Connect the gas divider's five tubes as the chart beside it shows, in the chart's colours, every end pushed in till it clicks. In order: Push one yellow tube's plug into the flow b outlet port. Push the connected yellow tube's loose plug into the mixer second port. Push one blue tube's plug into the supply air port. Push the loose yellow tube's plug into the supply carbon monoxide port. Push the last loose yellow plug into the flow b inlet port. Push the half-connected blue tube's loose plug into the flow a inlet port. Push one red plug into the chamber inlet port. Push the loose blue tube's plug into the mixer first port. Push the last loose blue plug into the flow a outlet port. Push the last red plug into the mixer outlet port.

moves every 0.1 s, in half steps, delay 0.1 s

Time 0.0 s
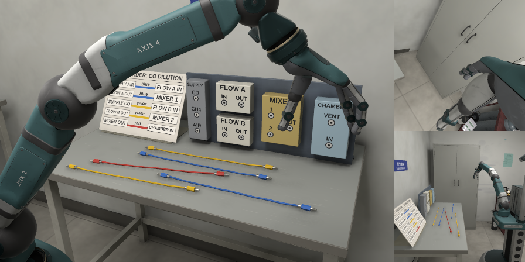C522 R550556397500600500599500489096t515488623i521606624m504606625e442544404

hold
Rm500498500
Ri498500500m500481499
Ri496500500m500456485
Ri495500500m501444462
Rm502458456
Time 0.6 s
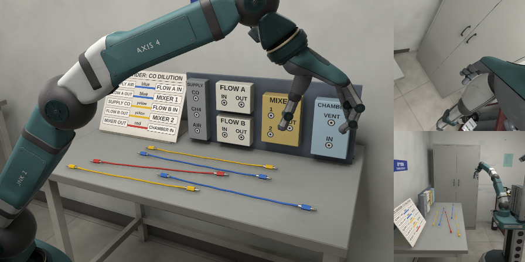C522 R550556397500600500599500489081t515488623i518606624m504563610e442544404

Ri498500500m502481468
hold
Rm501498493
Rm500500495
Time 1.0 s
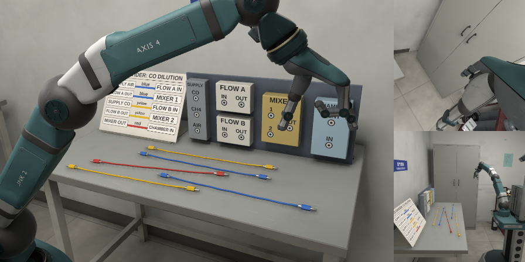C522 R550556397500600500599500489072t515488623i516605624m506544578e442544404

hold
hold
Re496490501
hold
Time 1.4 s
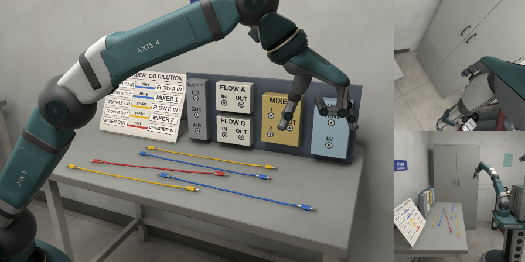C522 R550557397500600500599500489072t515488623i516605624m506544574e442544405

R500500500e488478502
Re487474500
Re486470501
R500502500e488472502
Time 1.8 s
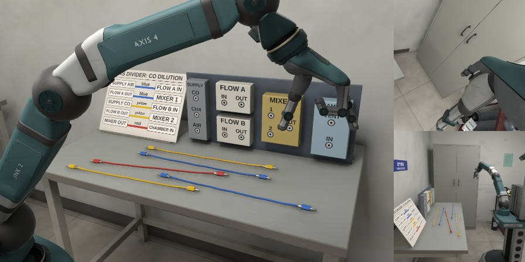C522 R550557397500600500599500489072t515488623i516605624m506544574e440539405

Re487468500
Re486466501
Re486462501
Re487460500
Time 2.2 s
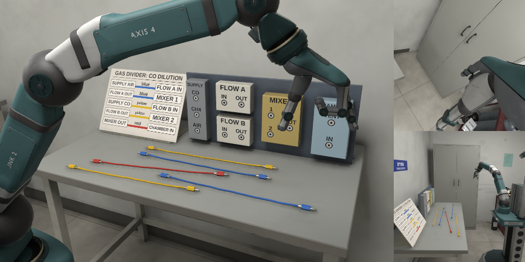C522 R550557397500600500599500489072t515488623i516605624m506544574e437531405

Re488458502
Re488458502
Re490456500
Re490456500
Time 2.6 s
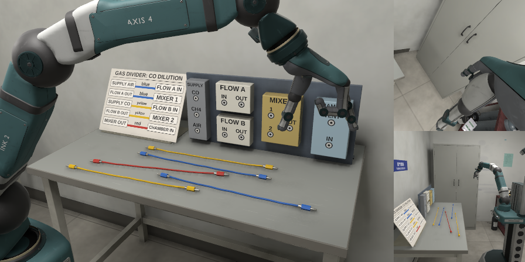C522 R550557397500600500599500489072t515488623i516605624m506544574e435522405

Re491454502
Re493454501
Re494454499
Re496456501
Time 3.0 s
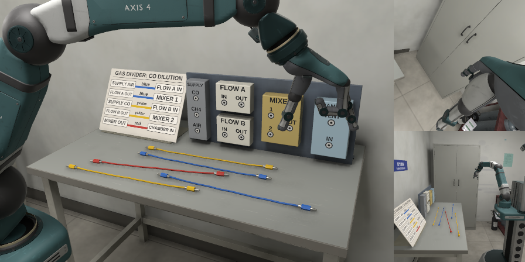C522 R550557397500600500599500489072t515488623i516605624m506544574e434513405

Re497456500
Re497456500
Re500456500
Re500458500
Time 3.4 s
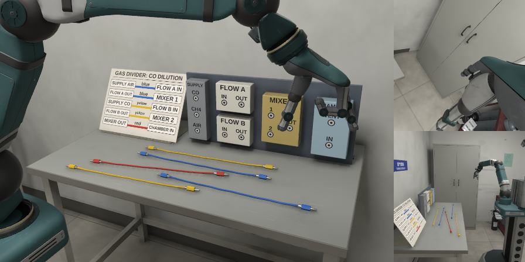C522 R550557397500600500599500489072t515488623i516605624m506544574e433503405

Re502458499
Re503458500
Re503458500
Re504460499
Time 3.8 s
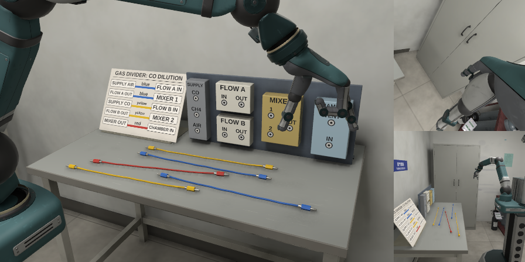C522 R550557397500600500599500489072t515488623i516605624m506544574e434494405

Re504460499
Re506460501
Re507460499
Re507462499
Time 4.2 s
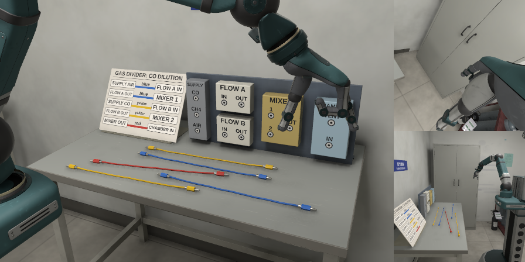C522 R550557397500600500599500489072t515488623i516605624m506544574e435486405

Re507464499
Re509464498
Re510464500
Re510464500
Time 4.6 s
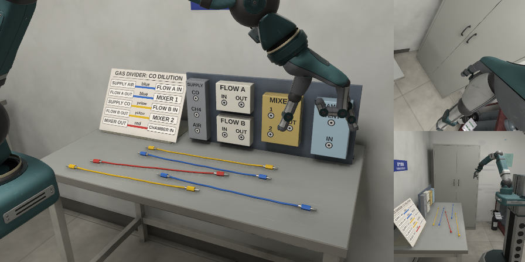C522 R550557397500600500599500489072t515488623i516605624m506544574e437478405

Re510466500
Re509472498
Re507478499
Re506480501
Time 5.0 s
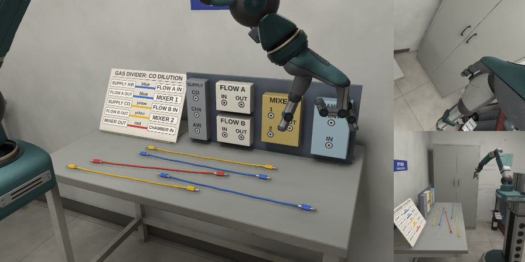C522 R551557397500600500599500489072t515488623i516605624m506544574e440472405

Re504482499
R500498500e504486499
Re503488500
R498498501
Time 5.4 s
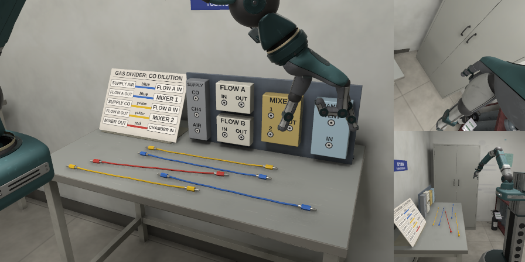C522 R551557397500600500599500489072t515488623i516605624m506544574e441469405

Re502492499
hold
hold
hold
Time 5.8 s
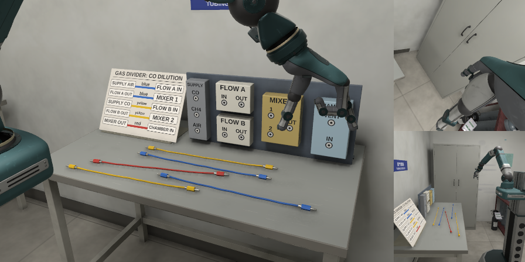C522 R550557397500600501599500489072t515488623i516605624m506544574e441468405

hold
R474522534497490500500t500504501i499496501
R449548570494480499500t500512501i499489501
R436558586493476498500t500512501i500489501
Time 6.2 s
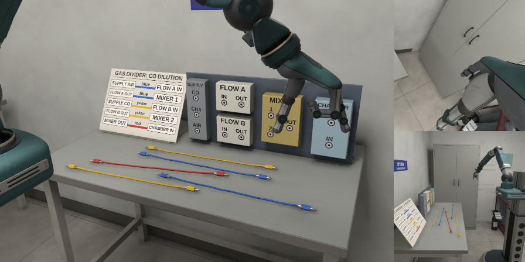C522 R545562404500600498600500496065t515492624i515600625m506544574e439466407

R437558588494476499500t500512499i500487496
R439558586494474499500t500510494i500487489
R440558588494474499500t500512487i501486483
R437558590494472499500t500511484i501489486
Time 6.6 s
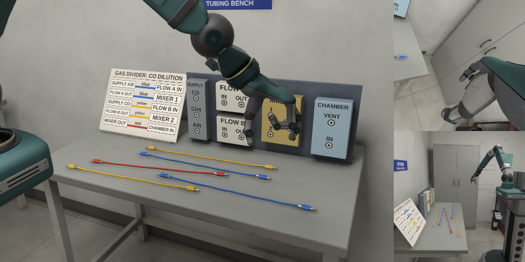C522 R532574422502600494599499515039t516509619i515581615m506544574e436465412

R437558590494472499500t500510488i501490493
R439558589496472498500t501509493i500497498
R439560589496470498500t500503498i500496500
R437560590495468497500t501505499i500498500
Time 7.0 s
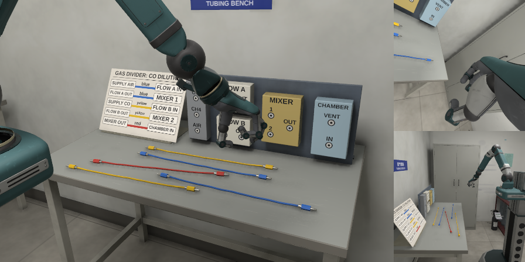C522 R519587439506599490593498536024t516519607i516573608m506544574e437466419

R435558592495468497500
R435558592496468498500t500501499i500498499
R434558590496468498500t500505499i501494498m500500497
R437558590495468497500t500499500i500498500m500499500
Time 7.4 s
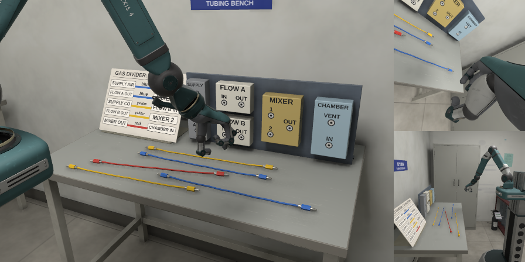C522 R506599458511599488582498557020t516522606i517570607m506544574e440470428

R435560592496468495500t501504499i501495499m500500498
R434560590496466495500t500499500i499503501m500500502
R434558590496466495500m500500501
R434558590497466497500
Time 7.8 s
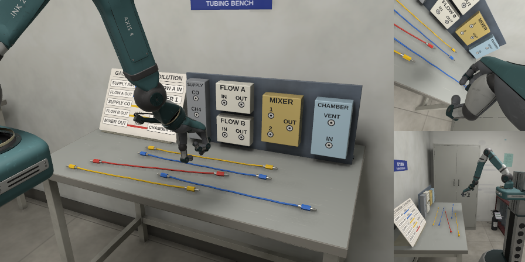C522 R493612476517598487565498576018t517524606i517569607m506544574e444477442

R434558590497466497500
R434560590496466495500
R434560590498466494500
R434558590498468494500
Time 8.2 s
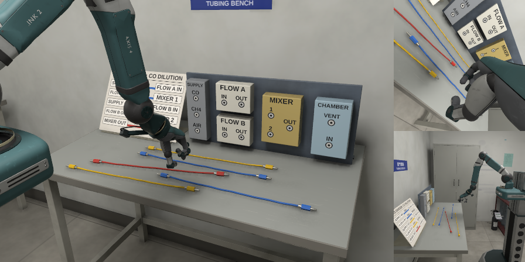C522 R480625494524597489545499589019t516523606i517571608m506543574e443488457

R436554583499470496500
R459536554500480497500
R482512522
R495500507
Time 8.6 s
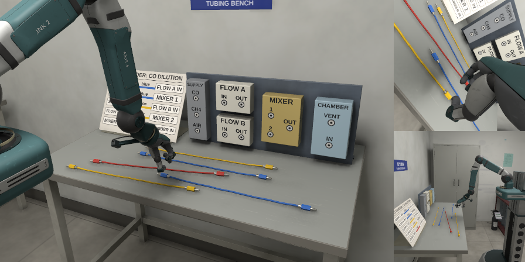C522 R472632505528596492531499595019t516523606i517571608m506543574e441495466

hold
hold
hold
B500500496
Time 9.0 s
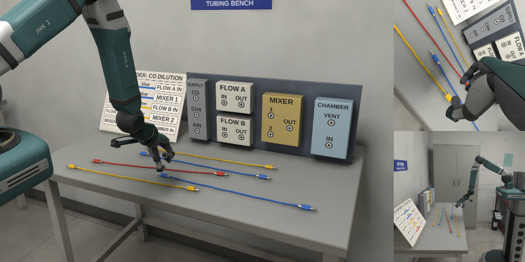C522 R472632505528596492531499595019t516523606i517571608m506543574e440495466

B500500484
B500500468
R503500497 B500500452
B500500440
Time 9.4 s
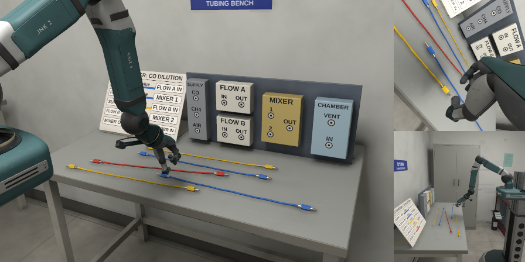C522 R481632498527596490539499592019t516523606i517571608m506543574e446495462

R502500499500500500500 B500500433
B500500431
B500500432
B500500439
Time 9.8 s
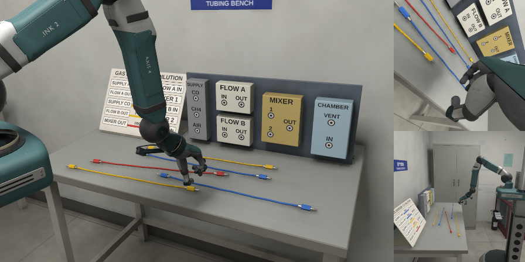C522 R499632477524596485557499582019t516523606i517571608m506543574e458495449

B500500450
B500500465
B500500481
R498500501 B503500495
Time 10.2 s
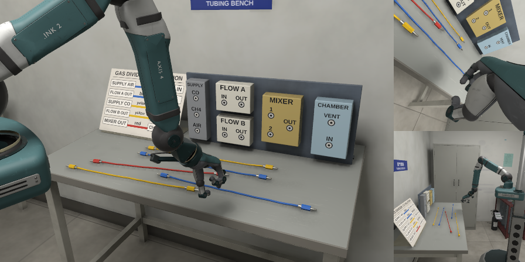C522 R508632464522596482566499575019t516523606i517571608m506543574e464495440

B512500501
B525500501
B538500500
B548500500
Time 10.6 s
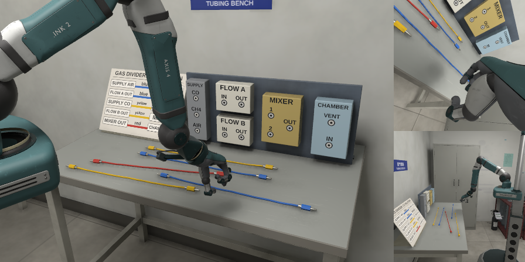C522 R515632470523596482566498575019t516523606i517571608m506543574e471495447

B555500500
B561500500
B565500500
R501500502 B565500500
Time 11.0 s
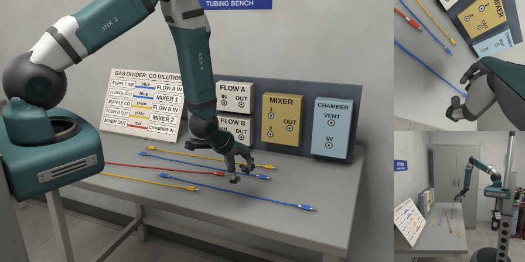C522 R535632486522596482566499575019t516523606i517571608m506543574e491495463

B563500500
B558500500
B551500500
B542500499
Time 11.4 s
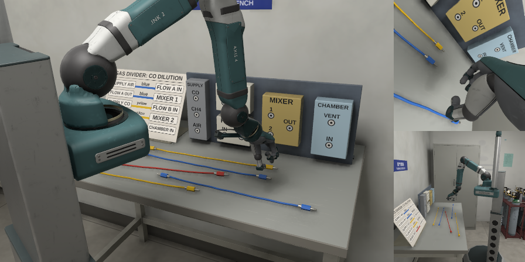C522 R554632502522596482566499575019t516523606i517571608m506543574e510495478

B531500499
R499498498500500500500 B519500500
hold
hold
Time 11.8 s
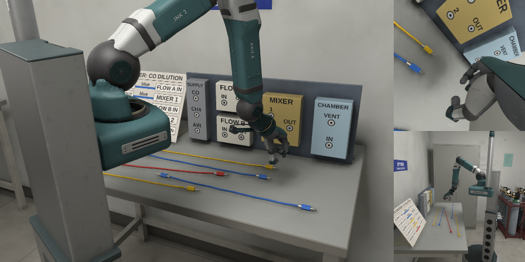C522 R562632508522596482566499575019t516523606i517571608m506543574e517495484

hold
hold
hold
R496518539499488498500
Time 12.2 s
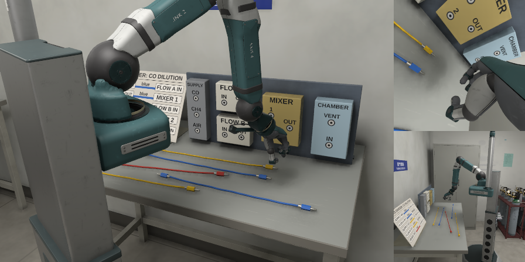C522 R561632508522596482566499575019t516523606i517571608m506543574e517495484

R491538577497478497500
R490548596495474497500
R490546599496474495500
R487544598497476497500
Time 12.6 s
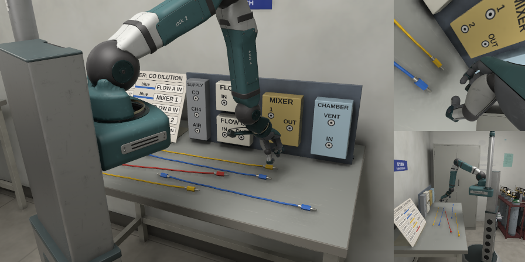C522 R560641526528595483551500586019t516523606i517571608m506543574e516505495

R487542591497478497500
R491526559499486496500
R493508524
hold
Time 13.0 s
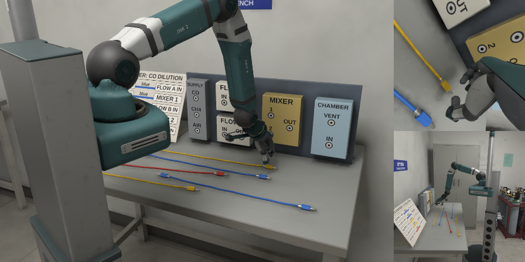C522 R559647538531594485542500591019t516523606i517571608m506543574e514512502

hold
R498500501500500500500
hold
R502512506
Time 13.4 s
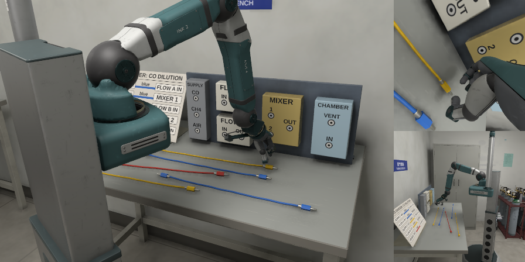C522 R559647538531594486542500591019t516523606i517571608m506543574e514512502

R504534515500498500500
R507546518
R505542512
R502534506
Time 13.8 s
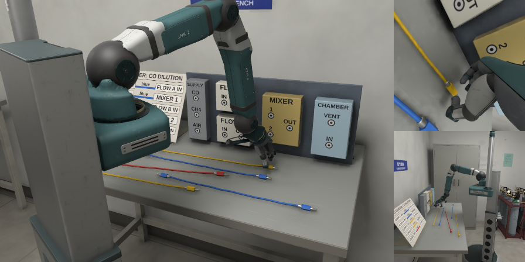C522 R560655541531594486541500591019t516523606i517571608m506543574e516520504

R498528501
R498522501
hold
hold
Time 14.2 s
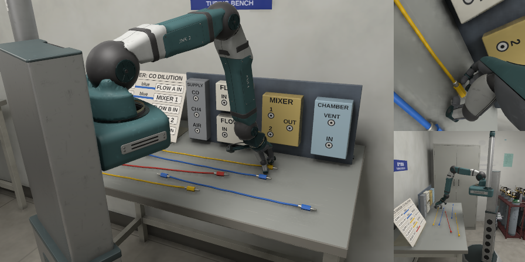C522 R560659542531594486541499591019t516523606i517570607m506543574e516524505

Rt501504500i500496501
hold
Rt501504500
Rt500503501i500496501
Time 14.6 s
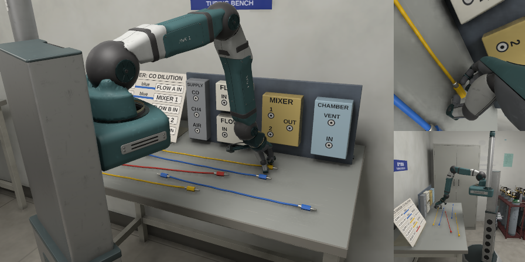C522 R560659542532594487541499591014t517526606i517567607m506543574e516524505

Ri500496501
Rt500502500i500496501
Rt500497500i500496501
Ri500495501
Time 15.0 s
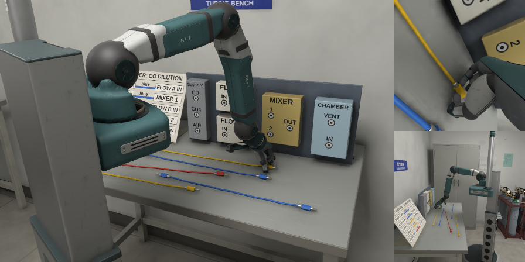C522 R560658542532594487541499591011t517528606i518564607m506543574e516524505

hold
Ri500495501
Ri500495501
hold
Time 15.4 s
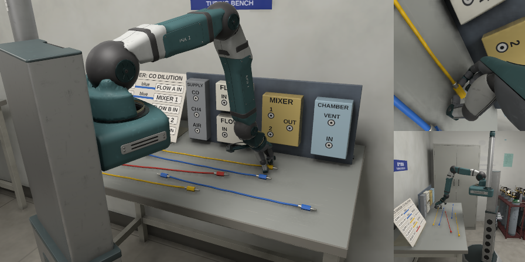C522 R560658542532594487541499591011t517525606i518559607m506543574e516523505

Ri500495501
Ri500495501
hold
Ri500496500
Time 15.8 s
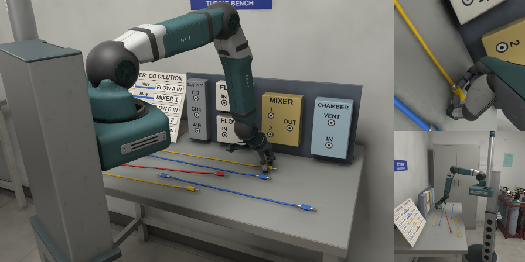C522 R560658542532594487541499591009t517525607i519554608m506543574e516523505

Rt500503499i500499499
Rt501505498i501497498m500500497
R501508494497498500500t501507498i501496498
R506516495493486488500t501504499m500500497
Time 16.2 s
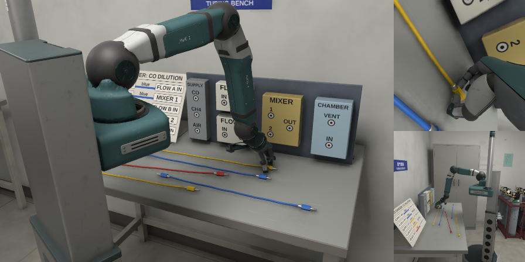C522 R560658542532594486541500591006t518528606i519554606m506543572e516524505

R513524497490474475500t500504499m500500497
R512526498489470468500m500500497
R510526500489472468500m500500497
R508526501494482479500m500500497
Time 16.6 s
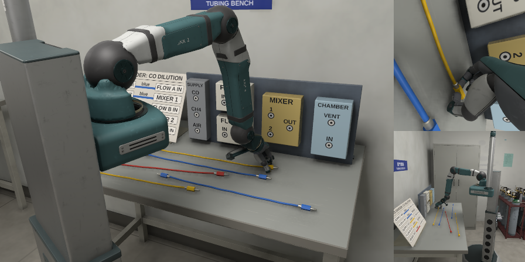C522 R561658542553584489522499598004t518530605i519554605m506543569e516527506

hold
R509526498496498498500m500500497
hold
Rm500500497
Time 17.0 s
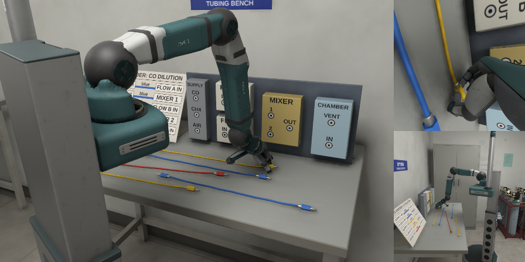C522 R562658543556582490519499598004t518530605i519554605m506543565e516527506

Rt500505499i501493499m500501498
R509522498t501511496i502487495m500501500
R509518498t502519491i504481489
R509510498m500501500
R510498497i504480487
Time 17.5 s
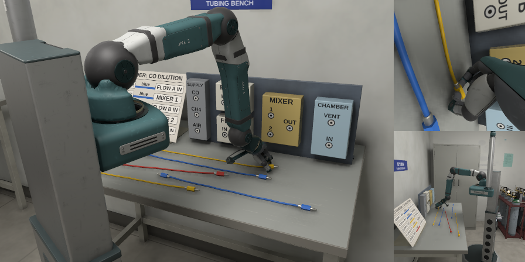C522 R561658543556582490519500598003t518532606i519555607m506545564e516527506

R510486497m500501499
R507476496
R502480496t500513491i504482487m500500499
Rt499508494i503485490m500500498
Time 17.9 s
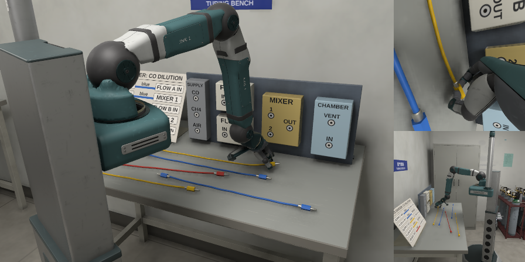C522 R562654542556582489519500598003t519533606i519556608m506545563e515523505

R502500499t499504496i502488493
hold
hold
hold
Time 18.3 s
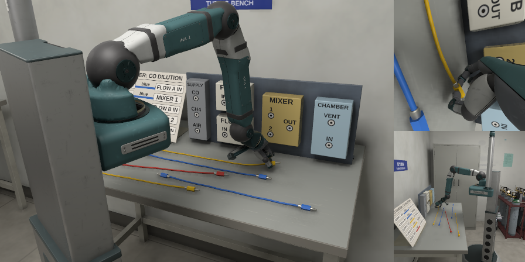C522 R563654542556582489519500598003t518533607i522556608m506545562e515523505

hold
R494472502497496500500
R488448507492490499500
R474456516482478497500t500505495i499487492m500500501
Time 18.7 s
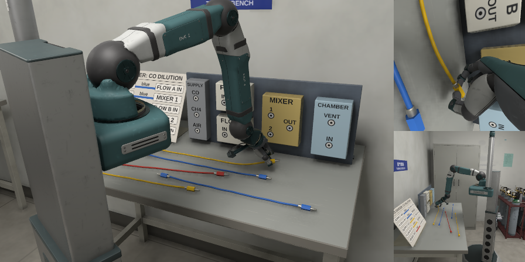C522 R562649543557581489515503599003t518533607i522556608m506545562e514517505

R462480520471468496500t500505496i499488493
R458492524468462495500t500504496
R456494525469460494500t500505495i500487492
R454496522471460496500t500504496i500488493
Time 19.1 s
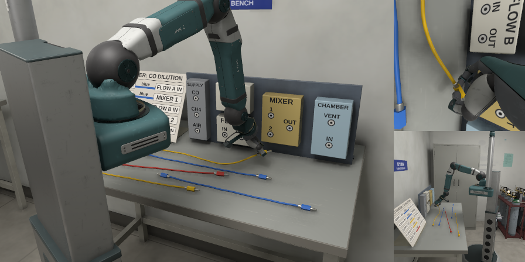C522 R553645548564576487490525596003t518533607i520556608m506545562e508512508

R457496523471460496500
R457496523471460496500t500506495i500487492
R457496523472458497500t500505496i498488493
R455494524472458497500
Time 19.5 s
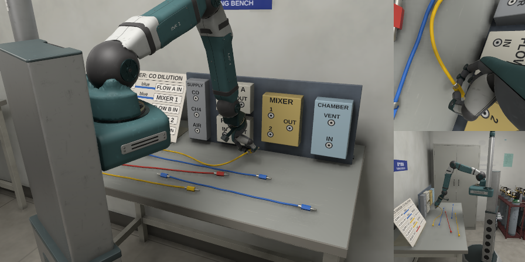C522 R544644552569572492463545581003t518533607i521556608m506545562e502509512

R457494523475458497500t501504496
R458496521475458497500t501506495i500487492
R461496525475456497500t501508494i500485491
R464496532477456498500t501510493i501484489
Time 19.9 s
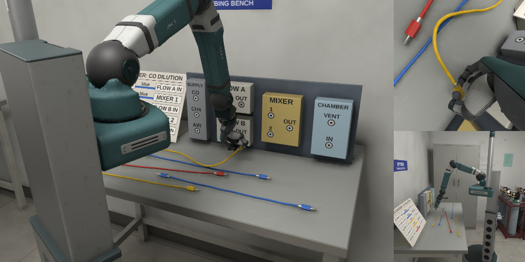C522 R535643558572569501442560556003t519533607i519556608m506545562e497507515

R472496541480460498500t501513491i504482488
R491500546487476500500t500515490i504481486
R510504546494490499500t501517488i505479484
R511504530
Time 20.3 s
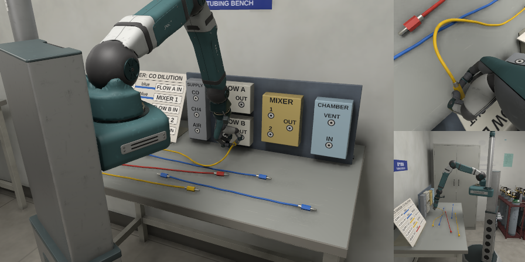C522 R533643567572569509433565537003t520533607i519555608m506545562e494510518

R503502510500500500500t500516489
Rt500514491i505480486
R500500500t499510493i504483489m500500499
R501500502500498500500t498506495i503487492
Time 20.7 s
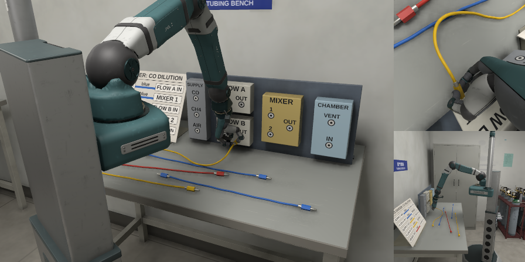C522 R534643569572569509433565537002t521533607i519555608m506545562e494511519

R503502503493492501500t497504496i502489493
R504502505486484501500
R505502506483480504500m500500501
R505504506483480504500t500505495i498488492
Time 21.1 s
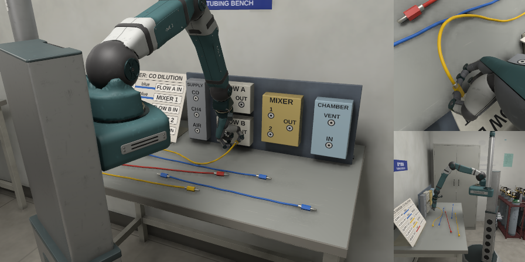C522 R534644570570571510429566524002t517533607i524555608m506545562e494513519

R504502505490486503500t501504496i496489493
R501500502
R500500500500500500500t501504496i499488493
hold
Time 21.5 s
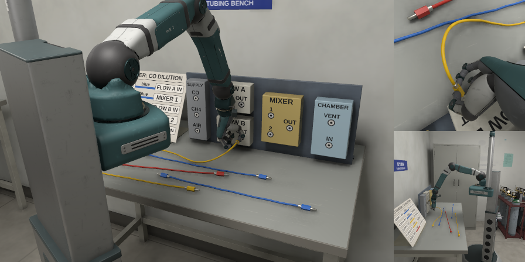C522 R535644570569572511427567517002t518533607i524555608m506545562e494514520

hold
hold
hold
R504496502506506498500
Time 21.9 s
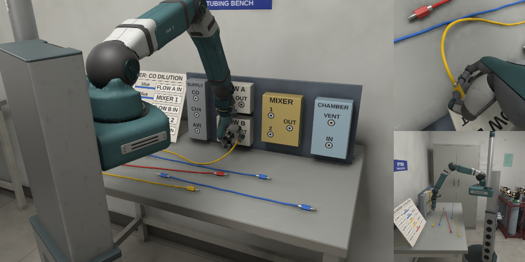C522 R535644570569572511427567517003t519533607i521556608m506545562e494514520

R507494505512510495500
R506494508512508495500
R505496509507504496500
R503500510506504498500
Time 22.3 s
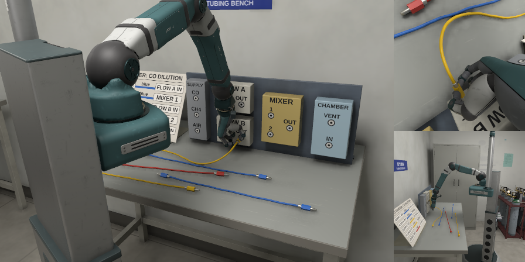C522 R536643572571569512430567526003t519533607i521556608m506545562e494513519

R503504510509506498500
R503502510510506497500
R503500510509506498500
R505498512506504498500t500505495i500487492
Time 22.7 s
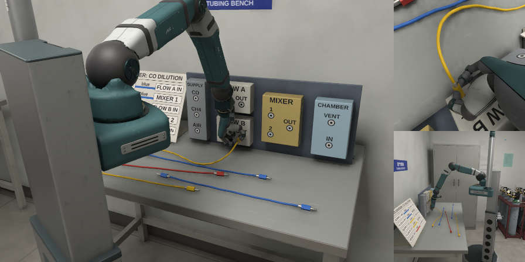C522 R537644574573567513433566533003t520533607i521556608m506545562e494514520

R507498515504502499500t500508494i501485490
Rt500510493i501483489
Rt501512492i503482487
Rt501514491i504480486
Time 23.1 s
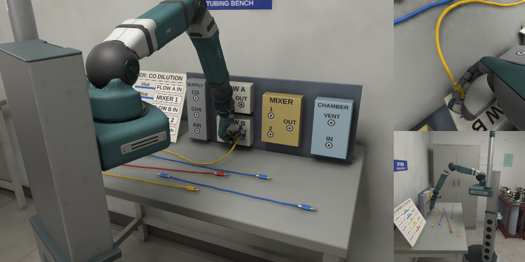C522 R537644575573567513433566534003t520533606i519556608m506545562e494515520

Rt501516490i505478484
Rt501514494i504483489
Rt500505498i501494497
R504496505t500499500i500501500
R504496502t500496500i500503500
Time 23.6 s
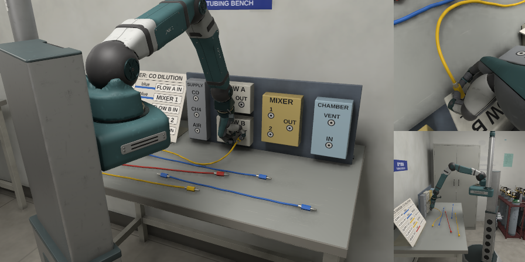C522 R537644575573567513433566534004t520533607i518557609m506545562e494514520

R503498500t500495500i500505500
R500500497t498493501i499508499m500499505
R496500493t498498500i499507499m500498507
R492500484t498501499i499504499m500498507
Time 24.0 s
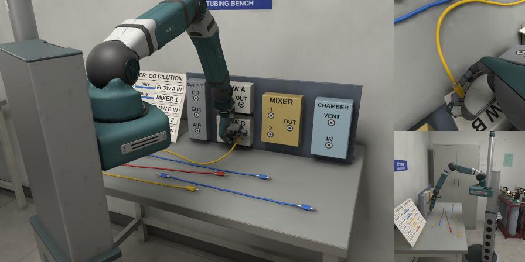C522 R537643574573567513434566535013t518526607i518564608m506544567e494514520

R489502478500498500500i500501500m500499507
R487502475t500502499i500499500m500500505
R487502475500498500500
R493500485t500501500
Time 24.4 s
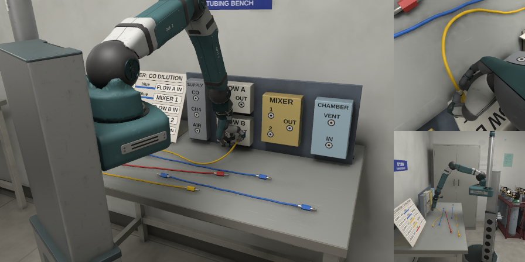C522 R534644569574566514433567534011t517529606i518565608m506543573e494511519

R498500494
hold
Rm500500501
R502500499500500500500t500504500i500495500
hold
Rt500504500i500495500
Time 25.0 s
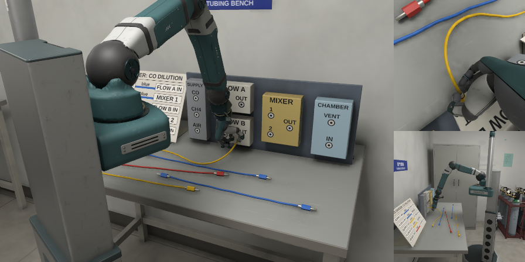C522 R534644569574566514434567534007t517531606i518563608m506543574e494511519

Rt500503500i501495500
Ri501495500
Rt500502500i501495500
Rt500502500i500495500
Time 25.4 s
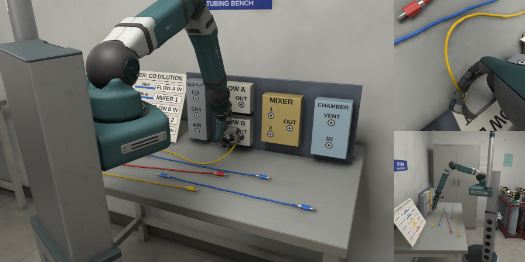C522 R534644568574566514433567534000t517534606i519557608m506543574e494511519

Rt500503500i500495500
Rt500503500i500495499
Rt500504499i501494498
Rt500500499i500498499
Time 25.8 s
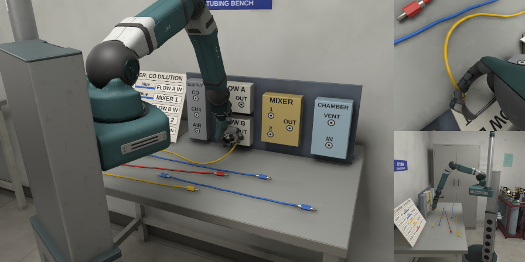C522 R534644568574566514433567534000t517536607i519553609m506543574e494511519

Rt501509495i502491494m500500498
Rt502517489i504484488m500500497
Rt503523484i505479483m500500497
R500500500t503522485m500500497
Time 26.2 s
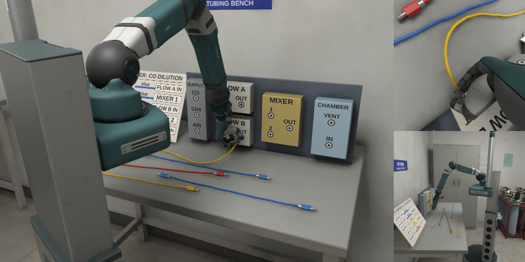C522 R534644569574566514434567534000t518537606i519551607m507543572e494511519

R503500503t503518489i504484489m500500497
R504500507t502514492i503487492m500500497
R507500512t501512493i502489493m500500497
R510498515t502515492i503487491m500500497
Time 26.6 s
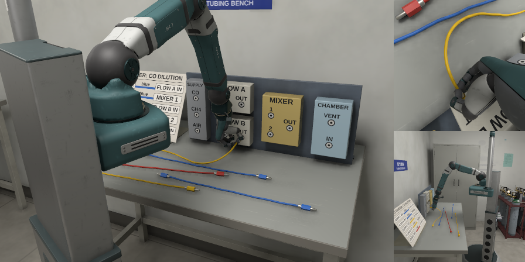C522 R534644569573566514433567534000t518537606i519550607m507543569e494512519

R511498517t502517491i503485490m500500497
R510498518t502519489i503484488m500500497
R511498520t502521488i504482487m500500497
R511500520t502522487i504481486m500501498
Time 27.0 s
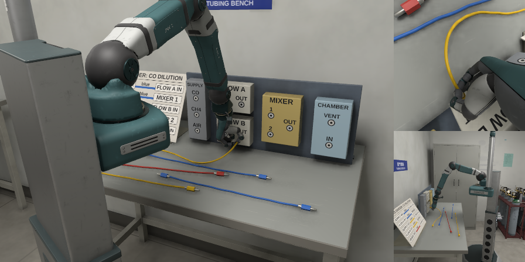C522 R535644570574566514433567534000t518537605i520550607m507543565e494512519

hold
R510498515m500501499
R507498512m500501499
R505498509
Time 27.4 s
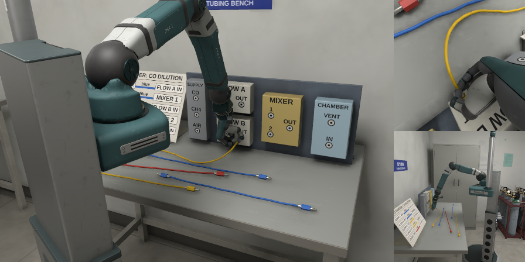C522 R535644570573566514433567534000t518538605i520550606m507544563e494513519

hold
hold
R504498505
R501498502
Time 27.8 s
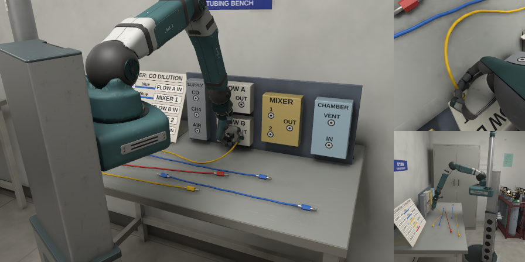C522 R535644570574566514434567534000t518538606i520550607m507545563e494512519

R499498498
R499498498t503522486
Ri504481484
R500500497t503522485i505480484
hold
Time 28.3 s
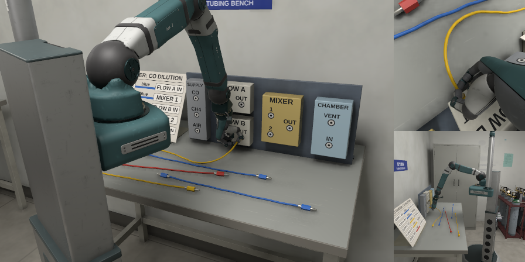C522 R535644570574566514434567534000t518538606i520550607m507545563e494512519

hold
Ri505481485
Rt502515492i503488491m500500502
Rt500500498i500504498m500497505
Rt500490500i498516500m499498511
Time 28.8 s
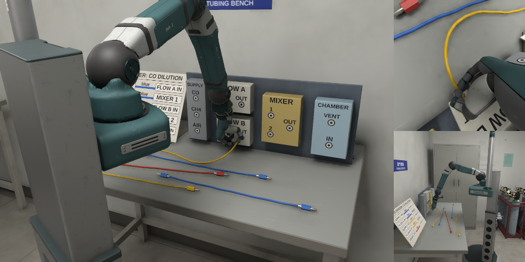C522 R535644570574566514434567534000t518538606i519551608m507545563e494512519

Rt500489500i498518500
Rt500486502i498515500
Rt499494500i499506500
Rt500498500i500500501m500501501
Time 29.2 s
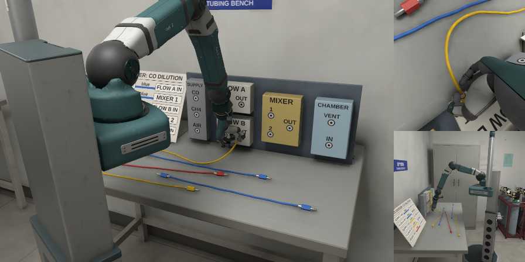C522 R535644570574566514433567534016t517525607i517569607m506543573e494512519

Ri500498501
Rt500501500
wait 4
R481484492500498500500t500497500i500503499
R462470482500496500500
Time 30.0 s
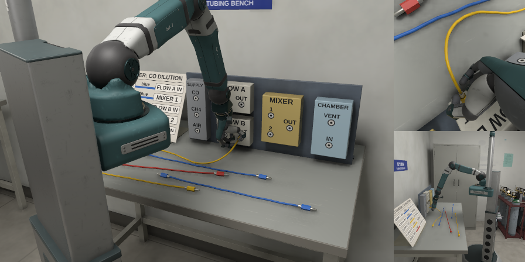C522 R535644570574566514433567534016t517525606i517568608m506544574e493510519

R449466467500496500500
R443472459503502503500i500501500
R433478472510522510500
R423486488520544518500
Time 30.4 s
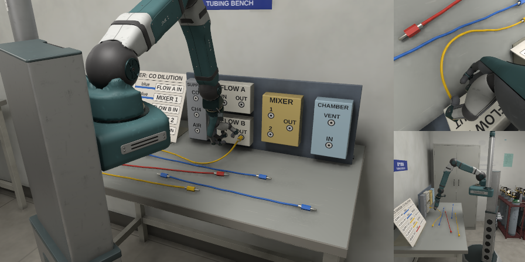C522 R523637563573567515433565536020t517523606i517571607m506544574e487500517

R421492505522556523500
R427494516524558527500
R432496522524560529500
R434496520525560531500
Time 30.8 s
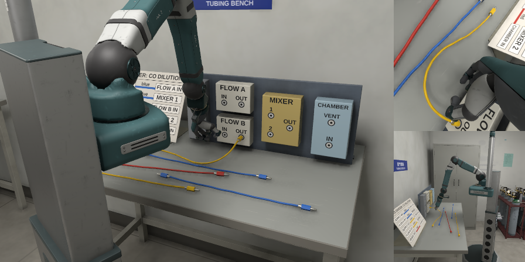C522 R507636563563578500445545571020t517523606i517571607m506544574e480497518

R434496520524558532500
R434496520525556534500
R437498518524556535500
R437498518523556538500
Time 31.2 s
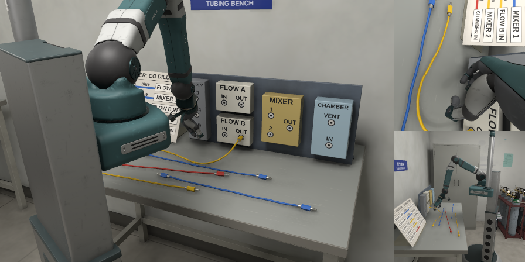C522 R493635567540591493473519594020t517523606i517571607m506544574e474496520

R437498518525554539500
R442498514522550539500
R464498509513532525500
hold
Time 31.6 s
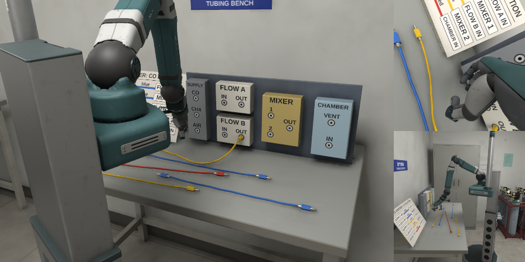C522 R480635571511599498508501600020t517523606i517571607m506544574e470497521

R496500501
hold
hold
hold
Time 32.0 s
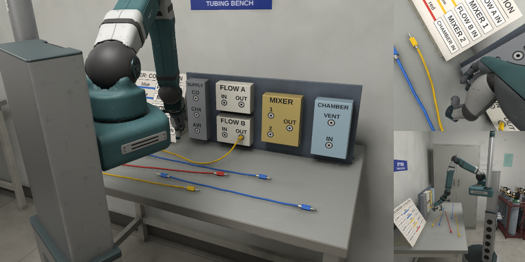C522 R479635571510600499510500600020t517523606i517571607m506544574e470497521

B503500505
B512500519
B523501537
B531501550
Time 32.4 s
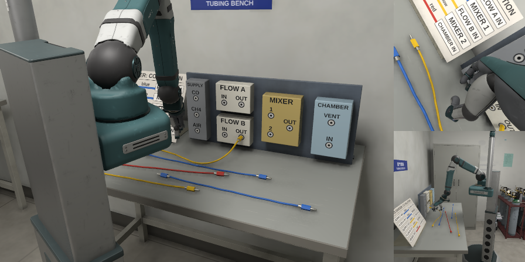C522 R476635574510600499506500600020t517523606i517571607m506544574e469497526

R500502503 B533502553
B530501549
B521501534
B510500515
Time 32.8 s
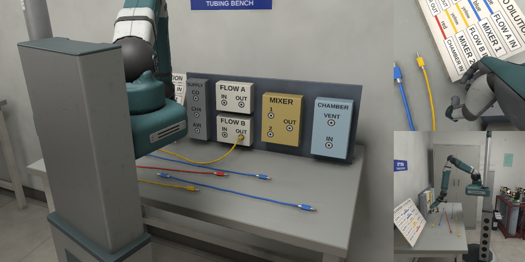C522 R466635587510600500491501600020t517523606i517571607m506544574e466497537

R503498497
hold
hold
hold
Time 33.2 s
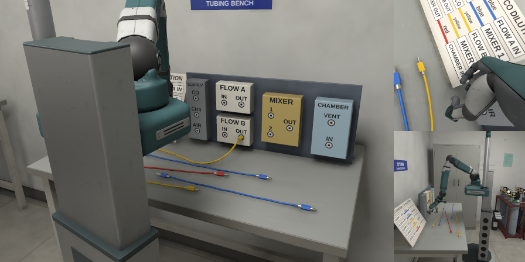C522 R465635588510599501490500599020t517523606i517571607m506544574e466497538

hold
hold
R473516502505522519500
R446532503510542541500
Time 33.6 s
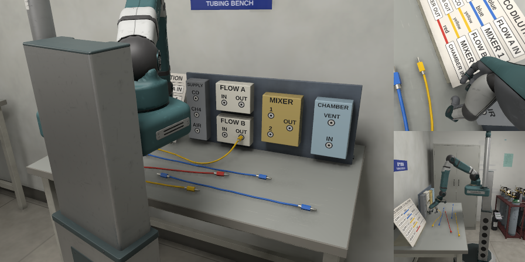C522 R465635589508600501492500600020t517523606i517571607m506544574e465498539

R434538502512550550500
R434538502512548552500
R436540501510548554500
R439540501509542552500
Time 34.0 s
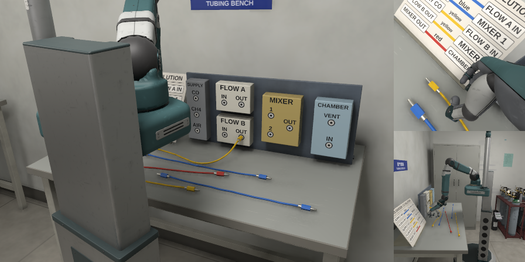C522 R450643590474596512528496596020t517523606i517571607m506544574e458510544

R460524499505526535500
R486508499503510513500
hold
hold
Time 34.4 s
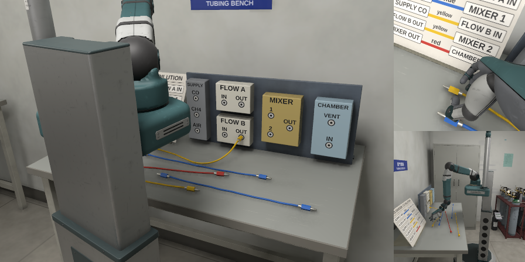C522 R442647590458588521544500590020t517523606i517571607m506544574e455515545

R497520518
R495538535
R497544531
R500540518
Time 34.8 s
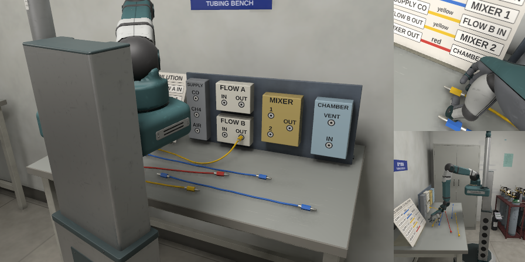C522 R441653595458588521544500590020t517523606i517571607m506544574e455521547

R502534506
R503526500
R503514500
R502508499
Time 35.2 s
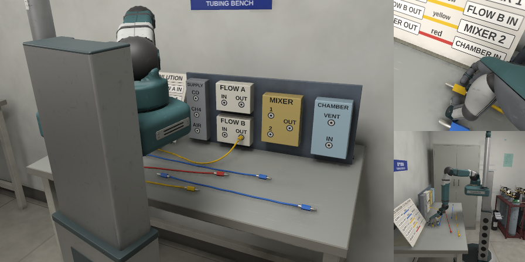C522 R442659596458588521544500590020t517523606i517571607m506544572e455527548

Rt499500500
Rm500500503
Rt499505500i500495500
Rm500500502
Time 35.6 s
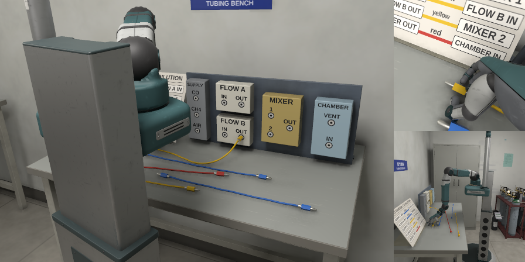C522 R442659596458588521544500590019t518523606i517570607m506543573e455527548

hold
Rt500503500i501495500
hold
Ri501495500
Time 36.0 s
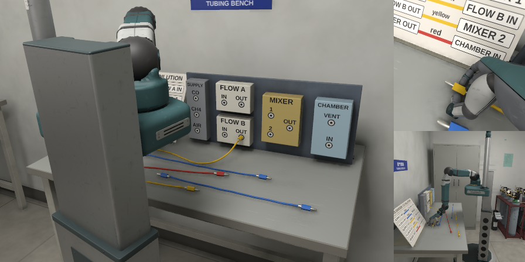C522 R442659596458588521544500590012t518527606i518564607m506543573e455527548

Rt499503500i500495500
R497506500
Rt499504500i500495500
Rt500504500i500501500
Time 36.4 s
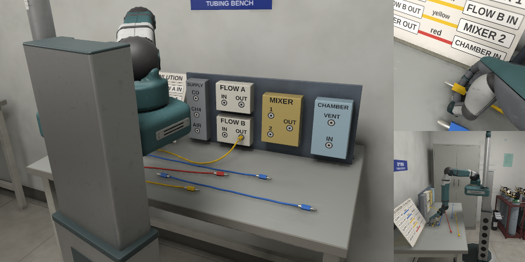C522 R442659596458588521544500590007t518530606i518560608m506543573e455527548

hold
Rt500499500i500499500
Rt500501500i501496499m501500500
Rt500503499i501494498m500500497
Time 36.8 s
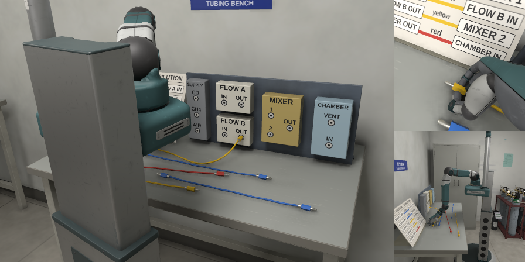C522 R442659596458588521544500590006t518531606i518560607m506543573e455527548

R499508498500502503500t500505498i501494498
R497518503505508509500m500500497
R497526505508514516500t500504499m500500497
R497528505511518522500i500495499m500500497
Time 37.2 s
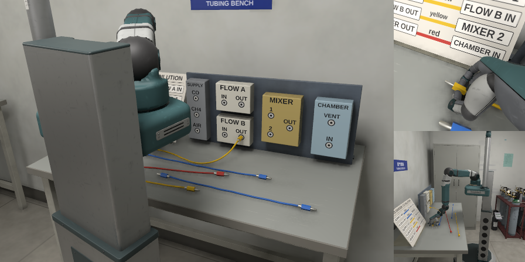C522 R441659597454585527549499587003t519533604i519558605m506544568e455530548

R499526506511518522500m500500497
R498526504507512515500
Rm500501497
hold
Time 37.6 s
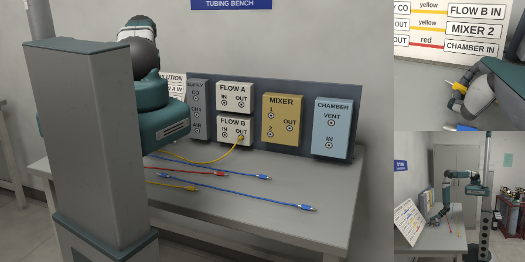C522 R441659598448577536556499583003t520533605i519557604m506545564e455533549

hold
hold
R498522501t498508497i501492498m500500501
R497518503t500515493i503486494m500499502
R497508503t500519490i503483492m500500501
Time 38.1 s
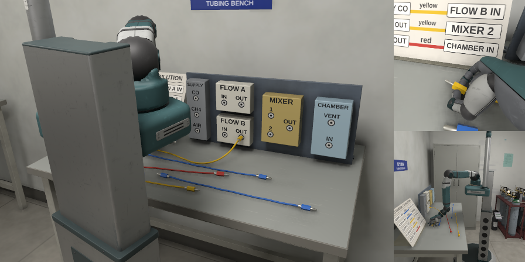C522 R441659598448577536556499583002t520534605i519557604m506545563e455533549

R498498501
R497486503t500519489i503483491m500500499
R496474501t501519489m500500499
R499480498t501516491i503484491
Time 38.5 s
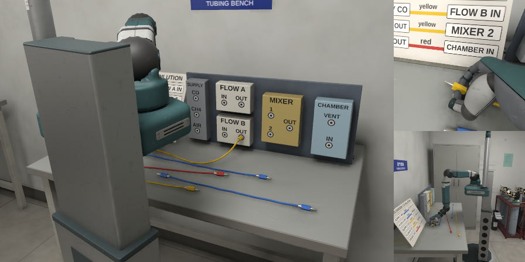C522 R441656598448578536556500583000t519539603i520551604m506545563e455530548

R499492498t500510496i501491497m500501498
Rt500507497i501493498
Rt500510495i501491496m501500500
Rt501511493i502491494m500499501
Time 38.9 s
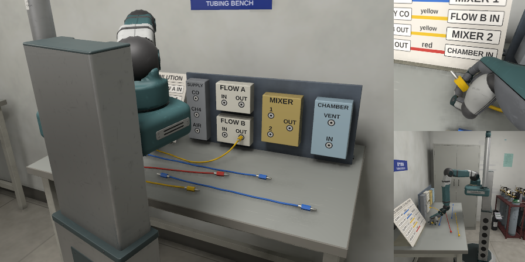C522 R441655598448578535556500583000t519540605i520550606m507546561e455529548

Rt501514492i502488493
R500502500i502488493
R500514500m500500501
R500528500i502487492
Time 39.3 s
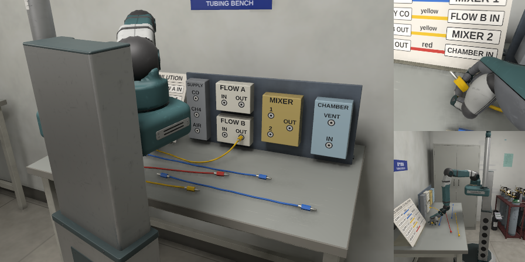C522 R441657598448578536556500583000t519540605i520550606m506545562e455530548

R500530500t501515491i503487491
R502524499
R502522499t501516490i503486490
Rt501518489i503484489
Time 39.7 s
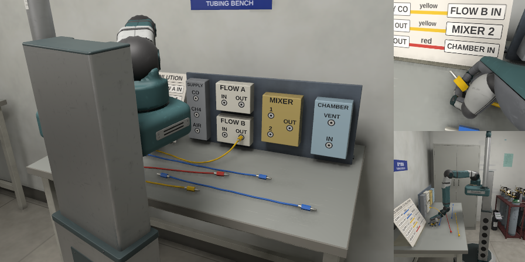C522 R441659598448577536556499583000t519540605i520549606m507545562e455533549

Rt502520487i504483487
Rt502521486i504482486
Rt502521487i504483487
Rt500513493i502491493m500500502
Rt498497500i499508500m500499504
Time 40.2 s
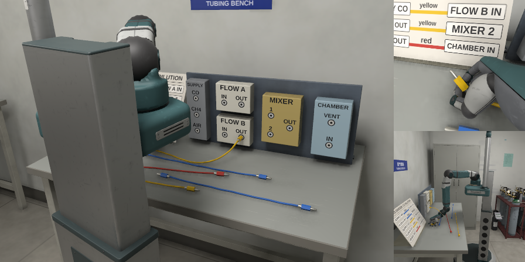C522 R441659598448577536556499583000t520540605i520549606m507545562e455533549

Rt497486501i497520502m500499510
Rt497483503i497521503m500499508
Rt496482504i497522504m499499508
Rt496484504i497519503m499500506
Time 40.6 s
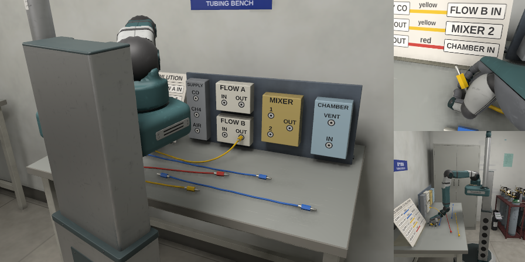C522 R442659598448577536556499583007t520531604i519561604m507544569e455533549

Rt495486503i497517504m499500506
Rt494487502i497514504m500500504
Rt494492501i497509503m500500501
Rt496503499i500497501m501500498
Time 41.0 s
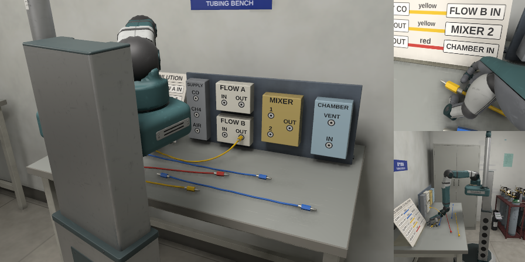C522 R441659598448577537556499583022t520521606i517573605m506543575e455533549

Rt497512497i501487498m500500497
R497520497t499520493i503480494m500500497
R496514495t499520494i503481494m500500497
R497506497t498513497i501490498m500500497
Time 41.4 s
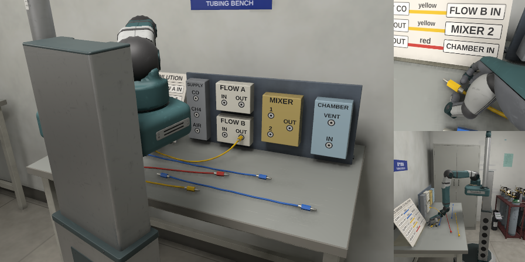C522 R442660598448577536556499583005t521533603i519560602m506544573e455533549

R497490497t498507499i500496501
R496472498t498502501i499499502m500500497
R497458500t499499501i500500502m500500497
R499456498t498497502i499502503m500500497
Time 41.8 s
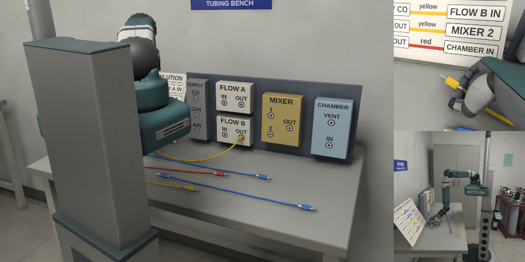C522 R441656598448578535556500583001t519536604i519559605m506544570e455528548

R500472500t499497502m500500497
Rm500500499
Rt499494501i499506501m500499507
Rt499490500i499510500m500499507
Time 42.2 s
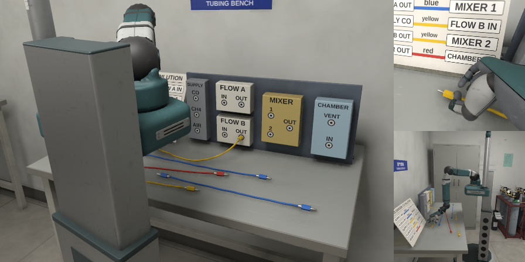C522 R441651598448578536556500583005t518533606i518561607m506544567e455524547

Rt499491500i499509500
hold
hold
hold
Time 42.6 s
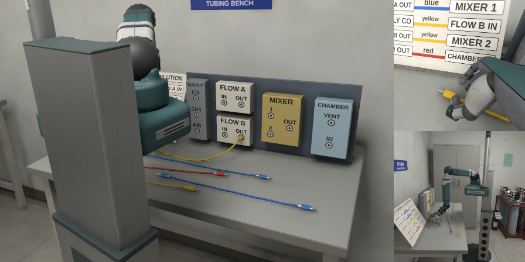C522 R441651598448578536556500583019t517523606i517571608m506543574e455524547

R481484487501496502500
R467472475503494503500
R475480479
hold
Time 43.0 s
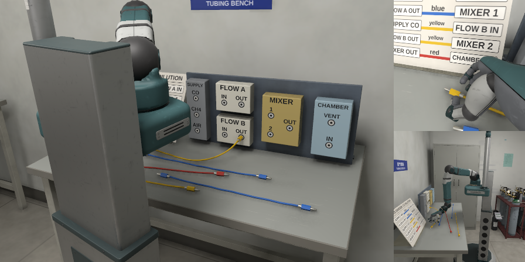C522 R437647594446576535554500584019t517523606i517571608m506543574e452521546

hold
hold
R497518518
R498536535
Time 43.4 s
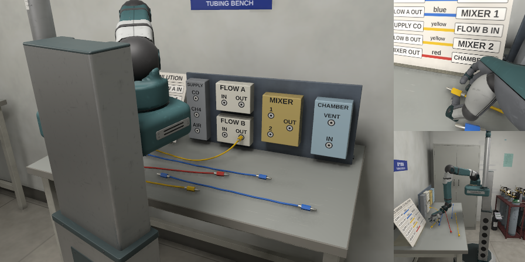C522 R436649596446576535554500584019t517523606i517571608m506543574e452523547

R499542534
R502540522
R502534509
R501528502
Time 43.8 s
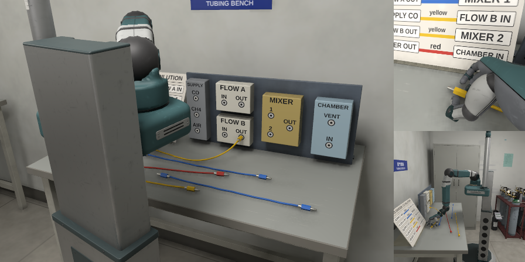C522 R436657601446576535554500584019t517523606i517571608m506543574e452531548

R503516500
R500512497
hold
Rm500501504
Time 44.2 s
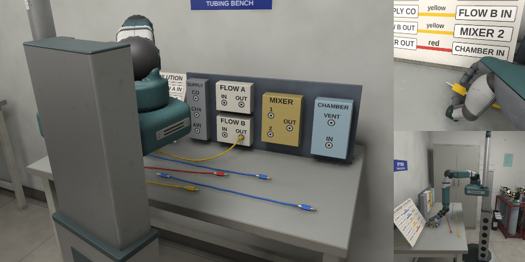C522 R437658601446577535554500584019t517523606i517571608m506543571e453533548

Rt501505500i501495500
R497504500m500500504
R497500500i500495500
Rt500502500i500495500m500500503
Rt500501500i500495500
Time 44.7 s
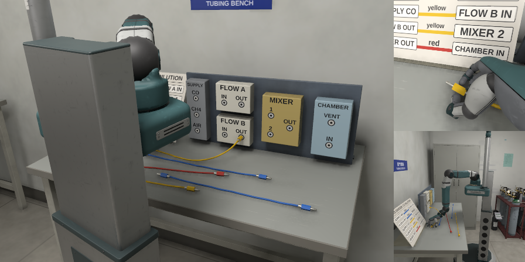C522 R437658601446577535554500584012t518528606i517566608m506543572e453532548

Rt500501500i501495500
Rt500503500i501495500
Rt500504500i501495500
Rt500504500i500501500
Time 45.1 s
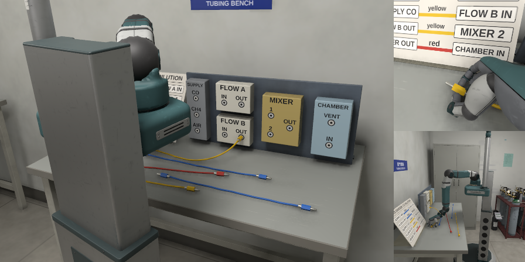C522 R436658601446577535554500584007t518530606i518560608m506543573e452532548

Rt500501500i500499500
Rt501507496i501492495m500501500
Rt502515492i503483490m500500497
Rt502520488i504480486
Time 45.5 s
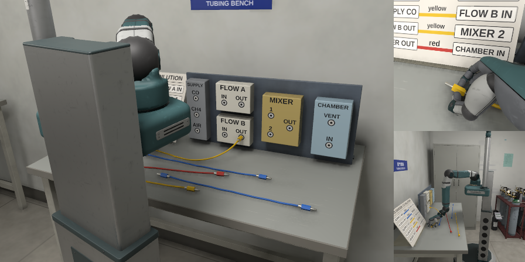C522 R436658601446577535554500584004t518532606i518558607m506544572e452532548

Ri504482488m500500497
Rt502521488i504481488m500500497
R500500500m500500497
R500498500m500500497
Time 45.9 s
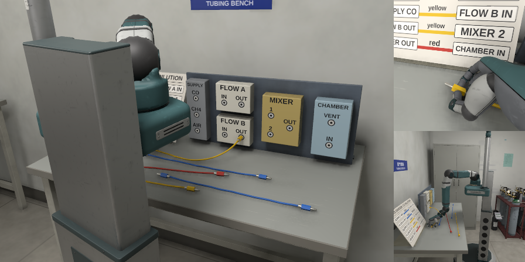C522 R436658601446577535554500584002t518534606i518558607m507544568e452532548

R499488498m500500497
R499478498
R500472500i505480486m500500497
R500472500t502516490i504483489
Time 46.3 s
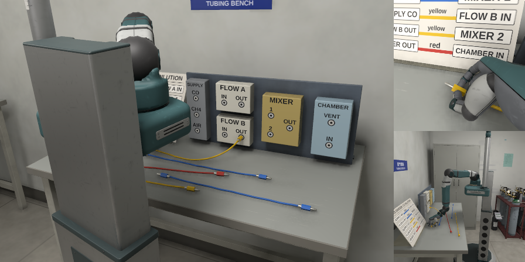C522 R436655601446577535554500584002t518534606i518557608m507544565e452528548

R500482500t502512493i503486492m500500497
R498492501t501508495i502490494m500501498
hold
Rm500501500
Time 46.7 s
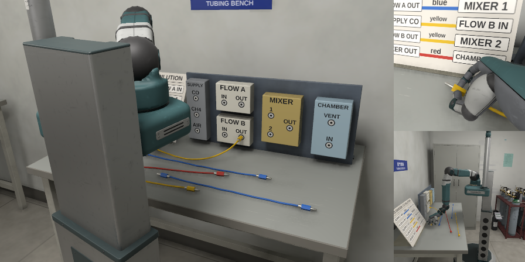C522 R436652601446577535554500584002t518534606i518557608m507544562e452526547

hold
R502496496498502501500
R514480483490514513500
R527460470482528525500
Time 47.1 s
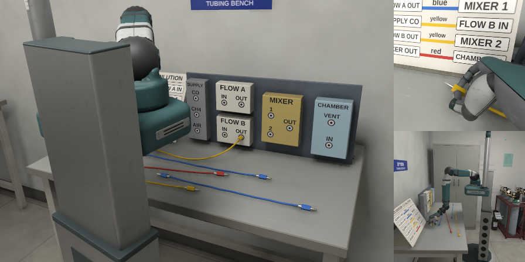C522 R437651600445576535556502583002t518534606i518558608m507545562e453524547

R533450465480534529500i502489493
R536450462480536529500t501511494i503487492
R548454458479538528500t501513492i503485490
R564458455479538522500t502515491i504483489
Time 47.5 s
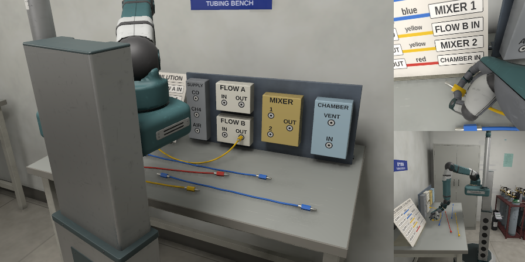C522 R444640593439569539571527565002t518534606i518557608m507545562e458509543

R580468453480536516500t502517489i504481487
R588476453482534512500t502519488i504480485
R595484455484530505500
R599490457486528501500
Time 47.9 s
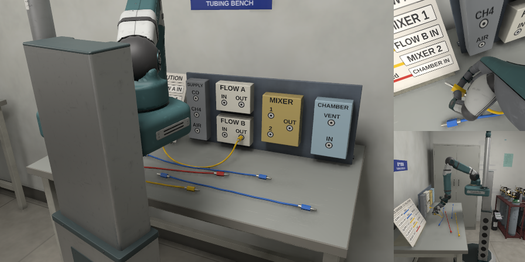C522 R461634583442568546581543540002t518534606i519557608m507545562e469499539

R602496460486526501500
R602500460487524500500
R603502462489522499500
R605502461487522500500
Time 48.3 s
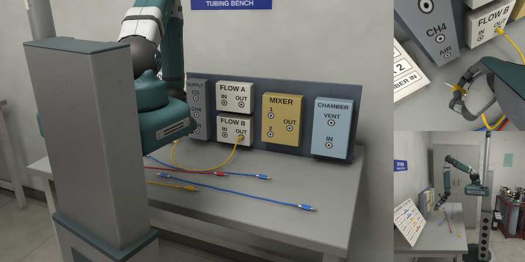C522 R482633575451572549586546520002t518534606i519557608m507545562e483496535

R605502461487522500500
R605500461487522500500
R605500461488522502500
R605500461488524502500
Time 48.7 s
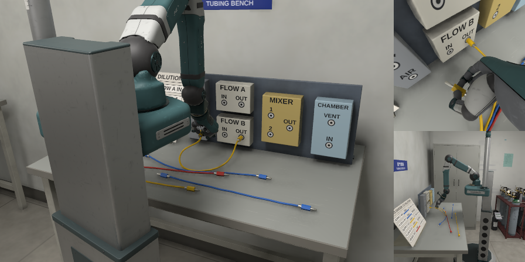C522 R503634567458576550588548501002t518534606i519557608m507545562e496494528

R606502459488522505500
R606502459488522505500
R604502459488520505500
R604502459489520506500
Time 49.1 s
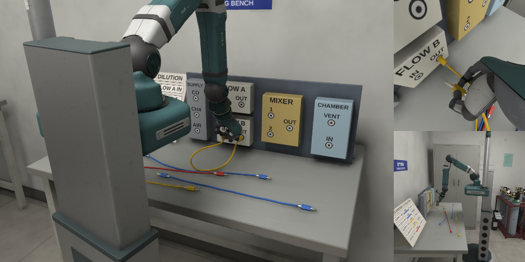C522 R525634559464579550585550482002t518534606i519557608m507545562e508493520

R604502459491520505500
R605502461491518505500
R596502475492514506500
R585502493494510505500
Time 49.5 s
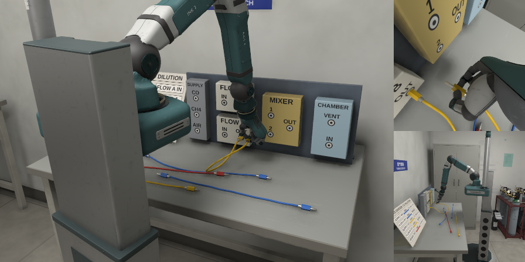C522 R546635551467581549579552467002t518535606i519557608m507545562e518495512

R561504517497502503500t501517490i504481486
R538506531t501513492i503484489
R517502524500498500500t500509495i502487492m500501499
R506500508
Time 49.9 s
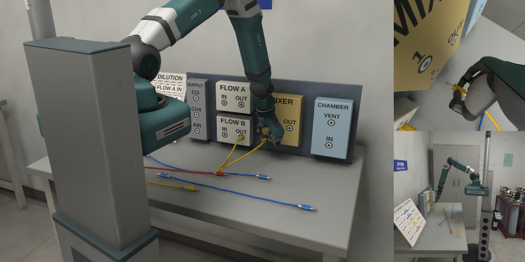C522 R557636555467581548577553464002t518534606i519557608m507545562e521500513

Rt500507496i501489493
Rm500499501
hold
hold
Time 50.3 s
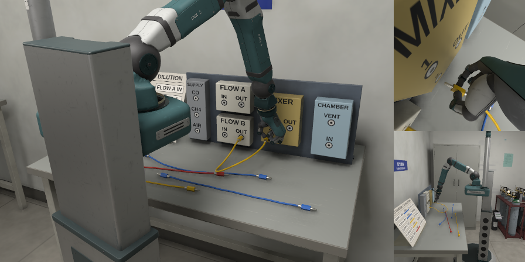C522 R558636555467581548577553465002t517534606i520557608m507545562e521500513

R500500500
hold
R502502506
R506502511498500501500
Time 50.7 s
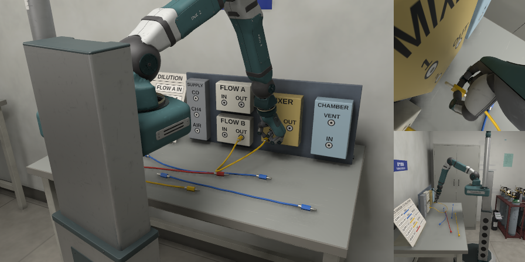C522 R558636556467581548577553465002t517534606i519557608m507545562e521500513

R507504512
R506504511498500501500
R506502511
R506500511498500501500
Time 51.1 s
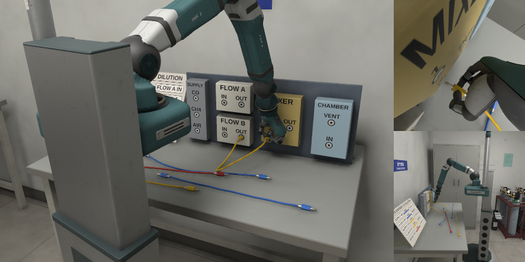C522 R559636558466581547577553464002t517534606i519557608m507545562e521502514

R505500509
R504498507498500501500
hold
R501500502498500501500
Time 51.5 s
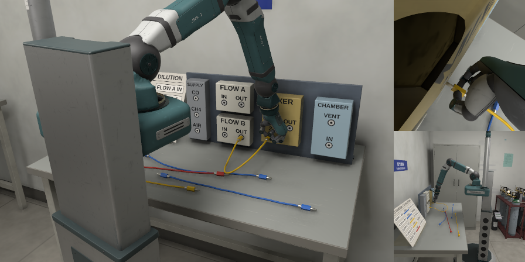C522 R560636560465581546576554464002t518534606i519557608m507545562e522502514

hold
hold
hold
R502498506497500503500
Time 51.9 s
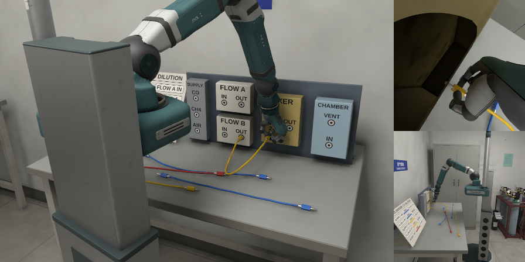C522 R560636560464581546576554464002t517534606i519557608m507545562e522503514

R505496509497502505500
R506496513497502505500t502509496
R507496515t502511494i502487491
R506498511t503513493i503485490
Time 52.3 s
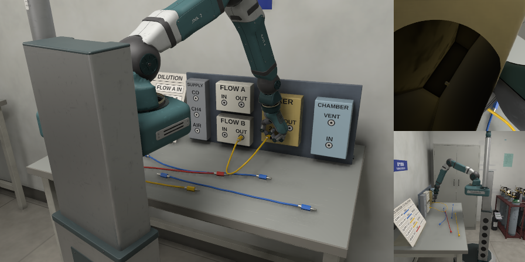C522 R561636561462581544574556461002t518534606i519557608m507545562e522504515

Rt502515492i503483488
Rt503517490i504481486
Rt503519488i505480484
hold
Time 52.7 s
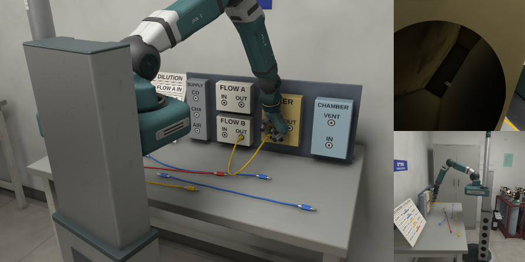C522 R561636562462581544574556462002t517534606i518557608m507545562e522504515

hold
R501500502t503515493i504484489
Rt501505498i501494497
R500500500t500499500i500501500
R499500498502500499500t500496501i500503500
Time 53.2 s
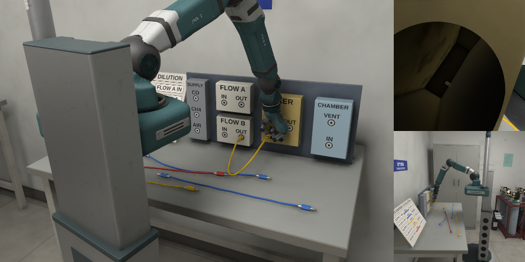C522 R561636562462581544574556462002t517534606i518558608m507545562e522503515

R497500497t500494501i500505499
R496502493502502499500t500493500i499507499m500499505
R489504483505504496500t500498500m500499506
R484504474508504494500i499502500m500501507
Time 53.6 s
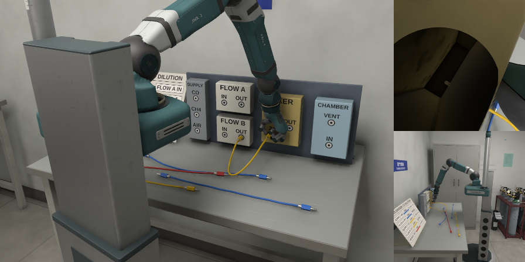C522 R560636561464581546574555462011t517528606i518564608m507544565e521502515

R482504471508506494500m500500506
R484504474508506494500i500499500m500500505
R490502485m500499504
hold
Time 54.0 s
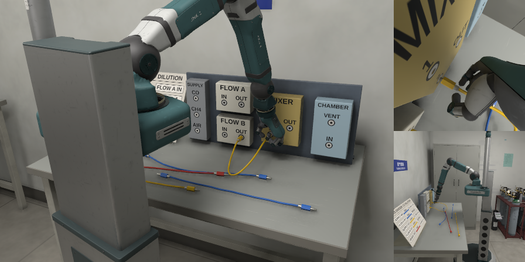C522 R557637555469580551575553462011t517529607i518565608m507544572e521500513

hold
hold
Rt500505500i500495500
hold
hold
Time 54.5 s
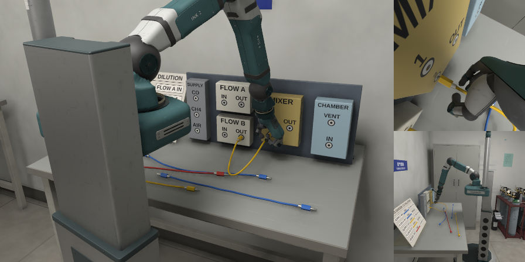C522 R557637555470580551576553462007t517531607i518563608m507543574e521500513

Ri500495500
Rt500501500i500495500
Rt500498500i500495500
Rt500496500i500495500
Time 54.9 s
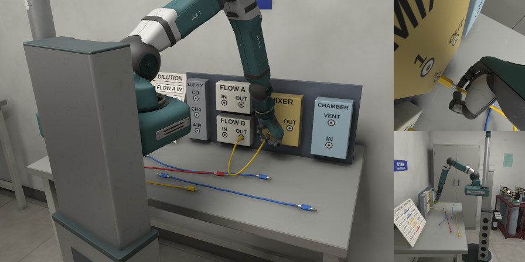C522 R557637555470580551575553462001t517534607i518557608m507543574e521500513

Ri500495500
Ri501495499
Ri501495499
R500500500i501495498
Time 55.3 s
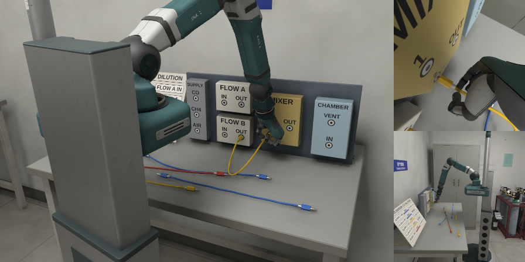C522 R557637555470580551575553462003t517530607i519553608m507543574e521500513

Rt500503499i500498498
Rt501510496i501492495m500500498
Rt502517491i503486489m500500497
Rt503521487i504480484m500500497
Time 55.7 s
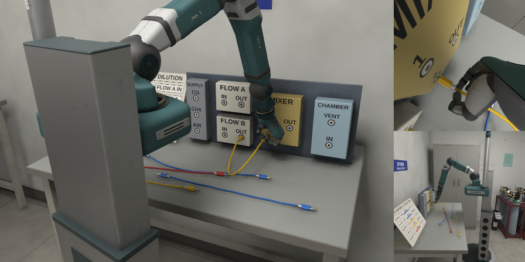C522 R557637555469580551575553462000t518534606i522551607m507544573e521500513

Rt503520488i502481485m500500497
R501500502i504480485m500500497
R504500505m500500497
R505500509t503520488m500500497
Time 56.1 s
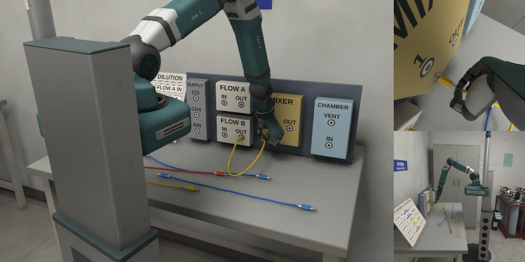C522 R557637555469580551575553462000t517536605i519551607m507544569e521500513

R506500513m500500497
R508500516m500500497
R510500518i505479484m500500497
R511500520
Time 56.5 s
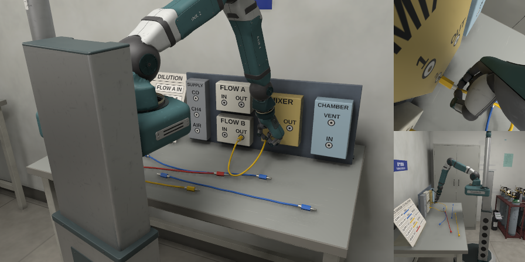C522 R557637556469580552575554461000t517536605i519551607m507544565e521501514

R513498523m500501498
R513498523
hold
R512498518
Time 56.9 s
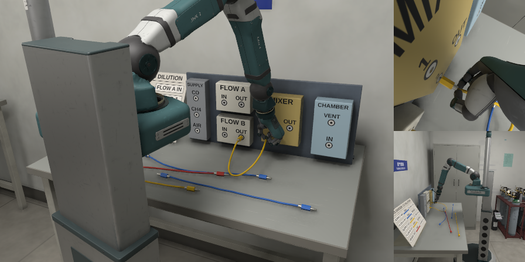C522 R557637557469580552575554461000t517536605i519551607m507545563e521501514

R510498515
R510498512
hold
hold
R506498508
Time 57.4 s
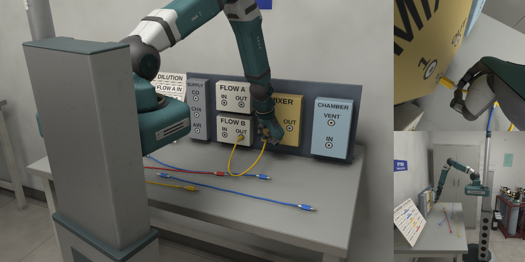C522 R557637556470580552575554461000t517536605i519551607m507545563e521501514

R503498500
R502498499
R502500499t503520487
R502500499
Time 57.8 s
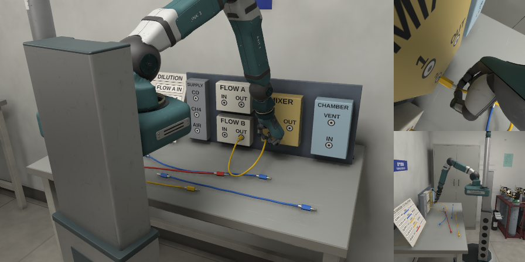C522 R557637556470580552575553462000t517536605i519551607m507545563e521500513

hold
hold
Rt503518489i504482486m500500501
Rt502509495i502494494m500498503
Rt501497501i499508499m499500506
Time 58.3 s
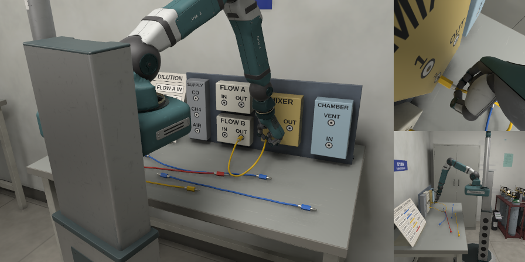C522 R557637556470580552575553462000t517536606i519551607m507544564e521500513

Rt500493501i498513500m499499506
Rt500491502i498514501m500500505
R500500500t500494501m500500502
Rt500498500i499503500m500500502
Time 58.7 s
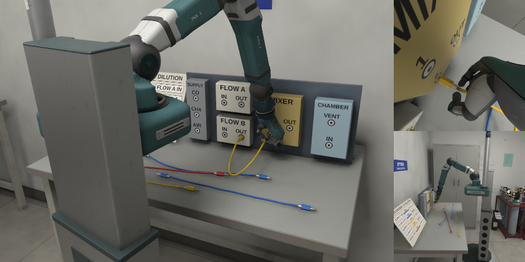C522 R557637556470580551576553462011t517529607i517565608m506543570e521500513

Ri500499500m500500504
Rt500501500
hold
hold
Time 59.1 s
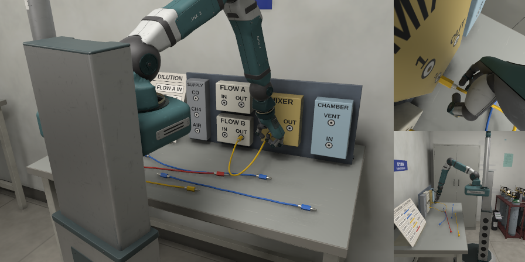C522 R557637556470580551576553462010t517529606i518565608m506543574e521500513

hold
hold
R497500500
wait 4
Rt500504500i500495500
hold
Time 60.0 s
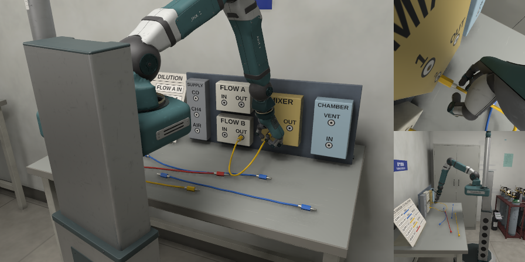C522 R557637556470580551575553462009t517530607i518564608m506543574e521500513

hold
Rt500502500i500495500
Rt500502500i500495500
Rt500498500i501495500
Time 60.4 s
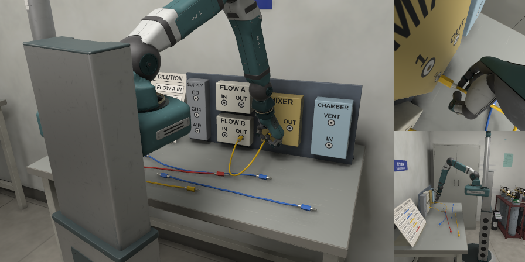C522 R557637556470580551575553462002t517534607i518558608m506543574e521500513

Rt500497500i501495500
Ri501495500
Rt500498500i500495500
Ri500495499
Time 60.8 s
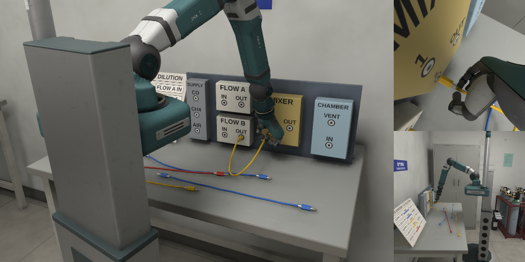C522 R557637556470580551575553462002t517531607i519553609m506543574e521500513

Ri500495498
Rt501503499i501497498
Rt501510496i502491494m500500498
Rt502518491i504485489m500500497
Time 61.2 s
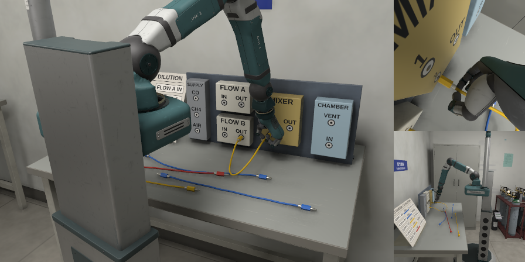C522 R557637556469580551575553462000t518534606i519551608m506543574e521500513

R500498503t503522487i505480484m500500497
R501498507m500500497
R503498510m500500497
R506498513m500500497
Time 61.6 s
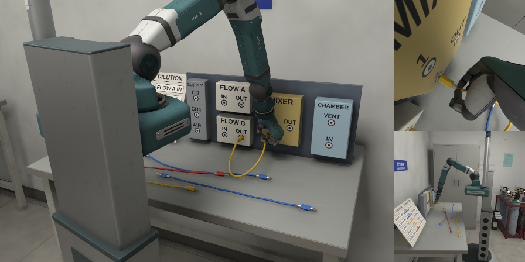C522 R557637556469580551575554462000t518536605i519551607m507544570e521501514

R507498515t502520488m500500497
R508498516m500500497
R511498520m500500497
R512496524m500500497
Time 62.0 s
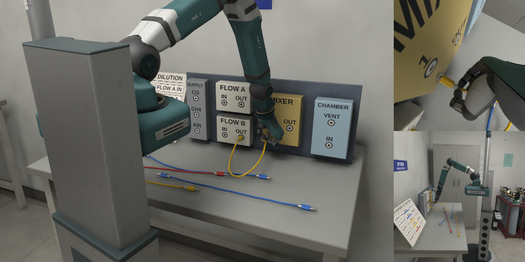C522 R557637557469580552575554461000t518537605i519551607m507544566e521501514

R513496525m500500497
R516496526m500501498
R517496527
R517496527m500501499
R514496527i505479485
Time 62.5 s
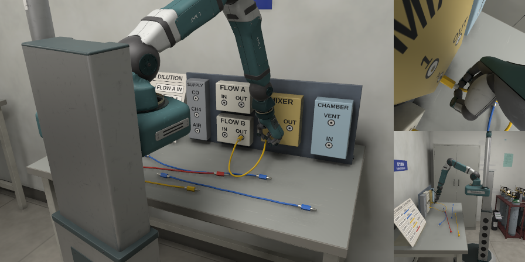C522 R557638557469580552574554461000t518537605i519552607m507544563e521502514

R515494521
R513494515
R512494511
R512494511
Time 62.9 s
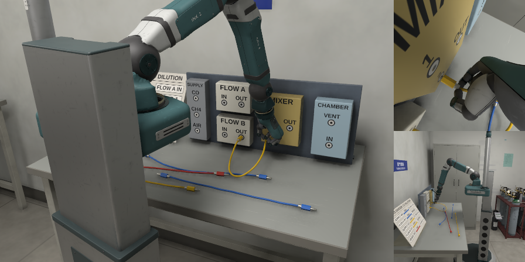C522 R556638557470580552575554461000t518537604i519552607m507545563e521501514

hold
hold
R508494506
R503494500
R502496499
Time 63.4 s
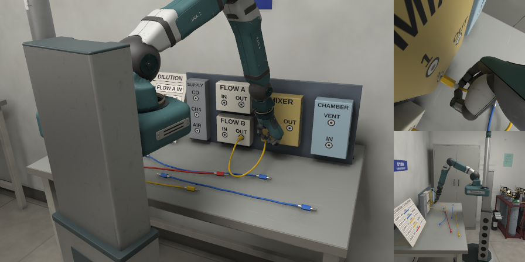C522 R556637557470580552575554461000t518537605i519552607m507545563e521501514

Ri505479484
R503498500
hold
hold
hold
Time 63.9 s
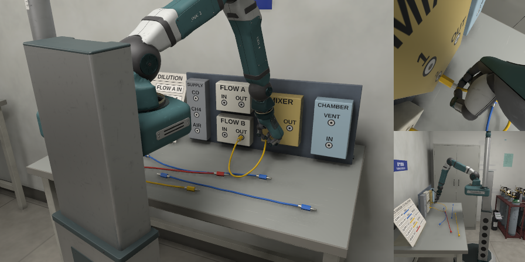C522 R556637556469580552575554462000t518537605i519551607m507545563e521501514

Rt501513492i503486490m500500502
Rt500501500i500501498m500499507
Rt499493501i498512500m500500507
Rt499492502i498513501m499499509
Rt500491502i498513501
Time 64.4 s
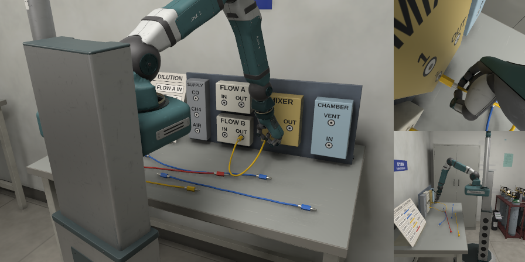C522 R557637556470580552575553462005t517532606i518561607m507544570e521500514

Rt500496501i499505501
Rt500499500i500501500
Ri500498500
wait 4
R500500497
R502500496
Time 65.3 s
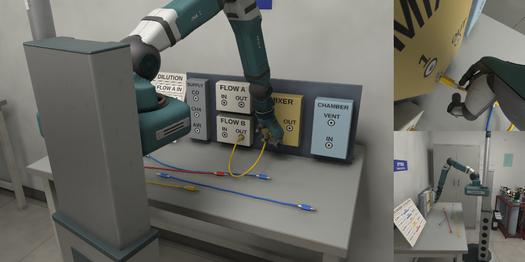C522 R557637556469580551575553462011t517529606i517565608m506543574e521500513

R502500496
R503500497
hold
hold
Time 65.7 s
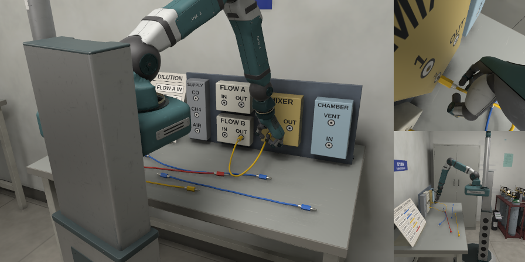C522 R557637556470580551576553462011t517529606i517565608m506543574e521500513

hold
Rt501504500i501495500
hold
Rt500504500i500495500
Ri501495500
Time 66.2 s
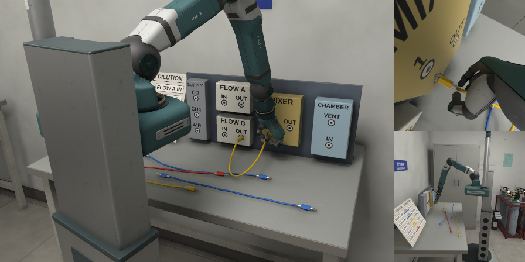C522 R557637556470580551576553462005t518532607i518561608m506543574e521500513

Rt500502500i501495500
Rt500498500i501494500
Rt500496500i500495500
Ri500495500
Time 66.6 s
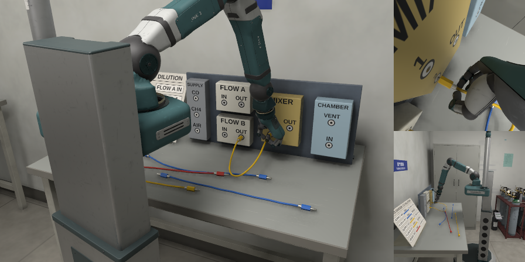C522 R557637556470580551576553462002t518532606i519555608m506543574e521500513

Rt501506498i501495497
Rt500505500i501495499
Ri501495498
Rt500503500i499500500
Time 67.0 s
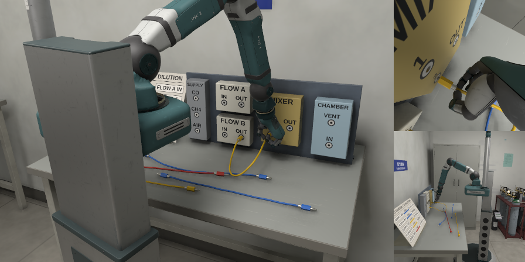C522 R557637555470580551575553462000t518534607i520552609m506543574e521500513

Rt501506497i501493496m500500499
R500500500t501511494i502489492m501500497
R501500502
R504498505i502489493m500500497
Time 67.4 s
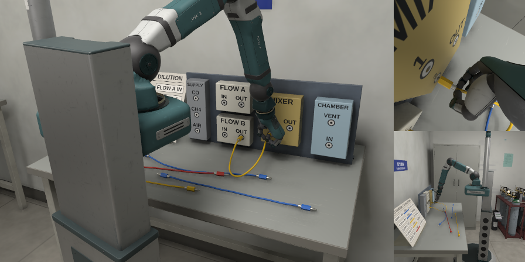C522 R557637555470580551575553462000t518536606i519552608m507543571e521500513

R504498507m500500497
R506500511t501512494i503487492m500500497
R507500512t501514492i503485490m500500497
R507498515t502516491i504484489m500500497
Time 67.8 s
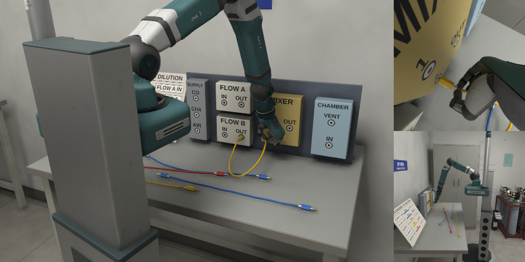C522 R558637556469580551575553462000t518536606i519552608m507543568e521501513

R508498516t502518490i504482487m500500497
R511498520t503520488i505480485m500500497
R512498521t503521487i505480484
R511500520m500501498
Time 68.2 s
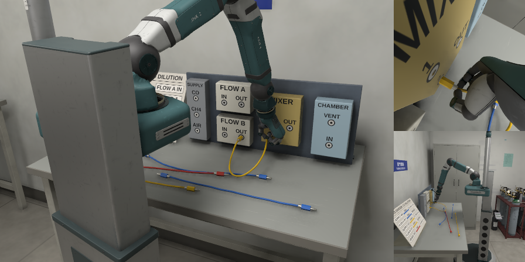C522 R558637557469580552575554461000t518537605i519552608m507543564e521502514

hold
R512496518m500501499
Rm500501499
R510496512
R508496509
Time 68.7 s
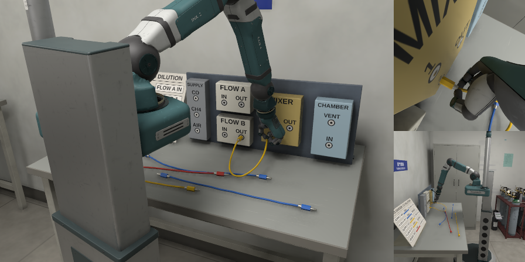C522 R558637558469580552575554461000t518537605i519552607m507545563e521502514

R505498506
R507498505
R505498506
hold
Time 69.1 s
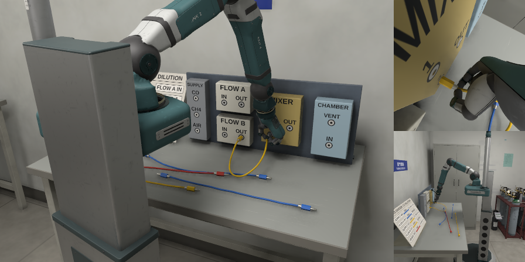C522 R558637557469580552575554462000t518537605i519552607m507545563e521501514

hold
R504498502
R502498499
R500498497
R500498497
hold
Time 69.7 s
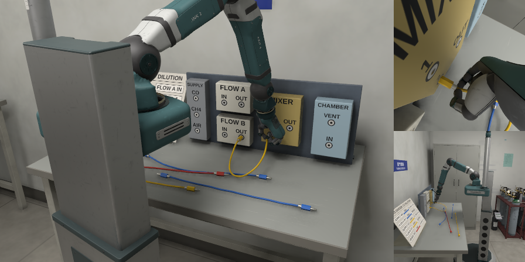C522 R558637557470580552575553462000t518537605i519552607m507545563e521501513

hold
Rt502519489i504481486
Rt502515492i504484489m500500499
R500498497t501511494i503487492m500501498
Rt501509495i503489493m500500499
hold
Rm500499501
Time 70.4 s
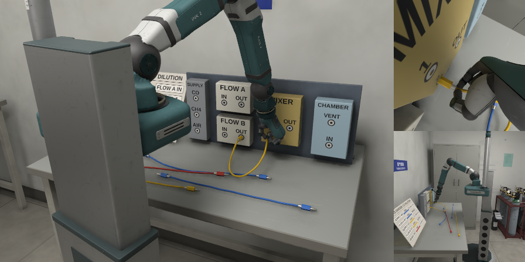C522 R558637556469580551575553462000t518536606i519552608m507545562e521501513

Rt501510495
Ri503489493m500500501
R500498497t500504498i501496496m500500502
R502494496t499495501i499509499m500499507
R502488490500502500500t499489501i498518500m500499510
R503480482500504500500t499487502i498519500m500499506
R504472473500506500500i498512500
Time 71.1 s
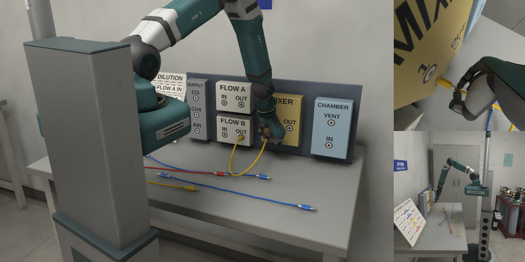C522 R558635555470580552575553461009t517529607i518563608m507544570e521499512

R502470465500506500500t500496500m499500504
R487468456502504499500t500499499
R469468453502502496500
R441466476504490492500m500500501
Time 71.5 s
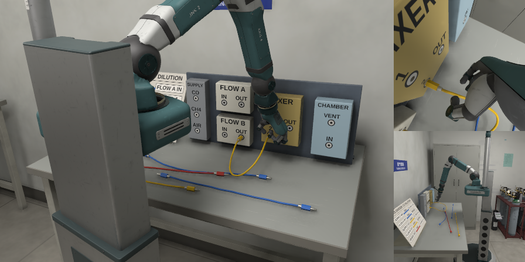C522 R557629547473580553574553458020t517523607i517571607m506543574e519490506

R417466506505478488500
R405468529509470485500
R401470540509466485500
R399472541509464485500
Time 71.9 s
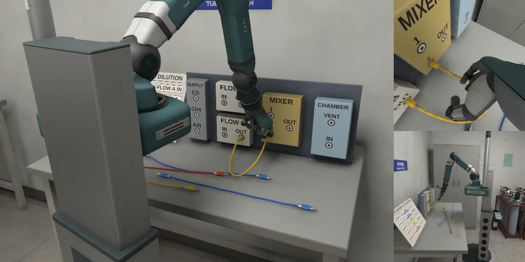C522 R540622548472580553585547474020t517523606i517571607m506544574e509482508

R404474540509466485500
R438482528506478492500
R473494514503492497500
hold
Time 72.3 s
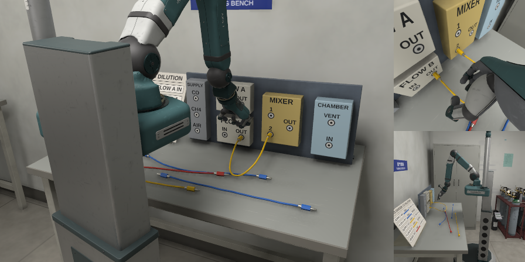C522 R525617554468580550592540494020t517523606i517571607m506544574e501479511

hold
hold
hold
hold
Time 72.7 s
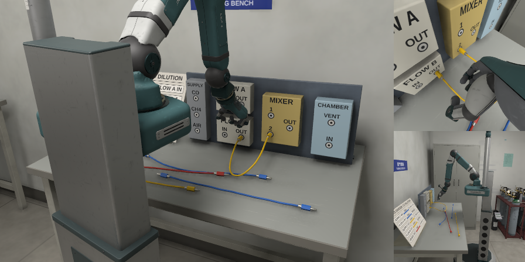C522 R524617555468580551591540494020t517523606i517571607m506544574e501479511

R500500503
hold
hold
hold
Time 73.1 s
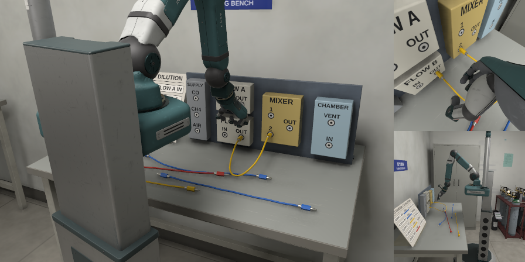C522 R524617555468580551591540494020t517523606i517571607m506544574e501480511

B499500500
B491500500
B477500500
B462500498
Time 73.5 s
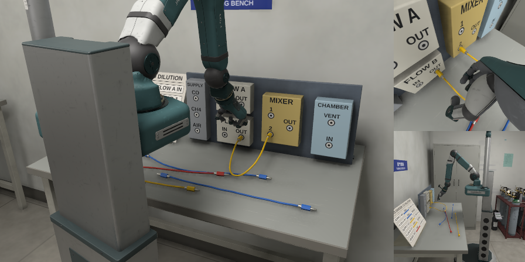C522 R521618553467580550591541495020t517523606i517571607m506544574e498480508

B451500497
B445500497
B446500498
B452500498
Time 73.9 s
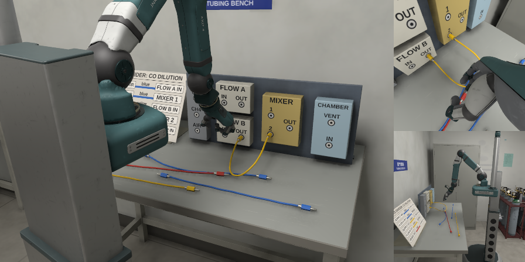C522 R507617535468580551591540494020t517523606i517571607m506544574e484479491

B464500499
B479500500
hold
hold
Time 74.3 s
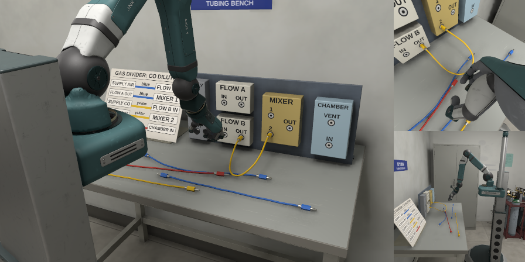C522 R501617526468580551591540494020t517523606i517571607m506544574e478479483

hold
hold
hold
hold
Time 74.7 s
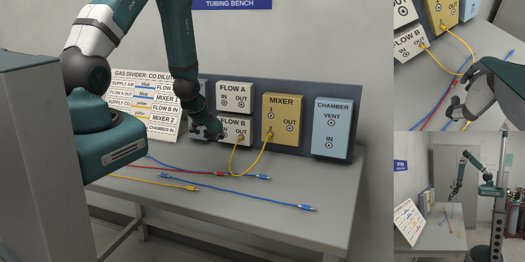C522 R501617527468580551591540494020t517523606i517571607m506544574e478479483

hold
hold
hold
R462520529505482493500
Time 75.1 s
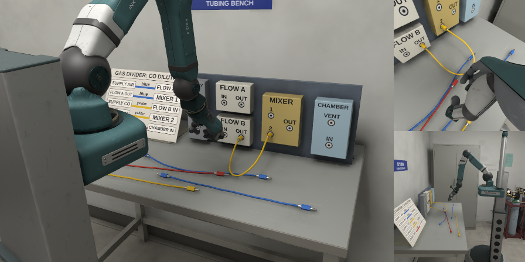C522 R501617527468580551591540494020t517523606i517571607m506544574e478479483

R424538559510466487500
R406546572513460484500
R403546571513460484500
R403546571514460486500
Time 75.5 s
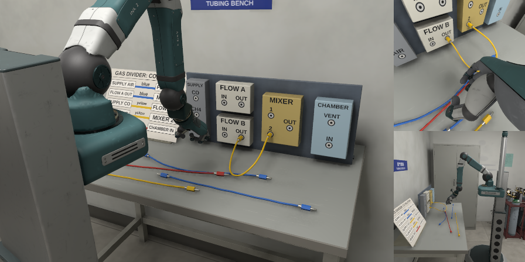C522 R483626540463580547593530522020t517523606i517571607m506544574e472490497

R402546573515462487500
R402548573517462486500
R401548571517464486500
R402546570518466488500
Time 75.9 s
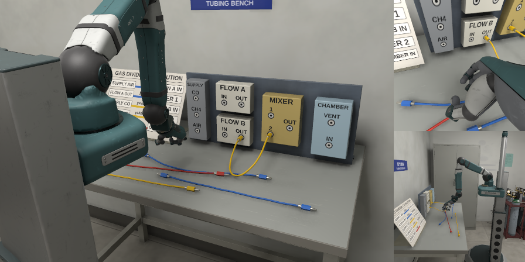C522 R464636555458579545585517550020t517523606i517571607m506544574e461504510

R401546571518466488500
R401546571518468488500
R408544565518472490500
R442526540511482494500
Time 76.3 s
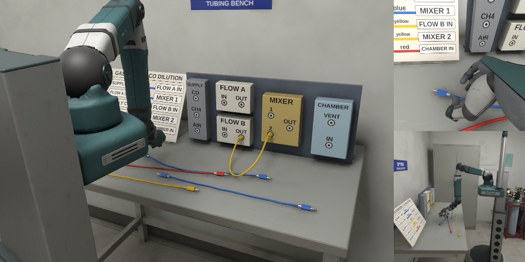C522 R444646570455577545572502569020t517523606i517571607m506544574e448519518

R476510515
hold
hold
R502518519
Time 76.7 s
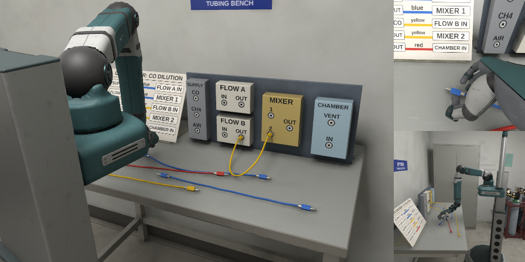C522 R441647572454577544570500571020t517523606i517571607m506544574e446521519

R505538535
R505542532
R504538520
R504532507
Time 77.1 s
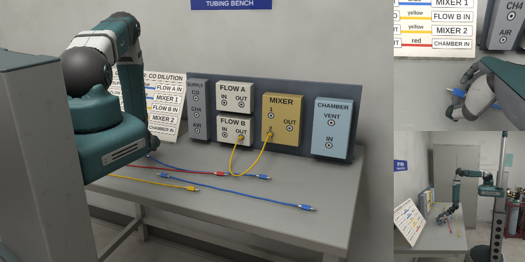C522 R441655578454577544570500571020t517523606i517571607m506543574e446530520

R503526500
R503516500
R500512500500500500500
hold
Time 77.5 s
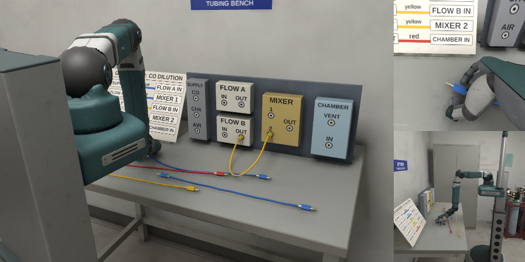C522 R442658578455577545570500571019t517523606i517571607m506543571e447533520

Rm500501504
Rt501505500i501495500
R496504498
R496502498t500504500m500500503
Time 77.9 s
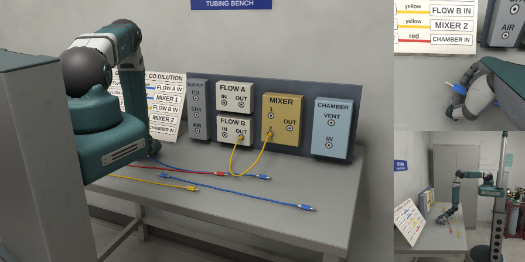C522 R442658578455577545570500571015t518526606i517568607m506543572e447532520

R497502500t500502500i500495500m500500503
hold
Rt500501500i500495500
Rt500502500i500495500
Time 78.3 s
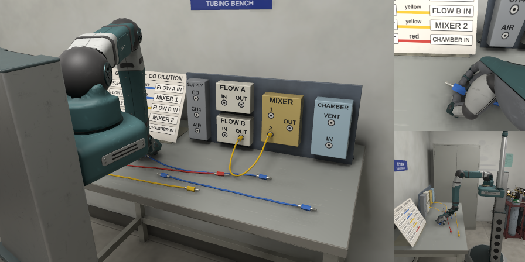C522 R442658578455577545570500571010t517528607i518563608m506543572e447532520

Rt500503500
Rt500504500i500501500
Rt500504500i500501500
Rt500504500
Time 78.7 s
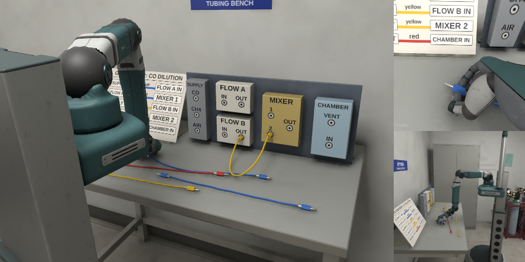C522 R442658578455577545570500571006t517532607i518562608m506543573e447532520

Rt501502498i501496498
Rt501510494i502488494m500500499
Rt502517489i503482489m500500497
Rt502519489i504482489
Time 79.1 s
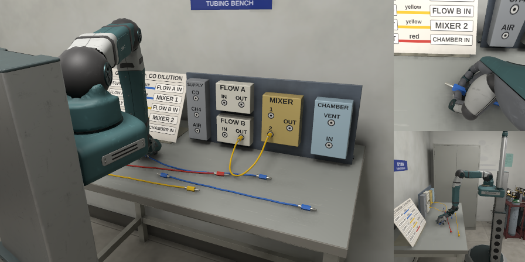C522 R442658578455577545570500571002t518534605i519559606m506543571e447532520

R499500498t502519489i503482490m500500497
R497498500t502520488i503481489m500500497
R499490498m500500497
R500480500i504481488m500500497
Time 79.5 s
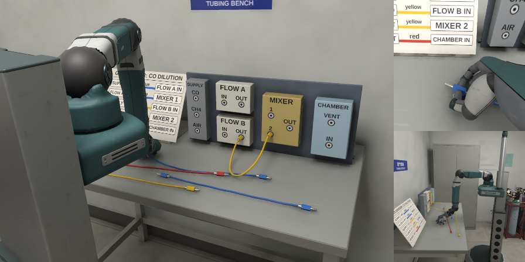C522 R442657578454577545570500571001t518535606i518559607m507543567e447531520

R500472500t502516490i503484490m500500497
R500470500t502512493i503487493m500500497
R500480500t501508495i502491495m500500497
Rm500501498
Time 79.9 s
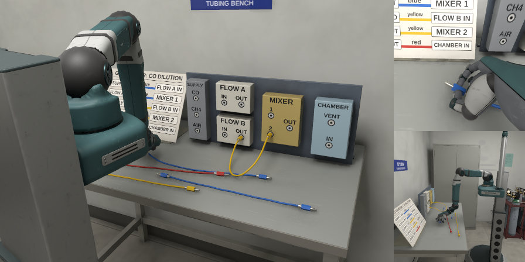C522 R442652578454577545570500571001t518535606i523558608m507543564e447526520

hold
hold
hold
hold
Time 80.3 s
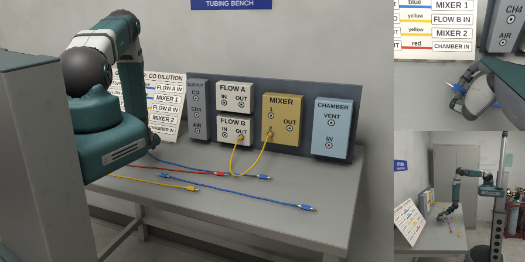C522 R442652578454577545570500571002t518535606i519559607m507544563e447526520

hold
R500500497
hold
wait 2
R539486504488510502500
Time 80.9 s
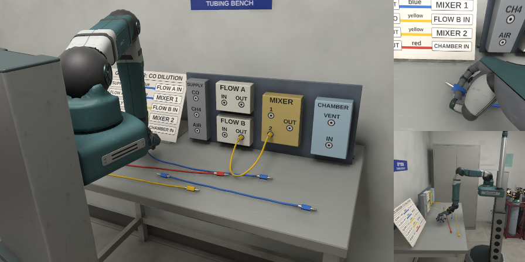C522 R442652578454577545570500571002t518535606i519559607m507544563e447526520

R580472507477518506500t502508496m500501500
R599464507471524508500t502509496i501491495
R598466505469524510500t502511494i501489493
R588472506470528514500t502514493i502487492
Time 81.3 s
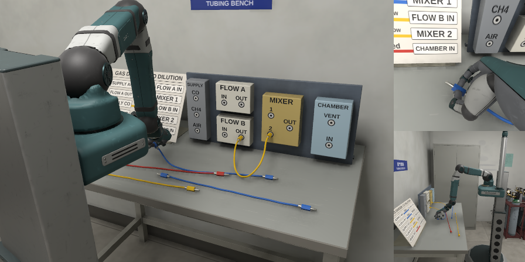C522 R457646579456581538579515560002t518535606i519558607m507545563e456515516

R578480506472532520500t502516491i503485490
R563486505475536523500t502518490i504483489
R552490504478536523500t502519488i504482487
R542494504479538522500
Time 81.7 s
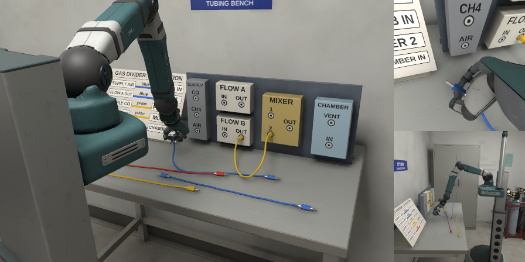C522 R472643580452581533586537535002t518535606i518559608m507545563e463511513

R537498504481538521500t503521488i505480486
R531500503481540521500
R528500503482540520500
R527500504481540518500
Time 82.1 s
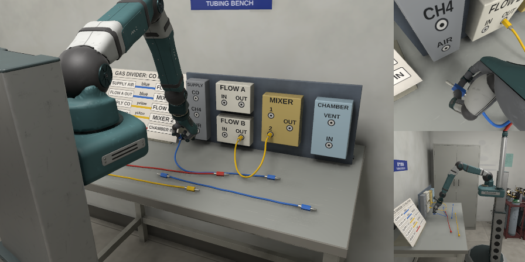C522 R479642581449578537584554503002t519536606i518559608m507545563e466513513

R526500507481540518500
R528502516481540515500
R530502524482538512500
R529504533488526507500
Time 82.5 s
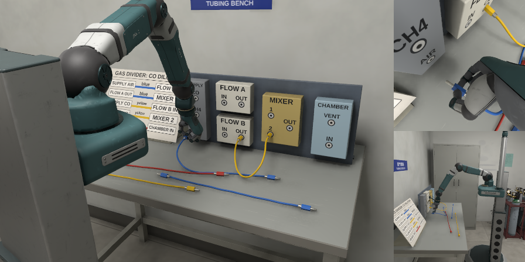C522 R484642584452577541573561471002t518536606i518559608m507545563e468519514

R526504538
R514502527500502500500
R500502503t502521487i505479486
hold
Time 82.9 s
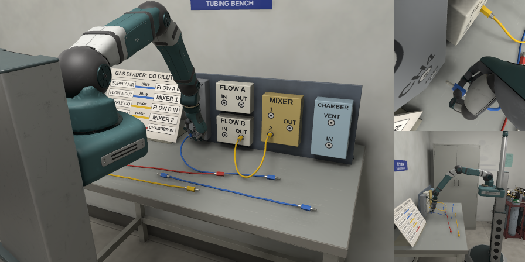C522 R488643588453577543569562464002t518536606i518559608m507545563e469522514

hold
hold
hold
R503502503507498496500t502519487i504480486
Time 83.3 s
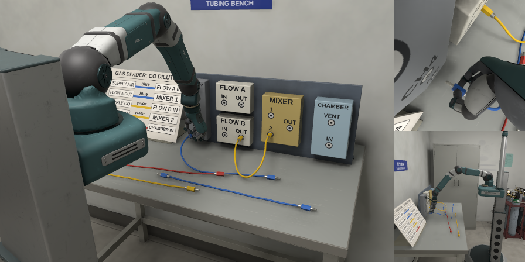C522 R488643588453577543569562463002t518536606i518559608m507545563e469522514

R505504509518498493500t502515491i504484490m500500499
R505504509522498492500t501511493i503487492m500500498
R505506509522498492500t500509495i502490494m500500499
R505506509522498492500
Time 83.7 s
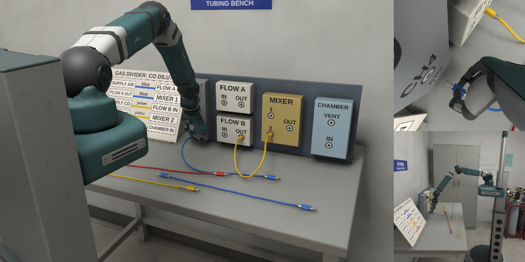C522 R489643590456574551573563472002t518535606i518559608m507545561e469521514

R505506509522498492500m500500501
R502504506513500494500
hold
hold
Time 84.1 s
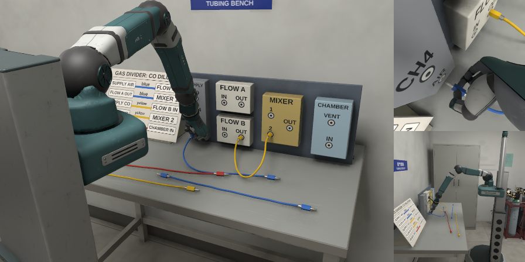C522 R489644592459569559576562480002t518535606i518559608m507545562e469521514

R502500499500500500500
hold
R503496503
R506494508
R508496509
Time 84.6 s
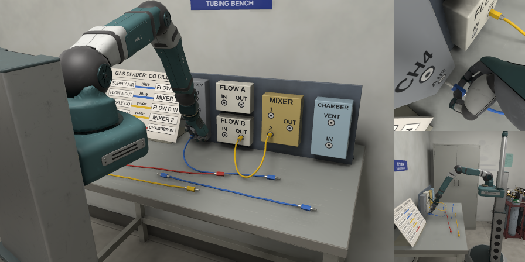C522 R490644592459569559576562480002t518535606i518559608m507545562e469521514

R505498509
R505498509502502499500
R504498507
hold
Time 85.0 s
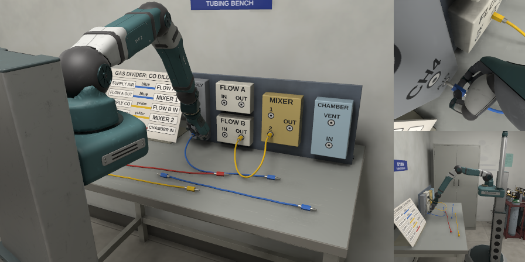C522 R491644594459569560576562480002t518535606i518559608m507545562e469522514

R503498503500500500500t502511495i503488493
Rt502513493i503486491
Rt503515492i503484490
R501494504t502517490i501482488
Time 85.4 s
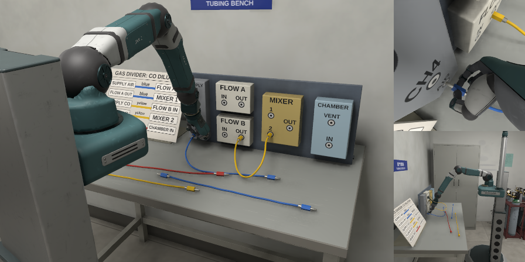C522 R491644594459569560575562479002t517535606i520559609m507545562e469522514

Rt504519488i504481486
Rt504521487i505479485
hold
R502496506
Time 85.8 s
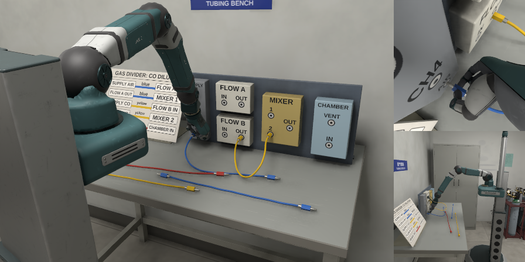C522 R491644594459569560576562479002t517535606i518559609m507545562e469522514

R504494507
R506492511503502500500
R506492513
R506492513
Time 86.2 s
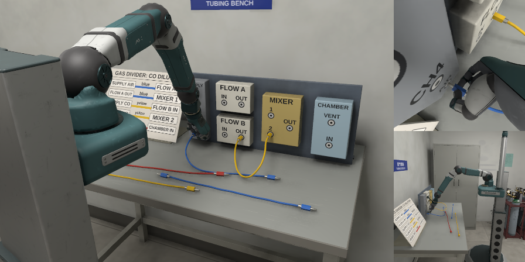C522 R491644595460569560575563479001t517536606i518559609m507545562e469523514

R507490515
hold
hold
hold
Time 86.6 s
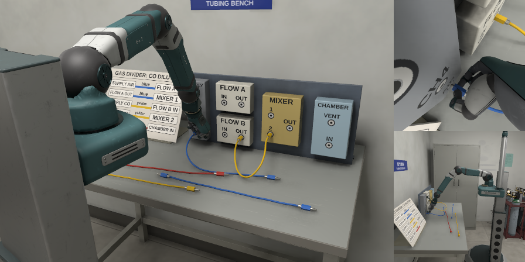C522 R492643596460569560575563478001t518536606i518559609m507545562e469523514

R502494506t503516490i504483488
R503494503500500500500t501506497i501493497
R501496502t500499500i500501500
R500496500503502500500t500497500i500503500
R499498498t500494500i500505499
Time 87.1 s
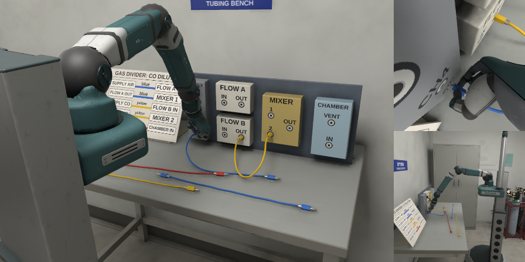C522 R492643596460569561575563478003t518535606i518560610m507545562e469523514

R495502494498502501500t499493501i499506498m500499505
R490504485498506504500t499496500i499503499m500499506
R485506476498512507500i500501499m500500506
R483506473498514507500i500499500m500500506
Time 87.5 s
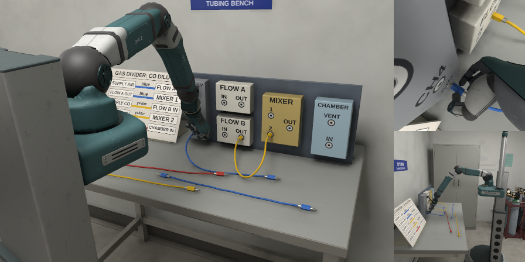C522 R491643594461568562573564475011t517529607i517566608m507544567e469521514

R483506473498512507500m500500505
R489504483m500499505
hold
hold
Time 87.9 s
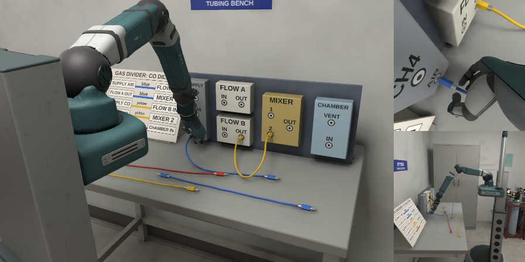C522 R488644590463567564568566470010t517529606i517565608m507544574e468519514

Rt501505500i501495500
hold
Rt500504500i500495500
Rt500502500i501495500
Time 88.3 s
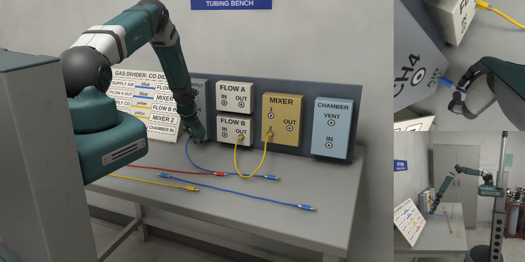C522 R488644590463567564568566470004t518534606i518560608m507543574e468519514

Ri501495500
Rt500501500i501494500
Rt500502500i500495500
Rt500503500i500495499
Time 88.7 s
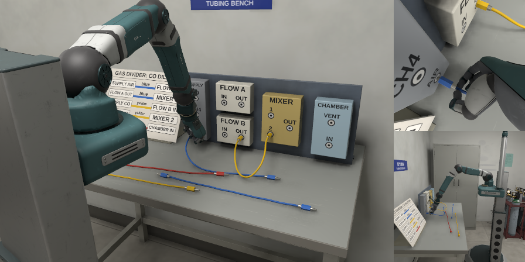C522 R488644590463567564568566470000t518535607i519555609m507543574e468519514

Rt500504500i501494499
Ri501494498
Rt500500499i500498499
Rt501509495i502491494m500500499
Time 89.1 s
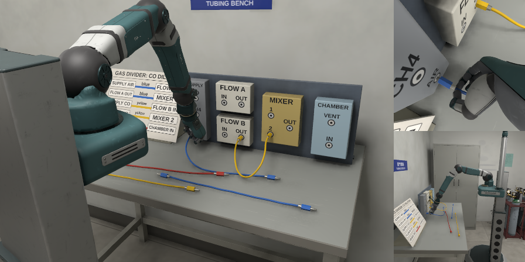C522 R488644590463567564568566470000t518536607i519553609m507543574e468519514

Rt501514491i503486490m500500497
Rt501512493i502488492
Rt501511494m500500497
R501500504m500500497
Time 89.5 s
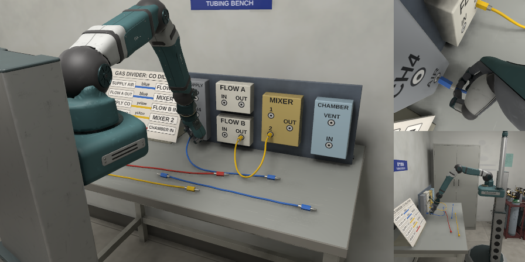C522 R488644590463567564568566469000t518536606i520552608m507544571e468519514

R503500510m500500497
R506500513t501512494i502488492m500500497
R507498515t501514492i502486490m500500497
R507498518t502516491i503484489m500500497
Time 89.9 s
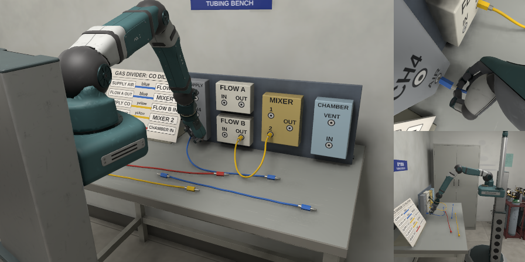C522 R488644591463568564568566469000t518537606i519552608m507544567e468521514

R508498519t502518489i504483487m500500497
R508498522t502520488i504481486m500500497
R506500521500500500500t503522486i505479484m500501498
Rm500501498
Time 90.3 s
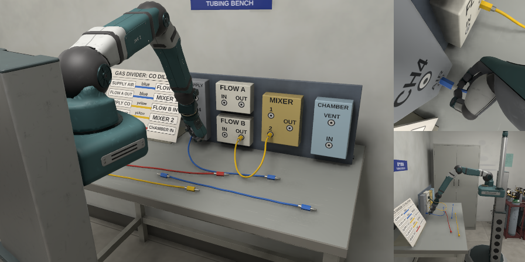C522 R489645592463568564568566469000t518537605i519552608m507544564e468522514

hold
R503496513
R502496509
hold
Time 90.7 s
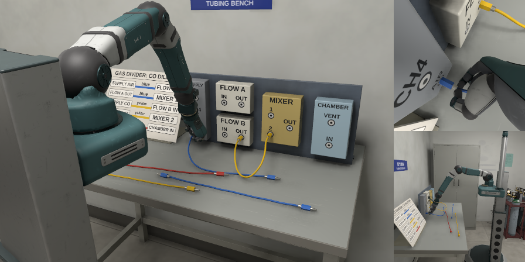C522 R489644592463567564568566469000t518537605i519552608m507545563e468521514

hold
R501498504
R498498501
R498498501
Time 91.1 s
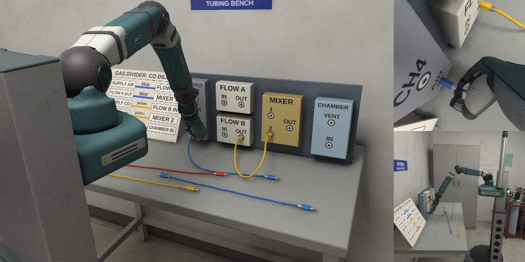C522 R489644592463567564568566469000t518538606i519552608m507545563e468521514

R499498498
hold
hold
R500498500t503521486i505480484
R500496497t502513491i503488490m500500502
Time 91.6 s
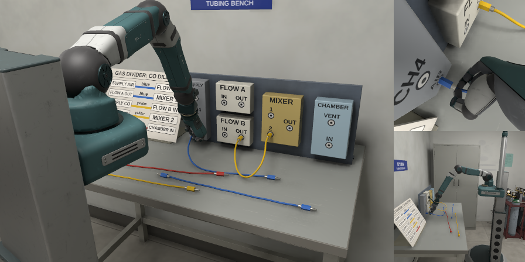C522 R489644592463567564568566469000t518538606i519552608m507545563e468520514

R504490489500502500500t500499499i500505498m500499507
R508482478t499488501i498517499
R508474462500504500500t499485502i498519500m499499509
R503472451t499486501i498515501
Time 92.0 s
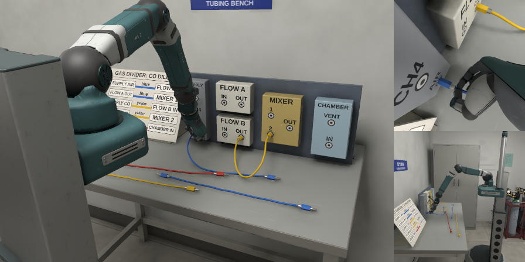C522 R490642589464567564568566469006t518532606i518562607m507544569e469515512

R486476442500498500500t499494500i499506501
R465482438502492496500i500501500
R436492447506478492500i500499500
R410502460508466488500
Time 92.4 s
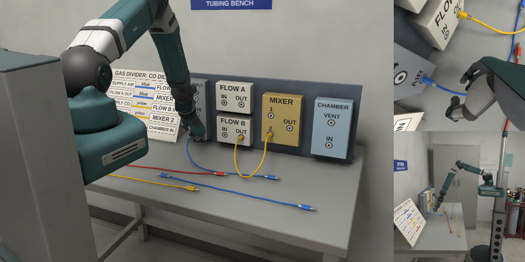C522 R485637576463567564570566472020t517523607i517572608m506543574e467505509

R395508470510458487500
R387512476511454485500
R384512479513452484500
R383510477514452483500
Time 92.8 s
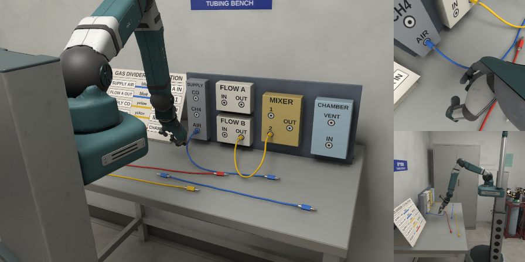C522 R463639570451567556581558501020t517523607i517571608m506543574e456504512

R383510477514452483500
R381512478514452483500
R380512477516452485500
R380512477516452485500
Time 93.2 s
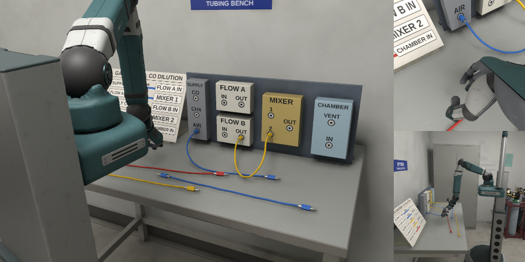C522 R438641564442569544581545537020t516523607i517571608m506543574e443507515

R381510478517452483500
R380510477517452483500
R379510478519452485500
R379512475520452484500
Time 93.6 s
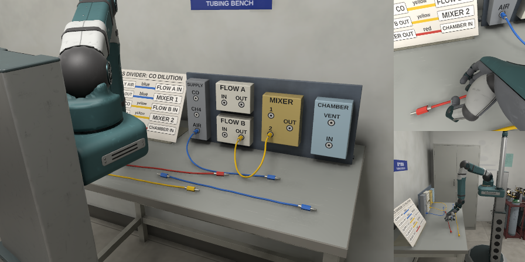C522 R414643559438572531567529568020t516523607i517571608m506543574e427512515

R379510475521452485500
R379510475521454485500
R379510475523454487500
R387510476521458488500
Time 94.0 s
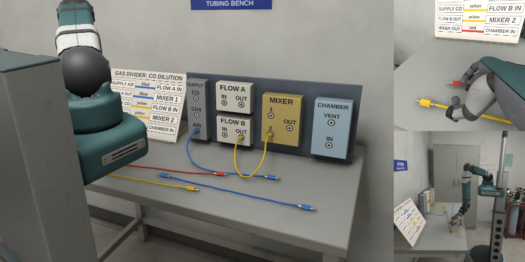C522 R389646554438576520541510591020t516523607i517571608m506543574e411518513

R428506484513474494500
R472502494
R494500499501498502500
hold
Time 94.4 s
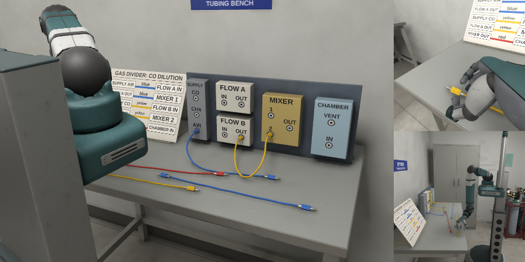C522 R377647551438577517527500596020t516523607i517571608m506543574e405521511

R497502503
R494518518
R488536533500502500500
R490542532
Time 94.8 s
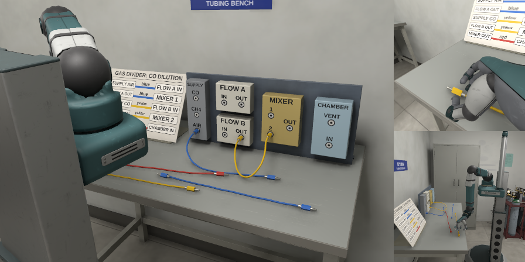C522 R375650554438577517526500596020t516523607i517571608m506543574e405525512

R494538521
R499532508
R503528503
R503516500
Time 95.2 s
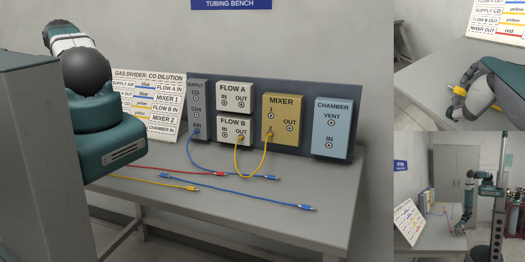C522 R374657558438577517527500596019t516523607i517571608m506543572e405532513

Rm500501503
hold
Rm501501504
hold
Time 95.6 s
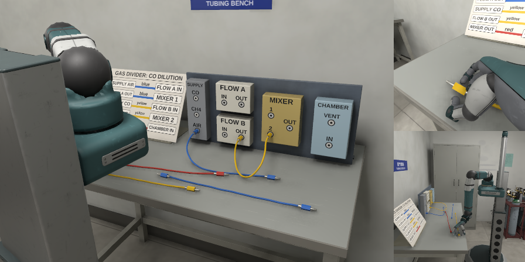C522 R374658558439577517527500596019t516523606i517571608m506543571e405532513

Rm500501505
hold
Rt501503500i501496500
Rt501505500i501495500m500500504
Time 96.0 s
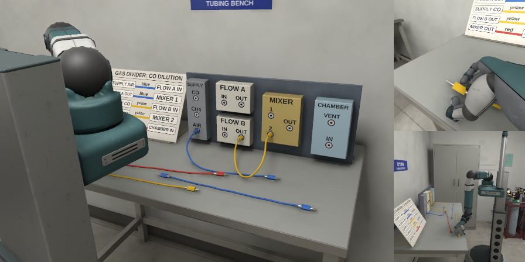C522 R374658558439577517527500596019t516523606i517571608m507543571e405532513

R496504498m500500503
Ri500495500
Rt500502500i500495500
R497504500i500495500
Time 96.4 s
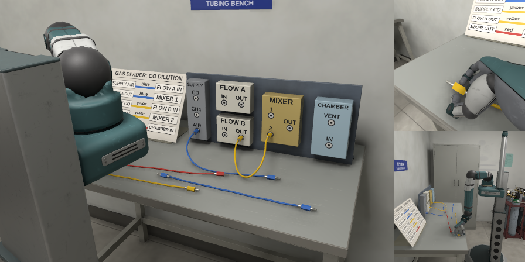C522 R374658558439577517527500596011t517528607i518565608m507543572e405532513

Rt500502500i500495500
Rt500503500i500500499
Rt500504500i500501500
Rt500504500
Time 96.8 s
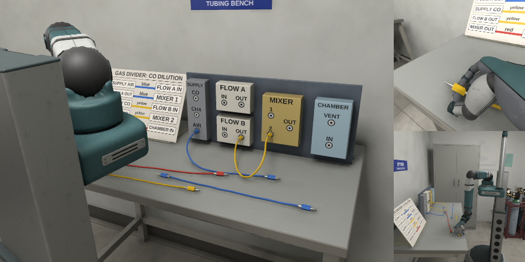C522 R374658558439577517527500596007t517531607i518562608m507543572e405532513

Rt500504500
Rt500501499i500498499
Rt501509495i502490495m499500500
Rt502517490i503483490m500500497
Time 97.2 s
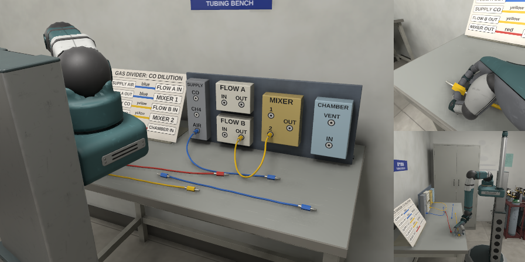C522 R374658558439577517527500596005t517533607i518562607m507543572e405532513

Rt503520487i504481488
R499500498i503484490m500500497
R497496500t503521488i501483490m500500497
R497488500t503519489i503484491m500500497
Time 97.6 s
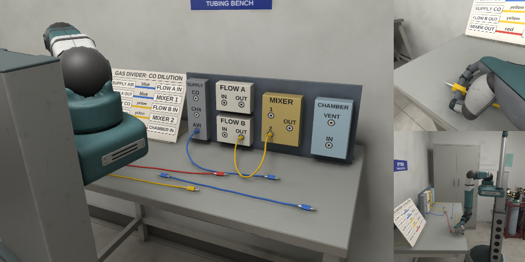C522 R374658558439577517527500596001t517535605i518558606m507544568e405532513

R499480498t503515492i503487494m500500497
R500472500t502511494i502490496m500500497
R500470500t502508495i502493497m500500497
R500478500500500500500i501493497m500501498
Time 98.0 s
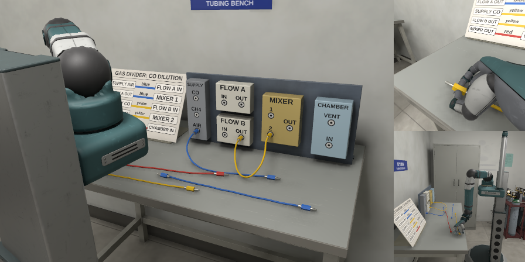C522 R374653558438577517527500596002t517535606i518559607m507544564e405527512

hold
hold
hold
R540490488492514509500
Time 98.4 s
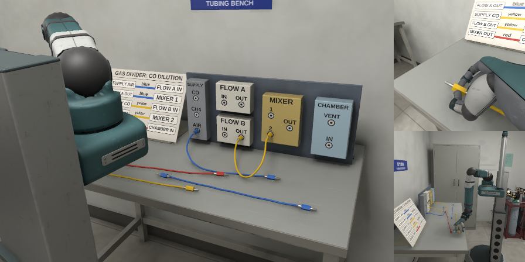C522 R374652558438577517527500596002t518534606i518558607m507545563e405526512

R582482477484530515500
R601478472482538520500
R599478473482540520500t502512494i502491496
R597476480483540517500t502514493i502489495
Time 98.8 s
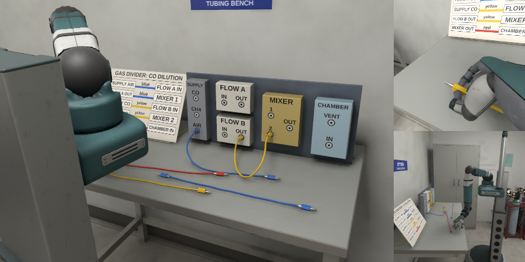C522 R390648553434572523546514588002t518534606i518558607m507545563e415519514

R599472489483540517500t502516491i502487493
R601470497483542517500t503517490i503485492
R599468504484542515500t503519488i501483489
R597464514485540513500t505520487
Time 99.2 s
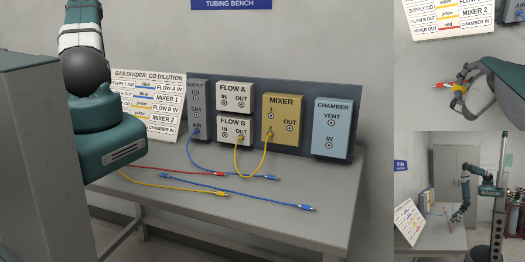C522 R411641552434567535567531568001t516536605i522558607m507545563e428511515

R596462522485540513500t505520488i502483489
R594462529485538513500
R592460533486536511500
R591458539485534510500
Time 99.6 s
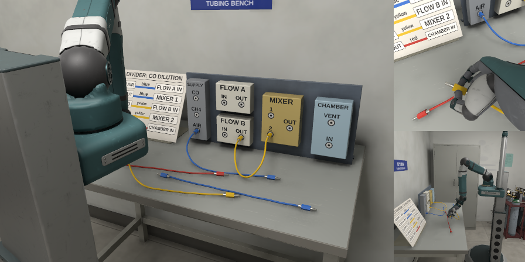C522 R430634557439565546579544542001t517536606i519558607m507545563e441500511

R590458540485534510500
R590458540486534511500
R589458539486532511500
R587458540488530510500
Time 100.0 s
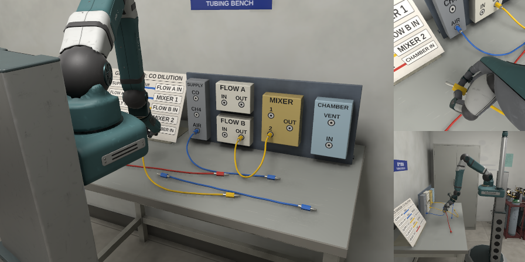C522 R448625566446565553582554516001t517536606i518558607m507545563e450491505

R588458541488530510500
R588458541488530510500
R587460540488530510500
R587460540488530510500
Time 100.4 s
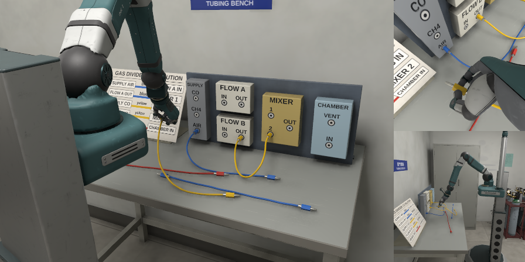C522 R467616575454567558579561493001t517536606i518558607m507545563e457487501

R584462540488528510500
R573470541491522508500
R560480544494516505500
R542492545497510503500
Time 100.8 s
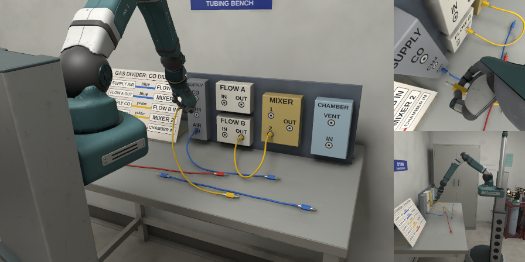C522 R483609584460568561571565474001t518536606i518558607m507545563e463490501

R530502543
R517502527
hold
Rt504518489i504484490
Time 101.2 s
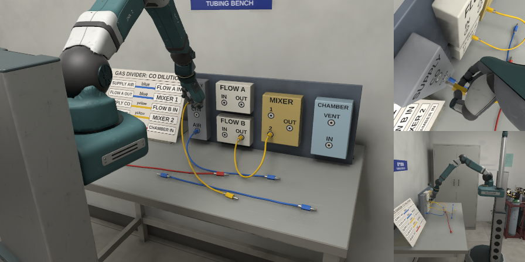C522 R488608591461569562570565471001t518536606i518558607m507545563e465494504

Rt503514492i502487492m500501499
Rt503510495i502491495m500501498
Rt502508496i500493496
Ri496493495m500499500
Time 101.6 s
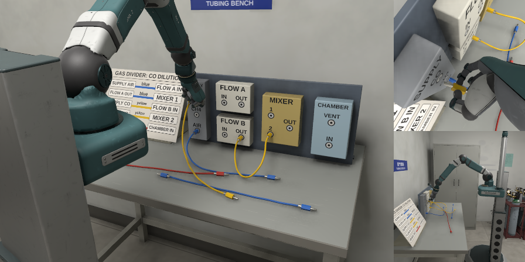C522 R488608591461569562570565471002t517535606i522558607m507546562e465494504

Ri499492496m500500501
hold
hold
hold
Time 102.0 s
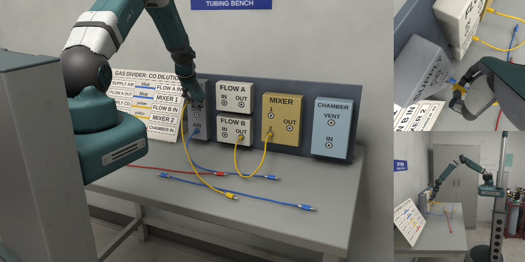C522 R488608591461569562570565471003t519535606i518558607m507545562e465494504

hold
hold
R502502506
R503502510
R505500512
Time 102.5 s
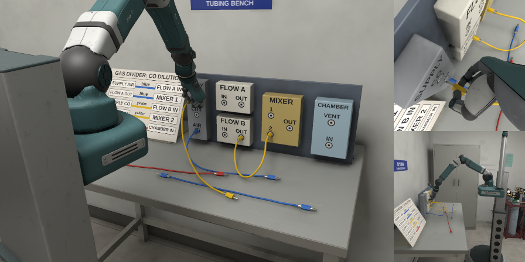C522 R489609592461569562570565471003t519535606i518558607m506546562e465495504

R506498511500498500500
R506500511
R505500509
R504500507
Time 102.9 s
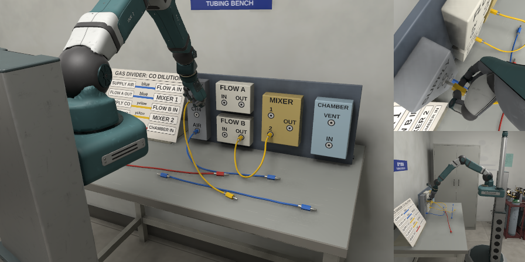C522 R490609594461569561570565472003t519535606i518558607m506546562e465497505

R505500506502498499500
hold
R501500502500500500500
hold
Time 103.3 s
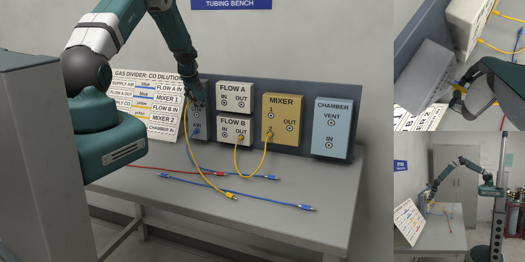C522 R490609595461569561571565472003t519535606i518558607m506546562e465497505

hold
hold
R504498505500498500500
R506498511499496498500
R507498512t501510495
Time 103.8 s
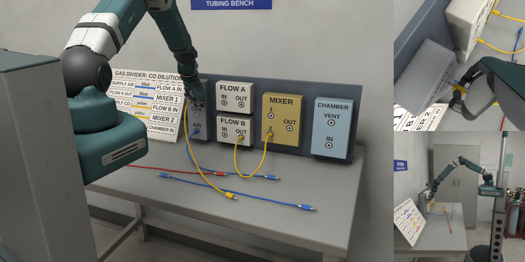C522 R491609595461569561571565473003t518535606i518558607m506546562e466498506

R507496515t502512494i502490495
Rt502514492i502488493
Rt503516491i503486492
Rt503518489i504484490
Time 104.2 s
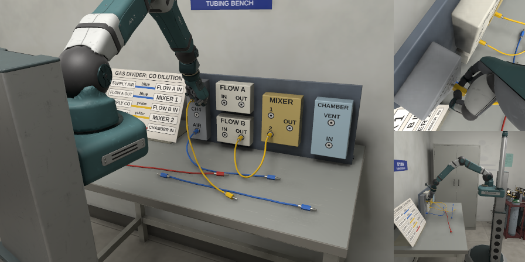C522 R491609597460569560572564473002t518535606i518559607m506546562e466499506

Rt503520488i504482489
Rt502515491i503486492
R501498504t501505498i501495498
R500498503t500499500i500501500
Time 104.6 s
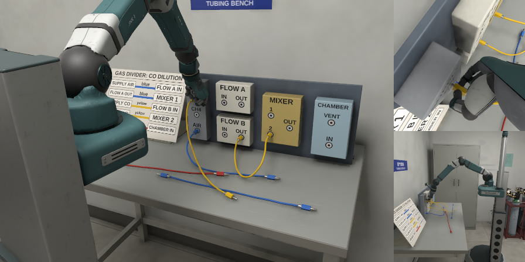C522 R491609597461569560572564473002t518535606i518559607m506546562e466499506

R498498501t500496501i499503500
R500498500500500500500t500495501i499504500
R497500497500502500500
R496502493t500498499
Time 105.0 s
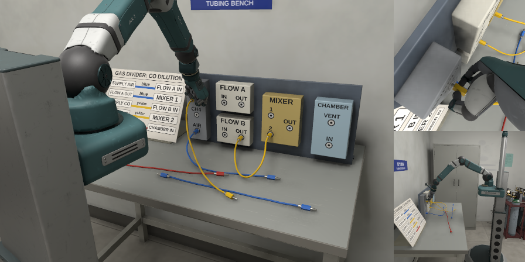C522 R491608597461569561571564473008t518531607i518563607m506546562e466498506

R492502484501504502500t500500499m500500501
R487502475500508503500t500500499m500499505
R484502471501510504500t500499500i500501500m500499506
R486502473501508504500m500500506
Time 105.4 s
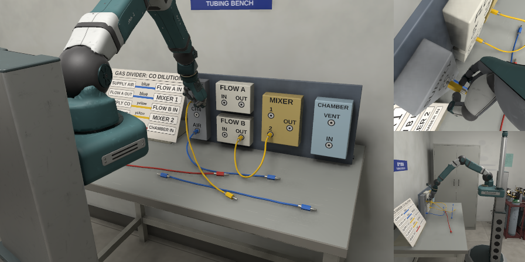C522 R489609593462568563569566470009t518530606i518564607m507545565e465495504

R492502484m500500506
Rm500499505
Rm500499504
hold
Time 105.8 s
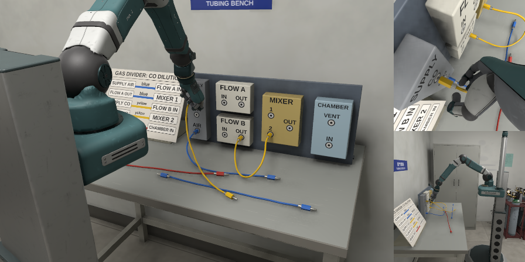C522 R488609590463568564568567468010t518529606i518565607m507544572e464494504

R499500498500500500500t499505501i500496501m500500502
hold
Rt500504500i501495500
Ri501495500
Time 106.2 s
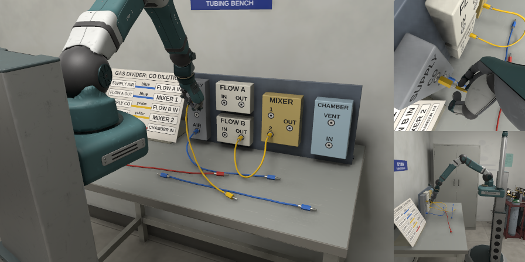C522 R488609590463568564568567468004t517533607i518561608m507544574e464494504

Rt501501500i501495500
Rt500501500i500495500
Rt500502500i500495500
Rt500503500i501495500
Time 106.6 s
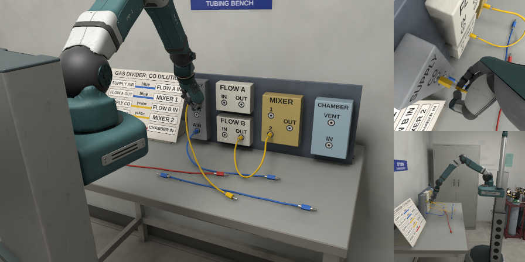C522 R488609590463568564568567468000t518535606i519555608m507544575e464494504

Rt500503500i501495499
Rt500504500i501494499
Ri500499499
Rt500504497i501494496m500500499
Rt501513492i503486491m500500497
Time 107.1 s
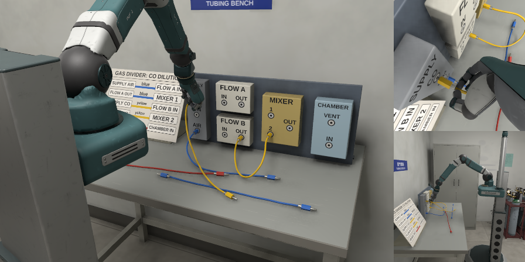C522 R488609590463568564568567468000t518536608i519554609m507544575e464494504

Rt503520486i505479484
R501500502t503522485i505478483m500500497
R504500505m500500497
R504500507t502520487i504481486m500500497
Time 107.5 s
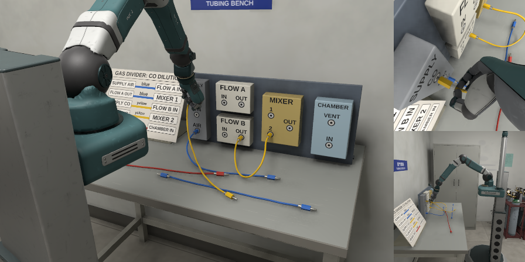C522 R488609590463568564568567468000t518537606i519552608m507544571e464494504

R505500512t502521486i504480485m500500497
R505500516i505479484m500500497
R507498518m500500497
R508498519m500500497
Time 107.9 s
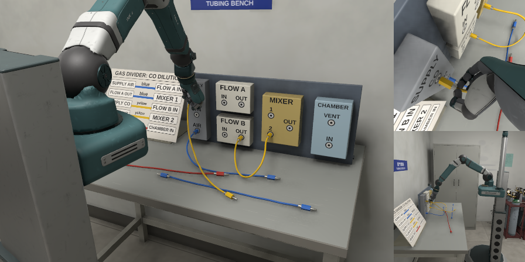C522 R488609591463568564567567468000t518537606i519552608m507544567e465495504

R509498521m500500497
R508498522m500500497
R505498516m500501498
hold
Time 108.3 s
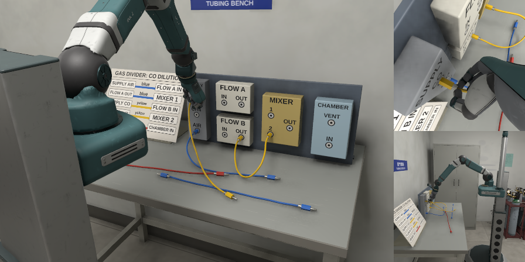C522 R489609592463568564567567468000t518537606i519552608m507544564e465496505

R503498513i505479484
R502498509
R502498509
hold
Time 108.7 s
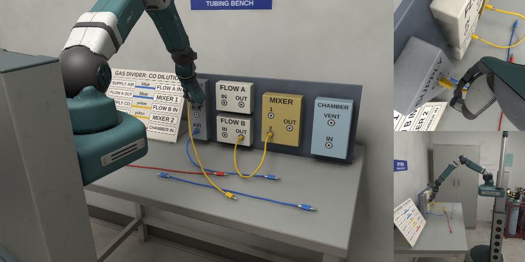C522 R489609592463568564567567468000t518537606i519552608m507545563e465496505

hold
R501498504
R498498501
R499498498
R499498498
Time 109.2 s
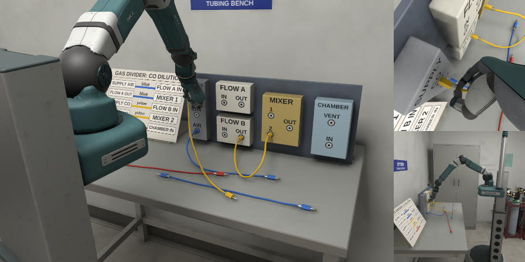C522 R489609592463568564567567468000t518537606i519552608m507545563e465495504

hold
Rt502518488i504482487m500500499
Rt501514491i503485490m500501498
Rt500510494i502489493
hold
R499498498t500505497i501496496m500499503
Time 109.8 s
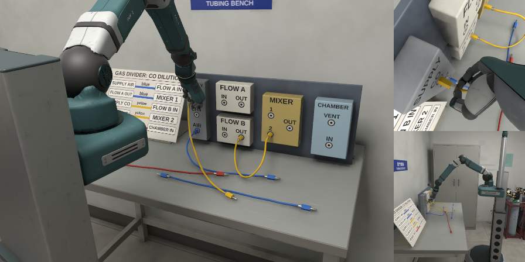C522 R489609591463568564568567468000t518537606i520552608m507546561e465495504

R500496497t499495500i499508499m500497507
R504490489500502500500t499488501i498517499m499498511
R508482478t499488500i497518500
R508476465500504500500t499489501m500500506
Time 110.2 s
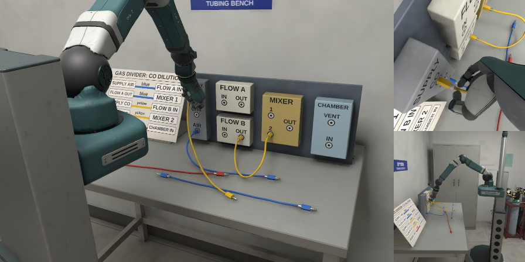C522 R489607589464568564567567468013t517528607i518567607m506543571e465492502

R506476457t499495500i498504500
R502480442499500498500m500500502
R498486434499496498500i500499500
R499492454499496498500
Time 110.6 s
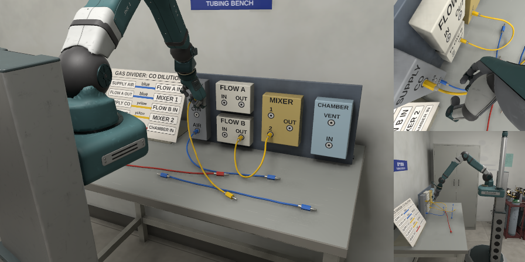C522 R490603578465568564568566468019t517523607i517571608m506543574e464484496

R499498483
hold
R498502501500500500500
R500500500
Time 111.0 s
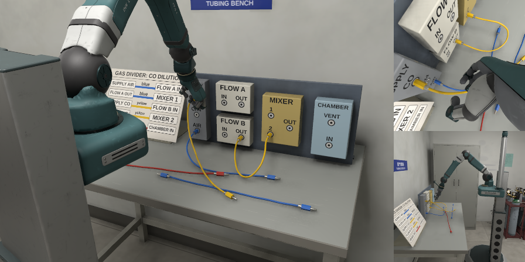C522 R489603576464568564568566468019t517523607i517571608m506543574e464483495

hold
R502502493499498498500t499496500i499506500
R511514463501484492500t498488508i498515512
R520528427500470482500t499484515i498517517
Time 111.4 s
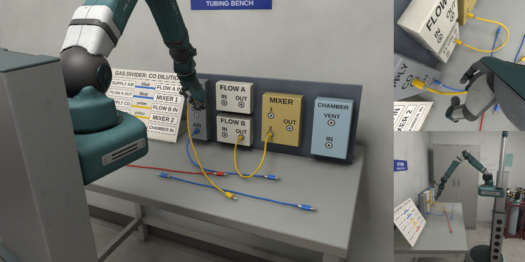C522 R490604572463569562572564471026t516519608i516577611m506543574e465482494

R528540408499460477500t500484516
R532548407497456474500t501489510i501504506
R533552408494454471500t501496504i501503502
R533552408493454469500t501499501
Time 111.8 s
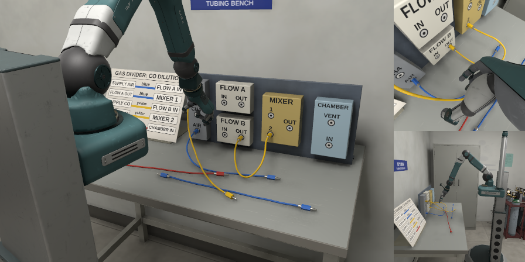C522 R496614552460578548588548496049t516503624i515590625m506543574e472482490

R534552405492456468500t501499500
R534552405492456468500t499499500
R532552407489458468500
R532552407486458467500
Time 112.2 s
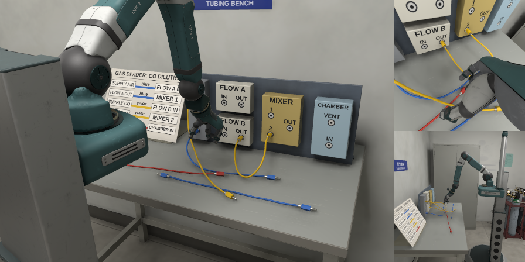C522 R503625532467589530593527524051t516502624i515592626m506543574e481487489

R532552407485460466500
R530552408483460467500
R529552406481462467500
R529554406479462465500
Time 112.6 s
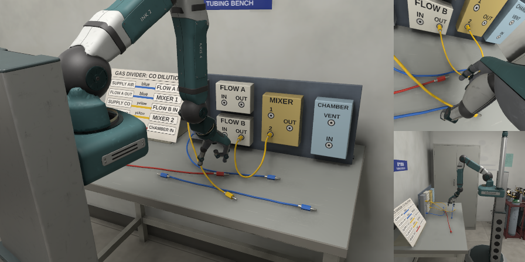C522 R510637512484598511587509549051t515502625i515592626m506543574e493495486

R531554405476464465500
R529550412476468468500
R518530444484480480500
R508510478
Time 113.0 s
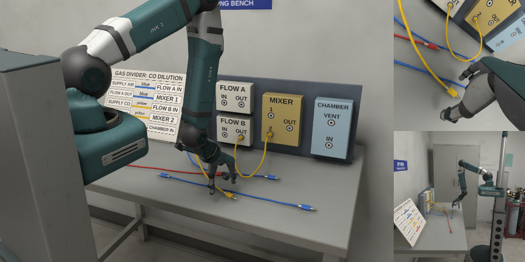C522 R516647494504600495575500566051t515502625i515592626m506543574e504506482

hold
hold
hold
R500500500
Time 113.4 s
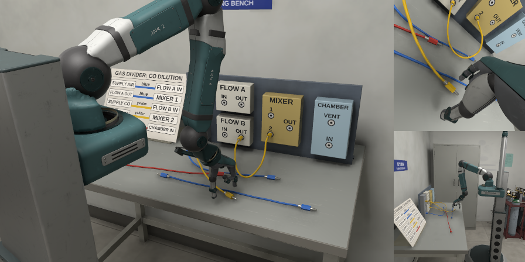C522 R516647494505600494575500566051t515502625i515592626m506543574e504507482

R503500495498504507500
R507502484493512516500
R510508481492514519500
R507520484494510515500
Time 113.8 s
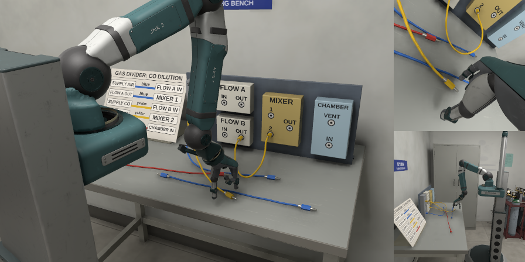C522 R517648491495599491579510561051t515502625i515592626m506543574e505505479

R502526490496506508500
R494524492
R484516487
R475508479
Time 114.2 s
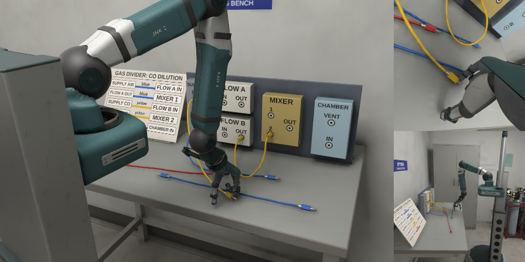C522 R515652489491599489580513559051t515502625i515592626m506543574e507509479

R468502474
R466500474
R472500482
R487500490
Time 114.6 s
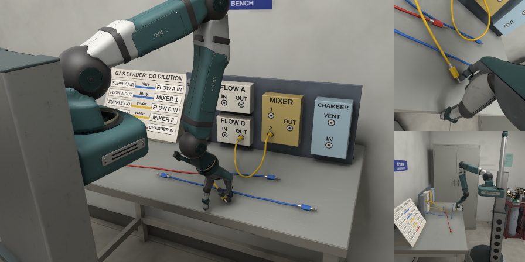C522 R509653484492599489580513559051t515502625i515592626m506543574e507510480

hold
hold
hold
R501486502t500504497i499492493
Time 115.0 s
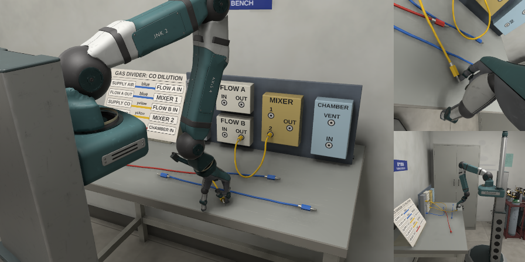C522 R508653484491599489580513559051t515502625i515592626m506543574e508510479

R504474505502502499500t500510490i500488485
R502472509504504499500t501513483i501488483
R499478511507506496500t500509485i501491488
R497488515512508495500t500509490i501492495
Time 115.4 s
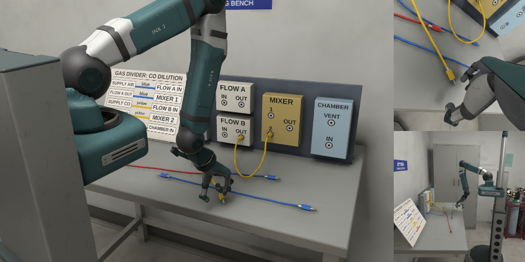C522 R509647485492599493581510557030t516515610i516577609m506543574e506506479

R495496519513508494500t500503497i501497499
R495500519516510495500t500504499i500496500
R496500517516510495500t500504500i500498500
R496500511t500500499i500499500
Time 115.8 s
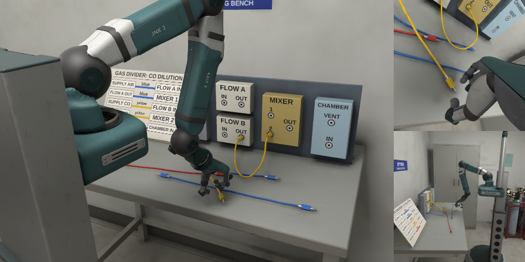C522 R508647490496600504585501552022t516520607i517572608m506543574e505509482

Rt501503499i501496499m500500499
Rt501501500i500499500m500501500
Rt500502500i500496499m500500499
R501502502503502500500i500502501m500500501
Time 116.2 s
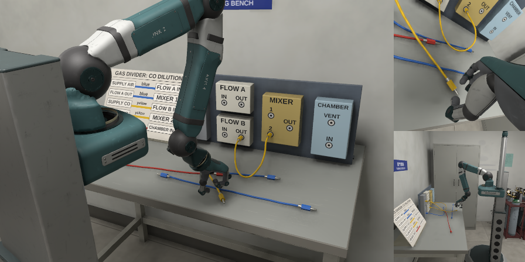C522 R508647490497600505586500552019t517523606i517569607m506544574e505509482

R507508505508512504500
R512514511514520507500
R516518513516524507500
R516518513518524506500
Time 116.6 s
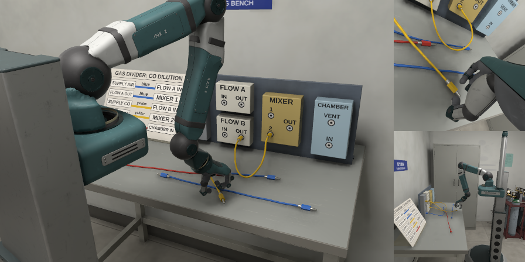C522 R510650493494599515591500541020t516523606i517571608m506543575e506513483

R516520513518524506500
R516522513518524506500
R510526510514518504500
R507528505510512502500
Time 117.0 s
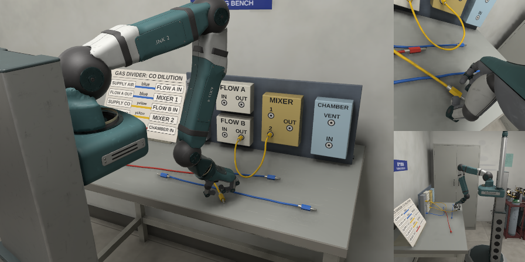C522 R513654496493596528597500525020t516523606i517571608m506543575e508520484

R504526502
R502524499
hold
R500504500
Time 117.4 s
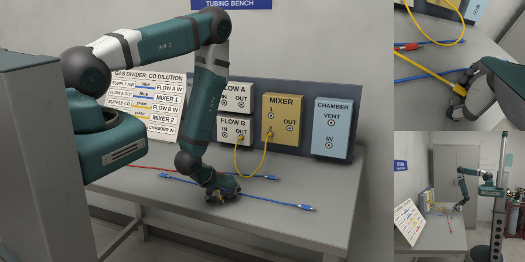C522 R513659496493595530597500523020t516523606i517571608m506543574e509525484

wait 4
Ri499500499
hold
Rt501504501i500495500
hold
Rt501504500
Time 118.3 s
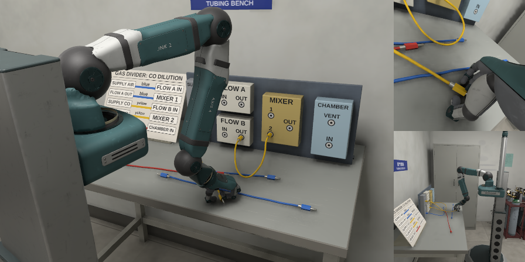C522 R513659496493595530597500523016t517525606i517568608m506543574e509525484

R500502500i501495500
Rt500502500i501495500
Rt500499500i501495500
Rt499497500i500495500
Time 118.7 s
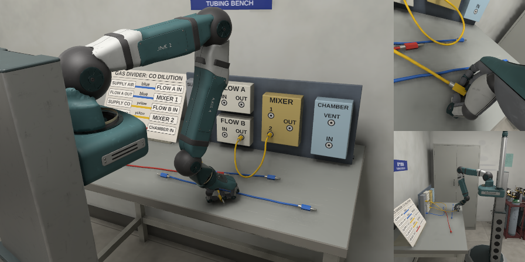C522 R513659496493595530597500523011t518527606i518563608m506543574e509525484

Ri500495500
Rt499500500i500499499
Rt500503500i500499499m500500499
Rt501506499i501497498m500500497
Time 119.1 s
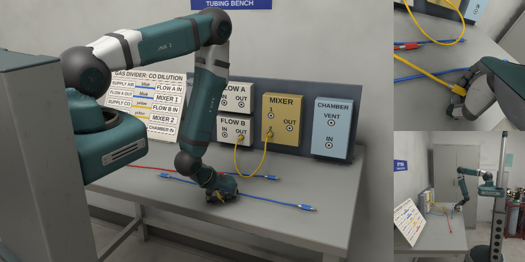C522 R513659496493595530597500523010t517526606i518560607m506543574e509525484

Rt501506499i501495498
Rt501506498i501495498m500500497
Rt500503499i500497499m500500497
R503506503493492498500t500502500i500498500m500500497
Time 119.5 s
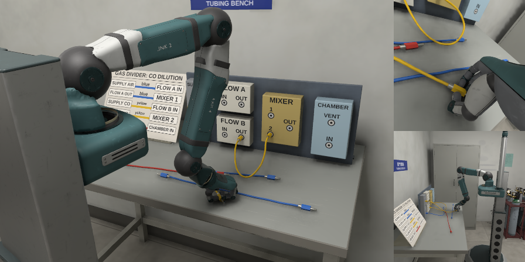C522 R513659496493595530597500523004t518531605i519558607m506543570e509525484

R507518505481474492500m500500497
R508524506470460488500m500500497
R509522508469456487500t498502500i500497500m500500497
R509522508470454486500m500500497
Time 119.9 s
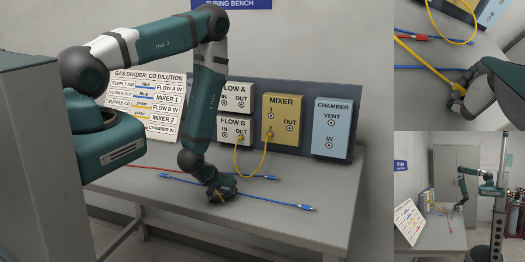C522 R514660496496599511589499546003t521532604i519557605m506543567e508522485

R509520508472452482500i501496500
R506520508474452480500t497503500m500501498
R506522508474454477500m500501498
R505520506475454476500
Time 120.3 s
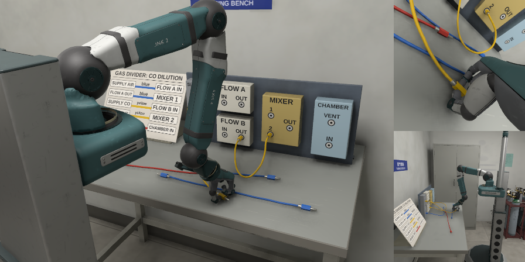C522 R516660496510599493569498573002t520534604i519557604m506544564e506521487

R504520505476454473500m500501499
R505520503479454471500
R505522503481456467500
R507522502481458464500
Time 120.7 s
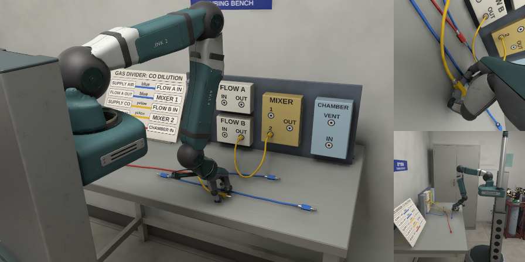C522 R517659498534593486541498591002t520534603i519557605m506545563e505523489

R508522504484460461500
R508522504486468467500
R508524501492482481500
hold
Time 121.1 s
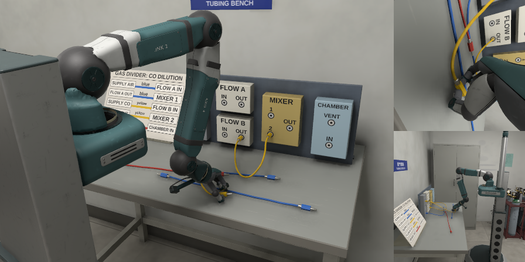C522 R517658498555582489521499598002t519535603i519557605m506545563e504528492

hold
R509520498
R509514498t500506499i501491498m500500501
R509504498t501513495i503485494m500499502
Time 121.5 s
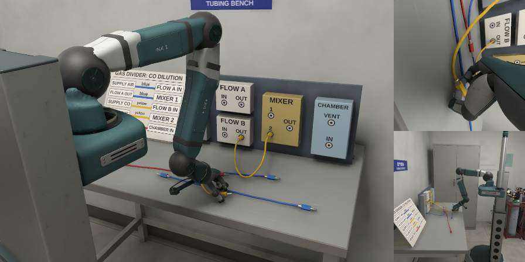C522 R517658498556582489520499598002t519535603i519557605m506545563e504528492

R509494498t501517492i503482491m500500501
R509482498t501518490i504480488
R503474497t502519489i505480487m500500499
R500480497i504480487m500500499
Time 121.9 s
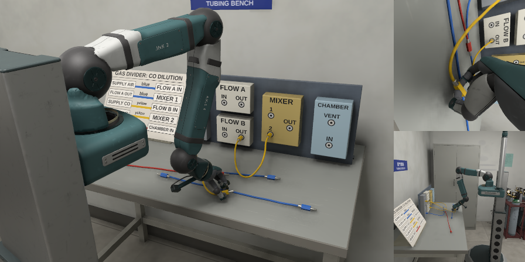C522 R518655498556582488520500598001t519535605i519557607m506545564e504524491

hold
hold
hold
hold
hold
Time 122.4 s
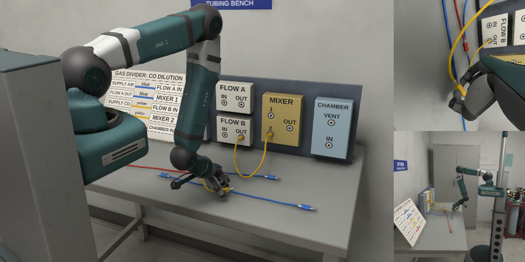C522 R519654498556582488520500598001t519535605i519557607m506545563e504523491

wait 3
R499472508496496501500
R498450520493492504500
R498462548482482507500
R498486577473472512500
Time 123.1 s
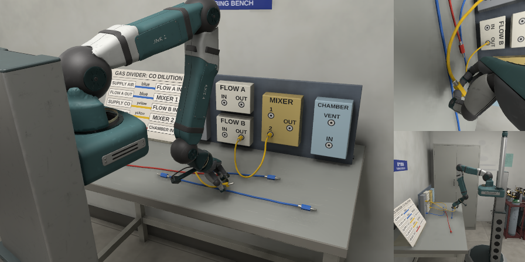C522 R518648501555582487516505599001t519535605i519556607m506545563e499512491

R498498592467466514500
R495500595466466515500
R493500596467466514500
R493500599467466514500
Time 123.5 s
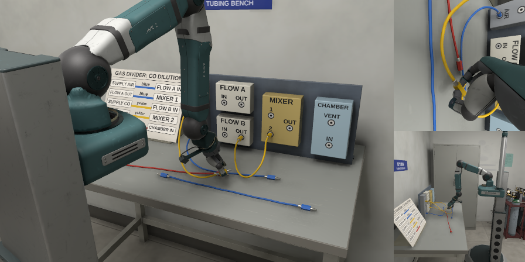C522 R518647520552583481490528595001t519535605i519556607m506545563e490506496

R490502599468464511500
R489502597469462510500
R488498593472460507500
R490496589477458503500
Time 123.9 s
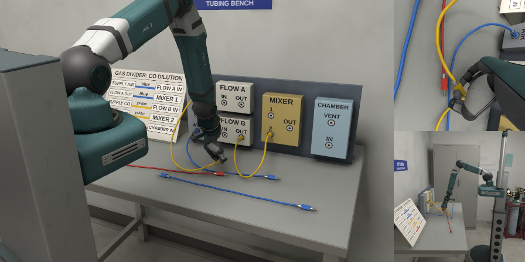C522 R517647540552582476463547580001t519535605i519556607m506545563e483510503

R491494580482456500500
R491494574485454497500
R492490569489452496500
R495490563492452494500
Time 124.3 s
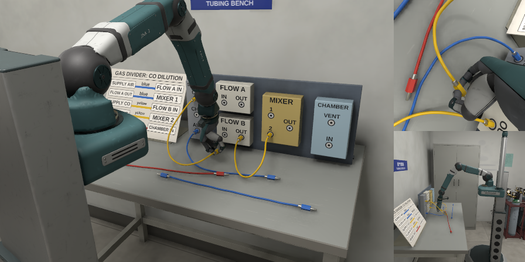C522 R516646558559579483440557556001t519535605i519556607m506545563e479516508

R501492564495458494500
R508494566496466495500
R515500560497480497500
R519504549
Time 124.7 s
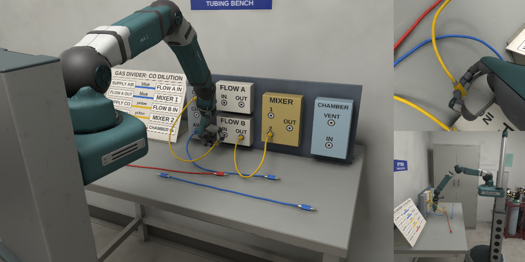C522 R517644572565576498429562534001t519535605i519556607m506545563e477524511

R513504528
hold
hold
hold
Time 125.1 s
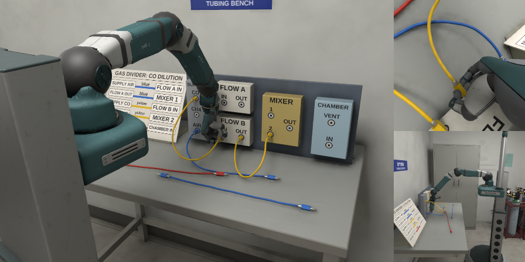C522 R519645577565576498429562533001t519535605i519556607m506545563e477528512

hold
R504500505500498500500
R506500511
R509500514
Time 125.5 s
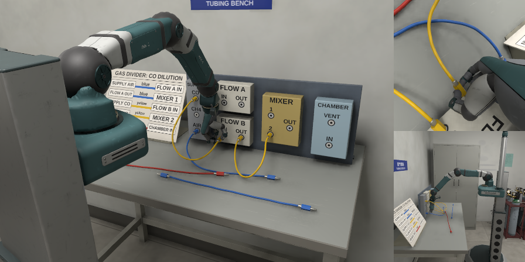C522 R520645578565576499429562533001t519535605i519556607m506545563e477530512

R507500512
R507498512
R506500511
R506500511502500499500
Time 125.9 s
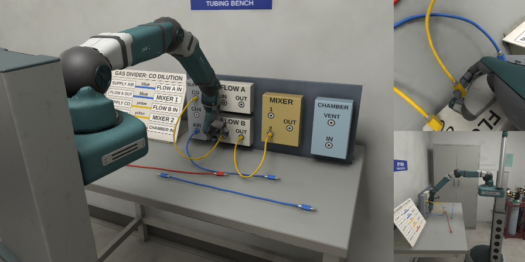C522 R521645581565576499429562533001t519535606i519556607m506545563e478533512

R506498511
R506498513
R507496515
R506498511
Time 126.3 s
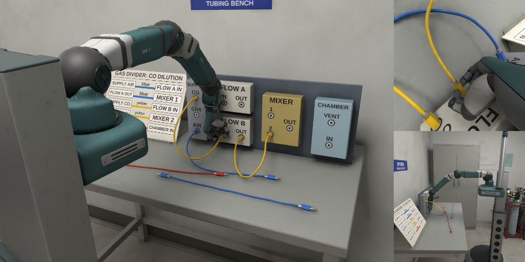C522 R522644583565576499429562533001t520535605i519556607m506545563e478535512

hold
hold
Rt500510495i502489494
R503498503t500501500i500499500
R501498502t500498500i500502500
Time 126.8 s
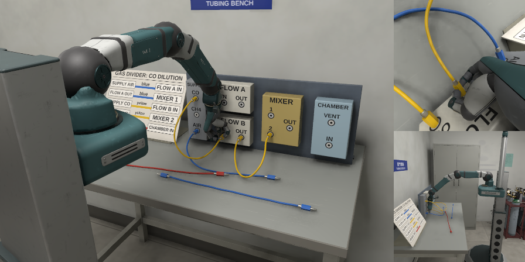C522 R522644583566575500429562533002t520534606i519557608m506545563e478535512

R500498500502500499500t500496500i500503500
R499500498t499494499i499506499m500499503
R496500493502500499500t498494500i499507499m500499506
R490500482503498497500t498498501i499505500
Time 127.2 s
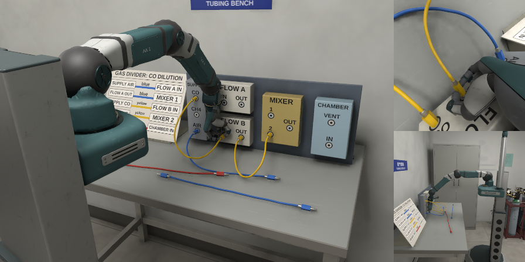C522 R522644582566575500429562534011t519528606i518563607m506544566e478533512

R485498476505496496500t498501501i499502501m500500506
R482498471506496495500i500500501m500500506
R483498473505496496500i500499500
R490500482503498497500i500499500
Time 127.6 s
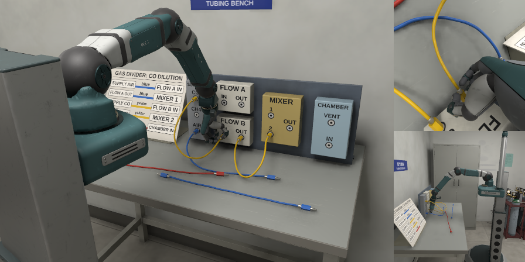C522 R519644577568573506430563534011t517529607i518565608m506544573e477524511

R498500494
hold
hold
Rt500505500i501495500
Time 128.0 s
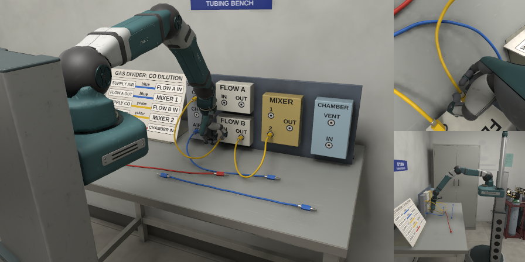C522 R518644576568573506430563534010t517529607i517565608m506544574e477523511

hold
Ri500495500
Ri500495500
Rt500501500i500495500
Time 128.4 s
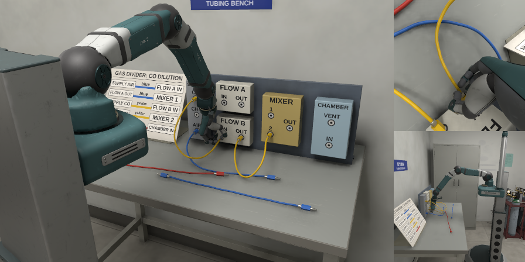C522 R518644576568573506430563534003t517534607i518559608m506544574e477523511

Rt500501500i501495500
Rt500503500i501495500
Rt500503500i501495500
Rt500504500i500495499
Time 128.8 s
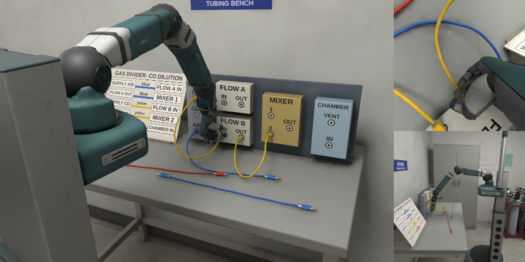C522 R518644576568573506430563534000t517535607i519554609m506544574e477523511

Rt500504499i500494498
Rt500502499i500498499
Rt501509495i502491494m500500499
Rt502517489i504484488m500500497
Rt503523483i505479482
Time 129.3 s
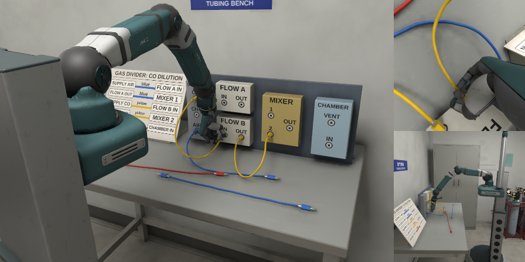C522 R518644576568573506430563534000t518537607i519552608m506544573e477523511

R500500500t503521486i505481485m500500497
R501500504t502517490i504484489m500500497
R505500509t502512493i503488492m500500497
R506500513t501510494i502489494m500500497
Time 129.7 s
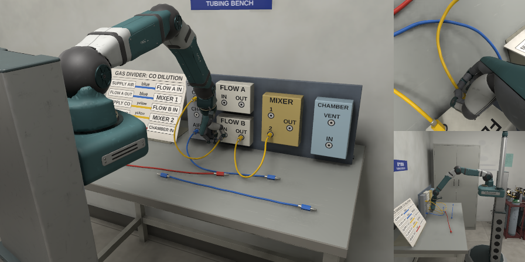C522 R518644576568573506430563534000t518537606i519552608m507544569e477524511

R507500515t502513493i503487492m500500497
R508498516t501515491i503486490m500500497
R510498518t502518490i504484489m500500497
R511498520t502519488i504483487m500500497
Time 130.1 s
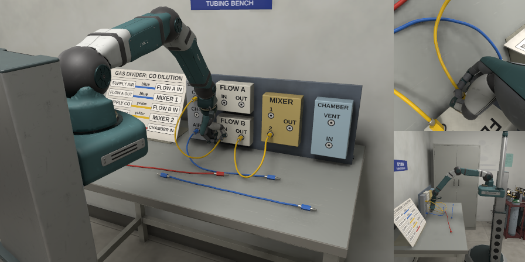C522 R519644578568573506430563534000t518537606i519552607m507544566e477526511

R510498518t502521487i504481486m500501498
Rt503522486i505480485m500501498
hold
R506498511
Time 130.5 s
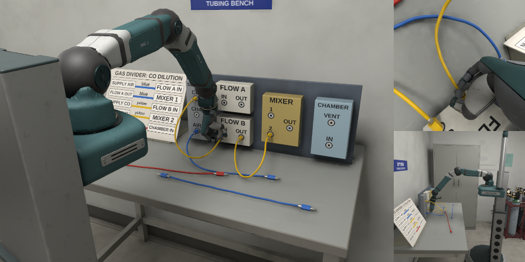C522 R519644578568573506430563534000t518537605i519552607m507545563e477527512

R504498507
hold
hold
R501498504
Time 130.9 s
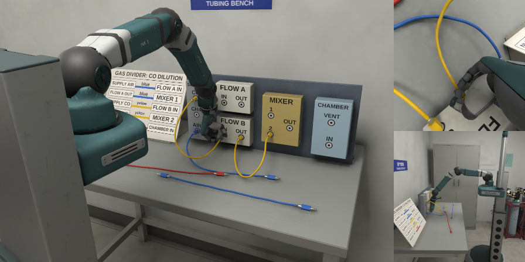C522 R519644578568573506430563534000t518537606i519551607m507545562e477526511

R500498500
R500498500
R499500498
hold
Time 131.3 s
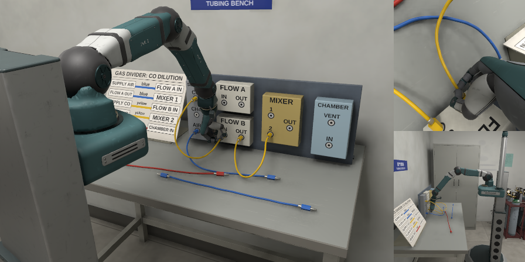C522 R519644578568573506430563534000t518537606i519551607m507545562e477525511

hold
Ri505481485
Rt502515491i503488491m500500502
Rt500501499i500504498m500499507
Rt499492499i498515500m500500507
Rt499488500i498517500m500499509
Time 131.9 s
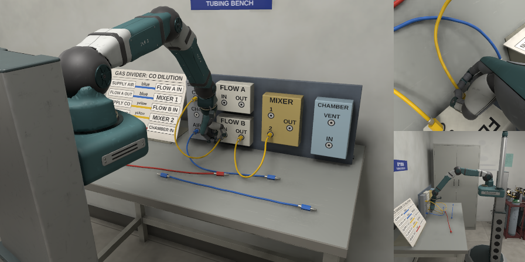C522 R519644578568573506430563534000t518536605i519556607m507544568e477525511

Rt499487502i498514501
Rt499493501i499505500
Rt500499500
Ri500499500m500500501
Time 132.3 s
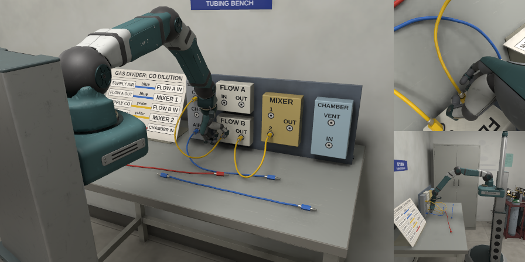C522 R519644578568573506430563534016t517525606i517569607m507543574e477525511

hold
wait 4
R482482494500498500500t500497500i500503500
R465466485500494500500
R455462470i500502500
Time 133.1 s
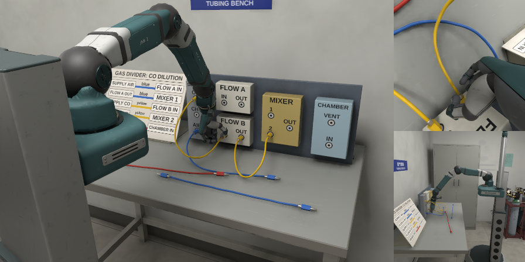C522 R515641577568573508429563533018t517524606i517570608m507543574e475519511

R454468453
R458472433504508502500
R464474418508518504500
R465468407511530507500
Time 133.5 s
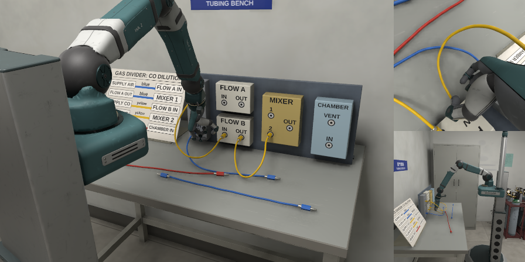C522 R506634563568573507431561539019t517523606i517571608m507543574e472504507

R464462403512538508500
R455452410513536510500
R443442420513532510500
R433434431513528510500
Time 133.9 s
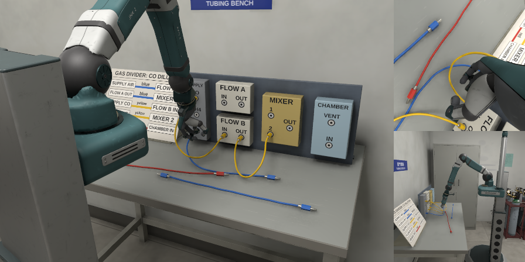C522 R496624544564577497441551562019t517523606i517571608m507543574e467487497

R428430440512524511500
R426428444510520512500
R426428447510518512500
R424428448510518512500
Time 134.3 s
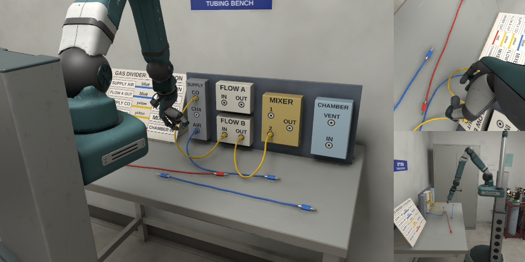C522 R480609531557582495448541575019t517523606i517571608m507543574e457471483

R428432453507516512500
R455458470505508509500
R482486491
R498500504498500501500
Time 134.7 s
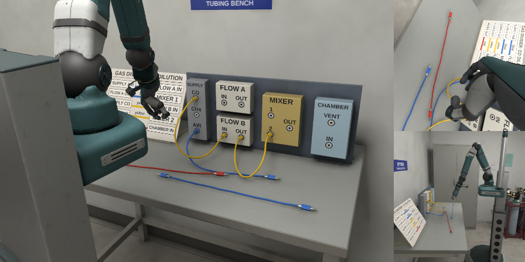C522 R469600524552585495451534580019t517523606i517571608m507543574e450463472

R501500504
hold
B500500496
B500500488
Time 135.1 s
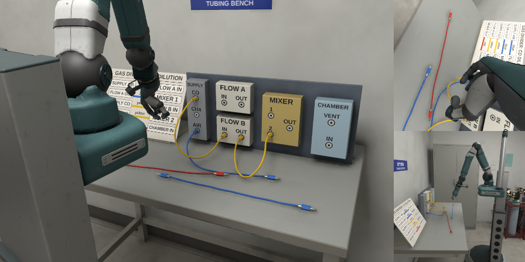C522 R470600525552586495451534580019t517523606i517571608m507543574e450463472

B500500479
B500500470
R502500499 B500500462
B500500454
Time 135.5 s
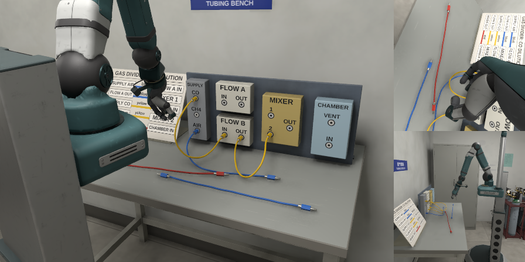C522 R478600521551585490458534584019t517523606i517571608m507543574e454463470

B500500447
B500500441
B500500435
R502500499 B500500430
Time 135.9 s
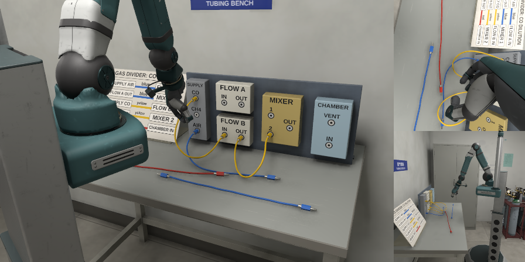C522 R494600512549585482473534590019t517523606i517571608m507543574e462463465

R502500499500502500500 B500500425
B500500422
B500500419
B500500417
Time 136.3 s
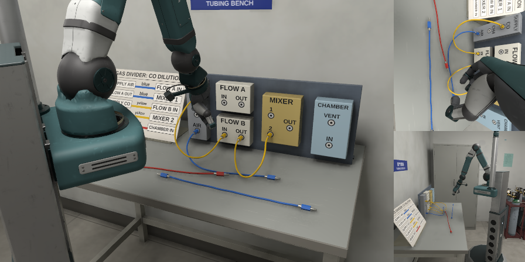C522 R513600495543586471495534594019t517523606i517571608m507543574e470463457

B500500416
B500500416
B500500417
B500500419
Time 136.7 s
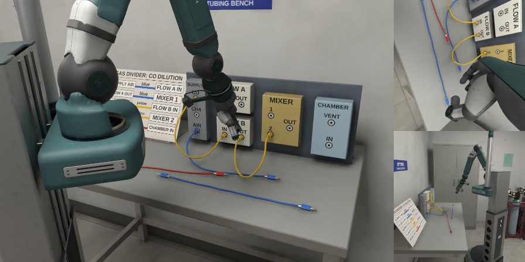C522 R528600472534586461519534592019t517523606i517571608m507543574e477463446

B500500422
B500500426
B500500430
B500500435
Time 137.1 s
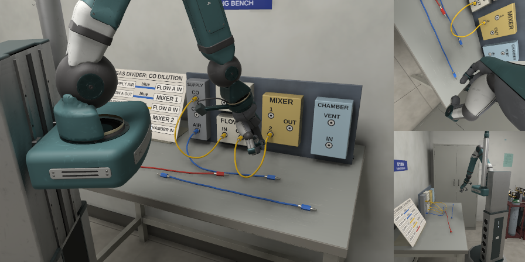C522 R536600449525586455539534586019t517523606i517571608m507543574e481463435

B500500442
B500500449
B500500456
B500500463
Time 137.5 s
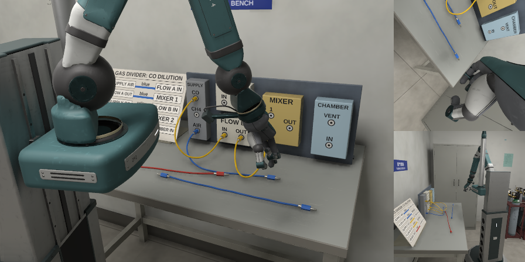C522 R538600432517586451552534578019t517523606i517571608m507543574e482463427

R500500500 B500500471
B500500479
B500500488
R500500503500498500500 B502500496
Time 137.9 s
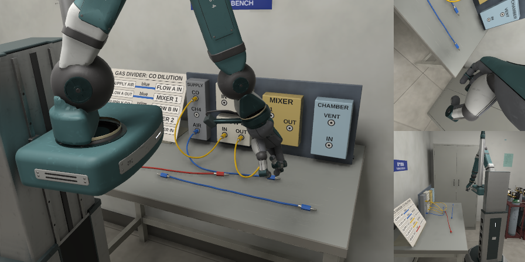C522 R539600425514586450557534575019t517523606i517571608m507543574e483463424

B511500500
B524500501
B538500501
B549500501
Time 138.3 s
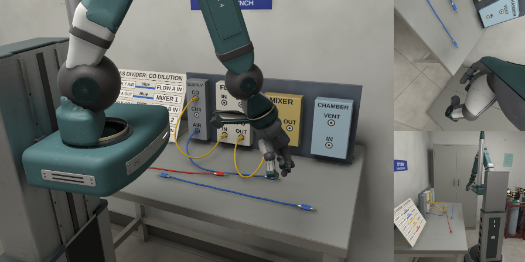C522 R547600423514585450556534575019t517523606i517571608m507543574e491463421

B557500500
B561500500
R502500499 B561500500
B558500500
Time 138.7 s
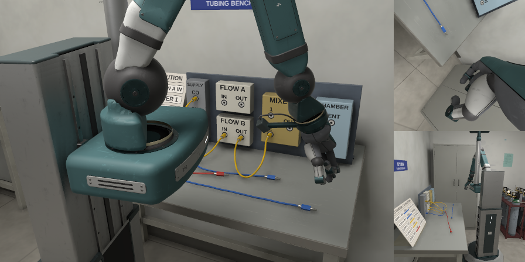C522 R572600415514586450556534575019t517523606i517571608m507543574e515463413

B551500500
B540500500
B527500500
B513500500
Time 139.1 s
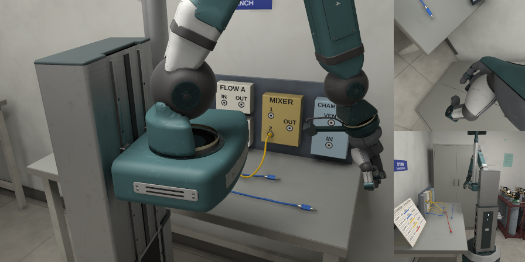C522 R589600409514586450556535575019t517523606i517571608m507543574e532463408

B503500504
B499500514
B499500526
R501500502 B500500537
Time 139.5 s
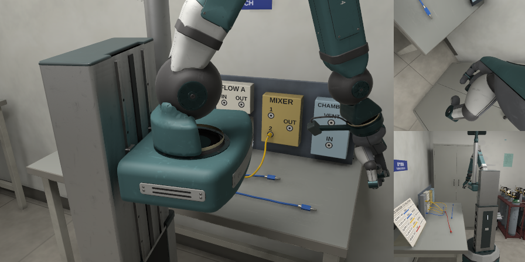C522 R589600414516586451553534577019t517523606i517571608m507543574e533463410

B500500547
B500500556
B500500564
B500500570
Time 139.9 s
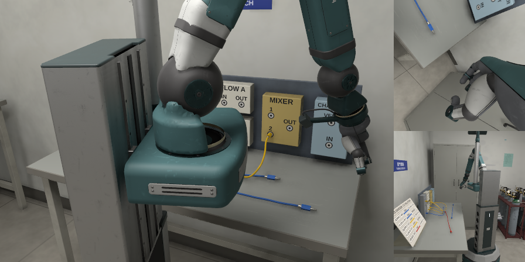C522 R587600431524586454540534585019t517523606i517571608m507543574e532463418

R500500500 B500500576
B500500578
B500500580
B500500579
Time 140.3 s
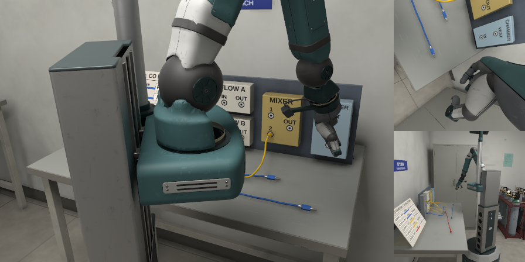C522 R579600455534586461520534592019t517523606i517571608m507543574e528463429

B500500577
B500500573
B500500568
B500500561
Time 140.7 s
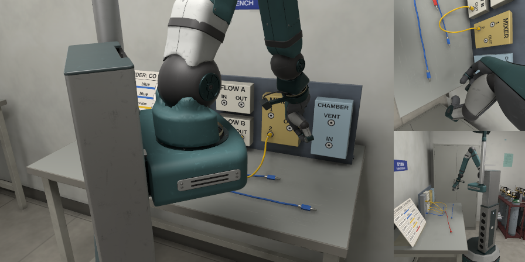C522 R566600475541586469499534594019t517523606i517571608m507543574e522463439

B500500552
B500500542
B500500532
B500500520
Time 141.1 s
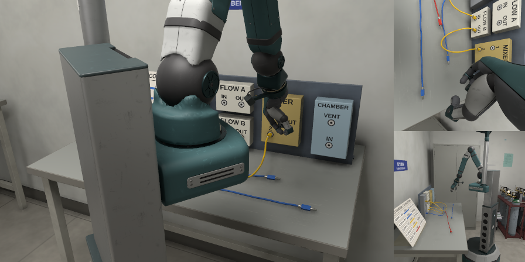C522 R557600485545586475487534593019t517523606i517571608m507543574e518463444

R502500499 B500500509
hold
hold
hold
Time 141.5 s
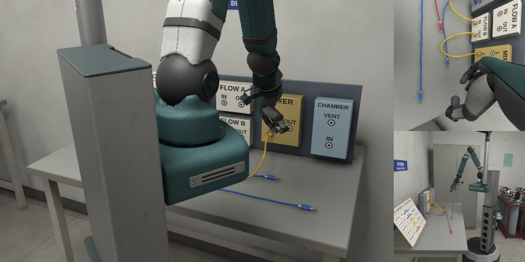C522 R556600486546586475485534593019t517523606i517571608m507543574e517463445

R504536530511514504500
R509574562522528508500
R514592577524532511500
R511592576526534513500
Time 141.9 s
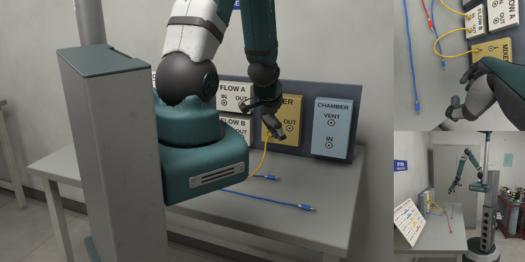C522 R557612497538590479499523597019t517523606i517571608m507543574e526473458

R506588573529534513500
R506588573529532513500
R505592576530532514500
R503594570528532516500
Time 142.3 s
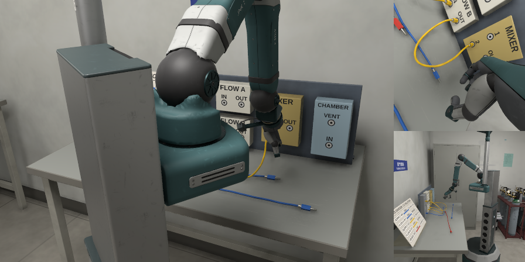C522 R559632512524596489523505597020t517523606i517571608m507543574e534492474

R490588544518526516500
R480576516509518514500
R483546504505508509500
hold
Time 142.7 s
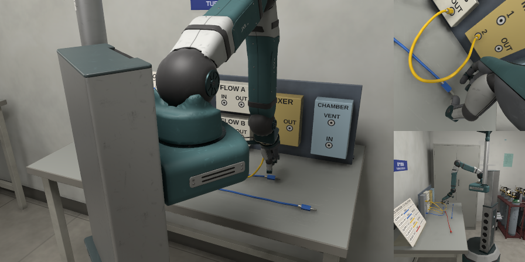C522 R556647518513599495536500593019t517523606i517571608m507543574e536507482

R497502500500500500500
R499500498500500500500
R500504503
R505520516503504503500
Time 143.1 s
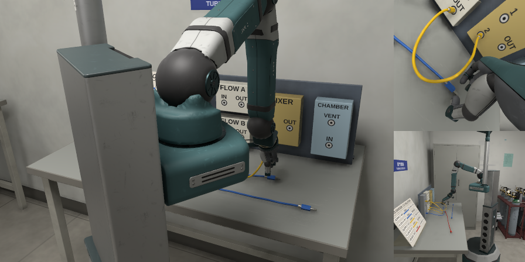C522 R556648519513599495536500593019t517523606i517571608m507543574e536508483

R510538528502506506500
R509542524501506504500
R506538513
R501530504501502502500
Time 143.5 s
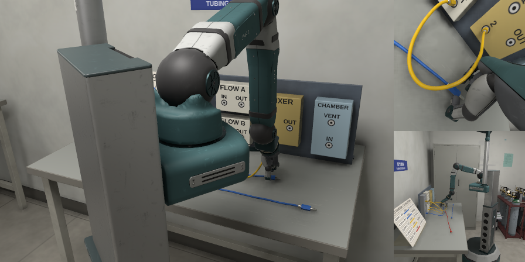C522 R558656523510599495539500592019t517523606i517571608m507543574e537516485

R501526502
R500516500
hold
hold
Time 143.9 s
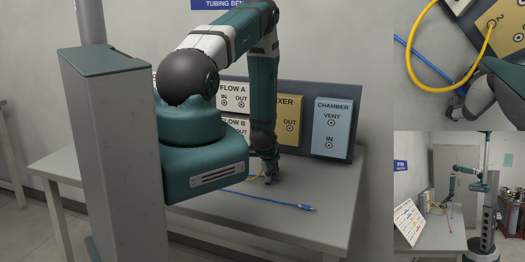C522 R558659524509599496540500592019t517523606i517570607m507543574e538519486

hold
Rt500505500i500496501
hold
hold
Ri500496501
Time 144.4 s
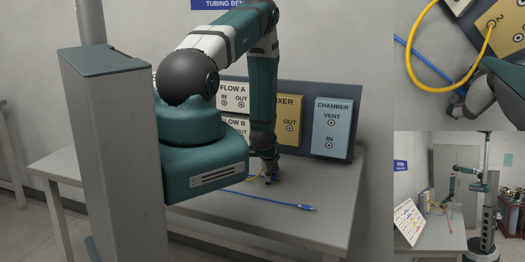C522 R558659524510599496540500592013t517527606i517567607m507543574e537519486

Ri500496501
Rt500497501i501496501
Ri501496501
Rt500497500i501496500
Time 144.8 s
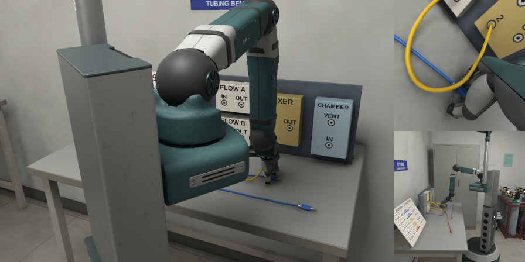C522 R558659524510599496540500592012t517526607i518563607m507543574e537519486

Ri500496501
Ri500496501
Ri500496501
Ri500496500
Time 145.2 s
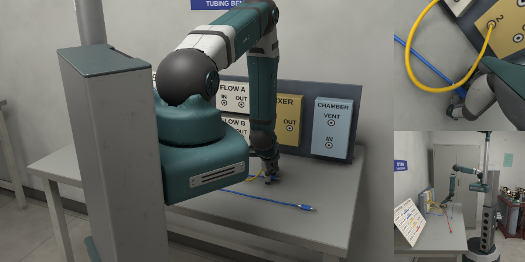C522 R558659524510599496540500592011t517525606i518559608m507543574e537519486

Ri500495500
hold
Ri501496500
Ri501496500
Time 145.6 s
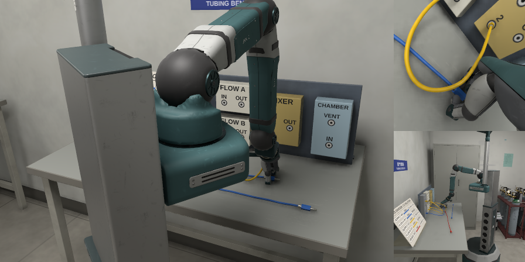C522 R558659524510599496540500592009t517525606i519554607m507543574e537519486

Rt500502500i500499500
Rt500504499i500499499m500500498
Rt500506498i500497498m500500497
Rm500500497
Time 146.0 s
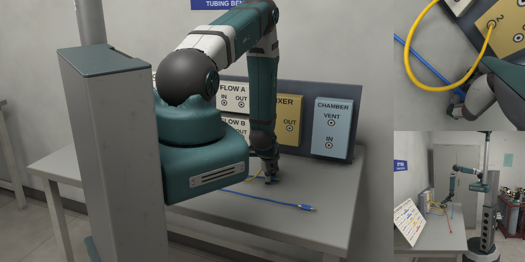C522 R557659524509599496540500592007t517527606i519554606m507543573e537519486

R501502494496490493500t501505499i501495499m500500497
R497502487493474482500m500500497
R492502481491464474500m500500497
R491504476493462469500t499502498m500500497
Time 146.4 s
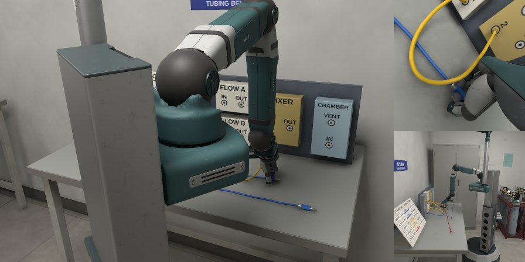C522 R557658522521598495525499597004t518530607i519554608m507544569e537519486

R491504476493462467500
R488506476495462465500i501494497m500500497
R487506477496464464500
R486506473500464462500m500500497
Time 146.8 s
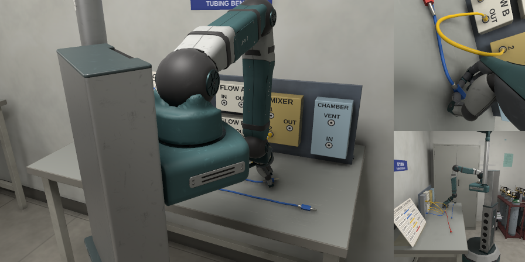C522 R556658518545589502498499600004t518530606i520554607m507544566e536522488

R489504478500474469500
R494504487500488484500
R498506494499496496500m500501499
hold
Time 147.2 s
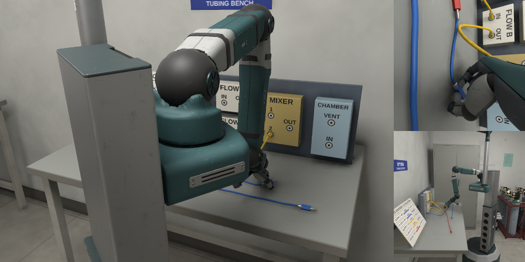C522 R555658516557582509486499599004t518530606i520554607m507544564e535525489

hold
R500502497t500507497i501490494m500500501
R500496497t501515493i503484489
R499488496t502518491i503481486
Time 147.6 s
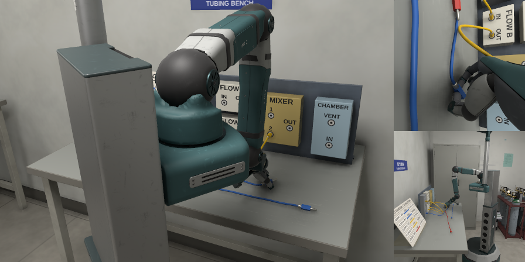C522 R555657516557582508486500599003t517532606i521554607m507544564e535524488

R500480497t502518490i502478485m500501499
R502472499t503520488i504477484
R502470499t502519489i504478485
R502480499t502515491i504481488m500500498
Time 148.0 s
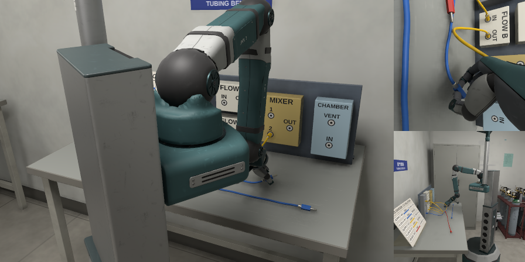C522 R555652515557582508486500599002t518533607i519554609m507545563e535519487

Rt501511493i503484490
Rm500500499
Rt501512493
R496496495
R480478475500498500500
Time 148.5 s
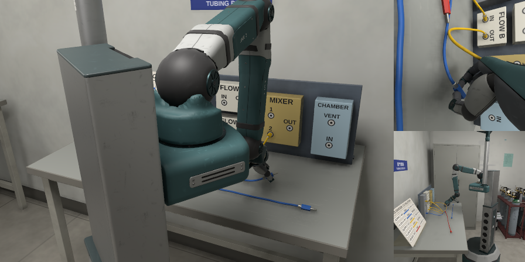C522 R555651515557582508486500599002t518533607i519555609m507545562e535518487

R460458458500496500500
R447444463497490500500
R442438486494484499500t501514491i504481488m500500501
R438438519492480499500t502516490i505479486
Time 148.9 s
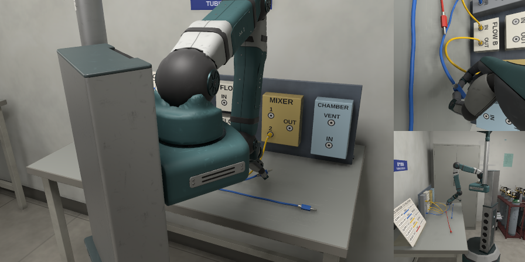C522 R546642509557582510480501598002t518533607i519555609m507545562e529507486

R437442546489474499500t502518488i505478484
R440444565483472498500t503520487i506476482
R446448576479470496500t503521486i506476481
R450452585475468497500
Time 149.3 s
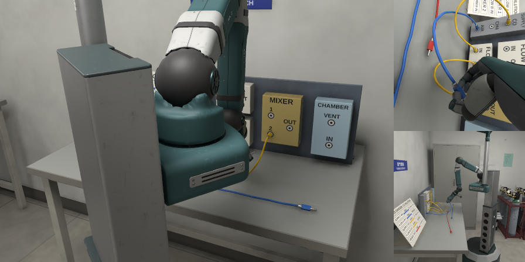C522 R533629519555582513462511592002t518533607i519554609m507545563e515491482

R453456591471468496500t502521486
R455460594468466495500
R459462595467466494500
R461462597465466495500
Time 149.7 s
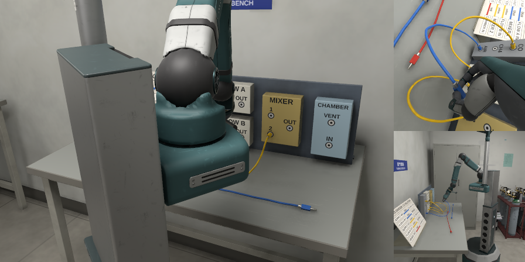C522 R525620538556582508442532575002t518533607i519554609m507545563e507486480

R462464596465466495500
R465466596465466495500
R468470593466468497500
R477476586472474497500
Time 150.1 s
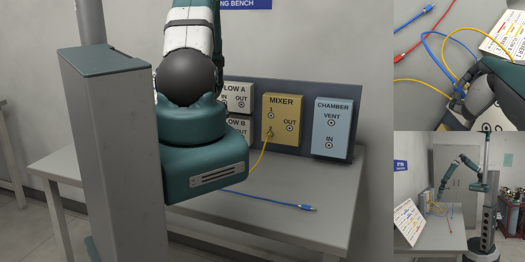C522 R518613559558581502428551548002t518533607i519554609m507545563e502494487

R491482577480482498500
R506492565
R516500551497500500500
R514502530
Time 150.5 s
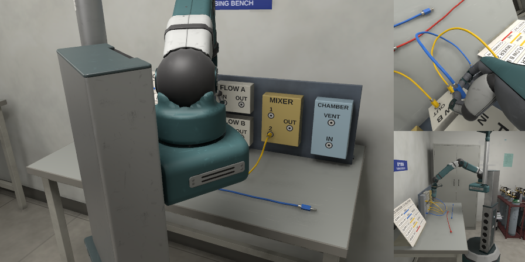C522 R517610574559581498424556533002t518533607i519554609m507545563e502507494

hold
hold
hold
hold
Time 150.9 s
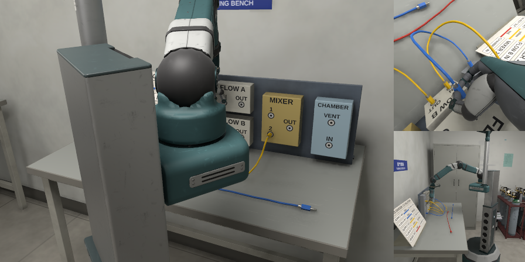C522 R518610576559581497424556533002t518533607i519554609m507545563e502509494

hold
R504500505
R506500508502500499500
R508502509
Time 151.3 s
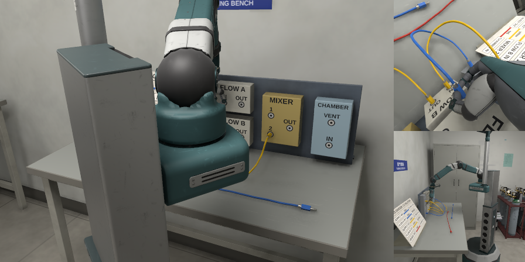C522 R518610577559581498425556533002t518533607i519554609m507545563e503510494

R506502511
R506500511
R506500511502498499500
R505500509504498499500
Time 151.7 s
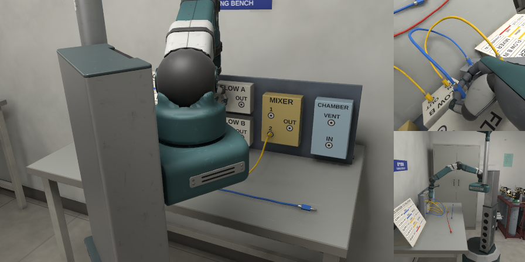C522 R520610579559580498425556534002t518533607i519554609m507545563e503512495

R505500506504498499500
R505500509504498499500
R506500511504498499500
R506498511
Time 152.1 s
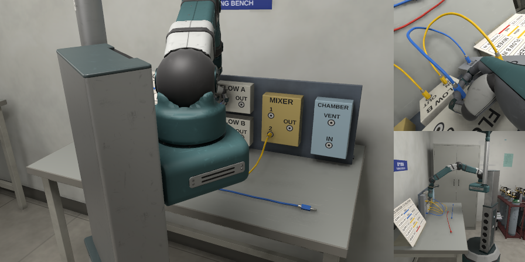C522 R520611581560580502424556534002t519533607i519554609m507545563e503512495

R506498511
R504498507
hold
hold
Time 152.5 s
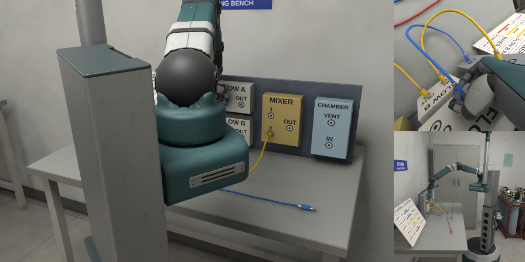C522 R521610582560580502424556534002t518533607i519555609m507545563e504513496

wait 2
Rt501516490i504480486
R501500502t500506497i501492496
R501500502503500500500t500499500i500501500
R500500500t500496501i500502500
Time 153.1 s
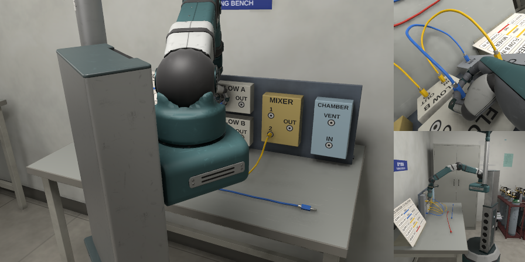C522 R521610582560580503424556534003t518533607i518555610m507545563e504512495

R499500498t500495500i500504499
R498500494502500499500t499491500i499510498m500499505
R493500485504498499500t499493500i499510498m500498507
R488498476507498499500t499501499i499505499m500498507
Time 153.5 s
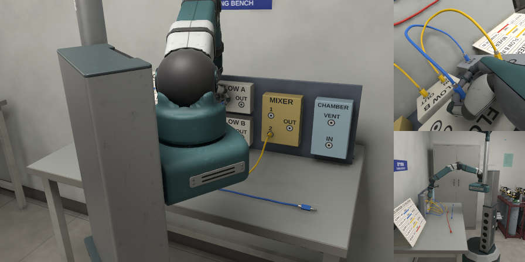C522 R521610582560580504424555535013t518525608i518563609m507544565e503509494

R486500473509498498500t500505499m499500506
R488500476509498498500i500498500m499500505
R493500485
Rm500500502
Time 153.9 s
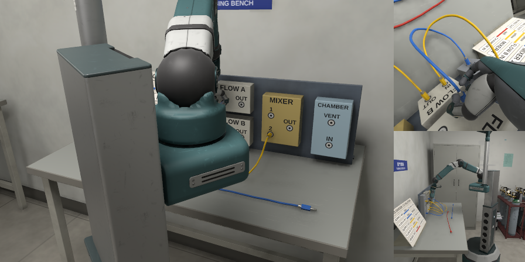C522 R518610577561579510424554537011t518529607i517565608m506543573e502502491

R500500500500500500500
hold
Rt500504500i501495500
hold
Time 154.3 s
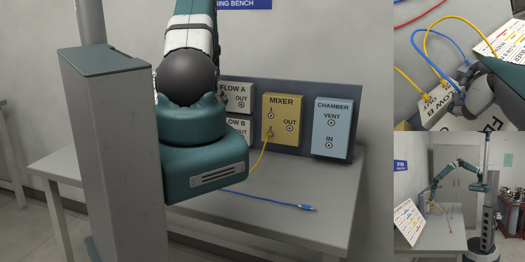C522 R518610577561579510424554537009t518530607i518564608m506543574e502502491

Ri501495500
Rt500503500i501495500
Ri500495500
Rt500502500i500495500
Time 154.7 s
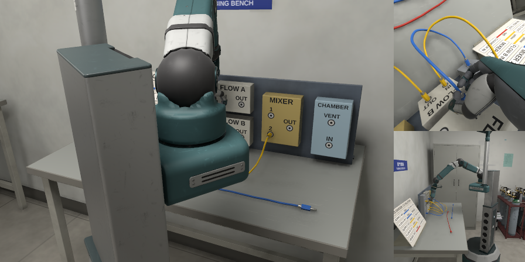C522 R518610577561579510424554537001t518534607i519557608m506543574e502502491

Rt500502500i500495500
Rt500503499i501495499
Rt500503499i501495499
Rt500504499i501495498
Rt500499499i501495498
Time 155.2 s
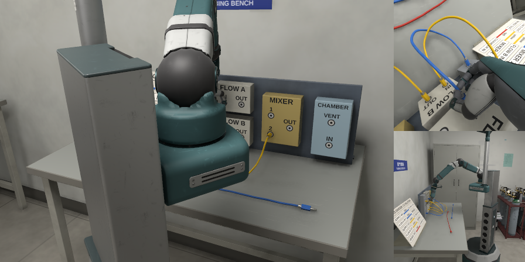C522 R518610577561579510424554537000t518536607i519553609m506543574e502502491

Rt500508495i501492495m500500499
Rt502517490i503485489m500500497
Rt503524485i505480484
Ri505481485m500500497
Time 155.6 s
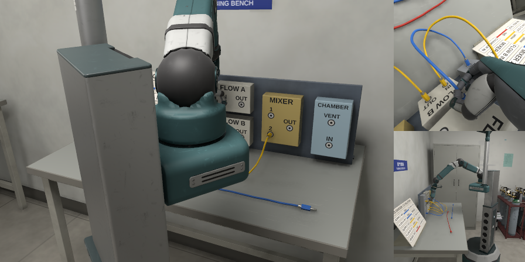C522 R518610577561579510424554537000t518537606i519551607m506543572e502502491

R501498502t502520487i504482486m500500497
R505498506t502517490i504485489m500500497
R506500511t501512493i502488493m500500497
R507500512m500500497
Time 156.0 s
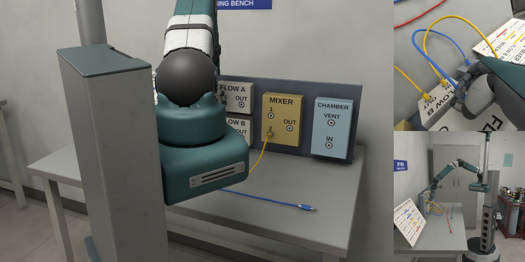C522 R519610577561579510424554537000t518537606i519552608m506543568e502503492

R508500516t501515492i503486491m500500497
R510500518t501513493i502488492m500500497
R511498517t500510495i501491494m500501498
R510500515t500507497i501493497m500501500
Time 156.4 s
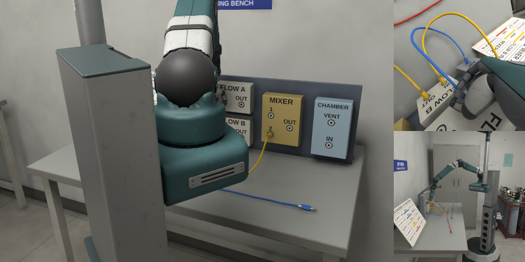C522 R519610578561579510424554537000t518537606i520552607m506544565e503505492

Rt499504499i500496499m500500503
Ri500495498m500500504
R505500509t500505498
R504500507t500506498i501494497m500500502
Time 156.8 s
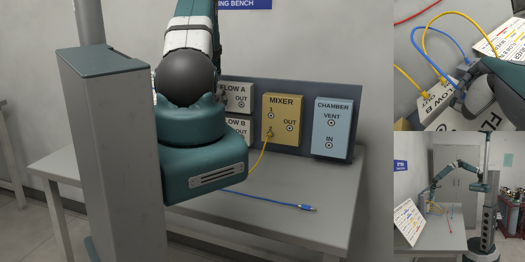C522 R520610578561578510424554537000t519536606i519552608m506544568e503505492

R504500507
Rt500507497i501493497
Rt500508497
R504500507i502492496
R502500506t500509496
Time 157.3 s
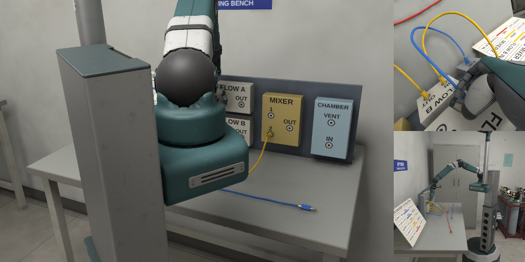C522 R519610578561578510424554537000t518536606i519552607m506544569e503504492

R501500504i502491495
R498500501m500500499
R499500498t500507497i500493497
R499500498t500504499i501496499m500500501
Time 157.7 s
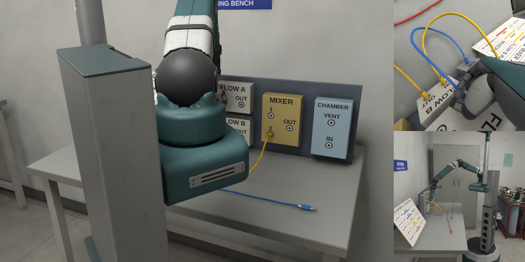C522 R519610578561579511424554537000t518536606i519552608m506544568e503504492

Ri501496498
Rt500505498
Ri501495497
Rt500506497i501494497
hold
Rt500502498i500499498m500500501
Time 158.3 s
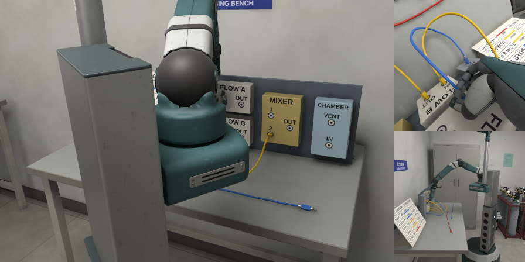C522 R519610578561579510424554537000t518536607i520552608m506544570e502504492

Rt499495501i498509500m500500503
Rt499490500i498515500m500500504
Rt499490501i498515500
Rt499493500
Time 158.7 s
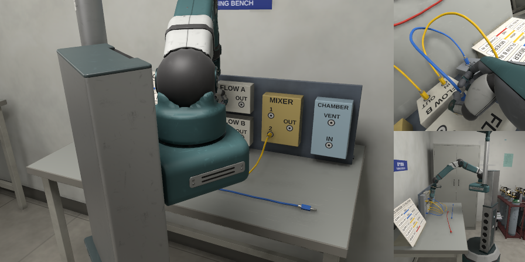C522 R519610578561579510424554537011t518528607i518565608m506544573e502504492

Ri499503500m500500501
Rt500499500
hold
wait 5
R485480491500498500500t500497500i500503500
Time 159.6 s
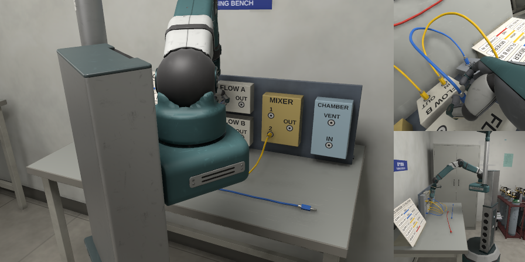C522 R519610578561579510424554537016t517525607i517568608m506544574e502504492

R468464483500496500500
R458460465500496500500
R462466451501500502500
R492476442506524508500
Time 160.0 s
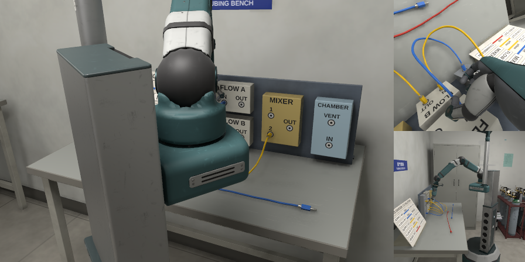C522 R511603571560579512423553536020t517523607i517571608m506544574e499493487

R525484438511548514500
R547494444514562517500
R553500451514564520500
R549510455515564521500
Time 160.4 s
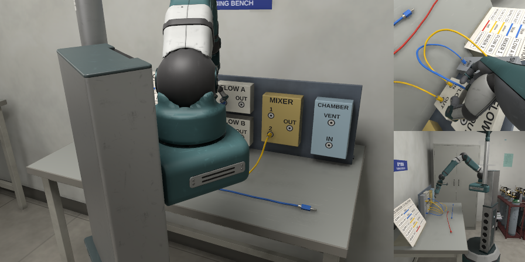C522 R519601559552585497439539569020t517523607i517571608m506544574e503484479

R540520454516564523500
R528534452517564524500
R517544448517562524500
R503558443517560527500
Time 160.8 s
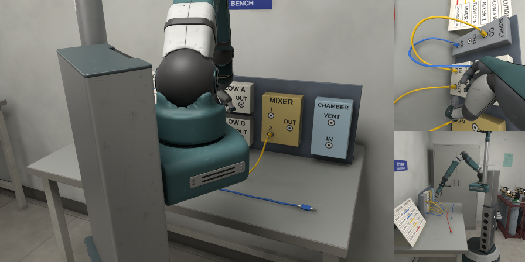C522 R524608548532594488474521594020t517523607i517571608m506544574e507482476

R489568442518558529500
R478580438520558530500
R469588437519556533500
R464592437521554535500
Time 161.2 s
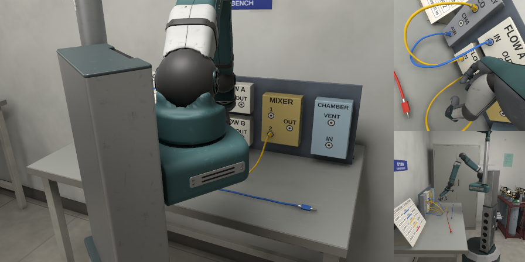C522 R519625536505600494513505599020t517522607i517571608m506544574e509488481

R461594436521552535500
R460596435520550538500
R462588441519544536500
R475554463513528523500
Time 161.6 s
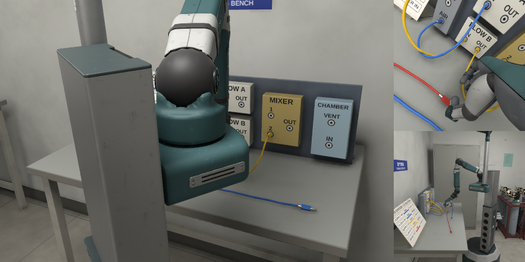C522 R509645523479597511548500588020t517522607i517571608m506544574e510507492

R491520486
hold
hold
R510520515
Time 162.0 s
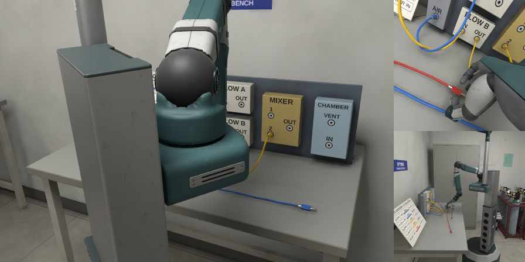C522 R508648521476596515552500586020t517522607i517571608m506544574e510510494

R517538527500502500500
R516542526
R510538515498502501500
R505532506
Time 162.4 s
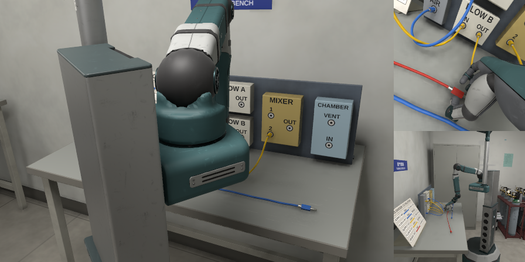C522 R511656526476596514553500585020t517522607i517571608m506544574e512518496

R503526500
R502516499
hold
Rt499500500
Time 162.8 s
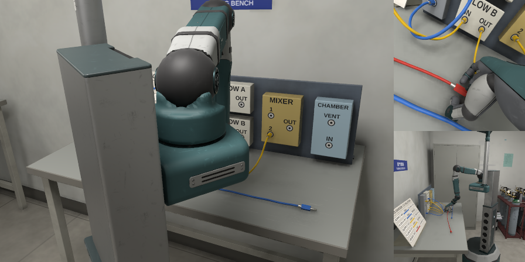C522 R511659526477596515553500585020t518522606i517571608m506544573e512521496

R499506498500500500500
Rt499505500i500495500
hold
Ri500495500
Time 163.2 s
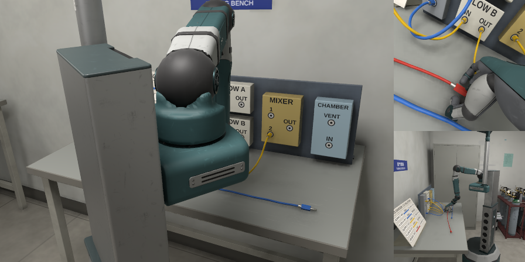C522 R511659526477596515553500585016t518525606i517567608m506544573e512521496

Rt500503500i501495500
Ri501495500
Rt500502500i501495500
R499504498t500503500i500495500
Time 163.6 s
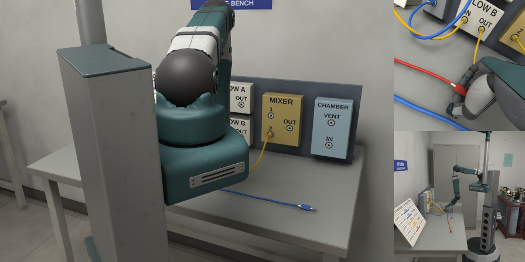C522 R511659526477596515553500585010t518528606i518562608m506544573e512521496

Rt500504500i500495500
Rt500504500i500501500
Rt500504500i500502500
Rt500500499i500498500
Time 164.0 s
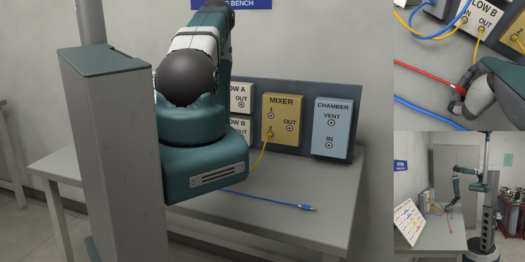C522 R511659526477596515553500585006t518531606i518561608m507544573e512521496

Rt500501499i501495499m499500500
Rt500503498i501493497m500500497
Rt500505498
R499504498499496498500t501505498i501494498m500500497
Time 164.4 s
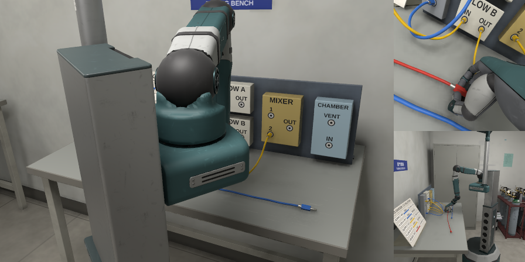C522 R511659526477596515553500585004t518532605i519558607m506544571e512521497

R500502500494482487500m500500497
R502502499488468476500t500504499m500500497
R503502497487460472500m500500497
R503502497489458470500
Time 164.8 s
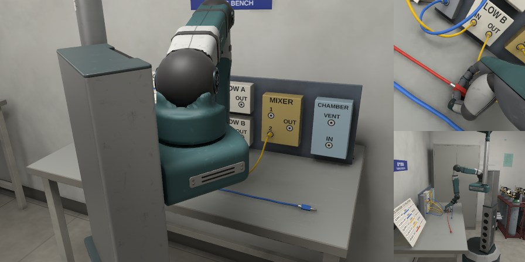C522 R512659526489599505535499594003t519533606i519558607m506544567e511519496

R503502497493458469500m500500497
R503502497495456468500
R502502496495456468500
R502502496497458468500m500501498
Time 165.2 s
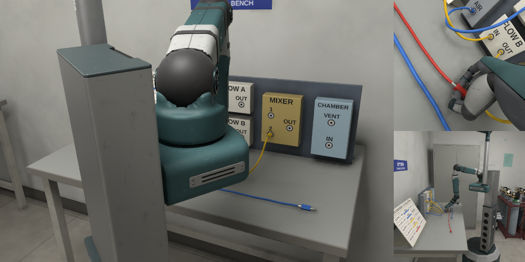C522 R514659526511599501504499600003t519533606i519558607m506544564e510518496

R503504495502458467500
R503504495503458466500
R502504493505460465500
R502504493509460464500
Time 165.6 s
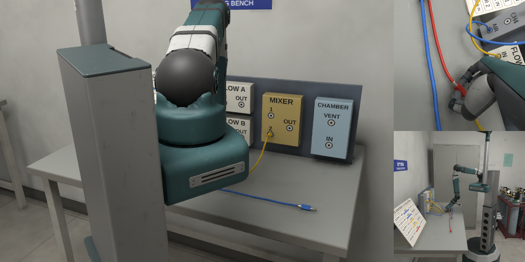C522 R515658525534594510474499597003t519534606i519558607m506545563e509520497

R502504493511462463500
R502504493512466464500
R503504495509480477500
hold
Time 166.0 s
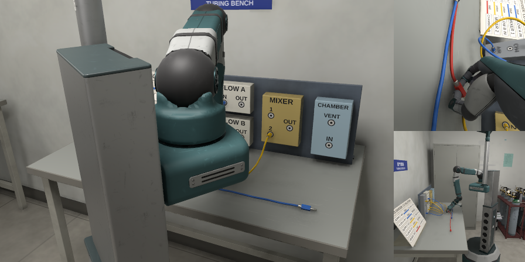C522 R516658525550582527453499588003t519534606i519558607m506545563e508525498

R502506499500498497500
hold
R502504499
Rt500505497i501493497
R502502499t500512494i502487493m500500501
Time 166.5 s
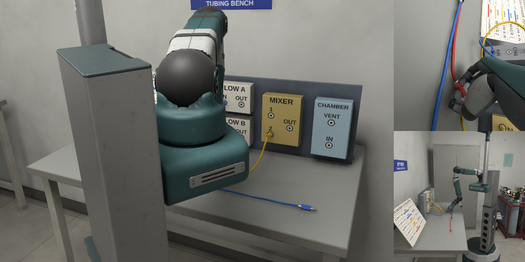C522 R516658525550582528453500588003t518534606i519558607m506545563e508525498

R502496499t502519489i504481488
R500488497i504481487
R502478499t503520488i503480487
R502470499t502517491i503483490m500500499
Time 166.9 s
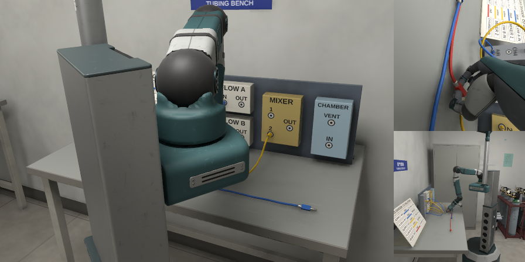C522 R516656525550582527453500588001t518535605i519557607m506545564e508522498

R502470499t502513494i503486493m500501498
R500482500t501509496i502490495
hold
hold
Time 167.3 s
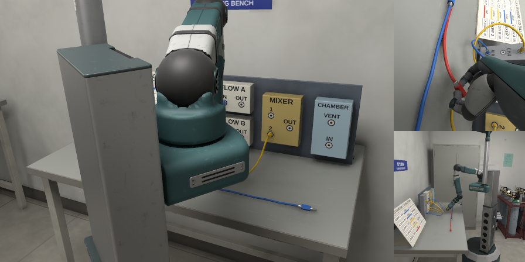C522 R516651525551582527453500588002t518534606i518557608m506546562e507518497

hold
R537482485493508498500
R574466470486514496500
R590458465485518497500t501511494i502488493m500499501
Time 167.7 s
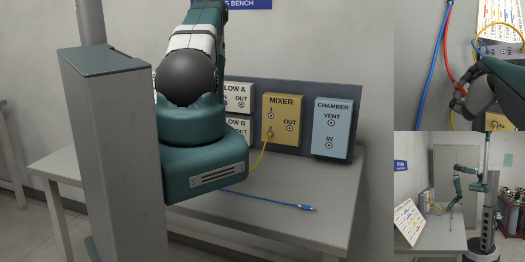C522 R521649523552582523456503590002t518534606i519557608m506546562e513513494

R592458464485518497500t501513493i502486492
R593458465483518498500t501515491i502484490
R595460464483518498500t502517490i501483489
R597460464484518500500t503519489i501481487
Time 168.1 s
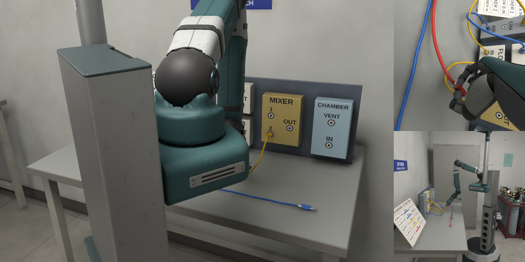C522 R540640515555583506468514594001t517534606i521556608m506545563e525501485

R597458464483518501500t504521487i503480485
R597458464483518501500i504480486
R596458463484516503500
R598460461484516503500t504520488
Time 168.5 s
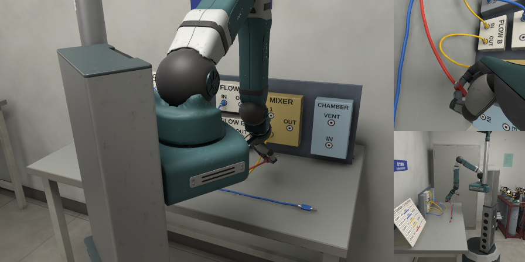C522 R559632507554583489479525595001t517535605i519556608m506545563e533491473

R599460463484514503500
R599462466485512504500
R600466467485510504500
R603474475486504501500
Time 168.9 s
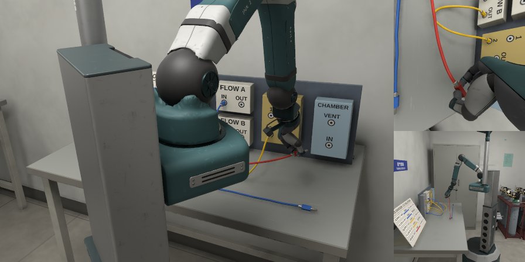C522 R579624499550583475488535593001t518535606i519556608m506545563e540485463

R605484486487496497500
R605502502488486492500
R599518517490476488500
R585536534490468482500
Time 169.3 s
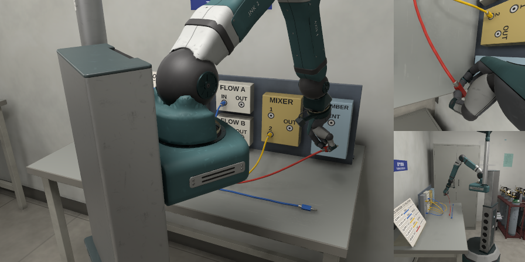C522 R601622498554579470484544588001t518535606i519556608m506545563e548491461

R571548548491462479500
R554554557489458480500
R537554560488456482500
R513546560483454488500
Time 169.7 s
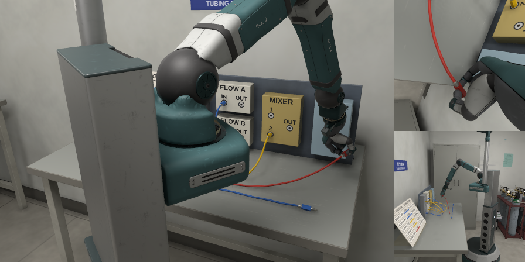C522 R616631509571568482467555577001t518535606i519556608m506545563e554507467

R489534553477456498500
R464518545474460509500
R448508540471464516500
R445502543471466518500
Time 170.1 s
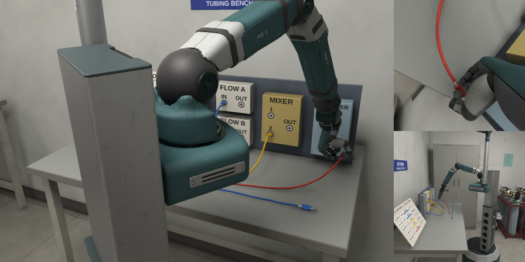C522 R613637519574567493446565553001t518535606i519556608m506545563e552514473

R456502547473470517500
R485504551483482511500
R506506549494492505500
R510504528
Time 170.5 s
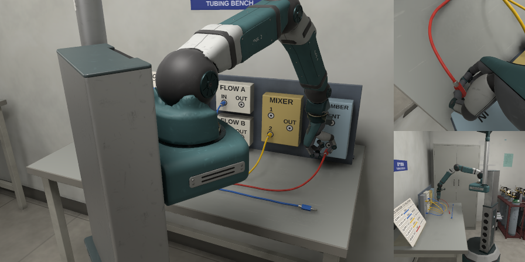C522 R606638530568574494431566531001t518535606i519556608m506545563e549522478

R503500510
Rt502519489i504481487
Rt502515492i504484490m500501499
Rt501511495i502488493m500501498
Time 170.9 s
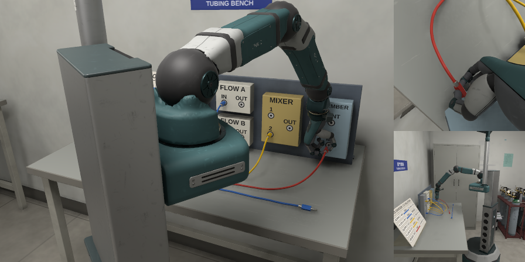C522 R607639532567574495431565531001t518535606i519556608m506545563e549523478

R504502505502500499500t501509496i502490494m500501499
R505502509
R506502511502500499500i499489493
R506502511502498499500
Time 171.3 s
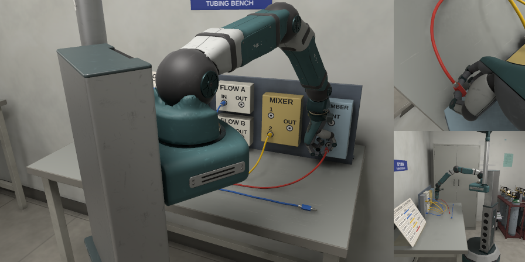C522 R608639533568573495431566531002t518534606i519557608m506546562e549525479

R506502511
R506500511
R505500509503500497500
R505502509506498495500
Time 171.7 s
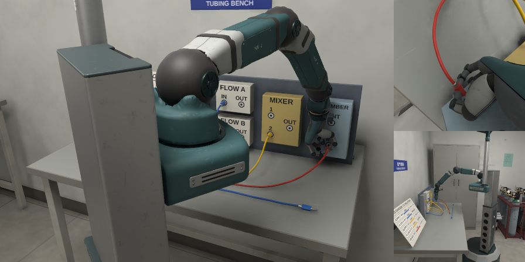C522 R609639536568573496431566531002t518534606i522556608m506546562e549526479

R506500511506498495500t503512494i499487492m500499501
R507498515505498496500t502514492i499485491
R510496518t502516491i500484490
R511494520t501518489i503482488
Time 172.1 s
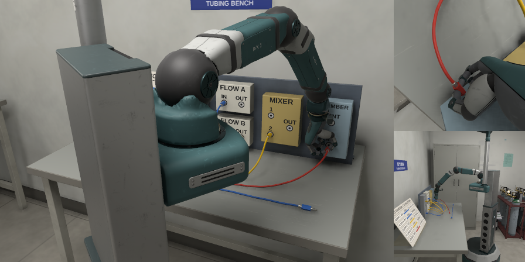C522 R609640536570571499433567532002t520534606i520556607m506545562e549526479

R511494520t500520488i503480487
Rt500521488i503479486
hold
hold
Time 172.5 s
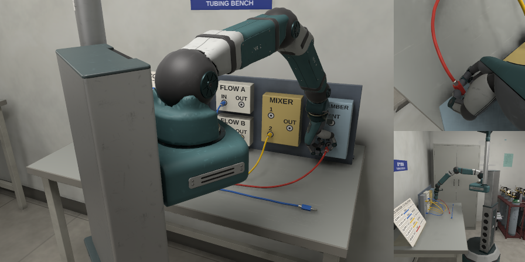C522 R609640537570571499433567532001t520535605i519557607m506545562e549527479

hold
R509494511
R505494503500502500500
R503496497497502503500
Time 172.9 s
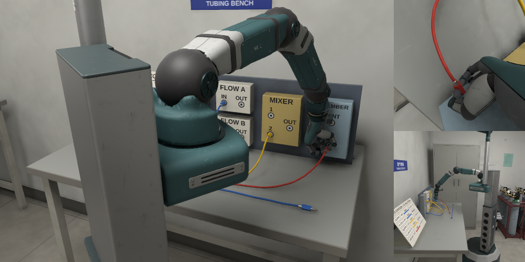C522 R609639537571571500433567532001t520535605i520557608m506545562e549526479

R499498493497504503500
R497498487497504503500
R495498484497502503500t502519489i503481487
R497498490t502515492i503484490m500501499
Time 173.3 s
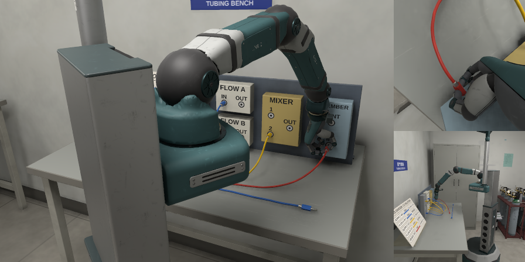C522 R609639535569572497432566532001t518535606i519557608m506545562e549524479

R499500496498502501500t501511495i502487493m500501498
Rt501509496i502489494m500500499
hold
Rm500500501
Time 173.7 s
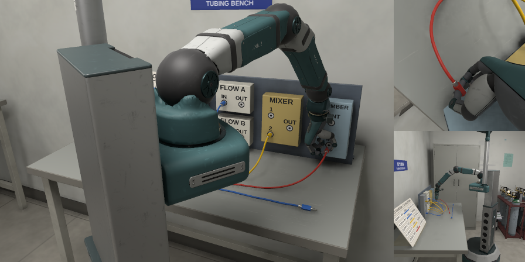C522 R608639534568573496432566532002t519534606i519557609m506546561e549524479

R502498506505500496500
R505498512508500494500
R503498513506500495500
R503500510505500496500
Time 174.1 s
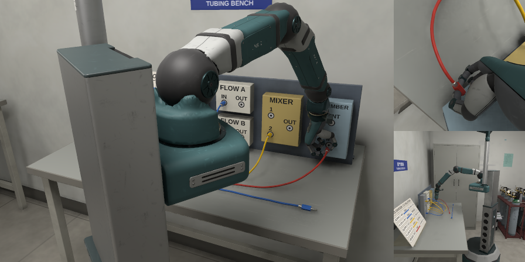C522 R609639535570571498434567534002t519534606i521557609m506546562e549524479

R505502509505500496500
R504502507505500496500
Rt501511494i500488492
Rt501513493i501486491
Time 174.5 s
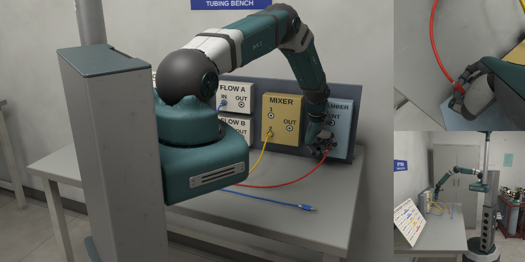C522 R609639536572569500435567536002t519534606i521557609m506546562e549524479

R502498506502500499500t501515491i501484489
Rt501517490i501483488
R505496506t501519489i504481487
Rt502521488i505480486
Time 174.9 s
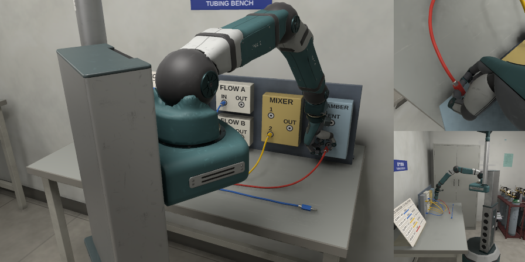C522 R609639536572569501435567536002t520534605i519556608m506546562e549524479

hold
R503496500498500501500t501520488
R502496496
R497500490497500503500t501519489i504481487
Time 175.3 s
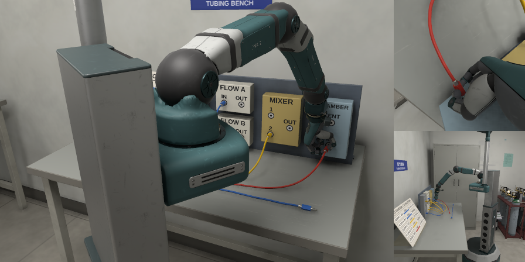C522 R609639537572569501435567536002t520535605i519556608m506546562e549523479

R494500487497500503500t500515492i503484490
Rt500511495i503488493m500500499
R501498494498502501500t500509496i502489494
hold
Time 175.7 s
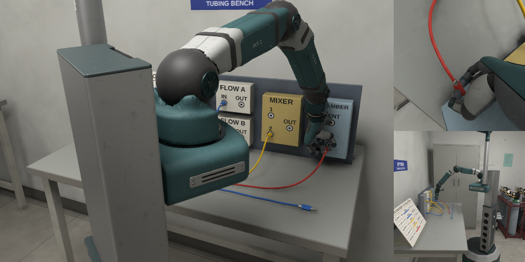C522 R609639535571570499434567535002t520534606i518557608m506546562e549523479

Rm500500501
R498500501
hold
R500500503
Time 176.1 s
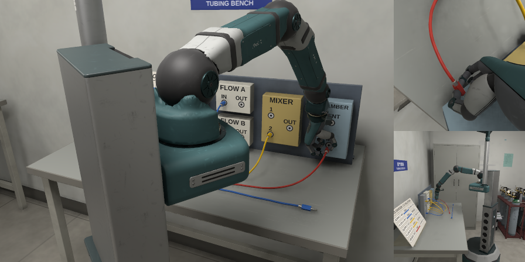C522 R609639534571570499434567535002t520534606i520557609m506546562e549523479

R501496504502498499500
R502494509503498497500
R503494510503500497500
R505498509503500497500
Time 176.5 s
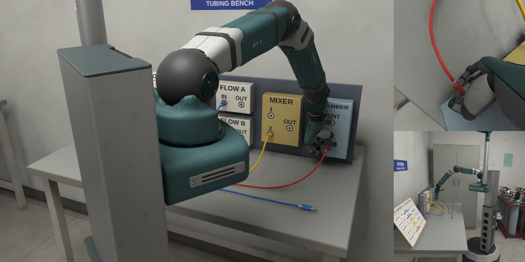C522 R609638536572570500435567535002t520534606i520557609m506546562e549522479

R504500507503498497500
R504500507503498497500
R501500504503500497500
hold
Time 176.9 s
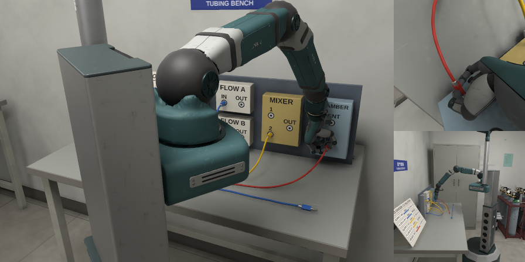C522 R610638537573568502436568536002t520534606i520557609m506546562e549523479

Rt500512494i501487491
Rt500514493i501485490
Rt501517490i503482487
R504500505503498497500t501519489i504481486
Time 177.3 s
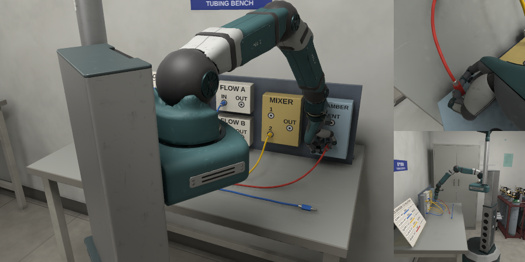C522 R610638537573568502436568537002t520534606i519557608m506546562e548523479

R505500506506498495500t501521487i504479484
R505498509506500495500t501520488i505479485
R506496511505500496500
R509494514
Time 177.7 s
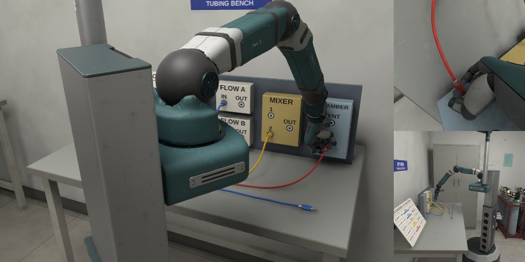C522 R610639538575566505438568538001t520535605i519557608m506546562e548523479

R510494515
R507494512502500499500
R504494507
hold
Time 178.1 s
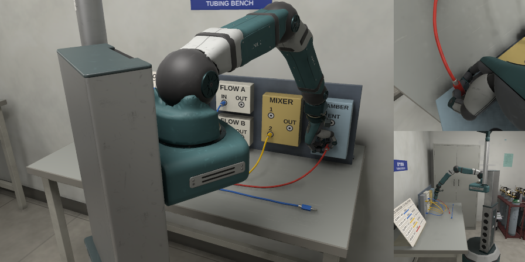C522 R611639539576565505438568539001t520535605i519557608m506546562e548523479

hold
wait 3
Rt500511495i502488493
R502494506t500501500i500499500
R500496503t500498500i499502500
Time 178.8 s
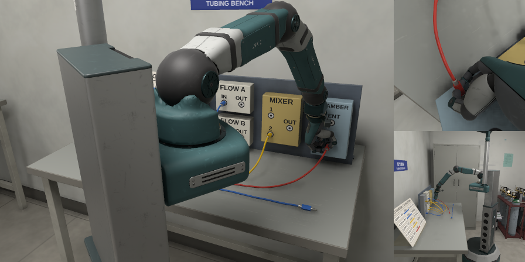C522 R611638539576565506438568539002t521535606i522557609m506546562e548523479

R500498500500498500500t500496501i496503499
R500500497t499493501i498507499m500500502
R496500493t497493501i498507498m500497505
R492500481499498498500t497498499i499505499m500496508
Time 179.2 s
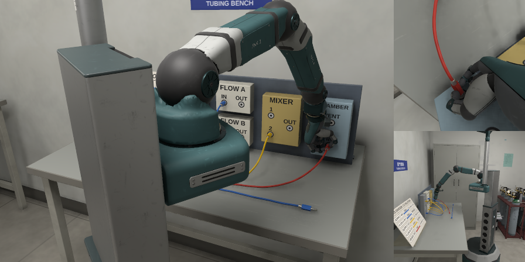C522 R610638539576565507438569538010t521529607i518562608m506546563e548522479

R487500472497494500500t498502499i500501499m500498508
R485500469496492498500i500499500m500500506
R484500471497494500500m500502504
R490502482497496500500
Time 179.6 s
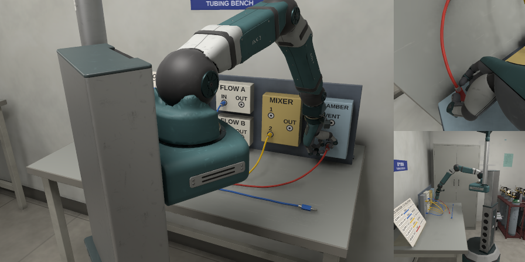C522 R608638534576564509437570534010t518529606i518565607m506543572e548517478

R496500493
R500500500500500500500m500500501
R500500500
R498500501t499504500i500496500
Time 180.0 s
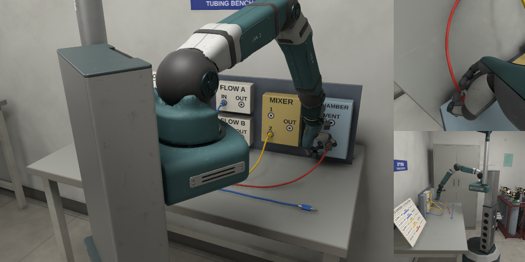C522 R607638532576564509437570533010t518530606i518565607m506544574e548517477

hold
Rt500504500i501495500
Ri500495500
Rt500502500
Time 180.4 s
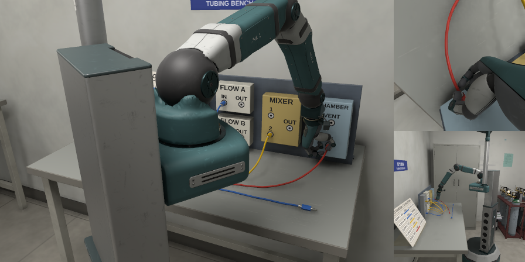C522 R607638532576564509437570533003t518534606i518560608m506543574e548517478

Rt500502500i500495500
Rt500497500i501495500
Ri501495500
Ri501495500
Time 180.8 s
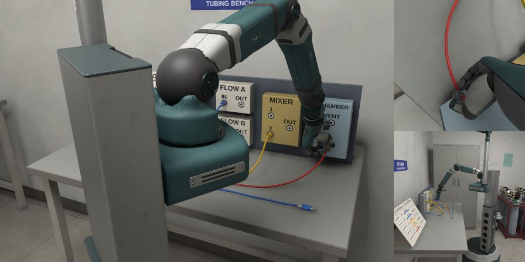C522 R607638532576564509437570533001t518533606i519554608m506543574e548517478

Rt501506498i501496497m500500499
Rt500504500i500496499m499500500
Rt500504501i500496499m500500501
Rt500502500i500497499m500500501
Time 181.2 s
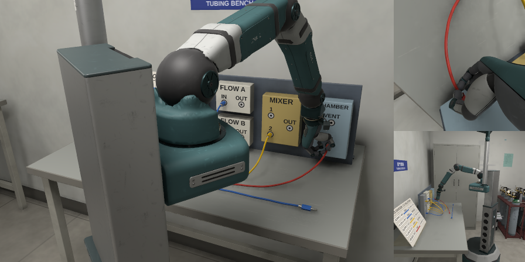C522 R607638532576564509437570533000t518535606i519552608m506543574e548517478

Rt501509495i502491494m500500498
Rt502516491i504485489m500500497
Rt502517490i504484488m500500497
Rt502517490i504484488m500500497
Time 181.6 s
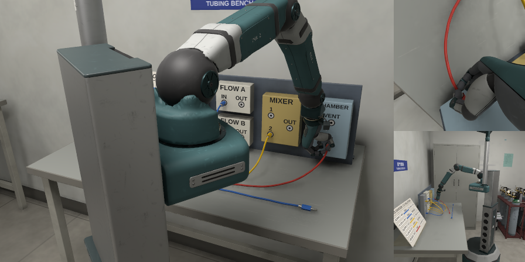C522 R607638532576564509437570533000t518536606i519551608m506543572e548517478

R503502503t502517490m500500497
R505504506t501514493i503487491m500500497
R507502512t501512494i503489493m500500497
R510500515t501514493i503487491m500500497
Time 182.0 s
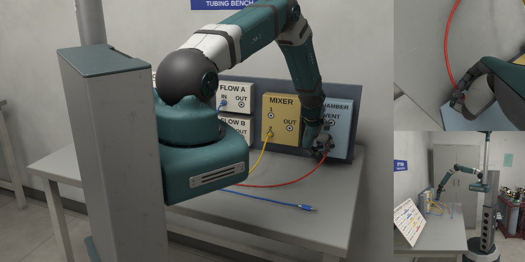C522 R607639533576564509437570533000t518536606i519551608m506543568e548518478

R510498518t501516491i503485489m500500497
R511500520t502518490i504484488m500500497
R513500523t502520488i504482486m500500497
R512500518t502522486i504481484m500501498
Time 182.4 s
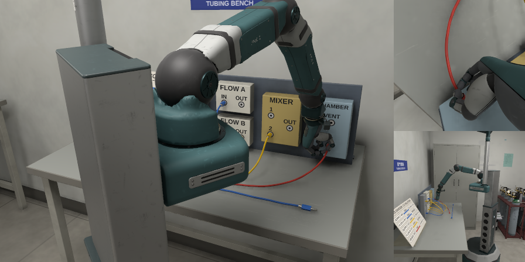C522 R608639534576564509437570533000t519536605i519550607m507544564e548519478

R511498517t502522487
Ri504481485m500501499
R509498514
R506498511
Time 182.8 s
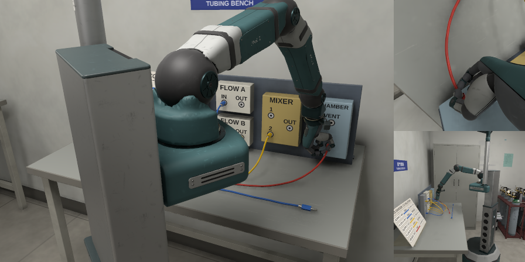C522 R608639534576564509437570533000t519536605i520550607m506545563e548519478

hold
R508498509
hold
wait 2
R504500505
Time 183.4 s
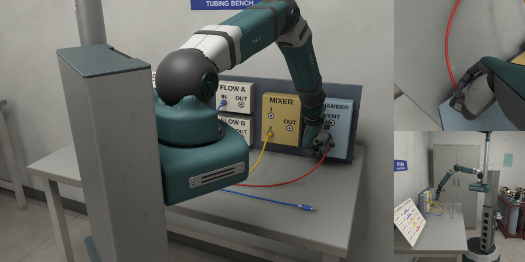C522 R607639534576564509437570533000t519536605i520550607m507545563e548519478

R501500502
R500500497
R502500496
Rt502520487i504481485
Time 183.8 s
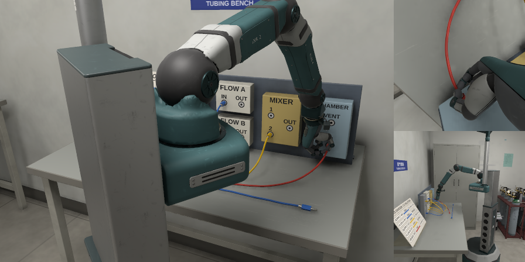C522 R607639534576564509437570533000t518537606i520551608m507545563e548518478

R500500497t502519488i504482486
hold
Rt503521486i505480484
hold
Rt502515491i503488490m500500502
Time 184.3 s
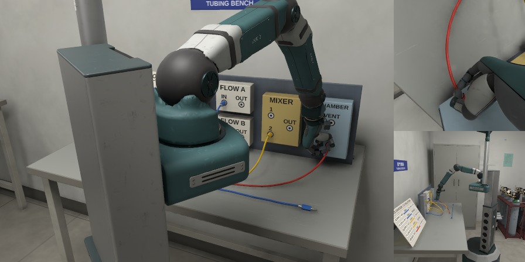C522 R608639534576564509437570533000t518537606i519551608m507545563e548518478

Rt500502498i500504497m500500504
Rt499493499i498516500m500498508
Rt499490499i498517500m500499509
R496500498t500487502i498515501
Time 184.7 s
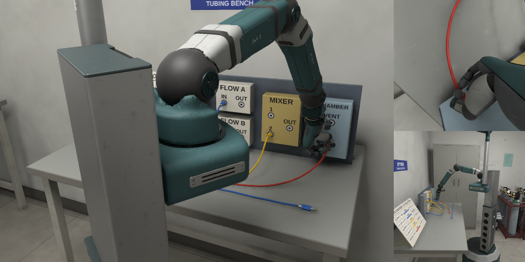C522 R608639533576564509437570533006t517532605i518563607m507543570e548518478

Rt500493502i499506501m500501504
R498500501i500501500
Ri500498500
Rt500501500
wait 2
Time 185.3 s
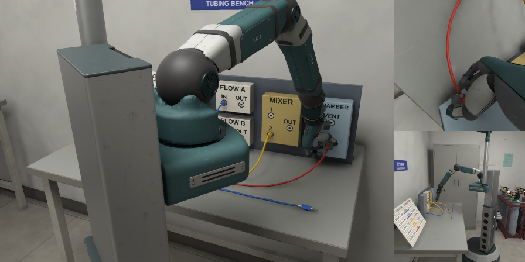C522 R607639534576564509437570533015t517526607i517568608m507544574e548518478

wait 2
R481486492500498500500t500497500i500503500
R460472483500496500500
R449466469
R449474454503504500500
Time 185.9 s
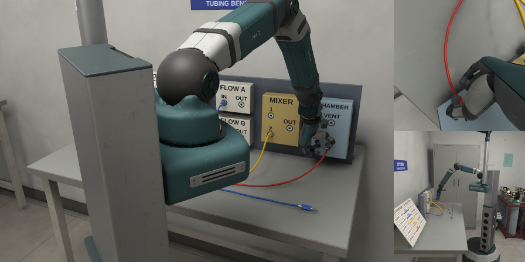C522 R602635531576564511437570532019t517524607i517571608m507544574e545509477

R452490438510522502500
R453504427516542507500
R460512426523554509500
R469516430527560511500
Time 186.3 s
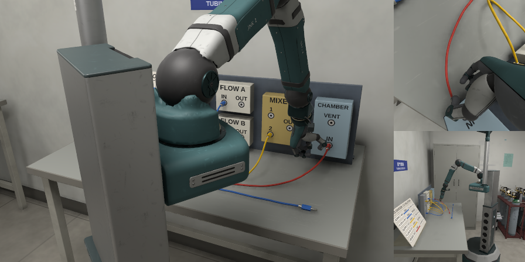C522 R591634517575566501443564551019t517523607i517571608m507544574e543500473

R474520431529562513500
R477520434529562513500
R475520435530562514500
R477520434531560513500
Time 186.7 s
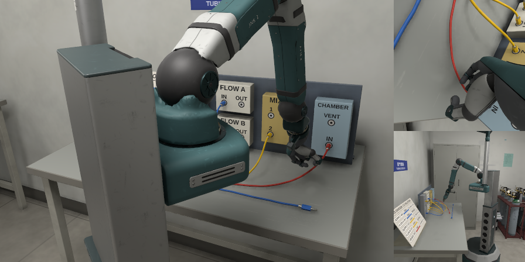C522 R585638502565574483470546584019t517523607i517571608m507544574e546499470

R477520434531560513500
R478520432533560515500
R480520434534558513500
R480520434534558513500
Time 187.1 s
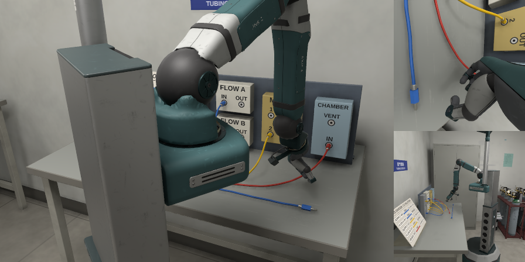C522 R579643488547585477508522597019t517523607i517571608m507544574e551503467

R478518432534558513500
R481518436533554512500
R488512460521534506500
R497504484507512502500
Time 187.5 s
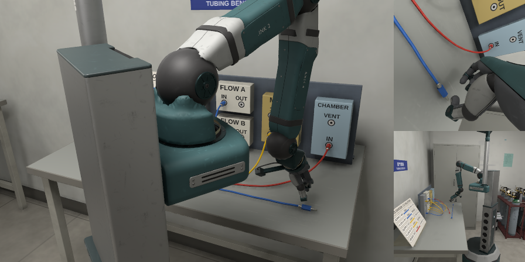C522 R574647475531594483545501589020t517523607i517571608m507544574e557509464

hold
R502500499
hold
hold
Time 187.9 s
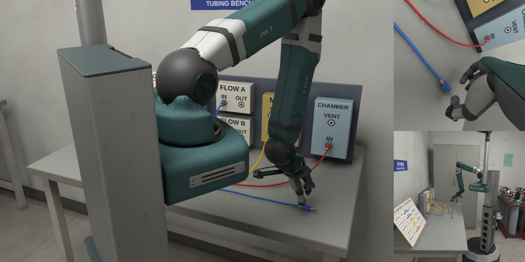C522 R574647474530594484547500588020t517523607i517571608m507544574e558509463

R506522511500498500500
R510542518
R508546516500498500500
R503536510
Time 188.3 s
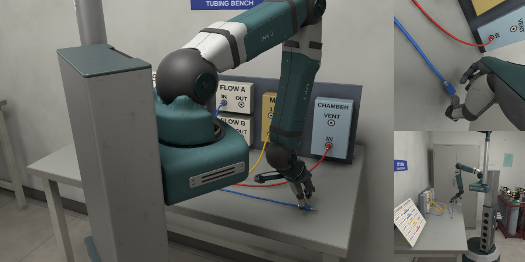C522 R575654477530594484546500589020t517523607i517571608m507544574e559515465

R500530503
R500524500
R500516500
hold
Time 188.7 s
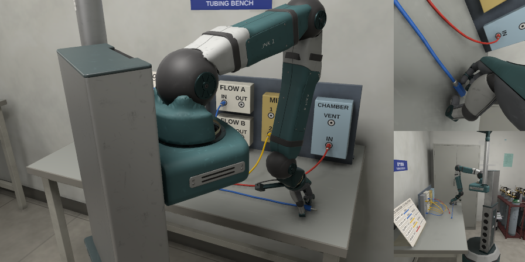C522 R576658477530594484546500589019t517523606i517570607m507544574e560521466

hold
Rt500505500i500496501
hold
Ri500496501
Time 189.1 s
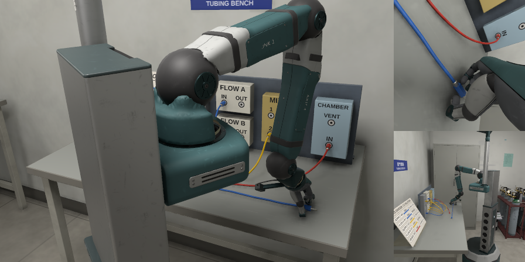C522 R576658478531594485546500589015t517526606i517568607m507544574e560521467

Ri501496501
R497504497i500496501
Rt500497500i500496501
Ri500496501
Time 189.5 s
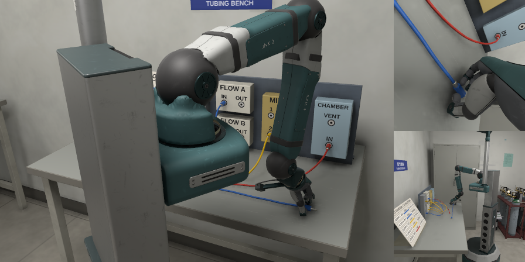C522 R576658478531594485546499589012t517528606i518565607m507544574e560521467

Ri501495500
hold
Rt500499500i500496501
Ri500496501
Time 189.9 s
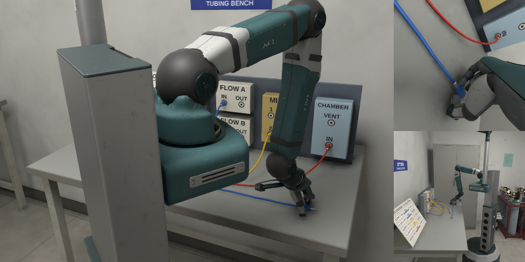C522 R576659478531594485546500589012t517525606i518561607m507544574e560521467

Ri500496501
Ri500496501
Ri500496501
Ri500496501
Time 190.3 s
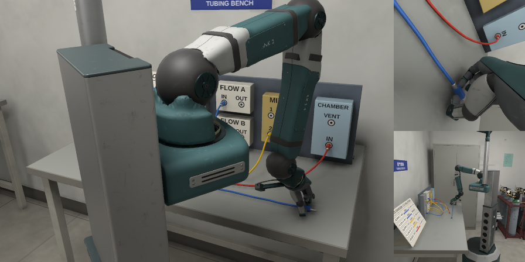C522 R576658478531594485546499589011t517525606i519557607m507544574e560520467

Ri500496501
Ri500496500
Rt500502500i500499500
Rt500504499i500498499m500500498
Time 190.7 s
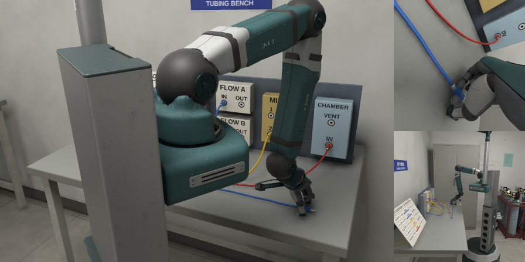C522 R576658478531594485546500589009t517525606i519554607m507544574e560520467

Rt501506498i501497498m500500497
R499504498496492493500i501496498m500500497
R498504501490478482500t501505498i501495498m500500497
R500504503487468472500t500504499m500500497
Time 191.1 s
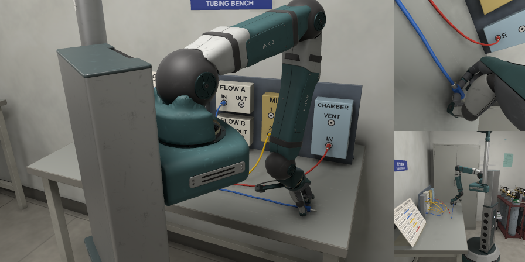C522 R576658478537592485539499592006t518529606i519554607m507544571e560522467

R498504504488466466500t500503499m500500497
R500504503490474472500i501494498m500500497
R501506502496486485500
Rm500500497
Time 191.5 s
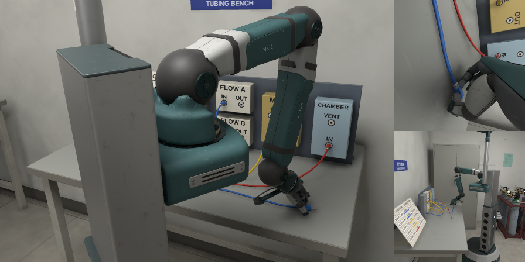C522 R576658479556582488522500597005t518529606i519555607m507544567e559526469

hold
Rm500500497
R502504499t500508496i502488494
R502500499t501515492i503482488m500500499
R503494500t502519490i505479485
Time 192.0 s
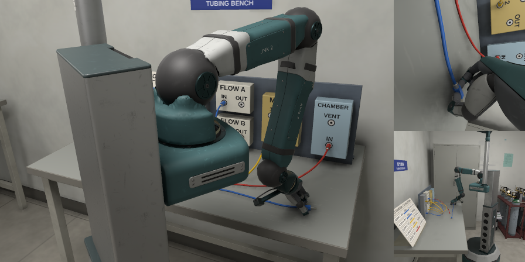C522 R576658479556582488522500598004t517531607i519555608m507544564e559526469

R503484500t502518489i505478484m500501499
R502476499t501516490i504479485
R502468499500500500500t500512492i504483488m500501498
R502474499t499507494i503486491m500501498
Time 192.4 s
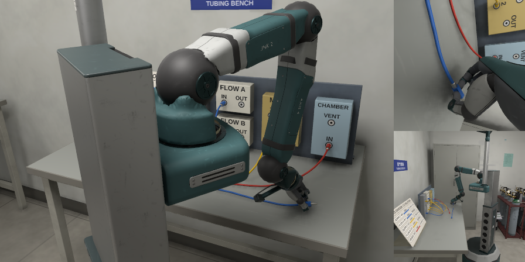C522 R576653479556582488522500598004t518532608i519555609m507545563e558521469

Rt499505495i503488492
hold
Ri503488492m500499501
hold
R508486516497496500500
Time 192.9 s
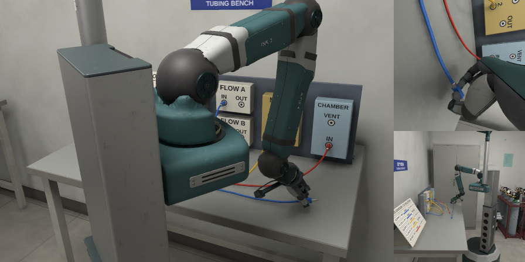C522 R576651479556582487522500598004t518532608i519555609m507545562e558520468

R525462547490488500500
R529444570483478501500
R517440581477472501500t498506494i503486491
R500446585476466502500t499508493i504484490
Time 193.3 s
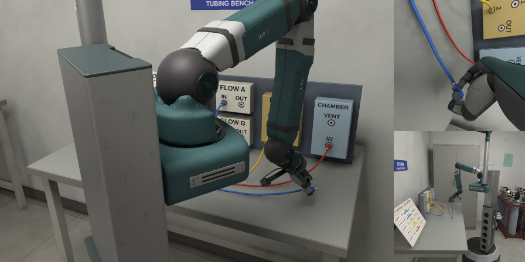C522 R581643489557581486511509599004t518532608i519555609m507545562e551505469

R486454584473462502500t499511492i504483488
R473460581473460502500t499513491i504481486
R465464578473460502500t500515489i505479484
R461466573473460502500t500517488i505478482
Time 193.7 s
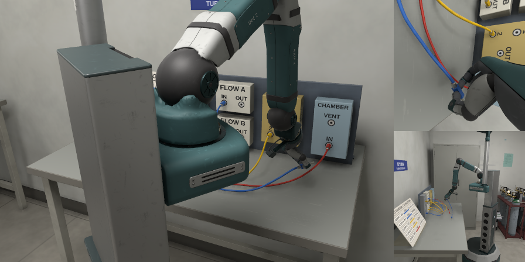C522 R578633507561578487483529594003t518532607i519555609m507545562e540495472

R459470573473458502500
R457470574474458500500
R456470572474458500500i505478483
R456472572474458500500
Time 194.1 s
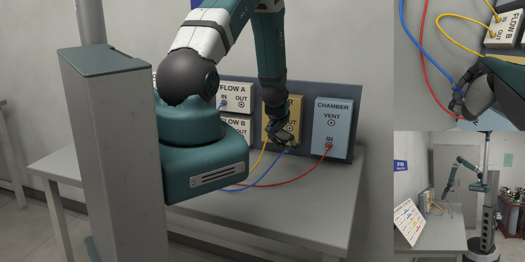C522 R570626522564576491456546577003t518532607i519555609m507545562e531491475

R456472572474458500500
R456472572476458502500
R454470574476458502500
R461474573478462502500
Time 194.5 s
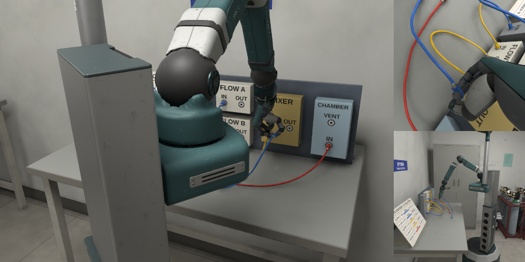C522 R561620538565576498435558550003t518532608i519555609m507545562e524493480

R474478573483468501500
R492488566488478502500
R508498558
R515504540
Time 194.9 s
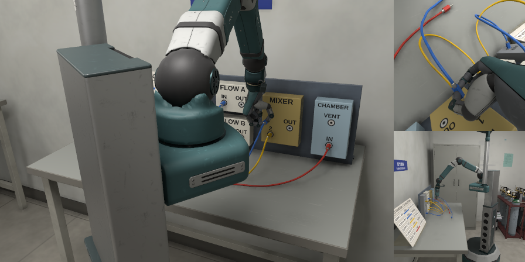C522 R557616553565576502426561528003t518532608i519555609m507545562e522500486

R510502518500500500500
hold
Rt499513490i504481486
Rt498508493i503484489m500501499
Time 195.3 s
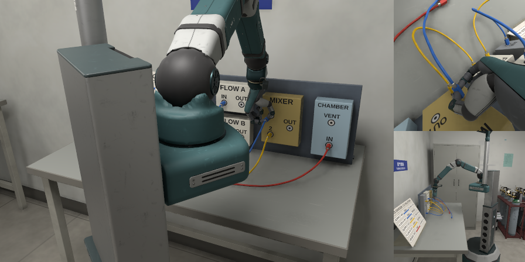C522 R559617556565576502426562528003t518532608i519555609m507545562e522503487

Rt498504495i503487491
hold
hold
hold
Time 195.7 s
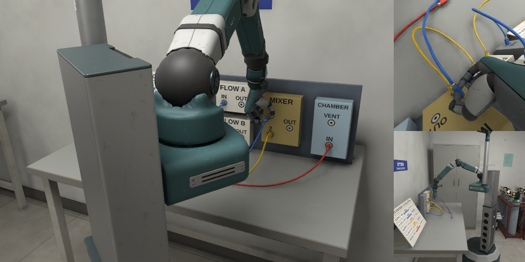C522 R559617556565576502426562528004t517532607i519555608m507546561e522503487

R504500505
R509500508502502499500i503487492m500499501
R512500511
R510500512502502499500
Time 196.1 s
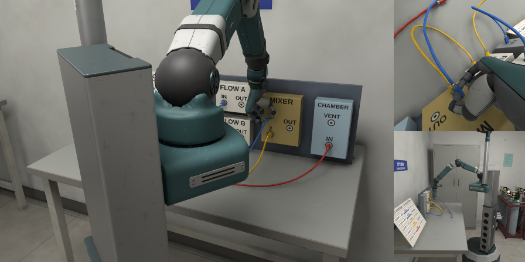C522 R560617558565576502427561529004t517532607i519555608m507545562e523504487

R506500511504502499500
R506500511
R505500509504502499500
R505500512506504498500
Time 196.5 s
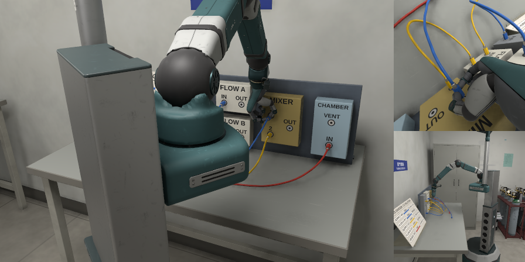C522 R562617560565576503428561532004t517532607i519555608m507545562e523505488

R506498513t499506495i503486491
R506498513504502499500t499508494i504484489
R505498509t499510493i504482488
Rt499513491i504480485
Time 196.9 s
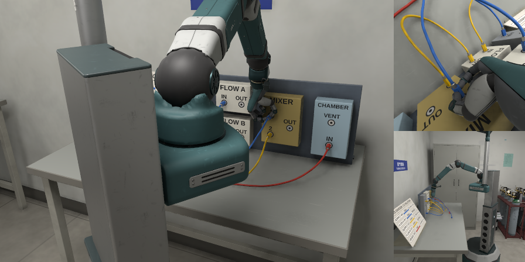C522 R562617562566575504429561535004t517532607i519555609m507545562e523506488

Rt500515490i505479484
Rt500517489i505477482
R501498504500500500500t500514493i504482487
Rt500505497i501493496
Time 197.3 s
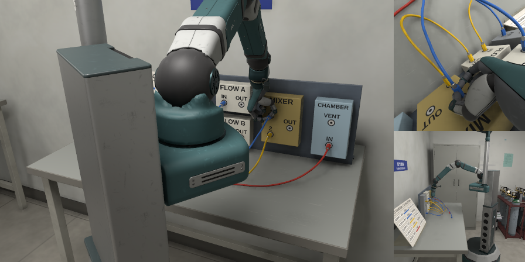C522 R562617562566575504429561535003t517532607i519555609m507545562e523506488

R501498502t500499500i500501500
Rt500496500i500503500
R502500499t499494500i500505500
R499502496t499493499i499509499m500499505
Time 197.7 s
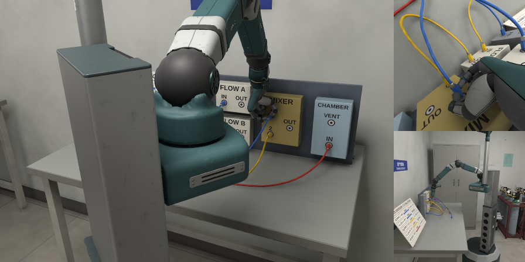C522 R562617562566575504429561535008t517529608i519559609m507545562e523505488

R496500493502498499500t500499499m500499506
R493500482503498497500t500503499i499504499m499501507
R490502475505498496500t501504500m499500506
R488502473505496496500i500499500m500500505
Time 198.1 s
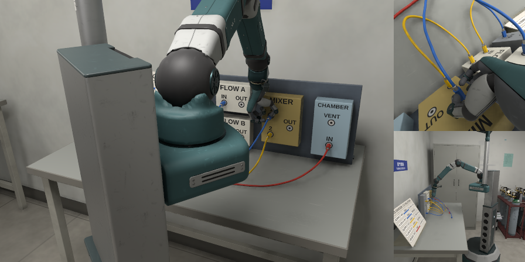C522 R561617559567574507429561535012t517528607i517565608m506545570e523502486

R490502475503496497500m500499504
R495502484m500500502
hold
R500500500m500500501
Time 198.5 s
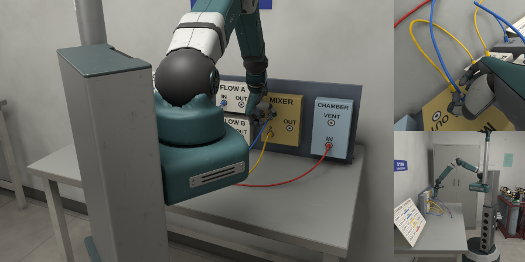C522 R560618556568573509429561535010t518529607i518565608m506544574e522499485

hold
Rt500504500i501495500
Rt500505500
Ri501495500
R500500500502500499500i500495500
Ri500495500
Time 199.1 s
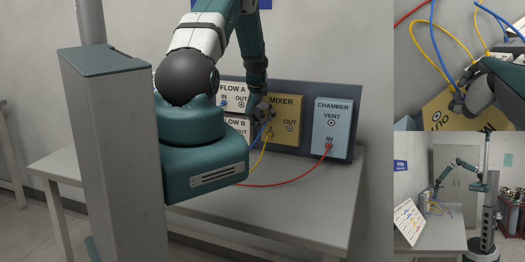C522 R560618556568573509429561535003t518534607i519560608m506544574e522499485

Rt500501500i500495500
Rt500502500i501495500
Rt500503499i501495499
Rt500504499i501495499
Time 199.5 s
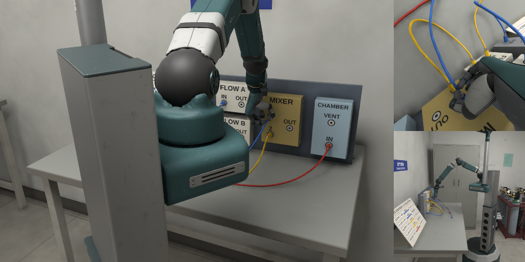C522 R560618556568573510429561535000t518535607i519554608m506544574e522499485

Ri501495498
Rt500500499i500499499
Rt501509495i502491495m500500498
Rt502517489i503484488m500500497
Rt503523485i503479484m500500497
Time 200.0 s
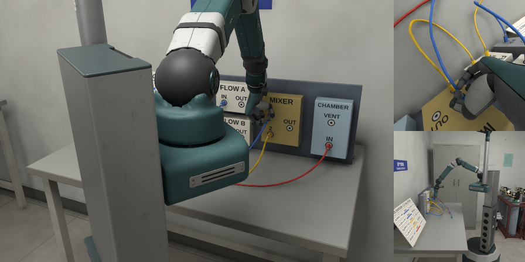C522 R560618556568573510429561535000t519536607i523552608m506544573e522499485

Ri499482485m500500497
R503500503i503480485m500500497
R504500507m500500497
R506498511t503520487i504481486m500500497
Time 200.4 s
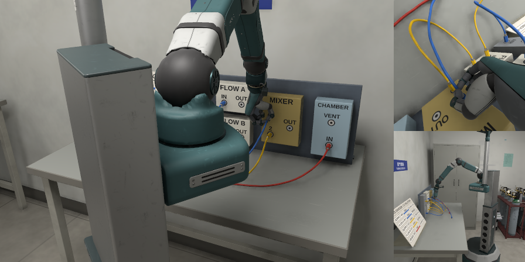C522 R560618556568573510429561535000t518537606i519551608m506544569e522500485

R507498515m500500497
R510498518t503522486i505480485m500500497
R510500518m500500497
R511500520m500500497
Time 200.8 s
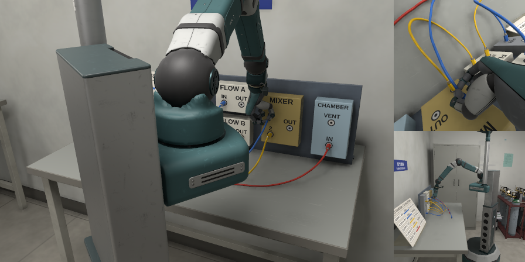C522 R560618557568573510429561535000t518537606i519551607m506544566e523501486

R508500516m500501498
R508498516m500501498
Rt502520487i504482486
R506498513t502518489i504484488
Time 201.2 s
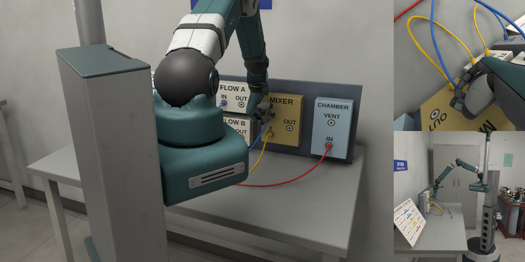C522 R561618558568573509429561535000t518537606i519551607m506545563e523502486

R503498510t502515492i503486491m500500501
Rt501513494i502488493m500500502
R505498509t501510495i502491495m500499503
Rt500507497i501493496m500499503
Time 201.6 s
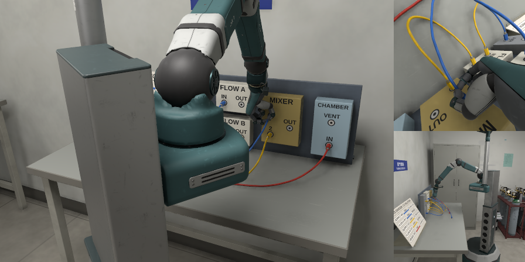C522 R561618558568573510429561535000t518537606i519551608m506544565e523501486

Rt500504498i501496498m500499503
Ri501496498m500500504
hold
Rt500506498i500495498m500500503
Ri501495497
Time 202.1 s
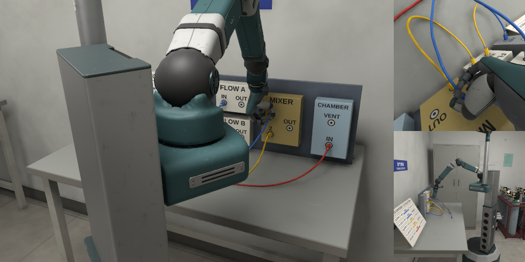C522 R561618558568573510429561535000t518536606i520552608m506544569e523501486

R503500503t500507498i501494497
R500498500t500507497
R499500498m500500499
R499500498t500505498i500495498
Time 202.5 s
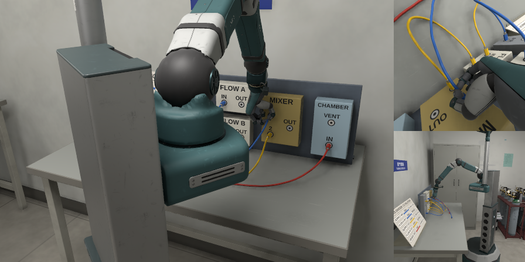C522 R560618557568573510429561535000t518536606i519552608m506544570e522500485

R499500498i501495497
Rt500506497
Ri501494496
Rt500507497i501493496m500500499
Rm500500498
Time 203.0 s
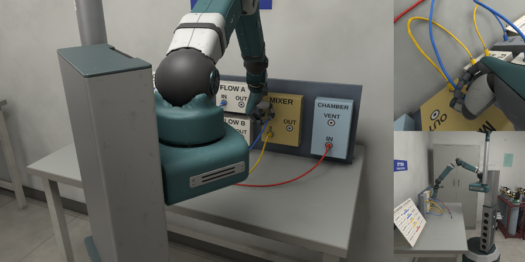C522 R560618557568573510429561535000t518536606i519552608m507543569e522500485

Rt500503498i500499498m500501500
Rt500496500i499509499m500500502
Rt499490500i498515500
Rt499489501i498515500m500500502
Ri499509500m500500502
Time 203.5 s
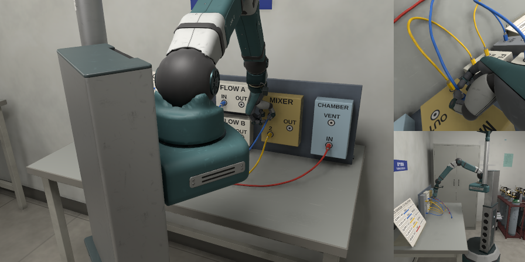C522 R560618557568573510429561535008t517530606i518562608m507544570e522500485

Rt500497500m500500504
hold
hold
hold
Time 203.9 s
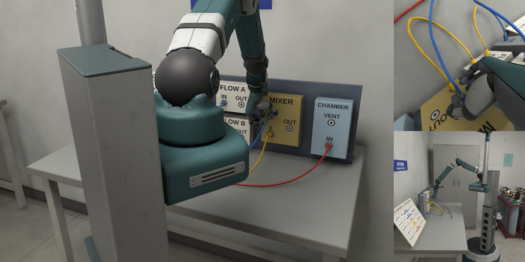C522 R560618557568573510429561535016t517525607i517568607m507544574e522500485

hold
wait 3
R482482491500498500500t499497500i499503500
R465466482500496500500
R453462468500494500500i500502500
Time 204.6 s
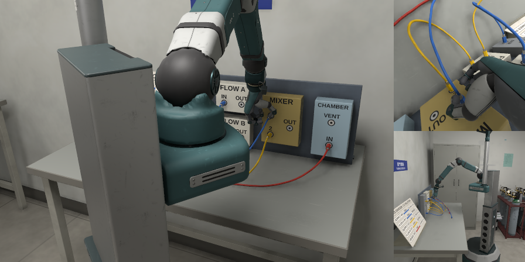C522 R557614555568573511429561534019t517523607i517570607m507544574e520496484

R450468455501498502500
R449476441505514506500
R443484430509530511500
R429504442514546517500
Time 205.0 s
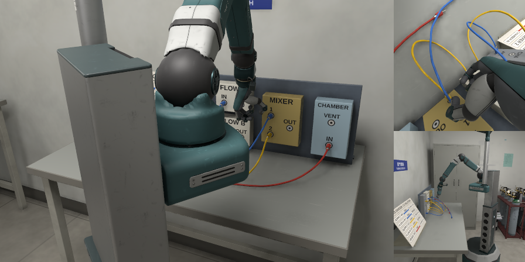C522 R545609543566575508430557543020t516523607i517571607m507544574e515484477

R416526460519556523500
R407542475522560526500
R404546480521558529500
R400550481521558532500
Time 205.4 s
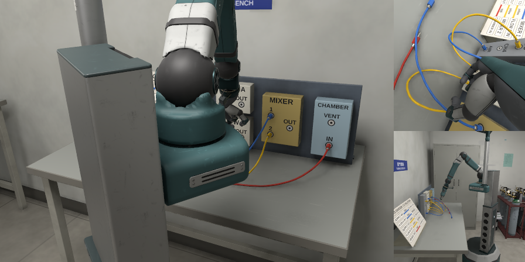C522 R526617536551586495447536577020t516523607i517571607m507544574e508483477

R396552484521556535500
R395552485520554538500
R395554482520552540500
R397554481518552544500
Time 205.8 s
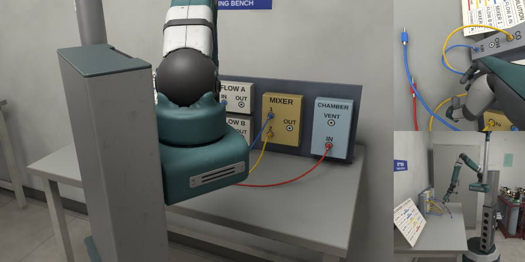C522 R504628533523597493477512596020t516523607i517571607m507544574e500489483

R397554481517550546500
R397556481514546548500
R397556481513546551500
R397556481512544552500
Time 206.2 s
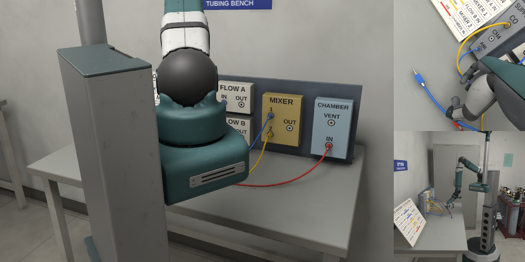C522 R481640529487599502510499599020t516523607i517571607m507544574e489501491

R405554482509538552500
R440534487505524535500
R476512493
hold
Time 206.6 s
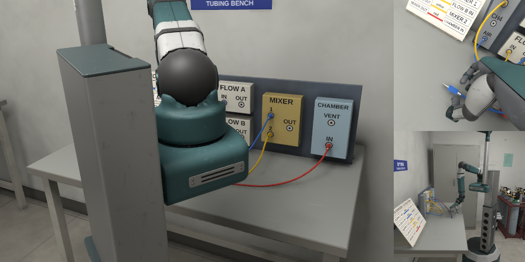C522 R468647527464593511529500596020t516523607i517571607m507544574e481512494

hold
hold
hold
R500518518
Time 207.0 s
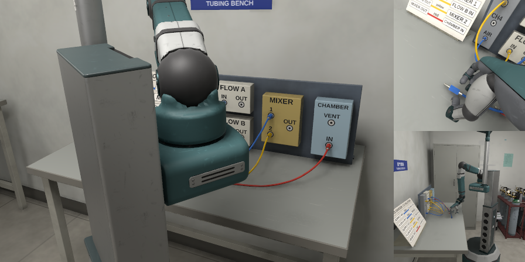C522 R467647527464593511529500596020t516523607i517571607m507544574e481512494

R498538535
R497544531500502500500
R500538518
R502532506
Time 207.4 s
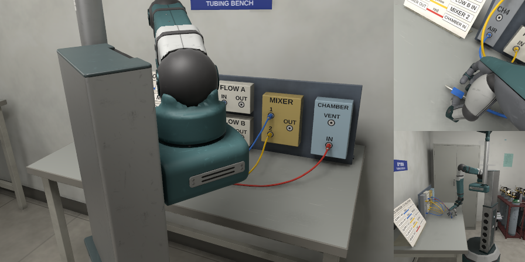C522 R467656533464593511529500596020t516523607i517571607m507544574e481520497

R501526502
R502516499
hold
hold
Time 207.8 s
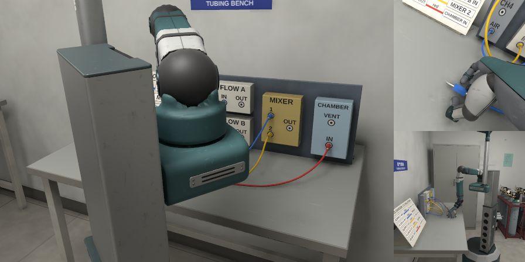C522 R467659533464593511529500596020t517523606i517571607m507544573e481523498

Rm499500502
R500504500
hold
Rt500505500i500495500
hold
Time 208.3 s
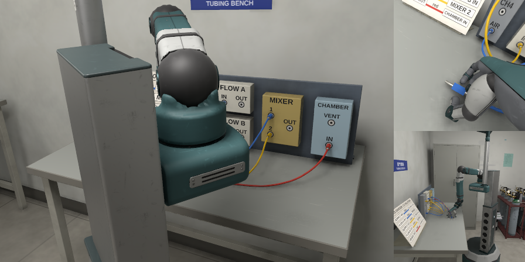C522 R467659533464593511529500596019t517523606i517570607m506543574e481523498

hold
Ri501495500
hold
Rt500502500i501495500
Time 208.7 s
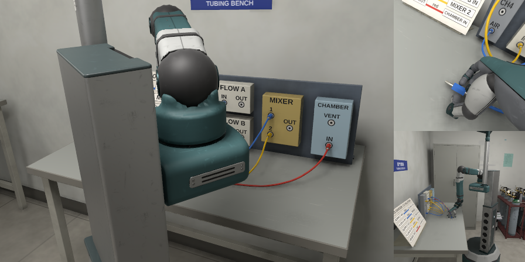C522 R467659533464593511529500596012t518527606i518564608m506543574e481523498

Rt500503500i500495500
Rt500503500i500495500
Rt500504500i500495500
Rt500504500i500501500
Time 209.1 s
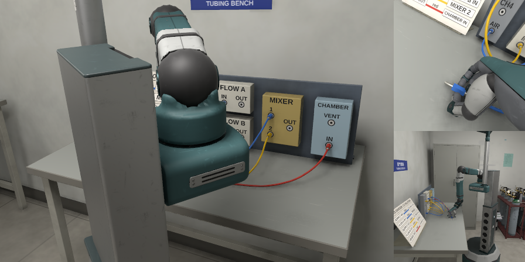C522 R467659533464593511529500596006t518530606i518559608m506543574e481523498

hold
Rt500500499i500498499m500500499
Rt500501499i501494498m501500497
Rt500504498i501493497
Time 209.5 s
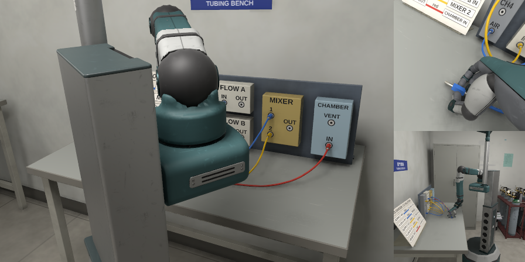C522 R467659533464593511529500596005t518531606i518559607m506543573e481523498

R500502497501502502500i501495498m500500497
R502502499506514513500t500505498i501495498m500500497
R503502500510528528500m500500497
R504502502515534537500t500504499m500500497
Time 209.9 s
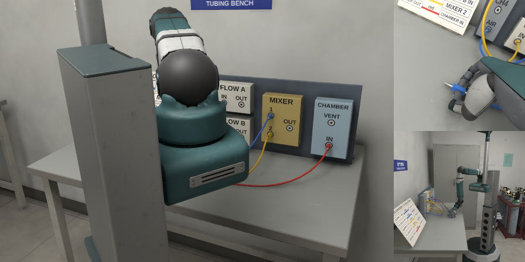C522 R467659533457588518539500592003t518533606i519559607m506543569e481526498

R504502502516530536500
R503502500512518521500m500500497
hold
R502504499503502503500
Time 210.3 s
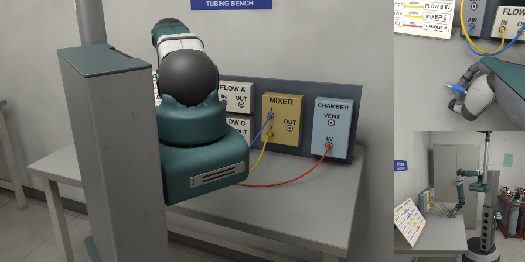C522 R467659534446578532551500586003t518533606i519558607m506544566e482532499

R502502499m500501498
hold
Rt500505497i501494498m500501498
R500500500t500507496i501492497
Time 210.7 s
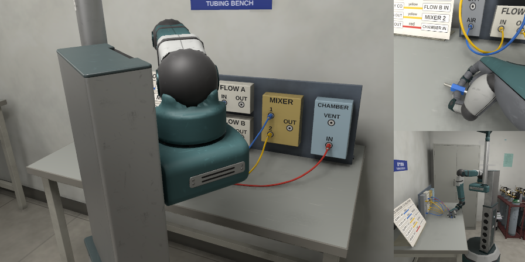C522 R467659534446578533552500586003t519533606i519558607m506545564e482532499

R501498502t501514492i502486493m500500501
R501492502t502521487i504480487m500500501
R500484500t502517490i503484490m500501500
R499478498t501513493i501487493m500501498
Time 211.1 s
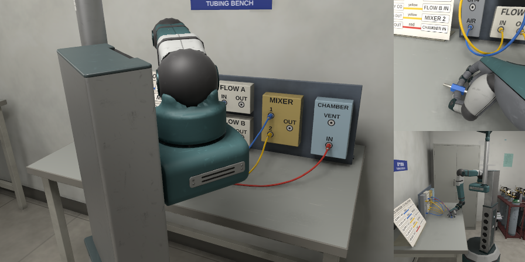C522 R467657534446578533552500586002t518534606i519557607m506545564e482531499

R500472500t500509495i501491496
R500470500
R500480500i501491495
hold
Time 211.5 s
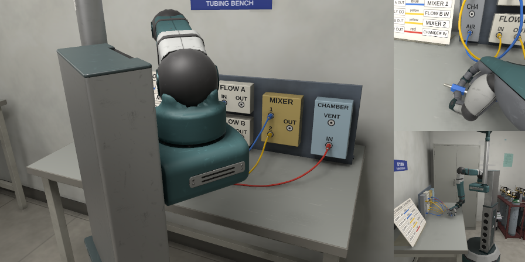C522 R467652534446578533552500586003t518534606i518557608m506546562e482525498

hold
hold
R524466504492516512500
R549432509485532523500
R560418507483538527500t501511494i502490494
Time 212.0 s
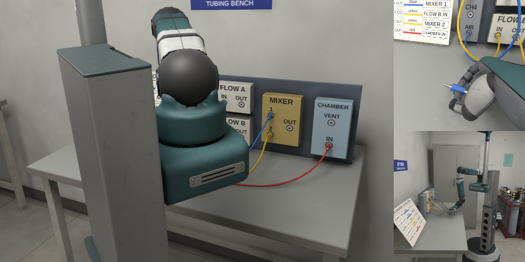C522 R470647535444576534558506581003t518534606i518557608m506546562e486517497

R560420507483540527500t502513493i503488493
R560422510483540527500t502515491i503486492
R561424512485542525500t502517489i503484490
R563428513486542527500t502519488i504482489
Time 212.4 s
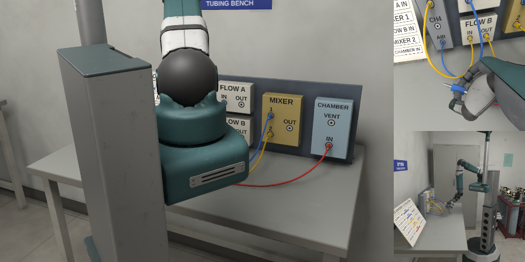C522 R483630537441569543576528559003t518534606i518557608m506546562e494498489

R562434516486542524500t502521487i504481487
R563442521486542524500
R566450524486542524500
R568458530486542524500t503521486
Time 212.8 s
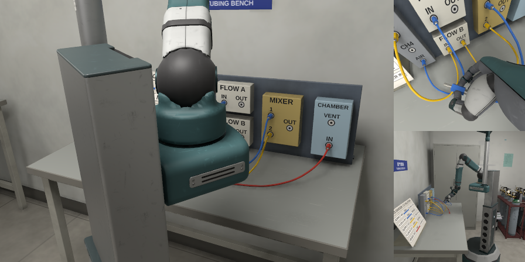C522 R496616541444562555582548530003t518534606i519557608m506546562e500485480

R570466535488542523500
R573478541488544523500
R574488546487544521500
R576492549487544521500
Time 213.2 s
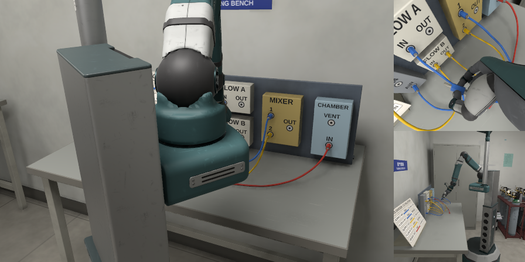C522 R510610550453559566577564498002t518534606i519557608m506546562e506482477

R576494552488542520500
R569498552490536516500
R559500553492528512500
R546504550495516507500
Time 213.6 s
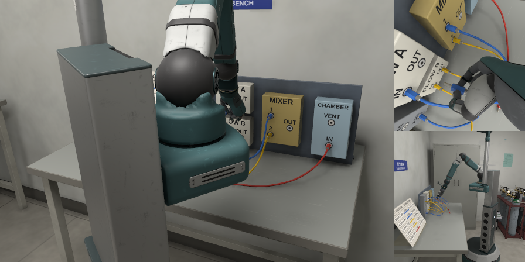C522 R525609561465559573563572472002t518534606i519557608m506546562e511487480

R532504546
R520502528500502500500
hold
R502500499t502517489i504483489
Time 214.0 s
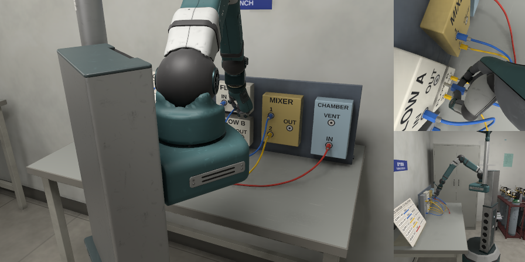C522 R531610569468560573560573467002t518534606i519557608m506546562e513491483

R500500500502500499500t501513492i502487492m500500499
R500500500t501509495i502491495
hold
Rm500500501
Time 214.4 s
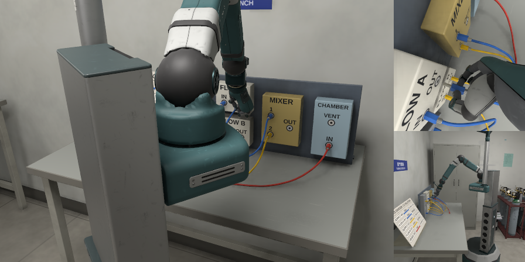C522 R531610569468559574561573468003t518534607i520557608m506546561e513491483

hold
hold
hold
hold
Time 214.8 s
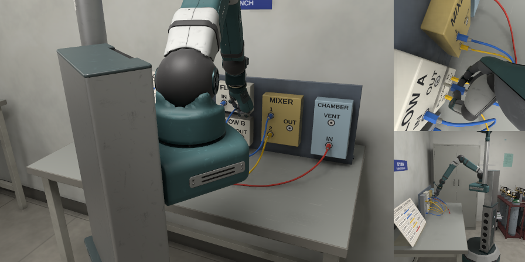C522 R531610569468559574561573468003t518534606i519557608m506546562e513491483

hold
hold
R502502506
R505502509498500501500
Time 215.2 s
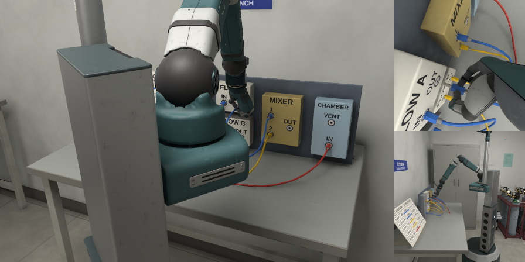C522 R531610569468559574561573468003t518534606i519557608m506546562e513491483

R506502511
R506502511497500500500
R506502511
R505500509
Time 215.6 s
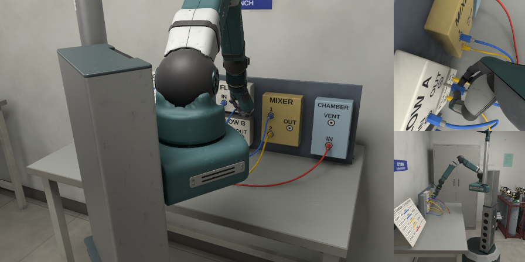C522 R533610572468560573560572467003t518534606i519557608m506546562e514493484

R504500507
R504498507497498500500
hold
hold
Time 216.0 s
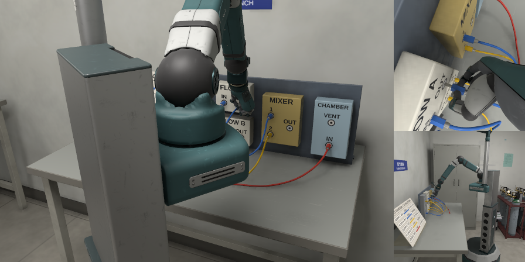C522 R533610573467561572561572466003t518534606i519557608m506546562e514494485

hold
hold
R502498506498500501500
R505498509496500501500
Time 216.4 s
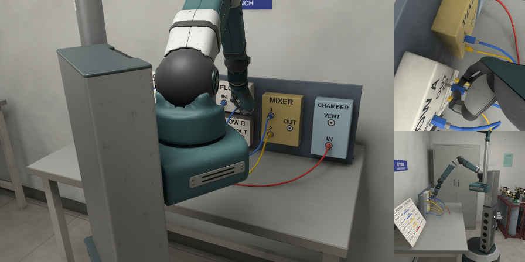C522 R533610573467561572561572466003t518534606i519557608m506546562e514495485

R507496512t501511494i501490495
R507496515497498500500t502513492i502488493
Rt503515491i503486492
R502498506500500500500t503517490i503484491
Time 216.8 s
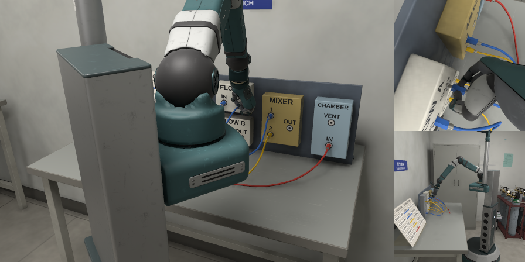C522 R534610575466563570561571465003t517534606i518557608m506546562e514496486

Rt504519488i504482489
Rt504521486i504481487
Rt503516491i503485491
Rt501506497i501494497
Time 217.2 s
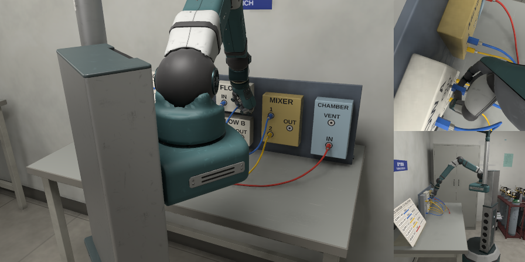C522 R534610575466563570561571465002t518534606i519557608m506546562e514496486

R501498502t500499500i500501500
R500498500t500496500i500503500
Rt500494501i500504500
R497500497t500494501i499506499m500499505
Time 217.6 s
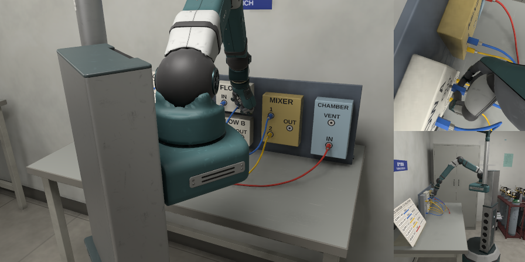C522 R534610575467563570561571465007t517531606i518561608m506546562e514496485

R496500493500498500500t500498500m500499506
R492500484502498499500i499503500m500498508
R488502476502498499500m500499507
R484502474502496499500t500501500
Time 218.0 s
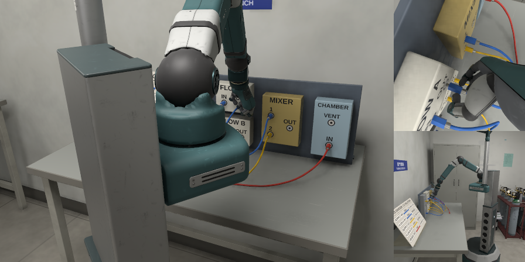C522 R533610572466563570561571466011t517529606i517565608m506543571e514493484

R485502476502496499500i500499500m500500503
R493500485
R498500494m500500501
hold
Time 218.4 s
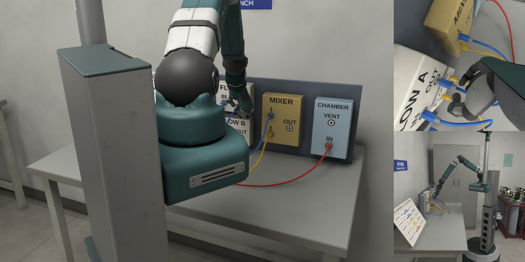C522 R531610569465562570563571468010t517529606i518565608m506543574e513491483

hold
Rt500505500i500495500
hold
hold
Ri500495500
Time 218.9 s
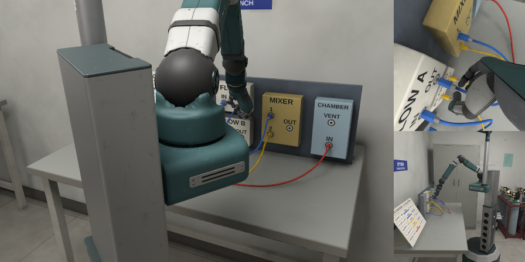C522 R531610569465562570563571468004t517533607i518560608m506543574e513492483

Rt500501500i500495500
Rt500501500i500495500
Rt500503500i500495500
Ri500495500
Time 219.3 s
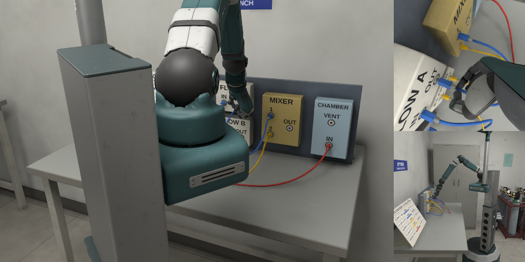C522 R531610569465562570563571468000t517535607i519555608m507543574e513492483

Rt500503499i501495499
Rt500504499i501494498
Ri500499499
Rt501505497i501495497
Rt502513492i503487491m500500498
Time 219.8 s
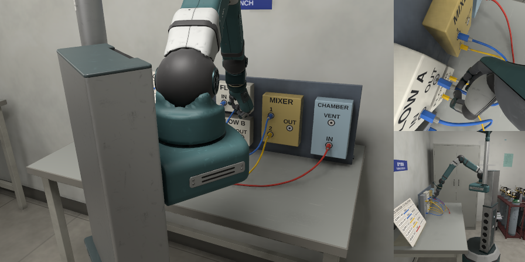C522 R531610569465562570562571468000t517536607i519554609m507543574e513491483

Rt503520486i505480485m500500497
Rt503522485i505479484m500500497
R501500504m500500497
R503502510t503520487i505481486m500500497
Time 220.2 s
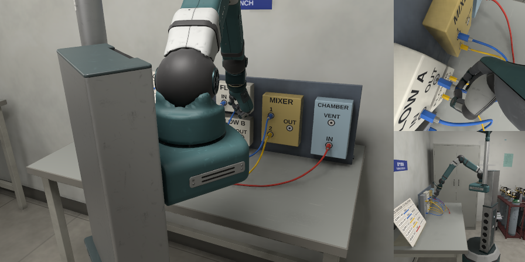C522 R531610569465562570562571468000t518538606i519552608m507543571e513492483

R506502513t502516490i503484489m500500497
R508500516t502518489i504483488m500500497
R507498518t503520487i505481486m500500497
R506498521t503521486i504480485m500500497
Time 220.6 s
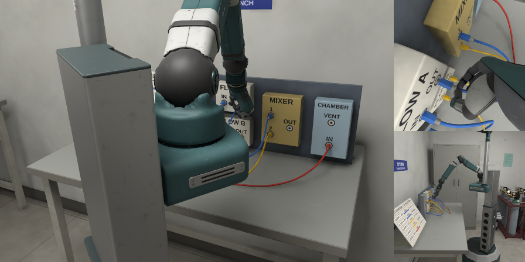C522 R531611570465563570562571467000t518538606i519552607m507544567e513493484

R508498522i505480485m500500497
R506498521
Rm500501498
hold
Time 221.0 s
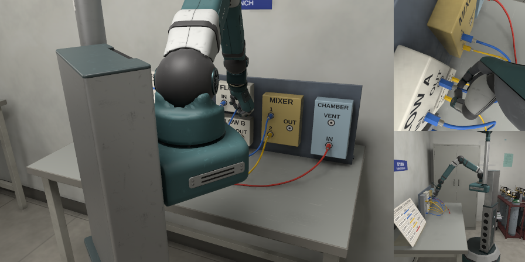C522 R532611571465563570562571467000t518538605i519552607m507544564e514494484

R503498513
R502498509
hold
hold
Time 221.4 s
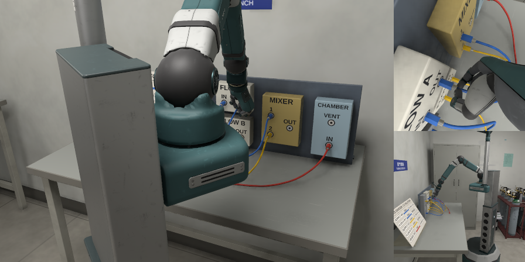C522 R532611571466562570562571467000t518538606i519552607m507545563e514493484

R499498506
R498498501
R499498498
R499498498
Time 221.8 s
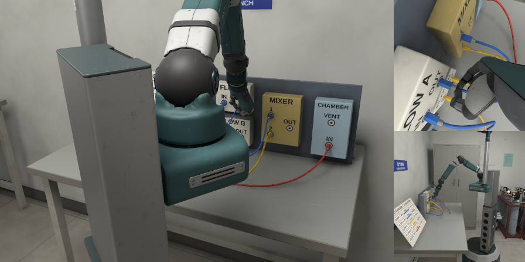C522 R532610570466562570562571468000t518538606i519552607m507545563e514493484

hold
R498500501t503520487i505481486
Rt502516491i503484490m500501499
Rt502512494i503488493m500501498
Rt501510495i502490494
R500498500t501504497i501496497m500500502
R500496497t500494501i499509499m500499506
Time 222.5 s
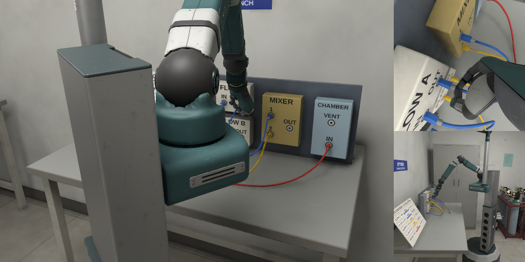C522 R532610570465562570562571468000t518537606i519553608m507546561e513493484

R503490487500502500500t499487500i498517499m499499509
R508484475t499487501i497518500
R507478461500502500500t499489501i498512500m500500506
R501476448t500496500i500504500m500499505
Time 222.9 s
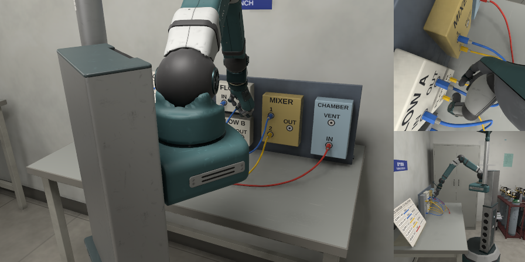C522 R532608567466562571562571467017t517526607i517569607m506544570e514488480

R490480434502490493500
R479488424504476486500i500499500
R470498429506458479500
R463508440507446471500
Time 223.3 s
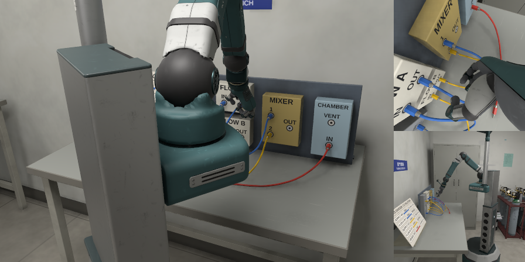C522 R529604552462563568570567477019t517523607i517571607m506543574e512480473

R461514449508440465500
R460518455506438464500
R460524458505440462500
R460534460504440463500
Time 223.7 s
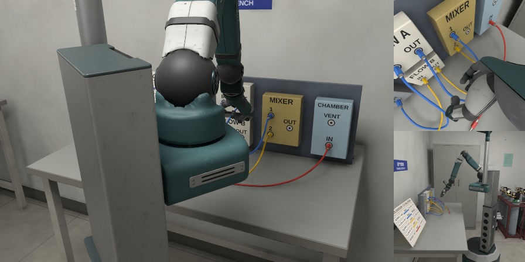C522 R521608541452571552587547516019t517523607i517571607m506543574e511478472

R458546462502440462500
R457556460500440462500
R457566460497440461500
R458576462497440461500
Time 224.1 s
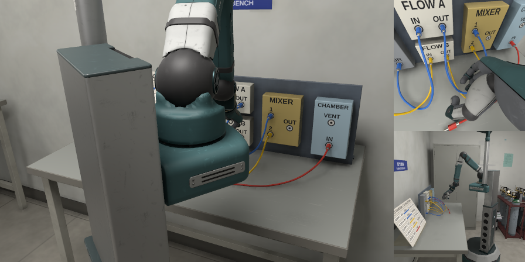C522 R513619531456584531581522554019t517523607i517571607m506543574e509485479

R458586462497440461500
R458590462495440463500
R458592462495440463500
R460586463496444467500
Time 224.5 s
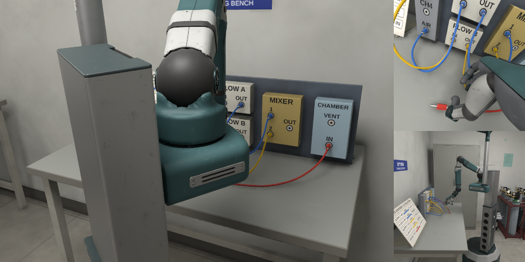C522 R505638522473596512553504585019t517523607i517571607m506543574e506502490

R475554476498466478500
R491518492
R499502498500498500500
hold
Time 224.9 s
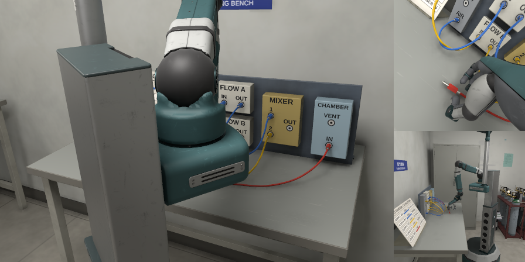C522 R501647518484598506534500594019t517523607i517571607m506543574e504508494

R500502503
R502518519
R505536532
R506542529
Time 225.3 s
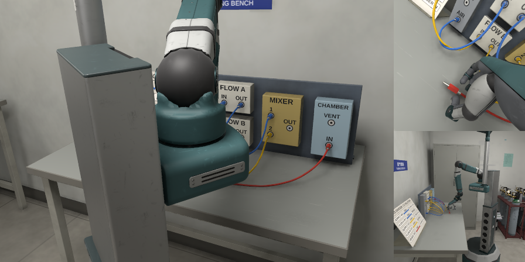C522 R502650521484598506534500594019t517523607i517571607m506543574e504512495

R504538517
R504532507
R501526502
R500516500
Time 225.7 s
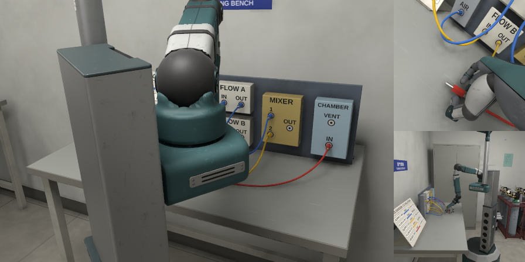C522 R502658524484599506534500594019t517523607i517571607m506543574e505519497

hold
hold
Rt500504500i500495500
hold
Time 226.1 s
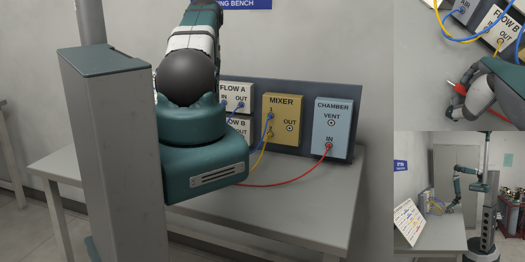C522 R502659524484599506534500594019t517523606i517570607m506543574e505520497

hold
Rt500503500i500495500
hold
Rt500498501i501496501
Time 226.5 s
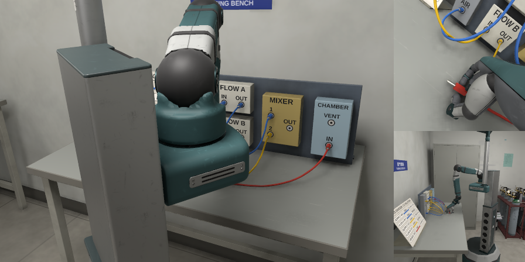C522 R502659524484599506534500594012t517527606i518564607m506543574e505520497

Ri501496501
Ri501495501
Ri500495500
R500502497500500500500i500495500
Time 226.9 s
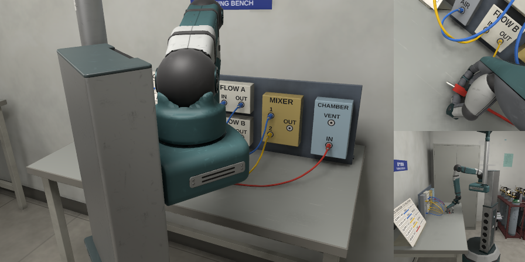C522 R502659524484598506534500594010t517526606i519559608m506543574e505520497

Rt500498500i500495500
Ri501495500
Ri501495500
Rt500501500i500499499
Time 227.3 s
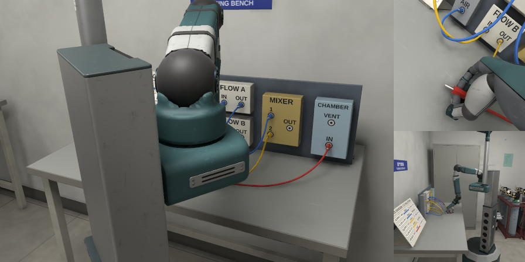C522 R502659524484598506534500594009t517525606i519554608m506543574e505520497

Rt500503500i500499499m500500499
Rt500506499i500497498m500500497
R501502502502510506500i501496498
R503502503508524516500t500505499i501494498m500500497
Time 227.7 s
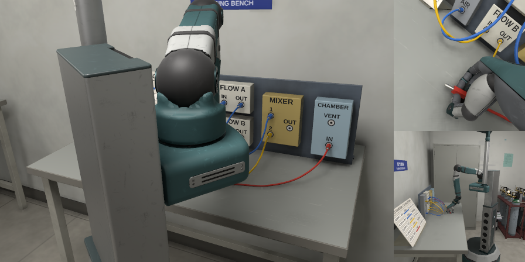C522 R502659524482598507537500593006t517528606i519554607m506543572e505520497

R504502502513534525500i501494497m500500497
R503502500516536529500m500500497
R503504500518536529500i501494497m500500497
R506504501520534528500
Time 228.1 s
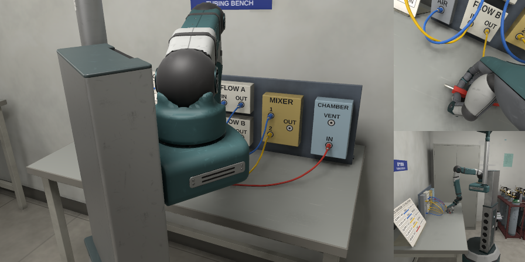C522 R502659525468592524559500581004t517530606i519554608m506543569e506525498

R507504499523532528500m500500497
R507506499527532527500
R507504499523524522500m500500497
hold
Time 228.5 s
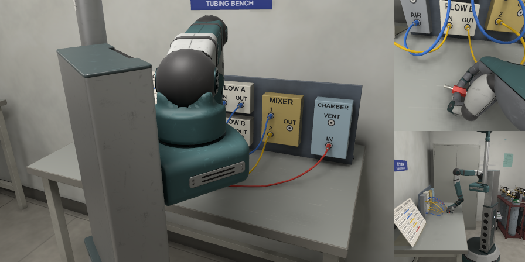C522 R503659526459579546574500567004t518530606i519554608m506543565e508533499

Rm500501498
hold
hold
R501500502t499508496i502489494
R500494500t501515492i504483488m500500501
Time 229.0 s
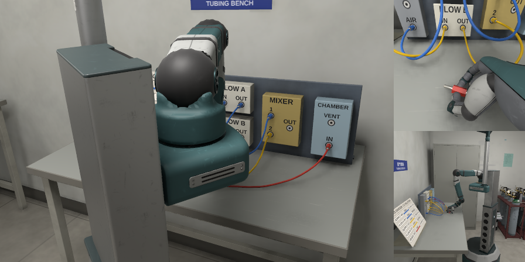C522 R503659526459578547575500566004t518530606i519554608m506544563e508534499

R500486500t501519490i504480485
R500476500t501516490i504480485m500501500
R500470500t500511493i503483489m500501498
R500470500t500506495i502487492
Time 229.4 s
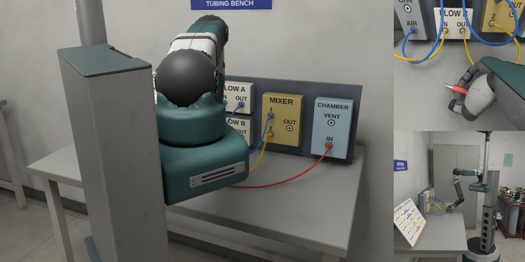C522 R503654526459578547575500566002t518533607i519554608m506545563e508529499

R500482500t500504496i502488493m500500498
R500494500
hold
hold
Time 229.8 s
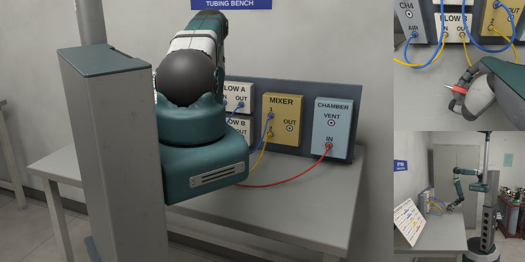C522 R503652526459578547575500566003t518532607i519555609m506545562e508527498

R527482473491510505500
R557464446484522508500
R570456435479526509500t500506495i502487491m500500501
R572456436479528509500t500508494i503485490
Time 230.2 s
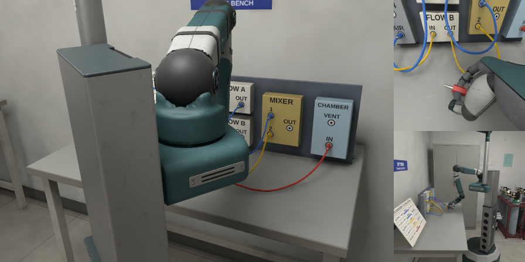C522 R513646517461580545583509555003t518532607i519555609m506545562e516517494

R575456446480532514500t500510493i503483488
R581458460480536516500t501512492i504481487
R583464481484540521500t501514490i505480485
R584468501486542524500t501516489i505478483
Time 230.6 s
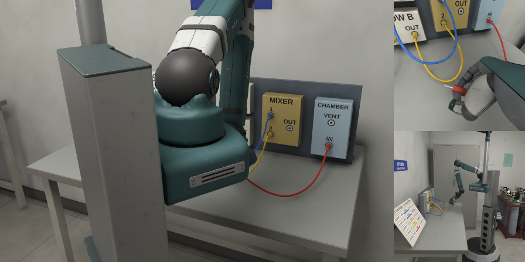C522 R529637509462581544592526530002t518533607i519555608m506545562e527501484

R583472522489542524500
R582476537491542523500
R579480549492542525500i505479484
R579480559493542524500
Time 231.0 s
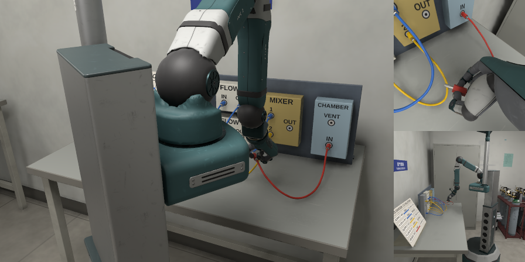C522 R545632517462577551590544499002t518533607i519555608m506545562e531493476

R576482564495542522500
R574484568496542521500
R573486570496542521500
R569488568495538519500
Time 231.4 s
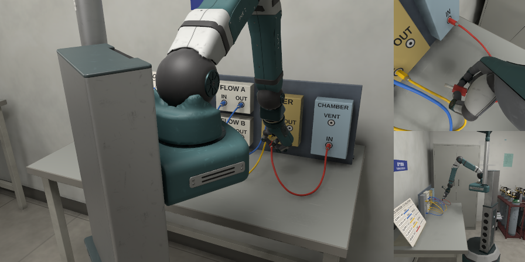C522 R561629532467573560576558471002t518533607i519555608m506545562e534494476

R559492563496530514500
R550494558498520510500
R537498552499510506500
R527504545
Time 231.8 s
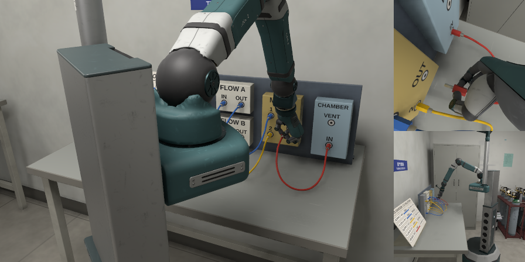C522 R571627545471572563565563458002t518533607i519555608m506545562e536501479

R514504527500500500500
hold
Rt501514490i505480486
Rt500510493i504483489m500500499
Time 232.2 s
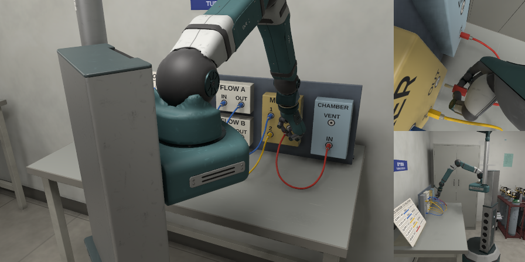C522 R573628549471572563565563457002t518533607i519555608m506545562e537504480

Rt500506495i503487492
Rt499503496
R501500502i503487492
R504500505m500500501
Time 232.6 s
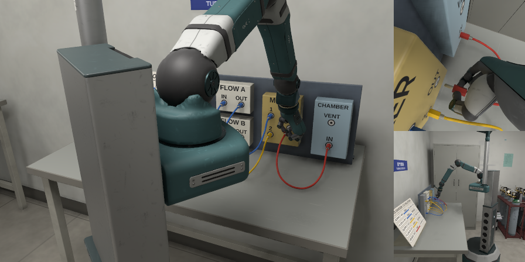C522 R573628549471572563565563458003t517532607i519555609m506545562e537504480

R505500509502500499500
R506500511
R506500513
R506500511
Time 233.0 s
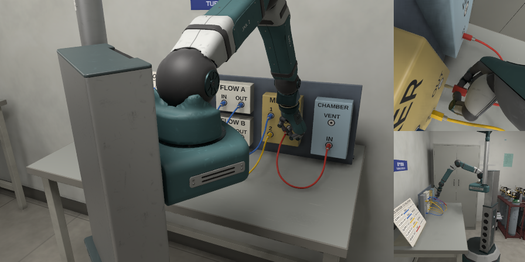C522 R575628551471572563565563458003t517532606i519555608m506545562e537505480

R505500509
R504500507502500499500
R504500507
R504500505502500499500
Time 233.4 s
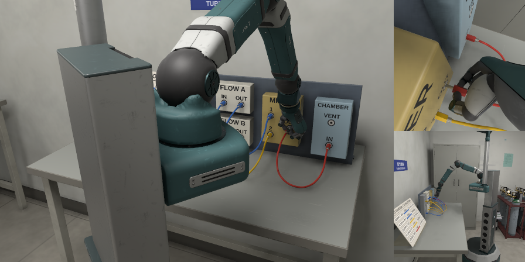C522 R575628553472572564566563459003t517532606i519555608m506545562e537506481

hold
Rt500507495i503486491
Rt500506495
Rt499504496i502488493
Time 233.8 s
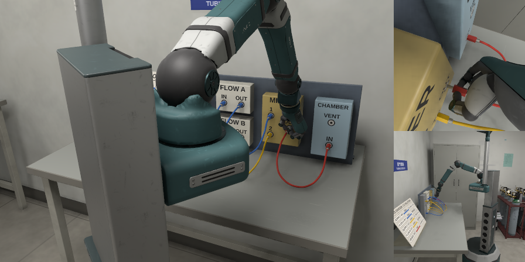C522 R576628553472571564566563459003t517533607i519555608m506545562e538506481

R501500504502500499500
R502500506503500497500t499506495i502486491
R503496510t500509494i501484489
R505496512t500511493i501482488
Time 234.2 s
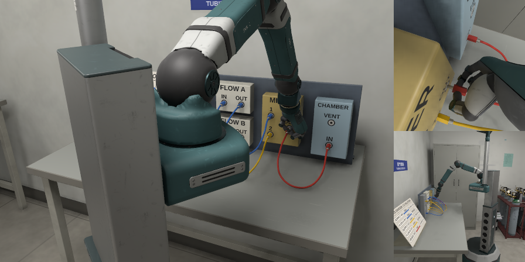C522 R576628554472571565566563459002t517533606i520555609m506545562e538507481

R505496512502500499500t501512492i503480486
R505496512t501515490i504478484
R504496507502500499500t502515489i505478483
hold
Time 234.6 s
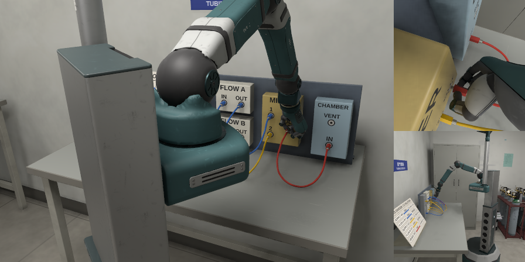C522 R576628555473570566566563460002t517533606i519555608m506545562e538507481

Ri505479484
hold
Rt501513494i504483489
R503498503t500504498i501493497
R501498502t500499500i500501500
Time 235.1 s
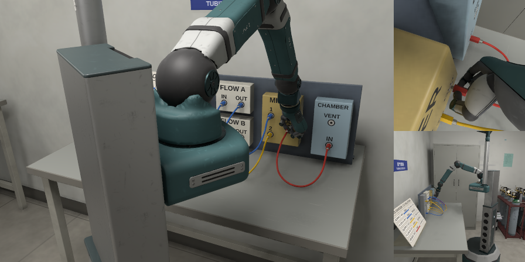C522 R576628555473570566566563460002t517534607i519555609m506545562e538507481

R500498500t500497499i500502499
Rt500495499i500504499
R497500497t500492501i499508499m500499505
R496500493502498499500t500495500i499509499m500498507
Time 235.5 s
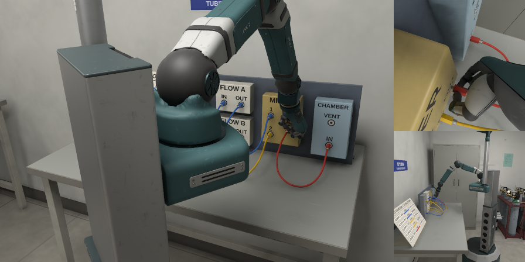C522 R576628555473570566567563460008t517530606i518560608m506545563e537507481

R490500482500496497500t501501500i499505499m500499508
R486502473500496497500i500501500m500500506
R484502471502496496500i500498500m500500505
R486500473503496497500
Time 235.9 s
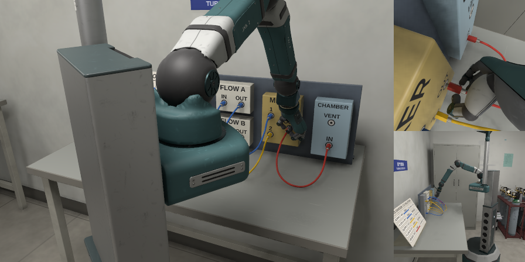C522 R574628551473570566569562462012t517528606i517566608m506544572e537504480

R492500484502498499500
hold
hold
hold
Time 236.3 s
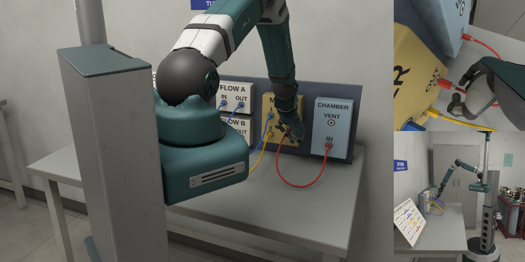C522 R573628548473570566570562464010t518529606i518565608m506543574e537503479

R499500498t500503500i501495500
hold
Rt500503500i501495500
Rt500503500i500495500
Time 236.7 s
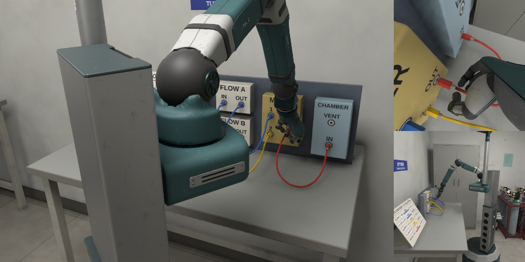C522 R573628548473570566570562464005t518532607i518560608m506543574e537502479

Ri500495500
Rt500503500i500495500
Rt500503500i501495500
Rt500503500i501495500
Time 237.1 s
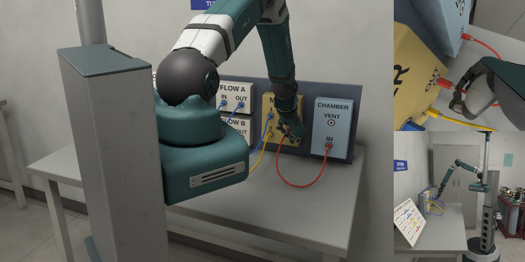C522 R573628548473570566570562464000t518535607i519555608m506543574e537502479

Rt500503500i501495499
Rt500504499i501494498
Rt500501499i500499499
Rt501508495i502491494m500500499
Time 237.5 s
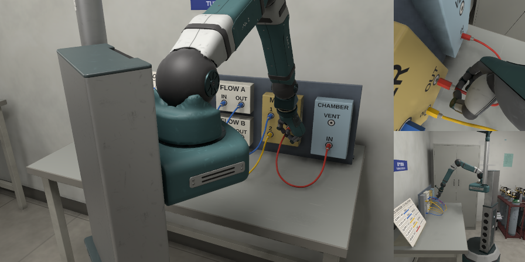C522 R573628548473570566570562464000t518536607i519553609m506543574e537502479

Rt502517489i503484488m500500497
Rt503523484i505479483
Rt503522485m500500497
R501500504i505480485m500500497
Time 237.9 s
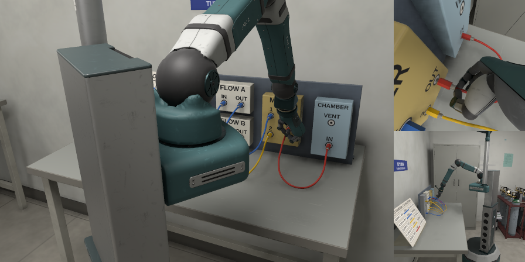C522 R573628548473570566570562464000t518537606i519552607m506543571e537502479

R502500509m500500497
R503500513t502520487i504481486m500500497
R504498515m500500497
R507498518t503521486i505480485m500500497
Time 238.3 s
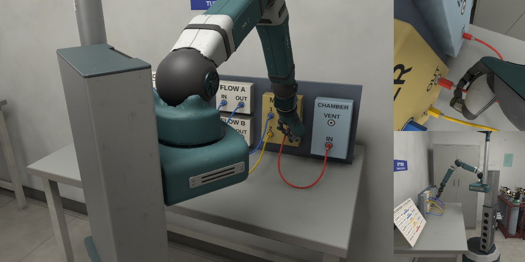C522 R572628549472570566570562463000t518537606i519552607m507544567e537503480

R508498519m500500497
R509498521m500500497
R511498522m500501498
hold
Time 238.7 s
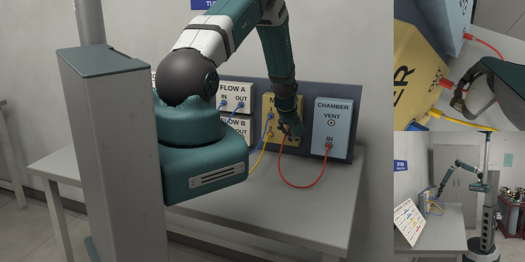C522 R573628550473570566569562463000t518537605i519552607m507544564e537504480

Rm500501499
R505498512
R504498507
hold
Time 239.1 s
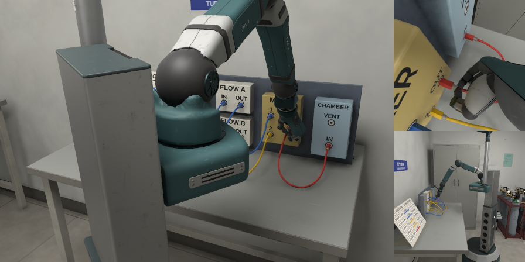C522 R573628550473570566570562463000t518537605i519552607m507545563e537504480

hold
R503498503
R500498500
R499498498
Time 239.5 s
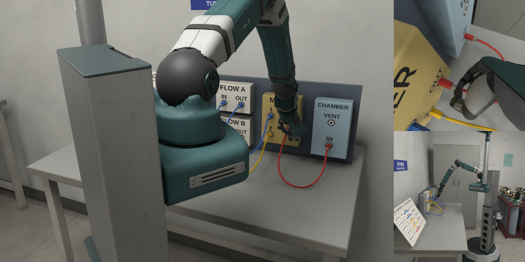C522 R573628550473570566570562464000t518537606i519552607m507545563e537504480

R499498498
R499498498
Rt502519487i504481486
Rt502516491i504484490m500501499
Rt501512494i503488493m500501498
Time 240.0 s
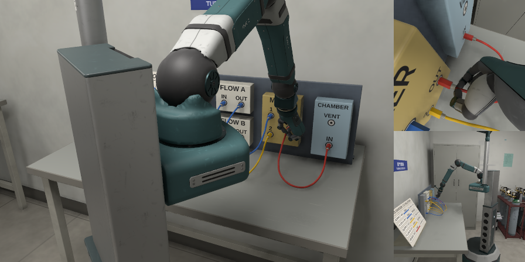C522 R573628549473570566570562464000t518537606i519552607m507545562e537503480

Rm500501499
R500498497t501504503i500496503m500499502
R502496496t500487514i497519515m500499506
R503490487500502500500t499471516i495535516m500498508
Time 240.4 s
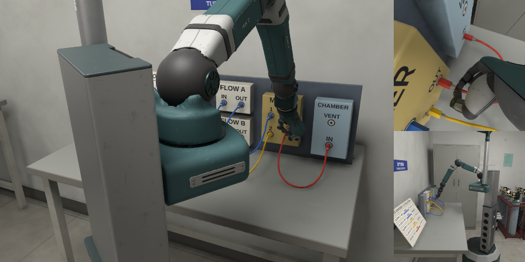C522 R573628549473570566570562464000t517535611i518555614m507545564e537503479

R505482478t499468513i496536511m500499510
R504474463500504500500t498476506i499524503
R499470449500506500500i501509500
R496458439500506500500
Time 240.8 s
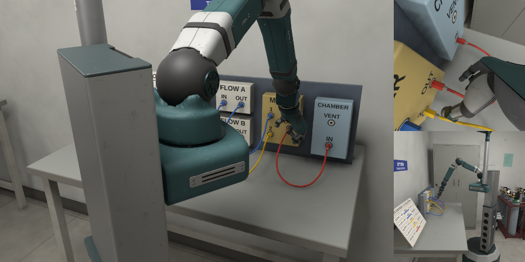C522 R573623542475570567569562462050t516503625i515591625m507544573e536496475

R498442437500506500500m500500501
R506416454500506500500
R514402473500506500500t499500500
R510432490
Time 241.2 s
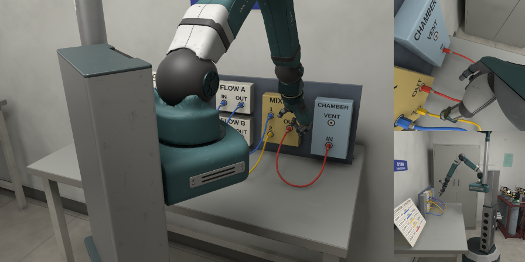C522 R575606532478569569567562459051t515502625i515592625m507544574e533482465

R504474499
hold
hold
hold
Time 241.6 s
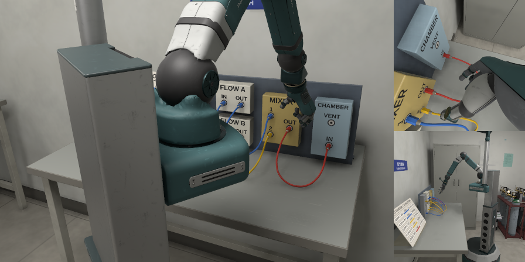C522 R575603531478570568567562458051t515502625i515592625m507544574e532480463

hold
hold
hold
hold
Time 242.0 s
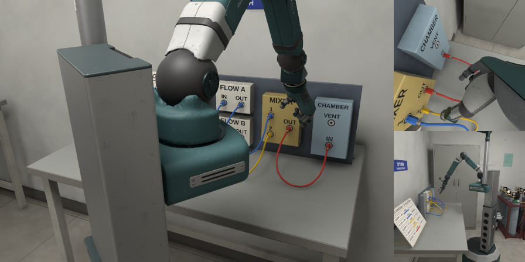C522 R575603531478570568567562458051t515502625i515592625m507544574e532480463

hold
hold
hold
hold
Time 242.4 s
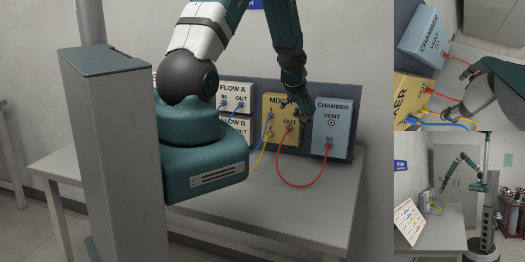C522 R575603531478570568567562458051t515502625i515592625m507544574e532480463

hold
hold
hold
hold
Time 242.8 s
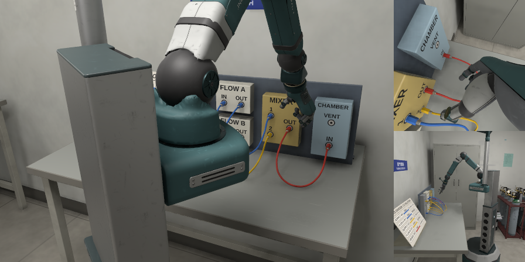C522 R575603531478570568567562458051t515502625i515592625m507544574e532480463

done
